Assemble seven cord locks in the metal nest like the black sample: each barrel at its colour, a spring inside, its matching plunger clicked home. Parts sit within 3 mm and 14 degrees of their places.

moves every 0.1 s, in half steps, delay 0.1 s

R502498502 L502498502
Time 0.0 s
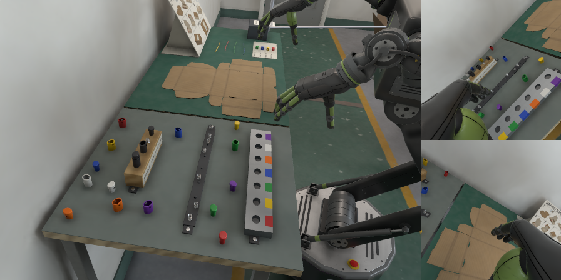C538 R561592506501600499407501536096t515488623i521606624m504606625r487607622l472604602e611546570 L561600404500600500593500463096t515512623i521394624m504394625r487393622l472396602e647553352

B501502495
B504506483
B509511467
B513516452
R492502502 B516519441
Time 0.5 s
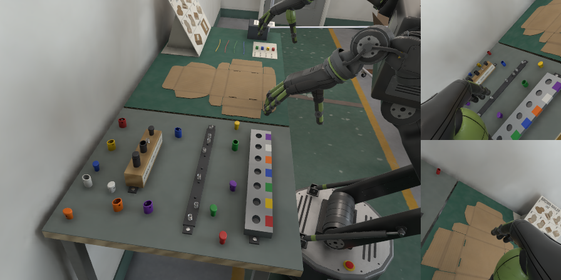C538 R561592511500600500410500543096t515488623i521606624m504606625r487607622l472604602e613546571 L553600409500600500590500456096t515512623i521394624m504394625r487393622l472396602e638553352

B518521435
L499498504 B519522434
B518521437
B515518444
B511514457
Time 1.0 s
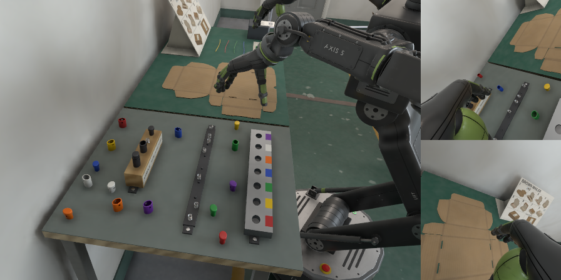C538 R557592528501600499422501563096t515488623i521606624m504606625r487607622l472604602e624546574 L525601431501600500577499436096t515512623i521394624m504394625r487393622l472396602e595553355

B508510470
B504504487
hold
hold
hold
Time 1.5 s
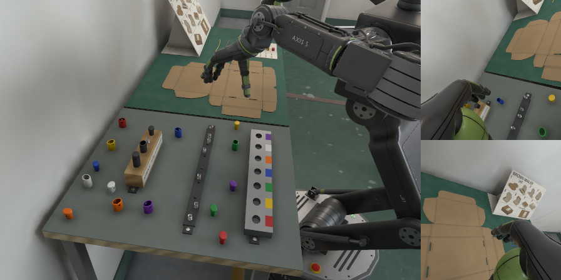C538 R558592534500600499427501569096t515488623i521606624m504606625r487607622l472604602e629546575 L519600440500600500572500430096t515512623i521394624m504394625r487393622l472396602e579553360

hold
hold
hold
hold
hold
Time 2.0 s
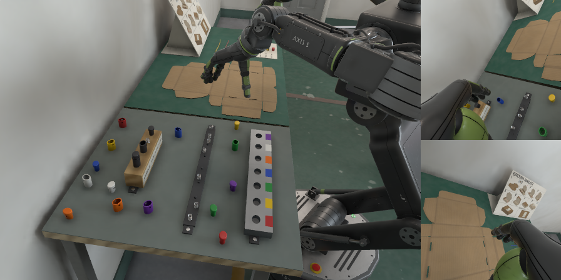C538 R558592534500600499427501569096t515488623i521606624m504606625r487607622l472604602e628546575 L519600439501600500572500431096t515512623i521394624m504394625r487393622l472396602e579553360

R513498511
R526498525
R540500540
R549500550
R557498559
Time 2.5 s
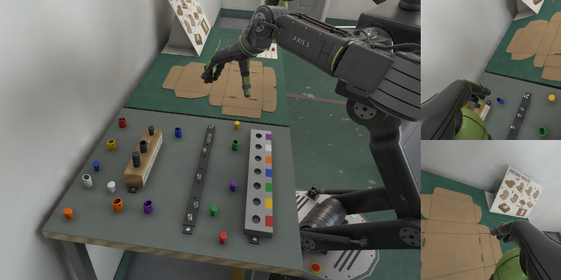C538 R566592542500600499427501569096t515488623i521606624m504606625r487607622l472604602e638548581 L519600439501600500572500431096t515512623i521394624m504394625r487393622l472396602e579553360

R562498564
R564498565
R564498565
R565498567
R564500565
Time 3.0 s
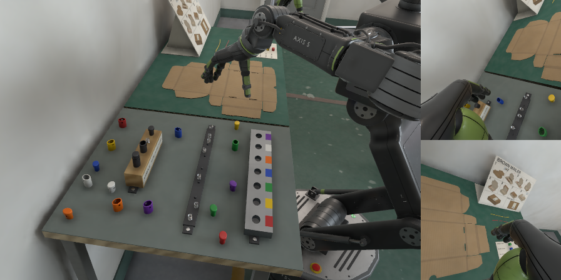C538 R583592560500600499427500569096t515488623i521606624m504606625r487607622l472604602e662553590 L519600439501600500572500431096t515512623i521394624m504394625r487393622l472396602e579553360

R557500559
R546500547
R532500532
R519498520
R509498510
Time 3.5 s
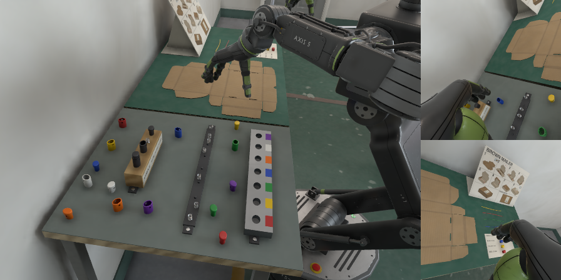C538 R593592571500600499427500569096t515488623i521606624m504606625r487607622l472604602e677557591 L519600439500600500572500431096t515512623i521394624m504394625r487393622l472396602e579553360

hold
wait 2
Li499500500m500507500r500502500
Li497500500m500533494r500520501l501508504
Li495500500m501555473r501551487l503537506
Lm502549457r502561457l507561486
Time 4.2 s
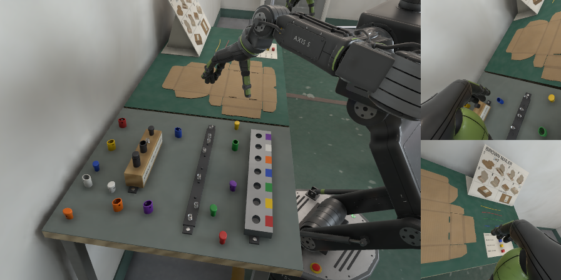C538 R594592571500600500427500569096t515488623i521606624m504606625r487607622l472604602e679557591 L519600439500600500572500431096t515512623i520394624m504407625r487400622l472398603e579553360

Li497500500m502525462r502540448l506552460
Lm501507480r502513465l504524456
Lm500502493r501501488l500503475
Lm500501495l500500492
L498498502t500495501i500509501r500499496l500499495
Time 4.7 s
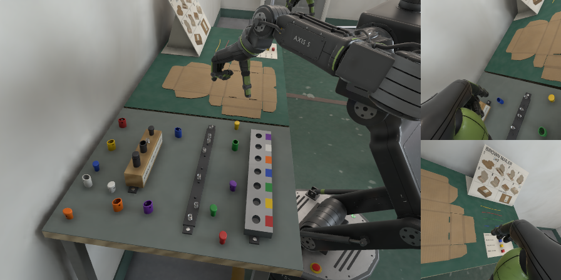C538 R594592571500600500427500569096t515488623i521606624m504606625r487607622l472604602e679557591 L519600439500600500572500431072t515512623i515395624m506457578r490460570l479461563e579553360

L485496506498502502500t500488501i500516501
L468492512497506503500t500485501i500515501
L447492520495510505500t500487500i500513500
R500500502 L432496526495514507500t500488500i500513500
L418500529494516510500t500487500i500512500
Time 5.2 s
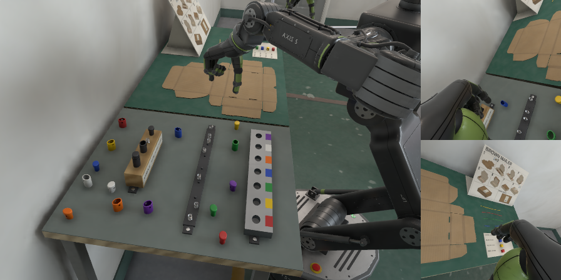C538 R594592571500600500427500569096t515488623i521606624m504606625r487607622l472604602e679557591 L512599442498600498569500428047t515497624i515414625m506457575r490460566l478461559e571554362

L411500531494516512500t500488500i500511500
L409502531494518512500t500490500i500505500
L408504529494518512500t499500500i500501500
L409506531494518512500t500493499i501511498m500500498r500500499
L409508531494518512500t500497500i500502500m500499500r500501500
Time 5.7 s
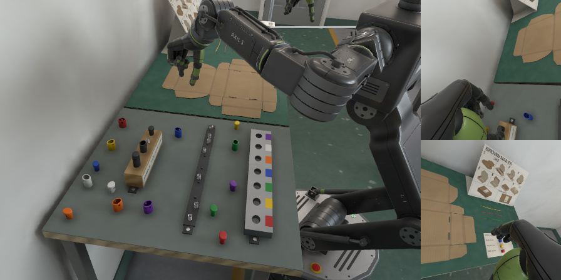C538 R594592572500600500427500569096t515488623i521606624m504606625r487607622l472604602e679557591 L487600450489599494556501417025t515482624i515427625m506457575r490460566l478461559e549563371

L411512531495516513500t500496500
L410516529495516513500t501490498i501508498m500500499r500500499l500500499
L412518528497518515500t500499500i499500500m500500501r500499500l501500500
L413522530497518515500i499497501m500500501
L416528528497516515500m500500501r500500501l500500501e462530566
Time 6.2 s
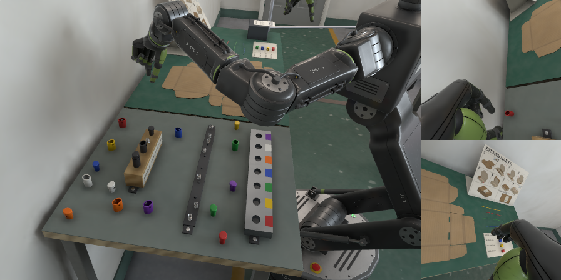C538 R594592572500600500427501569096t515488623i521606624m504606625r487607622l472604602e679557591 L461605458477597492541502409012t516473623i516435624m506457573r490460565l479461559e532578388

L418536527497518515500e465524570
L423546524497518515500e471524568
L433558522497516515500
L450560514499514515500
L469554507501512512500
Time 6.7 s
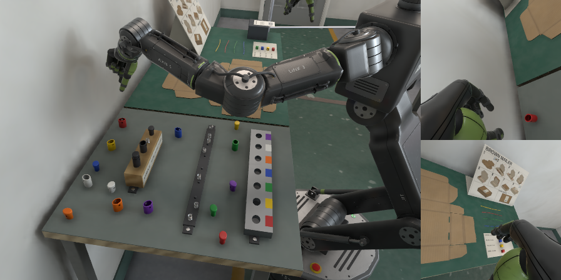C538 R594592572500600500427501569096t515488623i521606624m504606625r487607622l472604602e679557591 L439618466465594494525503403019t515477624i515429626m506456574r490460566l478461560e523586408

L484540504500508508500
L494524501499504506500
L500510500
hold
hold
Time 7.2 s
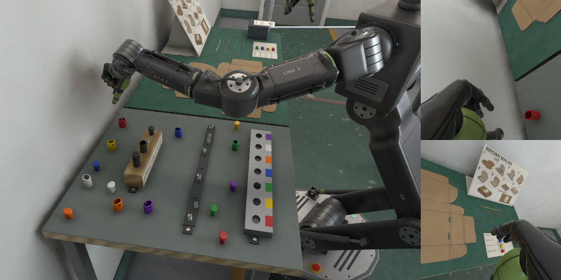C538 R594592572500600500427501569096t515488623i521606624m504606625r487607622l472604602e679557591 L433629467459591497518505402019t515477624i515429626m506456574r490460566l478461560e522590412

hold
hold
L504494499
L506492501500502500500
hold
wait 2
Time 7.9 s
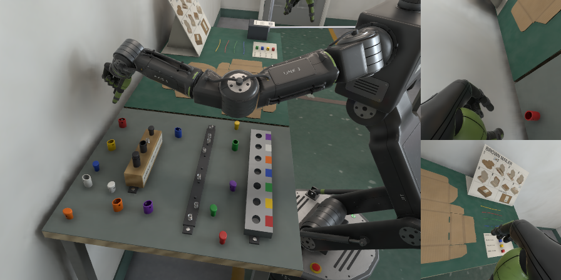C538 R594592572500600499427501569096t515488623i521606624m504606625r487607622l472604602e679557591 L434628467459591497517505402019t515477624i515429626m506456574r490460566l478461560e522590412

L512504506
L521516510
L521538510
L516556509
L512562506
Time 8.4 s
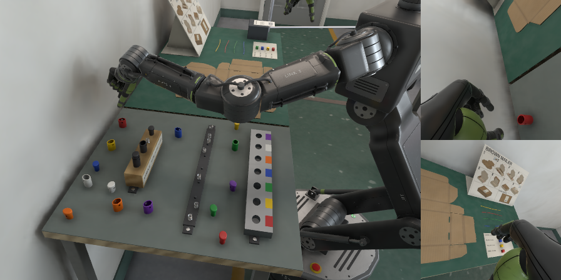C538 R594592572500600499427501569096t515488623i521606624m504606625r487607622l472604602e679557591 L437635469459591497517505402019t515477624i515429626m506456574r490460566l478461560e523592410

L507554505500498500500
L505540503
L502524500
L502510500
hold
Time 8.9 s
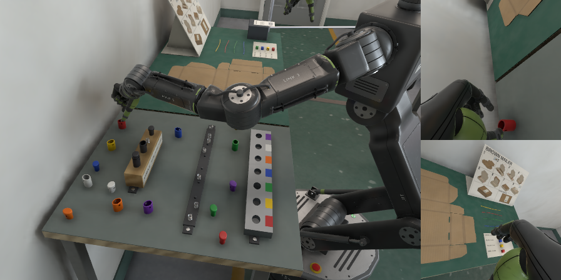C538 R594592572500600499427501569096t515488623i521606624m504606625r487607622l472604602e679557591 L438647469459591497518505402019t515477624i515429626m506456574r490460566l478461560e525598410

hold
hold
L502492489500502500500
L503486477500504500500
L501488461500504502500
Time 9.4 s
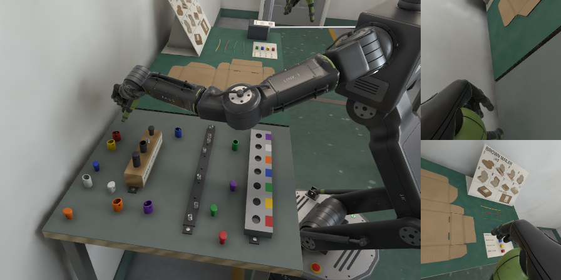C538 R594592572500600499427501569096t515488623i521606624m504606625r487607622l472604602e679557591 L438646467459591498516505401019t515477624i515429626m506456574r490460566l478461560e525597409

L500494449500506502500
L502498446500506500500
L501500452500506500500
L501504469
L502504481
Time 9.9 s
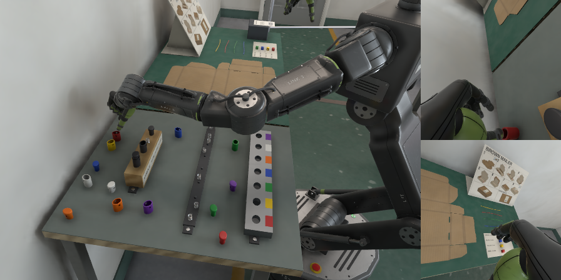C538 R594592571500600500427501569096t515488623i521606624m504606625r487607622l472604602e679557591 L437646455459591500511505401019t515477624i515429626m506456574r490460566l478461560e527597404

L502500491
hold
L504496499
hold
hold
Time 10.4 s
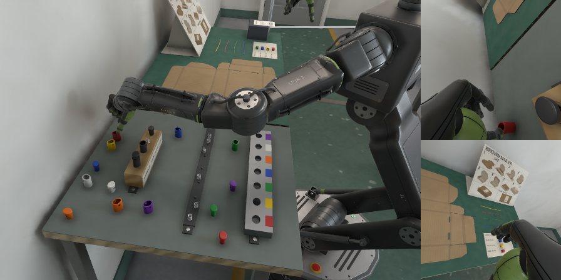C538 R594592572500600499427501569096t515488623i521606624m504606625r487607622l472604602e679557591 L437647454459591500512505401019t515477624i515429626m506456574r490460566l478461560e527597404

L503498493
L501500487498498500500
L498508490
L495516497
L494518499
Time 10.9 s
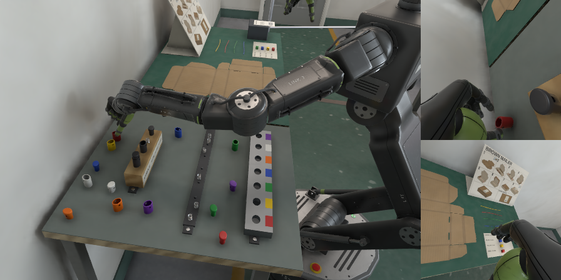C538 R594592572500600500427501569096t515488623i521606624m504606625r487607622l472604602e679557591 L436649452459591498513504401019t515477624i515429626m506456574r490460566l478461560e527597405

L495516497t500495500i500506500
L498512498
L498506498t500495500i500507499
Lt500496500i501507499
Lt500496500i501506500
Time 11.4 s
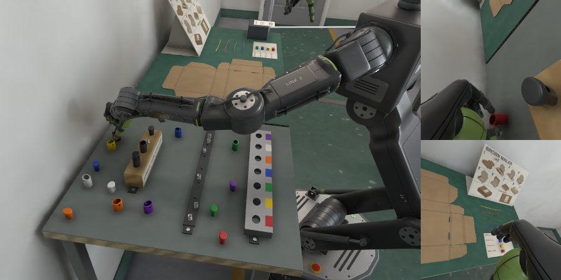C538 R594592572500600499427501569096t515488623i521606624m504606625r487607622l472604602e679557591 L435653451459591498512504401010t515472624i515436625m506457574r490460566l478461560e526599407

Lt500496500
Lt500498499i500501499
Lt501495498i501506497m500500498r500500498l501500498
Lt501493498i501507497m500500497r500500497
L504494499500498500500m500500497l501500497
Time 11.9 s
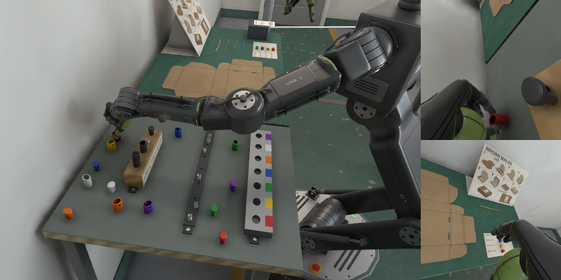C538 R594592572500600500427501569096t515488623i521606624m504606625r487607622l472604602e679557591 L435653451459591498512504401007t515470624i516440625m506456573r490460565l479461559e526599408

L504478501500496500500m500500497r500500497e501486487
L506458501500494500500m500500497r500500497l500500498e503478477
L520440499500486500500m500500497r500500497l500500498e513466450
L539430499500478500500e523456429
L563436498500474500500m500500497r500500497l500499498
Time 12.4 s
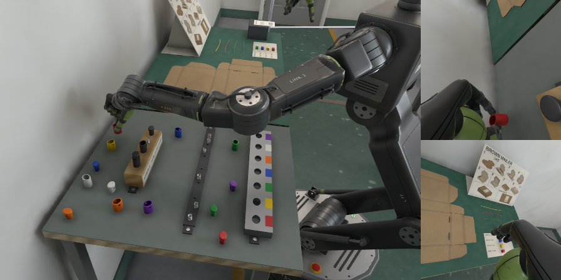C538 R594592572500600499427501569096t515488623i521606624m504606625r487607622l472604602e679557591 L438643451459591495521504402007t515470624i516440625m506456569r491460561l479460555e527594401

L582446500500472500500
L597460502500472500500m500500497r499499498l500499498
L606472504502470500500
L610484504502470498500
L609492502502470498500m500499498r500499499l500499499
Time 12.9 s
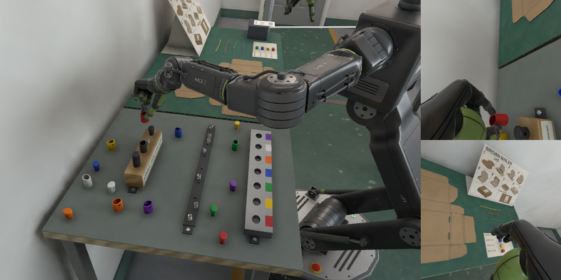C538 R594592572500600499427501569096t515488623i521606624m504606625r487607622l472604602e679557591 L462632450461591484546504411007t515470624i516440625m507456565r490459558l479459553e538574381

L609500500502470500500
L607504500500470500500
L609514500500468498500r500499499
L602524499500470498500
L586534501500474500500
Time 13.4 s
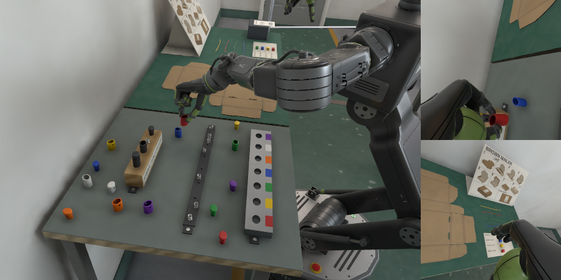C538 R594592572500600499427501569096t515488623i521606624m504606625r487607622l472604602e679557591 L492634449467591474569504428007t515470624i516440625m507455563r490458557l478458552e545562375

L564540502500478500500
L541536501500484500500
L522528499500488500500
L510516500
hold
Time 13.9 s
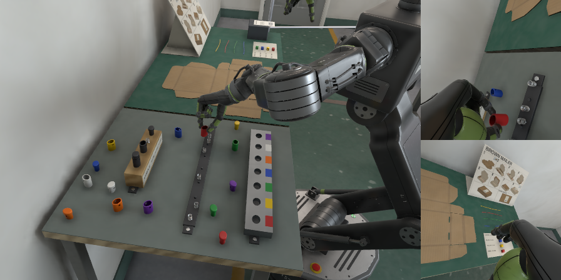C538 R594592572500600499427501569096t515488623i521606624m504606625r487607622l472604602e679557591 L505643449472591470580505440007t515470624i516440625m507455563r490458557l478458552e541569377

hold
hold
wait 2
L500500502
hold
hold
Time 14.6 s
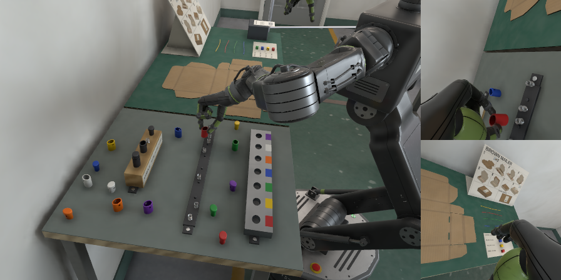C538 R594592572500600500427501569096t515488623i521606624m504606625r487607622l472604602e679557591 L505644449472591470580505440007t515470624i516440625m507455563r490458557l478458552e541570378

hold
B499500502
B497502511
L502498498 B495504526
B491506541
B488507553
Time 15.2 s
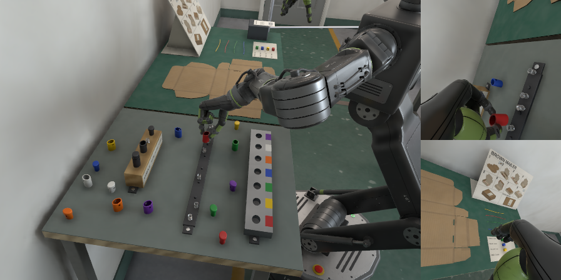C538 R589592568500600499424501565096t515488623i521606624m504606625r487607622l472604602e675557591 L506644440473591468583505444007t515470624i516440625m507455563r490458557l478458552e545570373

B486508562
B485509569
B484509570
B484509568
B485509565
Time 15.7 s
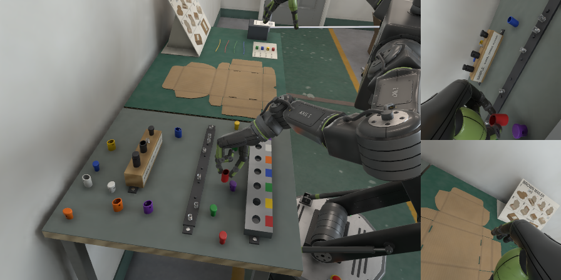C538 R569592542500600500410501544096t515488623i521606624m504606625r487607622l472604602e647557587 L520644398482591463594505467007t515470624i516440625m507455563r490458557l478458552e573570344

B487508557
B490506545
B493504532
B496502517
hold
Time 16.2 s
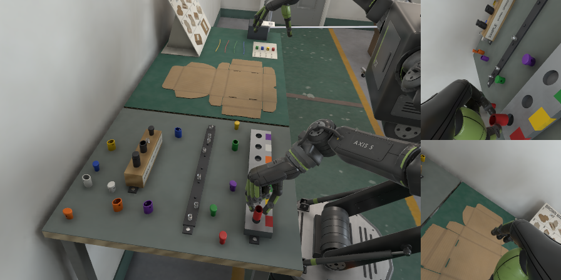C538 R559592521500600500404500527096t515488623i521606624m504606625r487607622l472604602e625557579 L537644371489591460599505484007t515470624i516440625m507455563r490458557l478458552e602570325

L499498504500500498500
hold
hold
hold
hold
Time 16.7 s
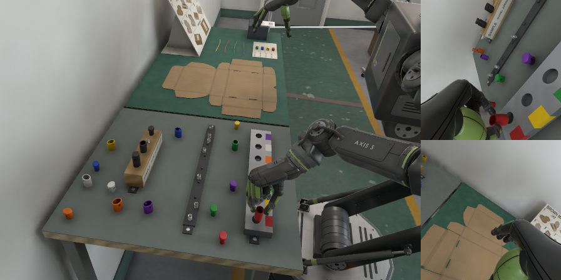C538 R559592522501600500404501527096t515488623i521606624m504606625r487607622l472604602e625557579 L537644372490591460599504484007t515470624i516440625m507455563r490458557l478458552e602570325

hold
hold
L497498505500496498500
L494498508499494496500
L495500507499496496500
L500504502
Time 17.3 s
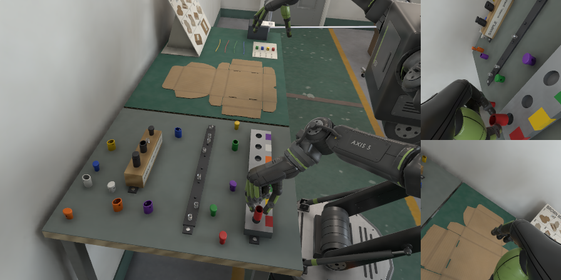C538 R559592522500600500404501527096t515488623i521606624m504606625r487607622l472604602e625557579 L536644373492591460599503486007t515470624i516440625m507455563r490458557l478458552e600573326

L502508502
L502510502
L502510502
L502510500
L500510500
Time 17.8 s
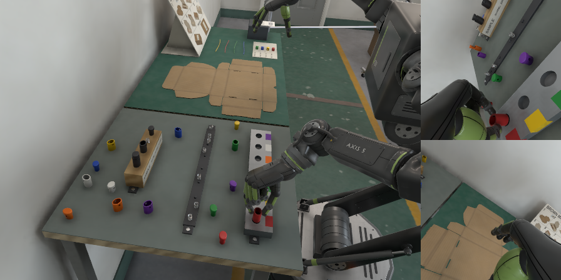C538 R559592522500600500404501527096t515488623i521606624m504606625r487607622l472604602e625557579 L536647373493591459599502487007t515470624i516440625m507455563r490458557l478458552e599575326

L500510502t501494498i500504499
L502506502t500498500i500501500
L502502500t500501500i500499500
L502500500t500504500i500497500
Lt500505500i500496500
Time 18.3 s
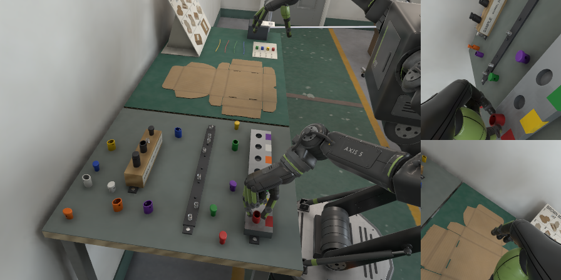C538 R559592522500600500404501527096t515488623i521606624m504606625r487607622l472604602e625557579 L536649373493591459599502487009t515470624i516439625m507455563r490458557l478458552e599576326

hold
Li500496500m500502503r500502503l500500502
L502496502t500503500i500495500m500502507r500502506l500502505
L502480502t500502500i499495500m500501509l500501503
L497466503l501502504
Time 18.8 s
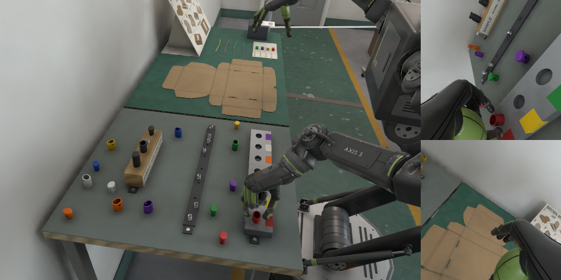C538 R559592522500600500404501527096t515488623i521606624m504606625r487607622l472604602e625557579 L536649373493591459599502487016t515476624i516433625m507457567r490460560l478459554e599576326

L471468507500508500500m500500502r500500502
L443478509500516500500m500499502r500500502l501501503
L421488512500518500500r500500502l500500502
L409494515500522502500r500500502
L403496516500524502500
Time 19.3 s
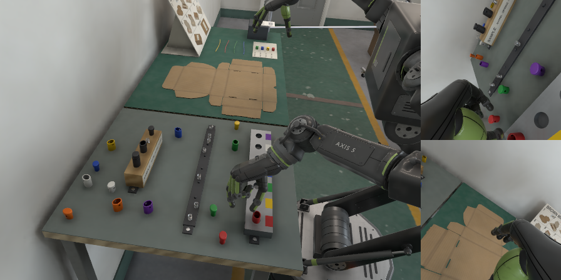C538 R559592522500600500404500527096t515488623i521606624m504606625r487607622l472604602e625557579 L524643375489591460597501477019t515477624i515429625m507456573r490460564l479461559e596579327

L405496516500522502500
L407496517501522504500
L407496515501524504500
L405496516502524502500
L405498516502524502500e448526543
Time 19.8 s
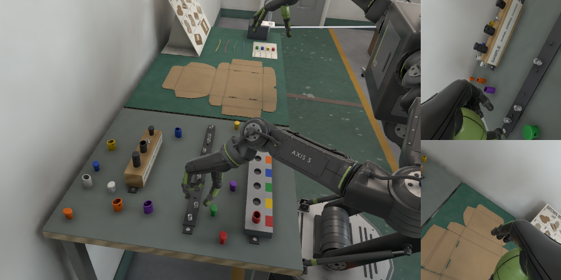C538 R559592522500600500404501527096t515488623i521606624m504606625r487607622l472604602e625557579 L497643379480591464590503457019t515477624i515429625m507456574r490460566l478461559e585591335

L405500516501524504500e445520547
L405500514501524504500
L405502516500524502500
L409504515500522502500
L421506514501520504500
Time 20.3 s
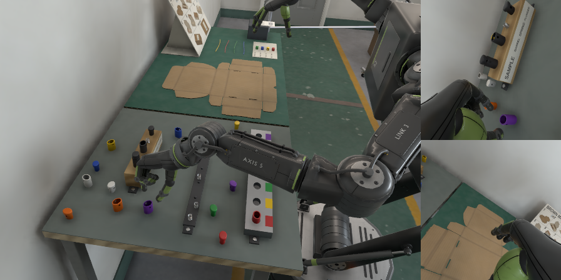C538 R559592522500600500404501527096t515488623i521606624m504606625r487607622l472604602e625557579 L467644384472591471577503436019t515477624i515429625m507456574r490460566l478461559e566598354

L435508511501516504500
L456508506500512502500
L474508504500508502500
L490504502
hold
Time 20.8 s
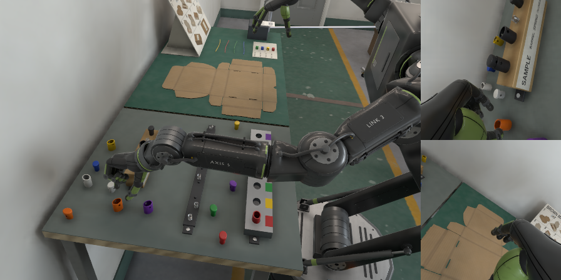C538 R559592522501600500404501527096t515488623i521606624m504606625r487607622l472604602e625557579 L453647386468591475569505428019t515477624i515429625m507456574r490460566l478461559e558598366

hold
hold
hold
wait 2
L504496499
hold
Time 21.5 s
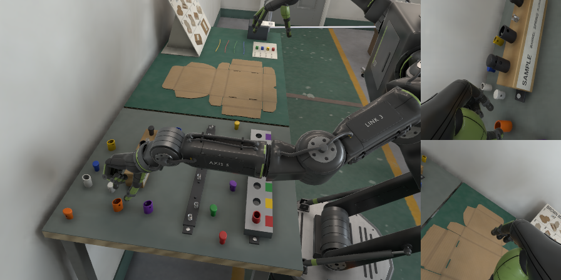C538 R559592522501600500404501527096t515488623i521606624m504606625r487607622l472604602e625557579 L453647386467591475569505427019t515477624i515429625m507456574r490460566l478461559e558598367

hold
hold
L497506495500498500500
L491516488500496500500
L491518490
L494516491t500496500i500504500
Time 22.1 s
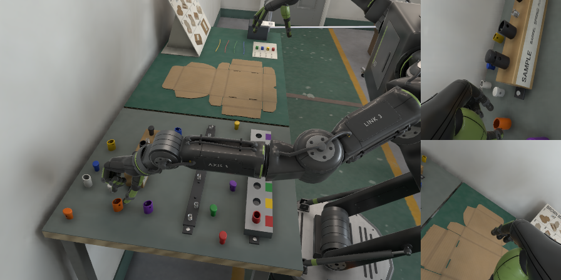C538 R559592522500600500404501527096t515488623i521606624m504606625r487607622l472604602e625557579 L452649385468591475570505428019t515477624i515429625m507456574r490460566l478461559e557598369

L497512495
L500506498t500496500i500504500
Lt500496500i500504500
Li500504500
Lt500497500i500504500
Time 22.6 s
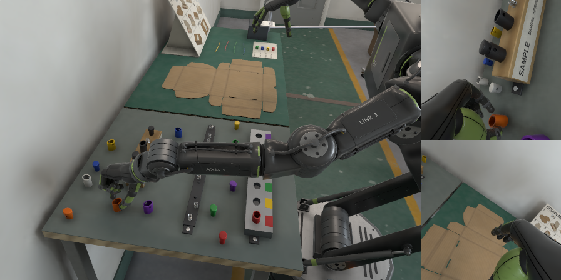C538 R559592522501600500404501527096t515488623i521606624m504606625r487607622l472604602e625557579 L450652383468591475570505429011t515471624i515434625m507456574r490460566l478461559e555599372

Lt500497500i501504500
Lt500496500i501504500
Lt500501500i500501500
L504494501t500496499i500504499
L509480502500498500500t501492498i501507498m500500497r500500497l501500497
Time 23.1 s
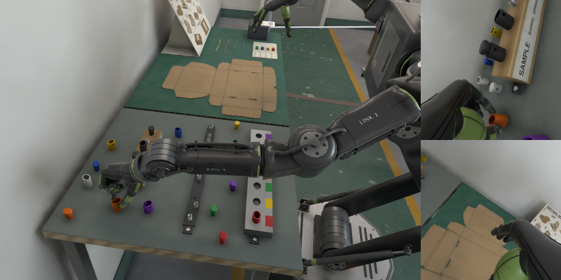C538 R559592522500600500404501527096t515488623i521606624m504606625r487607622l472604602e625557579 L450652383468591474570505429008t515470625i516438626m507456574r490460566l478461559e555599372

L516468507500496500500
L536468514500492500500t500492498i501508498m500500497r500500497
L555474524500490500500m500500497r500500497l500500498
L574478534500486500500m500500497l500500498
L588484543500484498500t501492498m500500497r500500497l500499498
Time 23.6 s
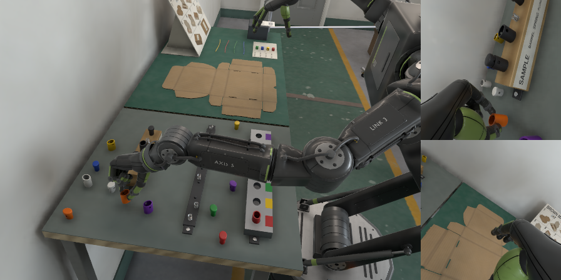C538 R559592522501600500404501527096t515488623i521606624m504606625r487607622l472604602e625557579 L457646386469591473574505433006t515469624i516439625m507456570r490460562l479461556e561599361

L595486548500482498500
L598488549500482500500m500500497r500499498l500499498
L598492549500482500500e525498474
L597494547500482498500m500500497r500499498l500499498
L595494548500482498500
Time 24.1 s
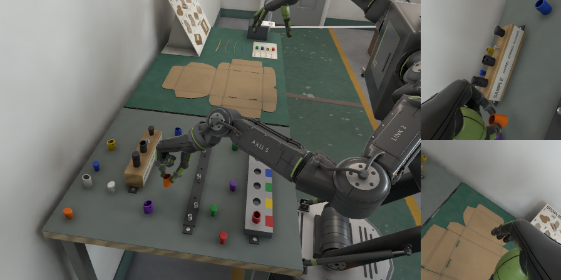C538 R559592522501600500404501527096t515488623i521606624m504606625r487607622l472604602e625557579 L486643400474591468584505447006t515469624i515439625m507456565r490459558l478459553e573599347

L598496549500482498500
L597498547500482498500r499498499
L598498549500482498500
L598498549500482498500
L598500549500482498500
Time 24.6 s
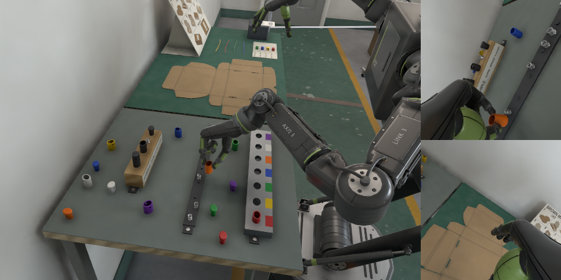C538 R559592522501600500404501527096t515488623i521606624m504606625r487607622l472604602e625557579 L513642412479591464592506462006t515469624i515439625m507456564r490458556l478459552e573605349

L600502549498482498500
L598502549498482498500e477542559
L579502539499484496500
L553500527499490496500
L537500520498494498500e476494528
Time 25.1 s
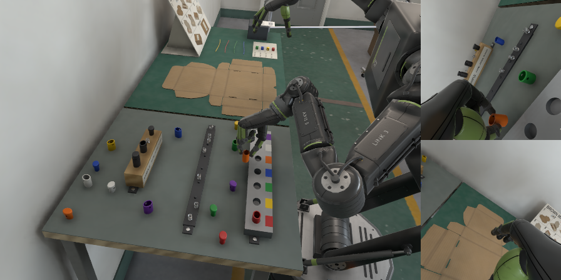C538 R559592522501600500404501527096t515488623i521606624m504606625r487607622l472604602e625557579 L535643423485591462597506476006t515469624i515439625m507456564r490457556l478459552e570613360

L534500521500496500500e448442522
L529500518500494500500e436412523
L527500510500494498500e447416527
L520500506500496498500e464438523
L511500502e484472512
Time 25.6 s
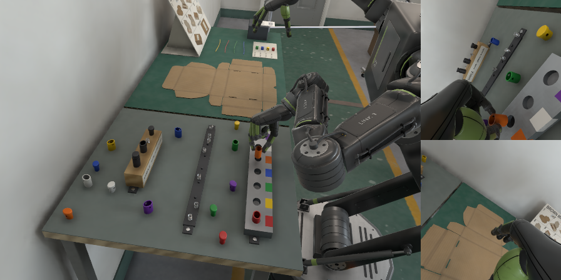C538 R559592522500600500404501527096t515488623i521606624m504606625r487607622l472604602e625557579 L544643428487591461598506480006t515469624i515439625m507456564r490457556l478459552e558599367

hold
hold
hold
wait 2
L500498498500498500500
hold
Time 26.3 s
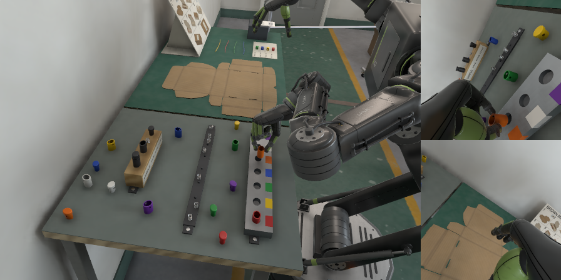C538 R559592522500600500404501527096t515488623i521606624m504606625r487607622l472604602e625557579 L546644428488591461598505481006t515469624i515439625m507456564r490457556l478459552e556596368

hold
hold
L500498500501498506500e492482510
L498498500501494512500e484472518
L498500500
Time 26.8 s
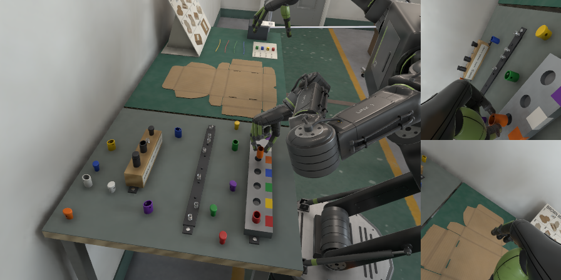C538 R559592522500600500404501527096t515488623i521606624m504606625r487607622l472604602e625557579 L545644428486591461598508483006t515469624i515439625m507456564r490457556l478459552e555594369

L500506500500498502500
L502508500
L502510500
L502510500
L502510498
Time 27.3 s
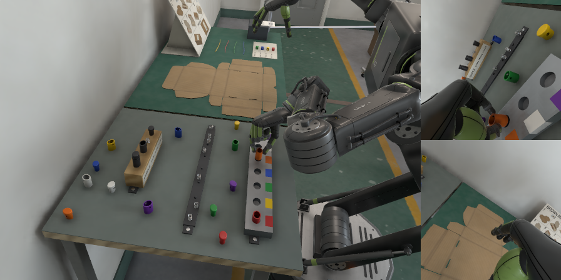C538 R559592522500600500404501527096t515488623i521606624m504606625r487607622l472604602e625557579 L545646428485591461598510485006t515469624i515439625m507456564r490457556l478459552e554594370

L502510498
L500510500t501494498i501505498
L500508500t500498500i500502500
L502504500t500501500i500499500
Lt500503500i500497500e498496502
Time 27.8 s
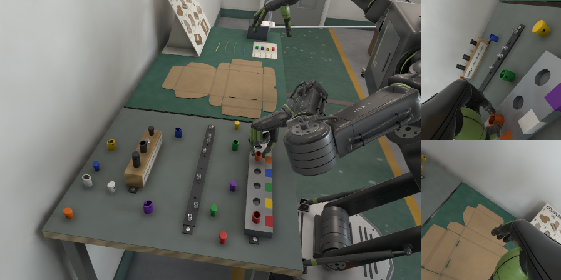C538 R559592522500600500404501527096t515488623i521606624m504606625r487607622l472604602e625557579 L544649428485591461598510485008t515469625i515438626m507456564r490457556l478459552e555595370

Lt500505500i500495500
Lt500507500i500493500m500500502r500501502l500500502
Lt500504500m499501507r500502507l500500503
Li500498500m499502507l500501504
L502496498t500501500i500498500m500500506r500501503l501502505
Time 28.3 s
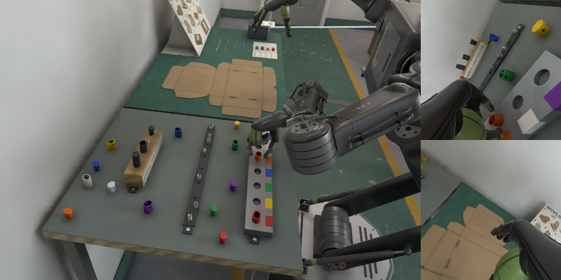C538 R559592522500600500404501527096t515488623i521606624m504606625r487607622l472604602e625557579 L545649428485591461598510485017t515476624i515430626m506457568r490459561l478459554e555595371

L502480498r500500502l501502503
L497466497m500500502r500500502l501501503
L479466478502502500500t500501500m500500502
L455472457504504499500r500500502
L438480443506504499500e539456419
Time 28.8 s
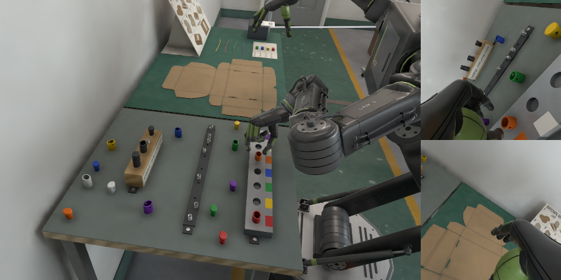C538 R559592522500600499404501527096t515488623i521606624m504606625r487607622l472604602e625557579 L541643425485591462598510484019t515477624i515429626m506457573r490460565l479461559e555591367

L427488435506504499500e548460415
L423492432506506499500e553468426
L423492434506506499500
L425492433506506499500
L425494433506506499500
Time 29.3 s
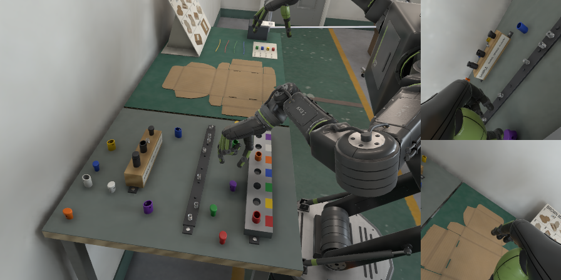C538 R559592522500600500404501527096t515488623i521606624m504606625r487607622l472604602e625557579 L520641408485593467598508480019t515477624i515429626m507457574r490460566l479461559e568581346

L423494434508506498500
L425494433508506498500
L425496431506506499500
L423496434506506499500
L424496435506506499500e502490498
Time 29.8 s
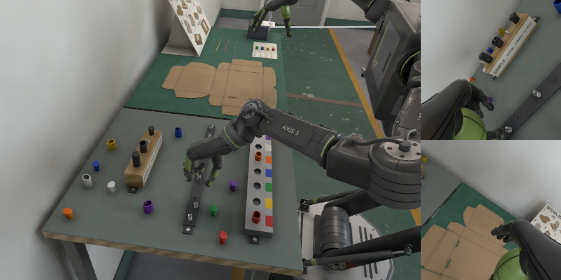C538 R559592522500600500404501527096t515488623i521606624m504606625r487607622l472604602e625557579 L496640387486595473596506474020t515477624i515429626m507457574r490460566l479461559e577579338

L426498435506506499500e491492506
L426498435506506499500e484498512
L426500437506506499500e474502520
L424500437504506499500
L426502439504506499500
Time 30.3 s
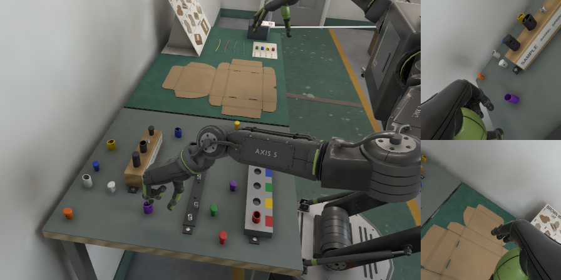C538 R559592522500600500404500527096t515488623i521606624m504606625r487607622l472604602e625557579 L474641369487597479595505469020t515477624i515429626m507457574r490460566l479461559e572578342

L436504447504506499500
L449506456504504499500
L465506471
L480506484502502500500
L493500495
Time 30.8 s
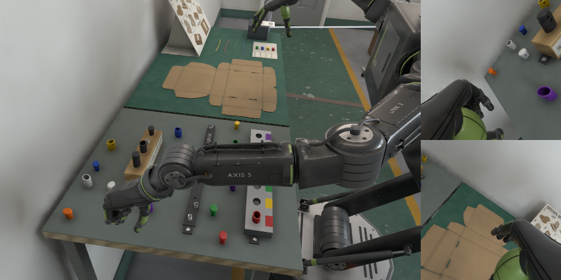C538 R559592522501600500404501527096t515488623i521606624m504606625r487607622l472604602e625557579 L461643358488598482594505466020t515477624i515429626m507457574r490460566l479461559e564581351

hold
hold
L504498501
hold
L502498502 B501499496
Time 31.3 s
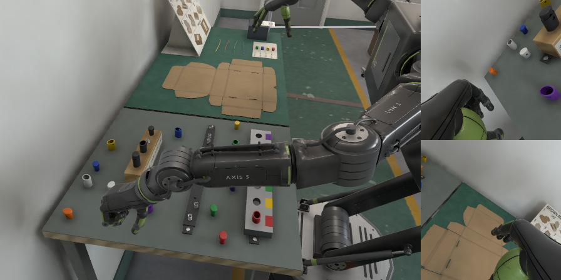C538 R559592522500600500404501527096t515488623i521606624m504606625r487607622l472604602e625557579 L461643358488598482594505466020t515477624i515429626m507457574r490460566l479461559e563582352

B503498484
B506496468
B508494453
B510493442
B512492436
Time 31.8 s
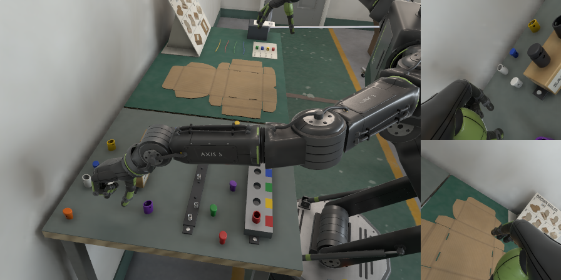C538 R567592537501600500408501540096t515488623i521606624m504606625r487607622l472604602e641557584 L447643388486598484588505453020t515477624i515429626m507457574r490460566l479461559e547582369

B512492435
B511492438
B509493445
B507494457
B505496471
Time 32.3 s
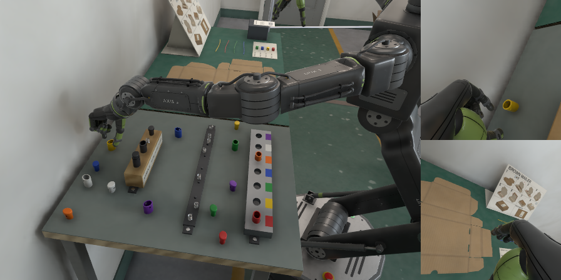C538 R582592557500600499418501558096t515488623i521606624m504606625r487607622l472604602e662557588 L435643436483598487577505436020t515477624i515429626m507457574r490460566l479461559e530582394

hold
hold
hold
hold
hold
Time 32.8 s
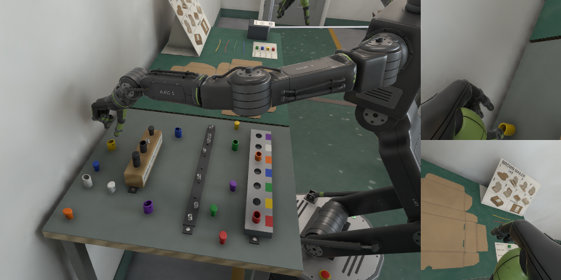C538 R585592560500600500420500561096t515488623i521606624m504606625r487607622l472604602e668557589 L434643443483598488575505434020t515477624i515429626m507457574r490460566l479461559e527582401

hold
hold
hold
hold
L502506491500498500500
L502516483500494500500
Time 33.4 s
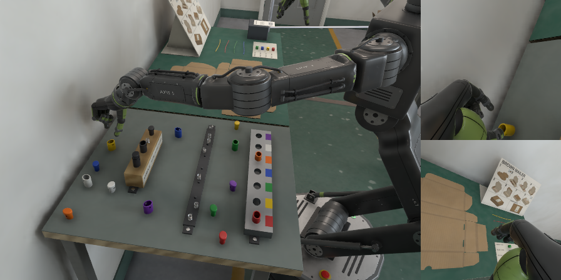C538 R585592560500600500420501561096t515488623i521606624m504606625r487607622l472604602e668557589 L434643444483598488575505434020t515477624i515429626m507457574r490460566l479461559e527582401

L501524485
L498526492
L499524494
L499518494t500495500i500505500
L499512496
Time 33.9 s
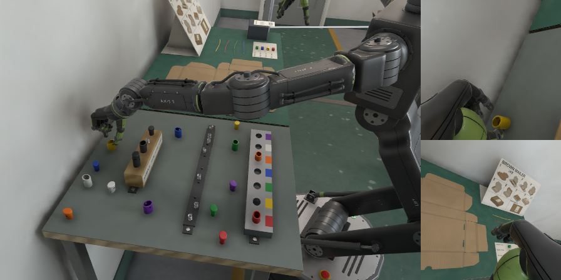C538 R585592560500600500420501561096t515488623i521606624m504606625r487607622l472604602e668557589 L433650440483598487577505436020t515477624i515429626m507457574r490460566l479461559e527586402

L502506500t500495500i500506500
Lt500495500i500506500
Lt500496500i500506500
Lt500496500i500506500
L502496500500498500500t500500499i500503500
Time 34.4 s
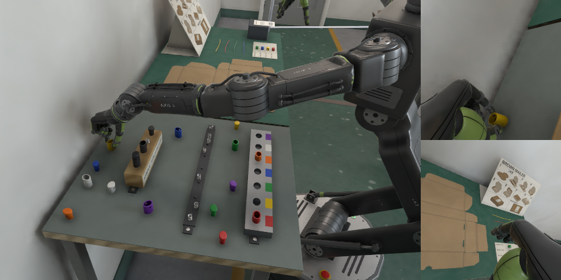C538 R585592560500600500420501561096t515488623i521606624m504606625r487607622l472604602e668557589 L432652440483598487576505436008t515470625i516437626m507457574r490460566l479461559e527587404

Lt500495498i501505498m500500499r500500499
Lt500491498i501508497m500500497r500500497l500500497
Lt501491498l501500497
Lm500500497r500500497
L504496501m500500497r500500497l501499498
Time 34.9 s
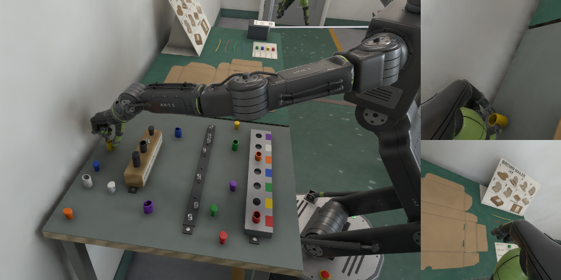C538 R585592560500600500420501561096t515488623i521606624m504606625r487607622l472604602e668557589 L432652440483598487577505436006t515469624i516440625m507457572r490460563l479461557e527587404

L506494501m500500497l500500498
Lm500500497r500500497l500500498
Lm500500497l500500498
hold
Lm500500497r500499498l500499498
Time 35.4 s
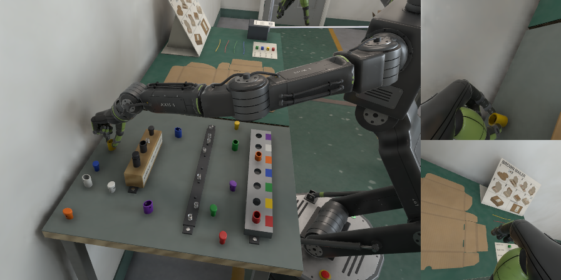C538 R585592560500600500420501561096t515488623i521606624m504606625r487607622l472604602e668557589 L433652440483598487577505436006t515469624i515440625m507456566r490460559l479460553e527587403

L502486502
L504468501
L514448497500498502500m500499499r500499499l500499499
L529432491500496502500
L549426482500496500500
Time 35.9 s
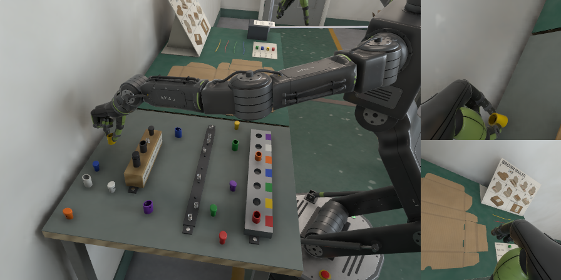C538 R585592560500600499420501561096t515488623i521606624m504606625r487607622l472604602e668557589 L434644440483598487578506437007t515469624i515439625m507456564r490459557l478459552e527584399

L572432475500494498500
L589448467500494498500
L601462465500494500500
L603476464500494500500
L605484464500494498500
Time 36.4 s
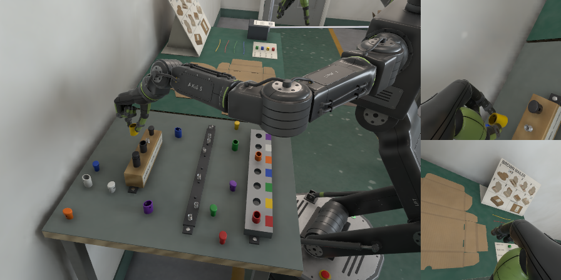C538 R585592560500600499420501561096t515488623i521606624m504606625r487607622l472604602e668557589 L456630431483598487581506442007t515469624i515439625m507455564r490458557l478459551e539575376

L605494464499494496500
L606504463500494498500
L605514464500494498500e572496447
Re498504500 L601526465500494498500e571500453
L589538469500494498500
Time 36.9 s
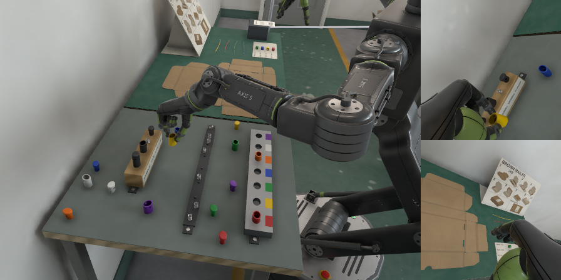C538 R585593560500600499420501561096t515488623i521606624m504606625r487607622l472604602e668558589 L484631421484598486584506447007t515469624i515439625m507455564r490458557l478459551e559573357

L567544478500494498500
L544546486
L523534493
L510520498
L504508499
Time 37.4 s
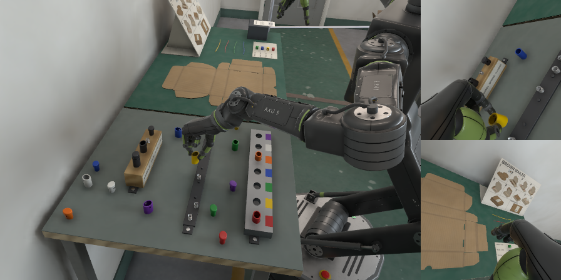C538 R585592560500600500420501561096t515488623i521606624m504606625r487607622l472604602e668558589 L498642416485598485586505449007t515469624i515439625m507455564r490458557l478459551e569572352

L502500502500498500500
hold
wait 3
L500498500
L498498500
hold
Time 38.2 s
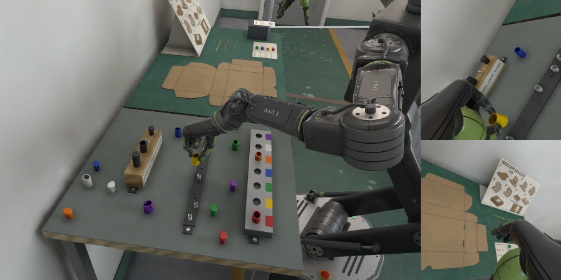C538 R585592560500600500420501561096t515488623i521606624m504606625r487607622l472604602e668558589 L498643416486598485587505450007t515469624i515439625m507455564r490458557l478459551e569572352

hold
hold
B499498504
B498493516
B497486533
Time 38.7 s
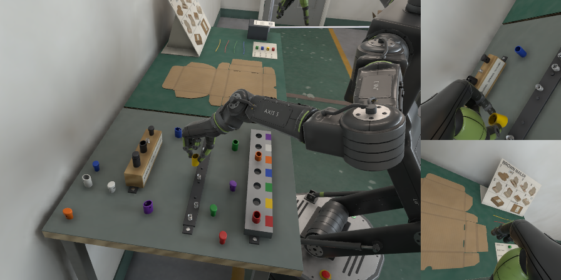C538 R585592560500600500420501560096t515488623i521606624m504606625r487607622l472604602e667558589 L498643415486598485587505451007t515469624i515439625m507455564r490458557l478459551e569572352

B495479548
L505494503 B493474558
B493471564
B494471565
B494473560
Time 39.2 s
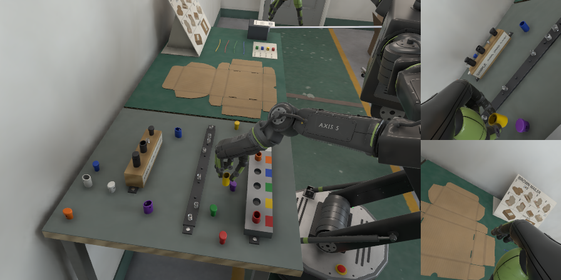C538 R576592554500600500408500540096t515488623i521606624m504606625r487607622l472604602e649558602 L524642394489598482596505472007t515469624i515439625m507455564r490458557l478459551e608572348

B494477551
B496484537
B498491522
hold
hold
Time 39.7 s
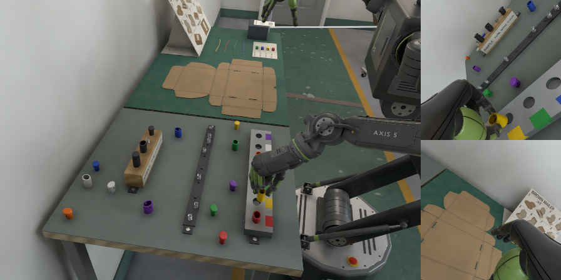C538 R571592551500600500404500528096t515488623i521606624m504606625r487607622l472604602e637558606 L539642385492598481599505484007t515469624i515439625m507455564r490458557l478459551e628572350

hold
hold
L503496503498500500500
hold
hold
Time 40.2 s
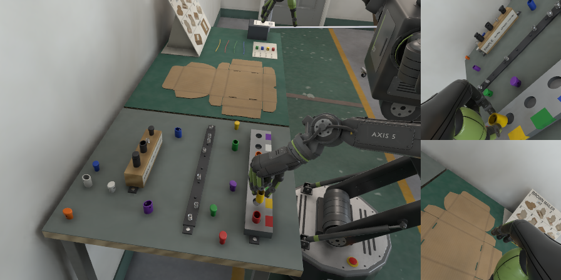C538 R570592550500600500404501529096t515488623i521606624m504606625r487607622l472604602e637558606 L539643385492598480599505484007t515469624i515439625m507455564r490458557l478459551e628572349

hold
L497500505502500502500
L494504510505500503500
L496506509
L501506504t499492498r500499499
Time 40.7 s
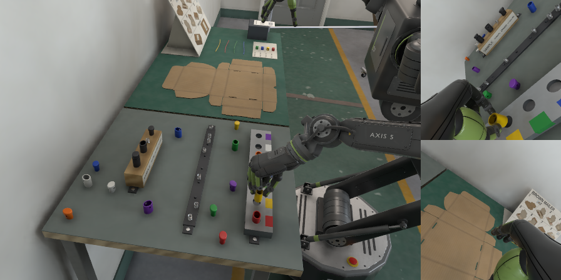C538 R570592550500600500404501529096t515488623i521606624m504606625r487607622l472604602e637558606 L538644386491598482598507484007t515469624i515439625m507455564r490458557l478459551e627573350

L502508502
L502510502
L500510502
L500510500
L500510500
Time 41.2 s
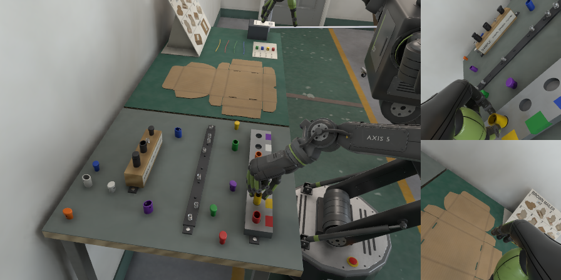C538 R570592550500600500404501529096t515488623i521606624m504606625r487607622l472604602e637558606 L538647386491598483598507484007t514469624i515439625m507455564r490458556l478459551e626573350

L502510502t501494499i501506499
L502506502t500498500i500502500
Lt500501500i500499500
Lt500503500i500497500
L502498502t500505499i500495499
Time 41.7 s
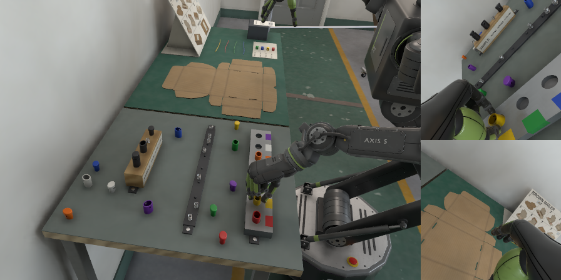C538 R570592550500600500404501529096t515488623i521606624m504606625r487607622l472604602e637558606 L538649386491598483598506484009t514470624i515438626m507455564r490458556l478459551e625573350

Lt501507500i500493500m500500502r500501502l500501501
Lt501504500m499501507r500502506l501502505
L500496502t501503500i500496500m499502508r500500505l501502505
L500480502m500502505r500501503l500501502
L496464501m500500503r500500502l500500502
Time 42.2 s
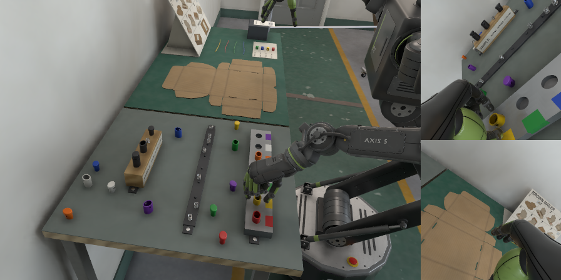C538 R570592550500600500404501529096t515488623i521606624m504606625r487607622l472604602e637558606 L538648386491598483598507484018t515477624i515430625m506457571r490459562l479461556e625573350

L469464501496510501500
L434472501492520502500m500499502r500500502l501501502
L410482500492526502500r500500502l500500502
L399490499490530502500l500500502
L395494499491532504500m500500501r500500502
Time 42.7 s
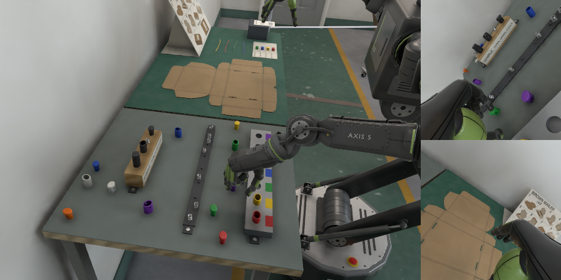C538 R570592550500600500404500529096t515488623i521606624m504606625r487607622l472604602e637558606 L519642385486597479594506466019t515477624i515429625m506457573r490459565l478461559e613574352

L395496499491532504500
L397498499489532507500
L397500499489532507500
L397502499491532506500e415512550
L399504499492530508500
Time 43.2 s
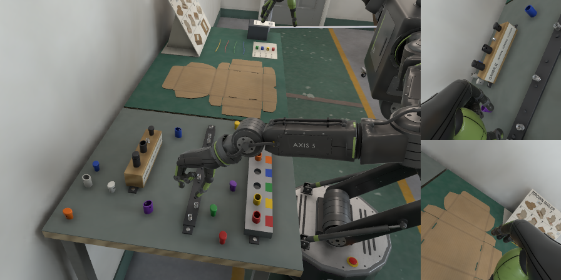C538 R570592550500600500404501529096t515488623i521606624m504606625r487607622l472604602e637558606 L492643385477594476581505441019t515477624i515429625m506457574r490459566l479461559e595577360

L413506497492526508500
L434514497493522506500
L456514498495516505500
L475514500497510505500
L492506500
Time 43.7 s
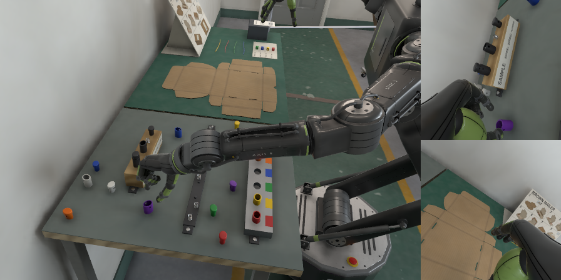C538 R570592550501600500404501529096t515488623i521606624m504606625r487607622l472604602e637558606 L471646384467592477566505425019t515477624i515429625m506457574r490459566l479461559e575585377

L500500502498502502500
hold
hold
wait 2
L504496501
hold
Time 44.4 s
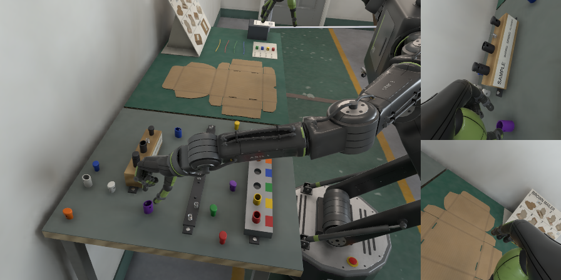C538 R570592550501600500404501529096t515488623i521606624m504606625r487607622l472604602e637558606 L471647384466591477566505425019t515477624i515429625m506457574r490459566l479461559e575586377

L504496501
hold
hold
L499508494500496500500
L495518489500494500500
L496520491500494500500
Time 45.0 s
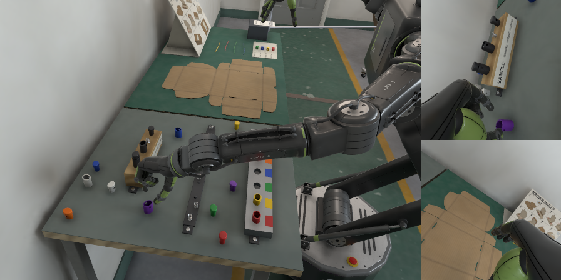C538 R570592550500600500404501529096t515488623i521606624m504606625r487607622l472604602e637558606 L471649383467591476567505426019t515477624i515429625m506457574r490459566l479461559e574587379

L496518493t500496500i499505500
L497510495
L500506500t500496500i500505500
Lt500497500i501506500
Lt500497500i501506500
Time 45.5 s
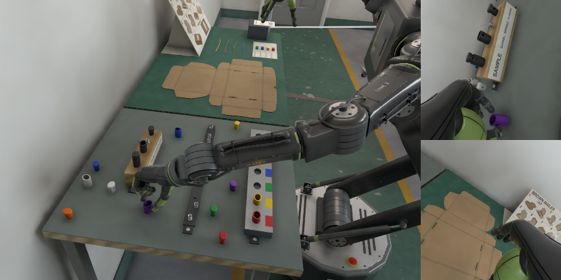C538 R570592550501600500404501529096t515488623i521606624m504606625r487607622l472604602e637558606 L470653382467591476568505427013t515473624i515434626m506457574r490459566l479461559e572589381

Lt500497500i500506500
Lt500497500i500506500
Lt500501500i500502499
Lt500496499i501505498m500500499r500500499l500500499
L502494502t501492498i501508497m500500497r500500497l501500497
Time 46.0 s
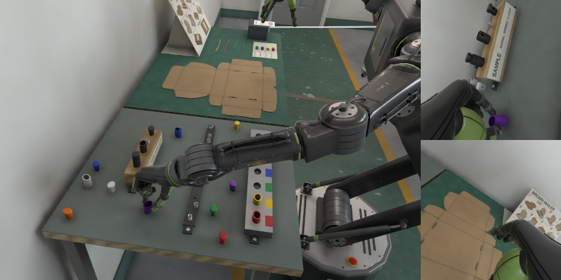C538 R570592550500600500404501529096t515488623i521606624m504606625r487607622l472604602e637558606 L470653382467591476568505427009t515472624i516441626m506457574r490459566l479461559e572589381

L505480503500498500500i501506498
L510466510498496500500t501492498i501507498m500500497r499500497l501499497
L529464526498492500500m500500497r499500497
L549472544500490498500m500500497r500500497l500500498e538450450
L562480556502488498500m500500497r500500497l500500498e541454454
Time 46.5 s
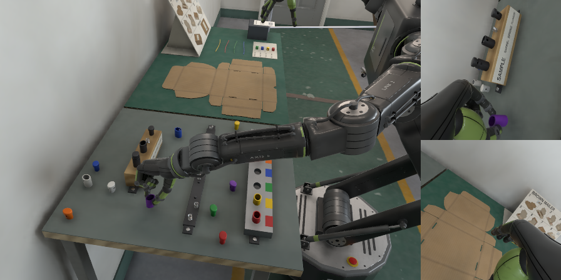C538 R570592550501600500404501529096t515488623i521606624m504606625r487607622l472604602e637558606 L472648384468591474571505429007t515471624i516441625m507456570r490459562l479460556e576585375

L568486562502484500500e535466463
L571488568500484498500m500500497r500499497l500499498e531482472
L571488570500484500500e528490477
L573492569500482500500
L571490570500482500500m500499498r500499499l500499499
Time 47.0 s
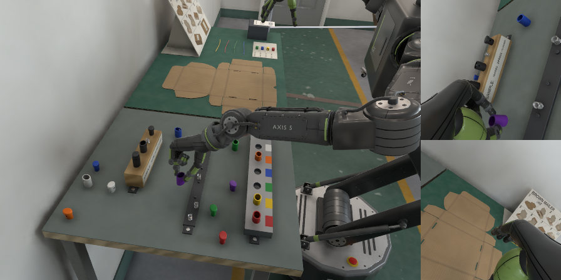C538 R570592550501600500404501529096t515488623i521606624m504606625r487607622l472604602e637558606 L491644401472591470579504439007t515471624i516441625m507456566r490459558l478460552e586576365

L571492570500482500500
L573494569500482500500
L573494569500484498500
L573496569500484498500
L574498571500484500500
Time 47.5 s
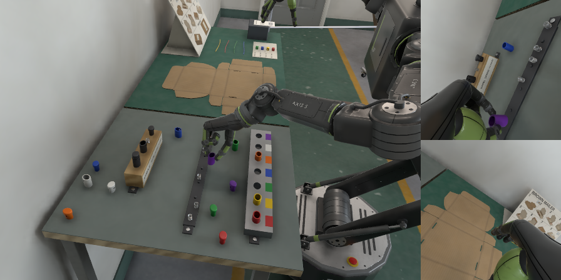C538 R570592550501600500404501529096t515488623i521606624m504606625r487607622l472604602e637558606 L511642420477591466588505453008t515471624i516441625m507455564r490458557l478459552e587577365

L573498569500484500500e462504531
L573498569500484498500
L574498571500482498500
L574500571500482498500
L573500569500484498500
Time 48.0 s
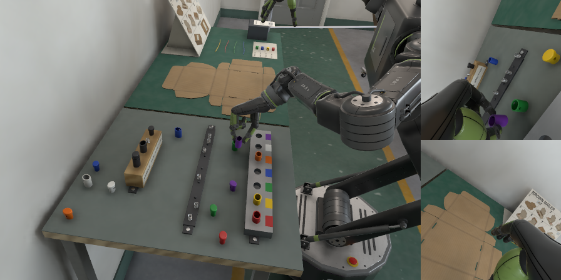C538 R570592550501600500404501529096t515488623i521606624m504606625r487607622l472604602e637558606 L532642439482591463595505468008t515471624i516441625m507455564r490458557l478459552e577580374

L568502562500486498500e448520578
L557502553498488498500
L541502536498490498500
L528502524
L515500513500498500500
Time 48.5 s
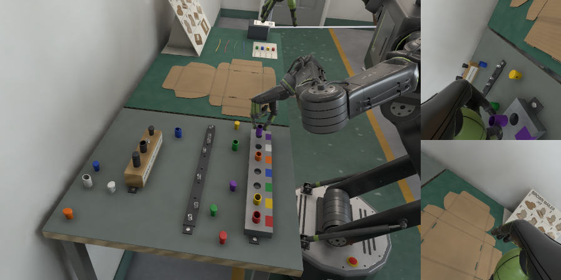C538 R570592550500600500404501529096t515488623i521606624m504606625r487607622l472604602e637558606 L548643454488591461598505480008t515471624i516441625m507455564r490458557l478459552e564586393

L507500503500498500500
hold
hold
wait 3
L500500498
hold
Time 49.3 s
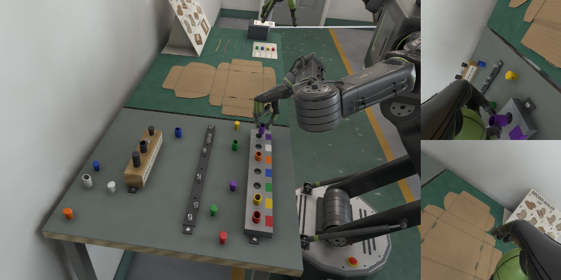C538 R570592550500600500404501529096t515488623i521606624m504606625r487607622l472604602e637558606 L550643456488591461598505481008t515471624i516441625m507455564r490458557l478459552e563587395

hold
hold
L496498501500496498500
L491500504499490496500
L493502504
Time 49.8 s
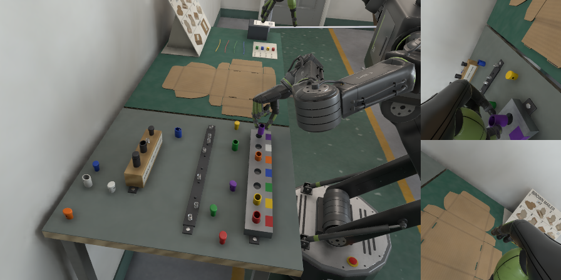C538 R570592550500600500404501529096t515488623i521606624m504606625r487607622l472604602e637558606 L549643456490591460599503484008t515471624i516441625m507455564r490458557l478459552e563587395

L498506500
L502508498500500500500
L503510497
L502510500
L500510500
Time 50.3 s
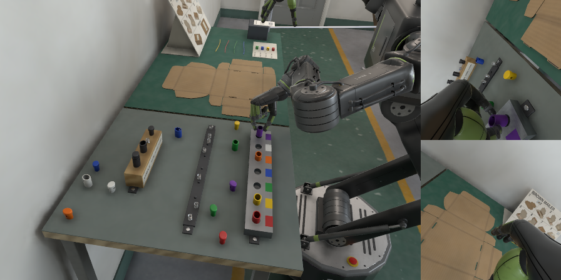C538 R570592550500600500404501529096t515488623i521606624m504606625r487607622l472604602e637558606 L548646456492591460599502486008t515471624i516441625m507455564r490458557l478459552e563589397

L502510500
L502510500t500494499i501505499
L502508500t500498500i500502500
L502504500t500501500i500499500
Lt500503500i499497500
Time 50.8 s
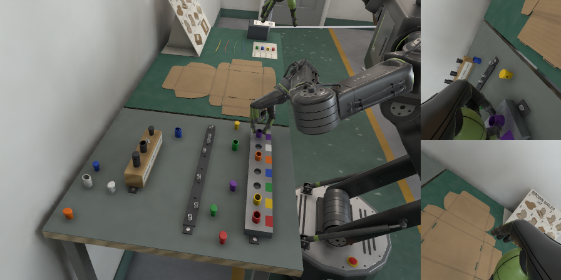C538 R570592550500600500404501529096t515488623i521606624m504606625r487607622l472604602e637558606 L548649456492591460599502486009t515471624i516440626m507455564r490458557l478459552e563590397

Lt500505500i499495500
Lt500506500i499491499m500499503r500502503l500501501
Lt500502500m500499504r500502506l501502505
Li500496500m500500505r500501506
L502494500t500501500i500498500m499500504r500501503l500501503
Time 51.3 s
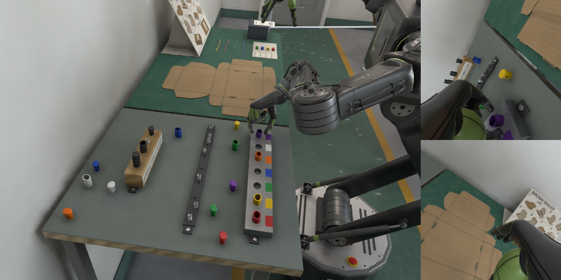C538 R570592550500600500404501529096t515488623i521606624m504606625r487607622l472604602e637558606 L548649456492591460599502486019t515477624i515431625m507455567r490460561l479460555e563590397

L502480500t500501500m499502505r500500502l500500502
L496466499i500499500m500502504r500500502e496478499
L467468499502496500500m500501503l500500502e496472499
L434480501504490499500m500500502r500500502
L410488502510482500500l500500502
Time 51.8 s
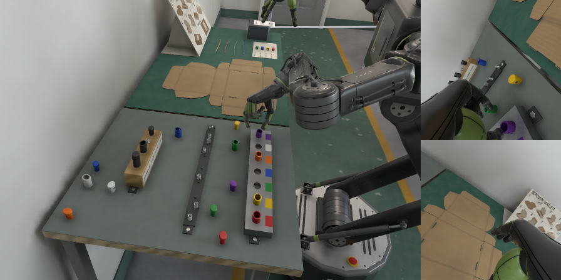C538 R570592550500600500404501529096t515488623i521606624m504606625r487607622l472604602e637558606 L543643456493592461599503488019t515477624i515429625m506457573r490460565l478461558e563587397

L400494501515476501500
L405496499517472502500
L418498500519470502500e493498516
L429498502519468504500
L436496500518468506500
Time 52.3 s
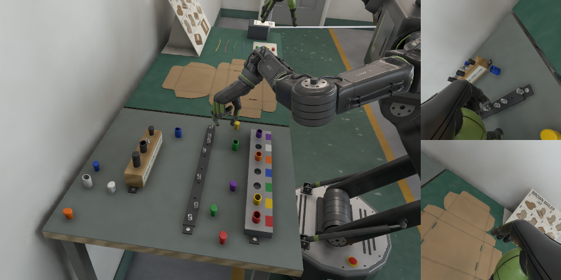C538 R570592550500600500404500529096t515488623i521606624m504606625r487607622l472604602e637558606 L516643457502597475599502517020t515477624i515429625m506457574r490460566l478461560e561586400

L444500498518468506500
L449500500518468508500
L454500498516468509500
L456500498517468511500
L459500499515468511500
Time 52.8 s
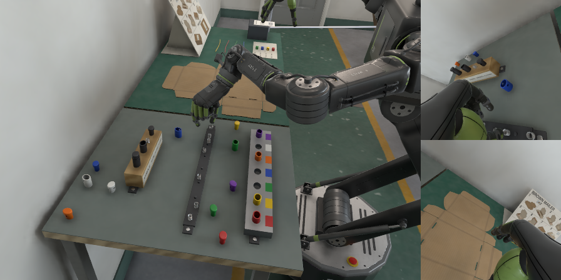C538 R570592550500600500404501529096t515488623i521606624m504606625r487607622l472604602e637558606 L503643458501599490590503544020t515477624i515429625m506457574r490460566l478461560e560588404

L461500499515468511500
L463500498515468513500
L465502498513468513500e494504526
L467504499511468514500
L469502501511470514500
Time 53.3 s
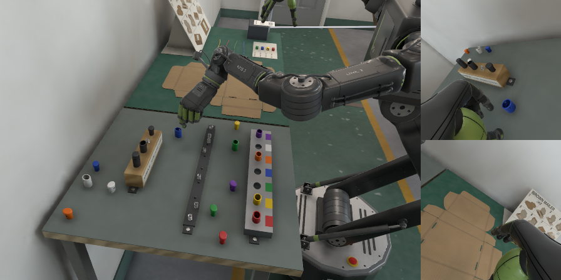C538 R570592550500600500404501529096t515488623i521606624m504606625r487607622l472604602e637558606 L491644458491600503572504570020t515477624i515429625m506457574r490460566l478461560e559590410

L476504501509474512500
L479504499507476511500
L487504499504484509500
L494504499503490505500
hold
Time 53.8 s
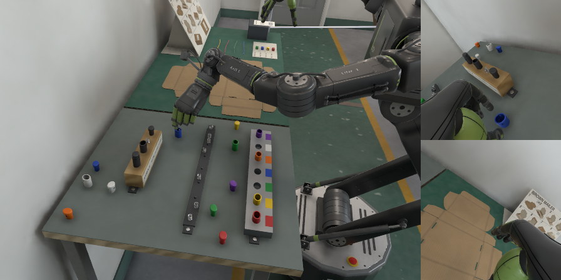C538 R570592550500600500404501529096t515488623i521606624m504606625r487607622l472604602e637558606 L485646459481598507555505583020t515477624i515429625m506457574r490460566l478461560e558592417

hold
hold
L497508495
L494520493500498502500
L495524495
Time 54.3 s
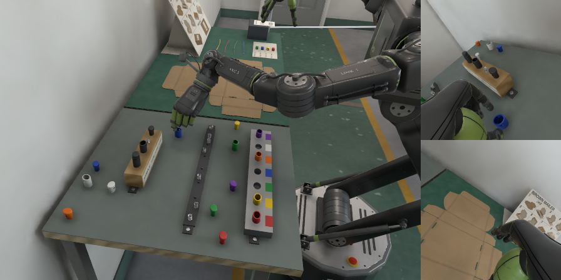C538 R570592550500600500404501529096t515488623i521606624m504606625r487607622l472604602e637558606 L484648458480598507554505584020t515477624i515429625m506457574r490460566l478461560e558593418

L496518499t500496500i500505500
L498512500
L500508500t500496500i500505500
Lt500496500i500505500
Li500505500
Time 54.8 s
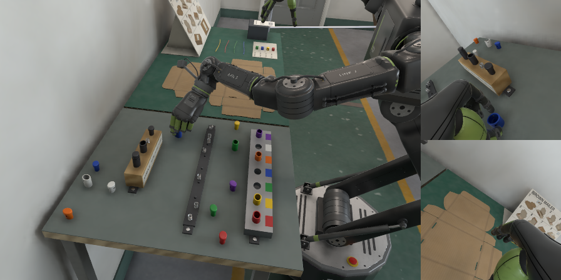C538 R570592550500600500404501529096t515488623i521606624m504606625r487607622l472604602e637558606 L482652458480598507553505585013t515473624i515434625m506457574r490460566l478461560e558595420

Lt500496500i500505500
Lt500496500i501505500
L502498498t500496500i501506500
Lt500497499i500504498l501500499
L502496498t501493498i501508497m500500497r500500497l501500497
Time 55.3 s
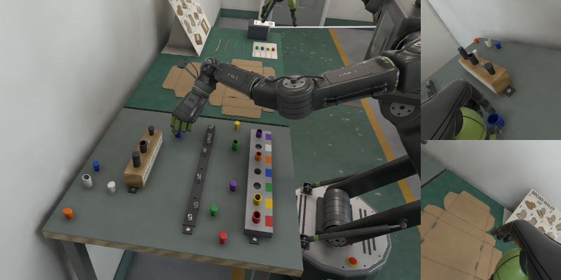C538 R570592550500600500404501529096t515488623i521606624m504606625r487607622l472604602e637558606 L482652458479598507553505585007t515470625i516439626m506457574r490460566l478461560e558595420

L503486497500502500500i501507497
L505472497500508500500t501491498i501507498m500500497r500500497l501500497
L516468488500516500500m500500497r500500497l500500498
L528472479500524500500m500500497r500500497l500500498e508482437
L536478469500530500500m500500497r500500497l500500498
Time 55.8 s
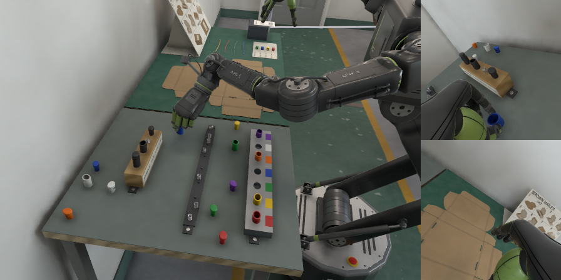C538 R570592551501600499404501529096t515488623i521606624m504606625r487607622l472604602e637558606 L485647457480598509560505580006t515469624i516440625m506456570r491460561l479461556e559594415

L543482465500534500500
L549486462500536500500i501508498m500500497r500499498l500499498
L549488462500536500500
L552490459500534500500m500500497r499499498
L554492459500534500500
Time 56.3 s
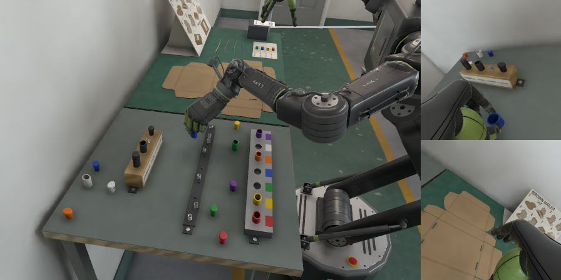C538 R570592550500600500404501529096t515488623i521606624m504606625r487607622l472604602e638558606 L497644447484598514583505556006t515469624i515440626m506456566r491459558l479460553e566590391

L556492456500536500500m500499498r499499499l500499499
L558492456500534500500e561476424
L561494453500534500500e567472427
L563494453502536500500r500498499e575472432
L566496448500536498500e580468436
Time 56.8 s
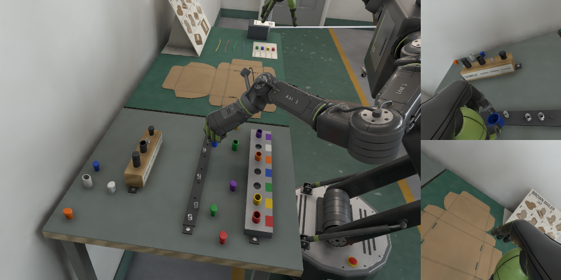C538 R570592550500600500404501529096t515488623i521606624m504606625r487607622l472604602e637558606 L513642435489598519597506526007t515469624i515440626m507455564r490459557l478459552e582585369

L571496445500534500500
L575498444500534500500
L579500441500532500500
L568500447500526500500
L556500458500520500500
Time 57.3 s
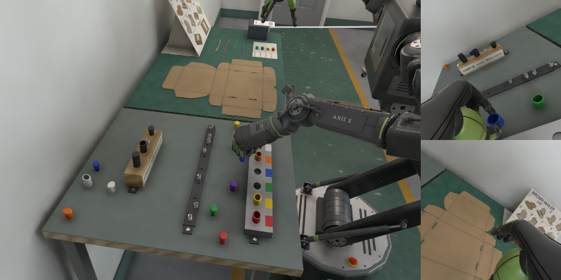C538 R570592550500600500404501529096t515488623i521606624m504606625r487607622l472604602e637558606 L535642418496598521600506492007t515469624i515440626m507455564r490457556l478459552e612573352

L541502472500514500500
L525502482500508498500
L511500493500504498500
L504500499
hold
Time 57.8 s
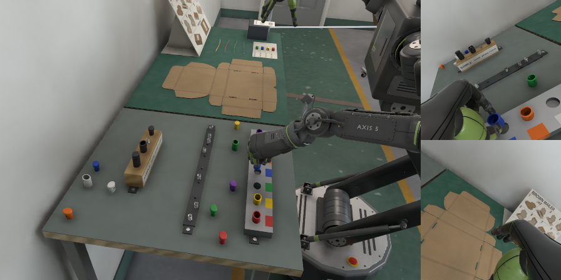C538 R570592550500600500404501529096t515488623i521606624m504606625r487607622l472604602e637558606 L541643413498598521599505485007t515469624i515440626m507455564r490457556l478459552e619569351

hold
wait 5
L505500503502500498500
L509504502501500496500
L507506503501500496500
L502508502
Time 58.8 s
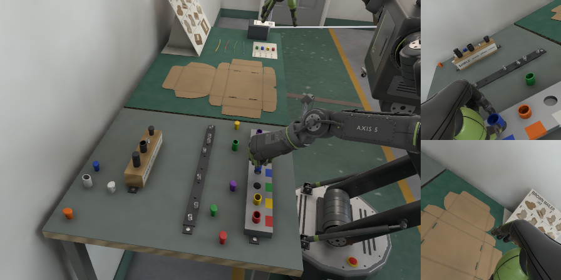C538 R570592550500600500404501529096t515488623i521606624m504606625r487607622l472604602e637558606 L542644413501598522599503485007t515469624i515440626m507455564r490457556l478459552e619569351

L500508500
L502508500
L502508502
L500510502
L500510502
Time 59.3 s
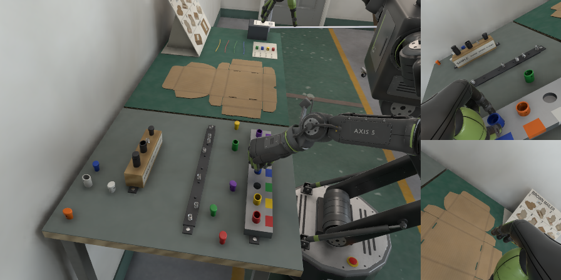C538 R570592550500600500404501529096t515488623i521606624m504606625r487607622l472604602e637558606 L542647413501598522599502485007t515469624i515440626m507455564r490457556l478459552e618570351

L502510502t501494498i501506498
L502508502t500498500i500502500
Lt500501500i500499500
Lt500503500i500497500
L502498500t500505500i500495500
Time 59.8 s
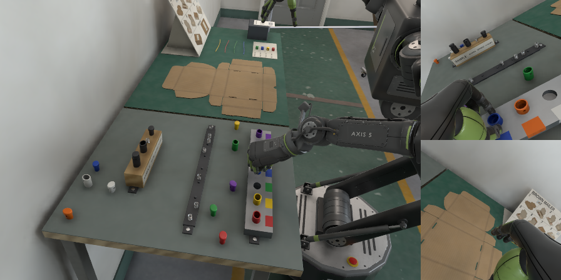C538 R570592550500600500404501529096t515488623i521606624m504606625r487607622l472604602e637558606 L542649414501598522599502485009t515471625i515438626m507455564r490457556l478459552e617570351

Lt500507500i499492500m500499503r500501502l500500502
Lt500503500m500501507r500503504l500501503
Lm500501504r500502506l500501503
L500496502t500501500i500498500m500502505r500501503l501503504
L500482502m500501504r500500502l501502503
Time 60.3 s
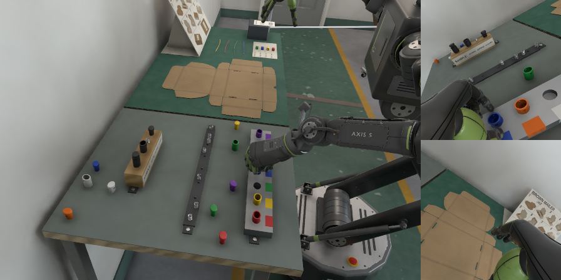C538 R570592550500600500404501529096t515488623i521606624m504606625r487607622l472604602e637558606 L542649413501598522599502485018t515476625i515430626m507456569r490460561l478460555e617570351

L501470506r500500502l501501504
L495470524496496501500m500500502l501500502
L484476547490494502500m500499502r500500502
L474484567486490503500r500500502l500499501
L469494579484488504500r500500502
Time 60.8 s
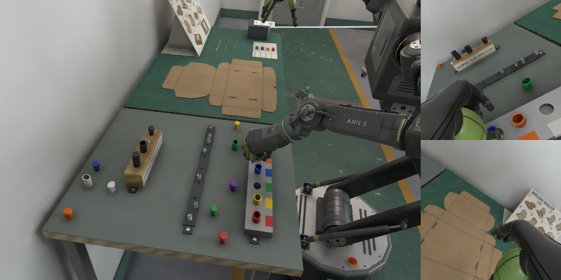C538 R570592550500600500404500529096t515488623i521606624m504606625r487607622l472604602e637558606 L540643420499598517599503488020t515477625i515429626m507457574r490460564l479462559e614572352

L468500585484488504500
L470502583486488503500e395542561
L475504571486488501500
L480506556488490501500
L489508540492494502500
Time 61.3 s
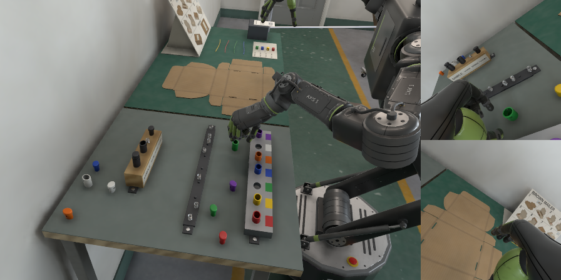C538 R570592550501600500404501529096t515488623i521606624m504606625r487607622l472604602e637558606 L531644440496600503600504499020t515477625i515429626m507456574r490460566l479461560e587583365

L495508522494496501500
L500506508
hold
L502498500
hold
L500500500
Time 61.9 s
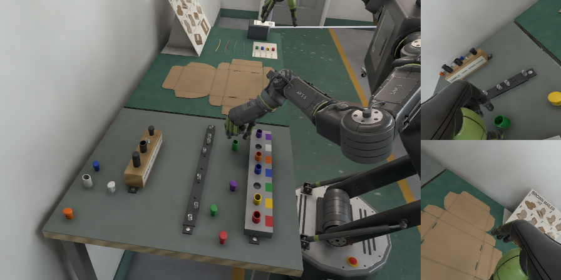C538 R570592550500600500404501529096t515488623i521606624m504606625r487607622l472604602e637558606 L530646445495600500600505501020t515477625i515429626m507456574r490460566l479461560e580587372

L498510500500504502500
L496520499500506500500
L497522497500504500500
L500518498t500494500i500507500
L500514500
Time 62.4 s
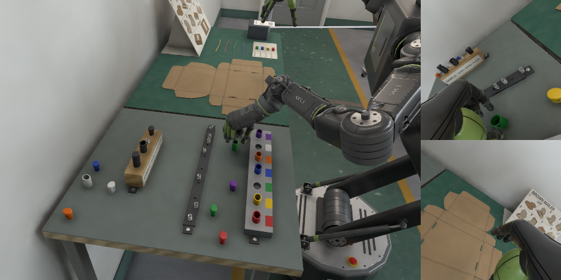C538 R570592550501600500404501529096t515488623i521606624m504606625r487607622l472604602e637558606 L529651444495600500600505498018t515476625i515430626m507456574r490460566l479461560e581588372

L500508502t500494500i500507500
L502502502500502500500t500495500i501507500
Lt500495500i501507500
Lt500498500i501508500
Lt501496499i501506498m500500499l500500499
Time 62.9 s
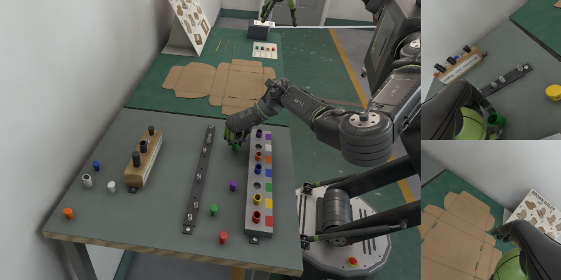C538 R570592550500600500404501529096t515488623i521606624m504606625r487607622l472604602e637558606 L528652444495600500600505498008t515470625i516439627m507456574r490460566l479461560e581589372

Lt501491497i501509496m500500497r500500497l500500497
Lt501489497l501500497
L502496500t501488497i502509497m500500497r500500497
L502482498t501489498m500500497r500500497l501499498
L503464495m500500497l500500498
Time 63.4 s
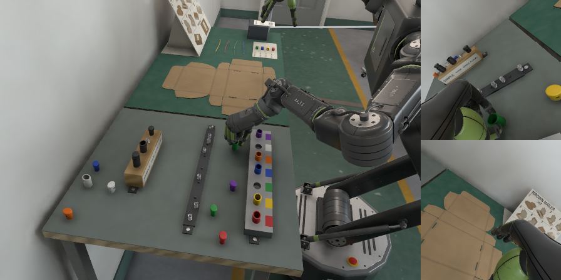C538 R570592550501600500404501529096t515488623i521606624m504606625r487607622l472604602e637558606 L528651444495600500600505498006t515469625i516440626m507456570r490460562l479460556e581588371

L509454477500504500500i501510497m500500497r500500497l500500498
L514452454500506500500m500500497r500500497l500500498
L519460432500508502500
L524472418500508500500t501490497m500500497r500499498l500499498
L525482412500508500500
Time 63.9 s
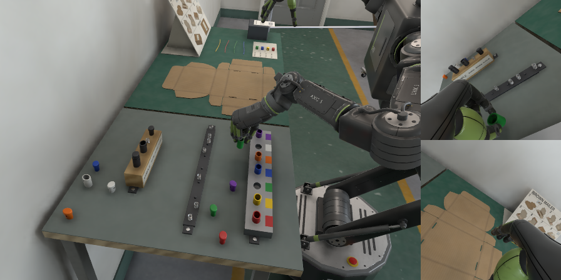C538 R570592550500600500404501529096t515488623i521606624m504606625r487607622l472604602e637558606 L531641432494600500600506493006t515469625i516440626m507456566r490460559l479460553e590582363

L524488408500508500500
L526496410500508500500m500499499r500499499l500499499
L527500412500506500500
L523506423500506500500
L516510437500506500500e553484490
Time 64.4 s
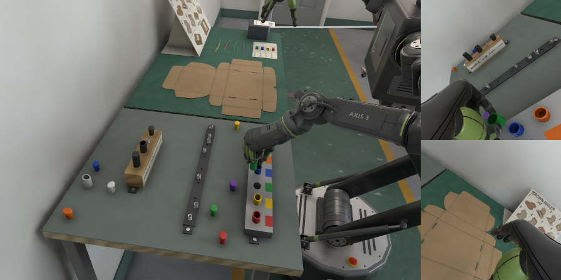C538 R570592550500600500404501529096t515488623i521606624m504606625r487607622l472604602e637558606 L539640406495600501599505485007t515469625i516440626m507455564r490458557l478458552e618570351

L511514458
L507512478500502500500
L505508493
L502502500
hold
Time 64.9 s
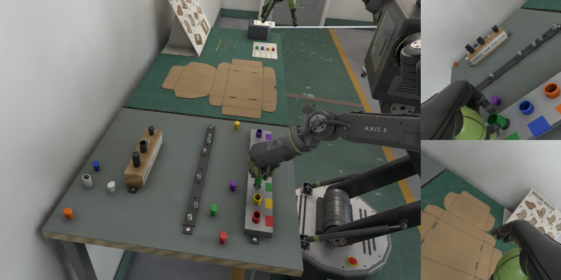C538 R570592550500600500404501529096t515488623i521606624m504606625r487607622l472604602e637558606 L540643400495600501598505483007t515469625i516440626m507455564r490458557l478458552e623569350

hold
L500504502500498498500
L501510504
L501512504
L500510502
L502510500
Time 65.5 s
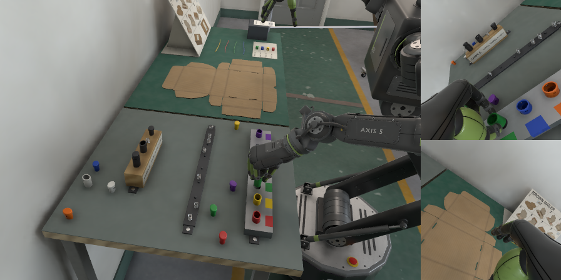C538 R570592550500600500404501529096t515488623i521606624m504606625r487607622l472604602e637558606 L540646400496600501599504484007t515469625i516440626m507455564r490458557l478458552e621569350

L502510500
L502510502
L500510502t501492498i501508498r500499500
L500506500t500497499i500503499
L502502502t500501500i500499500r500501500
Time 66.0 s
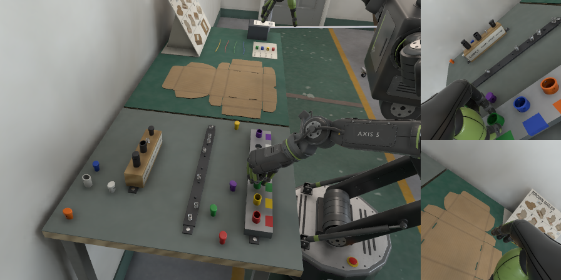C538 R570592550500600500404501529096t515488623i521606624m504606625r487607622l472604602e637558606 L540649400496600501599504484007t515469625i516440626m507455564r490458557l478458552e620570351

L502500502t500503500i500497500r500501500
Lt500505500i500495500
Lt500508499i499491499m500500503r500501502l500501501
Lt500504500i499494500m500501506r500501506l501503503
Lt500501500m500501504l501502505
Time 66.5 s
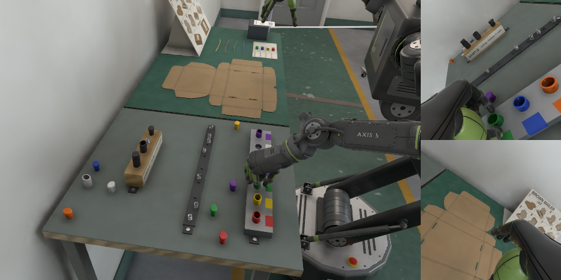C538 R570592550500600500404501529096t515488623i521606624m504606625r487607622l472604602e637558606 L540650400496600501599504484018t515476624i515432625m507455566r491459558l478459552e620570351

L502494502t500501500i500498500m499500504
L502480502t500501500r500500502l500500502
L500466498500498500500t500501500r500500502l500500502
L490468482500488500500m500500502
L477478464502478500500m500500502r500500502l500500502
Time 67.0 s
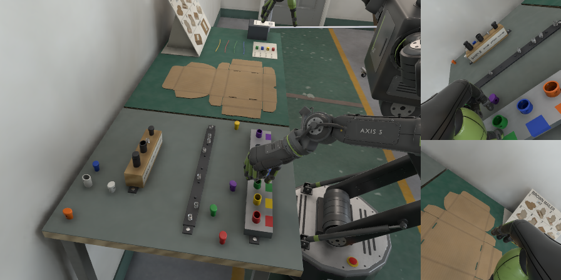C538 R570592550500600500404501529096t515488623i521606624m504606625r487607622l472604602e637558606 L540645399496600501599504486021t515477625i515429626m506455571r491460564l479461557e621569350

L468488450504470499500m500500502l500500502
L463494445506466501500i500501500
L460496443507464503500m500500501
L462496443504464501500m500501501
L464496443504464501500
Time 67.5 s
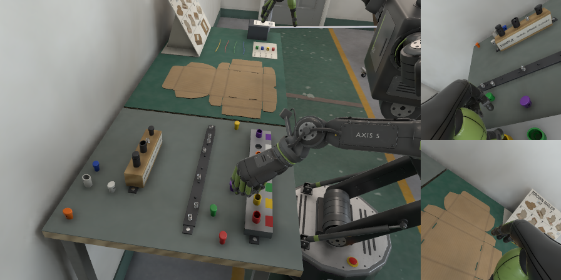C538 R570592550500600500404501529096t515488623i521606624m504606625r487607622l472604602e637558606 L530644385495600504599504516020t515477625i515429626m506456573r491460566l478461560e620570351

L464496443505464503500m500500501
L462498443505464503500
L462498443505464503500
L464498443503464503500
L464496443503466503500
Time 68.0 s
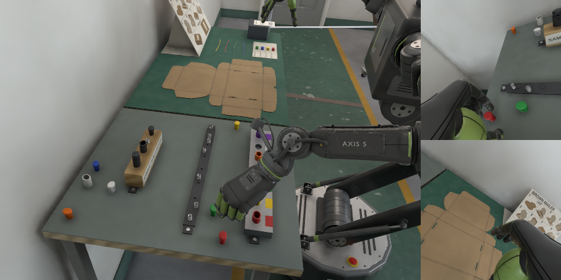C538 R570592550500600500404501529096t515488623i521606624m504606625r487607622l472604602e637558606 L519644368492599507587504549020t515477625i515429626m506456574r491460566l478461560e614572352

L462498443503466503500
L465498445503464503500
L465498445503464503500
L464498443503464505500
L465500445501464506500
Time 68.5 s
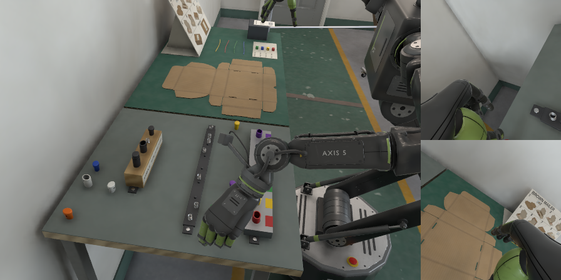C538 R570592550500600500404501529096t515488623i521606624m504606625r487607622l472604602e637558606 L507644352487599507566504575020t515477625i515429626m506456574r491460566l478461560e605576355

L465502445501464504500e452510521
L463502445501464504500e445510529
L463500445501466506500e448516532
L470506451501470504500
L477506462499474504500
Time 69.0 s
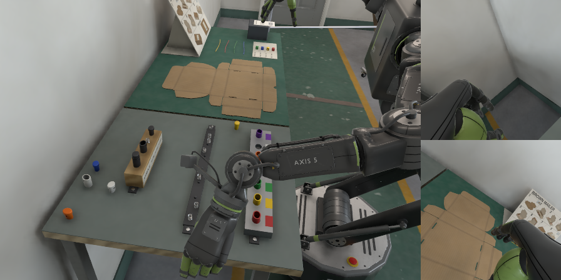C538 R570592550500600500404501529096t515488623i521606624m504606625r487607622l472604602e637558606 L496645336481598504537504593020t515477625i515429626m506456574r491460566l478461560e592580362

L484504475499482504500
L493502485498490502500
L499500494
L502498500500498500500
hold
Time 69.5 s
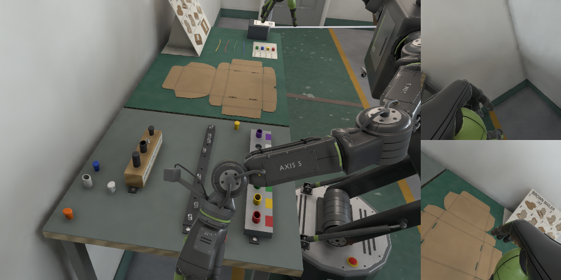C538 R570592550501600500404501529096t515488623i521606624m504606625r487607622l472604602e638558606 L493647331479598501526505597020t515477625i515429626m506456574r491460566l478461560e584583367

hold
hold
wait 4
B500501496
L502494500 B501505486
B502511472
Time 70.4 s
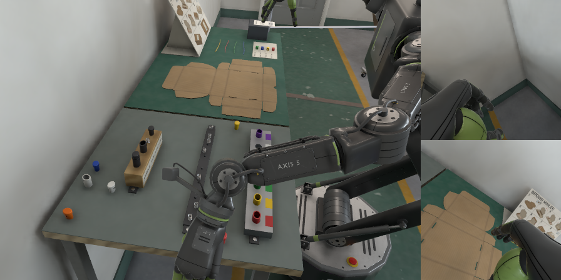C538 R571592551500600500404501529096t515488623i521606624m504606625r487607622l472604602e638558606 L491647332479598501526504596020t515477625i515429626m506456574r491460566l478461560e584583368

B502517458
B503521446
L502500498 B504524437
B505526431
B505526429
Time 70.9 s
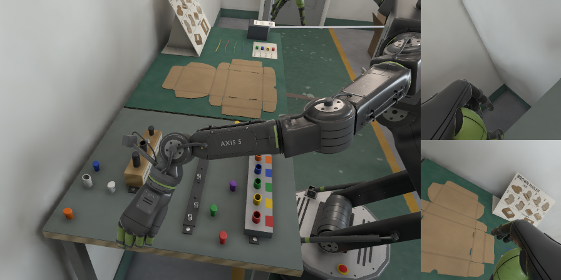C538 R583592557500600500413501550096t515488623i521606624m504606625r487607622l472604602e661558597 L457647362480598506547504588020t515477625i515429626m506456574r491460566l478461560e554583377

B504526430
B504524436
B504521443
B503517454
B502513467
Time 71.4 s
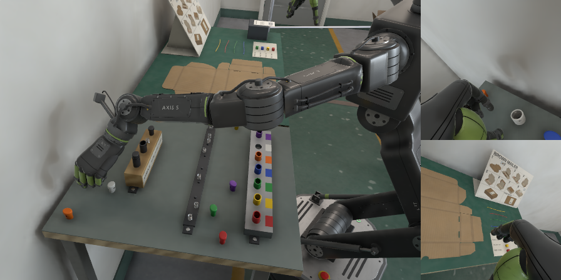C538 R596592562500600500426501567096t515488623i521606624m504606625r487607622l472604602e680558585 L431647398481598510565504576020t515477625i515429626m506456574r491460566l478461560e531583390

B501507481
hold
hold
hold
hold
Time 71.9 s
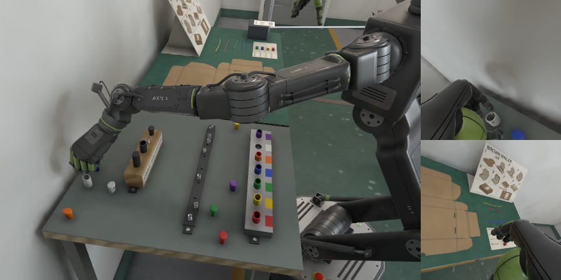C538 R599592563500600499429501571096t515488623i521606624m504606625r487607622l472604602e685558580 L426646407482598511568505573020t515477625i515429626m506456574r491460566l478461560e524583395

hold
hold
hold
hold
L508494488500498500500
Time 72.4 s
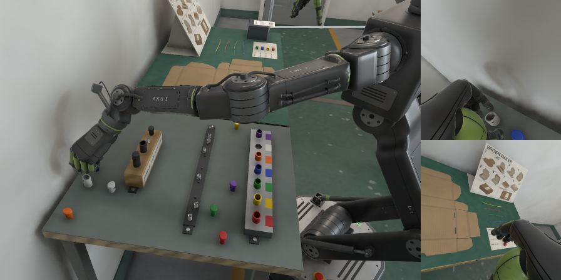C538 R599592563500600500429501571096t515488623i521606624m504606625r487607622l472604602e685558580 L426647407482598511568504573020t515477625i515429626m506456574r491460566l478461560e524583396

L510494479
L509496477500498500500
L506498482
L504498491
hold
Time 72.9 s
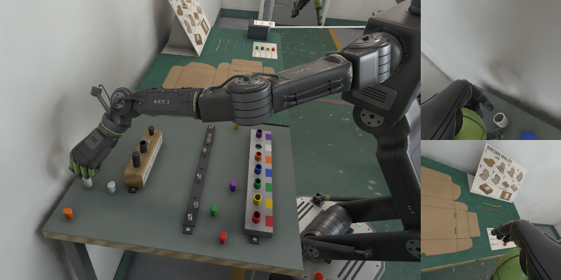C538 R599592563500600500429501571096t515488623i521606624m504606625r487607622l472604602e685558580 L427647402482598511567504574020t515477625i515429626m506456574r491460566l478461560e525582393

hold
L497508497500496502500
L493520495500494502500
L493522497
L496518499t500494500i500506500
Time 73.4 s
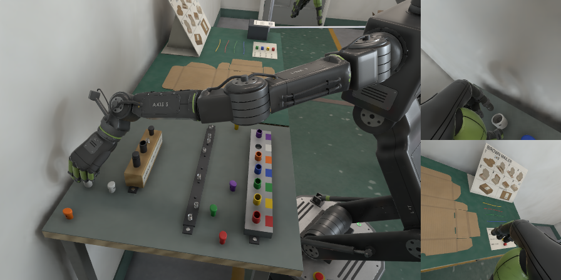C538 R599592563500600499429501571096t515488623i521606624m504606625r487607622l472604602e685558580 L426650401481598511565505576020t515477625i515429626m506456574r491460566l478461560e525584395

L498512500
L500506502t500495500i500506500
Lt500495500i500506500
Lt500496500i500506500
Lt500495500i501506500
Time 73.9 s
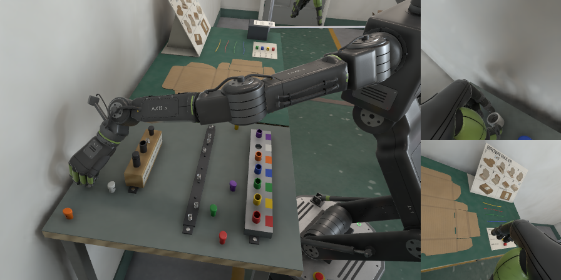C538 R599592563500600499429501571096t515488623i521606624m504606625r487607622l472604602e685558580 L425653402481598511565504576009t515470625i515437626m506456574r491460566l478461560e524586398

Lt500498499i500503499
Lt500493498i501507498m500500498r499500498l500500498
Lt501491497i501508497m500500497r500500497l501500497
L504494499t501490497i502509497m500500497r500500497
L505478503500502500500t501491498m500500497r500500497l501499497
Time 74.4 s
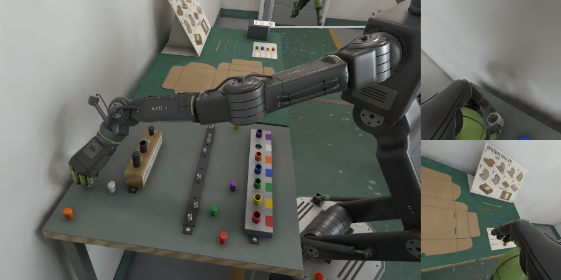C538 R599592563500600499429501571096t515488623i521606624m504606625r487607622l472604602e685558580 L425653401481598510565505576006t515469624i516440626m506456572r490460564l479461557e524586398

L506462509500506500500m500500497r500500497
L515454531500514500500m500500497r500500497l500500498
L525454556500524500500m500500497r500500497l500500498
L537460573500530500500
L548466583500532500500i500508498m500500497r500499498l500499498
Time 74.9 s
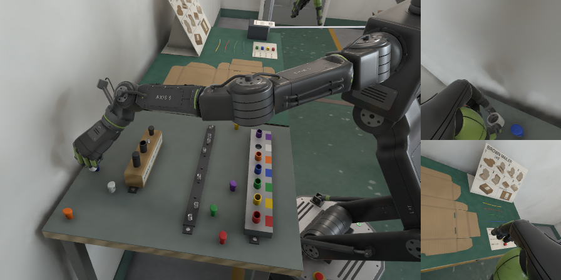C538 R599592563500600499429501571096t515488623i521606624m504606625r487607622l472604602e685558580 L430642413483598513577505564007t515469625i516440625m506456567r490460559l479460553e527581389

L553474586500532500500
L557480585500532500500m500500497
L561484585500532500500r499499499l500499499
L564486582500532500500
L566490581500534500500
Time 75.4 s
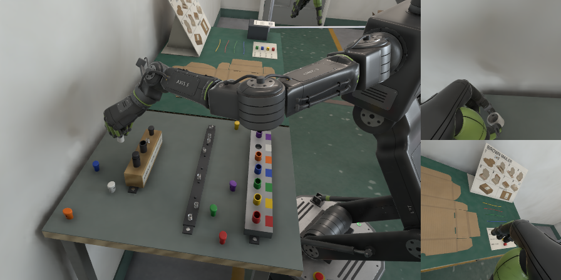C538 R599592563500600499429501571096t515488623i521606624m504606625r487607622l472604602e685558580 L445638434487598517591505540006t515469625i515439626m506456564r490459557l478459552e530579384

L568490581500534500500
L569492578502532500500e501494496
L571494578502532498500e498492500
L573494576500534498500
L575496575500534500500
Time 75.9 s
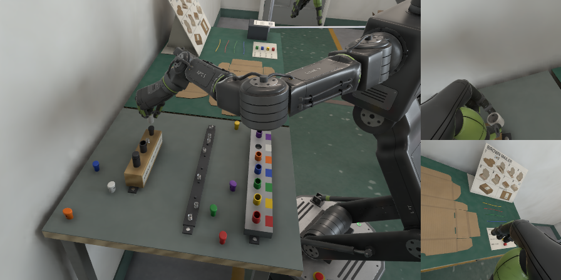C538 R599592563500600499429501571096t515488623i521606624m504606625r487607622l472604602e685558580 L464636456493598520599505510006t515469625i515439626m506456564r490458557l478458552e531577382

L576498573500532500500
L578498572500532500500
L580500570500534500500
L579500566500534500500
L583502565500532500500
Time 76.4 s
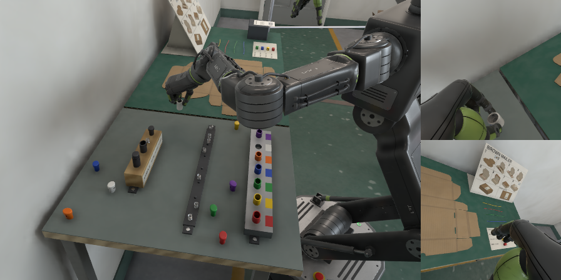C538 R599592563500600499429501571096t515488623i521606624m504606625r487607622l472604602e685558580 L485636476499598521597505478006t515469625i515439626m506456564r490458557l478458552e529579385

L586506562500532500500
L587510558500532500500e487504524
L584512554502532498500
L576514546502528498500
L563518533500522500500
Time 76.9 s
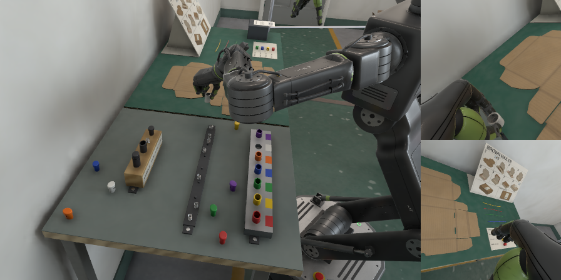C538 R599592563500600499429501571096t515488623i521606624m504606625r487607622l472604602e685557580 L511640493507598520585505448006t515469625i515439626m506456564r490458557l478458552e525582394

L544518521500516500500
L525514511500510500500
L513506505500506500500
hold
hold
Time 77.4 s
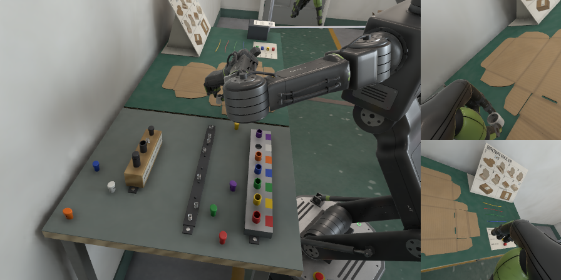C538 R599592563500600499429501571096t515488623i521606624m504606625r487607622l472604602e685557580 L517643497509598519580505440006t515469625i515439626m506456564r490458557l478458552e524584396

hold
hold
L500498498
L500500498
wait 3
B499499503
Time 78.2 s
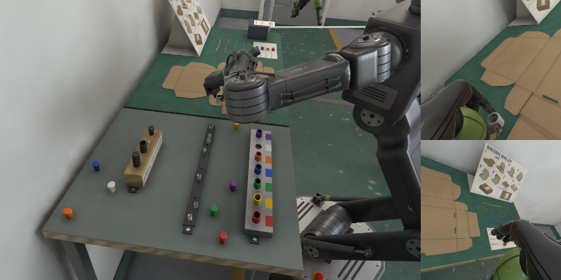C538 R599592563500600499429501571096t515488623i521606624m504606625r487607622l472604602e685557580 L517643496509598520580505440006t515469625i515439626m506456564r490458557l478458552e524584396

B495495514
B491490528
B486485542
B482481554
B480478562
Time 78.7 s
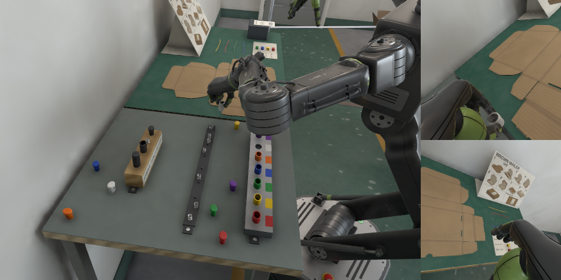C538 R595592558500600499423501563096t515488623i521606624m504606625r487607622l472604602e681557583 L520644484507598520586505449006t515469625i515439626m506456564r490458557l478458552e535584387

B479475568
B478475570
B478475570
B479477566
B481479559
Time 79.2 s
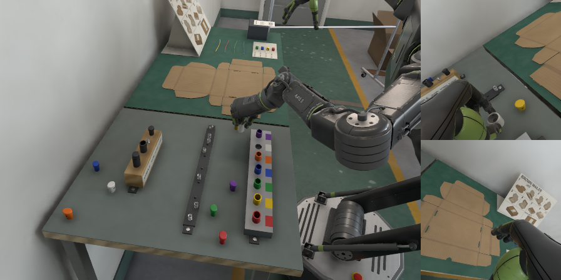C538 R588592543500600500408501539096t515488623i521606624m504606625r487607622l472604602e661557591 L537643451501598521597505475006t515469625i515439626m506456564r490458557l478458552e582584361

B484482549
L500498500 B488487537
B493492523
hold
hold
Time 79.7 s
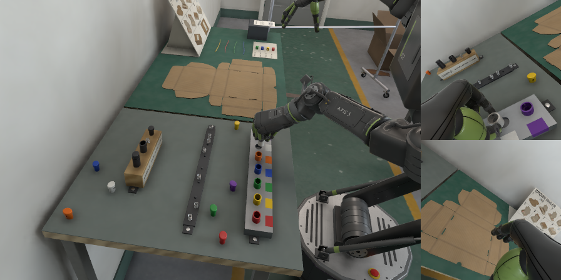C538 R587592537500600500404500527096t515488623i521606624m504606625r487607622l472604602e653557593 L548643439498598521599505487006t515469625i515439626m506456564r490458557l478458552e602584354

hold
hold
hold
hold
hold
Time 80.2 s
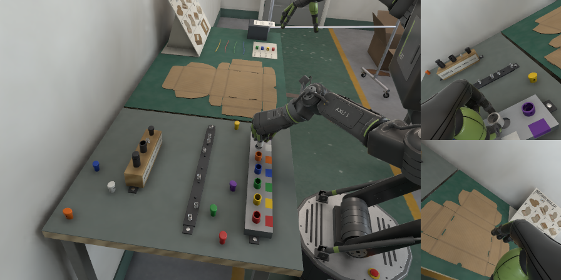C538 R586592537501600500404501528096t515488623i521606624m504606625r487607622l472604602e653557593 L547643439498598521599505487006t515469625i515439626m506456564r490458557l478458552e602584354

hold
hold
L500502508502500500500
L499504515504500499500
L498506511
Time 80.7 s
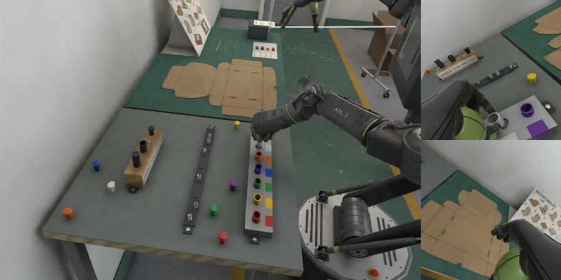C538 R587592537500600500404501528096t515488623i521606624m504606625r487607622l472604602e653557593 L547644440499597523599505487006t515469625i515439626m506456564r490458557l478458552e601584355

L499508504
L502508502
L504508501
L502510500
L502510500
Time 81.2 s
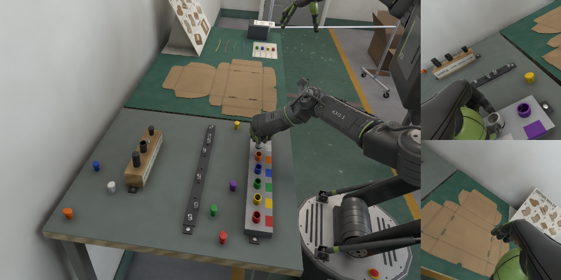C538 R587592537500600500404501528096t515488623i521606624m504606625r487607622l472604602e653557593 L546647441499597523599504487006t515469625i515439626m506456564r490458557l478458552e601586356

L502510500
L502510500t501493498i501507498r500499500
L500506500t500498499i500502499
L500502500t500501500i500499500r500501500
L502500500t500503500i500497500r500501500
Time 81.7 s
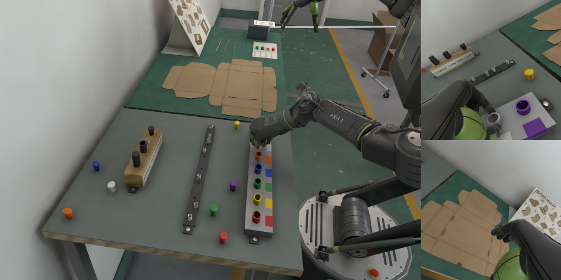C538 R587592537500600500404501528096t515488623i521606624m504606625r487607622l472604602e653557593 L546650441499597523599504487008t515470624i515439626m506456564r490458557l478458552e600587356

Lt500505500i499495500
Lt500508500i499491500m500500502r500501502l500501501
Lt500504500i500494500m500501507r500501506l501502505
Lt500501500m500501507
L502494502t500497500i500503500m500500508r500500506l501501506
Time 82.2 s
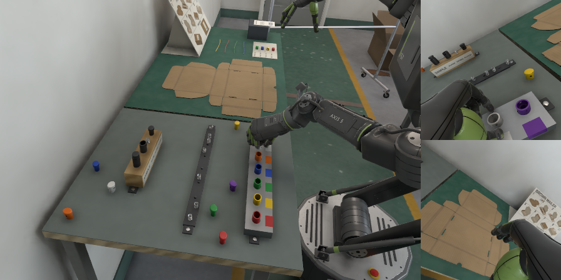C538 R587592537501600500404501528096t515488623i521606624m504606625r487607622l472604602e653557593 L546650441499597523599505487018t515476624i515430626m506457569r490460562l479460556e601587356

L502482502t501493499i501508499m500500504r500500503l500500503
L498470502t500496500i500504500m500500503r500500503l500500503
L481470517496502501500t500495499i500505499m499500500r500500501l500500501
L461476534492502502500t499500500i499499500m500500501
L443486548490502502500t500501500
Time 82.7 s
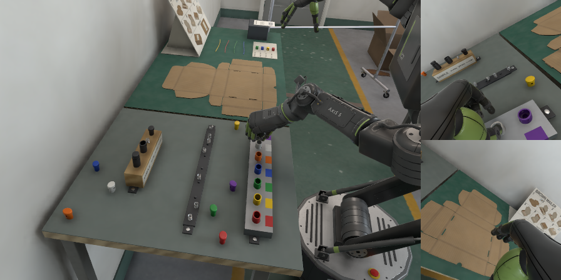C538 R587592536500600500404500528096t515488623i521606624m504606625r487607622l472604602e653557593 L543645443498598521599505486009t515470624i515437625m506457574r490460566l479461560e599586357

L435492556488500503500e438502572
L431496559488500501500
L431498559488500501500
L433502558488502503500
L434504554487502505500
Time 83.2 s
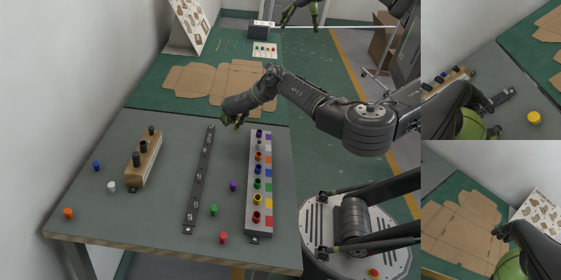C538 R586592537501600500404501528096t515488623i521606624m504606625r487607622l472604602e653558593 L524644459498599510599504485011t515472624i515435625m507457574r490460566l479461560e584587377

L443508546489500505500
L454512539493500504500
L469512526495500503500e486500548
L484512512
L495506503498500502500
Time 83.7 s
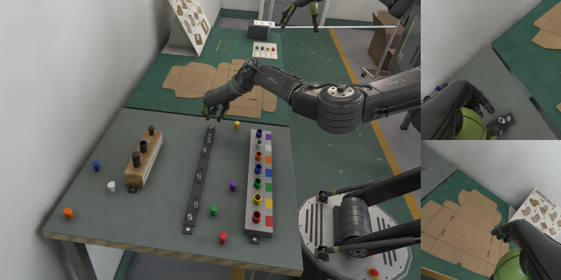C538 R586592537500600500404501528096t515488623i521606624m504606625r487607622l472604602e653557593 L511647469495600501598505483011t515472624i515435625m507457574r490460566l479461560e576588397

hold
hold
hold
L498510498
L496522499
L498524498
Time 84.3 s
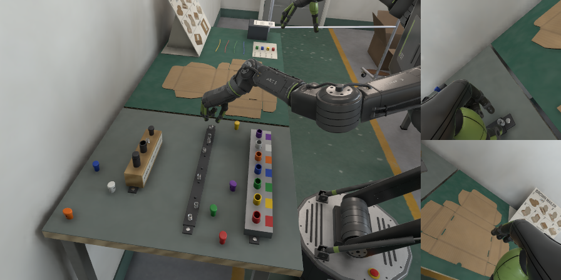C538 R587592537500600500404501528096t515488623i521606624m504606625r487607622l472604602e653557593 L510649469495600501598505483011t515472624i515435625m507457574r490460566l479461560e576589398

L498520498t500496500i501505500
L500514498
L502508498t500496500i501505500
Lt500496500i500505500
Li500505500
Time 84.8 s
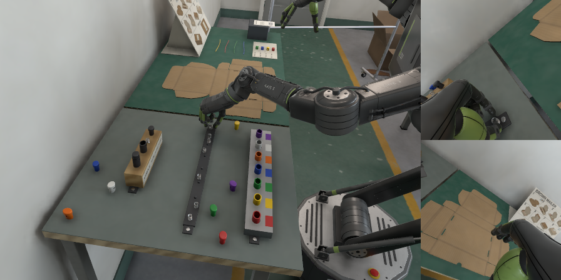C538 R587592537500600500404501528096t515488623i521606624m504606625r487607622l472604602e653557593 L509654469495600501598505483005t515468624i516439626m507457574r490460566l479461560e576592399

Lt500497500i501505500
Lt499500500i501502500
Lt500497499i501504498m500500498r500500499l500500499
Lm500500497r500500497l500500498
L502494500t501495499i500504499l500500497
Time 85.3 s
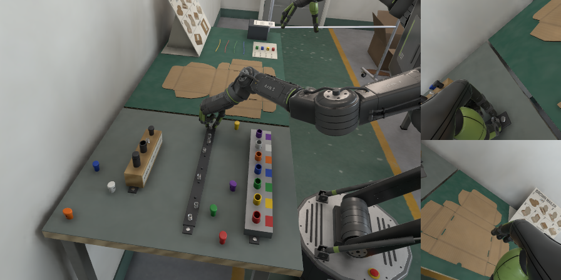C538 R587592537500600500404501528096t515488623i521606624m504606625r487607622l472604602e653557593 L509655469495600501598505483001t515466624i517444625m507457573r490460565l479461559e576592399

L504480499m500500497r500499498
L509464496r500499498
L532454487
L557454481
L580462471e512478446
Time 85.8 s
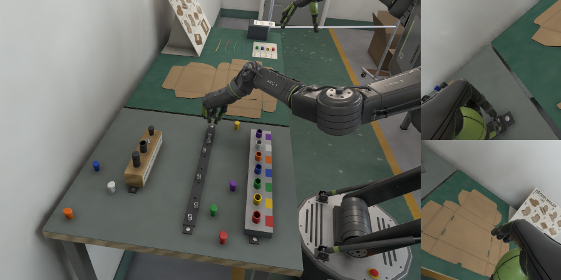C538 R586592537501600500404501528096t515488623i521606624m504606625r487607622l472604602e653557593 L512648468494600501598506483000t515465624i516443626m507457570r490459562l478461556e576589395

L593474466
L601484465
L599492467
L585498470
L570502476e516496472
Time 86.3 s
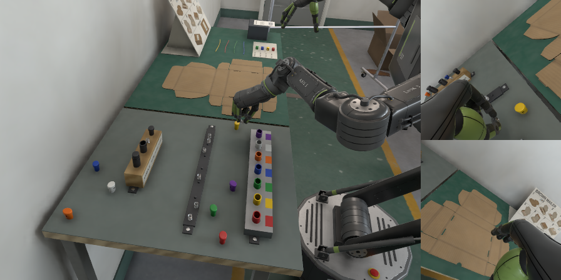C538 R587592537500600500404501528096t515488623i521606624m504606625r487607622l472604602e653557593 L537642460494600502598506483000t515466624i516444626m507457570r490459562l478461556e582587379

L551506482
L532504488
L517502494
hold
hold
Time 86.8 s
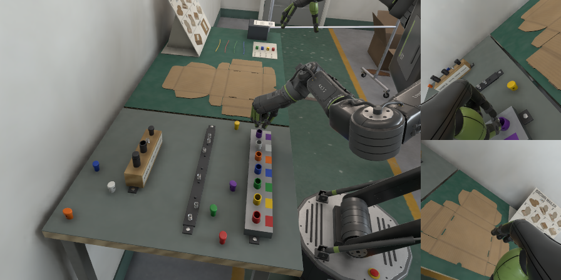C538 R587592537501600500404501528096t515488623i521606624m504606625r487607622l472604602e653557593 L549643455495600501598506483000t515466624i516444626m507457570r490459562l478461556e586586373

hold
L500502500
L500506500
L500510500
L500508500
L502508500
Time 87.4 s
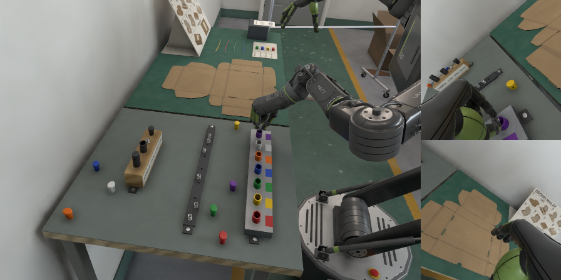C538 R587592537500600500404501528096t515488623i521606624m504606625r487607622l472604602e653557593 L548644455495600501598505483000t515466624i516444626m507457570r490459562l478461556e586587374

L502506500t500497499i500503499
Lt500499500i500501500
L502500500t500501500i500499500
Lt500503500i500497500
Lt500505500i499495500
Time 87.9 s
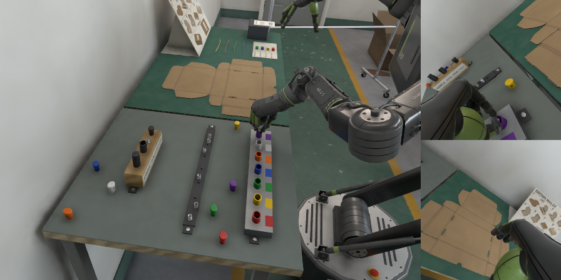C538 R587592537500600500404501528096t515488623i521606624m504606625r487607622l472604602e653557593 L548646455495600501598505483002t515466625i516443626m507457570r490459562l478461556e586588374

Lt500506500i499493500m500500502r500500502l500500502
Lt500503500
Lt500499500i500498499m500500502r500501503
Lt500498500m500500502r500500502l501500501
Lt500499500r500500502l501500501
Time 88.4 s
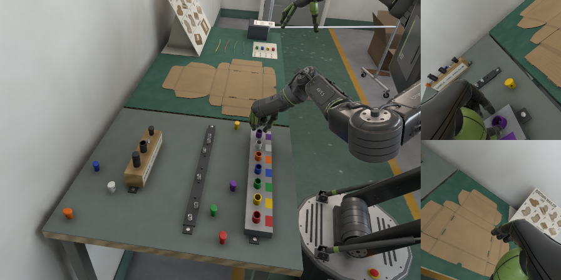C538 R587592537500600500404501528096t515488623i521606624m504606625r487607622l472604602e653557593 L548646455495600501598505483009t515470624i515437625m507457573r490459565l479461559e586588374

Lm499500502r500500501
Ll500500501
hold
L500496500t500501500i500498500
L496486499
L485476499t500501500
L461480501
L437490502
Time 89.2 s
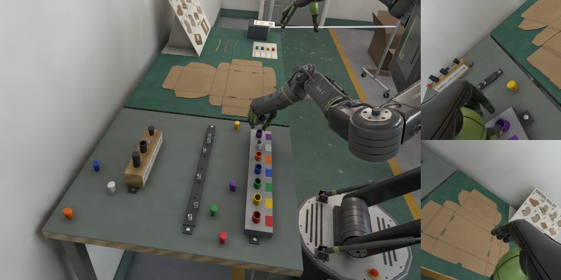C538 R587592537500600500404501528096t515488623i521606624m504606625r487607622l472604602e653557593 L547644455495600501598505483011t515471624i516435625m506457575r490460566l479461560e585587374

L418496502
L410498502500500500500e482490529
L408502503
L410504502
L422510501
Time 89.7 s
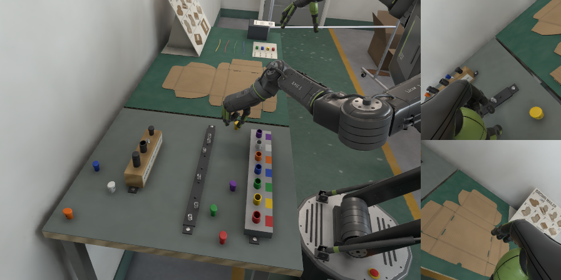C538 R586592537501600500404501528096t515488623i521606624m504606625r487607622l472604602e653557593 L524643456496600501599504483011t515471624i516435625m506457575r490460566l479461560e581585381

L438514500
L461516501
L480514501
L494506499
hold
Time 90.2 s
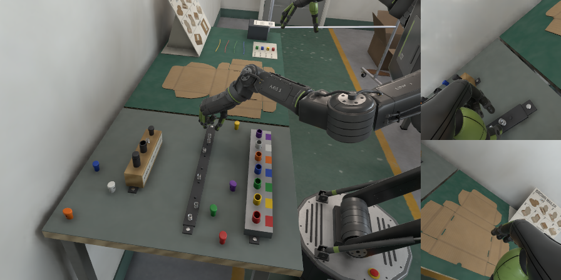C538 R586592537500600500404501528096t515488623i521606624m504606625r487607622l472604602e653557593 L509648456495600501599505483011t515471624i516435625m506457575r490460566l479461560e578588388

L502498500
hold
L502500500
L500512500
L500524502
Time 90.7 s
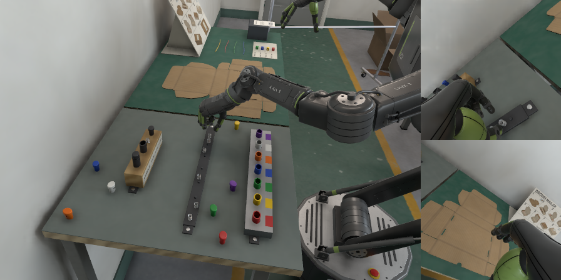C538 R587592537500600500404501528096t515488623i521606624m504606625r487607622l472604602e653557593 L508649457495600501598505483011t515471624i516435625m506457575r490460566l479461560e578588388

L500526500
L502520498t500494500i500503500
L502512498
L502508500t500495500i500503500e497496505
Lt500495500i500504500e497496505
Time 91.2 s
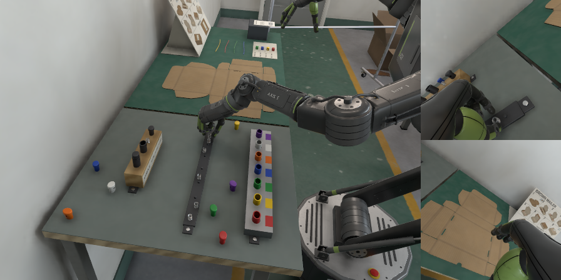C538 R587592537501600500404501528096t515488623i521606624m504606625r487607622l472604602e653558593 L508655457495600501598505483004t515466625i516438625m506457574r490460566l479461560e578590390

Lt500495500
Lt500495500i500504500
Lt500499500i500501500
Lt500497499i500503499m500500498r500500499l500500499
Lm500500497r500500497l500500498
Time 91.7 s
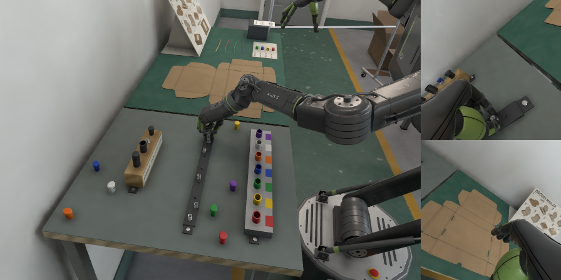C538 R587592537500600500404501528096t515488623i521606624m504606625r487607622l472604602e653557593 L508654457495600501598505483000t515463625i516440626m506457574r490460566l479461560e578590390

L502494500t500495498i500505499l501500497
L504480499i501504499m500500497r500500497
L509464496l500499498
L530454487r500499499
L555454479
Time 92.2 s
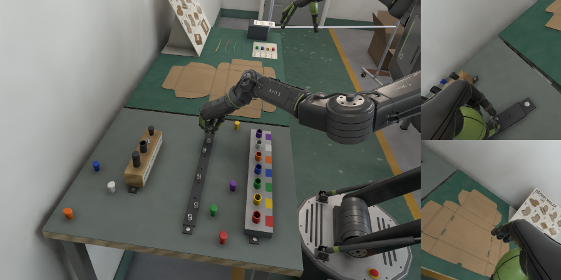C538 R586592537501600500404501528096t515488623i521606624m504606625r487607622l472604602e653557593 L510650456495600501598505483000t515462624i516441625m506456570r490460562l479460556e579589388

L575462470
L588474463e531484438
L596484462e535488439
L594492462e538488440
L585498466e534496453
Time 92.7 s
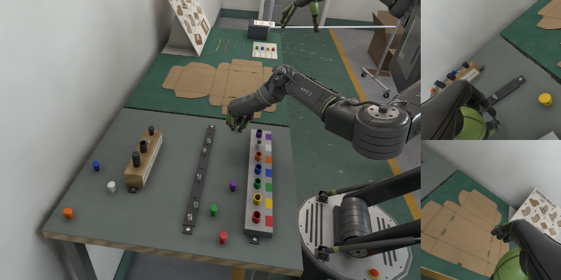C538 R587592537500600500404501528096t515488623i521606624m504606625r487607622l472604602e653557593 L532642447494600501598506484000t515462624i516441625m506456570r490459562l478460556e586584372

L569500472e530498462
L549504481
L532506488
L518502496
hold
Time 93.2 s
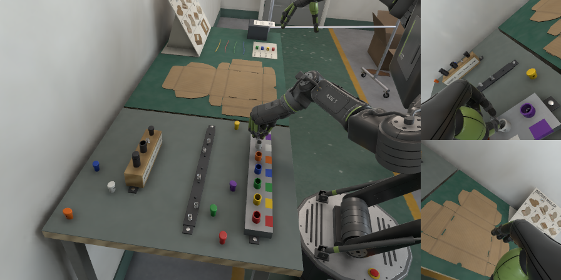C538 R587592537500600500404501528096t515488623i521606624m504606625r487607622l472604602e653557593 L546643441495600501598505483000t515462624i516441625m506456570r490459562l478460556e593584363

Lt502496499i500504499m500500499
L500498500
L502498500
L506500501
L508504500
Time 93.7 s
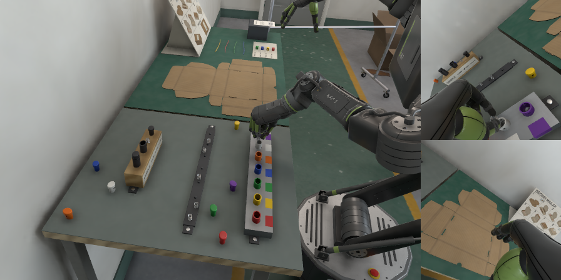C538 R586592537501600500404501528096t515488623i521606624m504606625r487607622l472604602e653557593 L546643441495600501599505483000t516462624i516441625m506456569r490459562l478460556e594584362

L506504501
L502504500
L502506500
L502508500
L502508502
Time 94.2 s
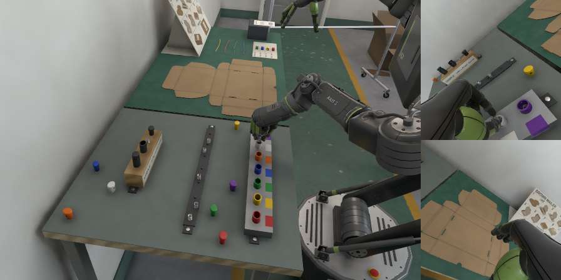C538 R587592537500600500404501528096t515488623i521606624m504606625r487607622l472604602e653557593 L547645441495600501599505483000t516462624i516441625m506456569r490459562l478460556e594585362

L502506502t500497499i501503499
L502502500t500499500i500501500
Lt500501500i500499500
Lt500503500i499497500
Lt500505500i499495500
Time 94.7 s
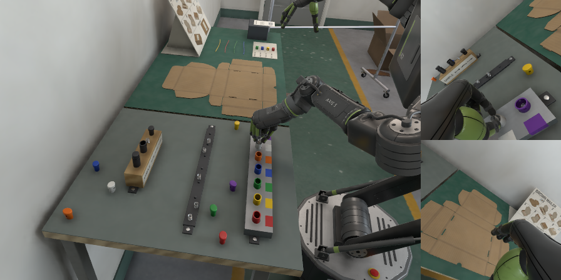C538 R587592537500600500404501528096t515488623i521606624m504606625r487607622l472604602e653557593 L547646441495600501599505483001t516464625i516440626m506456569r490459562l478460556e594585362

hold
Lt500504500i500498500m500500502r500500502l500500501
Ll500501502
Lm500501503r500500502l501501503
Lm500500502r500500502
Lm500500502
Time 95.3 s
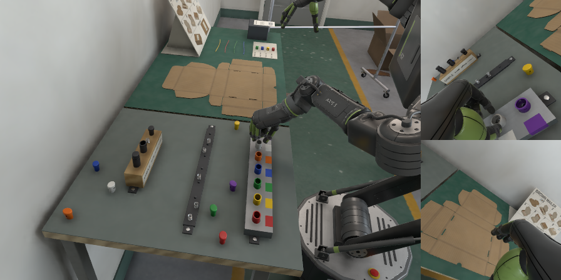C538 R587592537500600500404501528096t515488623i521606624m504606625r487607622l472604602e653557593 L547646441495600501599505483008t516469624i516436626m506457572r490459564l479461558e594585362

Lm500499502r500501501l500500501
Lr500501501
Lm500500501
hold
L500496500t499502500i499499500
L494486501
L485478506
L463482510t500501500
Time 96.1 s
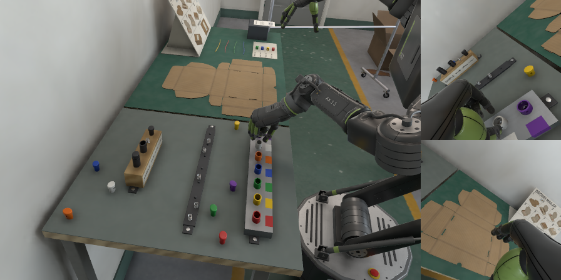C538 R587592537500600500404501528096t515488623i521606624m504606625r487607622l472604602e653557593 L546644442495600501598505483011t515471625i515435626m506457574r490460566l479461559e594585363

L440490514
L422494518
L412498520e467494543
L408502521
L412504518
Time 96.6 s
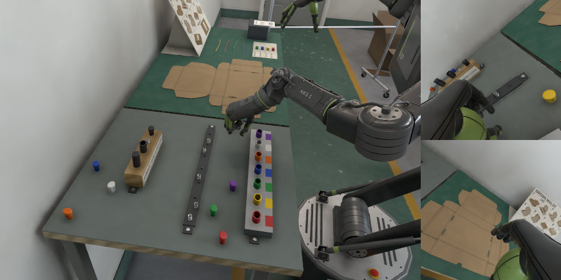C538 R586592537501600500404501528096t515488623i521606624m504606625r487607622l472604602e653557593 L523643447496600501599504483011t515472624i515435626m506457574r490460566l479461559e585584374

L425510515
L441514512
L461514509
L479514505
hold
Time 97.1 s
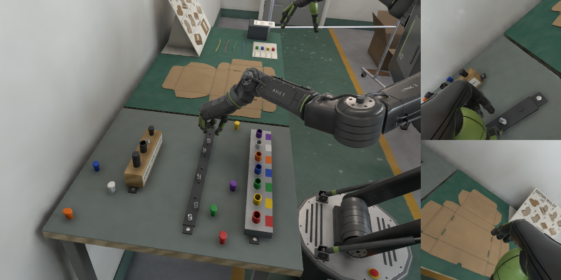C538 R586592537500600500404501528096t515488623i521606624m504606625r487607622l472604602e653557593 L508647450496600501599504483011t515472624i515435626m506457574r490460566l479461559e580587384

hold
hold
hold
L500514500
L498526500
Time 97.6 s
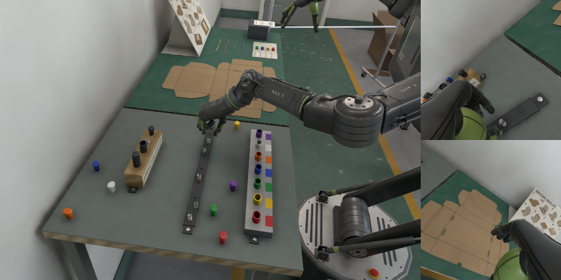C538 R587592537500600500404501528096t515488623i521606624m504606625r487607622l472604602e653557593 L508648450495600501598505483011t515472624i515435626m506457574r490460566l479461559e580587384

L500528500
L500520500t500494500i501506500
L500512498
L502506500t500495500i501506500
Lt500495500i500506500
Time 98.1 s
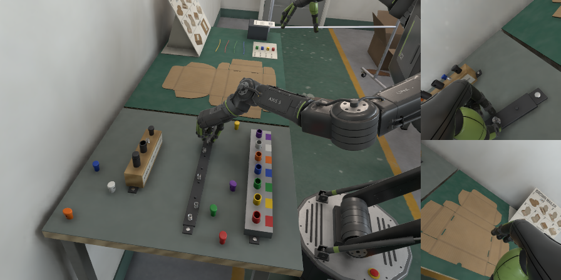C538 R587592537501600500404501528096t515488623i521606624m504606625r487607622l472604602e653557593 L508654450495600501598505483003t515466625i516441626m506457574r490460566l479461559e580590385

L502500500t500495500i500506500
Lt500499499i500503499
Lt501496498i501505498m500500498r500500499l500500499
Lm500500497r500500498l500500498
Lt501494499i501505499m500500497r500500497
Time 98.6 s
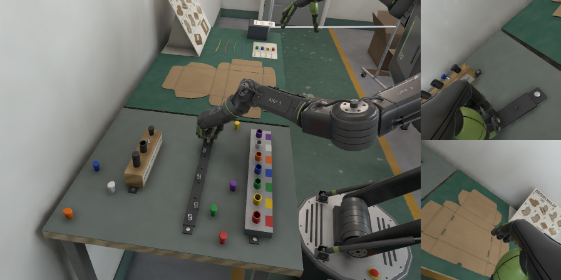C538 R587592537500600500404501528096t515488623i521606624m504606625r487607622l472604602e653557593 L508655450495600501598505483001t515465624i516443626m506457573r490460565l479461559e580590385

L502494500t500495499m500500497l500499498
L504478499
L509462496r499499498e501478487
L531454483e509470467
L554454467
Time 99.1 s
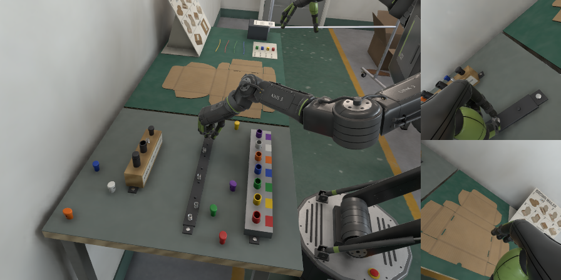C538 R586592537501600500404501528096t515488623i521606624m504606625r487607622l472604602e653557593 L509649449495600501598505483000t515465624i516443626m506456570r490459562l478460556e580588384

L574464454
L586474445
L591484442
L590492444
L579498451
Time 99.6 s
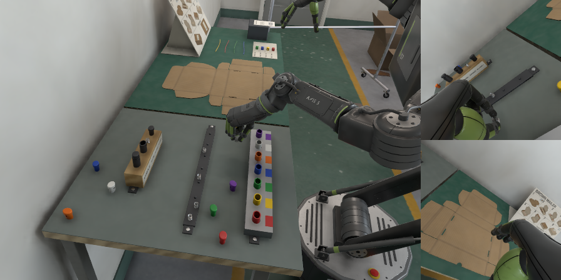C538 R587592537500600500404501528096t515488623i521606624m504606625r487607622l472604602e653557593 L530642436494600501598506484000t515465624i516443626m506456570r490459561l478460556e591583365

L567500460
L547502473
L529504483
L515502493
hold
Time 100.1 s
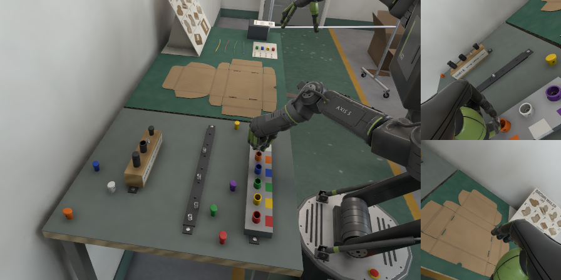C538 R587592537501600500404501528096t515488623i521606624m504606625r487607622l472604602e653557593 L544643427495600501598505483000t515465624i516443626m506456570r490459561l478460556e603582353

L502498500
L502498500498500500500
Lt502495499l501500499
hold
hold
L502502500
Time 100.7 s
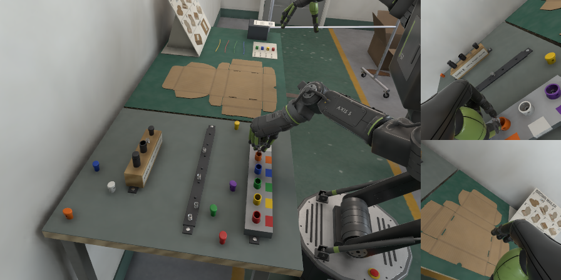C538 R587592537501600500404501528096t515488623i521606624m504606625r487607622l472604602e653557593 L544643427495600500598505483000t515465625i516443626m506456570r490459561l479460556e603582353

L502506500
L502510500
L502510500502500502500
L502508500
L502506500t500496499i500504499e498494500
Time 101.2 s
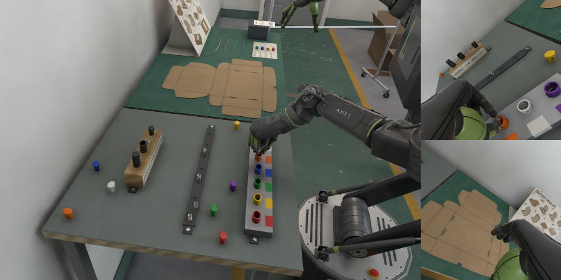C538 R586592537500600500404501528096t515488623i521606624m504606625r487607622l472604602e653557593 L544645427495600501598505483000t516465625i516443626m506456570r490459561l479460556e603583353

Lt500499500i500501500
Lt500501500i500499500
Lt500503500i500497500
Lt501505500i500495500
Lt500507499i499493499m500500502r500500502l500500502
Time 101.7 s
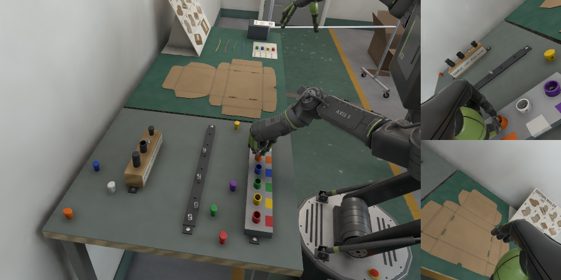C538 R586592537500600500404501528096t515488623i521606624m504606625r487607622l472604602e653557593 L544646427495600501598506483003t515467625i516442626m506456570r490459561l479460556e603582353

Lt500505500i499495499l500501502
Lt499502500i499498499m500500502r500500502l500501503
Lt500498500m500500502r500500502
Lm500500502r500500502
Lm500500502r500500502
hold
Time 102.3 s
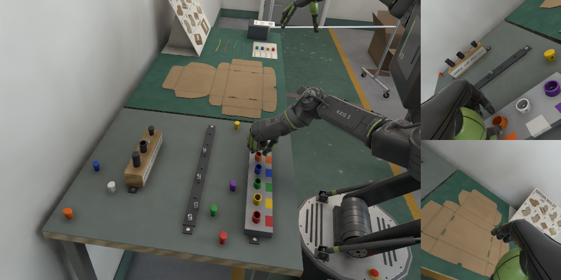C538 R587592537501600500404501528096t515488623i521606624m504606625r487607622l472604602e653557593 L544646427495600501598505483009t515470624i515436625m506457574r490459565l478461559e603582353

hold
L495486503t500501500i500499500
L485476506
L462480513
L437490519
L418494525
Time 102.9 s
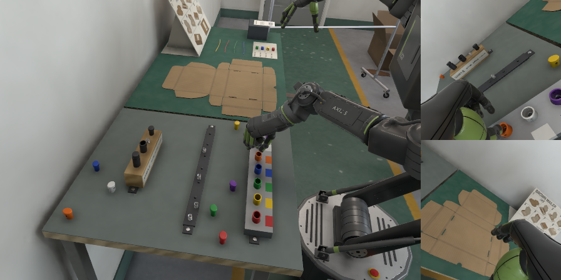C538 R587592537500600500404501528096t515488623i521606624m504606625r487607622l472604602e653557593 L540643428495600501598506484011t515471624i515435625m506456574r490459566l478461559e601581355

L412498526
L410502527500500500500
L414504526e452502560
L425508521
L438512516
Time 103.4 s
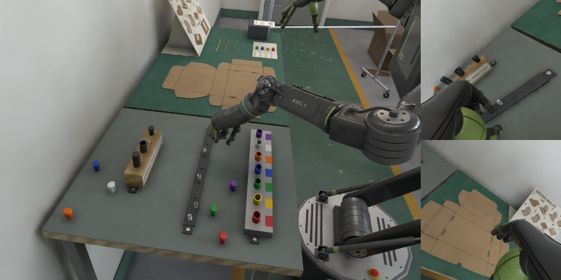C538 R586592537501600500404501528096t515488623i521606624m504606625r487607622l472604602e653558593 L513644436496600501598504483011t515471624i515435625m506456574r490459566l478461559e586584373

L461514511
L479514507
L492508502
hold
hold
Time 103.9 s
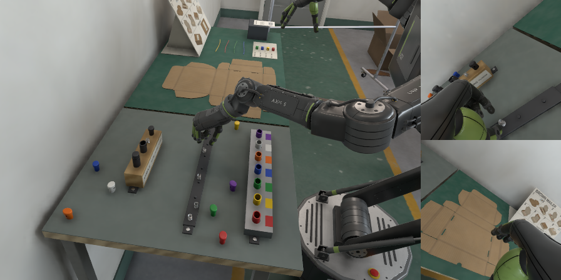C538 R586592537500600500404501528096t515488623i521606624m504606625r487607622l472604602e653557593 L505648439495600501598505483011t515471624i515435625m506456574r490459566l478461559e583586378

hold
L500512498
L498526498
L500526500
L502520500t500495500i500504500
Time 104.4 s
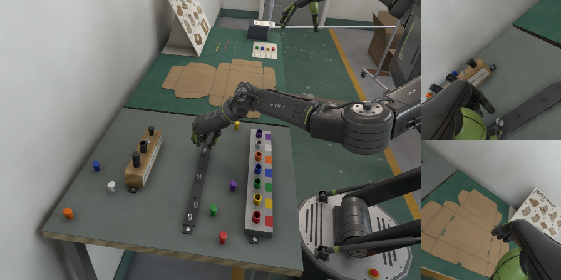C538 R587592537500600500404501528096t515488623i521606624m504606625r487607622l472604602e653557593 L504652438495600501598505483011t515471624i515435625m506456574r490459566l478461559e583587378

L502514498
L500506500t500495500i501504500
Lt500496500i501505500
L502498502t499496500
Lt500496500i500505500
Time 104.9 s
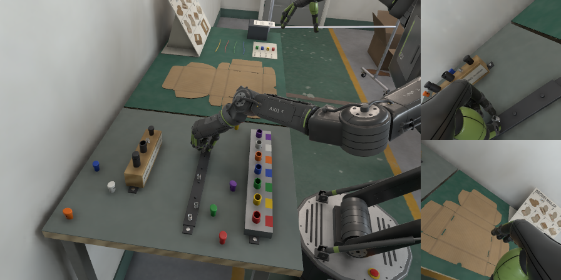C538 R587592537500600500404501528096t515488623i521606624m504606625r487607622l472604602e653557593 L504655438495600501598505483001t515465625i516441626m506456574r490459566l478461559e583589379

Lt500498499i500502499
Lt500497499i500503499m500500498r500500498l501500499
Lt501495499i501505499m500500497r500500497l501500498
L502496500m500500497
L504482499m500500497r500500498l500499498
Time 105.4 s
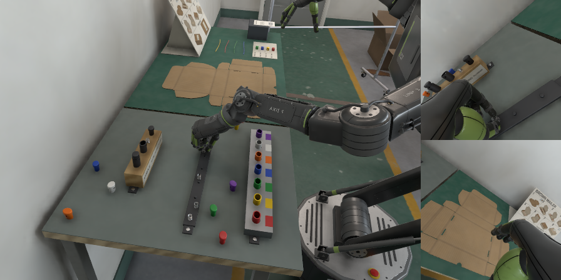C538 R587592537500600500404501528096t515488623i521606624m504606625r487607622l472604602e653557593 L504655438495600501598505483000t515464625i516442626m506456572r490459564l479461558e583589379

L507468496
L524458486
L541456474
L559462462e534476443
L569472453e543476437
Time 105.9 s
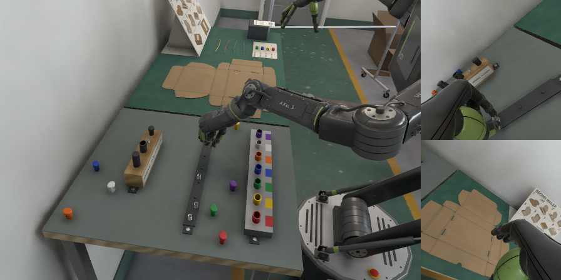C538 R586592537501600500404501528096t515488623i521606624m504606625r487607622l472604602e653557593 L510646434494600501598506483000t515464625i516442626m506456570r490459562l478460556e586585373

L575482452
L577490451
L577494451
L575496452
L566498458
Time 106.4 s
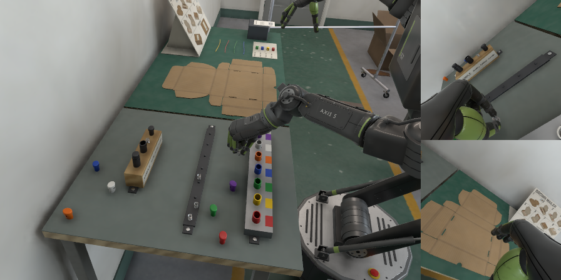C538 R587592537501600500404501528096t515488623i521606624m504606625r487607622l472604602e653557593 L531642421494600501598506484000t515464625i516442626m506456570r490459562l478460556e600581355

L554500467
L540502476
L525504486
L511502493
hold
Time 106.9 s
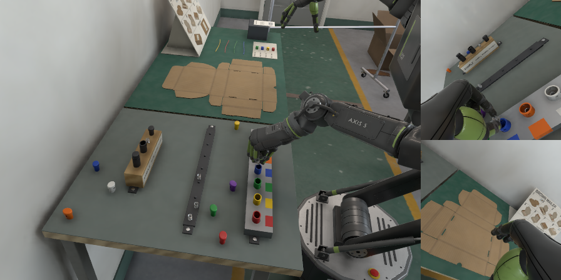C538 R586592537501600500404501528096t515488623i521606624m504606625r487607622l472604602e653557593 L542643413495600501598505483000t515464625i516442626m506456570r490459562l478460556e612579347

hold
L502498502498500500500
hold
hold
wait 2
L504502499
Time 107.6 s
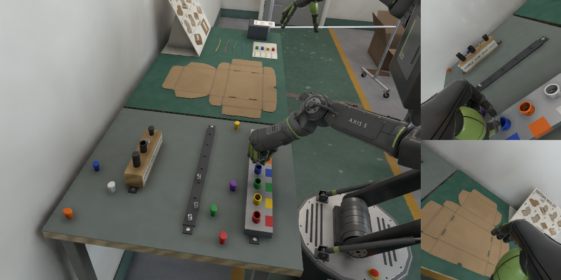C538 R586592536501600500404501528096t515488623i521606624m504606625r487607622l472604602e653557593 L542643413495600501598505483000t515464625i516442626m506456570r490459562l478460556e612579347

L506506499
L504508499
L502508502
L502506502
L502506502t500497499i500504499
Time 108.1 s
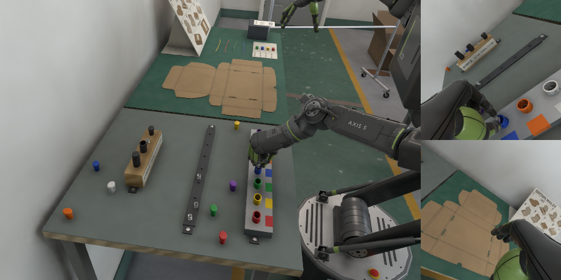C538 R587592537500600500404501528096t515488623i521606624m504606625r487607622l472604602e653557593 L542645413495600501598505483000t515464625i516442626m506456570r490459562l478460556e612579347

Lt500499500i500501500
Lt500501500i500499500
Lt500503500i500497500
Lt500505500i500495500
Lt500507499i499494499m500500502r500500502l500500501
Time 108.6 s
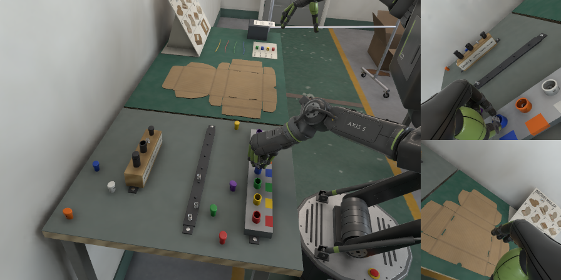C538 R587592537500600500404501528096t515488623i521606624m504606625r487607622l472604602e653557593 L542646413495600501598505483003t515466625i516440626m506456570r490459562l478460556e612579347

Lt500504499i499496499l500501502
Lt500501500i499499500m500500502r500500502l501501503
Lm500500502r500500502l500500502
Ll500500501
Lm500500502
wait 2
L494486499t500501500i500499500
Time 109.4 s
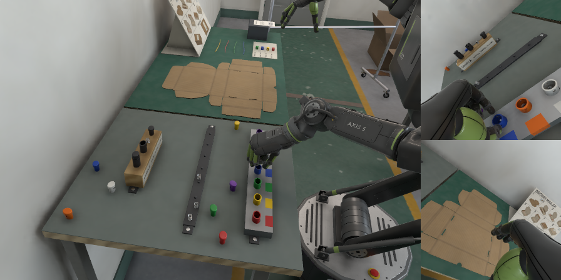C538 R586592537501600500404501528096t515488623i521606624m504606625r487607622l472604602e653557593 L542646413495600501598505483009t515470625i515436626m507456574r490460566l478461559e612579347

L483476498
L458478497
L433490495
L416496493e457502528
L408498492e451500536
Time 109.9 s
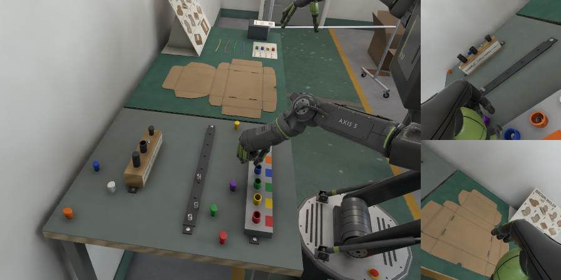C538 R587592537500600500404501528096t515488623i521606624m504606625r487607622l472604602e653557593 L533643412495600500598505483011t515471625i515435626m507456574r490460566l478461559e608580350

L406500493
L408504492502500502500
L418508492
L435512494
L460514495
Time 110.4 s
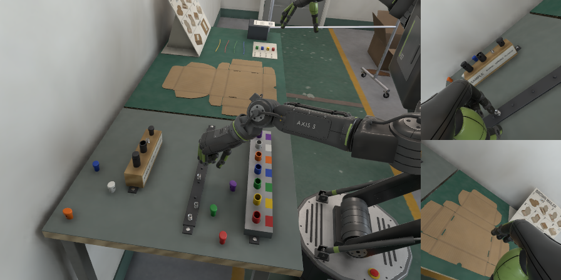C538 R586592537501600500404501528096t515488623i521606624m504606625r487607622l472604602e653557593 L505645410495600501598505483011t515471625i515435626m507456574r490460566l478461559e593582363

L479514497
L494508499
hold
hold
hold
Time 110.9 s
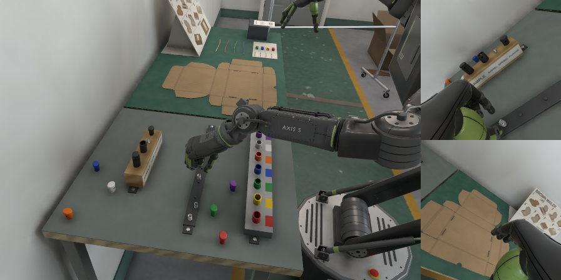C538 R587592536500600500404501528096t515488623i521606624m504606625r487607622l472604602e653557593 L501648410495600501598505483011t515471625i515435626m507456574r490460566l478461559e591583365

hold
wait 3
L502512502
L500524502
L500526502
L500520500t500493500i501507500
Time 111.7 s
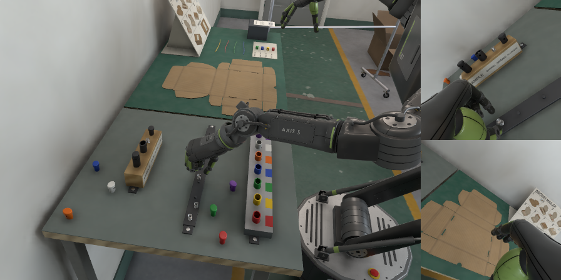C538 R587592537500600500404501528096t515488623i521606624m504606625r487607622l472604602e653557593 L501651410495600501598505483011t515471625i515435626m507456574r490460566l478461559e591585366

L502512500
L502506500t500494499i501508499
Lt500494499i501508499
Lt500498499i500503499
L502498502t500496499i500504499m500500498r500500499l501500499
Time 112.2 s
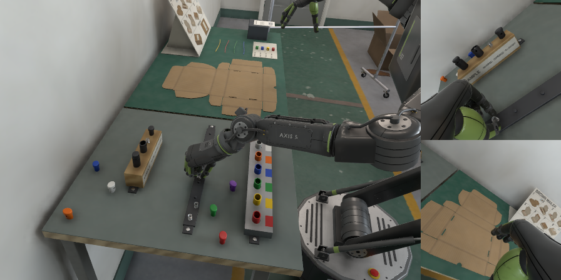C538 R587592537501600500404501528096t515488623i521606624m504606625r487607622l472604602e653557593 L501654410495600501598505483001t515465625i516443626m507456574r490460566l478461559e591586366

Lm500500497r500500498l501500498
Lm500500497r500500497l501500497
Lm500500497
L502496500
L504480499
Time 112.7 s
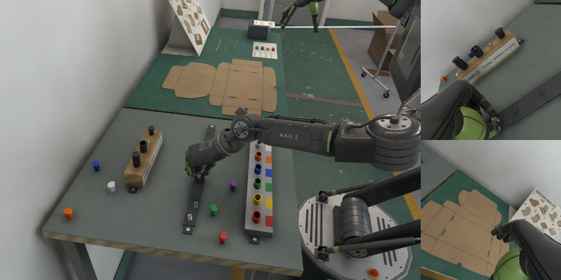C538 R587592537500600500404501528096t515488623i521606624m504606625r487607622l472604602e653557593 L501654410495600501598505483000t515465624i516443626m507456570r490460563l479461556e591586366

L510464500
L532454495
L556452485e537470455
L579460480
L594474478
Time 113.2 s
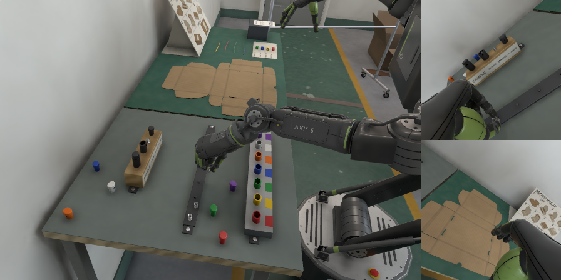C538 R586592537501600500404501528096t515488623i521606624m504606625r487607622l472604602e653557593 L509645407494600501598506484000t515465624i516443626m507456570r490460562l479461556e596582360

L601486477
L597492476498502498500
L587496478
L572500483500500498500
L551504490
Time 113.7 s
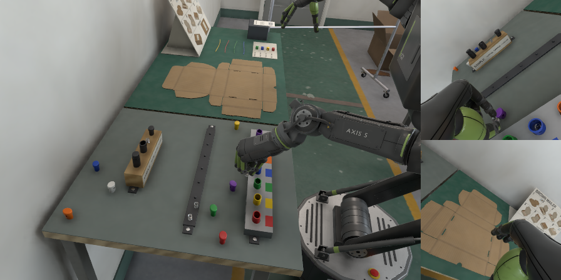C538 R587592536500600500404501528096t515488623i521606624m504606625r487607622l472604602e653557593 L536642401494600501598506483000t515465625i516443626m507456570r490460562l479461556e617577344

L532504495
L518502498
hold
hold
hold
L500502500
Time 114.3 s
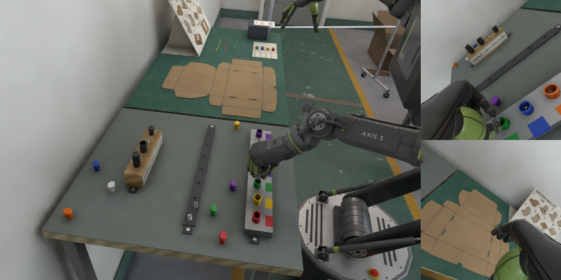C538 R586592536501600500404501528096t515488623i521606624m504606625r487607622l472604602e653557593 L540643400495600501598505483000t515465624i516443626m507456570r490460562l479461556e620576343

L500508500502500500500
L500510500
L502508500
L502506502
L502506502t501497499r500499499
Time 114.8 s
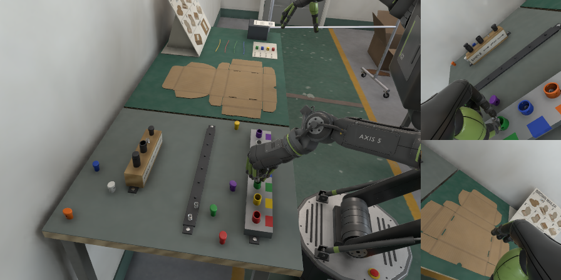C538 R586592536501600500404501528096t515488623i521606624m504606625r487607622l472604602e653557593 L540645400496600502598505483000t515465624i516443626m507456570r490460562l479461556e619576343

Lt500499500i500501500r500500499
Lt500501500i500499500r500501500
Lt500503500i500497500r500500501
Lt500505500i499495500
Lt500507500i499493499m500500502r500500502l500500502
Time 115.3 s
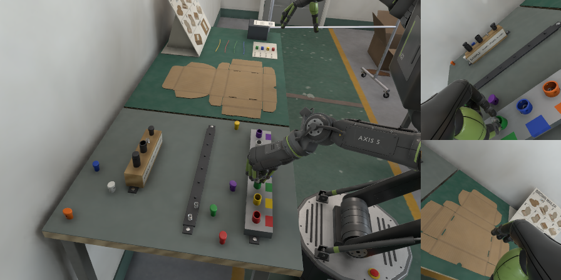C538 R586592536501600500404501528096t515488623i521606624m504606625r487607622l472604602e653557593 L540646400496600502598505483003t515466625i516442626m507456570r490460562l479461556e619577343

Lt500505500i499495499r500500502
Lt500502500i500498500m500501503r500500502
Lt500498500m500500502r500500502l500500502
Lm499500502
hold
Lm500500501
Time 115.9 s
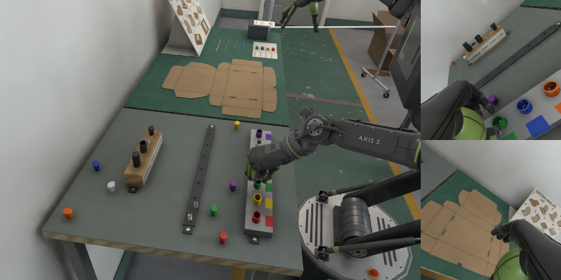C538 R586592536501600500404501528096t515488623i521606624m504606625r487607622l472604602e653557593 L540646400496600502598505483009t515470625i515436626m506457574r490460566l479461559e619577343

hold
L502496500t501502500i500499500
L496486499500498500500
L485476495500494500500t500501500
L460480485500488500500
L435488474500480500500
L419494469500474500500
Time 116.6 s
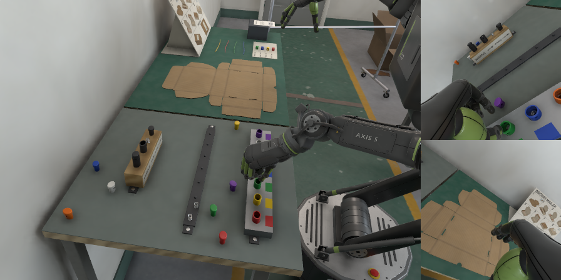C538 R587592536500600500404501528096t515488623i521606624m504606625r487607622l472604602e653557593 L535643398496600501599505488011t515472625i515435626m506457574r490460566l479461559e617577344

L412498467498472500500
L408502466498470502500e438508541
L410506465500470502500
L421506471500474502500
L439512477498480500500
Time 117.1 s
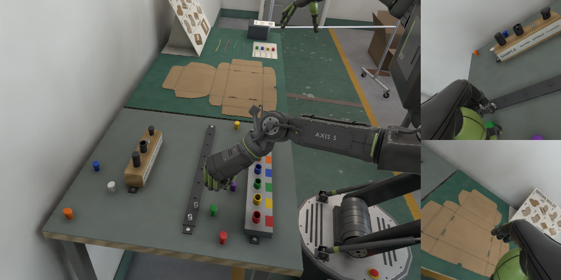C538 R586592536501600500404501528096t515488623i521606624m504606625r487607622l472604602e653558593 L510644388496600500599504514011t515472625i515435626m506456574r490460566l479461559e602580354

L459514483498486502500
L479512490498490502500
L493506497
L500500500
hold
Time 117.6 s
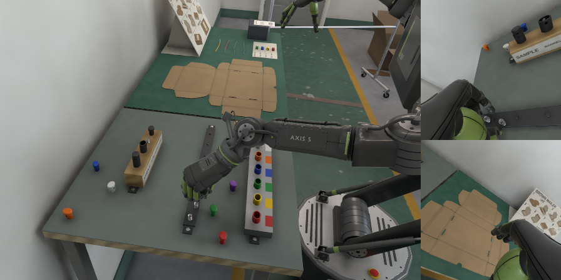C538 R586592536501600500404501528096t515488623i521606624m504606625r487607622l472604602e653557593 L499648384496600499596505526011t515472625i515435626m506456574r490460566l479461559e595583361

hold
L500512502
L498524502
L498524500
L500518500t500494500i500507500
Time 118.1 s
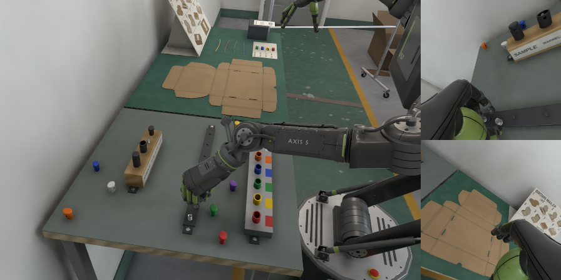C538 R586592537501600500404501528096t515488623i521606624m504606625r487607622l472604602e653557593 L499652384495600499596505526011t515472625i515435626m506456574r490460566l479461559e594584362

L502512500
L502506500t500494500i501508500
Lt500495500i501508500
L502498502t500495500i501508499
Lt500496499i501506498m500500499r500500499l500500499
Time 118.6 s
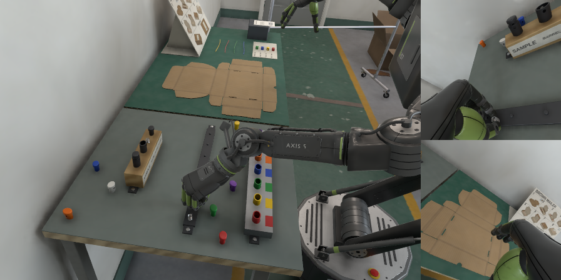C538 R587592536501600500404501528096t515488623i521606624m504606625r487607622l472604602e653557593 L499654384495600499596505526001t515466625i516443627m506456574r490460566l479461559e594585363

Lm500500498r500500498l500500498
Lt501496498m500500497r500500497
Lm500500497l501499498
L502494502
L502480502500502500500i500504499m500500498r500499498l500500499
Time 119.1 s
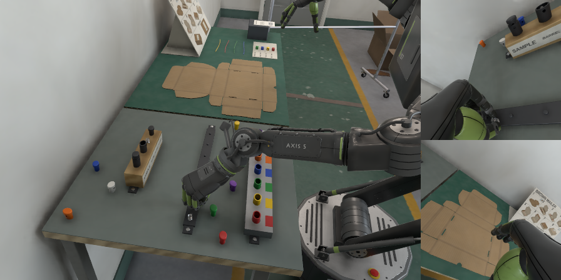C538 R586592536501600500404501528096t515488623i521606624m504606625r487607622l472604602e653557593 L499655384495600499596505526001t515466625i516444626m507456571r490460563l479460557e594585363

L509464502500506500500
L531454501500514500500
L556454502500520500500
L579460502500524500500
L592472506500528500500
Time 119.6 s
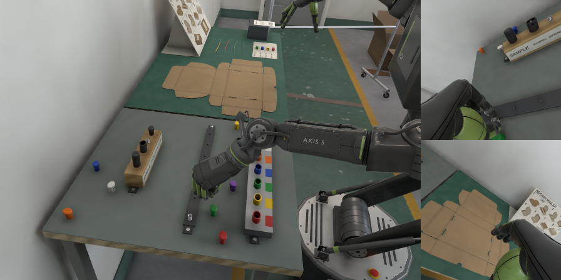C538 R586592536501600500404501528096t515488623i521606624m504606625r487607622l472604602e653557593 L507645385495600499599505515001t515466624i516444626m507456569r490459561l478461556e600581356

L598484506500530500500
L598492506500530500500
L587496505500526500500
L571500504500520498500
L552502504500514498500
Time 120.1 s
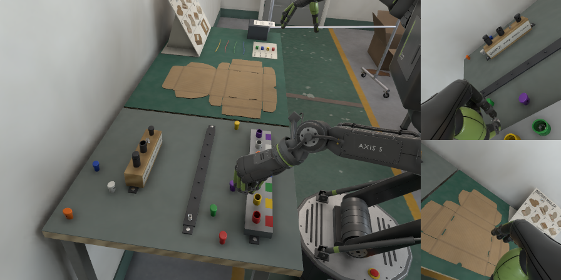C538 R587592536500600500404501528096t515488623i521606624m504606625r487607622l472604602e653558593 L532642386494600500599506489001t515466624i516444626m507456569r490459561l478461556e620576343

L531504503502510500500
L515502503
hold
L502498502500500498500
hold
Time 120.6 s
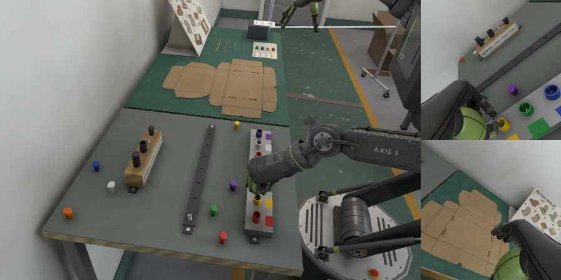C538 R586592536501600500404501528096t515488623i521606624m504606625r487607622l472604602e653558593 L538643386495600501598505483001t515466624i516444626m507456569r490459561l478461556e626574341

hold
L502500500
L502506500
L502508502
L502508502
L502508502
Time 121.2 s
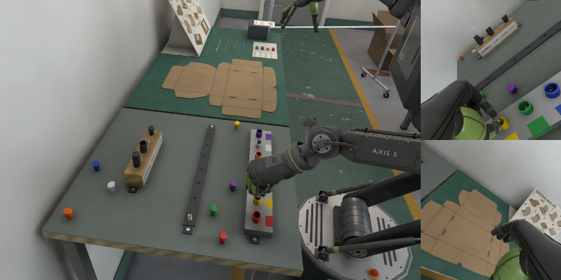C538 R586592536501600500404501528096t515488623i521606624m504606625r487607622l472604602e653558593 L538645386495600501598505483001t515466624i516444626m507456569r490459561l478461556e625575341

L502506502t501497499i501503499
L502502502t500499500i500501500
Lt500501500i500499500
Lt500503500i500497500
Lt500505500i499495500
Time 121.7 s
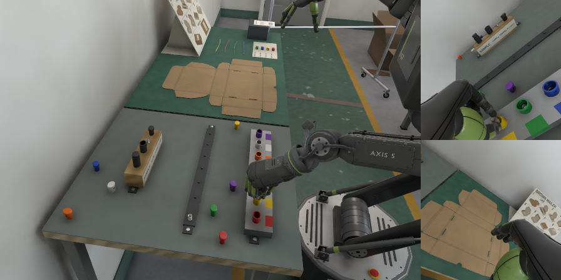C538 R586592536501600500404501528096t515488623i521606624m504606625r487607622l472604602e653558593 L538646386496600501598505483002t515467625i516443626m507456569r490459561l478461556e625575341

Lt500507500i499492499m500500502r500500502l500500502
Lt500503500i499495499r500501503
Lt500499500m500500502r500501503
Lm500500502r500500502l501500501
Lm500500502r500500502l501500501
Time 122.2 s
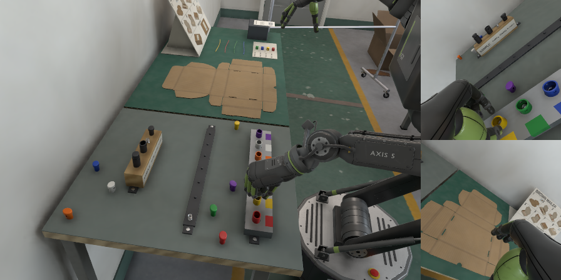C538 R586592536501600500404501528096t515488623i521606624m504606625r487607622l472604602e653558593 L538646386496600501598505483010t515471625i515436625m507456572r490460565l479461559e625575341

Lm500500502
Ll500500501
hold
L500496500t500502500i500499500
L494486499
L483476498t500501500
L458480489
L434488482
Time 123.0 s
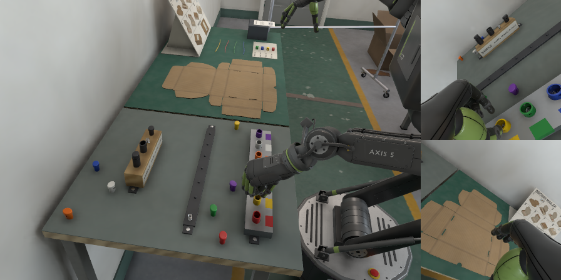C538 R587592536500600500404501528096t515488623i521606624m504606625r487607622l472604602e653558593 L535644385496600501598505483011t515472625i515435625m507456574r490460566l479461560e624575341

L417494478
L406498474e434512534
L404502475500500502500e431510540
L404502475
L419508480
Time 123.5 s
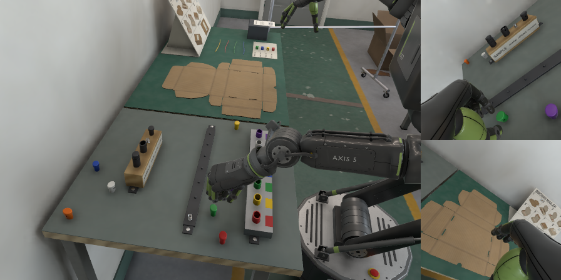C538 R586592536500600500404501528096t515488623i521606624m504606625r487607622l472604602e653558593 L512644379496600501598504483011t515472625i515435625m507456574r490460566l479461560e608578349

L436510482
L458514487
L478512493
L491506498
L500500500
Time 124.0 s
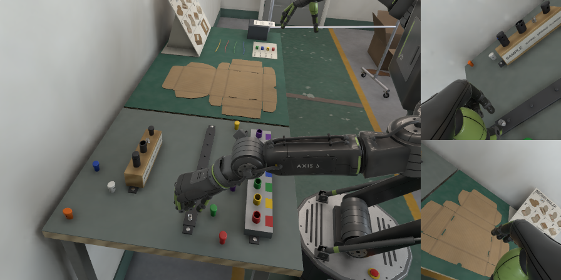C538 R586592536501600500404501528096t515488623i521606624m504606625r487607622l472604602e653558593 L496647375496600501598504483011t515472625i515435625m507456574r490460566l479461560e595583360

hold
hold
L502512500
L500528500
L500528500
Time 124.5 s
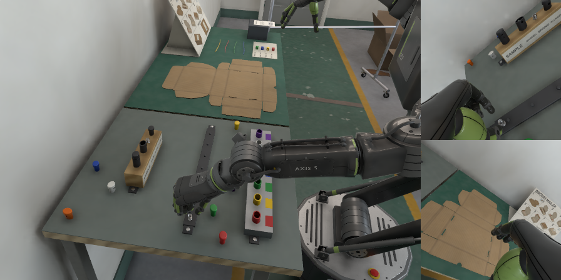C538 R587592536500600500404501528096t515488623i521606624m504606625r487607622l472604602e653558593 L496650374495600500599505483011t515472625i515435625m507456574r490460566l479461560e595584361

L502520500500500502500t500494500i500505500
L502510502
L502506502t500494500i501506500
Lt500495500i501506500
Lt500495500i501505500
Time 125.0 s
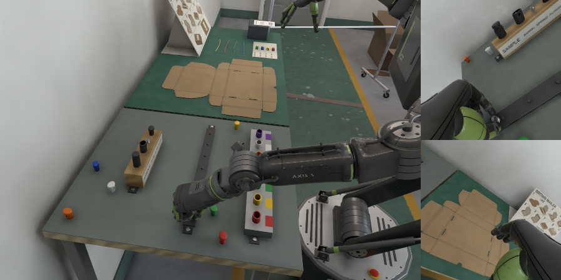C538 R587592536501600500404501528096t515488623i521606624m504606625r487607622l472604602e653558593 L495655374495600501598505483002t515465625i516440626m507456574r490460566l479461560e594587362

Lt500499499i500502499
Lt500496498i500504498m500500499r500500499l500500499
Lm500500497r500500497l500500498
Lt501495499i501504499l500500497
L502494502m500500497r500500497
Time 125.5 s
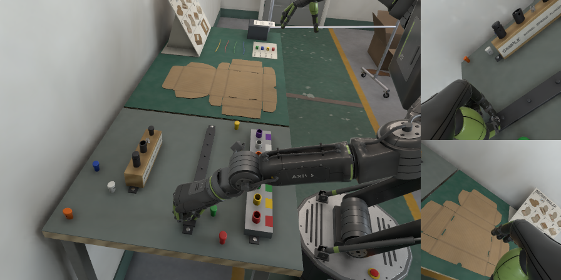C538 R586592536501600500404501528096t515488623i521606624m504606625r487607622l472604602e653558593 L495655374495600501598505483000t515464624i516442625m507456572r490460564l478461558e594587362

L504480501
L510462500
L533452499
L559452499
L581462496
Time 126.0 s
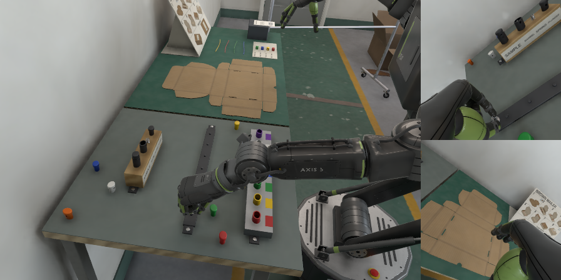C538 R586592536501600500404501528096t515488623i521606624m504606625r487607622l472604602e653558593 L500647374494600501598506483000t515464624i516442626m507456570r490460562l478461556e598583358

L596472496
L604484497
L602490497500500498500
L589496496
L573500498
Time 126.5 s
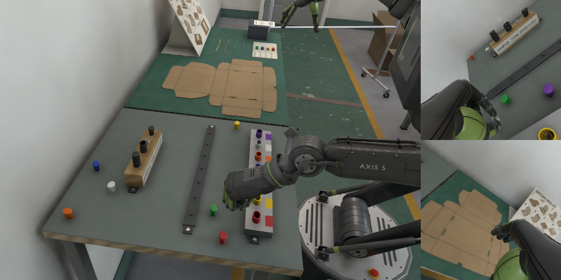C538 R587592536500600500404501528096t515488623i521606624m504606625r487607622l472604602e653558593 L525642373494600500598506484000t515464624i516442626m507456570r491460562l478461556e620576343

L553504500
L533504501
L516502500
hold
hold
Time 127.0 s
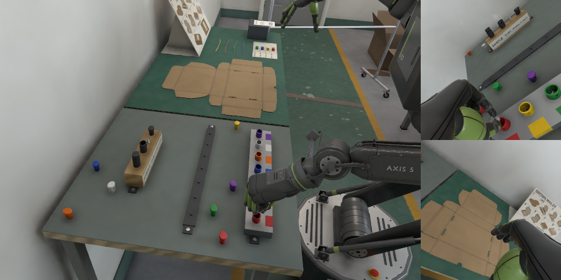C538 R586592536501600500404501528096t515488623i521606624m504606625r487607622l472604602e653558593 L536643372495600501598505483000t515464624i516442626m507456570r491460562l478461556e630573339

hold
L504500499
L506506499498500500500
L504508499
L502506502
L500506502
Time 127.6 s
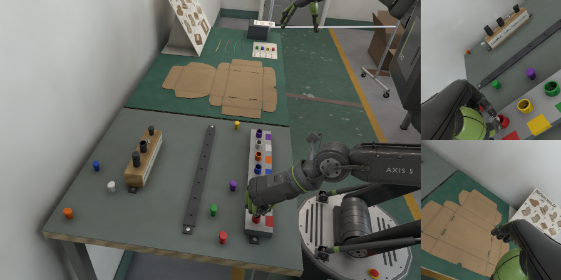C538 R586592536501600500404501528096t515488623i521606624m504606625r487607622l472604602e653558593 L536645372495600500598505483000t515464624i516442626m507456570r491460562l478461556e629574339

L500506502t500497499i500504499r500499499l500500499
Lt500499500i500501500r500499500l500500499
Lt500501500i500499500r500501500l500500501
L502498500t500503500i500497500r500501501l500500501
Lt500505500i500495500
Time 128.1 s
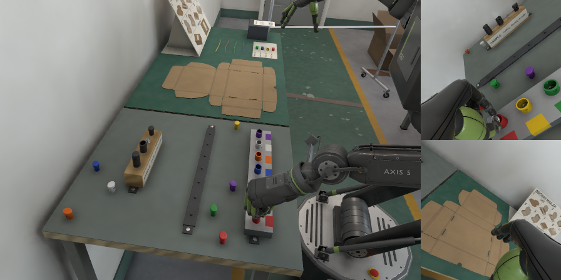C538 R586592536501600500404501528096t515488623i521606624m504606625r487607622l472604602e653558593 L536646372495600500598505483002t515465625i516441626m507456570r491460562l478461556e629574340

Lt500506500i499495500m500500502r500500502l500500501
Lt500505500i499497500l501500502
Lt500502500m500501503r500500502
Lm499500502r500500502
Lt500499500m499500502l500500501
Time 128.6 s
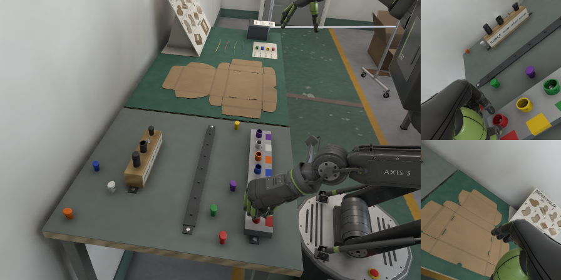C538 R586592536501600500404501528096t515488623i521606624m504606625r487607622l472604602e653558593 L536647371495600500598505483010t515471625i515436626m506457573r491460565l479461559e629574340

hold
Lm500500501
L502496502
hold
hold
L502496502
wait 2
L500484498500498500500t500506500i500494500
L496474493500494500500
L485480479500484500500
L473490463500476500500
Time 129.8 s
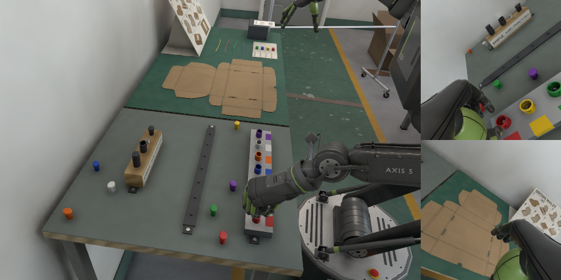C538 R586592536501600500404501528096t515488623i521606624m504606625r487607622l472604602e653558593 L535643370495600500599505487017t515475625i515431626m506457574r491460566l479461559e629574340

L466494452500472500500
L463494447500468500500
L461496447500466500500
L463498447500466500500
L463498445500466502500e466506512
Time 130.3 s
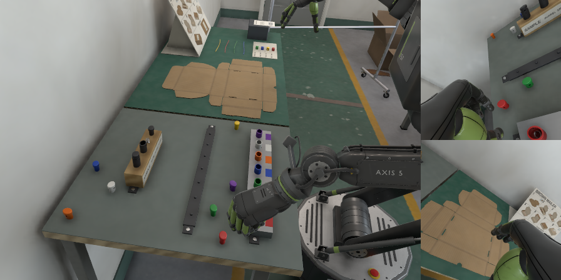C538 R586592536500600500404501528096t515488623i521606624m504606625r487607622l472604602e653558593 L525643357496600499599504513018t515476625i515430626m506457574r491460566l479461559e624575341

L461498445500466502500e464502514
L461498445498466500500
L463500447498468500500
L463502447500468500500
L463504447500466500500
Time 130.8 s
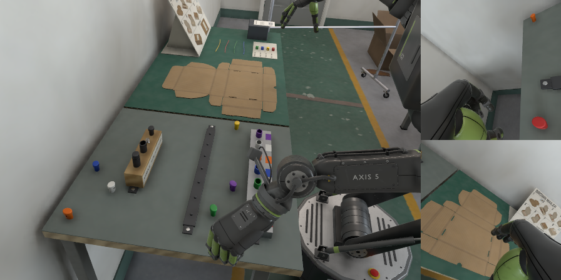C538 R586592536501600500404501528096t515488623i521606624m504606625r487607622l472604602e653557593 L514643342496600498590505543018t515476625i515430626m506457574r491460566l479461559e613577346

L469506456498470500500
L475508463498476500500
L484506477498484500500
L491504488498490502500
L499502494
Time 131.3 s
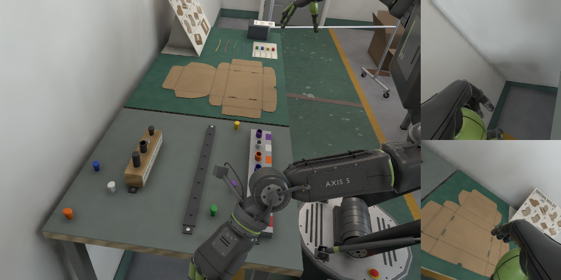C538 R586592536501600500404501528096t515488623i521606624m504606625r487607622l472604602e653557593 L505646330497600497576504564018t515476625i515430626m506457574r491460566l479461559e601581355

hold
L502496502500500500500
hold
hold
B500500499
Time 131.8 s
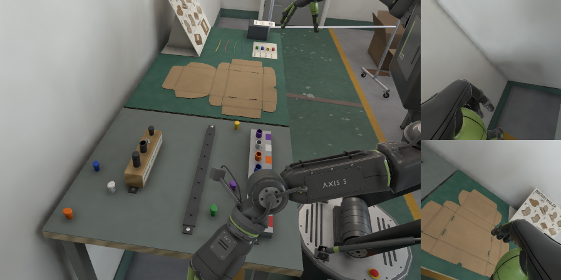C538 R586592536500600500404501528096t515488623i521606624m504606625r487607622l472604602e653557593 L505646329496600497575505566018t515476625i515430626m506457574r491460566l479461559e600582355

B503503492
B509508479
B515513464
B520517450
B524520441
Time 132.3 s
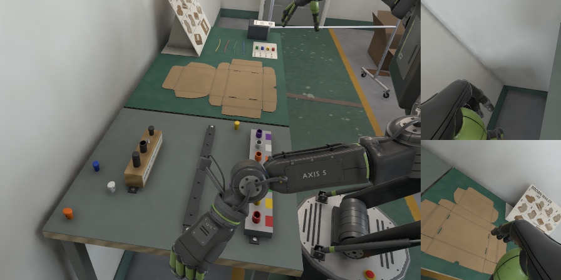C538 R588592541500600500406500535096t515488623i521606624m504606625r487607622l472604602e659557592 L489646341495600497580505559018t515476625i515430626m506457574r491460566l479461559e582582361

B526522434
B528523431
B528523431
B526521436
B523519442
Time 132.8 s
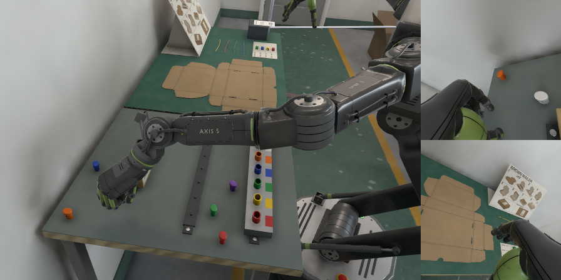C538 R591592555500600500419501558096t515488623i521606624m504606625r487607622l472604602e674558585 L445647387495600498593505537018t515476625i515430626m506457574r491460566l479461559e540582382

B519516453
B513512466
B507506481
hold
hold
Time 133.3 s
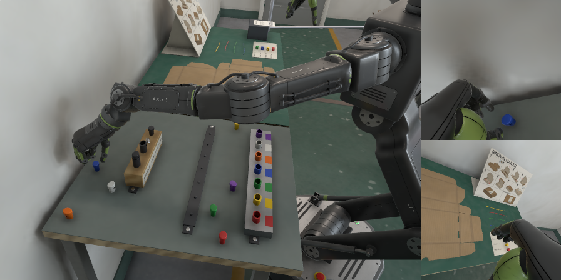C538 R594592562500600499427501568096t515488623i521606624m504606625r487607622l472604602e680558582 L427647414495600499597505524018t515476625i515430626m506457574r491460566l479461559e525581394

hold
hold
hold
hold
hold
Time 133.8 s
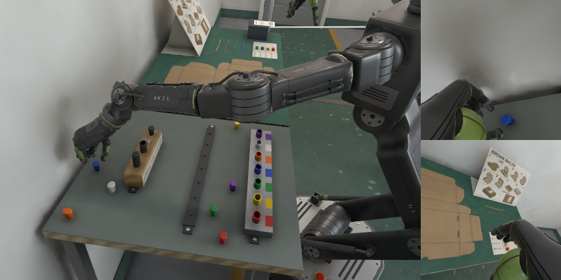C538 R594592562500600499427501568096t515488623i521606624m504606625r487607622l472604602e680557582 L428646414495600499597505525018t515476625i515430626m506457574r491460566l479461559e525582394

hold
L506494509
L506494517500502500500
L504496519
L504498516500502500500
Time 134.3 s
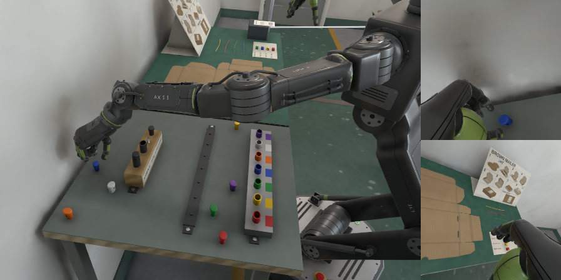C538 R595592562500600500427501568096t515488623i521606624m504606625r487607622l472604602e680557582 L428646416495600499597505524018t515476625i515430626m506457574r491460566l479461559e525582394

hold
hold
hold
L499506496
L494516493500498502500
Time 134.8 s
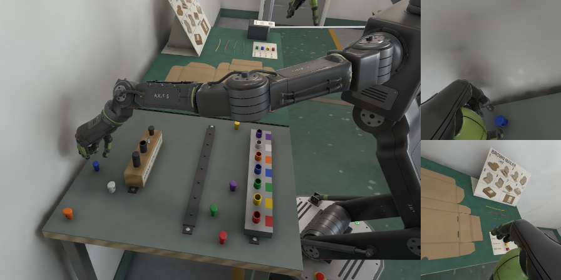C538 R594592562500600499427501568096t515488623i521606624m504606625r487607622l472604602e680557582 L428646418495600499597505523018t515476625i515430626m506457574r491460566l479461559e524582395

L496520493
L499518496t500494500i500506500
L500512500
L502506500t500494500i500507500
Lt500495500i500507500
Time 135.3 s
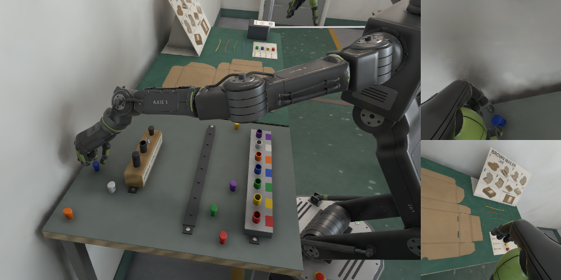C538 R594592562500600499427501568096t515488623i521606624m504606625r487607622l472604602e680557582 L427652417495600499597505524011t515471625i515435626m506457574r491460566l479461559e524584398

L502498500t500496500i501507500
Lt500495500i501507500
Lt500496499i501505499
Lt501492497i501508497m500500498r499499498l500500498
Lt501491497m500500497r500500497l501500497
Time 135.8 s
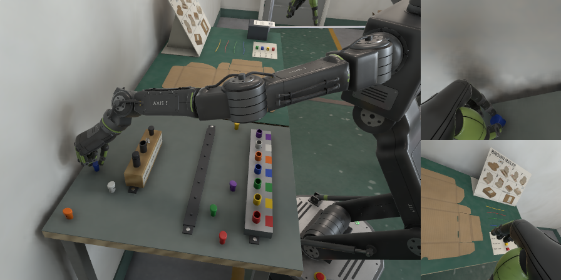C538 R595592562500600499427501568096t515488623i521606624m504606625r487607622l472604602e680557582 L427652417495600499597506524005t515469625i516441627m506457574r491460566l479461559e524585398

Lt501489497i501510497m500500497r500500497
Lm500500497r500500497l501499498
L504486501m500500497r500500497l500500498
L505470505498502500500
L512458518500506500500t501491498i502509497m500500497r500500497l500500498
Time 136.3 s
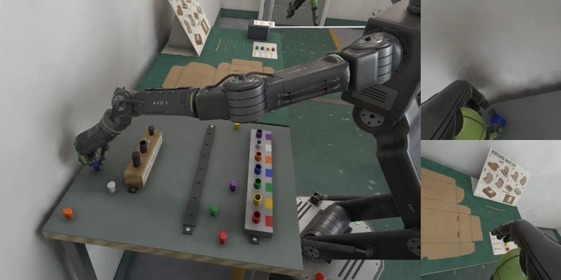C538 R594592562500600499427501568096t515488623i521606624m504606625r487607622l472604602e680557582 L427652417495600499597505524004t515468624i516441626m506456570r490460561l479460555e524584397

L528456541500514500500t500494499i501507498m500500497r500499498
L541458562500518500500l500499499
L554466576500520500500t501492498i501506498m501500500r499499501l500499500
L561474578500522500500m500500501l500500501
L567482577500524500500t501491498i501507498
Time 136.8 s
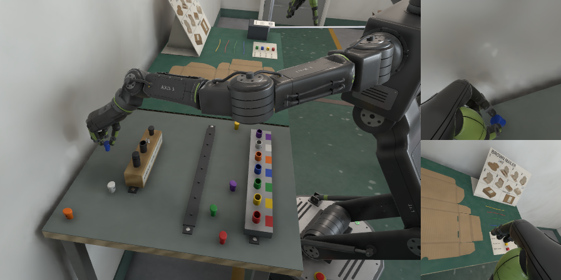C538 R595592562500600499427501568096t515488623i521606624m504606625r487607622l472604602e680557582 L435641430494600499599506511005t515469625i516441626m507456567r490459559l479460553e526580390

L571486576500524498500t501491498i501509498m500500499r500499500e505486487
L572488574500522498500t501490497i501510497r500499499l500499499
L576488573500522500500t501490497m500500498r500499498l500499498
L577492568500522500500m500499498r500499498
L579492568500522498500r500499498
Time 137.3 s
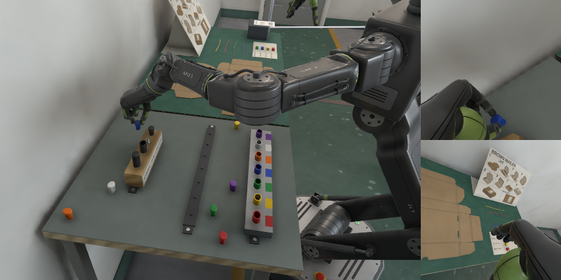C538 R594592562500600499427501568096t515488623i521606624m504606625r487607622l472604602e680558582 L457638452494600500599506487004t515468625i516441626m507456566r490458558l478459553e528578386

L581494568500524498500l501500499
L583496565500524500500t501491497
L586496560500522500500t501490497
L588496560500522498500t501492498i501507498
L587500556500522498500t501493498m500501501r500501501l500500501
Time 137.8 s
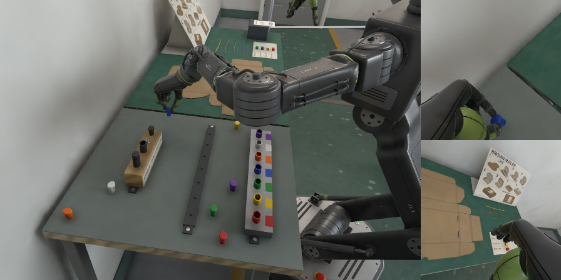C538 R594592562500600499427501568096t515488623i521606624m504606625r487607622l472604602e680557582 L477637469494600501594506468005t515468625i516442626m507455565r490457557l479459552e528578387

L588502554500524500500i501506498m500501502r500501502l500501502e491500516
L594502550500524500500m500501502r500501502e490500521
L588502543500520500500m500500502r500500502l501501502e490504521
L575506532500518498500
L556506522500514498500
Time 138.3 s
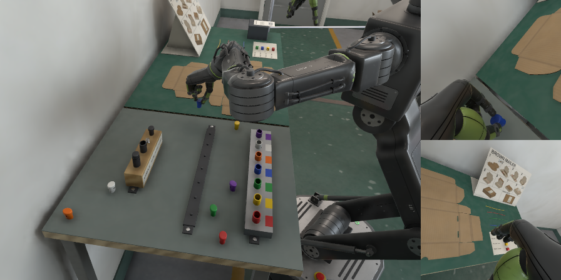C538 R595592562500600499427501568096t515488623i521606624m504606625r487607622l472604602e680557582 L501638483495600502586506449005t515468624i516441626m507456567r490458559l478460554e525579392

L540506513500508500500
L522504507500504500500
hold
hold
hold
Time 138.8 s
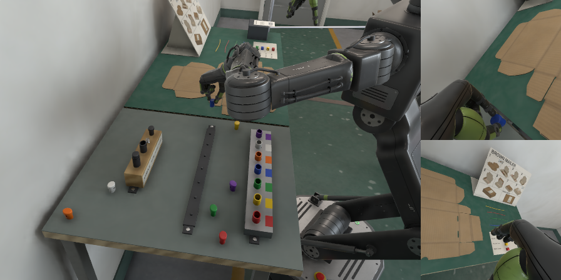C538 R595592562500600499427501568096t515488623i521606624m504606625r487607622l472604602e680557582 L511640486495600502582505442005t515468624i516441626m507456568r490458560l479460555e525581394

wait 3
L500500500
hold
L502498500
hold
B500500501
B496499508
B488498522
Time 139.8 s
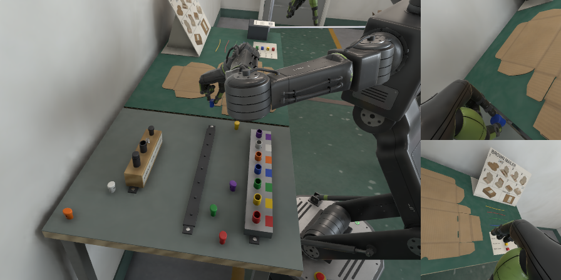C538 R594592562500600499427501568096t515488623i521606624m504606625r487607622l472604602e679557582 L510640486496600502582505443005t515468624i516441626m507456568r490458560l479460555e526581393

L505496497 B480496538
B473494551
B468493560
B464493567
R500500502 B463492569
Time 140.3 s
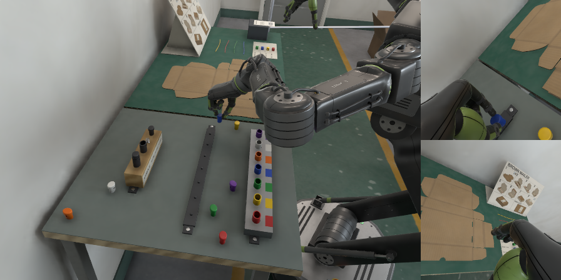C538 R590592547500600500417500556096t515488623i521606624m504606625r487607622l472604602e671557580 L518640459495600502590505456005t515468624i516441626m507456568r490458560l479460555e546581371

B464492568
B468493561
B473494552
B479495540
B487497526
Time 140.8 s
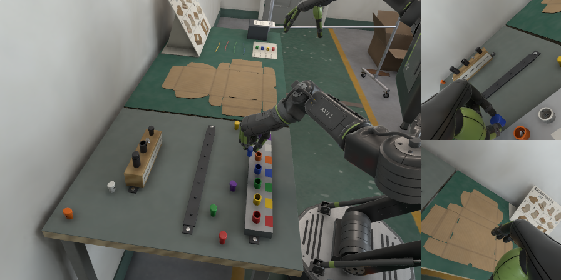C538 R587592521500600500406500533096t515488623i521606624m504606625r487607622l472604602e655557574 L540639418495600501598505480005t515468624i516441626m507456568r490458560l479460555e592581339

B495499511
hold
hold
hold
hold
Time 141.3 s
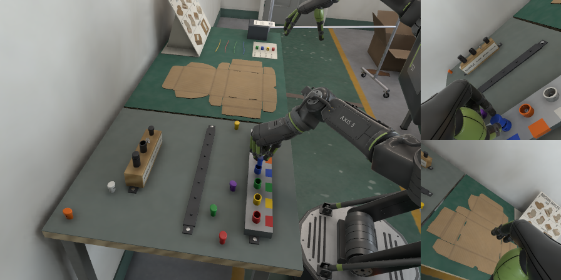C538 R586592519501600500405501530096t515488623i521606624m504606625r487607622l472604602e654557573 L542640414495600500598505483005t515468624i516441626m507456568r490458560l479460555e595581337

hold
hold
hold
hold
L499498496502494502500
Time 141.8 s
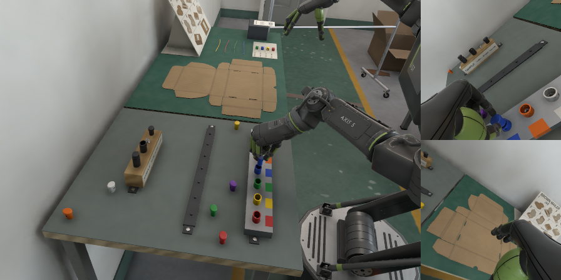C538 R586592518500600500405500530096t515488623i521606624m504606625r487607622l472604602e654557573 L543640414495600500598505483005t515468624i516441626m507456568r490458560l479460555e595581337

L498498492505490503500
L501502494
L502506498
L502508500
L500508500
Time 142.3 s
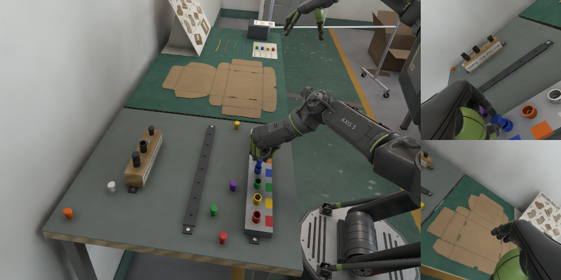C538 R586592518500600500405501530096t515488623i521606624m504606625r487607622l472604602e654557573 L542641413494600502599507488005t515468624i516441626m507456568r490458560l479460555e596581337

L500508500
L502508500
L502508500
L502508500
L502506502
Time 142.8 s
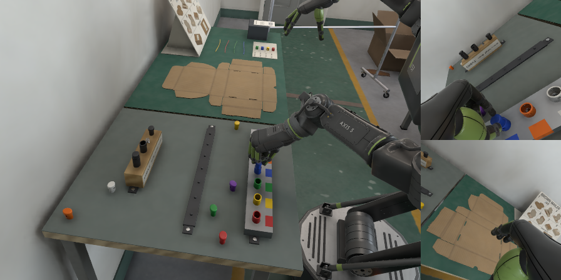C538 R586592518500600500405501530096t515488623i521606624m504606625r487607622l472604602e654557573 L542643413494600502599507488005t515468624i516441626m507456568r490458560l479460555e595582337

L502504502
L502502500
hold
hold
hold
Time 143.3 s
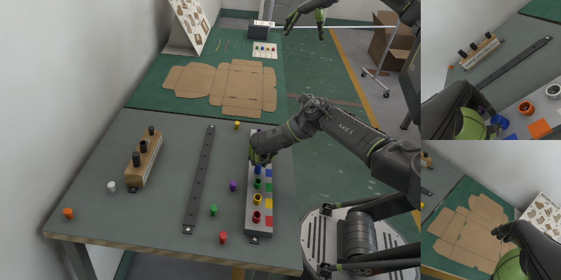C538 R586592518500600500405501530096t515488623i521606624m504606625r487607622l472604602e654557573 L542645413494600502599507488005t515468624i516441626m507456568r490458560l479460555e595583337

L502504500t502491498i502510497
L502512500t502490498i502511497m500500498r500500498l500499499
L502516502t502488497i502512496m500500497l500499498
L502518500t502486496i502513495r500499497
L502522500t502484495i502515495m500499498l500499498
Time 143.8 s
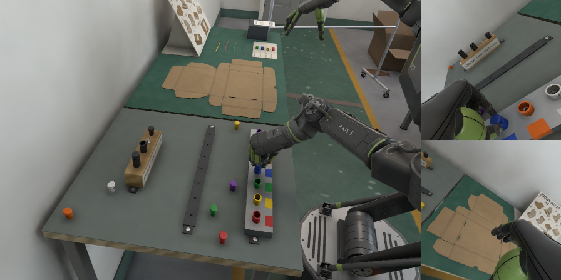C538 R586592519500600500405500530096t515488623i521606624m504606625r487607622l472604602e654557573 L542646413493600502599507488005t516468625i516442626m507456565r490458558l479459553e595583337

L502522498t502482495i502516494m500499498
Lt501480494i503519493r500499499
L502518498t502479493i504520492l500500499
L502510498
L502500498
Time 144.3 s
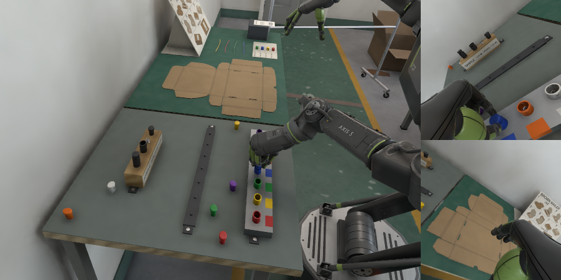C538 R586592519500600500405500530096t515488623i521606624m504606625r487607622l472604602e654558573 L542646413493600502599507488004t516468624i519442626m507455563r490457556l478458551e595583337

L502492500
L502488502
L502488502
hold
hold
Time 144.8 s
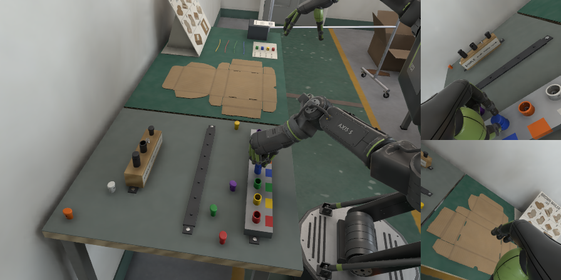C538 R586592518501600500405501530096t515488623i521606624m504606625r487607622l472604602e654557573 L542645413494600502599506488004t514467624i521442626m507455563r490457556l478459551e595583337

Lt504479493i499520491r499500499
hold
hold
L502502502
L502506502t504484495i499517493
L502506500t501495499i499505499
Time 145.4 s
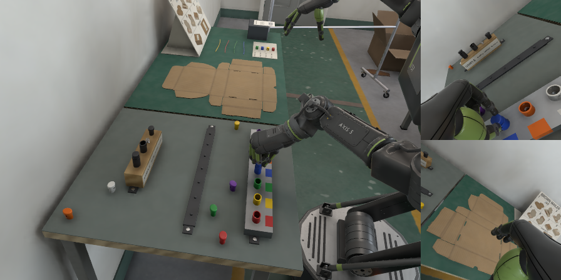C538 R586592518500600500405501530096t515488623i521606624m504606625r487607622l472604602e654557573 L542644413493600502599507488004t515468624i520442626m507455563r489457556l478459551e595583337

L502506500t500501500i501499500
Lt500503500i501497500
Lt500505500i501495500
Lt500509499i499489499m500501505r500502504l501501504
Lt501506499i497491499m500500506r500501503l500501503
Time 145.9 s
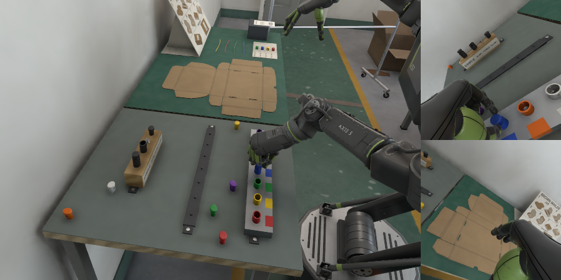C538 R586592518501600500405501530096t515488623i521606624m504606625r487607622l472604602e654557573 L542646413494600502599507488012t514472625i520437626m507455563r489457556l478459551e595583337

Lt501502500i497495500m499500506r500502506l501502506
L502496500t500500501i496498500m499500505r500500504l500501503
L502482500m500501505r500500504l500500503
L499466496m500500502r500500502l501500502
L487470472m500500502r500500502l501501502
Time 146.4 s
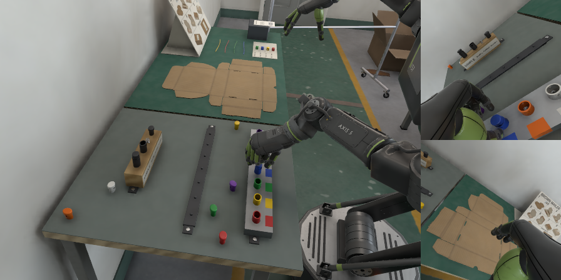C538 R586592518501600500405501530096t515488623i521606624m504606625r487607622l472604602e654557573 L542643413494600502599507488019t515477625i515429626m506456573r490458563l478460557e596582337

L475480446t500500499l501500502
L465490426r500501501l500500501
L458494417r500501501
L457498413
L458500415498500500500
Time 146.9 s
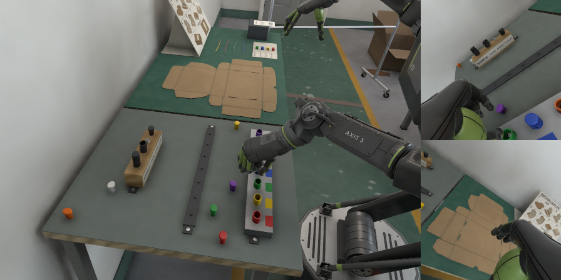C538 R586592518500600500405501530096t515488623i521606624m504606625r487607622l472604602e654557573 L534640398494600502599506488019t515477624i515429626m506456574r490459565l478461559e604579330

L460500415r500500501
L460502417
L458504415500500500500
L461508419
L465512428498500500500
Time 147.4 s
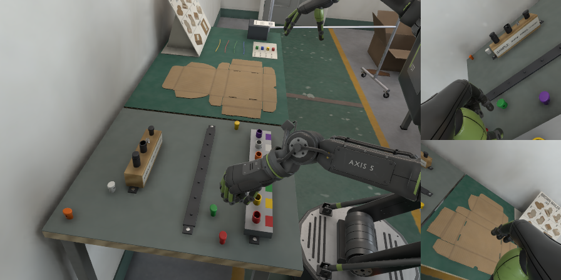C538 R586592518500600500405501530096t515488623i521606624m504606625r487607622l472604602e654557573 L522642375495600501599506487019t515477624i515429626m506456574r490460566l478461559e610577326

L473514445
L483514463e492496502
L491512479500500500500
L496504493
hold
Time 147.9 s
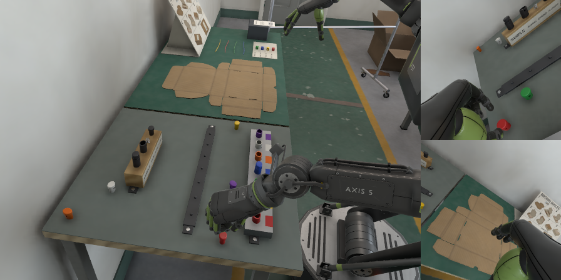C538 R586592518500600500405501530096t515488623i521606624m504606625r487607622l472604602e654557573 L515646361495600501599505487019t515477624i515429626m506456574r490460566l478461559e609577327

hold
hold
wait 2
L505498503
hold
hold
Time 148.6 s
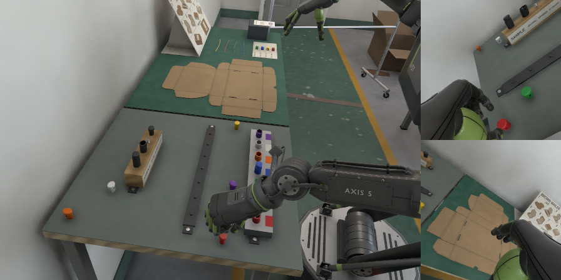C538 R586592518501600500405501530096t515488623i521606624m504606625r487607622l472604602e654557573 L515646360495600500599505487019t515477624i515429626m506456574r490460566l478461559e609577327

hold
L504510499500494500500
L504520499500490500500
L504522501500492500500
L502518502t500496500i500505500
L502514500498498500500
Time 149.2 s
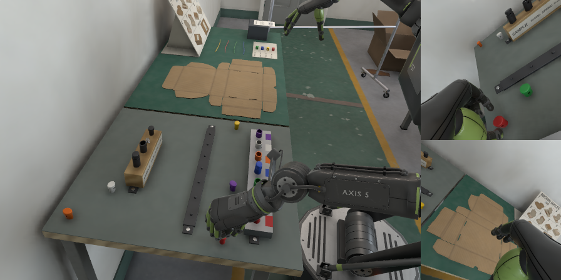C538 R586592518501600500405501530096t515488623i521606624m504606625r487607622l472604602e654557573 L515651360495600500600505492019t515477624i515429626m506456574r490460566l478461559e608578328

L502506500t500496500i500506500
L502500500t500497500i500506500
Lt500497500i500506500
Lt500497500i501506500
Lt500496500i501506500
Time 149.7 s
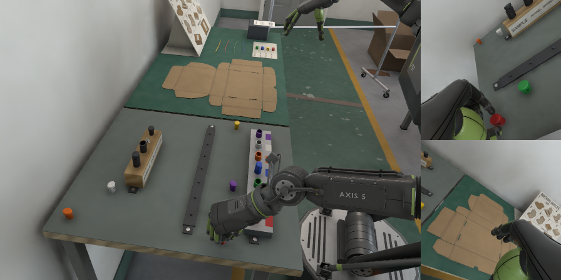C538 R586592518501600500405501530096t515488623i521606624m504606625r487607622l472604602e654557573 L515653360495600500600505493010t515471624i515438626m506456574r490460566l478461559e607579328

Li501506500
Lt500499500i500504499
L502496502t500494498i501508497m500501498r500500498l501500499
L502482502t500492498m500500497r500500497l501500497
L505464503500502500500t501490497i502509497m500500497
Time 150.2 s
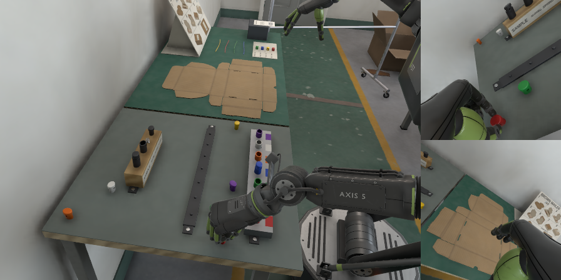C538 R586592518501600500405501530096t515488623i521606624m504606625r487607622l472604602e654557573 L515653360495600500600505493006t515470624i516442626m506456574r490460566l479461559e607579328

L517448511500504500500t501490498m500500497r500500497l501500497
L533442519500506500500m500500497r500500497
L552450531500508500500t501491498m500500497l501499498
L569464542500508500500m500500497r500500497l500500498
L567480540500508500500
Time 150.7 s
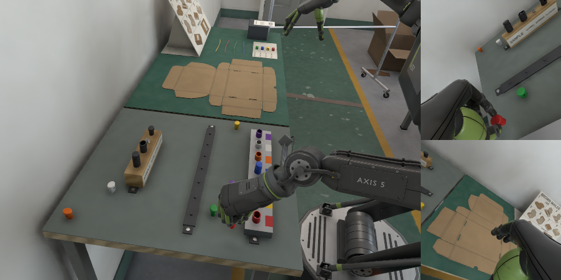C538 R586592518501600500405501530096t515488623i521606624m504606625r487607622l472604602e654557573 L522641364495600500599505489005t515469624i517443626m506456569r490460561l479461555e614576324

L557492534500506500500m500500497r500499497l500499498
L540502524502504498500
L524504515502504498500
L512502508500502500500t502491498m500499498r500499499l500499499
hold
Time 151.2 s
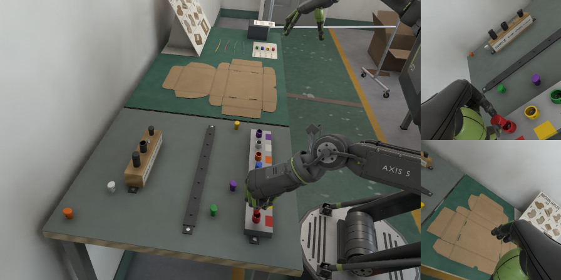C538 R586592518501600500405501530096t515488623i521606624m504606625r487607622l472604602e654557573 L535639372495600500599505483005t515469624i517443626m506456565r490459558l479459552e621574321

hold
hold
L500504500500494492500
L500510500499490486500
L500510500498492490500
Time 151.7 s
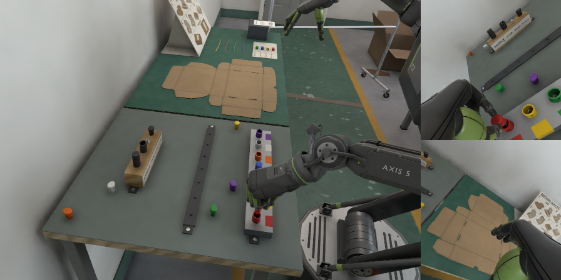C538 R586592518500600500405501530096t515488623i521606624m504606625r487607622l472604602e654557573 L535640372498600500599502485006t516469625i517443626m506455563r490458557l478459551e620574322

L500508500
L502506500
L504506501
L502508502
L502508502
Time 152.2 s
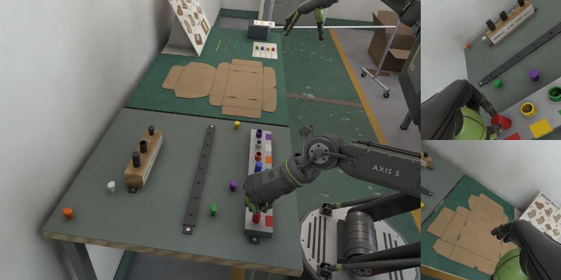C538 R586592518501600500405501530096t515488623i521606624m504606625r487607622l472604602e654557573 L535643371502600499599498489006t516469625i517443626m506455563r490458557l478459551e618575323

L502506502
L502504502
hold
hold
hold
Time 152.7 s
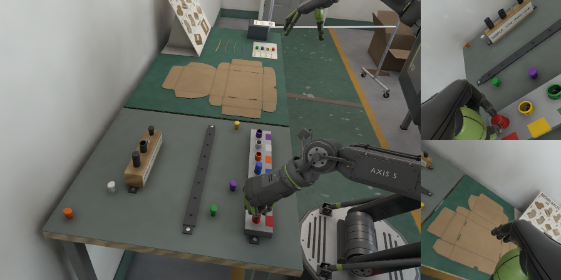C538 R586592518501600500405501530096t515488623i521606624m504606625r487607622l472604602e654557573 L535645372502600499599498489006t516469625i517443626m506455563r490458557l478459551e617575323

L502504502t502486496i501513496m500501501r500499500
L502510500t502480493i502518493
L502512500m500500499r500499499
L502516502i503519492
L502518500
L504520499t503481494
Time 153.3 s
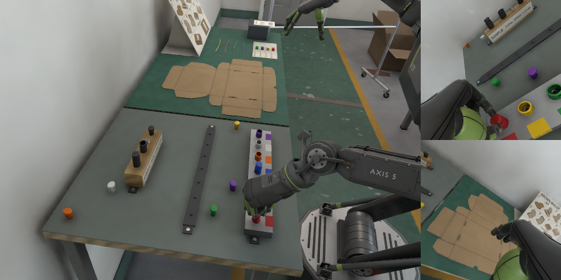C538 R586592518500600500405500530096t515488623i521606624m504606625r487607622l472604602e654557573 L535646372501600500599499489005t515469624i516443626m506455563r490457557l478459551e617575323

hold
L504516499
L504506499
L504496499
L504490499
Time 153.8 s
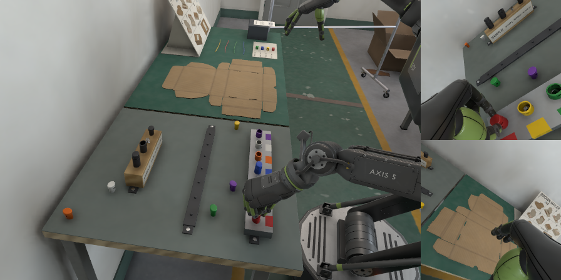C538 R586592518500600500405500530096t515488623i521606624m504606625r487607622l472604602e654557573 L535646372501600500599499489005t515469624i516443625m506455563r490457556l478459551e617575323

L504486499
L502486502
hold
hold
hold
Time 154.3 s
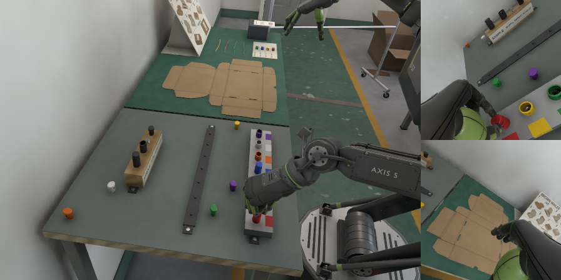C538 R586592518501600500405501530096t515488623i521606624m504606625r487607622l472604602e654557573 L535644372502600499599498489005t516469624i516443625m506455563r490457556l478459551e617575323

L502500500
L502504500t501485495i502513495
L502504502t501495499i501505499
L502502502t500501500i500499500
Lt500503500i500497500
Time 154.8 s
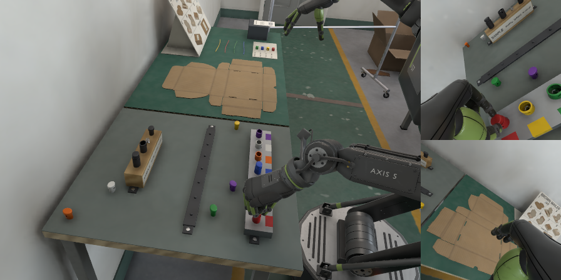C538 R586592518501600500405501530096t515488623i521606624m504606625r487607622l472604602e654557573 L535645371502600499599498489006t516469624i516442626m506455563r490457556l478459551e617575323

Lt500505500i499496499
Lt500509500i499488499m500501505r500501502l500501502
Lt499505500i499490500m500501504r500502506l500502505
Lt499501500i500494500m500501507l500501504
L502494502t499499500i500498500m500500504
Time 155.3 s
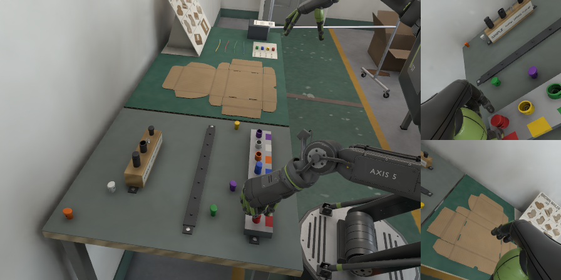C538 R586592518501600500405501530096t515488623i521606624m504606625r487607622l472604602e654557573 L535646371502600499599498489019t516478624i515432625m506456566r490459559l478460554e617575323

L502480502m500499504r500500502l500500502
L500466498500498500500m500500502r500500502
L490470482502488500500m500500502r500500502
L477482464506476501500m500500502r500500502l501500502
L472492451509468502500m500500502
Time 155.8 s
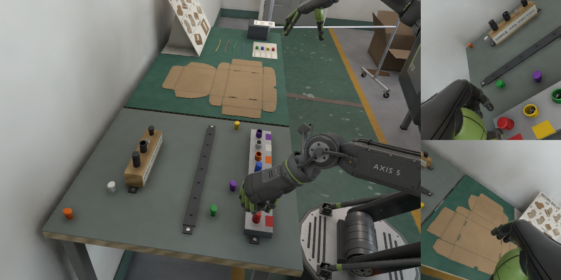C538 R586592518500600500405501530096t515488623i521606624m504606625r487607622l472604602e654557573 L534641370502600500600498493019t515477624i515429625m507456572r490459564l478460557e618575322

L471496445509464502500r500501501
L472496441509462502500m500500501
L474496440507464505500l500501501
L478496441507464505500
L480496439507462505500
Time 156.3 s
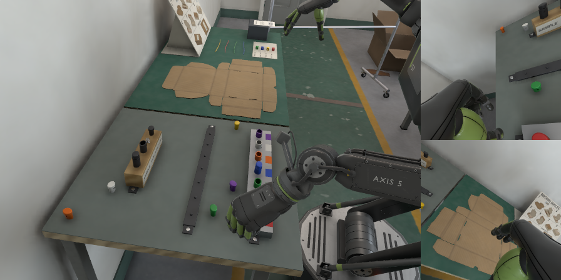C538 R586592518501600500405501530096t515488623i521606624m504606625r487607622l472604602e654557573 L525640355499600508597499525019t515477624i515429625m507456574r490460566l479461559e617575323

L480498439505464505500
L482498439505464505500
L484498440506464507500
L486498440506464507500
L486498438506462507500
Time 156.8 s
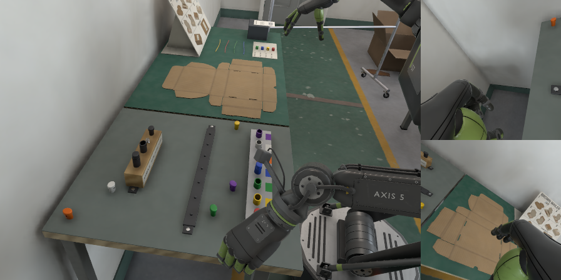C538 R586592518501600500405501530096t515488623i521606624m504606625r487607622l472604602e654557573 L519640338490599513582500557019t515477624i515429625m507456574r490460566l479461560e617575323

L488498437504462507500
L490500439504464507500
L490500439504464509500
L492500438502464510500
L494500438502464508500
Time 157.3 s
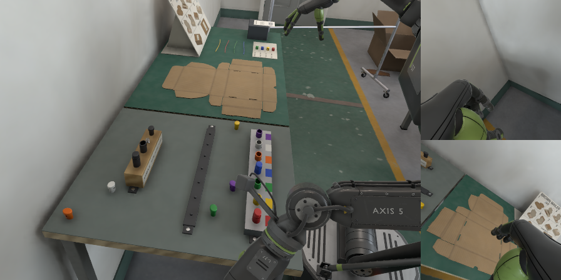C538 R586592518500600500405501530096t515488623i521606624m504606625r487607622l472604602e654557573 L514641320479597513557502582019t515477624i515429625m507456574r490460566l479461560e614576324

L496502437502462508500e481502508
L496504439502464508500e480502511
L498502437500464510500e480504511
L500506438500464508500
L502506438498462509500
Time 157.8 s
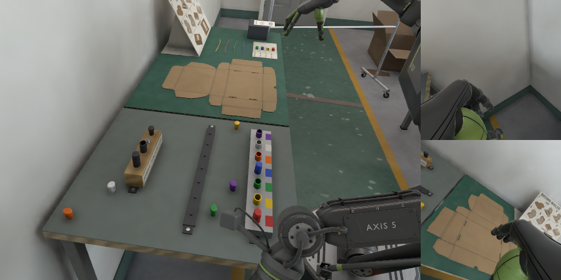C538 R586592518501600500405501530096t515488623i521606624m504606625r487607622l472604602e654558573 L512642302468594506525503597019t515477624i515429625m507456574r490460566l479461560e609578327

L503510442498464509500
L505510452500468508500
L508510461499474506500
L506510474497482505500
L503508487498490502500
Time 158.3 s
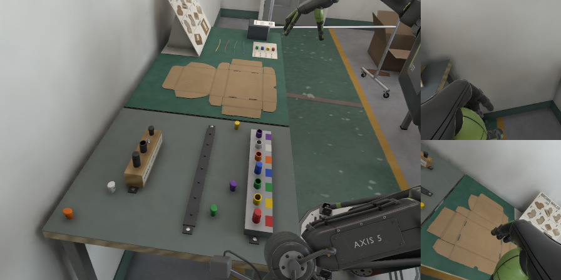C538 R586592518500600500405501530096t515488623i521606624m504606625r487607622l472604602e654558573 L512645286461592494494504600019t515477624i515429625m507456574r490460566l479461560e602581331

L503504495498494500500
hold
hold
hold
B502501496
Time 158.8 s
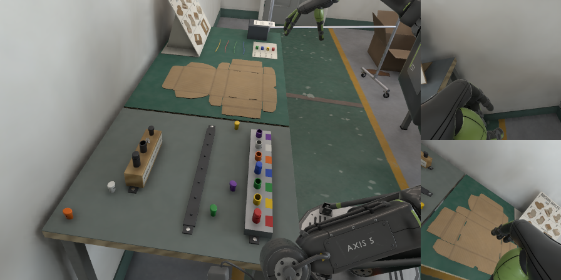C538 R586592518500600500405501530096t515488623i521606624m504606625r487607622l472604602e654558573 L512647284460591491489505599019t515477624i515429625m507456574r490460566l479461560e600582333

B506503486
B512506471
B518509457
B524511445
L497500503500500500500 B528513437
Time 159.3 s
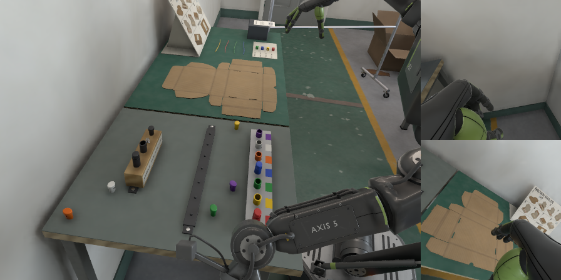C538 R588592524500600500407500538096t515488623i521606624m504606625r487607622l472604602e659557574 L495647297459591494497505600019t515477624i515429625m507456574r490460566l479461560e586583339

B530514431
B530514430
B529513432
B526512438
B523510446
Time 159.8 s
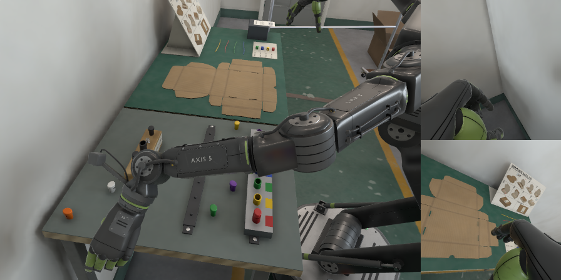C538 R593592545500600499422501562096t515488623i521606624m504606625r487607622l472604602e678558572 L441647353460591506525505597019t515477624i515429625m507456574r490460566l479461560e538582369

B518508458
B512506472
L505494497 B505503487
hold
hold
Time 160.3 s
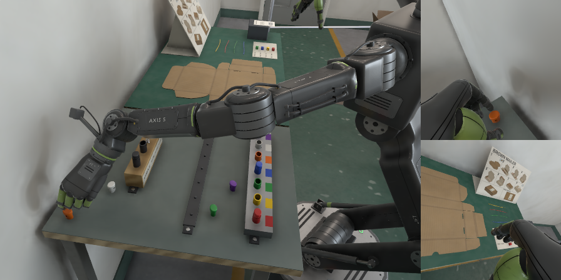C538 R597592553500600499429501571096t515488623i521606624m504606625r487607622l472604602e684558570 L424647379461591510536505593019t515477624i515429625m507456574r490460566l479461560e525582381

hold
hold
hold
hold
hold
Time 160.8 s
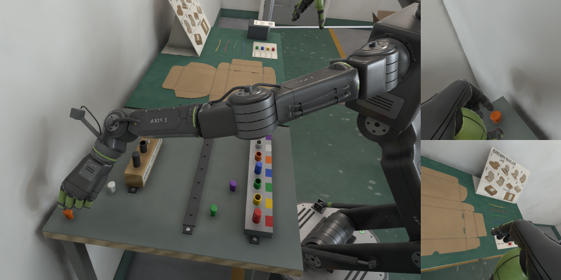C538 R597592553500600499429501571096t515488623i521606624m504606625r487607622l472604602e683558570 L425647379460591510536505593019t515477624i515429625m507456574r490460566l479461560e525582381

hold
hold
L506496490
L508494482500498500500
L508496480500496500500
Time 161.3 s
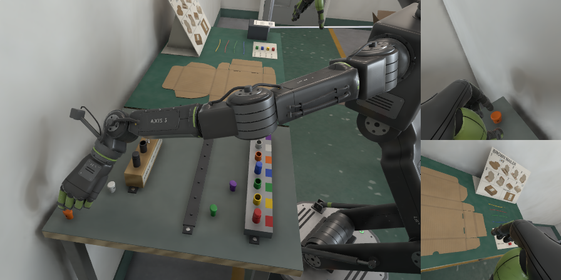C538 R598592552500600499429501571096t515488623i521606624m504606625r487607622l472604602e683558570 L425647378460591510536505593019t515477624i515429625m507456574r490460566l479461560e526582380

L507498486
L504498491
hold
hold
hold
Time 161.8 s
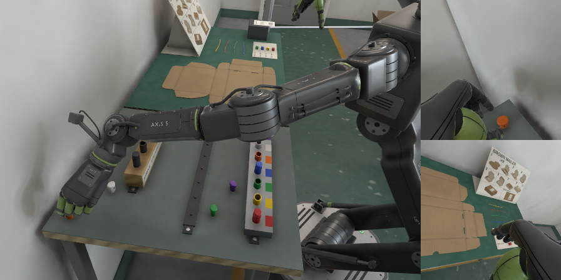C538 R597592552500600499429501571096t515488623i521606624m504606625r487607622l472604602e683558570 L426647374460591510534505594019t515477624i515429625m507456574r490460566l479461560e526582379

L496506501
L488514501500502500500
L488518501
L492516500t500495500i500504500
L496510501
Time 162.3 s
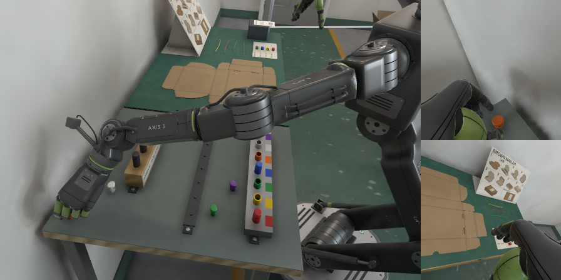C538 R597592552500600499429501571096t515488623i521606624m504606625r487607622l472604602e683558570 L423651374461591510535505594017t515476624i515430625m507456574r490460566l479461560e524586385

L498504502t500495500i500505500
L502500500t500496500i500505500
Lt500496500i500505500
Lt500496500i500505500
Lt500496500i501505500
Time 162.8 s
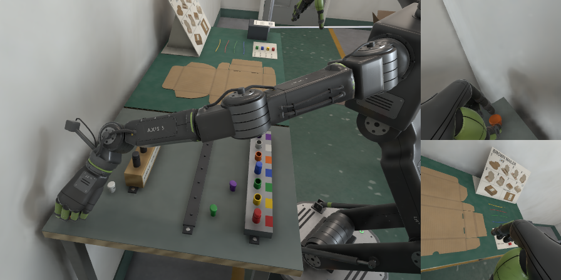C538 R598592552500600499429501571096t515488623i521606624m504606625r487607622l472604602e683558570 L422653374461591510535505594007t515469624i515437625m507456574r490460566l479461560e524587386

Lt500495500i501505500
Lt500497499i500503499
L502494502500502500500t501493497i501507497m500500498r500499498l500499498
L504482501500504500500t501492497m500500497r500500497l501500497
L506468501500508500500t501491498i501508498m500500497r500500497l501500497
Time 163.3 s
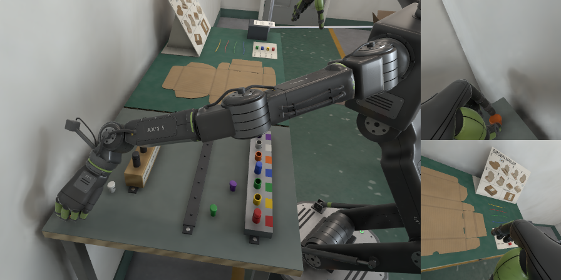C538 R597592552500600499429501571096t515488623i521606624m504606625r487607622l472604602e683558570 L422651375461591510536505593004t515467624i516440625m507456572r490460564l479461558e524586385

L519464504500516502500m500500497r500500497l501499497
L536466512500526502500m500500497r500500497l501500497
L551470517500532500500m500500497r500500497l500500498
L560474521500536500500m500500497r500500497l500500498
L565480522500538500500
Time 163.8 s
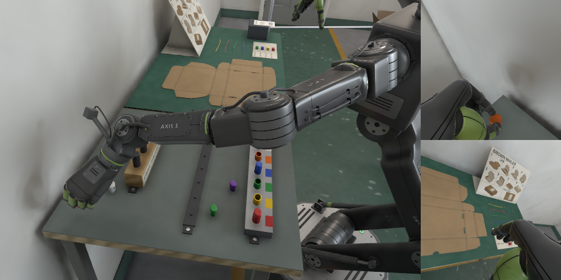C538 R598592552500600499429501571096t515488623i521606624m504606625r487607622l472604602e683558570 L431644378463591518555505584004t515467625i516440626m507456568r491460560l479461554e531579370

L567484524500538500500m500500497r499499498l500499498
L567486526500538500500
L569488525502538500500
L572490527502538500500m500499498r500498499l500499499e554478457
L574492526500538500500
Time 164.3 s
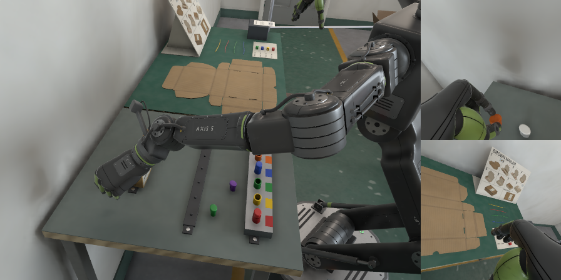C538 R598592552500600499429501571096t515488623i521606624m504606625r487607622l472604602e683558570 L452641386473591531582505557004t515467625i516440626m507456564r490459557l479459552e549569352

L576492528500538500500
L579492529500538498500
L581494531500538498500
L584494534500538500500
L586494534500538500500
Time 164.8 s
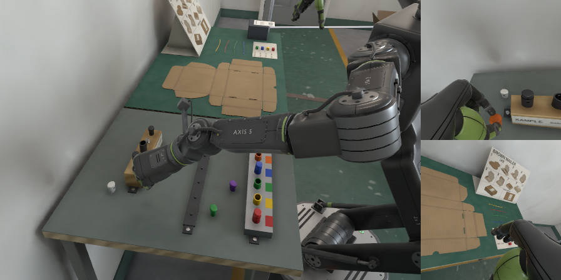C538 R598592552500600500429501571096t515488623i521606624m504606625r487607622l472604602e683558570 L472639393484591537596505528005t515467625i515440626m507455563r490458557l478459551e560563346

L590496535500538500500
L595498538500538498500
L597498539500538498500
L597498539500536500500
L597500539500534500500
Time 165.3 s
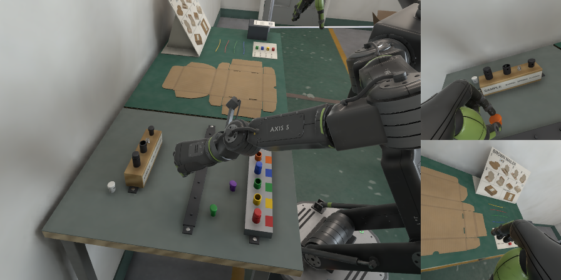C538 R598592552500600500429501571096t515488623i521606624m504606625r487607622l472604602e683558570 L498638403498592540600505493005t515467625i515440626m507455563r490458557l478459551e571554343

L597502539500532498500
L597504539500528498500
L586504534500524498500
L570502527500520498500
L548502520500512498500
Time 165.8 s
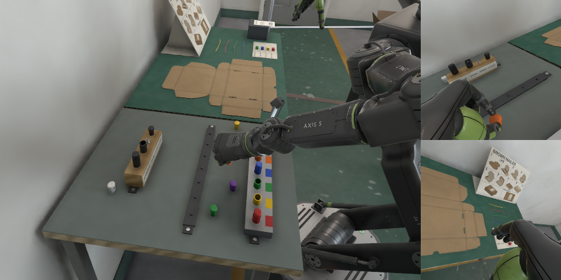C538 R598592552500600500429500571096t515488623i521606624m504606625r487607622l472604602e683558570 L523639413509592539594505467005t515467625i515440626m507455563r490458557l478459551e581549341

L530502514500508500500
L514502507
hold
hold
hold
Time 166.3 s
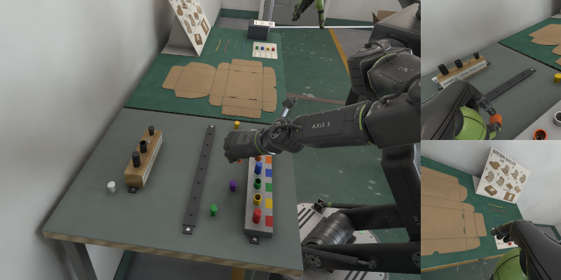C538 R598592552500600500429500571096t515488623i521606624m504606625r487607622l472604602e683558570 L529639415511592539593505462005t515467625i515440626m507455563r490458557l478459551e583550341

hold
hold
L500500500
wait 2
L500498502
hold
B500499501
B504493508
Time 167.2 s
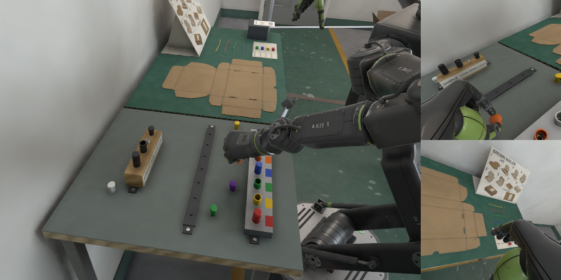C538 R598592552500600500429500571096t515488623i521606624m504606625r487607622l472604602e683558570 L529639415511592539593505462005t515467625i515440626m507455563r490458557l478459551e583550341

B512481521
B520469536
B526460546
B530454551
B529455550
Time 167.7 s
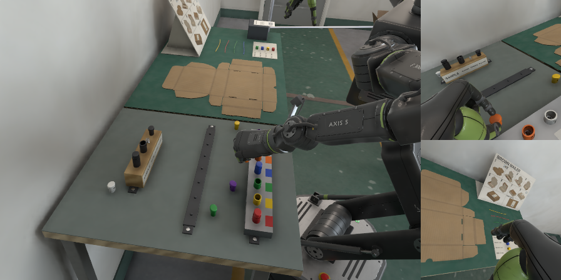C538 R591592561500600500422500563096t515488623i521606624m504606625r487607622l472604602e674558588 L536639417507591540596505472005t515467625i515440626m507455563r490458557l478459551e597550349

B527459547
B521468538
B513480524
L498502492502500500500 B505492509
hold
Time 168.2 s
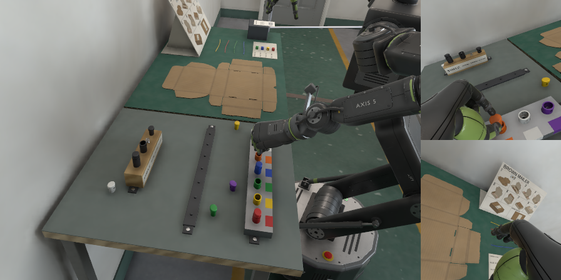C538 R577593577500600499414501550096t515488623i521606624m504606625r487607622l472604602e655557614 L545639426501592540599505487005t515467625i515440626m507455563r490458557l478459551e616550367

hold
hold
hold
hold
hold
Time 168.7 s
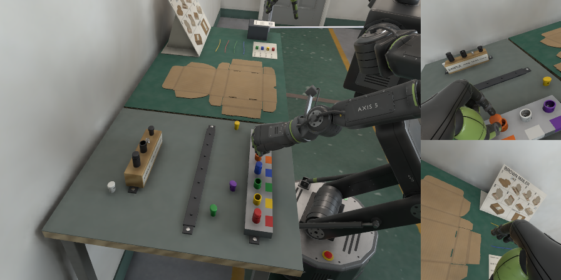C538 R577592575500600500414500550096t515488623i521606624m504606625r487607622l472604602e655558614 L545640424501591541599505487005t515467625i515440626m507455563r490458557l478459551e616550367

hold
hold
L497500503502502500500
L495500507504502501500
L497502507
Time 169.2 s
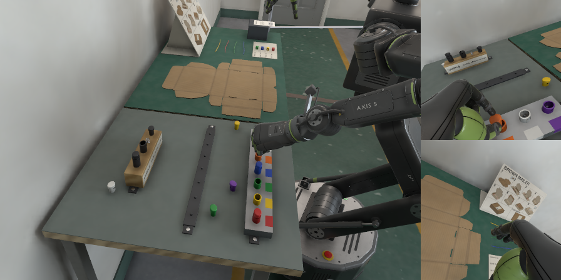C538 R577592575500600500414500550096t515488623i521606624m504606625r487607622l472604602e655558614 L545640425502591542599504486005t515467625i515440626m507455563r490458557l478459551e615550367

L499506504
L500508502
L500508500
L500508500
L500508502
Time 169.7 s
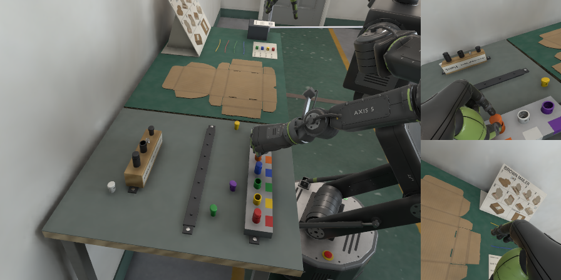C538 R577592575500600500414500550096t515488623i521606624m504606625r487607622l472604602e655558614 L545642426501591542599505486005t515467625i515440626m507455563r490458557l478459551e616553366

L500510502
L500510502
L500506502
L500504500
L500502500
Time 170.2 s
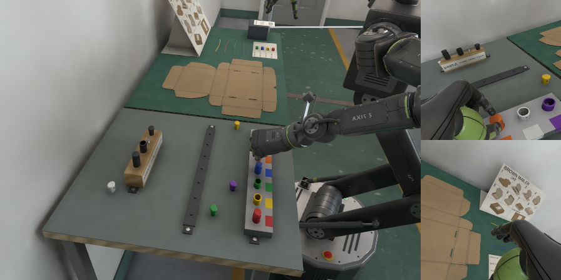C538 R577592575500600500414500550096t515488623i521606624m504606625r487607622l472604602e655558614 L545644426501591542599505486005t515467625i515440626m507455563r490458557l478459551e616556365

hold
hold
L500506502t501490497i502510497m500500501
L500512502t502484494i503515494
L500514500t502481493i503518493
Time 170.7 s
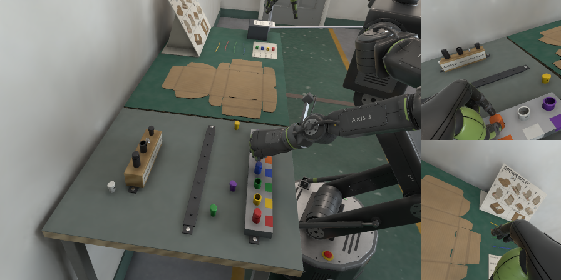C538 R577592575500600500414500550096t515488623i521606624m504606625r487607622l472604602e655558614 L544645426501590543599505486004t516467625i516440626m507455563r490458557l478459551e616558365

L500516500m500500499
L500518500t500482494r500499499
L500518498
L500518498
L500516498
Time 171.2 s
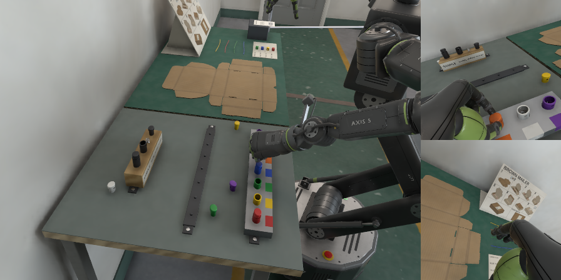C538 R578592576500600500414500550096t515488623i521606624m504606625r487607622l472604602e655558614 L545646426500590543599506486004t517466624i516440625m507455563r490457556l478459551e616559365

L500506498
L500496500
L500490500
L500486500
L500488502
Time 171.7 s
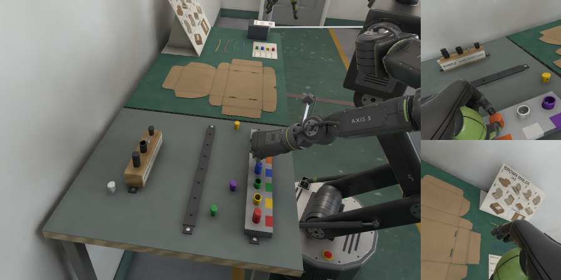C538 R577592576500600500414501550096t515488623i521606624m504606625r487607622l472604602e655558614 L545645426501591542599505486004t516466624i516440625m507455563r490457556l478459551e616557365

hold
hold
Lt502482493
hold
L498502502
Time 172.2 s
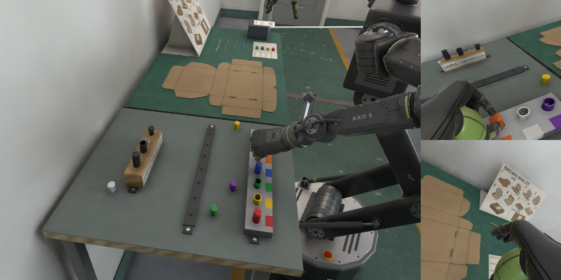C538 R577592575500600500414500550096t515488623i521606624m504606625r487607622l472604602e655558614 L545644426501591542599505486004t516466624i516440625m507455563r490457556l478459551e616556365

L500506502t502486496i503514496
L500506500t501495499i501505499
L500504500t500501500i500499500
Lt500503500i499497499
Lt499505500i499495500
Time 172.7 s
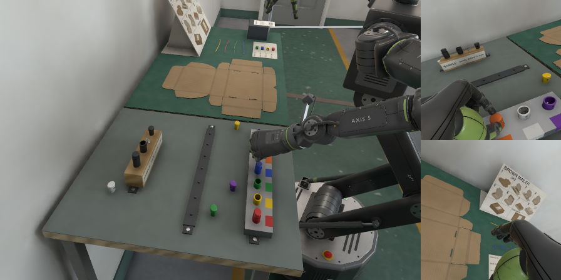C538 R577592575500600500414500550096t515488623i521606624m504606625r487607622l472604602e655558614 L545646426501591543599505486005t516467624i516439626m507455563r490457556l478459551e615558365

Lt499509500i499492500m500502503r500502503l500501502
Lt499507500i499494500m500501503r500503504l500502505
Lt500504500i500497500m499501509r500500505l500501504
L500496500m499501507r500501503
L500484502m500500503r500500502l501500502
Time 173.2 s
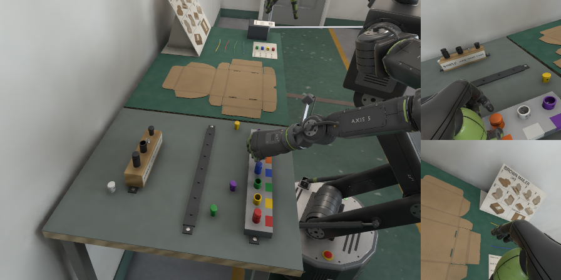C538 R577592575500600500414500550096t515488623i521606624m504606625r487607622l472604602e655558614 L544646426501591542599505486017t515476624i515431625m507457568r490459560l478460555e616558365

L500470502m500500502r500500502
L500456502m500500502r500500502l500500502
L501442504r500500502l500500502
L500430502m500499502r500500502
L500428502r500500502
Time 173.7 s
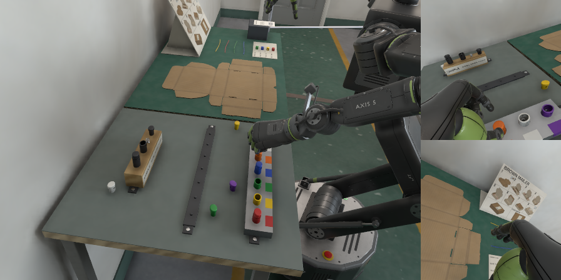C538 R577592575500600500414500550096t515488623i521606624m504606625r487607622l472604602e655558614 L544636426501591542599505486018t515476624i515430626m506457573r490459564l478460558e616546368

L501434504l500500501
L501446504500502500500r500501501
L500462502
L500476502
L500488502
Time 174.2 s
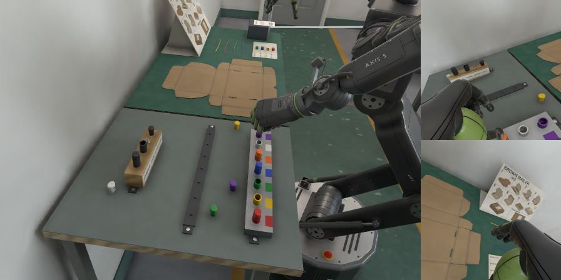C538 R577592576500600500414500550096t515488623i521606624m504606625r487607622l472604602e655558614 L545621426502591542599505486018t515476624i515430626m506456574r490460566l478460559e615524380

hold
hold
hold
L496498499498500502500
L484500491495502505500
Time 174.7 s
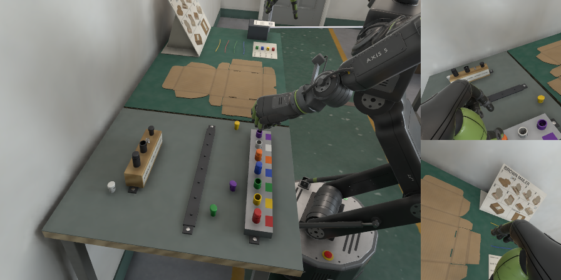C538 R577592575500600500414500550096t515488623i521606624m504606625r487607622l472604602e655558614 L545620426502591542599505486018t515476624i515430626m506456574r490460566l478460559e615523381

L467500483492504508500
L451500474487504513500
L433500466482504519500
L417496460478504521500
L401492455475504524500
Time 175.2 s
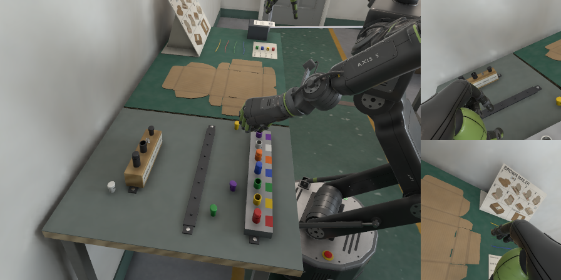C538 R577592576500600500414500550096t515488623i521606624m504606625r487607622l472604602e655558614 L531620419491595531597515481018t515476624i515430626m506456574r490460566l478460559e609530376

L388486452471502527500
L375478449469500528500e454562471
L369472448469498528500e451572472
L367466448467496528500e444574478
L367458448469492526500e441580483
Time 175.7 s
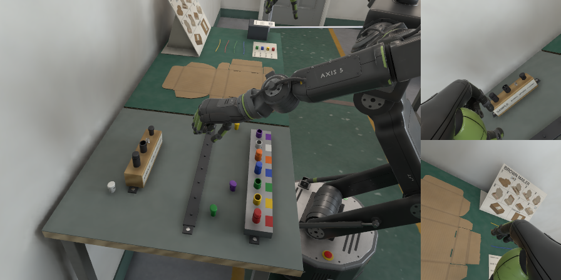C538 R577592575500600500414500550096t515488623i521606624m504606625r487607622l472604602e655558614 L500617406471595508592530474018t515476624i515430626m506456574r490460566l478460560e599542371

L374454451472488521500e437578492
L381454454475486516500e431580502
L392460457478484511500e425574513
L405470462482486504500e427572521
L419482469487486499500
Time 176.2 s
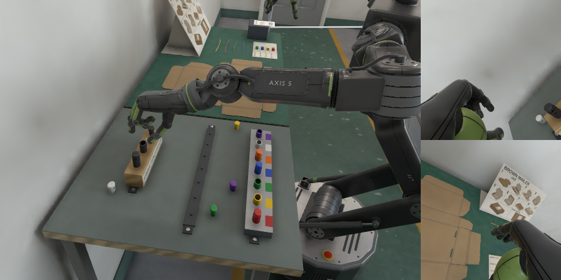C538 R577592575500600500414500550096t515488623i521606624m504606625r487607622l472604602e656558614 L465606391456588481588539474018t515476624i515430626m506456574r490460566l478460560e580562370

L432490481490488494500
L447506492495492487500
L458516504498498482500
L469524515501502479500
L477530526503504479500
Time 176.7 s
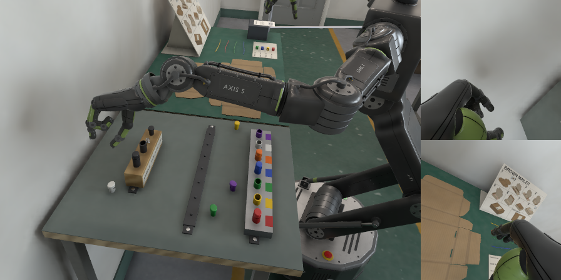C538 R577592576500600500414501550096t515488623i521606624m504606625r487607622l472604602e656558614 L447607387467590471594528479018t515476624i515430626m506456574r490460566l478460560e560577381

L485532532506508480500e454528550
L491532539508510480500e460526550
L497530540508510482500e465514543
L500522537507510486500e473510535
L503518530504510489500
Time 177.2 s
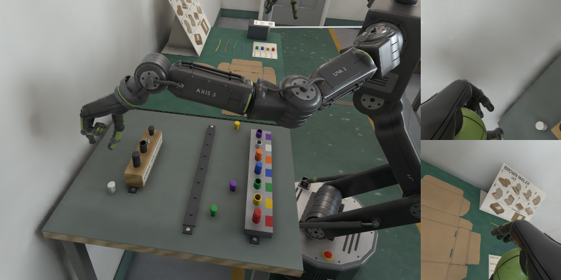C538 R577592576500600500414501550096t515488623i521606624m504606625r487607622l472604602e656558614 L443617397485597479596509472018t515476624i515430626m506456574r490460566l478460560e547583396

L503512522502506491500
L503504514503504495500
hold
hold
hold
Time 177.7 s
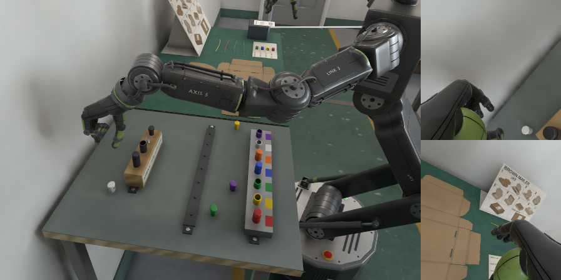C538 R577592576500600500414501550096t515488623i521606624m504606625r487607622l472604602e656558614 L443620401489598482595504468018t515476624i515430626m506456574r490460566l478460560e545584399

hold
hold
L504494501
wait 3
L504510499i500499500
L504524499
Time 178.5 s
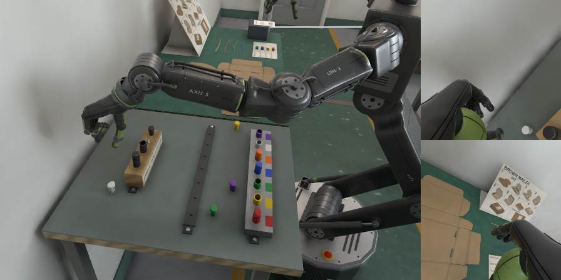C538 R577592576500600500414501550096t515488623i521606624m504606625r487607622l472604602e656558614 L443619401489598482595505468018t515476624i515430626m506456574r490460566l478460560e545584399

L502540500
L502554500498498502500
L502566502
L502570502
L502562502
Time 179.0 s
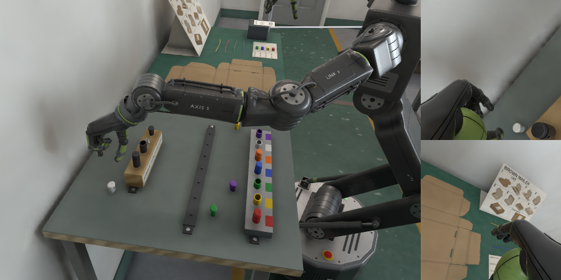C538 R577592576500600500414501550096t515488623i521606624m504606625r487607622l472604602e656558614 L443633401489598481595505468019t515476624i515429626m506456574r490460566l478460560e547589398

L502550502
L502534500
L502520500
L504508501
hold
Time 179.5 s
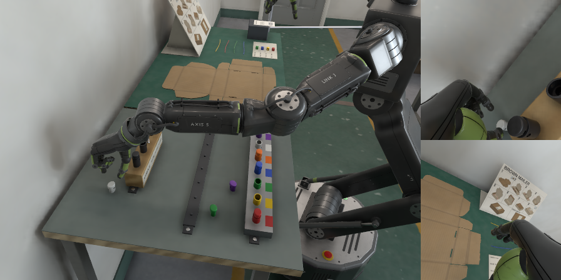C538 R577592576500600500414501550096t515488623i521606624m504606625r487607622l472604602e656558614 L443646401489598482595505468019t515476624i515429626m506456574r490460566l478460560e546594401

hold
hold
L501506494
L499516488500502500500
L500518490
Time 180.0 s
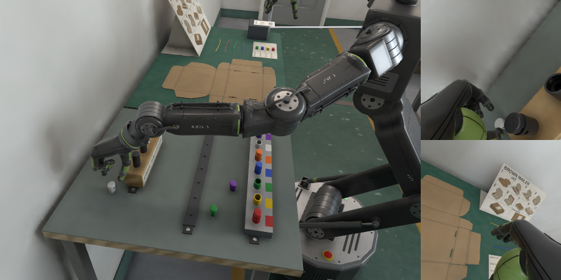C538 R577592576500600500414501550096t515488623i521606624m504606625r487607622l472604602e656558614 L443648399489598482595505468019t515476624i515429626m506456574r490460566l478460560e546594401

L501516494500502500500t500495500i500506500
L501512496
L502506500i500506500
Lt500496500i500506500
Lt499496500i500506500
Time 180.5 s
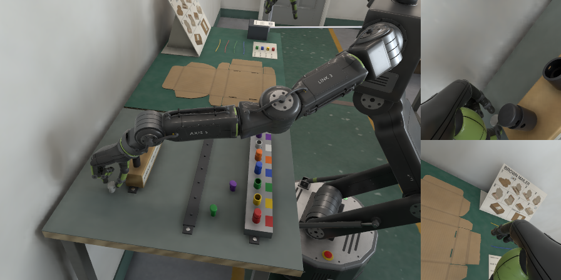C538 R577592576500600500414501550096t515488623i521606624m504606625r487607622l472604602e656558614 L443652398489598482594505467011t515471624i515436626m506456574r490460566l478460560e544595405

Lt500496500i501507500
Lt500496500i501507500
Lt500499500i500503499
Lt501495498i501506497m500500499r500500499l501500499
L502494500t501491497i501508496m500500497r500500497l501500497
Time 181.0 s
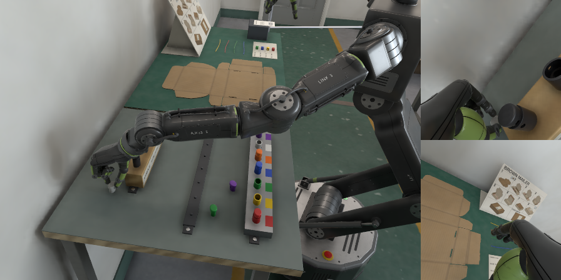C538 R577592576500600500414501550096t515488623i521606624m504606625r487607622l472604602e656558614 L443652398489598482594505467005t515469625i516442626m506456574r490460566l478460559e544595405

L502480502
L505458503i501506499m500500497r500500497l500500497
L512436509t500498500i500503500m500500497r500500497l500500498
L519422520t500499500m500500497r500500497l500500498
L533418537500502500500t499501502i500500502m500500504r500500504l500501504
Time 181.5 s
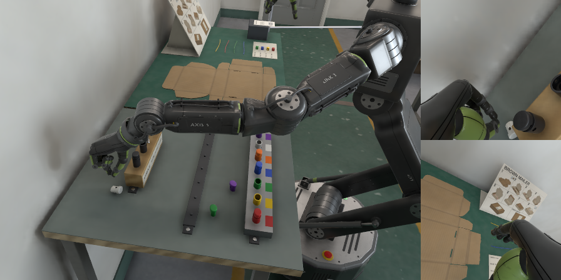C538 R577592576500600500414501550096t515488623i521606624m504606625r487607622l472604602e656558614 L444642399488598482594505467000t516462623i517449624m506456570r491460561l479460555e546593400

L546422555t500500502
L543444552500502500500t500498501i500501500
L523474528t500495500
Lt500497499i500502499
Lt500495499
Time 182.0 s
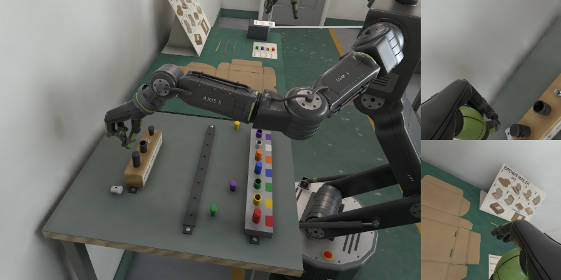C538 R577592576500600500414501550096t515488623i521606624m504606625r487607622l472604602e656558614 L452628409488598481594505466000t515462625i517450625m506456574r491460566l479461559e553588390

L502496502500500500500
Lm500500499l500500499
Li500499500
Lt500496499
L502498500i500498500m500500501l500500501
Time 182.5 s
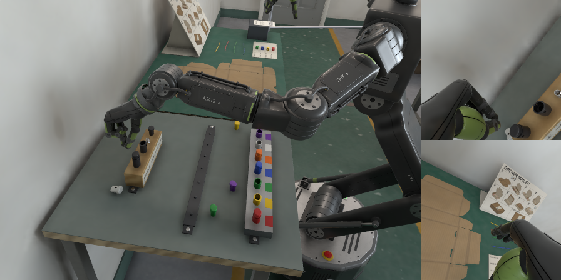C538 R577592576500600500414501550096t515488623i521606624m504606625r487607622l472604602e656558614 L452628409488598482594505466000t515462625i517451625m506456573r491460566l478461559e553588390

hold
Lt500497499
hold
hold
Lt500496499i500499500
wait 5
Lt500497499
hold
hold
Lt500496499
Lm500500499l501500499
hold
hold
hold
Lt500497499
hold
hold
Lt500496499
hold
hold
hold
hold
Lt500497499
hold
hold
Lt500496499
Lr499499499
hold
hold
hold
Lt500497499
hold
hold
Lt500496499
hold
Lm500500499
hold
Lt500497499
Li500498500
hold
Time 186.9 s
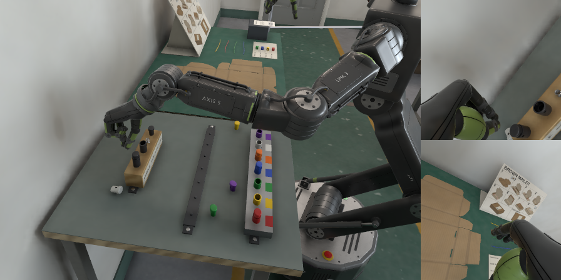C538 R577592576500600500414501550096t515488623i521606624m504606625r487607622l472604602e656558614 L452629409488598482594505466000t515462625i518451625m507456572r490459564l479460558e553588390

Lt500496499i500499500
hold
Ll500499499
hold
Lt500497499i500498500
hold
hold
Lt500496499i500499500
hold
Lr500500499
hold
hold
Li500498500
Lt500497499
hold
hold
hold
Li500499500
Lt500496499m500500499
hold
hold
hold
Li500498500
hold
hold
Lt500497499
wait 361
Li500498500
Li500498500
Li500498500
Li500498500
Li500498500
Li500498500
Li500498500
hold
hold
Ll500500499
hold
hold
hold
hold
hold
hold
hold
hold
hold
hold
hold
hold
hold
hold
hold
hold
hold
hold
hold
hold
hold
hold
hold
hold
hold
hold
hold
hold
Lt500496499
hold
hold
hold
Ll501500500
hold
hold
hold
hold
hold
hold
hold
hold
Lt500497499
hold
hold
hold
hold
hold
hold
hold
hold
hold
Lr500500499
hold
hold
hold
hold
hold
hold
hold
hold
Lm500500499
hold
Li500499500
hold
hold
hold
hold
hold
Lt500496498
hold
Li500499500
Lt500495499m500500499l500500499
L505494497500496500500t500499500i500496501m500501500
L509492494500488500500t500509500i499485502m500500502r500500501l500500501
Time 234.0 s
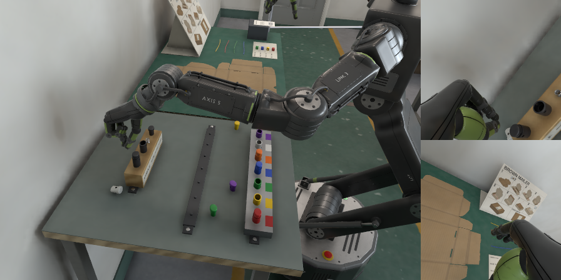C538 R577592576500600500414501550096t515488623i521606624m504606625r487607622l472604602e656558614 L452628409488598482594505466000t514462624i518451625m507456570r490460563l479460556e553588390

L511492487500480500500t500518500i498475502m500500504r500500502l500501503
L516492482500474500500t500518500i497475501
L519494477500470500500t500511500i498484499r500500502
L521496475502466500500i499495498
L520496473502462500500t501500500
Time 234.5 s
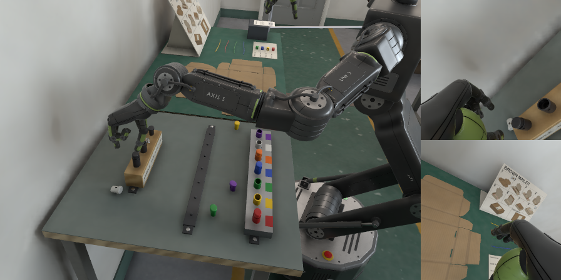C538 R577592576500600500414501550096t515488623i521606624m504606625r487607622l472604602e656558614 L455627405492598480599505485025t514480624i516425627m507456574r490460565l478461559e555586387

L522498472500462500500i500502499
L522498472500462500500t500499500
L522498472502462500500
L520500473502462500500
L520500473500462500500t500499500i499501500
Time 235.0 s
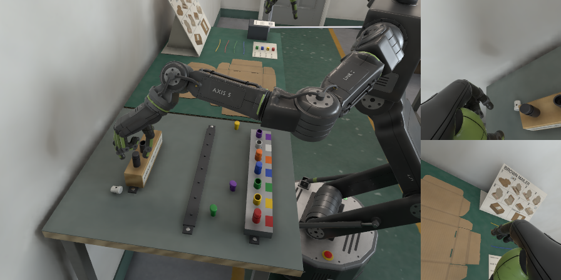C538 R577592576500600500414501550096t515488623i521606624m504606625r487607622l472604602e656558614 L461628396500598480597505525024t515480624i516426626m507456574r490460566l478461559e557584385

L523500474500464500500
L523502474502464500500
L522502472502462500500
L522502472500462500500
L521502475500464500500
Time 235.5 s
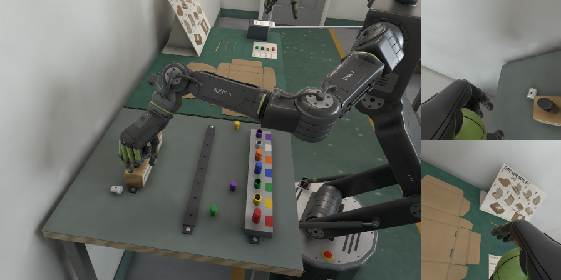C538 R577592576500600500414501550096t515488623i521606624m504606625r487607622l472604602e656558614 L466629389506598483582505557023t515480624i515427626m507456574r490460566l478461559e557585385

L520504473502462500500
L520504473502462500500
L522506472500464500500
L523508474500464500500
L521508475500462502500
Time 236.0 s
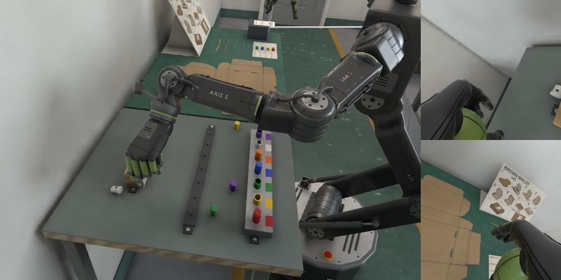C538 R577592576500600500414501550096t515488623i521606624m504606625r487607622l472604602e656558614 L471631382511598486559505580023t515480624i515427626m507456574r490460566l478461559e556587387

L519508475500462502500
L521512475500464500500
L519516477500464500500
L517516478500462500500
L516520482500462500500
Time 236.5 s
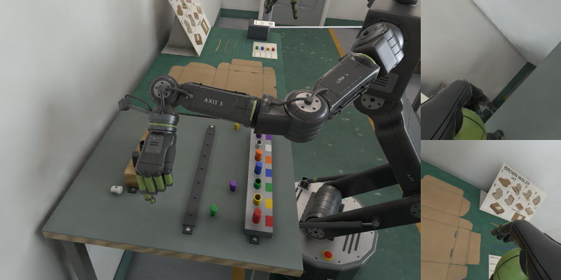C538 R577592576500600500414501550096t515488623i521606624m504606625r487607622l472604602e656558614 L476634374513599491527505596023t515480624i515427626m507456574r490460566l478461559e553589390

L515524484500464502500
L513524487498468502500
L510522491500472500500
L505516497500480500500
L504510499498486500500
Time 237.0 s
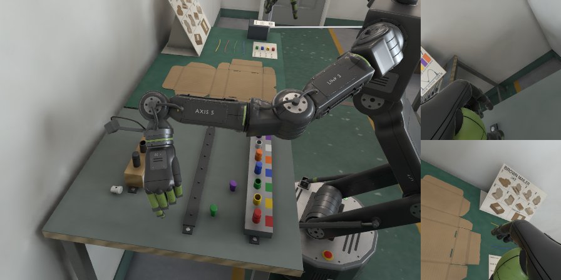C538 R577592576500600500414501550096t515488623i521606624m504606625r487607622l472604602e656558614 L479641370514599496495505600023t515480624i515427626m507456574r490460566l478461559e549593397

hold
L504498501500498500500
hold
hold
hold
B498504494
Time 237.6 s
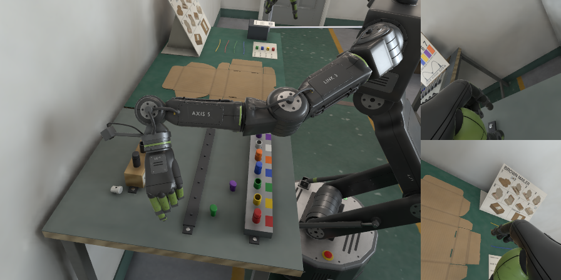C538 R577592576500600500414501550096t515488623i521606624m504606625r487607622l472604602e656558614 L480643370515599497488505599023t515480624i515427626m507456574r490460566l478461559e547593399

B492513480
B486524464
B481533450
B478540440
B476543435
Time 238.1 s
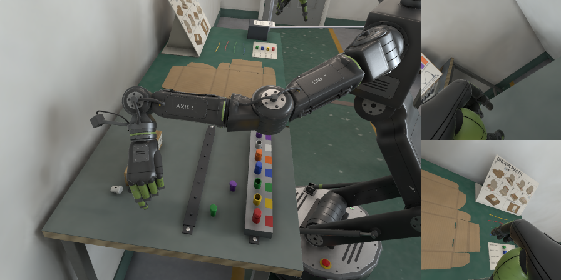C538 R589592570500600499421501561096t515488623i521606624m504606625r487607622l472604602e668557602 L466642379514599495501505600023t515480624i515427626m507456574r490460566l478461559e539593399

B476543435
B479539441
L501496504 B482532451
B487523465
B493512482
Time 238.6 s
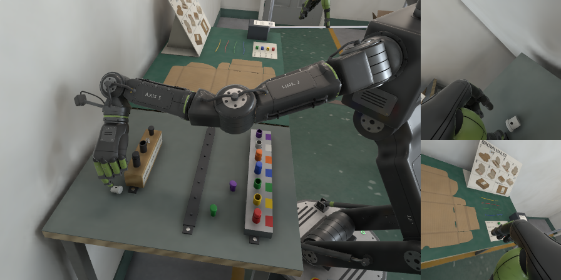C538 R606592556500600500436500577096t515488623i521606624m504606625r487607622l472604602e693558569 L445643396513599492523505597023t515480624i515427626m507456574r490460566l478461559e520593401

hold
hold
hold
hold
hold
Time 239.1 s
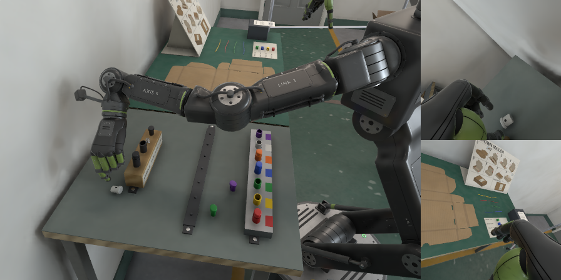C538 R608593556500600499437501578096t515488623i521606624m504606625r487607622l472604602e695558564 L444643399513599491524505597023t515480624i515427626m507456574r490460566l478461559e517593402

hold
hold
hold
hold
L502500500
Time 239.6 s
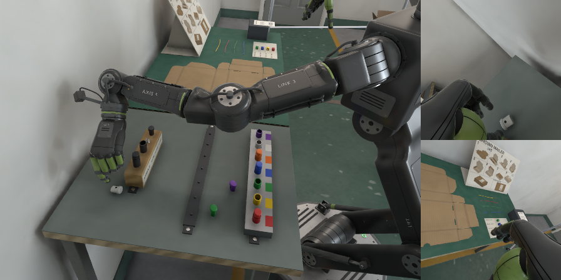C538 R608592556500600499437501578096t515488623i521606624m504606625r487607622l472604602e695558564 L444643398513599492524505597023t515480624i515427626m507456574r490460566l478461559e517593402

L501518494
L498534492
L501538494
L503536495
L505528497
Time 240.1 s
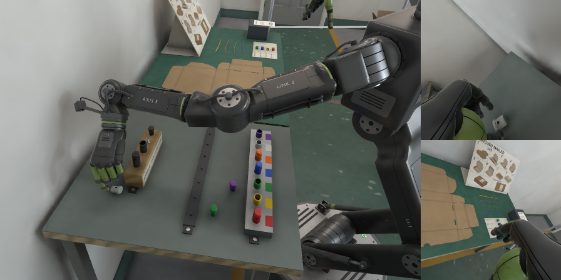C538 R608592556500600499437501578096t515488623i521606624m504606625r487607622l472604602e695558564 L443651397513599492524505597023t515480624i515427626m507456574r490460566l478461559e517595404

L505518497
L505512495
L503506497
hold
hold
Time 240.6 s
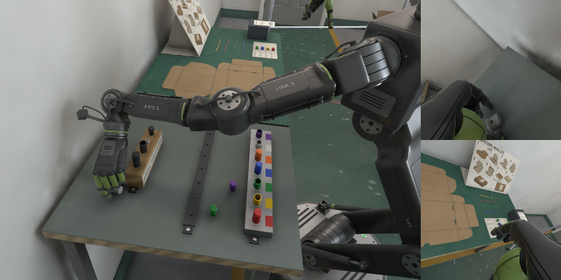C538 R608592556500600499437501578096t515488623i521606624m504606625r487607622l472604602e695558564 L444655396513599492524505597023t515480624i515427626m507456574r490460566l478461559e518598405

Lt500496500i500506500
hold
Lt500496500i500506500
Lt500496500i500506500
Lt500496500i501506500
Lt500496500i501506500
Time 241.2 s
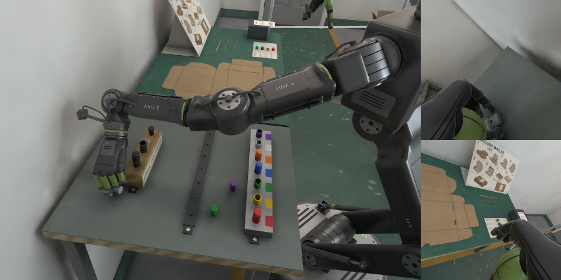C538 R608592556500600499437501578096t515488623i521606624m504606625r487607622l472604602e695558564 L444655396513599492524505597014t515474624i515435626m507456574r490460566l478461559e518597405

Lt500496500i501506500
Lt500496500i500506500
Lt500496500i500503500
Lt500496499i501506498
Lt501490497i502512495m500500497r500500498l501499498
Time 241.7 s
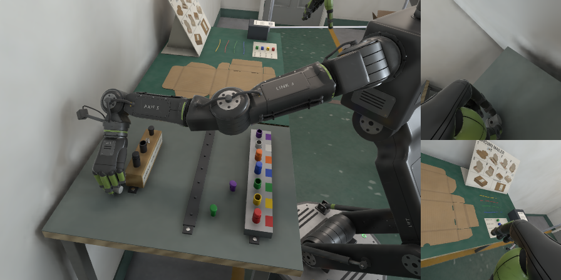C538 R608592556500600499437501578096t515488623i521606624m504606625r487607622l472604602e695558564 L444655396513599492524505597007t515471625i515441626m507456574r490460566l478461559e518597405

Lt501484495i503517493r500500497
Lt502482494m500500497r500500497l501499497
Lt502482494i503516494m500500497r500500497
Lm500500497r500500497l500500498
Lm500500497r500500497l500500498
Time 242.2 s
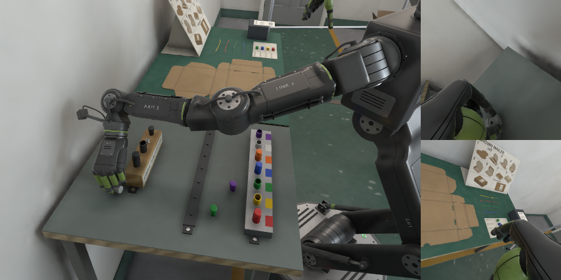C538 R608592556500600499437501578096t515488623i521606624m504606625r487607622l472604602e695558564 L444655396513599492524505597005t515469624i516443625m507456570r490460562l479460556e518597405

Lm500500497r500500497l500500498
hold
Lm500500497r500499497l500499498
L502494500
L502480500t502484495m500500497l500499498
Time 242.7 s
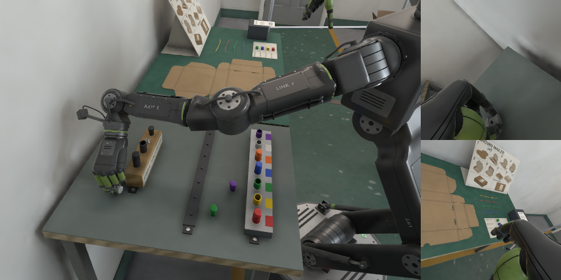C538 R608592556500600499437501578096t515488623i521606624m504606625r487607622l472604602e695558564 L444655396513599492524505597005t515469624i517442625m507456565r490459557l478459552e518597405

L504460499500502500500
L504448501500512502500m500499498r500499499l500499499
L505444503500524502500
L508440506500532500500
L509436512500536500500
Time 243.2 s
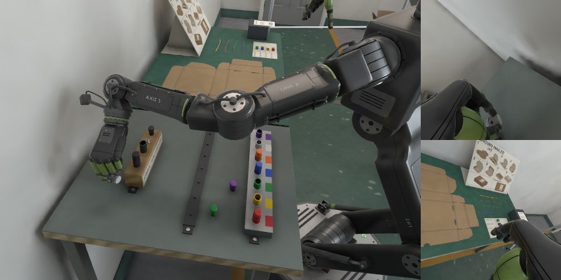C538 R608592556500600499437501578096t515488623i521606624m504606625r487607622l472604602e695558564 L444644397511599490536505593006t515469624i517443625m507455562r490458556l478458551e519594397

L513434520500538500500
L516436525500538500500
L519440530500538500500
L523442538500538500500
L526448543500538500500
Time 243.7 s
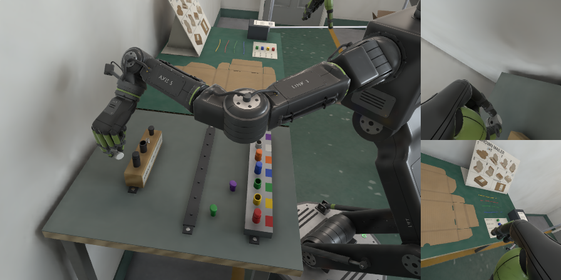C538 R608592556500600499437501578096t515488623i521606624m504606625r487607622l472604602e695558564 L448626405506599486570506572006t515469624i517443625m507455562r490458556l478458551e523584381

L528452549502538500500
L531456552502538500500
L533458556500538500500
L534462560500536500500
L535466564502536500500
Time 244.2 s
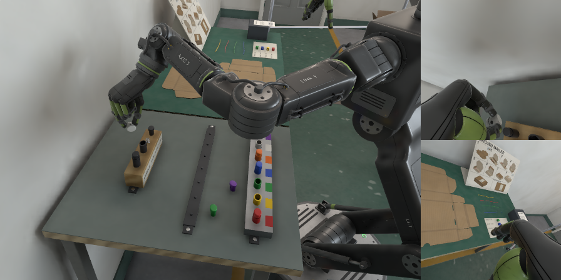C538 R608592556500600499437501578096t515488623i521606624m504606625r487607622l472604602e695558564 L455616418501599485589506545006t515469624i517443625m507455562r490458556l478458551e525578377

L538470569502538500500
L541472571500538500500
L544476574500538500500
L545480578500538500500e488514521
L545482580500538500500
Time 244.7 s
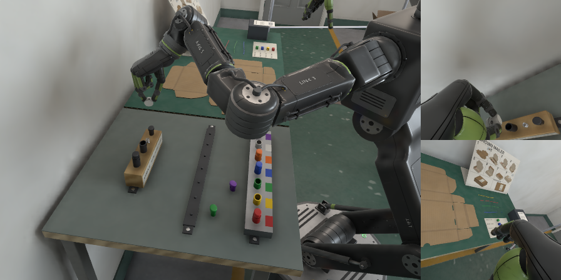C538 R608592556500600499437501578096t515488623i521606624m504606625r487607622l472604602e695558564 L465609438496599485599506511006t515469624i517443625m507455562r490458556l478458551e524579379

L546486584502538498500
L550490591502536498500t503483495r499499500
L552494593500536500500
L553498595500536500500
L552502593500534500500
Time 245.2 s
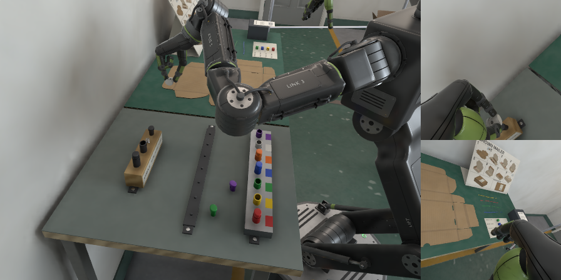C538 R608592556500600499437501578096t515488623i521606624m504606625r487607622l472604602e695558564 L480607465492599487596505472006t516469624i517443625m507455562r490457556l478458551e519589394

L553508595500532500500
L553512595502530500500
L553518595502528500500
L550522593500526500500e497522568
L550528591500524500500e501520567
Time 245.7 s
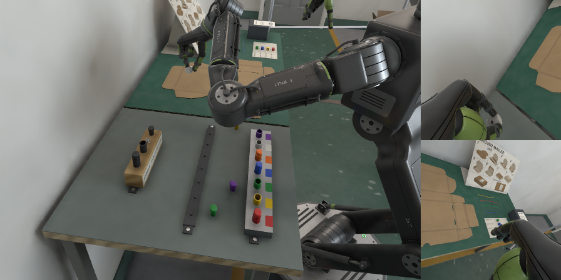C538 R608592556500600499437501578096t515488623i521606624m504606625r487607622l472604602e695558564 L494611492489599490584504446006t516469624i517443625m507455562r489457556l478458551e516597413

L549536589502522500500e507524566
L546544586502520500500
L543552580500518500500
L542562575500516502500
L538572569502512502500
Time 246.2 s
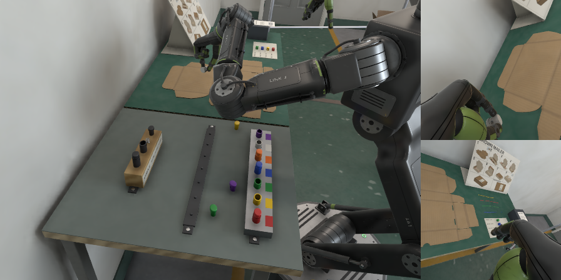C538 R608592556500600499437501578096t515488623i521606624m504606625r487607622l472604602e695557564 L506625516487599492573504431006t516469624i517443625m507455562r489457556l478458551e520605431

L531582556502510500500
L525588546502510500500
L517584531502508500500
L510570518
L506550509500502502500e508514500
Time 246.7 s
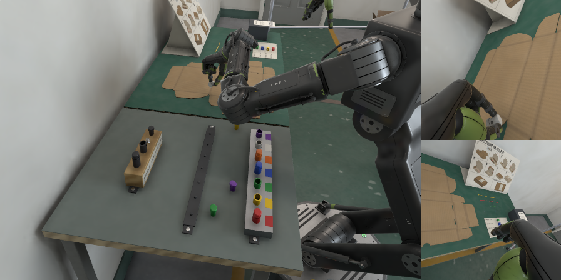C538 R608592556500600499437501578096t515488623i521606624m504606625r487607622l472604602e695557564 L512647527487599494567504426006t516469624i517443625m507455562r489457556l478458551e526614436

L503532503
L500512500
L502502498502500500500
hold
hold
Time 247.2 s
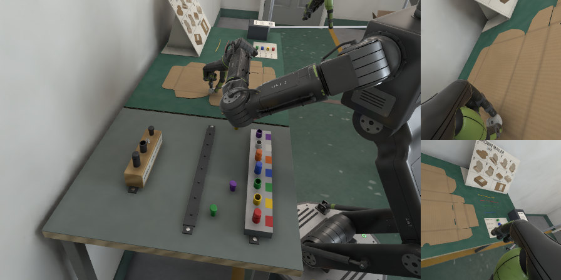C538 R608592556500600499437501578096t515488623i521606624m504606625r487607622l472604602e695557564 L513652528486599494567505426006t516469624i517443625m507455562r489457556l478458551e527615436

hold
hold
L500500498
L497500497
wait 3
B499500503
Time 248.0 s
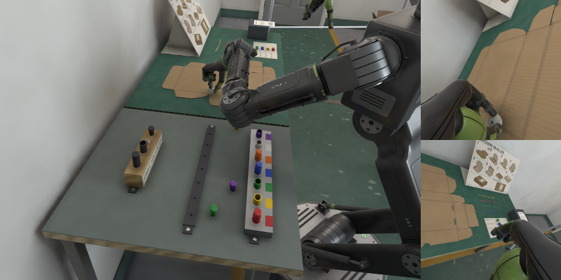C538 R608592556500600499437501578096t515488623i521606624m504606625r487607622l472604602e695557564 L512652528486599495567505426006t516469624i517443625m507455562r489457556l478458551e527615436

B495499512
B490497526
B485495539
B481494550
B478493559
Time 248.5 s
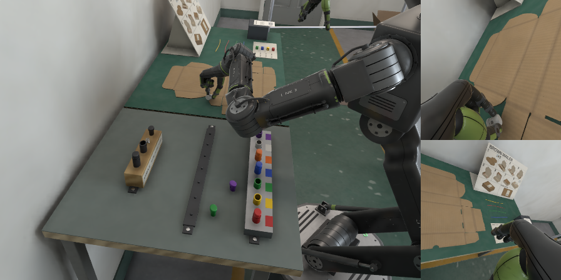C538 R602592550500600499430501572096t515488623i521606624m504606625r487607622l472604602e690557565 L510652513487599493573505432006t516469624i517443625m507455562r489457556l478458551e531615425

B475492567
B473492571
B473491573
B473491573
B474491569
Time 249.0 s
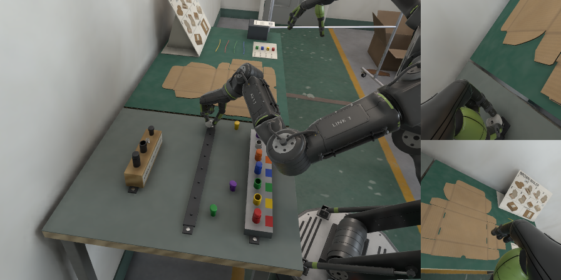C538 R590592528500600500414501551096t515488623i521606624m504606625r487607622l472604602e670557567 L510652468489599490588505454006t516469624i517443625m507455562r489457556l478458551e553615390

B476492565
B479493556
B483495546
B487497534
B492498522
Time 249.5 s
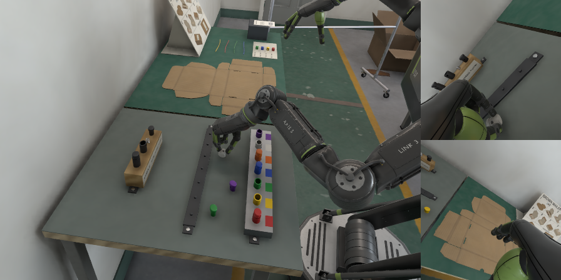C538 R584592509500600500405500531096t515488623i521606624m504606625r487607622l472604602e653558564 L519652433491599488596505474006t516469624i517443625m507455562r489457556l478458551e579615365

hold
hold
hold
hold
hold
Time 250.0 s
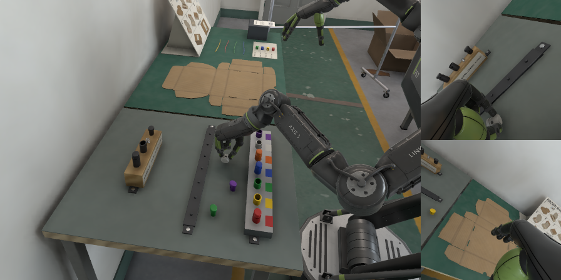C538 R583593507501600500404501528096t515488623i521606624m504606625r487607622l472604602e650558563 L520652430492599488597505476006t516469624i517443625m507455562r489457556l478458551e584615362

hold
hold
hold
L500508508500502500500
L502516516
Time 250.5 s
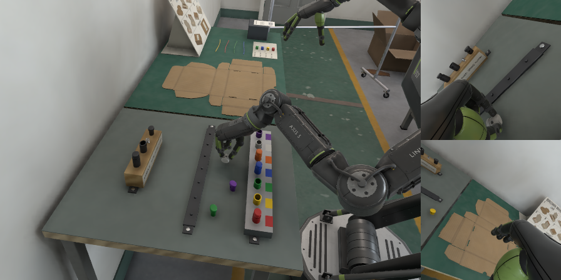C538 R583592507500600500404501528096t515488623i521606624m504606625r487607622l472604602e650557563 L520652430492599488597505476006t516469624i517443625m507455562r489457556l478458551e584615362

L503516512500502500500
L501510504t502487496i501512496
L502504500t500496499i500504499
Lt500501500i500499500
Lt500503500i500497500
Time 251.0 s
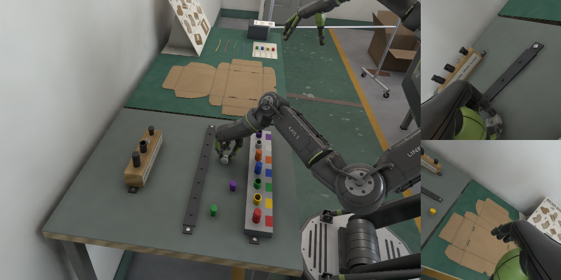C538 R583592507500600500404500528096t515488623i521606624m504606625r487607622l472604602e650557563 L520655432491599488597505475007t515470624i516441626m507455562r489457556l478458551e584617363

Lt500505500i500496500
Lt500512500i500485499m500501505r500501502l501502503
Li499487500m500501504r500502506l500501503
Lt500509500i499492500m500501508r500501504l500501504
Lm499501507
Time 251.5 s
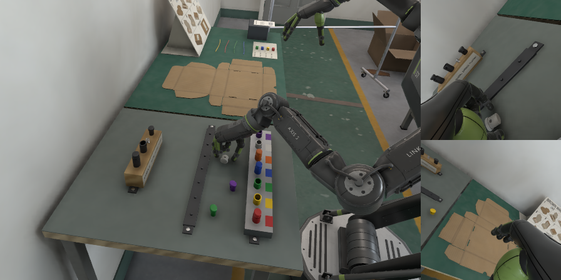C538 R583592507501600500404501528096t515488623i521606624m504606625r487607622l472604602e650558563 L520656432492599488597505475025t515482624i515427626m507456568r490459561l478459554e584617363

Lm499500506r500500502
Ll501502503
Lr500500502l501502503
Lt500500501m500500501r500500502l501501503
Lt500499501r500500502
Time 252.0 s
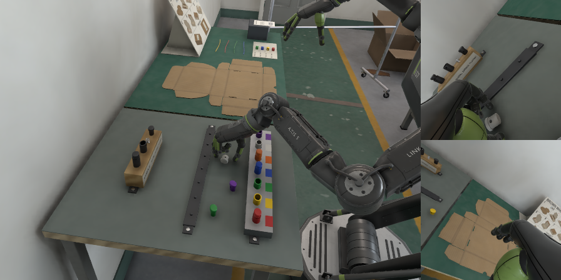C538 R583592507500600500404501528096t515488623i521606624m504606625r487607622l472604602e650557563 L520656432492599488597505475027t515483624i515427626m506457573r490459563l478461558e584617363

Lr500500502
L502498500t500498500
L502488500502500500500r500501501
L502476498504500499500
L499474494514500497500t500497500
L498480492523502495500
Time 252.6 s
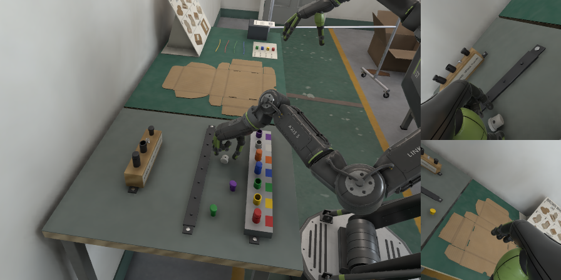C538 R583592507501600500404501528096t515488623i521606624m504606625r487607622l472604602e650558563 L520653432493599490597505475025t515481625i515427626m506457574r490460566l479461559e584616363

L499486488529502493500
L498488484531502493500
L497490480531502493500
L496492481533500492500
L496494481533500490500
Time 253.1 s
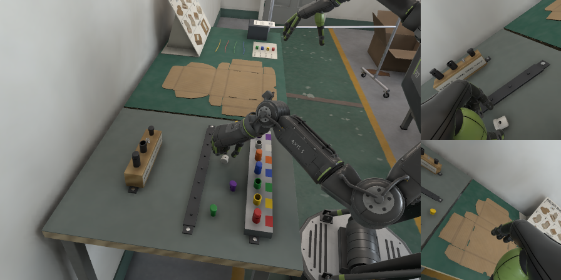C538 R583592507500600500404501528096t515488623i521606624m504606625r487607622l472604602e650557563 L520650429500598518597505475022t515479625i515427626m506457574r490460566l479461559e588616354

L497496478533502490500
L497496478533502492500e521498466
L497498480533502492500e520498471
L496498481531502493500
L496500481531500493500
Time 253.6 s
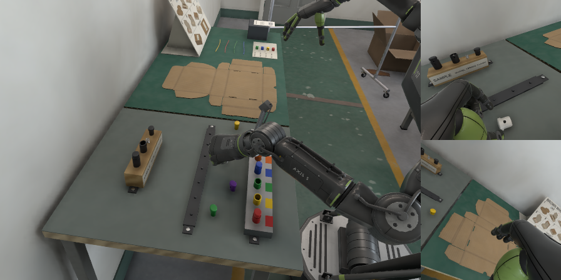C538 R583592507500600500404501528096t515488623i521606624m504606625r487607622l472604602e650557563 L518649424509586550597504475022t515479625i515427626m506457574r490460566l479461559e595616344

L498502482527500494500
L499502486523502495500
L498500492516502496500
L499500496510500498500
L502500498
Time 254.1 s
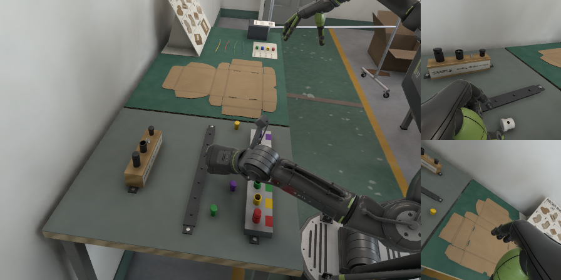C538 R583592507501600500404501528096t515488623i521606624m504606625r487607622l472604602e650557563 L517649422514575564597504475022t515479625i515427626m506457574r490460566l479461559e598618342

L504500499502500500500
L502498500
hold
L502498502
L505504503
L506510507500498500500
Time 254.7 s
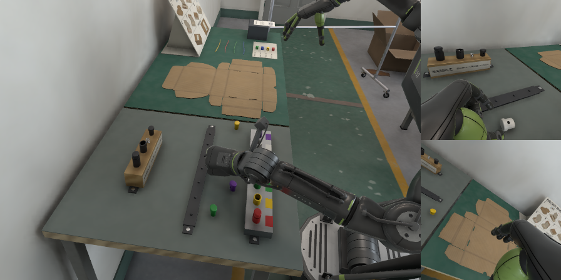C538 R583592507500600500404501528096t515488623i521606624m504606625r487607622l472604602e650557563 L517650422514574566597504475022t515479625i515427626m506457574r490460566l479461559e598619342

L507516513
L506520517
L506518517
L506514515
L504510509
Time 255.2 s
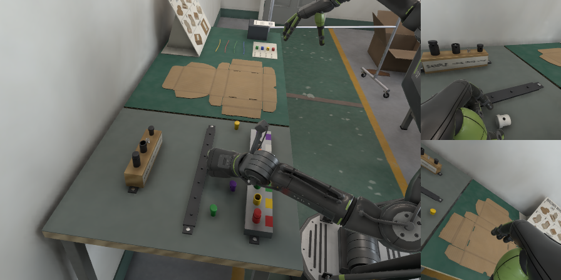C538 R583592507500600500404501528096t515488623i521606624m504606625r487607622l472604602e650557563 L519655425513574566597504476022t515479625i515427626m506457574r490460566l479461559e599622345

L503506505
L503500503
L502498502
hold
Lt500494500i500506500
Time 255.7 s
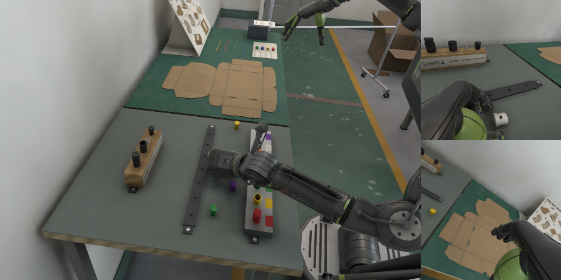C538 R583592507500600500404501528096t515488623i521606624m504606625r487607622l472604602e650557563 L519656427513574566597504476022t515479625i515427626m506457574r490460566l479461559e599622345

hold
Lt500494500i500506500
Lt500494500i500506500
Lt499495500i500506500
Lt499495500i500507500
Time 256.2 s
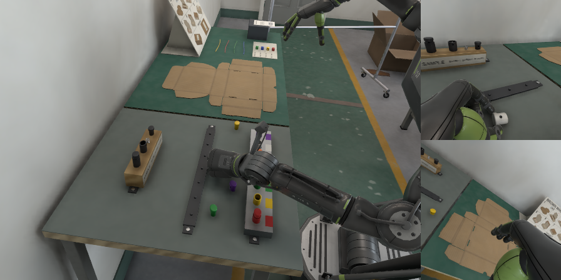C538 R583592507500600500404501528096t515488623i521606624m504606625r487607622l472604602e650557563 L519656427513574566597504476010t516471625i515435626m506457574r490460566l479461559e599622345

Lt500498499i500503499
Lt501491497i501509497m500500499r500500499l500500499
Lt501485495i502514495m500500497r500500497l501500498
Lt502481494i503517494l501500497
Lm500500497r500500497
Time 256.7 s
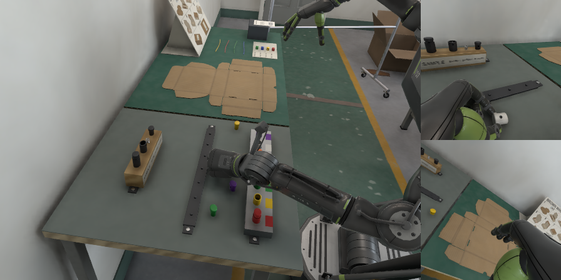C538 R583592507501600500404501528096t515488623i521606624m504606625r487607622l472604602e650557563 L519656427513574566597504476007t515469624i515438625m506456572r490460563l479461557e599622345

Li503517494m500500497r500500497l501499497
Lm500500497
Lm500500497r500500497l500500498
Lm500500497l500500498
Lm500500497r500499497l500500498
hold
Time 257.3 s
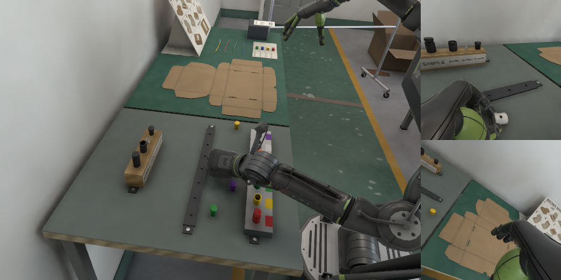C538 R583592507500600500404501528096t515488623i521606624m504606625r487607622l472604602e650557563 L519656427513574566597504476007t515469624i516438625m506456566r490460559l479460553e599622345

Lm500500497r500499498l500499499
hold
L502498502
Lm500499499r500499499l500499499
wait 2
L502486502496502501500r499498499l500499500
L502476502494506501500
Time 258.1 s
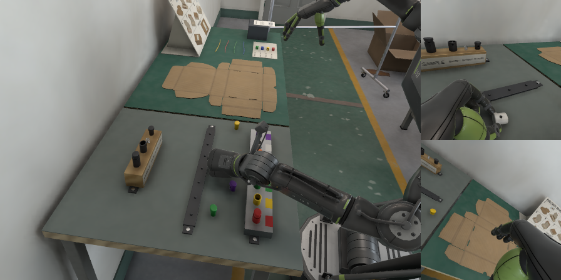C538 R583592507500600500404501528096t515488623i521606624m504606625r487607622l472604602e650557563 L519656427513574566597504476007t515469624i516438625m506455563r490458556l478459551e599622345

L502472502488510503500
L503472503481516506500
L505472505478522509500
L508472506476524510500
L510472510476524510500
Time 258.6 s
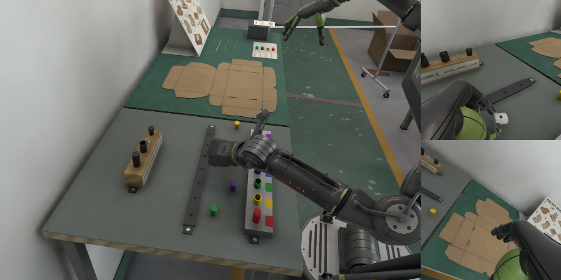C538 R583592507500600500404501528096t515488623i521606624m504606625r487607622l472604602e650557563 L520650427517583553593504463007t515469624i516438625m506455563r489457556l478458551e594617346

L515472511476524512500
L517476512476526514500
L519476512477526516500
L522480514477524516500
L524484513477524518500
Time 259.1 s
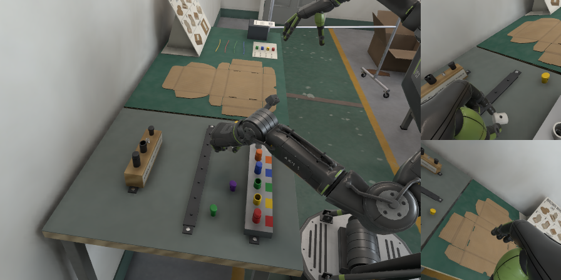C538 R583592507501600500404501528096t515488623i521606624m504606625r487607622l472604602e650557563 L523644429516595528581504442007t515469624i516438625m506455563r489457556l478458551e589612348

L524484515480524519500
L524486515482524519500
L526488515482524519500
L527490512482524519500
L527490512484524520500
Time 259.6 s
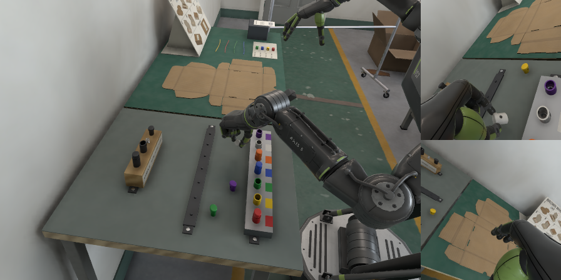C538 R583592507500600500404501528096t515488623i521606624m504606625r487607622l472604602e650557563 L529641432502600507565504424007t515469624i516438625m506455563r489457556l478458551e586609349

L527492512485524522500
L528494514487524524500
L527494512487524524500
L527496512487524524500
L527496512489524525500
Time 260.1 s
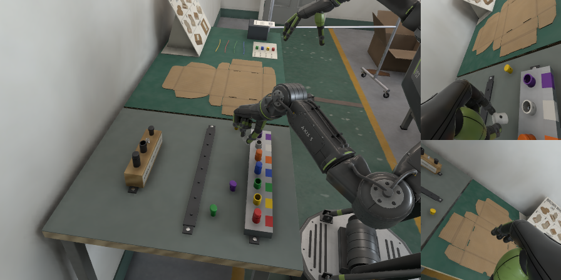C538 R583592507500600500404501528096t515488623i521606624m504606625r487607622l472604602e650557563 L536639436478597494542504409007t515469624i516438625m506455563r489457556l478458551e586608348

L529498512491524525500t503482494
L529498512491524525500e504496489
L529498510494524526500
L527500508494524526500
L529502510496526526500
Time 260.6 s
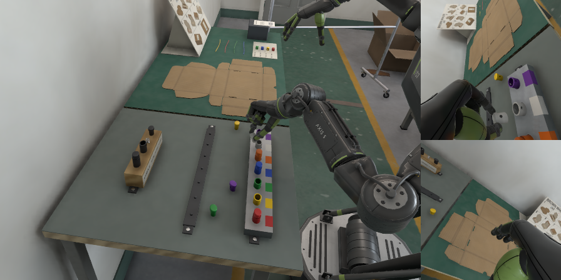C538 R583592507501600500404501528096t515488623i521606624m504606625r487607622l472604602e650558563 L542638439456589494522504402007t516468624i516438625m506455563r489457556l478458551e587607346

L527502510498524527500
L524502507498520525500
L520504506498518519500
L513504505499512513500
L509502502500508508500
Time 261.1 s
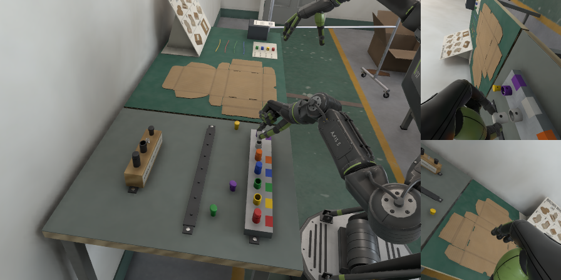C538 R583592507500600500404501528096t515488623i521606624m504606625r487607622l472604602e650558563 L548639441436577503500503400007t517468624i516438625m506455563r489457556l478458551e591609342

L504500501501504504500
hold
hold
L500498498500506502500
L497498497500512502500
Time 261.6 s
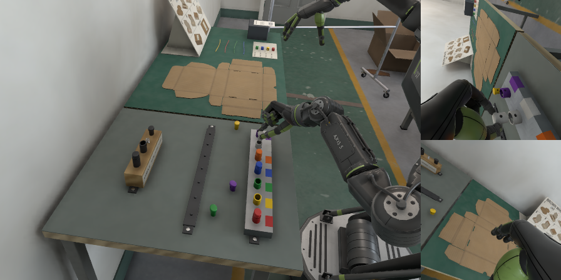C538 R583592507500600500404501528096t515488623i521606624m504606625r487607622l472604602e650558563 L548640442433574505496503400007t517468624i516438625m506455563r489457556l478458551e592609341

L497500497500510502500
L500504498
L502506500
L502508500t500483494
L502508500
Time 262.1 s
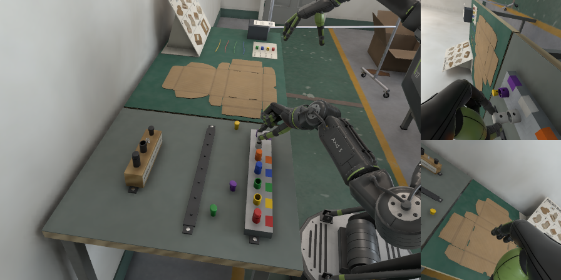C538 R583592507500600500404501528096t515488623i521606624m504606625r487607622l472604602e650558563 L548641442433573510490504401007t517468624i516438625m506455563r489457556l478458551e592608339

L502508500
L502506500
L502508498t502487496i502513496
Lt501496499i501504499
Lt500501500i500499500
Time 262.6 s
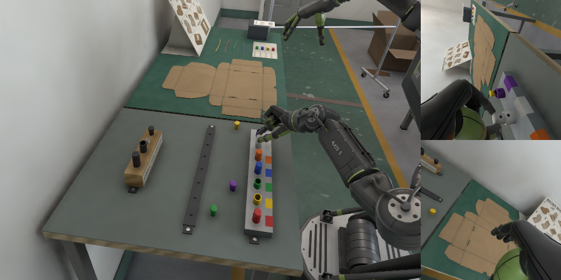C538 R583592507500600500404501528096t515488623i521606624m504606625r487607622l472604602e650558563 L548643442433573510490504401007t516469624i516438625m506455563r489457556l478458551e593609339

Lt500503500i500497500
Lt500505500i500495500
Lt499508500i499492500m500501505r500502504l501502503
Li499494500m500501506r500501503l501503504
Lt500503500m500500506r500502506l500501503
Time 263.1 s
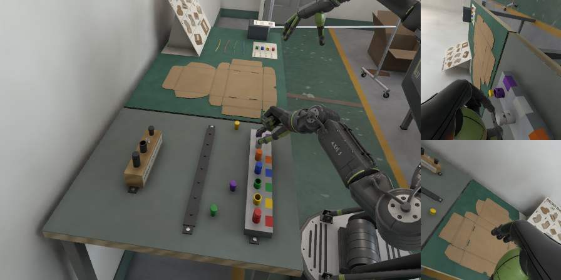C538 R583592507500600500404501528096t515488623i521606624m504606625r487607622l472604602e650558563 L548643442433573510490504401016t515474624i516431626m506456564r489457557l478458552e593609339

Lm500500506r500501504l500500502
Li500501500m500500502r500500504
Li500501500m500500502r500499503l501500502
Lm500500502r500500502
Lr500500502l500500502
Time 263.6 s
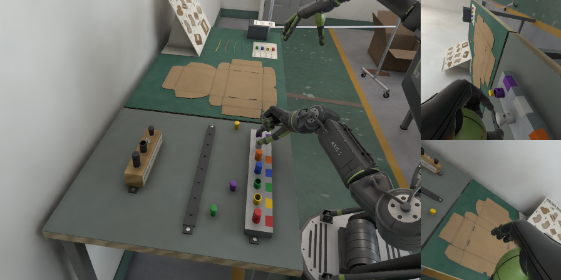C538 R583592507500600500404501528096t515488623i521606624m504606625r487607622l472604602e650558563 L548643442433573510490504401020t515478624i515428626m506456571r490459564l478460556e593609339

Lm500500502r500501501l500500502
Lr500501501
L502496500t500499500i500502500l501501502
L502480500i500501500m500500501l501501501
L502464500500498500500
L499466494501488494500
L495478489500480490500
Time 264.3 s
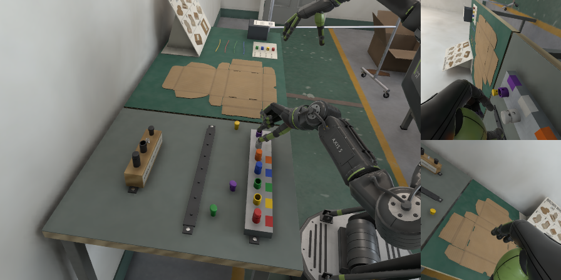C538 R583592507500600500404501528096t515488623i521606624m504606625r487607622l472604602e650558563 L548639441433574508492504400019t515477624i515429626m506457574r490460566l479461559e592608340

L493488485501474487500
L489492480501468485500
L489494478502466483500
L489494478504468483500
L489496478505468485500
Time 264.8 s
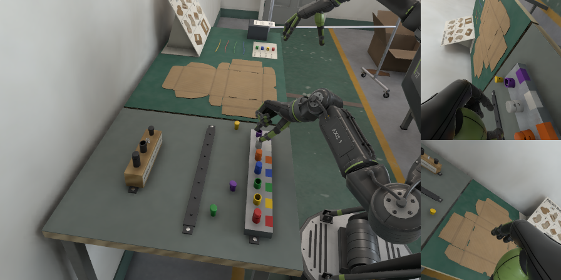C538 R583592507500600500404501528096t515488623i521606624m504606625r487607622l472604602e650558563 L545637436443582494517504402019t515477624i515429626m506457574r490460566l479461559e590608342

L489496478505466485500
L489498478505466485500
L489496478507466486500
L488496476507468486500
L488498474509468486500
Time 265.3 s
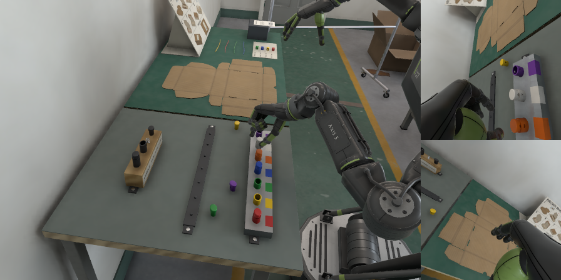C538 R583592507500600500404501528096t515488623i521606624m504606625r487607622l472604602e650558563 L542637430460590483548505412019t515477624i515429626m506457574r490460566l479461559e590610344

L488498476509468488500
L488498476510468490500
L488498476512466489500
L488498476512466489500
L488498476512468491500
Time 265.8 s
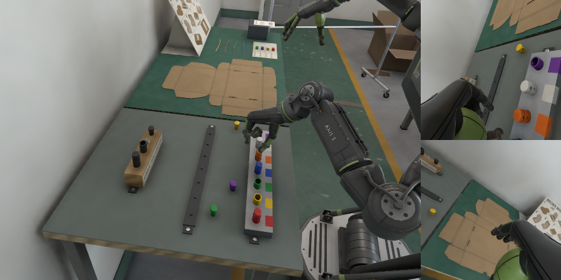C538 R583592507500600500404501528096t515488623i521606624m504606625r487607622l472604602e650558563 L539637423477596482573505432019t515477624i515429626m506457574r490460566l479461559e590611344

L488498474513468493500
L489498472515466493500
L490500474515468493500
L490502474515468494500e508500490
L490502476515468494500
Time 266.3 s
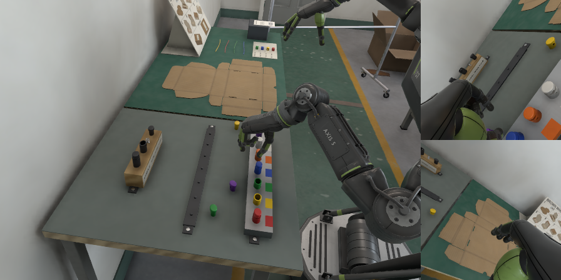C538 R583592507500600500404501528096t515488623i521606624m504606625r487607622l472604602e650558563 L536637416490599490591505459019t515477624i515429626m506457574r490460566l479461559e592612343

L491502478514472497500
L494502483510478498500
L497502488506484499500
L499502494504490499500
hold
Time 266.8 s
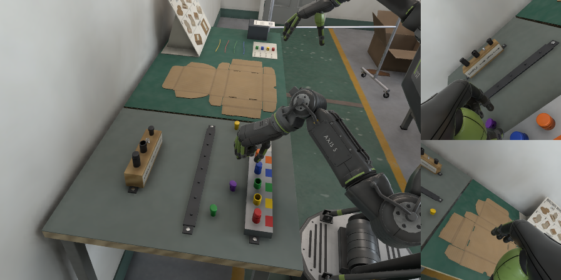C538 R583592507500600500404501528096t515488623i521606624m504606625r487607622l472604602e650558563 L533638411495600500598505482019t515477624i515429626m506457574r490460566l479461559e594613341

L502498500
hold
hold
B500499500
B499492500
B497478500
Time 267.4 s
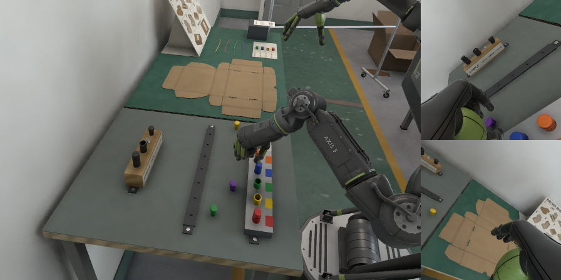C538 R583592507501600500404501528096t515488623i521606624m504606625r487607622l472604602e651558564 L533639412495600501599505484019t515477624i515429626m506457574r490460566l479461559e595613342

B494464499
B493454499
B493450499
L502498500500498500500 B493452499
B494461499
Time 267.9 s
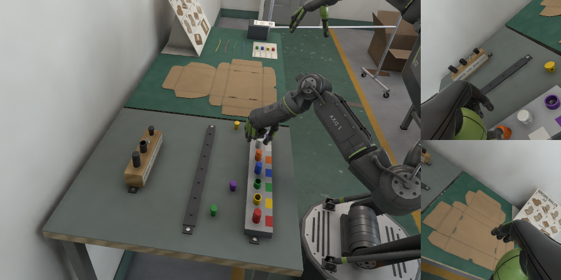C538 R595593532500600499404501529096t515488623i521606624m504606625r487607622l472604602e662558586 L545638436495600500599505484019t515477624i515429626m506457574r490460566l479461559e605613365

B496473500
B498488500
hold
L499500494
hold
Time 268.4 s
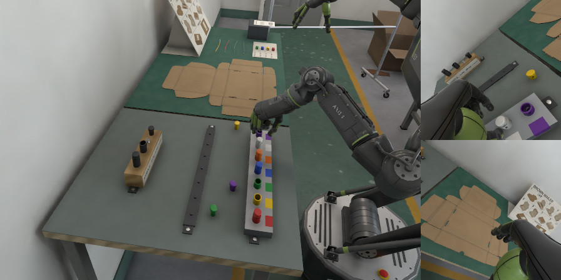C538 R597592536501600500404501529096t515488623i521606624m504606625r487607622l472604602e664557592 L547639441495600501599505484019t515477624i515429626m506457574r490460566l479461559e608613371

hold
hold
hold
hold
hold
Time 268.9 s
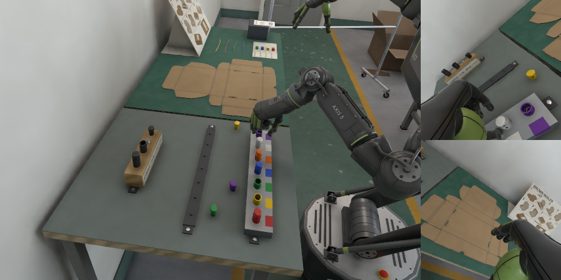C538 R597592537500600499404501529096t515488623i521606624m504606625r487607622l472604602e665558592 L547639442495600501599505484019t515477624i515429626m506457574r490460566l479461559e608613371

L502500500500510500500
L502502502500520500500
L502504502500522500500
L500506502500520502500
L500512502500516502500
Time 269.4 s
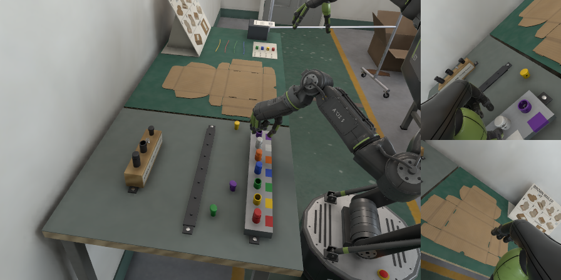C538 R597592537500600500404501529096t515488623i521606624m504606625r487607622l472604602e665558592 L547640442495600501596505471019t515477624i515429626m506457574r490460566l479461559e609612369

L502516502500510500500t500496500i500506500
L502514500
L500508500t500496500i500507500
Lt499496500i500507500
Lt500496500i501507500
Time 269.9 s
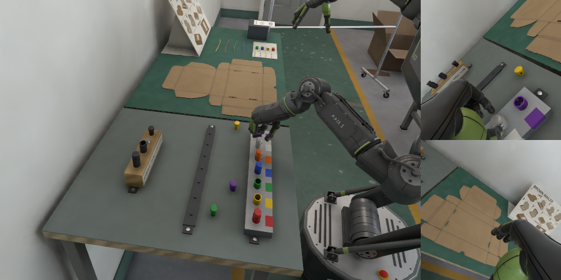C538 R597592537500600500404501529096t515488623i521606624m504606625r487607622l472604602e665558592 L547643442495600501594505465011t515472624i515436626m506457574r490460566l479461559e610613368

Lt500496500i501507500
Lt500496500i501507500
Lt500496500i501507499
Lt500499500i500503499
Lt500495499i501506498m500500499
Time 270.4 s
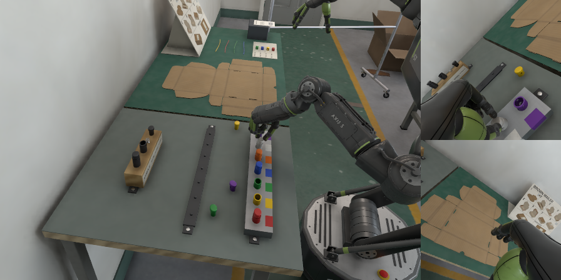C538 R597592537500600500404501529096t515488623i521606624m504606625r487607622l472604602e665558592 L547643442495600501594505465003t515468625i516445626m506457574r490460566l479461559e610613368

Lt500493498i501509497m500500497r500500497l500500497
L502500500
L502504500t500493498i501508498m500500497r500500497
L502512500t501494498i501505498m500500497r500499498l500499498
L504516499t501493498i501506498m500500497r500499498
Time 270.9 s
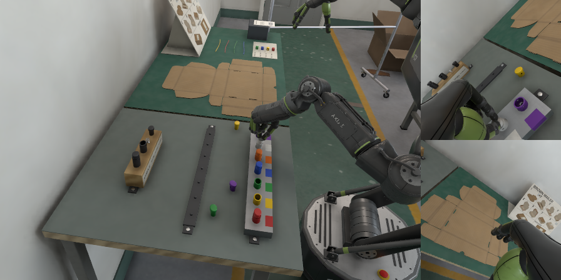C538 R597592537500600500404501529096t515488623i521606624m504606625r487607622l472604602e665558592 L547643442495600502594506465000t515464624i517451625m506457571r490460563l478461556e610613368

L503520497t501492498i501508497r500499498l501499498
L503524497m500499498r500499498
L505526497t502491497i502511495m500499498r500499498
hold
L505522497t502489496i503513494m500500498r500499498l500500499
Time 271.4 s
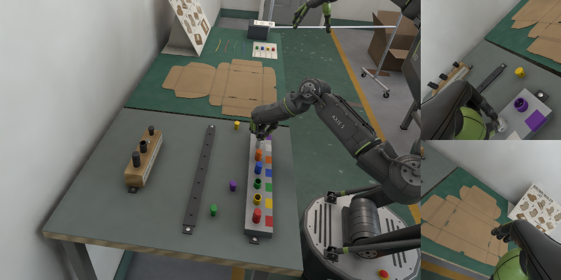C538 R598592537500600500404500529096t515488623i521606624m504606625r487607622l472604602e665558592 L546644442494600502594507465000t515463623i517449625m506456567r490458560l479459554e611613368

L505514497t502488496i503515494m500500498l500499498
L506504499t502487495i502516493m500500498r500499498
L506496499
L506490501500502498500t501486495i499516493m500500498r500499498l500500499
L506490499
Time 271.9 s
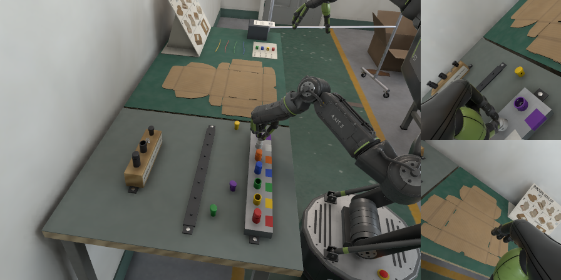C538 R597592537501600500404501529096t515488623i521606624m504606625r487607622l472604602e665558592 L547643442496600501594505465000t515462623i517452624m506456564r490457557l478459552e610613368

L504494499t502491497i502509496m500499499
Lt502489497i502512495
Lt502487496i502513494
L500494500t502486495i501514493
L502480500t502493497i500507496m500501502r500501502l500500501
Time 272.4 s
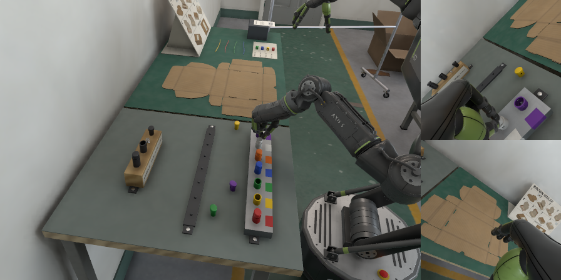C538 R597592537500600500404501529096t515488623i521606624m504606625r487607622l472604602e665558592 L547642442496600502593505465000t514461623i520453624m506455563r490457556l478459551e610612368

L502462500t501506500i497492500m500502507r500504504l501502503
L502442500t501515502i497479502m500500508r500502508l501502505
L504428501t500515502i497479502m500500506r500501507l500501504
L502426502t500510501i497485501m500500505
L502434502r500500502l500500502
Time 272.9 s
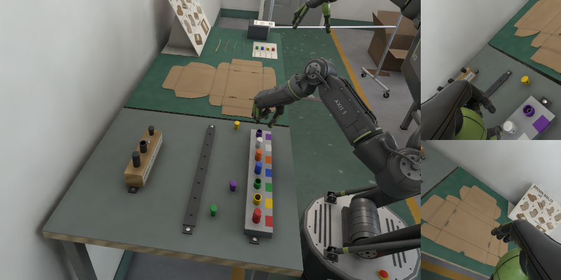C538 R597592537500600500404501529096t515488623i521606624m504606625r487607622l472604602e665558592 L547627442495600502593505465017t515476625i516431626m507456572r490460565l478460557e606607369

L502450500
L504468499r500500501l500500502
L502484500
L502494502
Ll501500501
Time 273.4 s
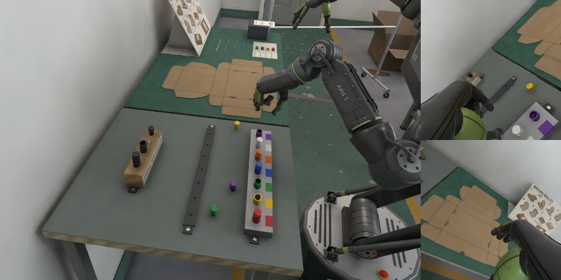C538 R597592537500600500404501529096t515488623i521606624m504606625r487607622l472604602e665558592 L547619442495600501593505465019t515477624i515429626m507456574r490460566l478461559e603605370

hold
L502500500
L499512496500496500500
L497526495500490500500
L497544497500486500500
L500558498500484500500
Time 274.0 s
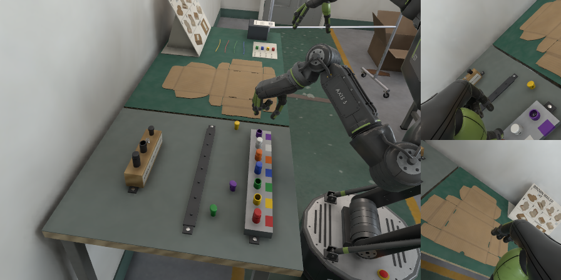C538 R597592537500600500404501529096t515488623i521606624m504606625r487607622l472604602e665558592 L546624441496600501595505469019t515477624i515429626m507456574r490460566l479461560e604606370

L500560498500482502500
L502554498500484502500
L502540500500488500500
L502524500500492500500
L502512500e500500500
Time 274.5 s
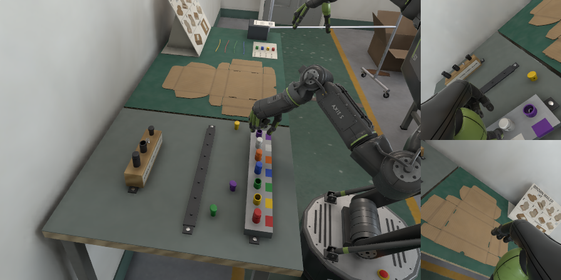C538 R597592537500600500404501529096t515488623i521606624m504606625r487607622l472604602e665558592 L546638441495600501598505483019t515477624i515429626m507456574r490460566l479461560e608613371

hold
hold
hold
L502508502500508500500
L500520502500514500500
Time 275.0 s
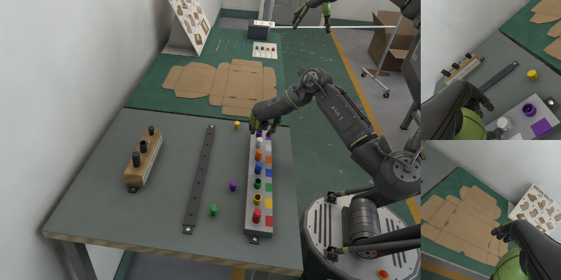C538 R597592537500600500404501529096t515488623i521606624m504606625r487607622l472604602e665558592 L546640441495600501598505481019t515477624i515429626m507456574r490460566l479461560e608613370

L500524500500510500500
L502518500500506500500t500495500i500507500
L502512500
L502508500t500495500i500507500
Lt500496500i501507500
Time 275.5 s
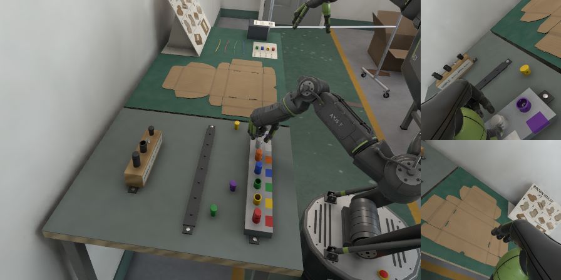C538 R597592537500600500404501529096t515488623i521606624m504606625r487607622l472604602e665558592 L546645441496600501597504476012t515473624i515435626m507456574r490460566l479461560e610614369

Lt500496500i501507500
Lt500496500i501507500
Lt500499500i500503499
Lt500495498i501507497m500500499r500500499l500500499
Lt501491497i502509496m500500497r500500497l500500497
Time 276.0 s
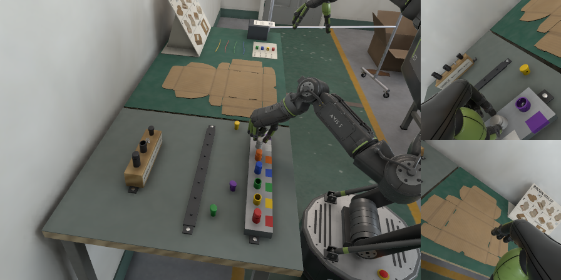C538 R597592537500600500404501529096t515488623i521606624m504606625r487607622l472604602e665558592 L546645441496600501597505476007t515471625i516442626m507456574r490460566l479461560e610614369

Li501508497
Lm500500497r500500497l501500497
L500498500t500489497i501510497m500500497r500500497
L500502500t501484495i502515494m500500497r500500497l500500498
L502508500t501481494i503518493m500500497r500500497l500500498
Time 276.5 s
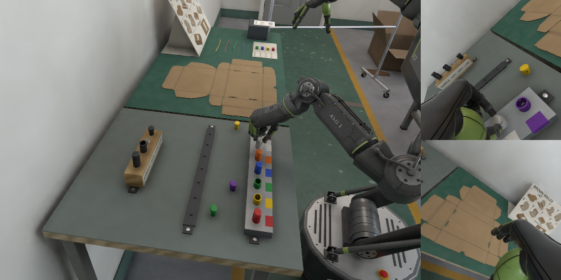C538 R597592537500600500404501529096t515488623i521606624m504606625r487607622l472604602e665558592 L546645441496600501597505476005t515469624i516442625m507456569r491460561l479460555e610614369

L504512499t502481494m500500497r500500497l500500498
L504514499i503518493m500500497l500499498
L502518500m500500497r499499498l500499498
L502518500
L504518499t503482494m500499497r500499499l500499499
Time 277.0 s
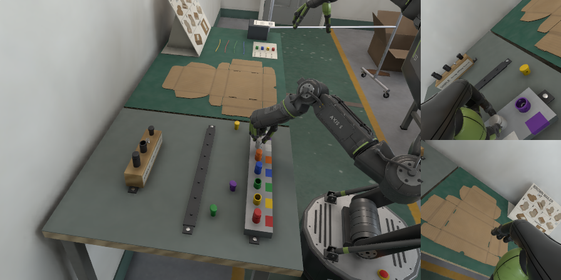C538 R598592537500600500404500529096t515488623i521606624m504606625r487607622l472604602e665558592 L546646442495600502597506476005t515469624i516443625m507456565r490459558l479459552e610614369

hold
L503508497r500499499l500499499
L503498497
L504492499
L504486499r500499499
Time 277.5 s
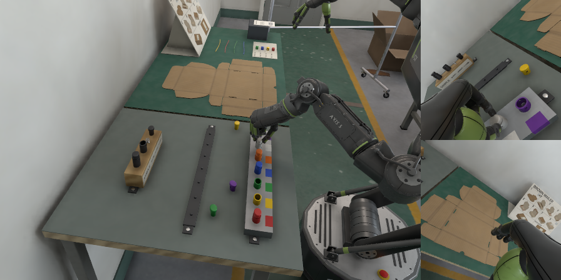C538 R597592537501600500404501529096t515488623i521606624m504606625r487607622l472604602e665558592 L546646441496600501597505476005t515469624i516443625m507455563r490458557l478458551e610614369

hold
L502492500
hold
hold
L502502500
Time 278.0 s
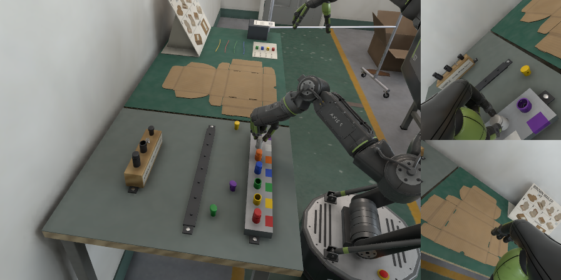C538 R597592537500600500404501529096t515488623i521606624m504606625r487607622l472604602e665558592 L546644441496600501597505476005t515469624i516443625m507455563r490458556l478458551e610614369

L502506500t502486496i503514495
L502506500t501495499i501505499
Lt500501500i500499500
Lt500503500i499497500
Lt500505500i499495500
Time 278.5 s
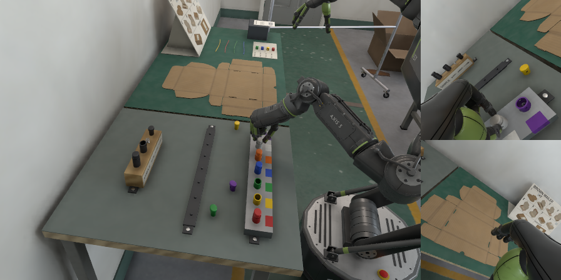C538 R597592537500600500404501529096t515488623i521606624m504606625r487607622l472604602e665558592 L546645441496600501597505476009t515471624i516441626m507455563r490458556l478458551e610614369

Lt500508500i499489499m500501505r500500503l500502504
Lt499505500i499491499m500501504r500501503l500501503
Lt500501500i500495500m500501507r500502507l501502505
L502496500t500499500i500498500m499500504r500501504l500500503
L502484500l500500503
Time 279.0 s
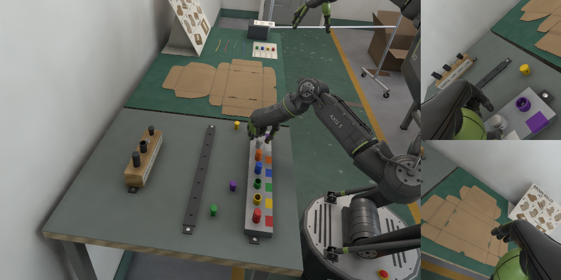C538 R597592537500600500404501529096t515488623i521606624m504606625r487607622l472604602e665558592 L546645441496600501597505476018t515477624i515430625m507456569r490459561l478460555e610614369

L501470504m500500502r500500502l500500502
L491470525t500501500m500500502r500501503
L481480550m500500502r500500502l500500501
L471490568m500500502r500500502l501500501
L467498577m500500502
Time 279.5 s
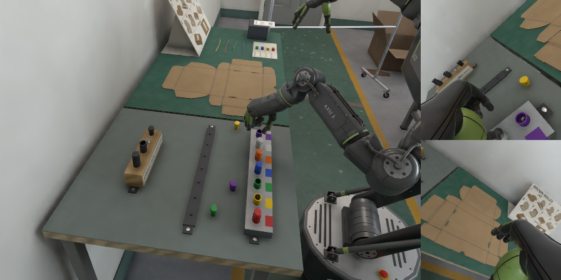C538 R597592536500600500404501529096t515488623i521606624m504606625r487607622l472604602e665558592 L543640449496600501597504476019t515477624i515430625m506456572r490460565l478460558e605614375

L467504579m500500502
L468508575l500501501
L474514564
L479520550
L487520532
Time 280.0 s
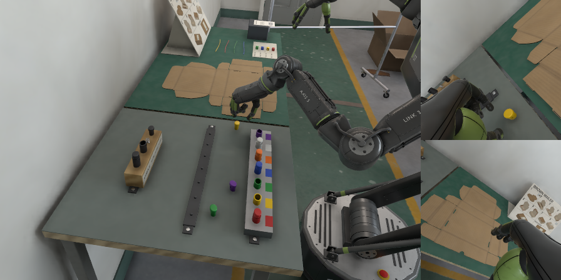C538 R597592537501600500404501529096t515488623i521606624m504606625r487607622l472604602e665558592 L534643469496600501597504476019t515477624i515430625m506456574r490460566l479461560e597616396

L495516515
L499508504
hold
hold
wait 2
L500508498
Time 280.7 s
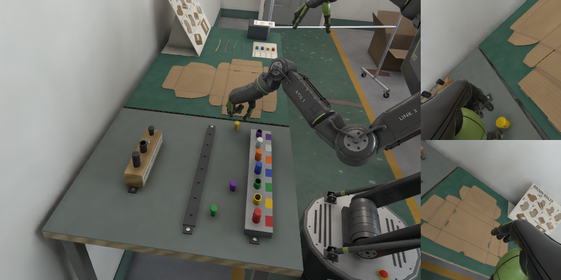C538 R597592537500600500404501529096t515488623i521606624m504606625r487607622l472604602e665558592 L532646472495600501597505476019t515477624i515430625m506456574r490460566l479461560e596617401

L500518498e502500498
L500522500
L500518498t500496500i500504500
L502514500
L502508500t500496500i500504500
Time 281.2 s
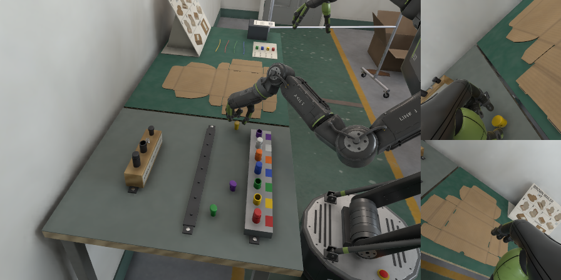C538 R597592537500600500404501529096t515488623i521606624m504606625r487607622l472604602e665557592 L532651472495600501597505476016t515475624i515431625m506456574r490460566l479461560e597618400

Lt500497500i500504500
Lt500497500i500504500
Lt500497500i500504500
Lt500497500i500504500
Lt500497500i500504500
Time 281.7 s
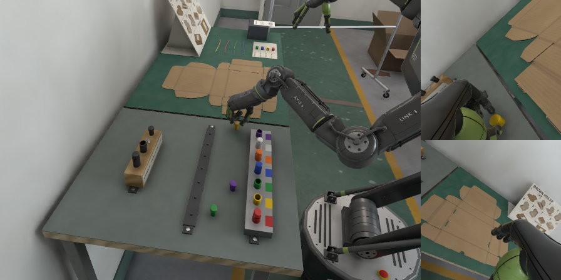C538 R597592537500600500404501529096t515488623i521606624m504606625r487607622l472604602e665557592 L532652472495600501597505476009t515471624i515437625m506456574r490460566l479461560e597619400

Lt500497500i501504500
L500496498t499502500i500503500
L501480496t500497499i500503499l500500499
L502464491t501492498i501507498m500500497r500500497l501500497
L505454468i501505498
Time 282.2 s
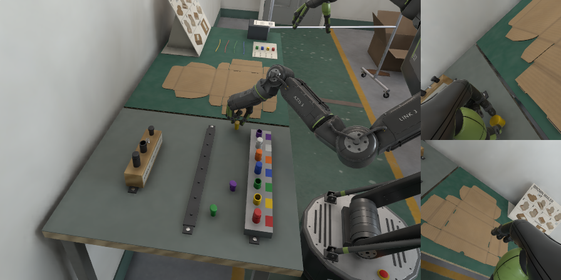C538 R597592537500600500404501529096t515488623i521606624m504606625r487607622l472604602e665557592 L532649472495600501597505476006t515469624i516441625m506456574r490460566l479461559e597617400

L505452441500498500500t501492498i501506498m500500497r500500497l501499497
L506460419i501507498m500500497r500500497l500500497
L509470406500498500500m500500497l500500498
L508478400500498500500m500500497r500500497l500500498
L507482398500498500500e530476417
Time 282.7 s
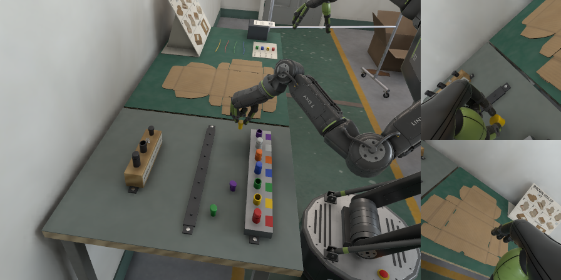C538 R597592537500600500404501529096t515488623i521606624m504606625r487607622l472604602e665557592 L533640455495600501597505477005t515468624i516441625m506456569r491460561l479461555e599614386

L509486397500496500500m500500497r499499497l500499498
L509488397
L507490398500498500500m500500497l500499499
L507492398500496500500m500499498r500499499l500499499
L507494398
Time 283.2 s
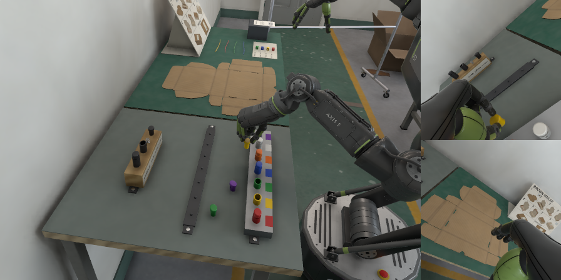C538 R597592537500600500404501529096t515488623i521606624m504606625r487607622l472604602e665558592 L535637424495600501598505480005t515468624i516441625m507456565r490459558l479460552e613605360

L508496400500498500500
L507498398500496500500
L508500400
L507502414500498500500
L507502431500498500500
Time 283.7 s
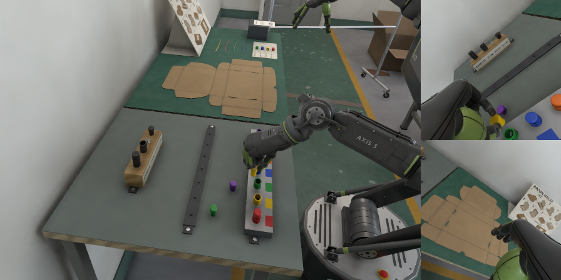C538 R597592536500600500404501529096t515488623i521606624m504606625r487607622l472604602e665558592 L536637398495600501598505483005t515468624i516441625m507455564r490458557l478459552e624593347

L505504452
L504504472
L504502489
hold
hold
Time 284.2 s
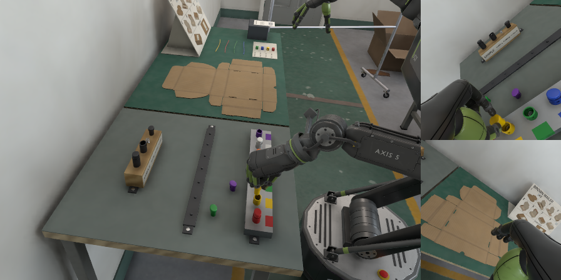C538 R597592536501600500404501529096t515488623i521606624m504606625r487607622l472604602e665558592 L537639386495600501598505483005t515468624i516441625m507455564r490458557l478459552e629585343

L502498502
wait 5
L506502501
L510506500500502502500
L508508498
L504506499
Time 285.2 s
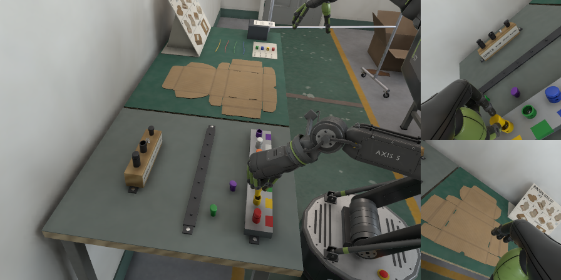C538 R597592536501600500404501529096t515488623i521606624m504606625r487607622l472604602e665558592 L538640386495600501598505483005t515468624i516441625m507455564r490458557l478459552e630584342

L502506502
L502508502
L502508502
L502506502
L502506502
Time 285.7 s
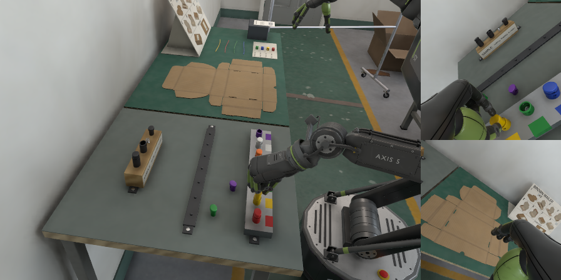C538 R597592536501600500404501529096t515488623i521606624m504606625r487607622l472604602e665558592 L538643386495600501598505483005t515468624i516441625m507455564r490458557l478459552e630585343

L502506502
L502506500
L502504500
hold
L502498502
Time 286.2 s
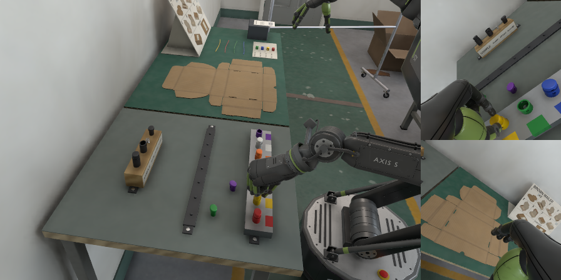C538 R597592536501600500404501529096t515488623i521606624m504606625r487607622l472604602e665558592 L538645386495600501598505483005t515468624i516441625m507455564r490458557l478459552e630586343

hold
hold
L502504502t502491498i501509497r500499500
L502510502t503485496i502514495
L502514502t503482494i503517493r500499499
L504518501m500500499
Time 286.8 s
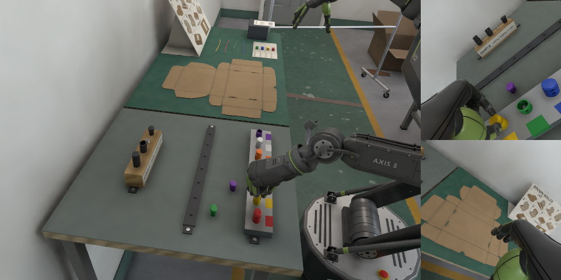C538 R597592536500600500404501529096t515488623i521606624m504606625r487607622l472604602e665558592 L538646386494600501598506483004t516467624i516441625m507455564r490458557l478459552e630587343

L504520499l500499499
L502520500i503516494
L502520500
hold
L504508499
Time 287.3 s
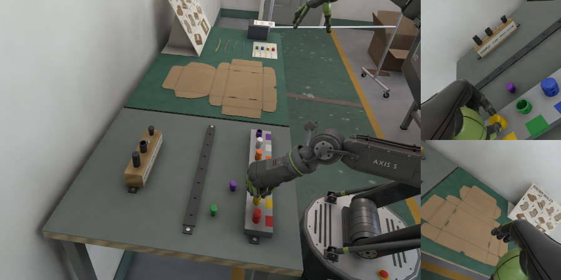C538 R598592537500600500404500529096t515488623i521606624m504606625r487607622l472604602e665558592 L538647386494600501598507483004t516467624i516442625m507455563r490457556l478458551e630587343

L504498499
L502492500
L502486502
hold
L502492502
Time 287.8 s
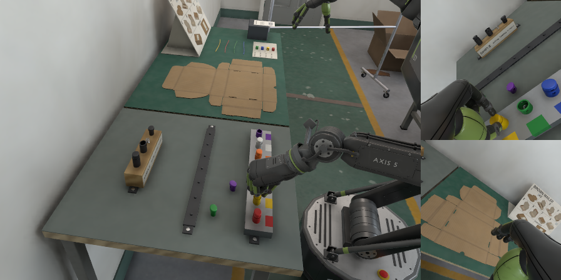C538 R597592536501600500404501529096t515488623i521606624m504606625r487607622l472604602e665558592 L538645386495600501598505483004t516467624i517441625m507455563r490457556l478458551e630586343

hold
hold
L502500502
L502504502t501487496i501513496
L502506502t500496499i500504499
Lt500501500i500499500
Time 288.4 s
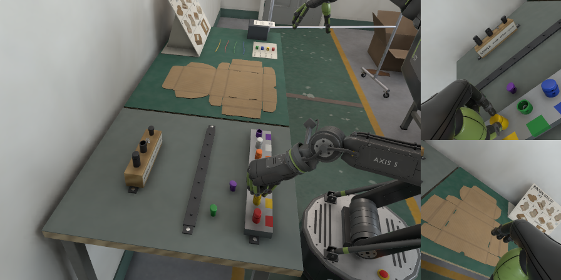C538 R597592536501600500404501529096t515488623i521606624m504606625r487607622l472604602e665558592 L538646386495600501598505483004t516467624i516441625m507455563r490457556l478458551e630586343

Lt500503500i501497500
Lt500505500i500495500
Lt500508500i500491500m500502503r500501502l500502504
L502498500t499505500i499493500m500501504r500502506l500501503
Lm500501509r500501505l501502505
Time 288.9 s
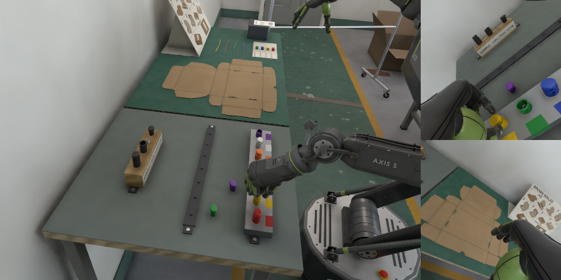C538 R597592536501600500404501529096t515488623i521606624m504606625r487607622l472604602e665558592 L538646386495600501598505483015t516475624i516433625m507456565r490458558l478459553e630587343

L502494502t499501500i499498500m500500506l500500503
L502480502m500500506r500500502l500500503
L498466500m500500502r500500502l500500502
L470468495500492500500m499500502r500500502
L440480487500482500500r500500502l501500501e460556532
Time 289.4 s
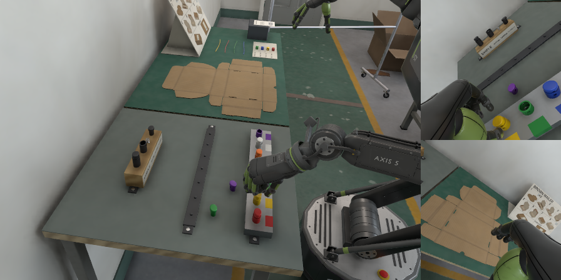C538 R597592536501600500404501529096t515488623i521606624m504606625r487607622l472604602e665558592 L537643385495600501598505483018t515476624i515430625m507457573r490459563l478460557e630585343

L418496482500478500500l501500501e441564548
L410506482500478500500r500500502
L421516485500480500500r500501501l500501501
L440520489500482500500r500501501
L464520494498488500500
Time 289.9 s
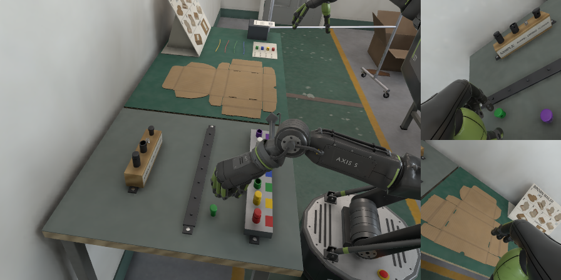C538 R597592536501600500404501529096t515488623i521606624m504606625r487607622l472604602e665558592 L516643381495600501600504501018t515476624i515429625m506457574r490459566l479460559e615600356

L483518496498492502500
L495510497498496502500
hold
hold
L502498502
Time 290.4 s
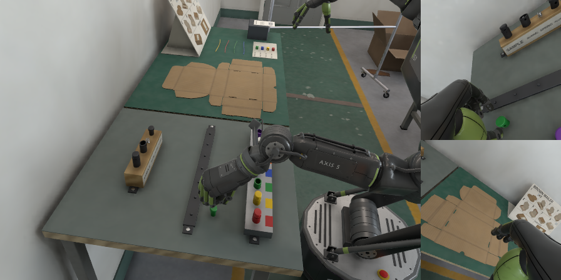C538 R597592536500600500404501529096t515488623i521606624m504606625r487607622l472604602e665558592 L510647380495600500600505507018t515476624i515429625m506457574r490460566l478461559e611603361

L502500502
L500508500500496500500
L498516498500492500500
L498520500500494500500
L500518502t500496500i500505500
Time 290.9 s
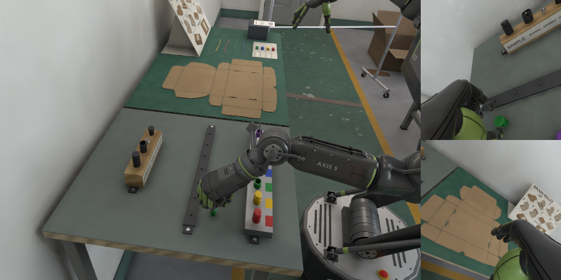C538 R597592536500600500404501529096t515488623i521606624m504606625r487607622l472604602e665558592 L510650380495600500599505511018t515476624i515429625m506457574r490460566l478461559e610604362

L500512502498498502500
L500506500t500496500i500505500
L502502502500500500500t500497500i500506500
Lt500497500i500506500
L502496502t500497501i501506500
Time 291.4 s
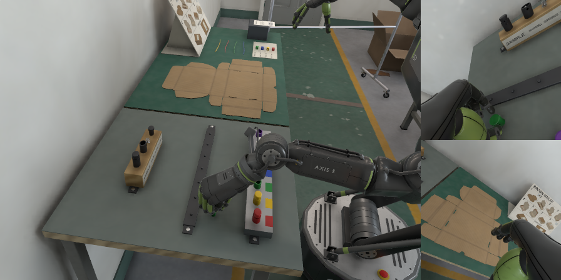C538 R597592536501600500404501529096t515488623i521606624m504606625r487607622l472604602e665558592 L510653380495600499599505512010t515471624i515437626m506457574r490460566l478461559e610606363

Lt500497500i501506500
Lt500498500i501506500
Lt500496498i500505498
L502494502t501491498i501508497m501500497r500500497l501499498
L504480501500502500500t501491497
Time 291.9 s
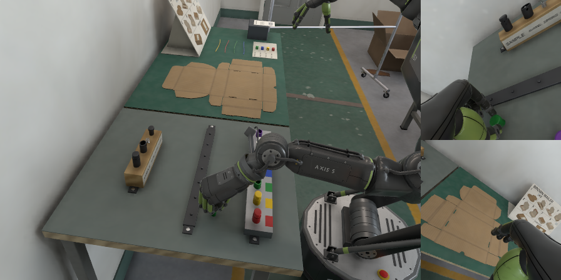C538 R597592536501600500404501529096t515488623i521606624m504606625r487607622l472604602e665558592 L509653380495600499599505512006t515470624i516442626m506457574r490460566l479461559e610606363

L507464503500504500500t501490498m500500497r500500497l501500497
L522452514500508500500m500500497r500500497l500500498
L539446526500512500500i501508497m500500497r500500497l500500498
L558454538500516500500t500492498m500500497r500500497l500500498
L572468547500518500500
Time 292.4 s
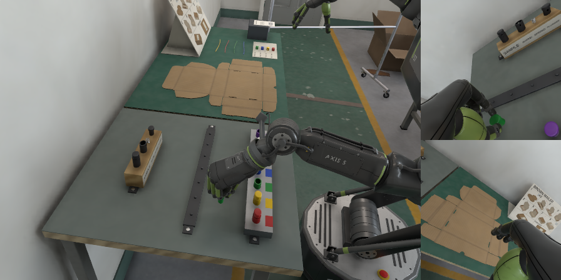C538 R597592536501600500404501529096t515488623i521606624m504606625r487607622l472604602e665558592 L515643384495600500600505505005t515469624i516441626m507456569r490460561l479460555e613602358

L582478551500520500500m500500497r500499497l500499498
L582486551500518500500
L570494547500516498500
L558500538500514498500t501492498i501508498m500499498r499499499l500499498
L541502527502510500500
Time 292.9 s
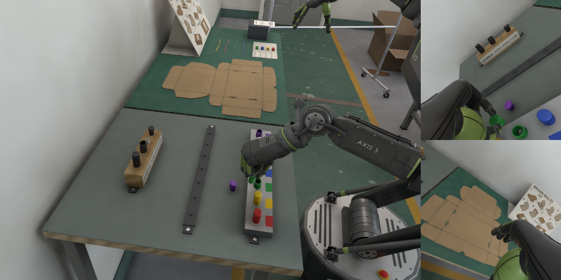C538 R597592536500600500404501529096t515488623i521606624m504606625r487607622l472604602e665558592 L537639397494600500599506487005t515469624i516441625m507456565r490459558l479459552e625594347

L526504517502506500500
L514502509m500500499r500499499
hold
hold
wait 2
L500500502502494498500
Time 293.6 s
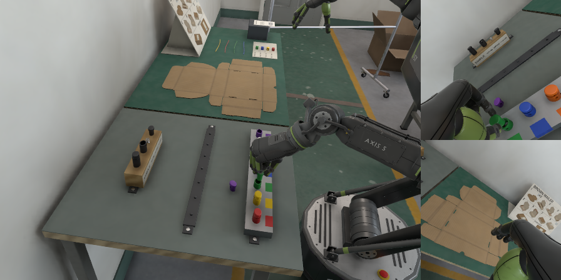C538 R597592536501600500404501529096t515488623i521606624m504606625r487607622l472604602e665558592 L540640399495600501599505484006t515469624i516442626m507455564r490458556l478458551e626592346

L497506503503486495500
L498508500t502491498
L500508500
L502508500
L504508501
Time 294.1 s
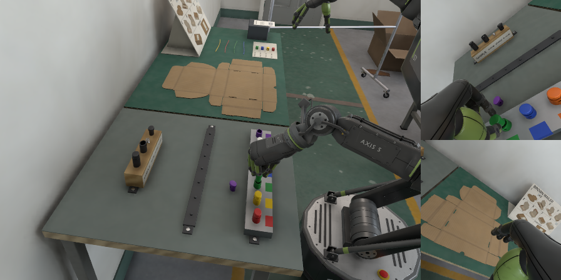C538 R597592536501600500404501529096t515488623i521606624m504606625r487607622l472604602e665558592 L539642400497600502600503491006t515469625i516441626m507455564r490458556l478458551e625595347

L502508502
L502508502
L502506502
L502504502
hold
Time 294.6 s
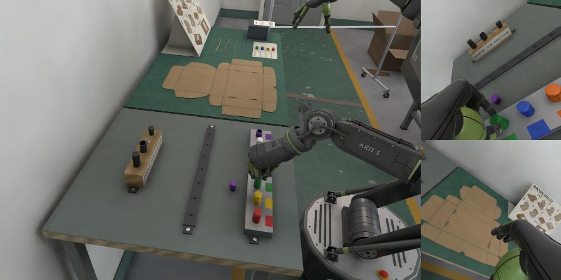C538 R597592536500600500404501529096t515488623i521606624m504606625r487607622l472604602e665558592 L540645400497600502599503490006t516469625i516441626m507455564r490458556l478458551e625596347

hold
hold
L502504502t501487496i502513495l500500501
L502512502t502481494i503518493
L502512500r500499500l501500500
L502514500t502481493l500500499
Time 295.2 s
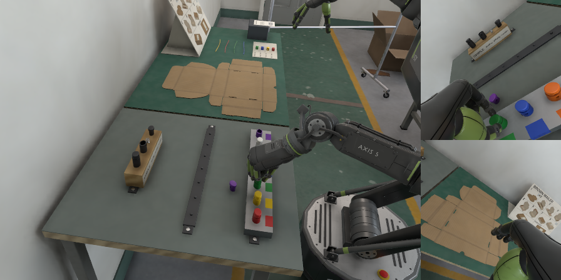C538 R597592536500600500404501529096t515488623i521606624m504606625r487607622l472604602e665558592 L540646400497600502599504490005t515469624i516442625m507455564r490458556l478458552e625597348

L502518500r500499499
L502518500i503518493m500500499
hold
hold
L504508499
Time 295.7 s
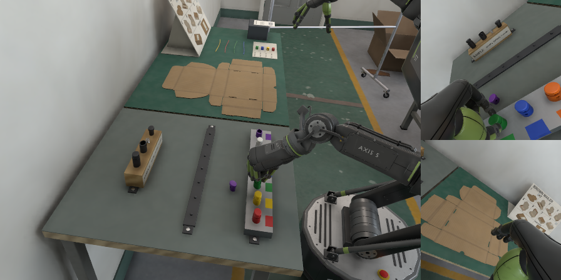C538 R598592537500600500404500529096t515488623i521606624m504606625r487607622l472604602e665558592 L539647400496600502599504490005t515468624i516442625m507455563r490457556l478458551e625597348

L504498499
L502492500
L502486500
hold
L504490501
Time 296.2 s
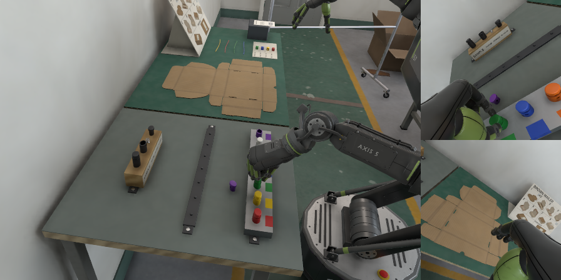C538 R597592536501600500404501529096t515488623i521606624m504606625r487607622l472604602e665558592 L539645400497600502599503490005t515468624i516442625m507455563r490457556l478458551e625596348

hold
hold
hold
L500490502t502483495i503516494
L502482502t502486496i502514495e498488498
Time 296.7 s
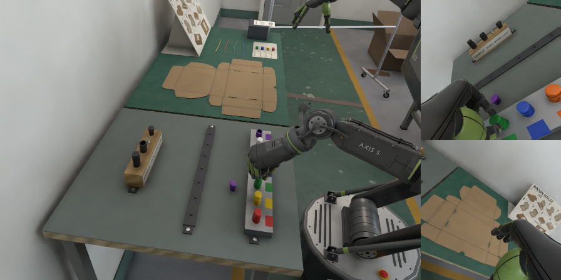C538 R597592536500600500404501529096t515488623i521606624m504606625r487607622l472604602e665558592 L540644400497600502599503490005t515468624i516442625m507455563r490457556l478458551e625596347

L502476500t502487497i502512496
L502474500t502488497i502511496
L502482502t502489497i502510496
L502490502t501490497i501509497
hold
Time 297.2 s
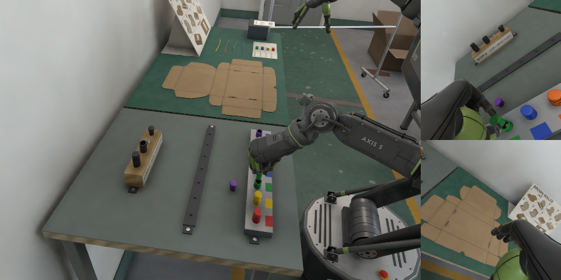C538 R597592536500600500404501529096t515488623i521606624m504606625r487607622l472604602e665557592 L540640400497600502599503490005t516469624i516442625m507455563r490457556l478458551e625593347

Lt501491498
L502500500i501509497
L504504501500502502500
L504510501498504502500
L502510502
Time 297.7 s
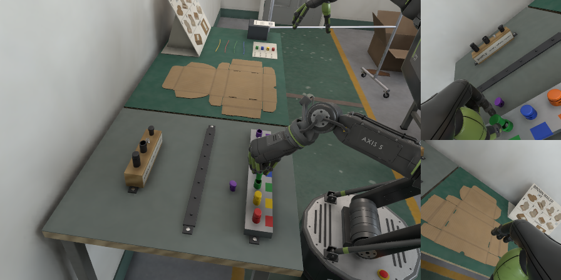C538 R597592536501600500404501529096t515488623i521606624m504606625r487607622l472604602e665557592 L540640400496600502599504490006t516469624i516441626m507455563r490457556l478458551e625593347

L502510502i501508498
L502508500
L502506500
L502506502
L502508502
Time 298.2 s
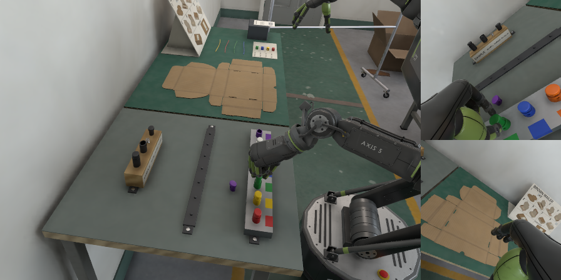C538 R597592536501600500404501529096t515488623i521606624m504606625r487607622l472604602e665557592 L540643400496600502599504489006t516468624i516441626m507455563r490457556l478458551e626594347

L502506502
L502504502
hold
hold
hold
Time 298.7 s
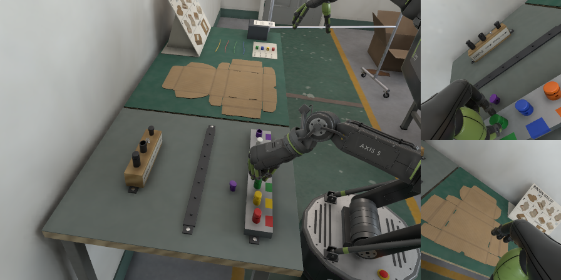C538 R597592536501600500404501529096t515488623i521606624m504606625r487607622l472604602e665557592 L540645400496600502599504489005t516468624i516441626m507455563r490457556l478458551e626595347

L502504500t501487496i502514495m500500502r500501501l501500501
L502512500t502480493i504521491m500500501
L500514502
L502520502t502479493r500499499
L504522499m500500499l500500499
L504524499
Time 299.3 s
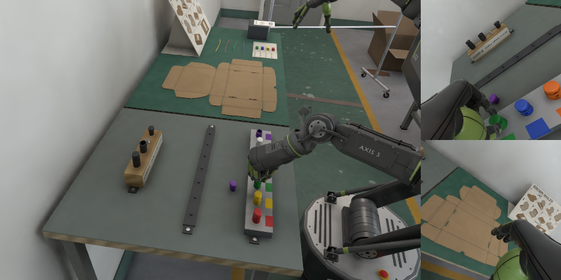C538 R598592537500600500404500529096t515488623i521606624m504606625r487607622l472604602e665557592 L540647400495600502599505489005t515468624i518442625m507455564r490457556l478458552e626596347

L502522500
L502520500
L502508500
L502498500
L502490500
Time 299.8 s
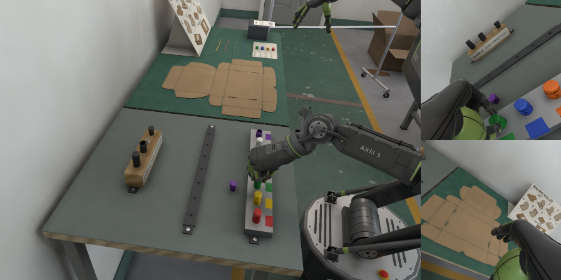C538 R598592537500600500404500529096t515488623i521606624m504606625r487607622l472604602e665558592 L540647400495600502599505489005t515468624i518442625m507455563r490457556l478458551e626596347

L502484502
Lt502482494i501517493m500499500
L504492501
Lt503481494i502518493
L502496500
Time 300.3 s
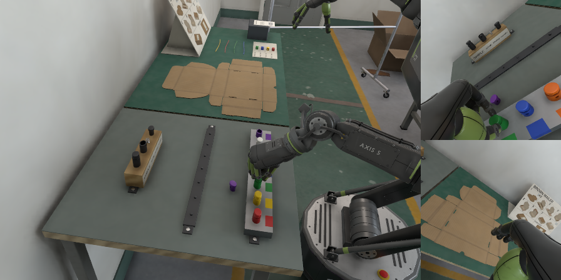C538 R597592536500600500404501529096t515488623i521606624m504606625r487607622l472604602e665557592 L540645400496600502599504489005t514468624i516442625m507455563r490457556l478458551e626595347

Lt503480493i504519492
L502502500i504520492
L502508502t502485495i501516494
L502508502t501495499i497507498
Lt501502500i498499500
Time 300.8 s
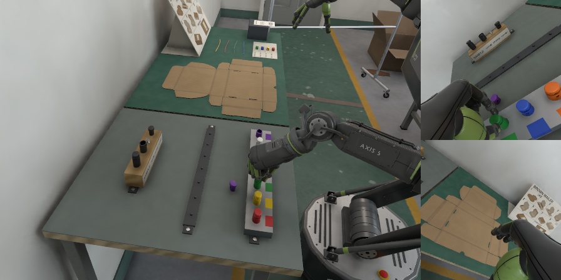C538 R597592536500600500404501529096t515488623i521606624m504606625r487607622l472604602e665557592 L540645400496600502599504489005t513468624i519442626m507455563r490457556l478458551e626595347

Lt501503500i500497500
L502498502t501505500i499495500
Lt501508500i498489499m500502503r500502504l500501504
Lt501505500i499491499m500501504r500501503l500501503
Lt500501500i499495500m500500506r500502506l501502505
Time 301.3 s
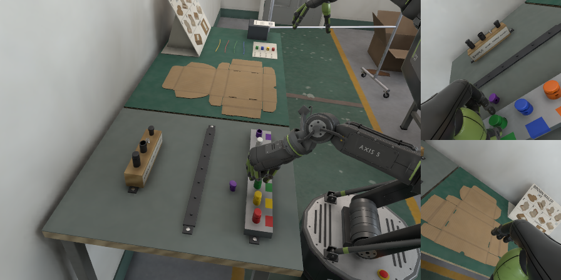C538 R597592536501600500404501529096t515488623i521606624m504606625r487607622l472604602e665557592 L540646400496600502599504489014t514475624i516436626m507455564r490457557l478459552e626595347

L502494502t501500500i500498500m500500506r500501504l500500503
L502480502m499500506r500500504l500500503
L500466500500498500500m499500502r500500502l500500502
L490464502500488500500m500500502r500500502
L476472503500476500500m500500502r500500502l501500501
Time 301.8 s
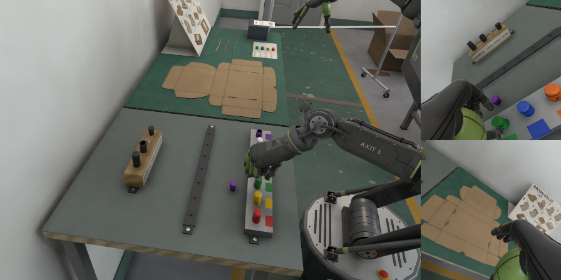C538 R597592536501600500404501529096t515488623i521606624m504606625r487607622l472604602e665557592 L540643400496600502599504489019t516477624i515429625m506456572r490459563l478460557e626594347

L464488504500468500500r500500502l501500501
L456498506498466500500r500501501
L456508506498464500500m500500501l500501501
L461516507498464500500
L470520505498470500500
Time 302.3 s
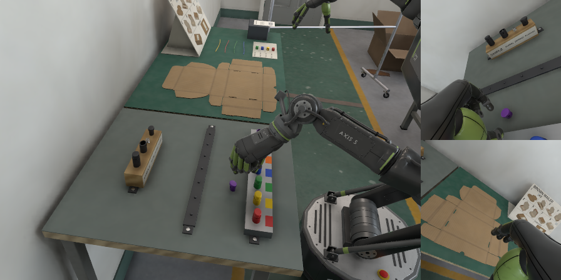C538 R597592536501600500404501529096t515488623i521606624m504606625r487607622l472604602e665557592 L528641401496600500598504521019t516477624i515429625m506456574r490460566l479461559e613606360

L482524504498474502500
L492520502498482502500
L498512500498490500500
hold
L502500500500498500500
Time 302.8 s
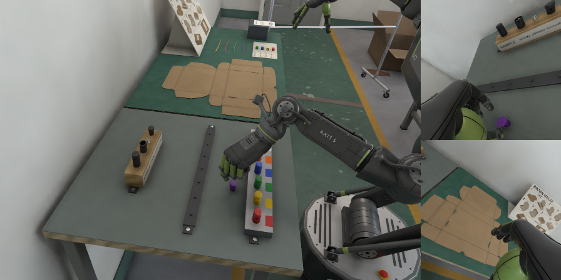C538 R597592536500600500404501529096t515488623i521606624m504606625r487607622l472604602e665557592 L524646402495600498592505538019t516477624i515429625m506456574r490460566l479461559e611610366

hold
hold
L502508500
L500516500500498500500
L500520500
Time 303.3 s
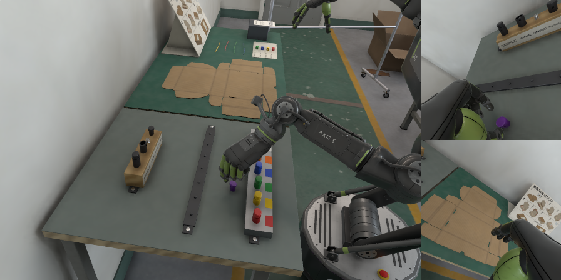C538 R597592537500600500404501529096t515488623i521606624m504606625r487607622l472604602e665557592 L524647401496600498592505539019t516477624i515429625m506456574r490460566l479461559e611610366

L500518502t500495500i500504500
L500512502
L502508500t499495500
Lt499496500i499504500
Lt500496500i500504500
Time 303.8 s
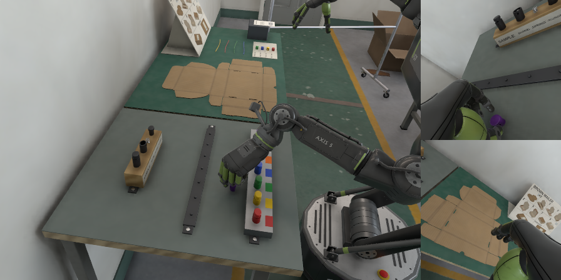C538 R597592537501600500404501529096t515488623i521606624m504606625r487607622l472604602e665557592 L523652401496600498592505540013t515472624i515433625m506456574r490460566l479461559e611612367

Lt500496500i500504500
Lt500496500i500504500
Lt500496500i500504500
Lt500501500i501505500
L500494502t500497499i500503499m500500499
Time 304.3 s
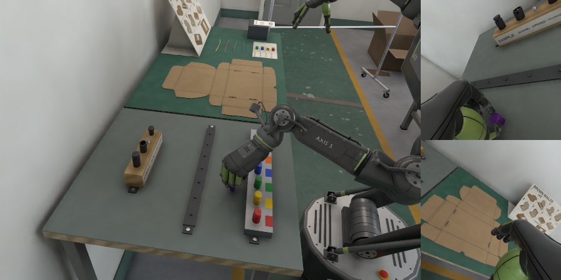C538 R597592537500600500404501529096t515488623i521606624m504606625r487607622l472604602e665557592 L524652401496600498592505540005t515467625i515437626m506456574r490460566l479461559e611612367

L502480502500502500500t501491497i501507497m500500497r500500498l501499498
L505464505500506500500i501505498r500500497
L513450522500512500500t501490497i501506498m500500497l501500497
L522444542500518500500t501492498m500500497r500500497l500500498
L531450563500522500500i501507498m500500497r500500497l500500498e490488500
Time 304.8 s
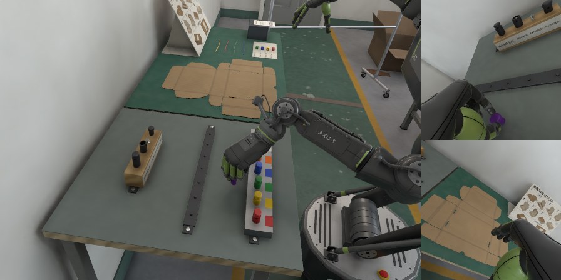C538 R597592536501600500404501529096t515488623i521606624m504606625r487607622l472604602e665557592 L525644405495600499594505534004t515466624i516439625m506456571r490460563l479461557e610609366

L539462579500524500500m500500497r500500497l500500498
L543472587500524500500
L543480591500526500500m500500497r500499497l500499498
L543488591500526500500
L543492591500524500500m500500497l500499498
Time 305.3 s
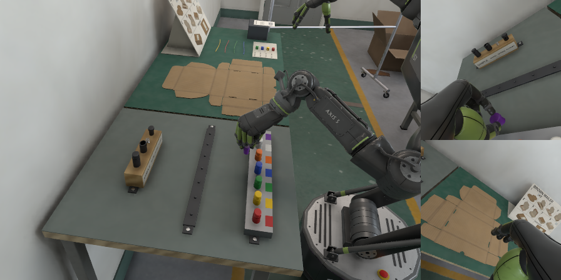C538 R597592537501600500404501529096t515488623i521606624m504606625r487607622l472604602e665558592 L536636427494600499599506511004t515466624i516439625m506456566r491460559l479460553e606611371

L543498591500524498500r499499499
L543502587500524498500
L538508575500522500500e487512532
L530512561500518500500m500499499r500498499l500499499
L522514540502512500500
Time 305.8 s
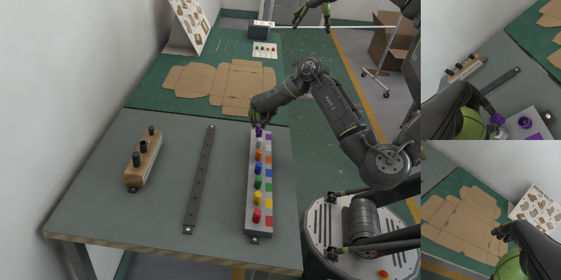C538 R597592537501600500404501529096t515488623i521606624m504606625r487607622l472604602e665558592 L546636449495600500599505491004t515466624i516439625m507456564r490459557l478459552e603615379

L514512524502508500500
L507506511
L502500502
hold
hold
hold
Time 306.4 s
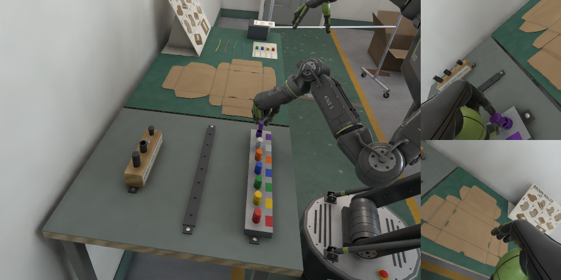C538 R597592537500600500404501529096t515488623i521606624m504606625r487607622l472604602e665558592 L549639455495600501599505484004t515466624i516439625m507455563r490457556l478458551e603616382

hold
hold
L502498498
hold
L502498498
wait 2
L500502500501500504500
L500504502502500508500
L502506502
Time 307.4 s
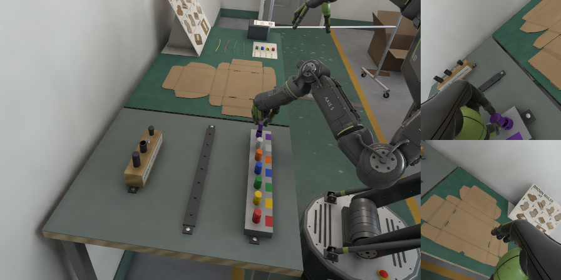C538 R597592537500600500404501529096t515488623i521606624m504606625r487607622l472604602e665558592 L549640455493600501598507484004t515466624i516439625m507455563r490457556l478458551e603617381

L502508500
L502508498
L502508498
L500508500
L500508500
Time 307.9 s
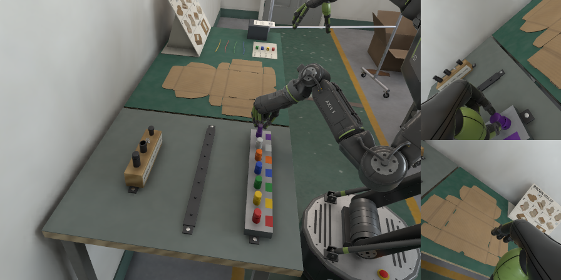C538 R597592537500600500404501529096t515488623i521606624m504606625r487607622l472604602e665558592 L549643455492600502598508484004t515466624i516439625m507455563r490457556l478458551e605618381

L502508500
L504506499
hold
hold
hold
L500504500t501487496i501511497m500501501l500500501
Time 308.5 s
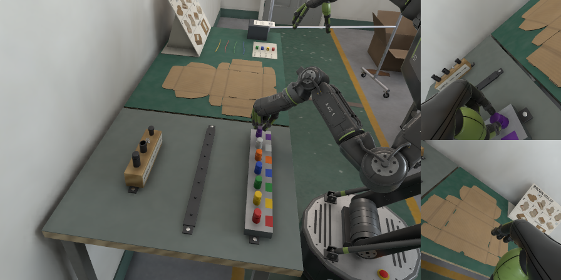C538 R597592537500600500404501529096t515488623i521606624m504606625r487607622l472604602e665558592 L549644455492600502598508484004t515466624i516439625m507455563r490457556l478458551e605619381

L500512498t502482494i502517495
L502516500i503517494m500500499
L502520498t502482494l501500499
L502522498
L502524498r500500499
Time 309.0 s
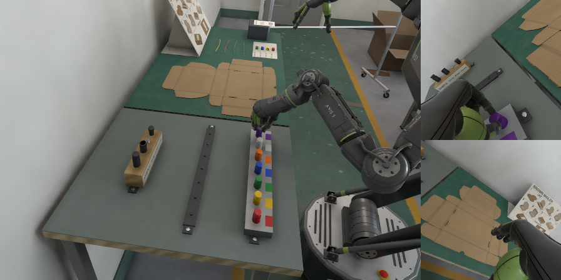C538 R598592537500600500404500529096t515488623i521606624m504606625r487607622l472604602e665558592 L549646455491600502598509484003t515465624i516439625m507455563r490457556l478458551e606619381

hold
L502520498
L502508498
L502496500
L502490500
L502486500
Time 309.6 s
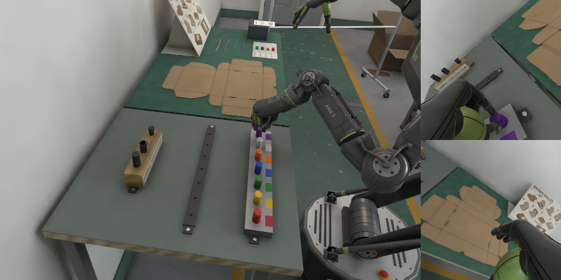C538 R597592537500600500404501529096t515488623i521606624m504606625r487607622l472604602e665558592 L549645455492600502598508484003t515465624i516439625m507455563r490457556l478458551e605619381

L502486500
L504492499
hold
hold
L500502500
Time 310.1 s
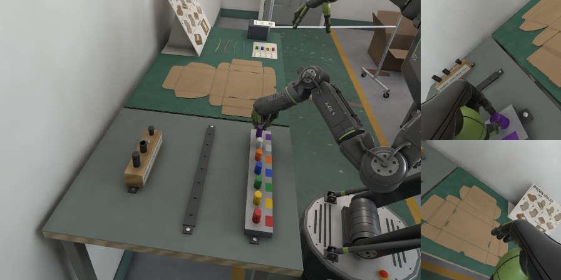C538 R597592537500600500404501529096t515488623i521606624m504606625r487607622l472604602e665558592 L549644455492600502598508484003t515465624i516439625m507455563r490457556l478458551e605619381

L502508500t501487496i502513496
L502508500t500495499i500505499
Lt500501500i500499500
Lt500503500i500497500
L502500500t500505500i500495500
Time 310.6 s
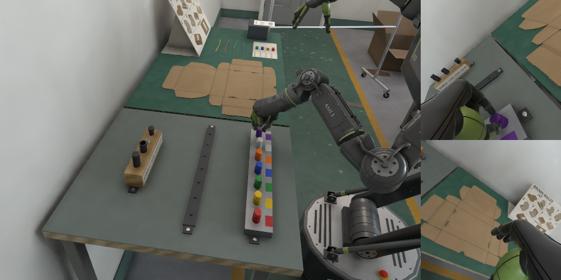C538 R597592537500600500404501529096t515488623i521606624m504606625r487607622l472604602e665558592 L549645455492600502598508484005t515466625i516438625m507455563r490457556l478458551e605619381

Lt500510500i499492500m500501505r500502504l500502504
Lt500507500i499495500m500501506r500501504l500501503
Lm500500506r500502507l500502506
L502494498t500504500i500497500m500500506
L502480498t500510500i500490500m500500505r500500503l500500503
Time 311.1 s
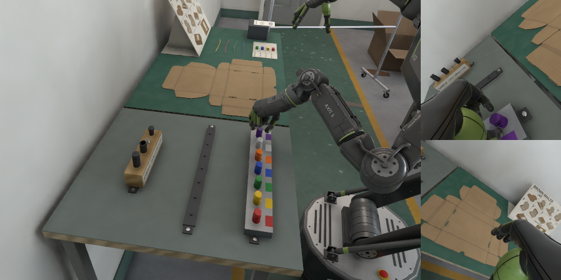C538 R597592537500600500404501529096t515488623i521606624m504606625r487607622l472604602e665558592 L549645455492600502598508484017t515475624i515430625m507456568r490459561l478460555e606619381

L502460500i500491500m500501503r500500502l501500502
L504438499m500500502r500500502
L505422495e476466501
L511408483r500500501l500500501
L515404468
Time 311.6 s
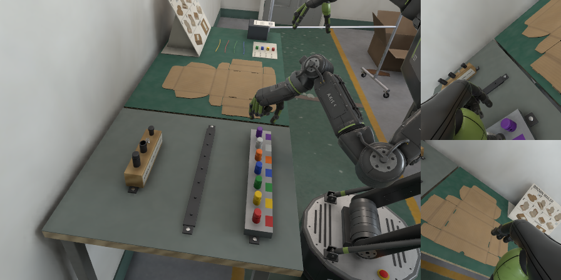C538 R597592537500600500404501529096t515488623i521606624m504606625r487607622l472604602e665558592 L549633454492600502598508484032t515485624i515421625m507456574r490459565l479461559e602615382

L523416449
L530432436
L531454431
L528476436
L520494454
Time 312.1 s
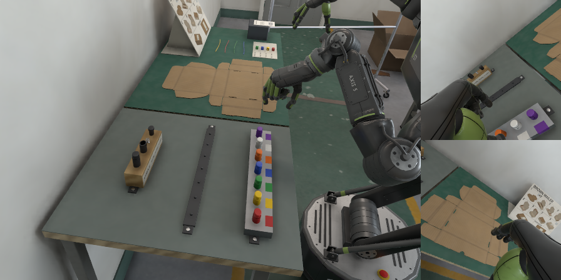C538 R597592537500600500404501529096t515488623i521606624m504606625r487607622l472604602e665557592 L555613440492600502598509484032t515486624i515421625m507456574r490459566l479461559e602605372

L512502473
L506502488
hold
hold
hold
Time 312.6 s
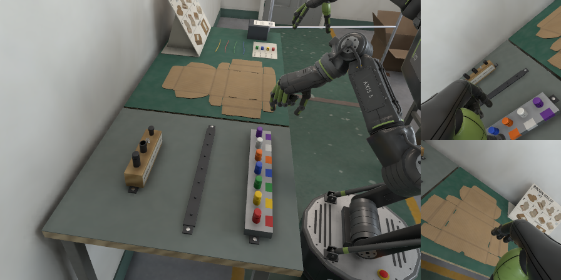C538 R597592537501600500404501529096t515488623i521606624m504606625r487607622l472604602e665558592 L558613433492600502598508484032t515486624i515421625m507456574r490459566l479461559e607603364

hold
hold
hold
hold
hold
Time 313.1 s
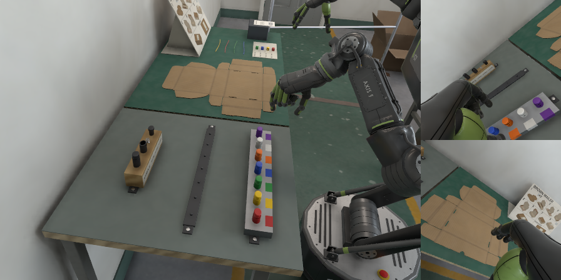C538 R597592537500600500404501529096t515488623i521606624m504606625r487607622l472604602e665558592 L558613433492600502598508484032t515486624i515421625m507456574r490459566l479461559e607603365

hold
hold
hold
hold
hold
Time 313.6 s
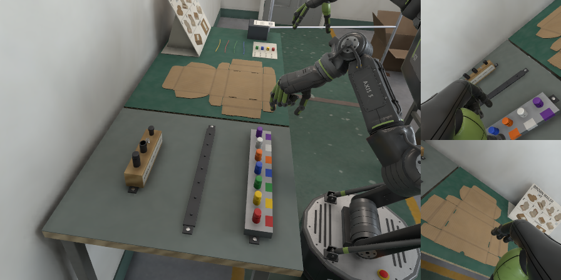C538 R597592537500600500404501529096t515488623i521606624m504606625r487607622l472604602e665558592 L558613433492600502598508484032t515486624i515421625m507456574r490459566l479461559e607603365

done
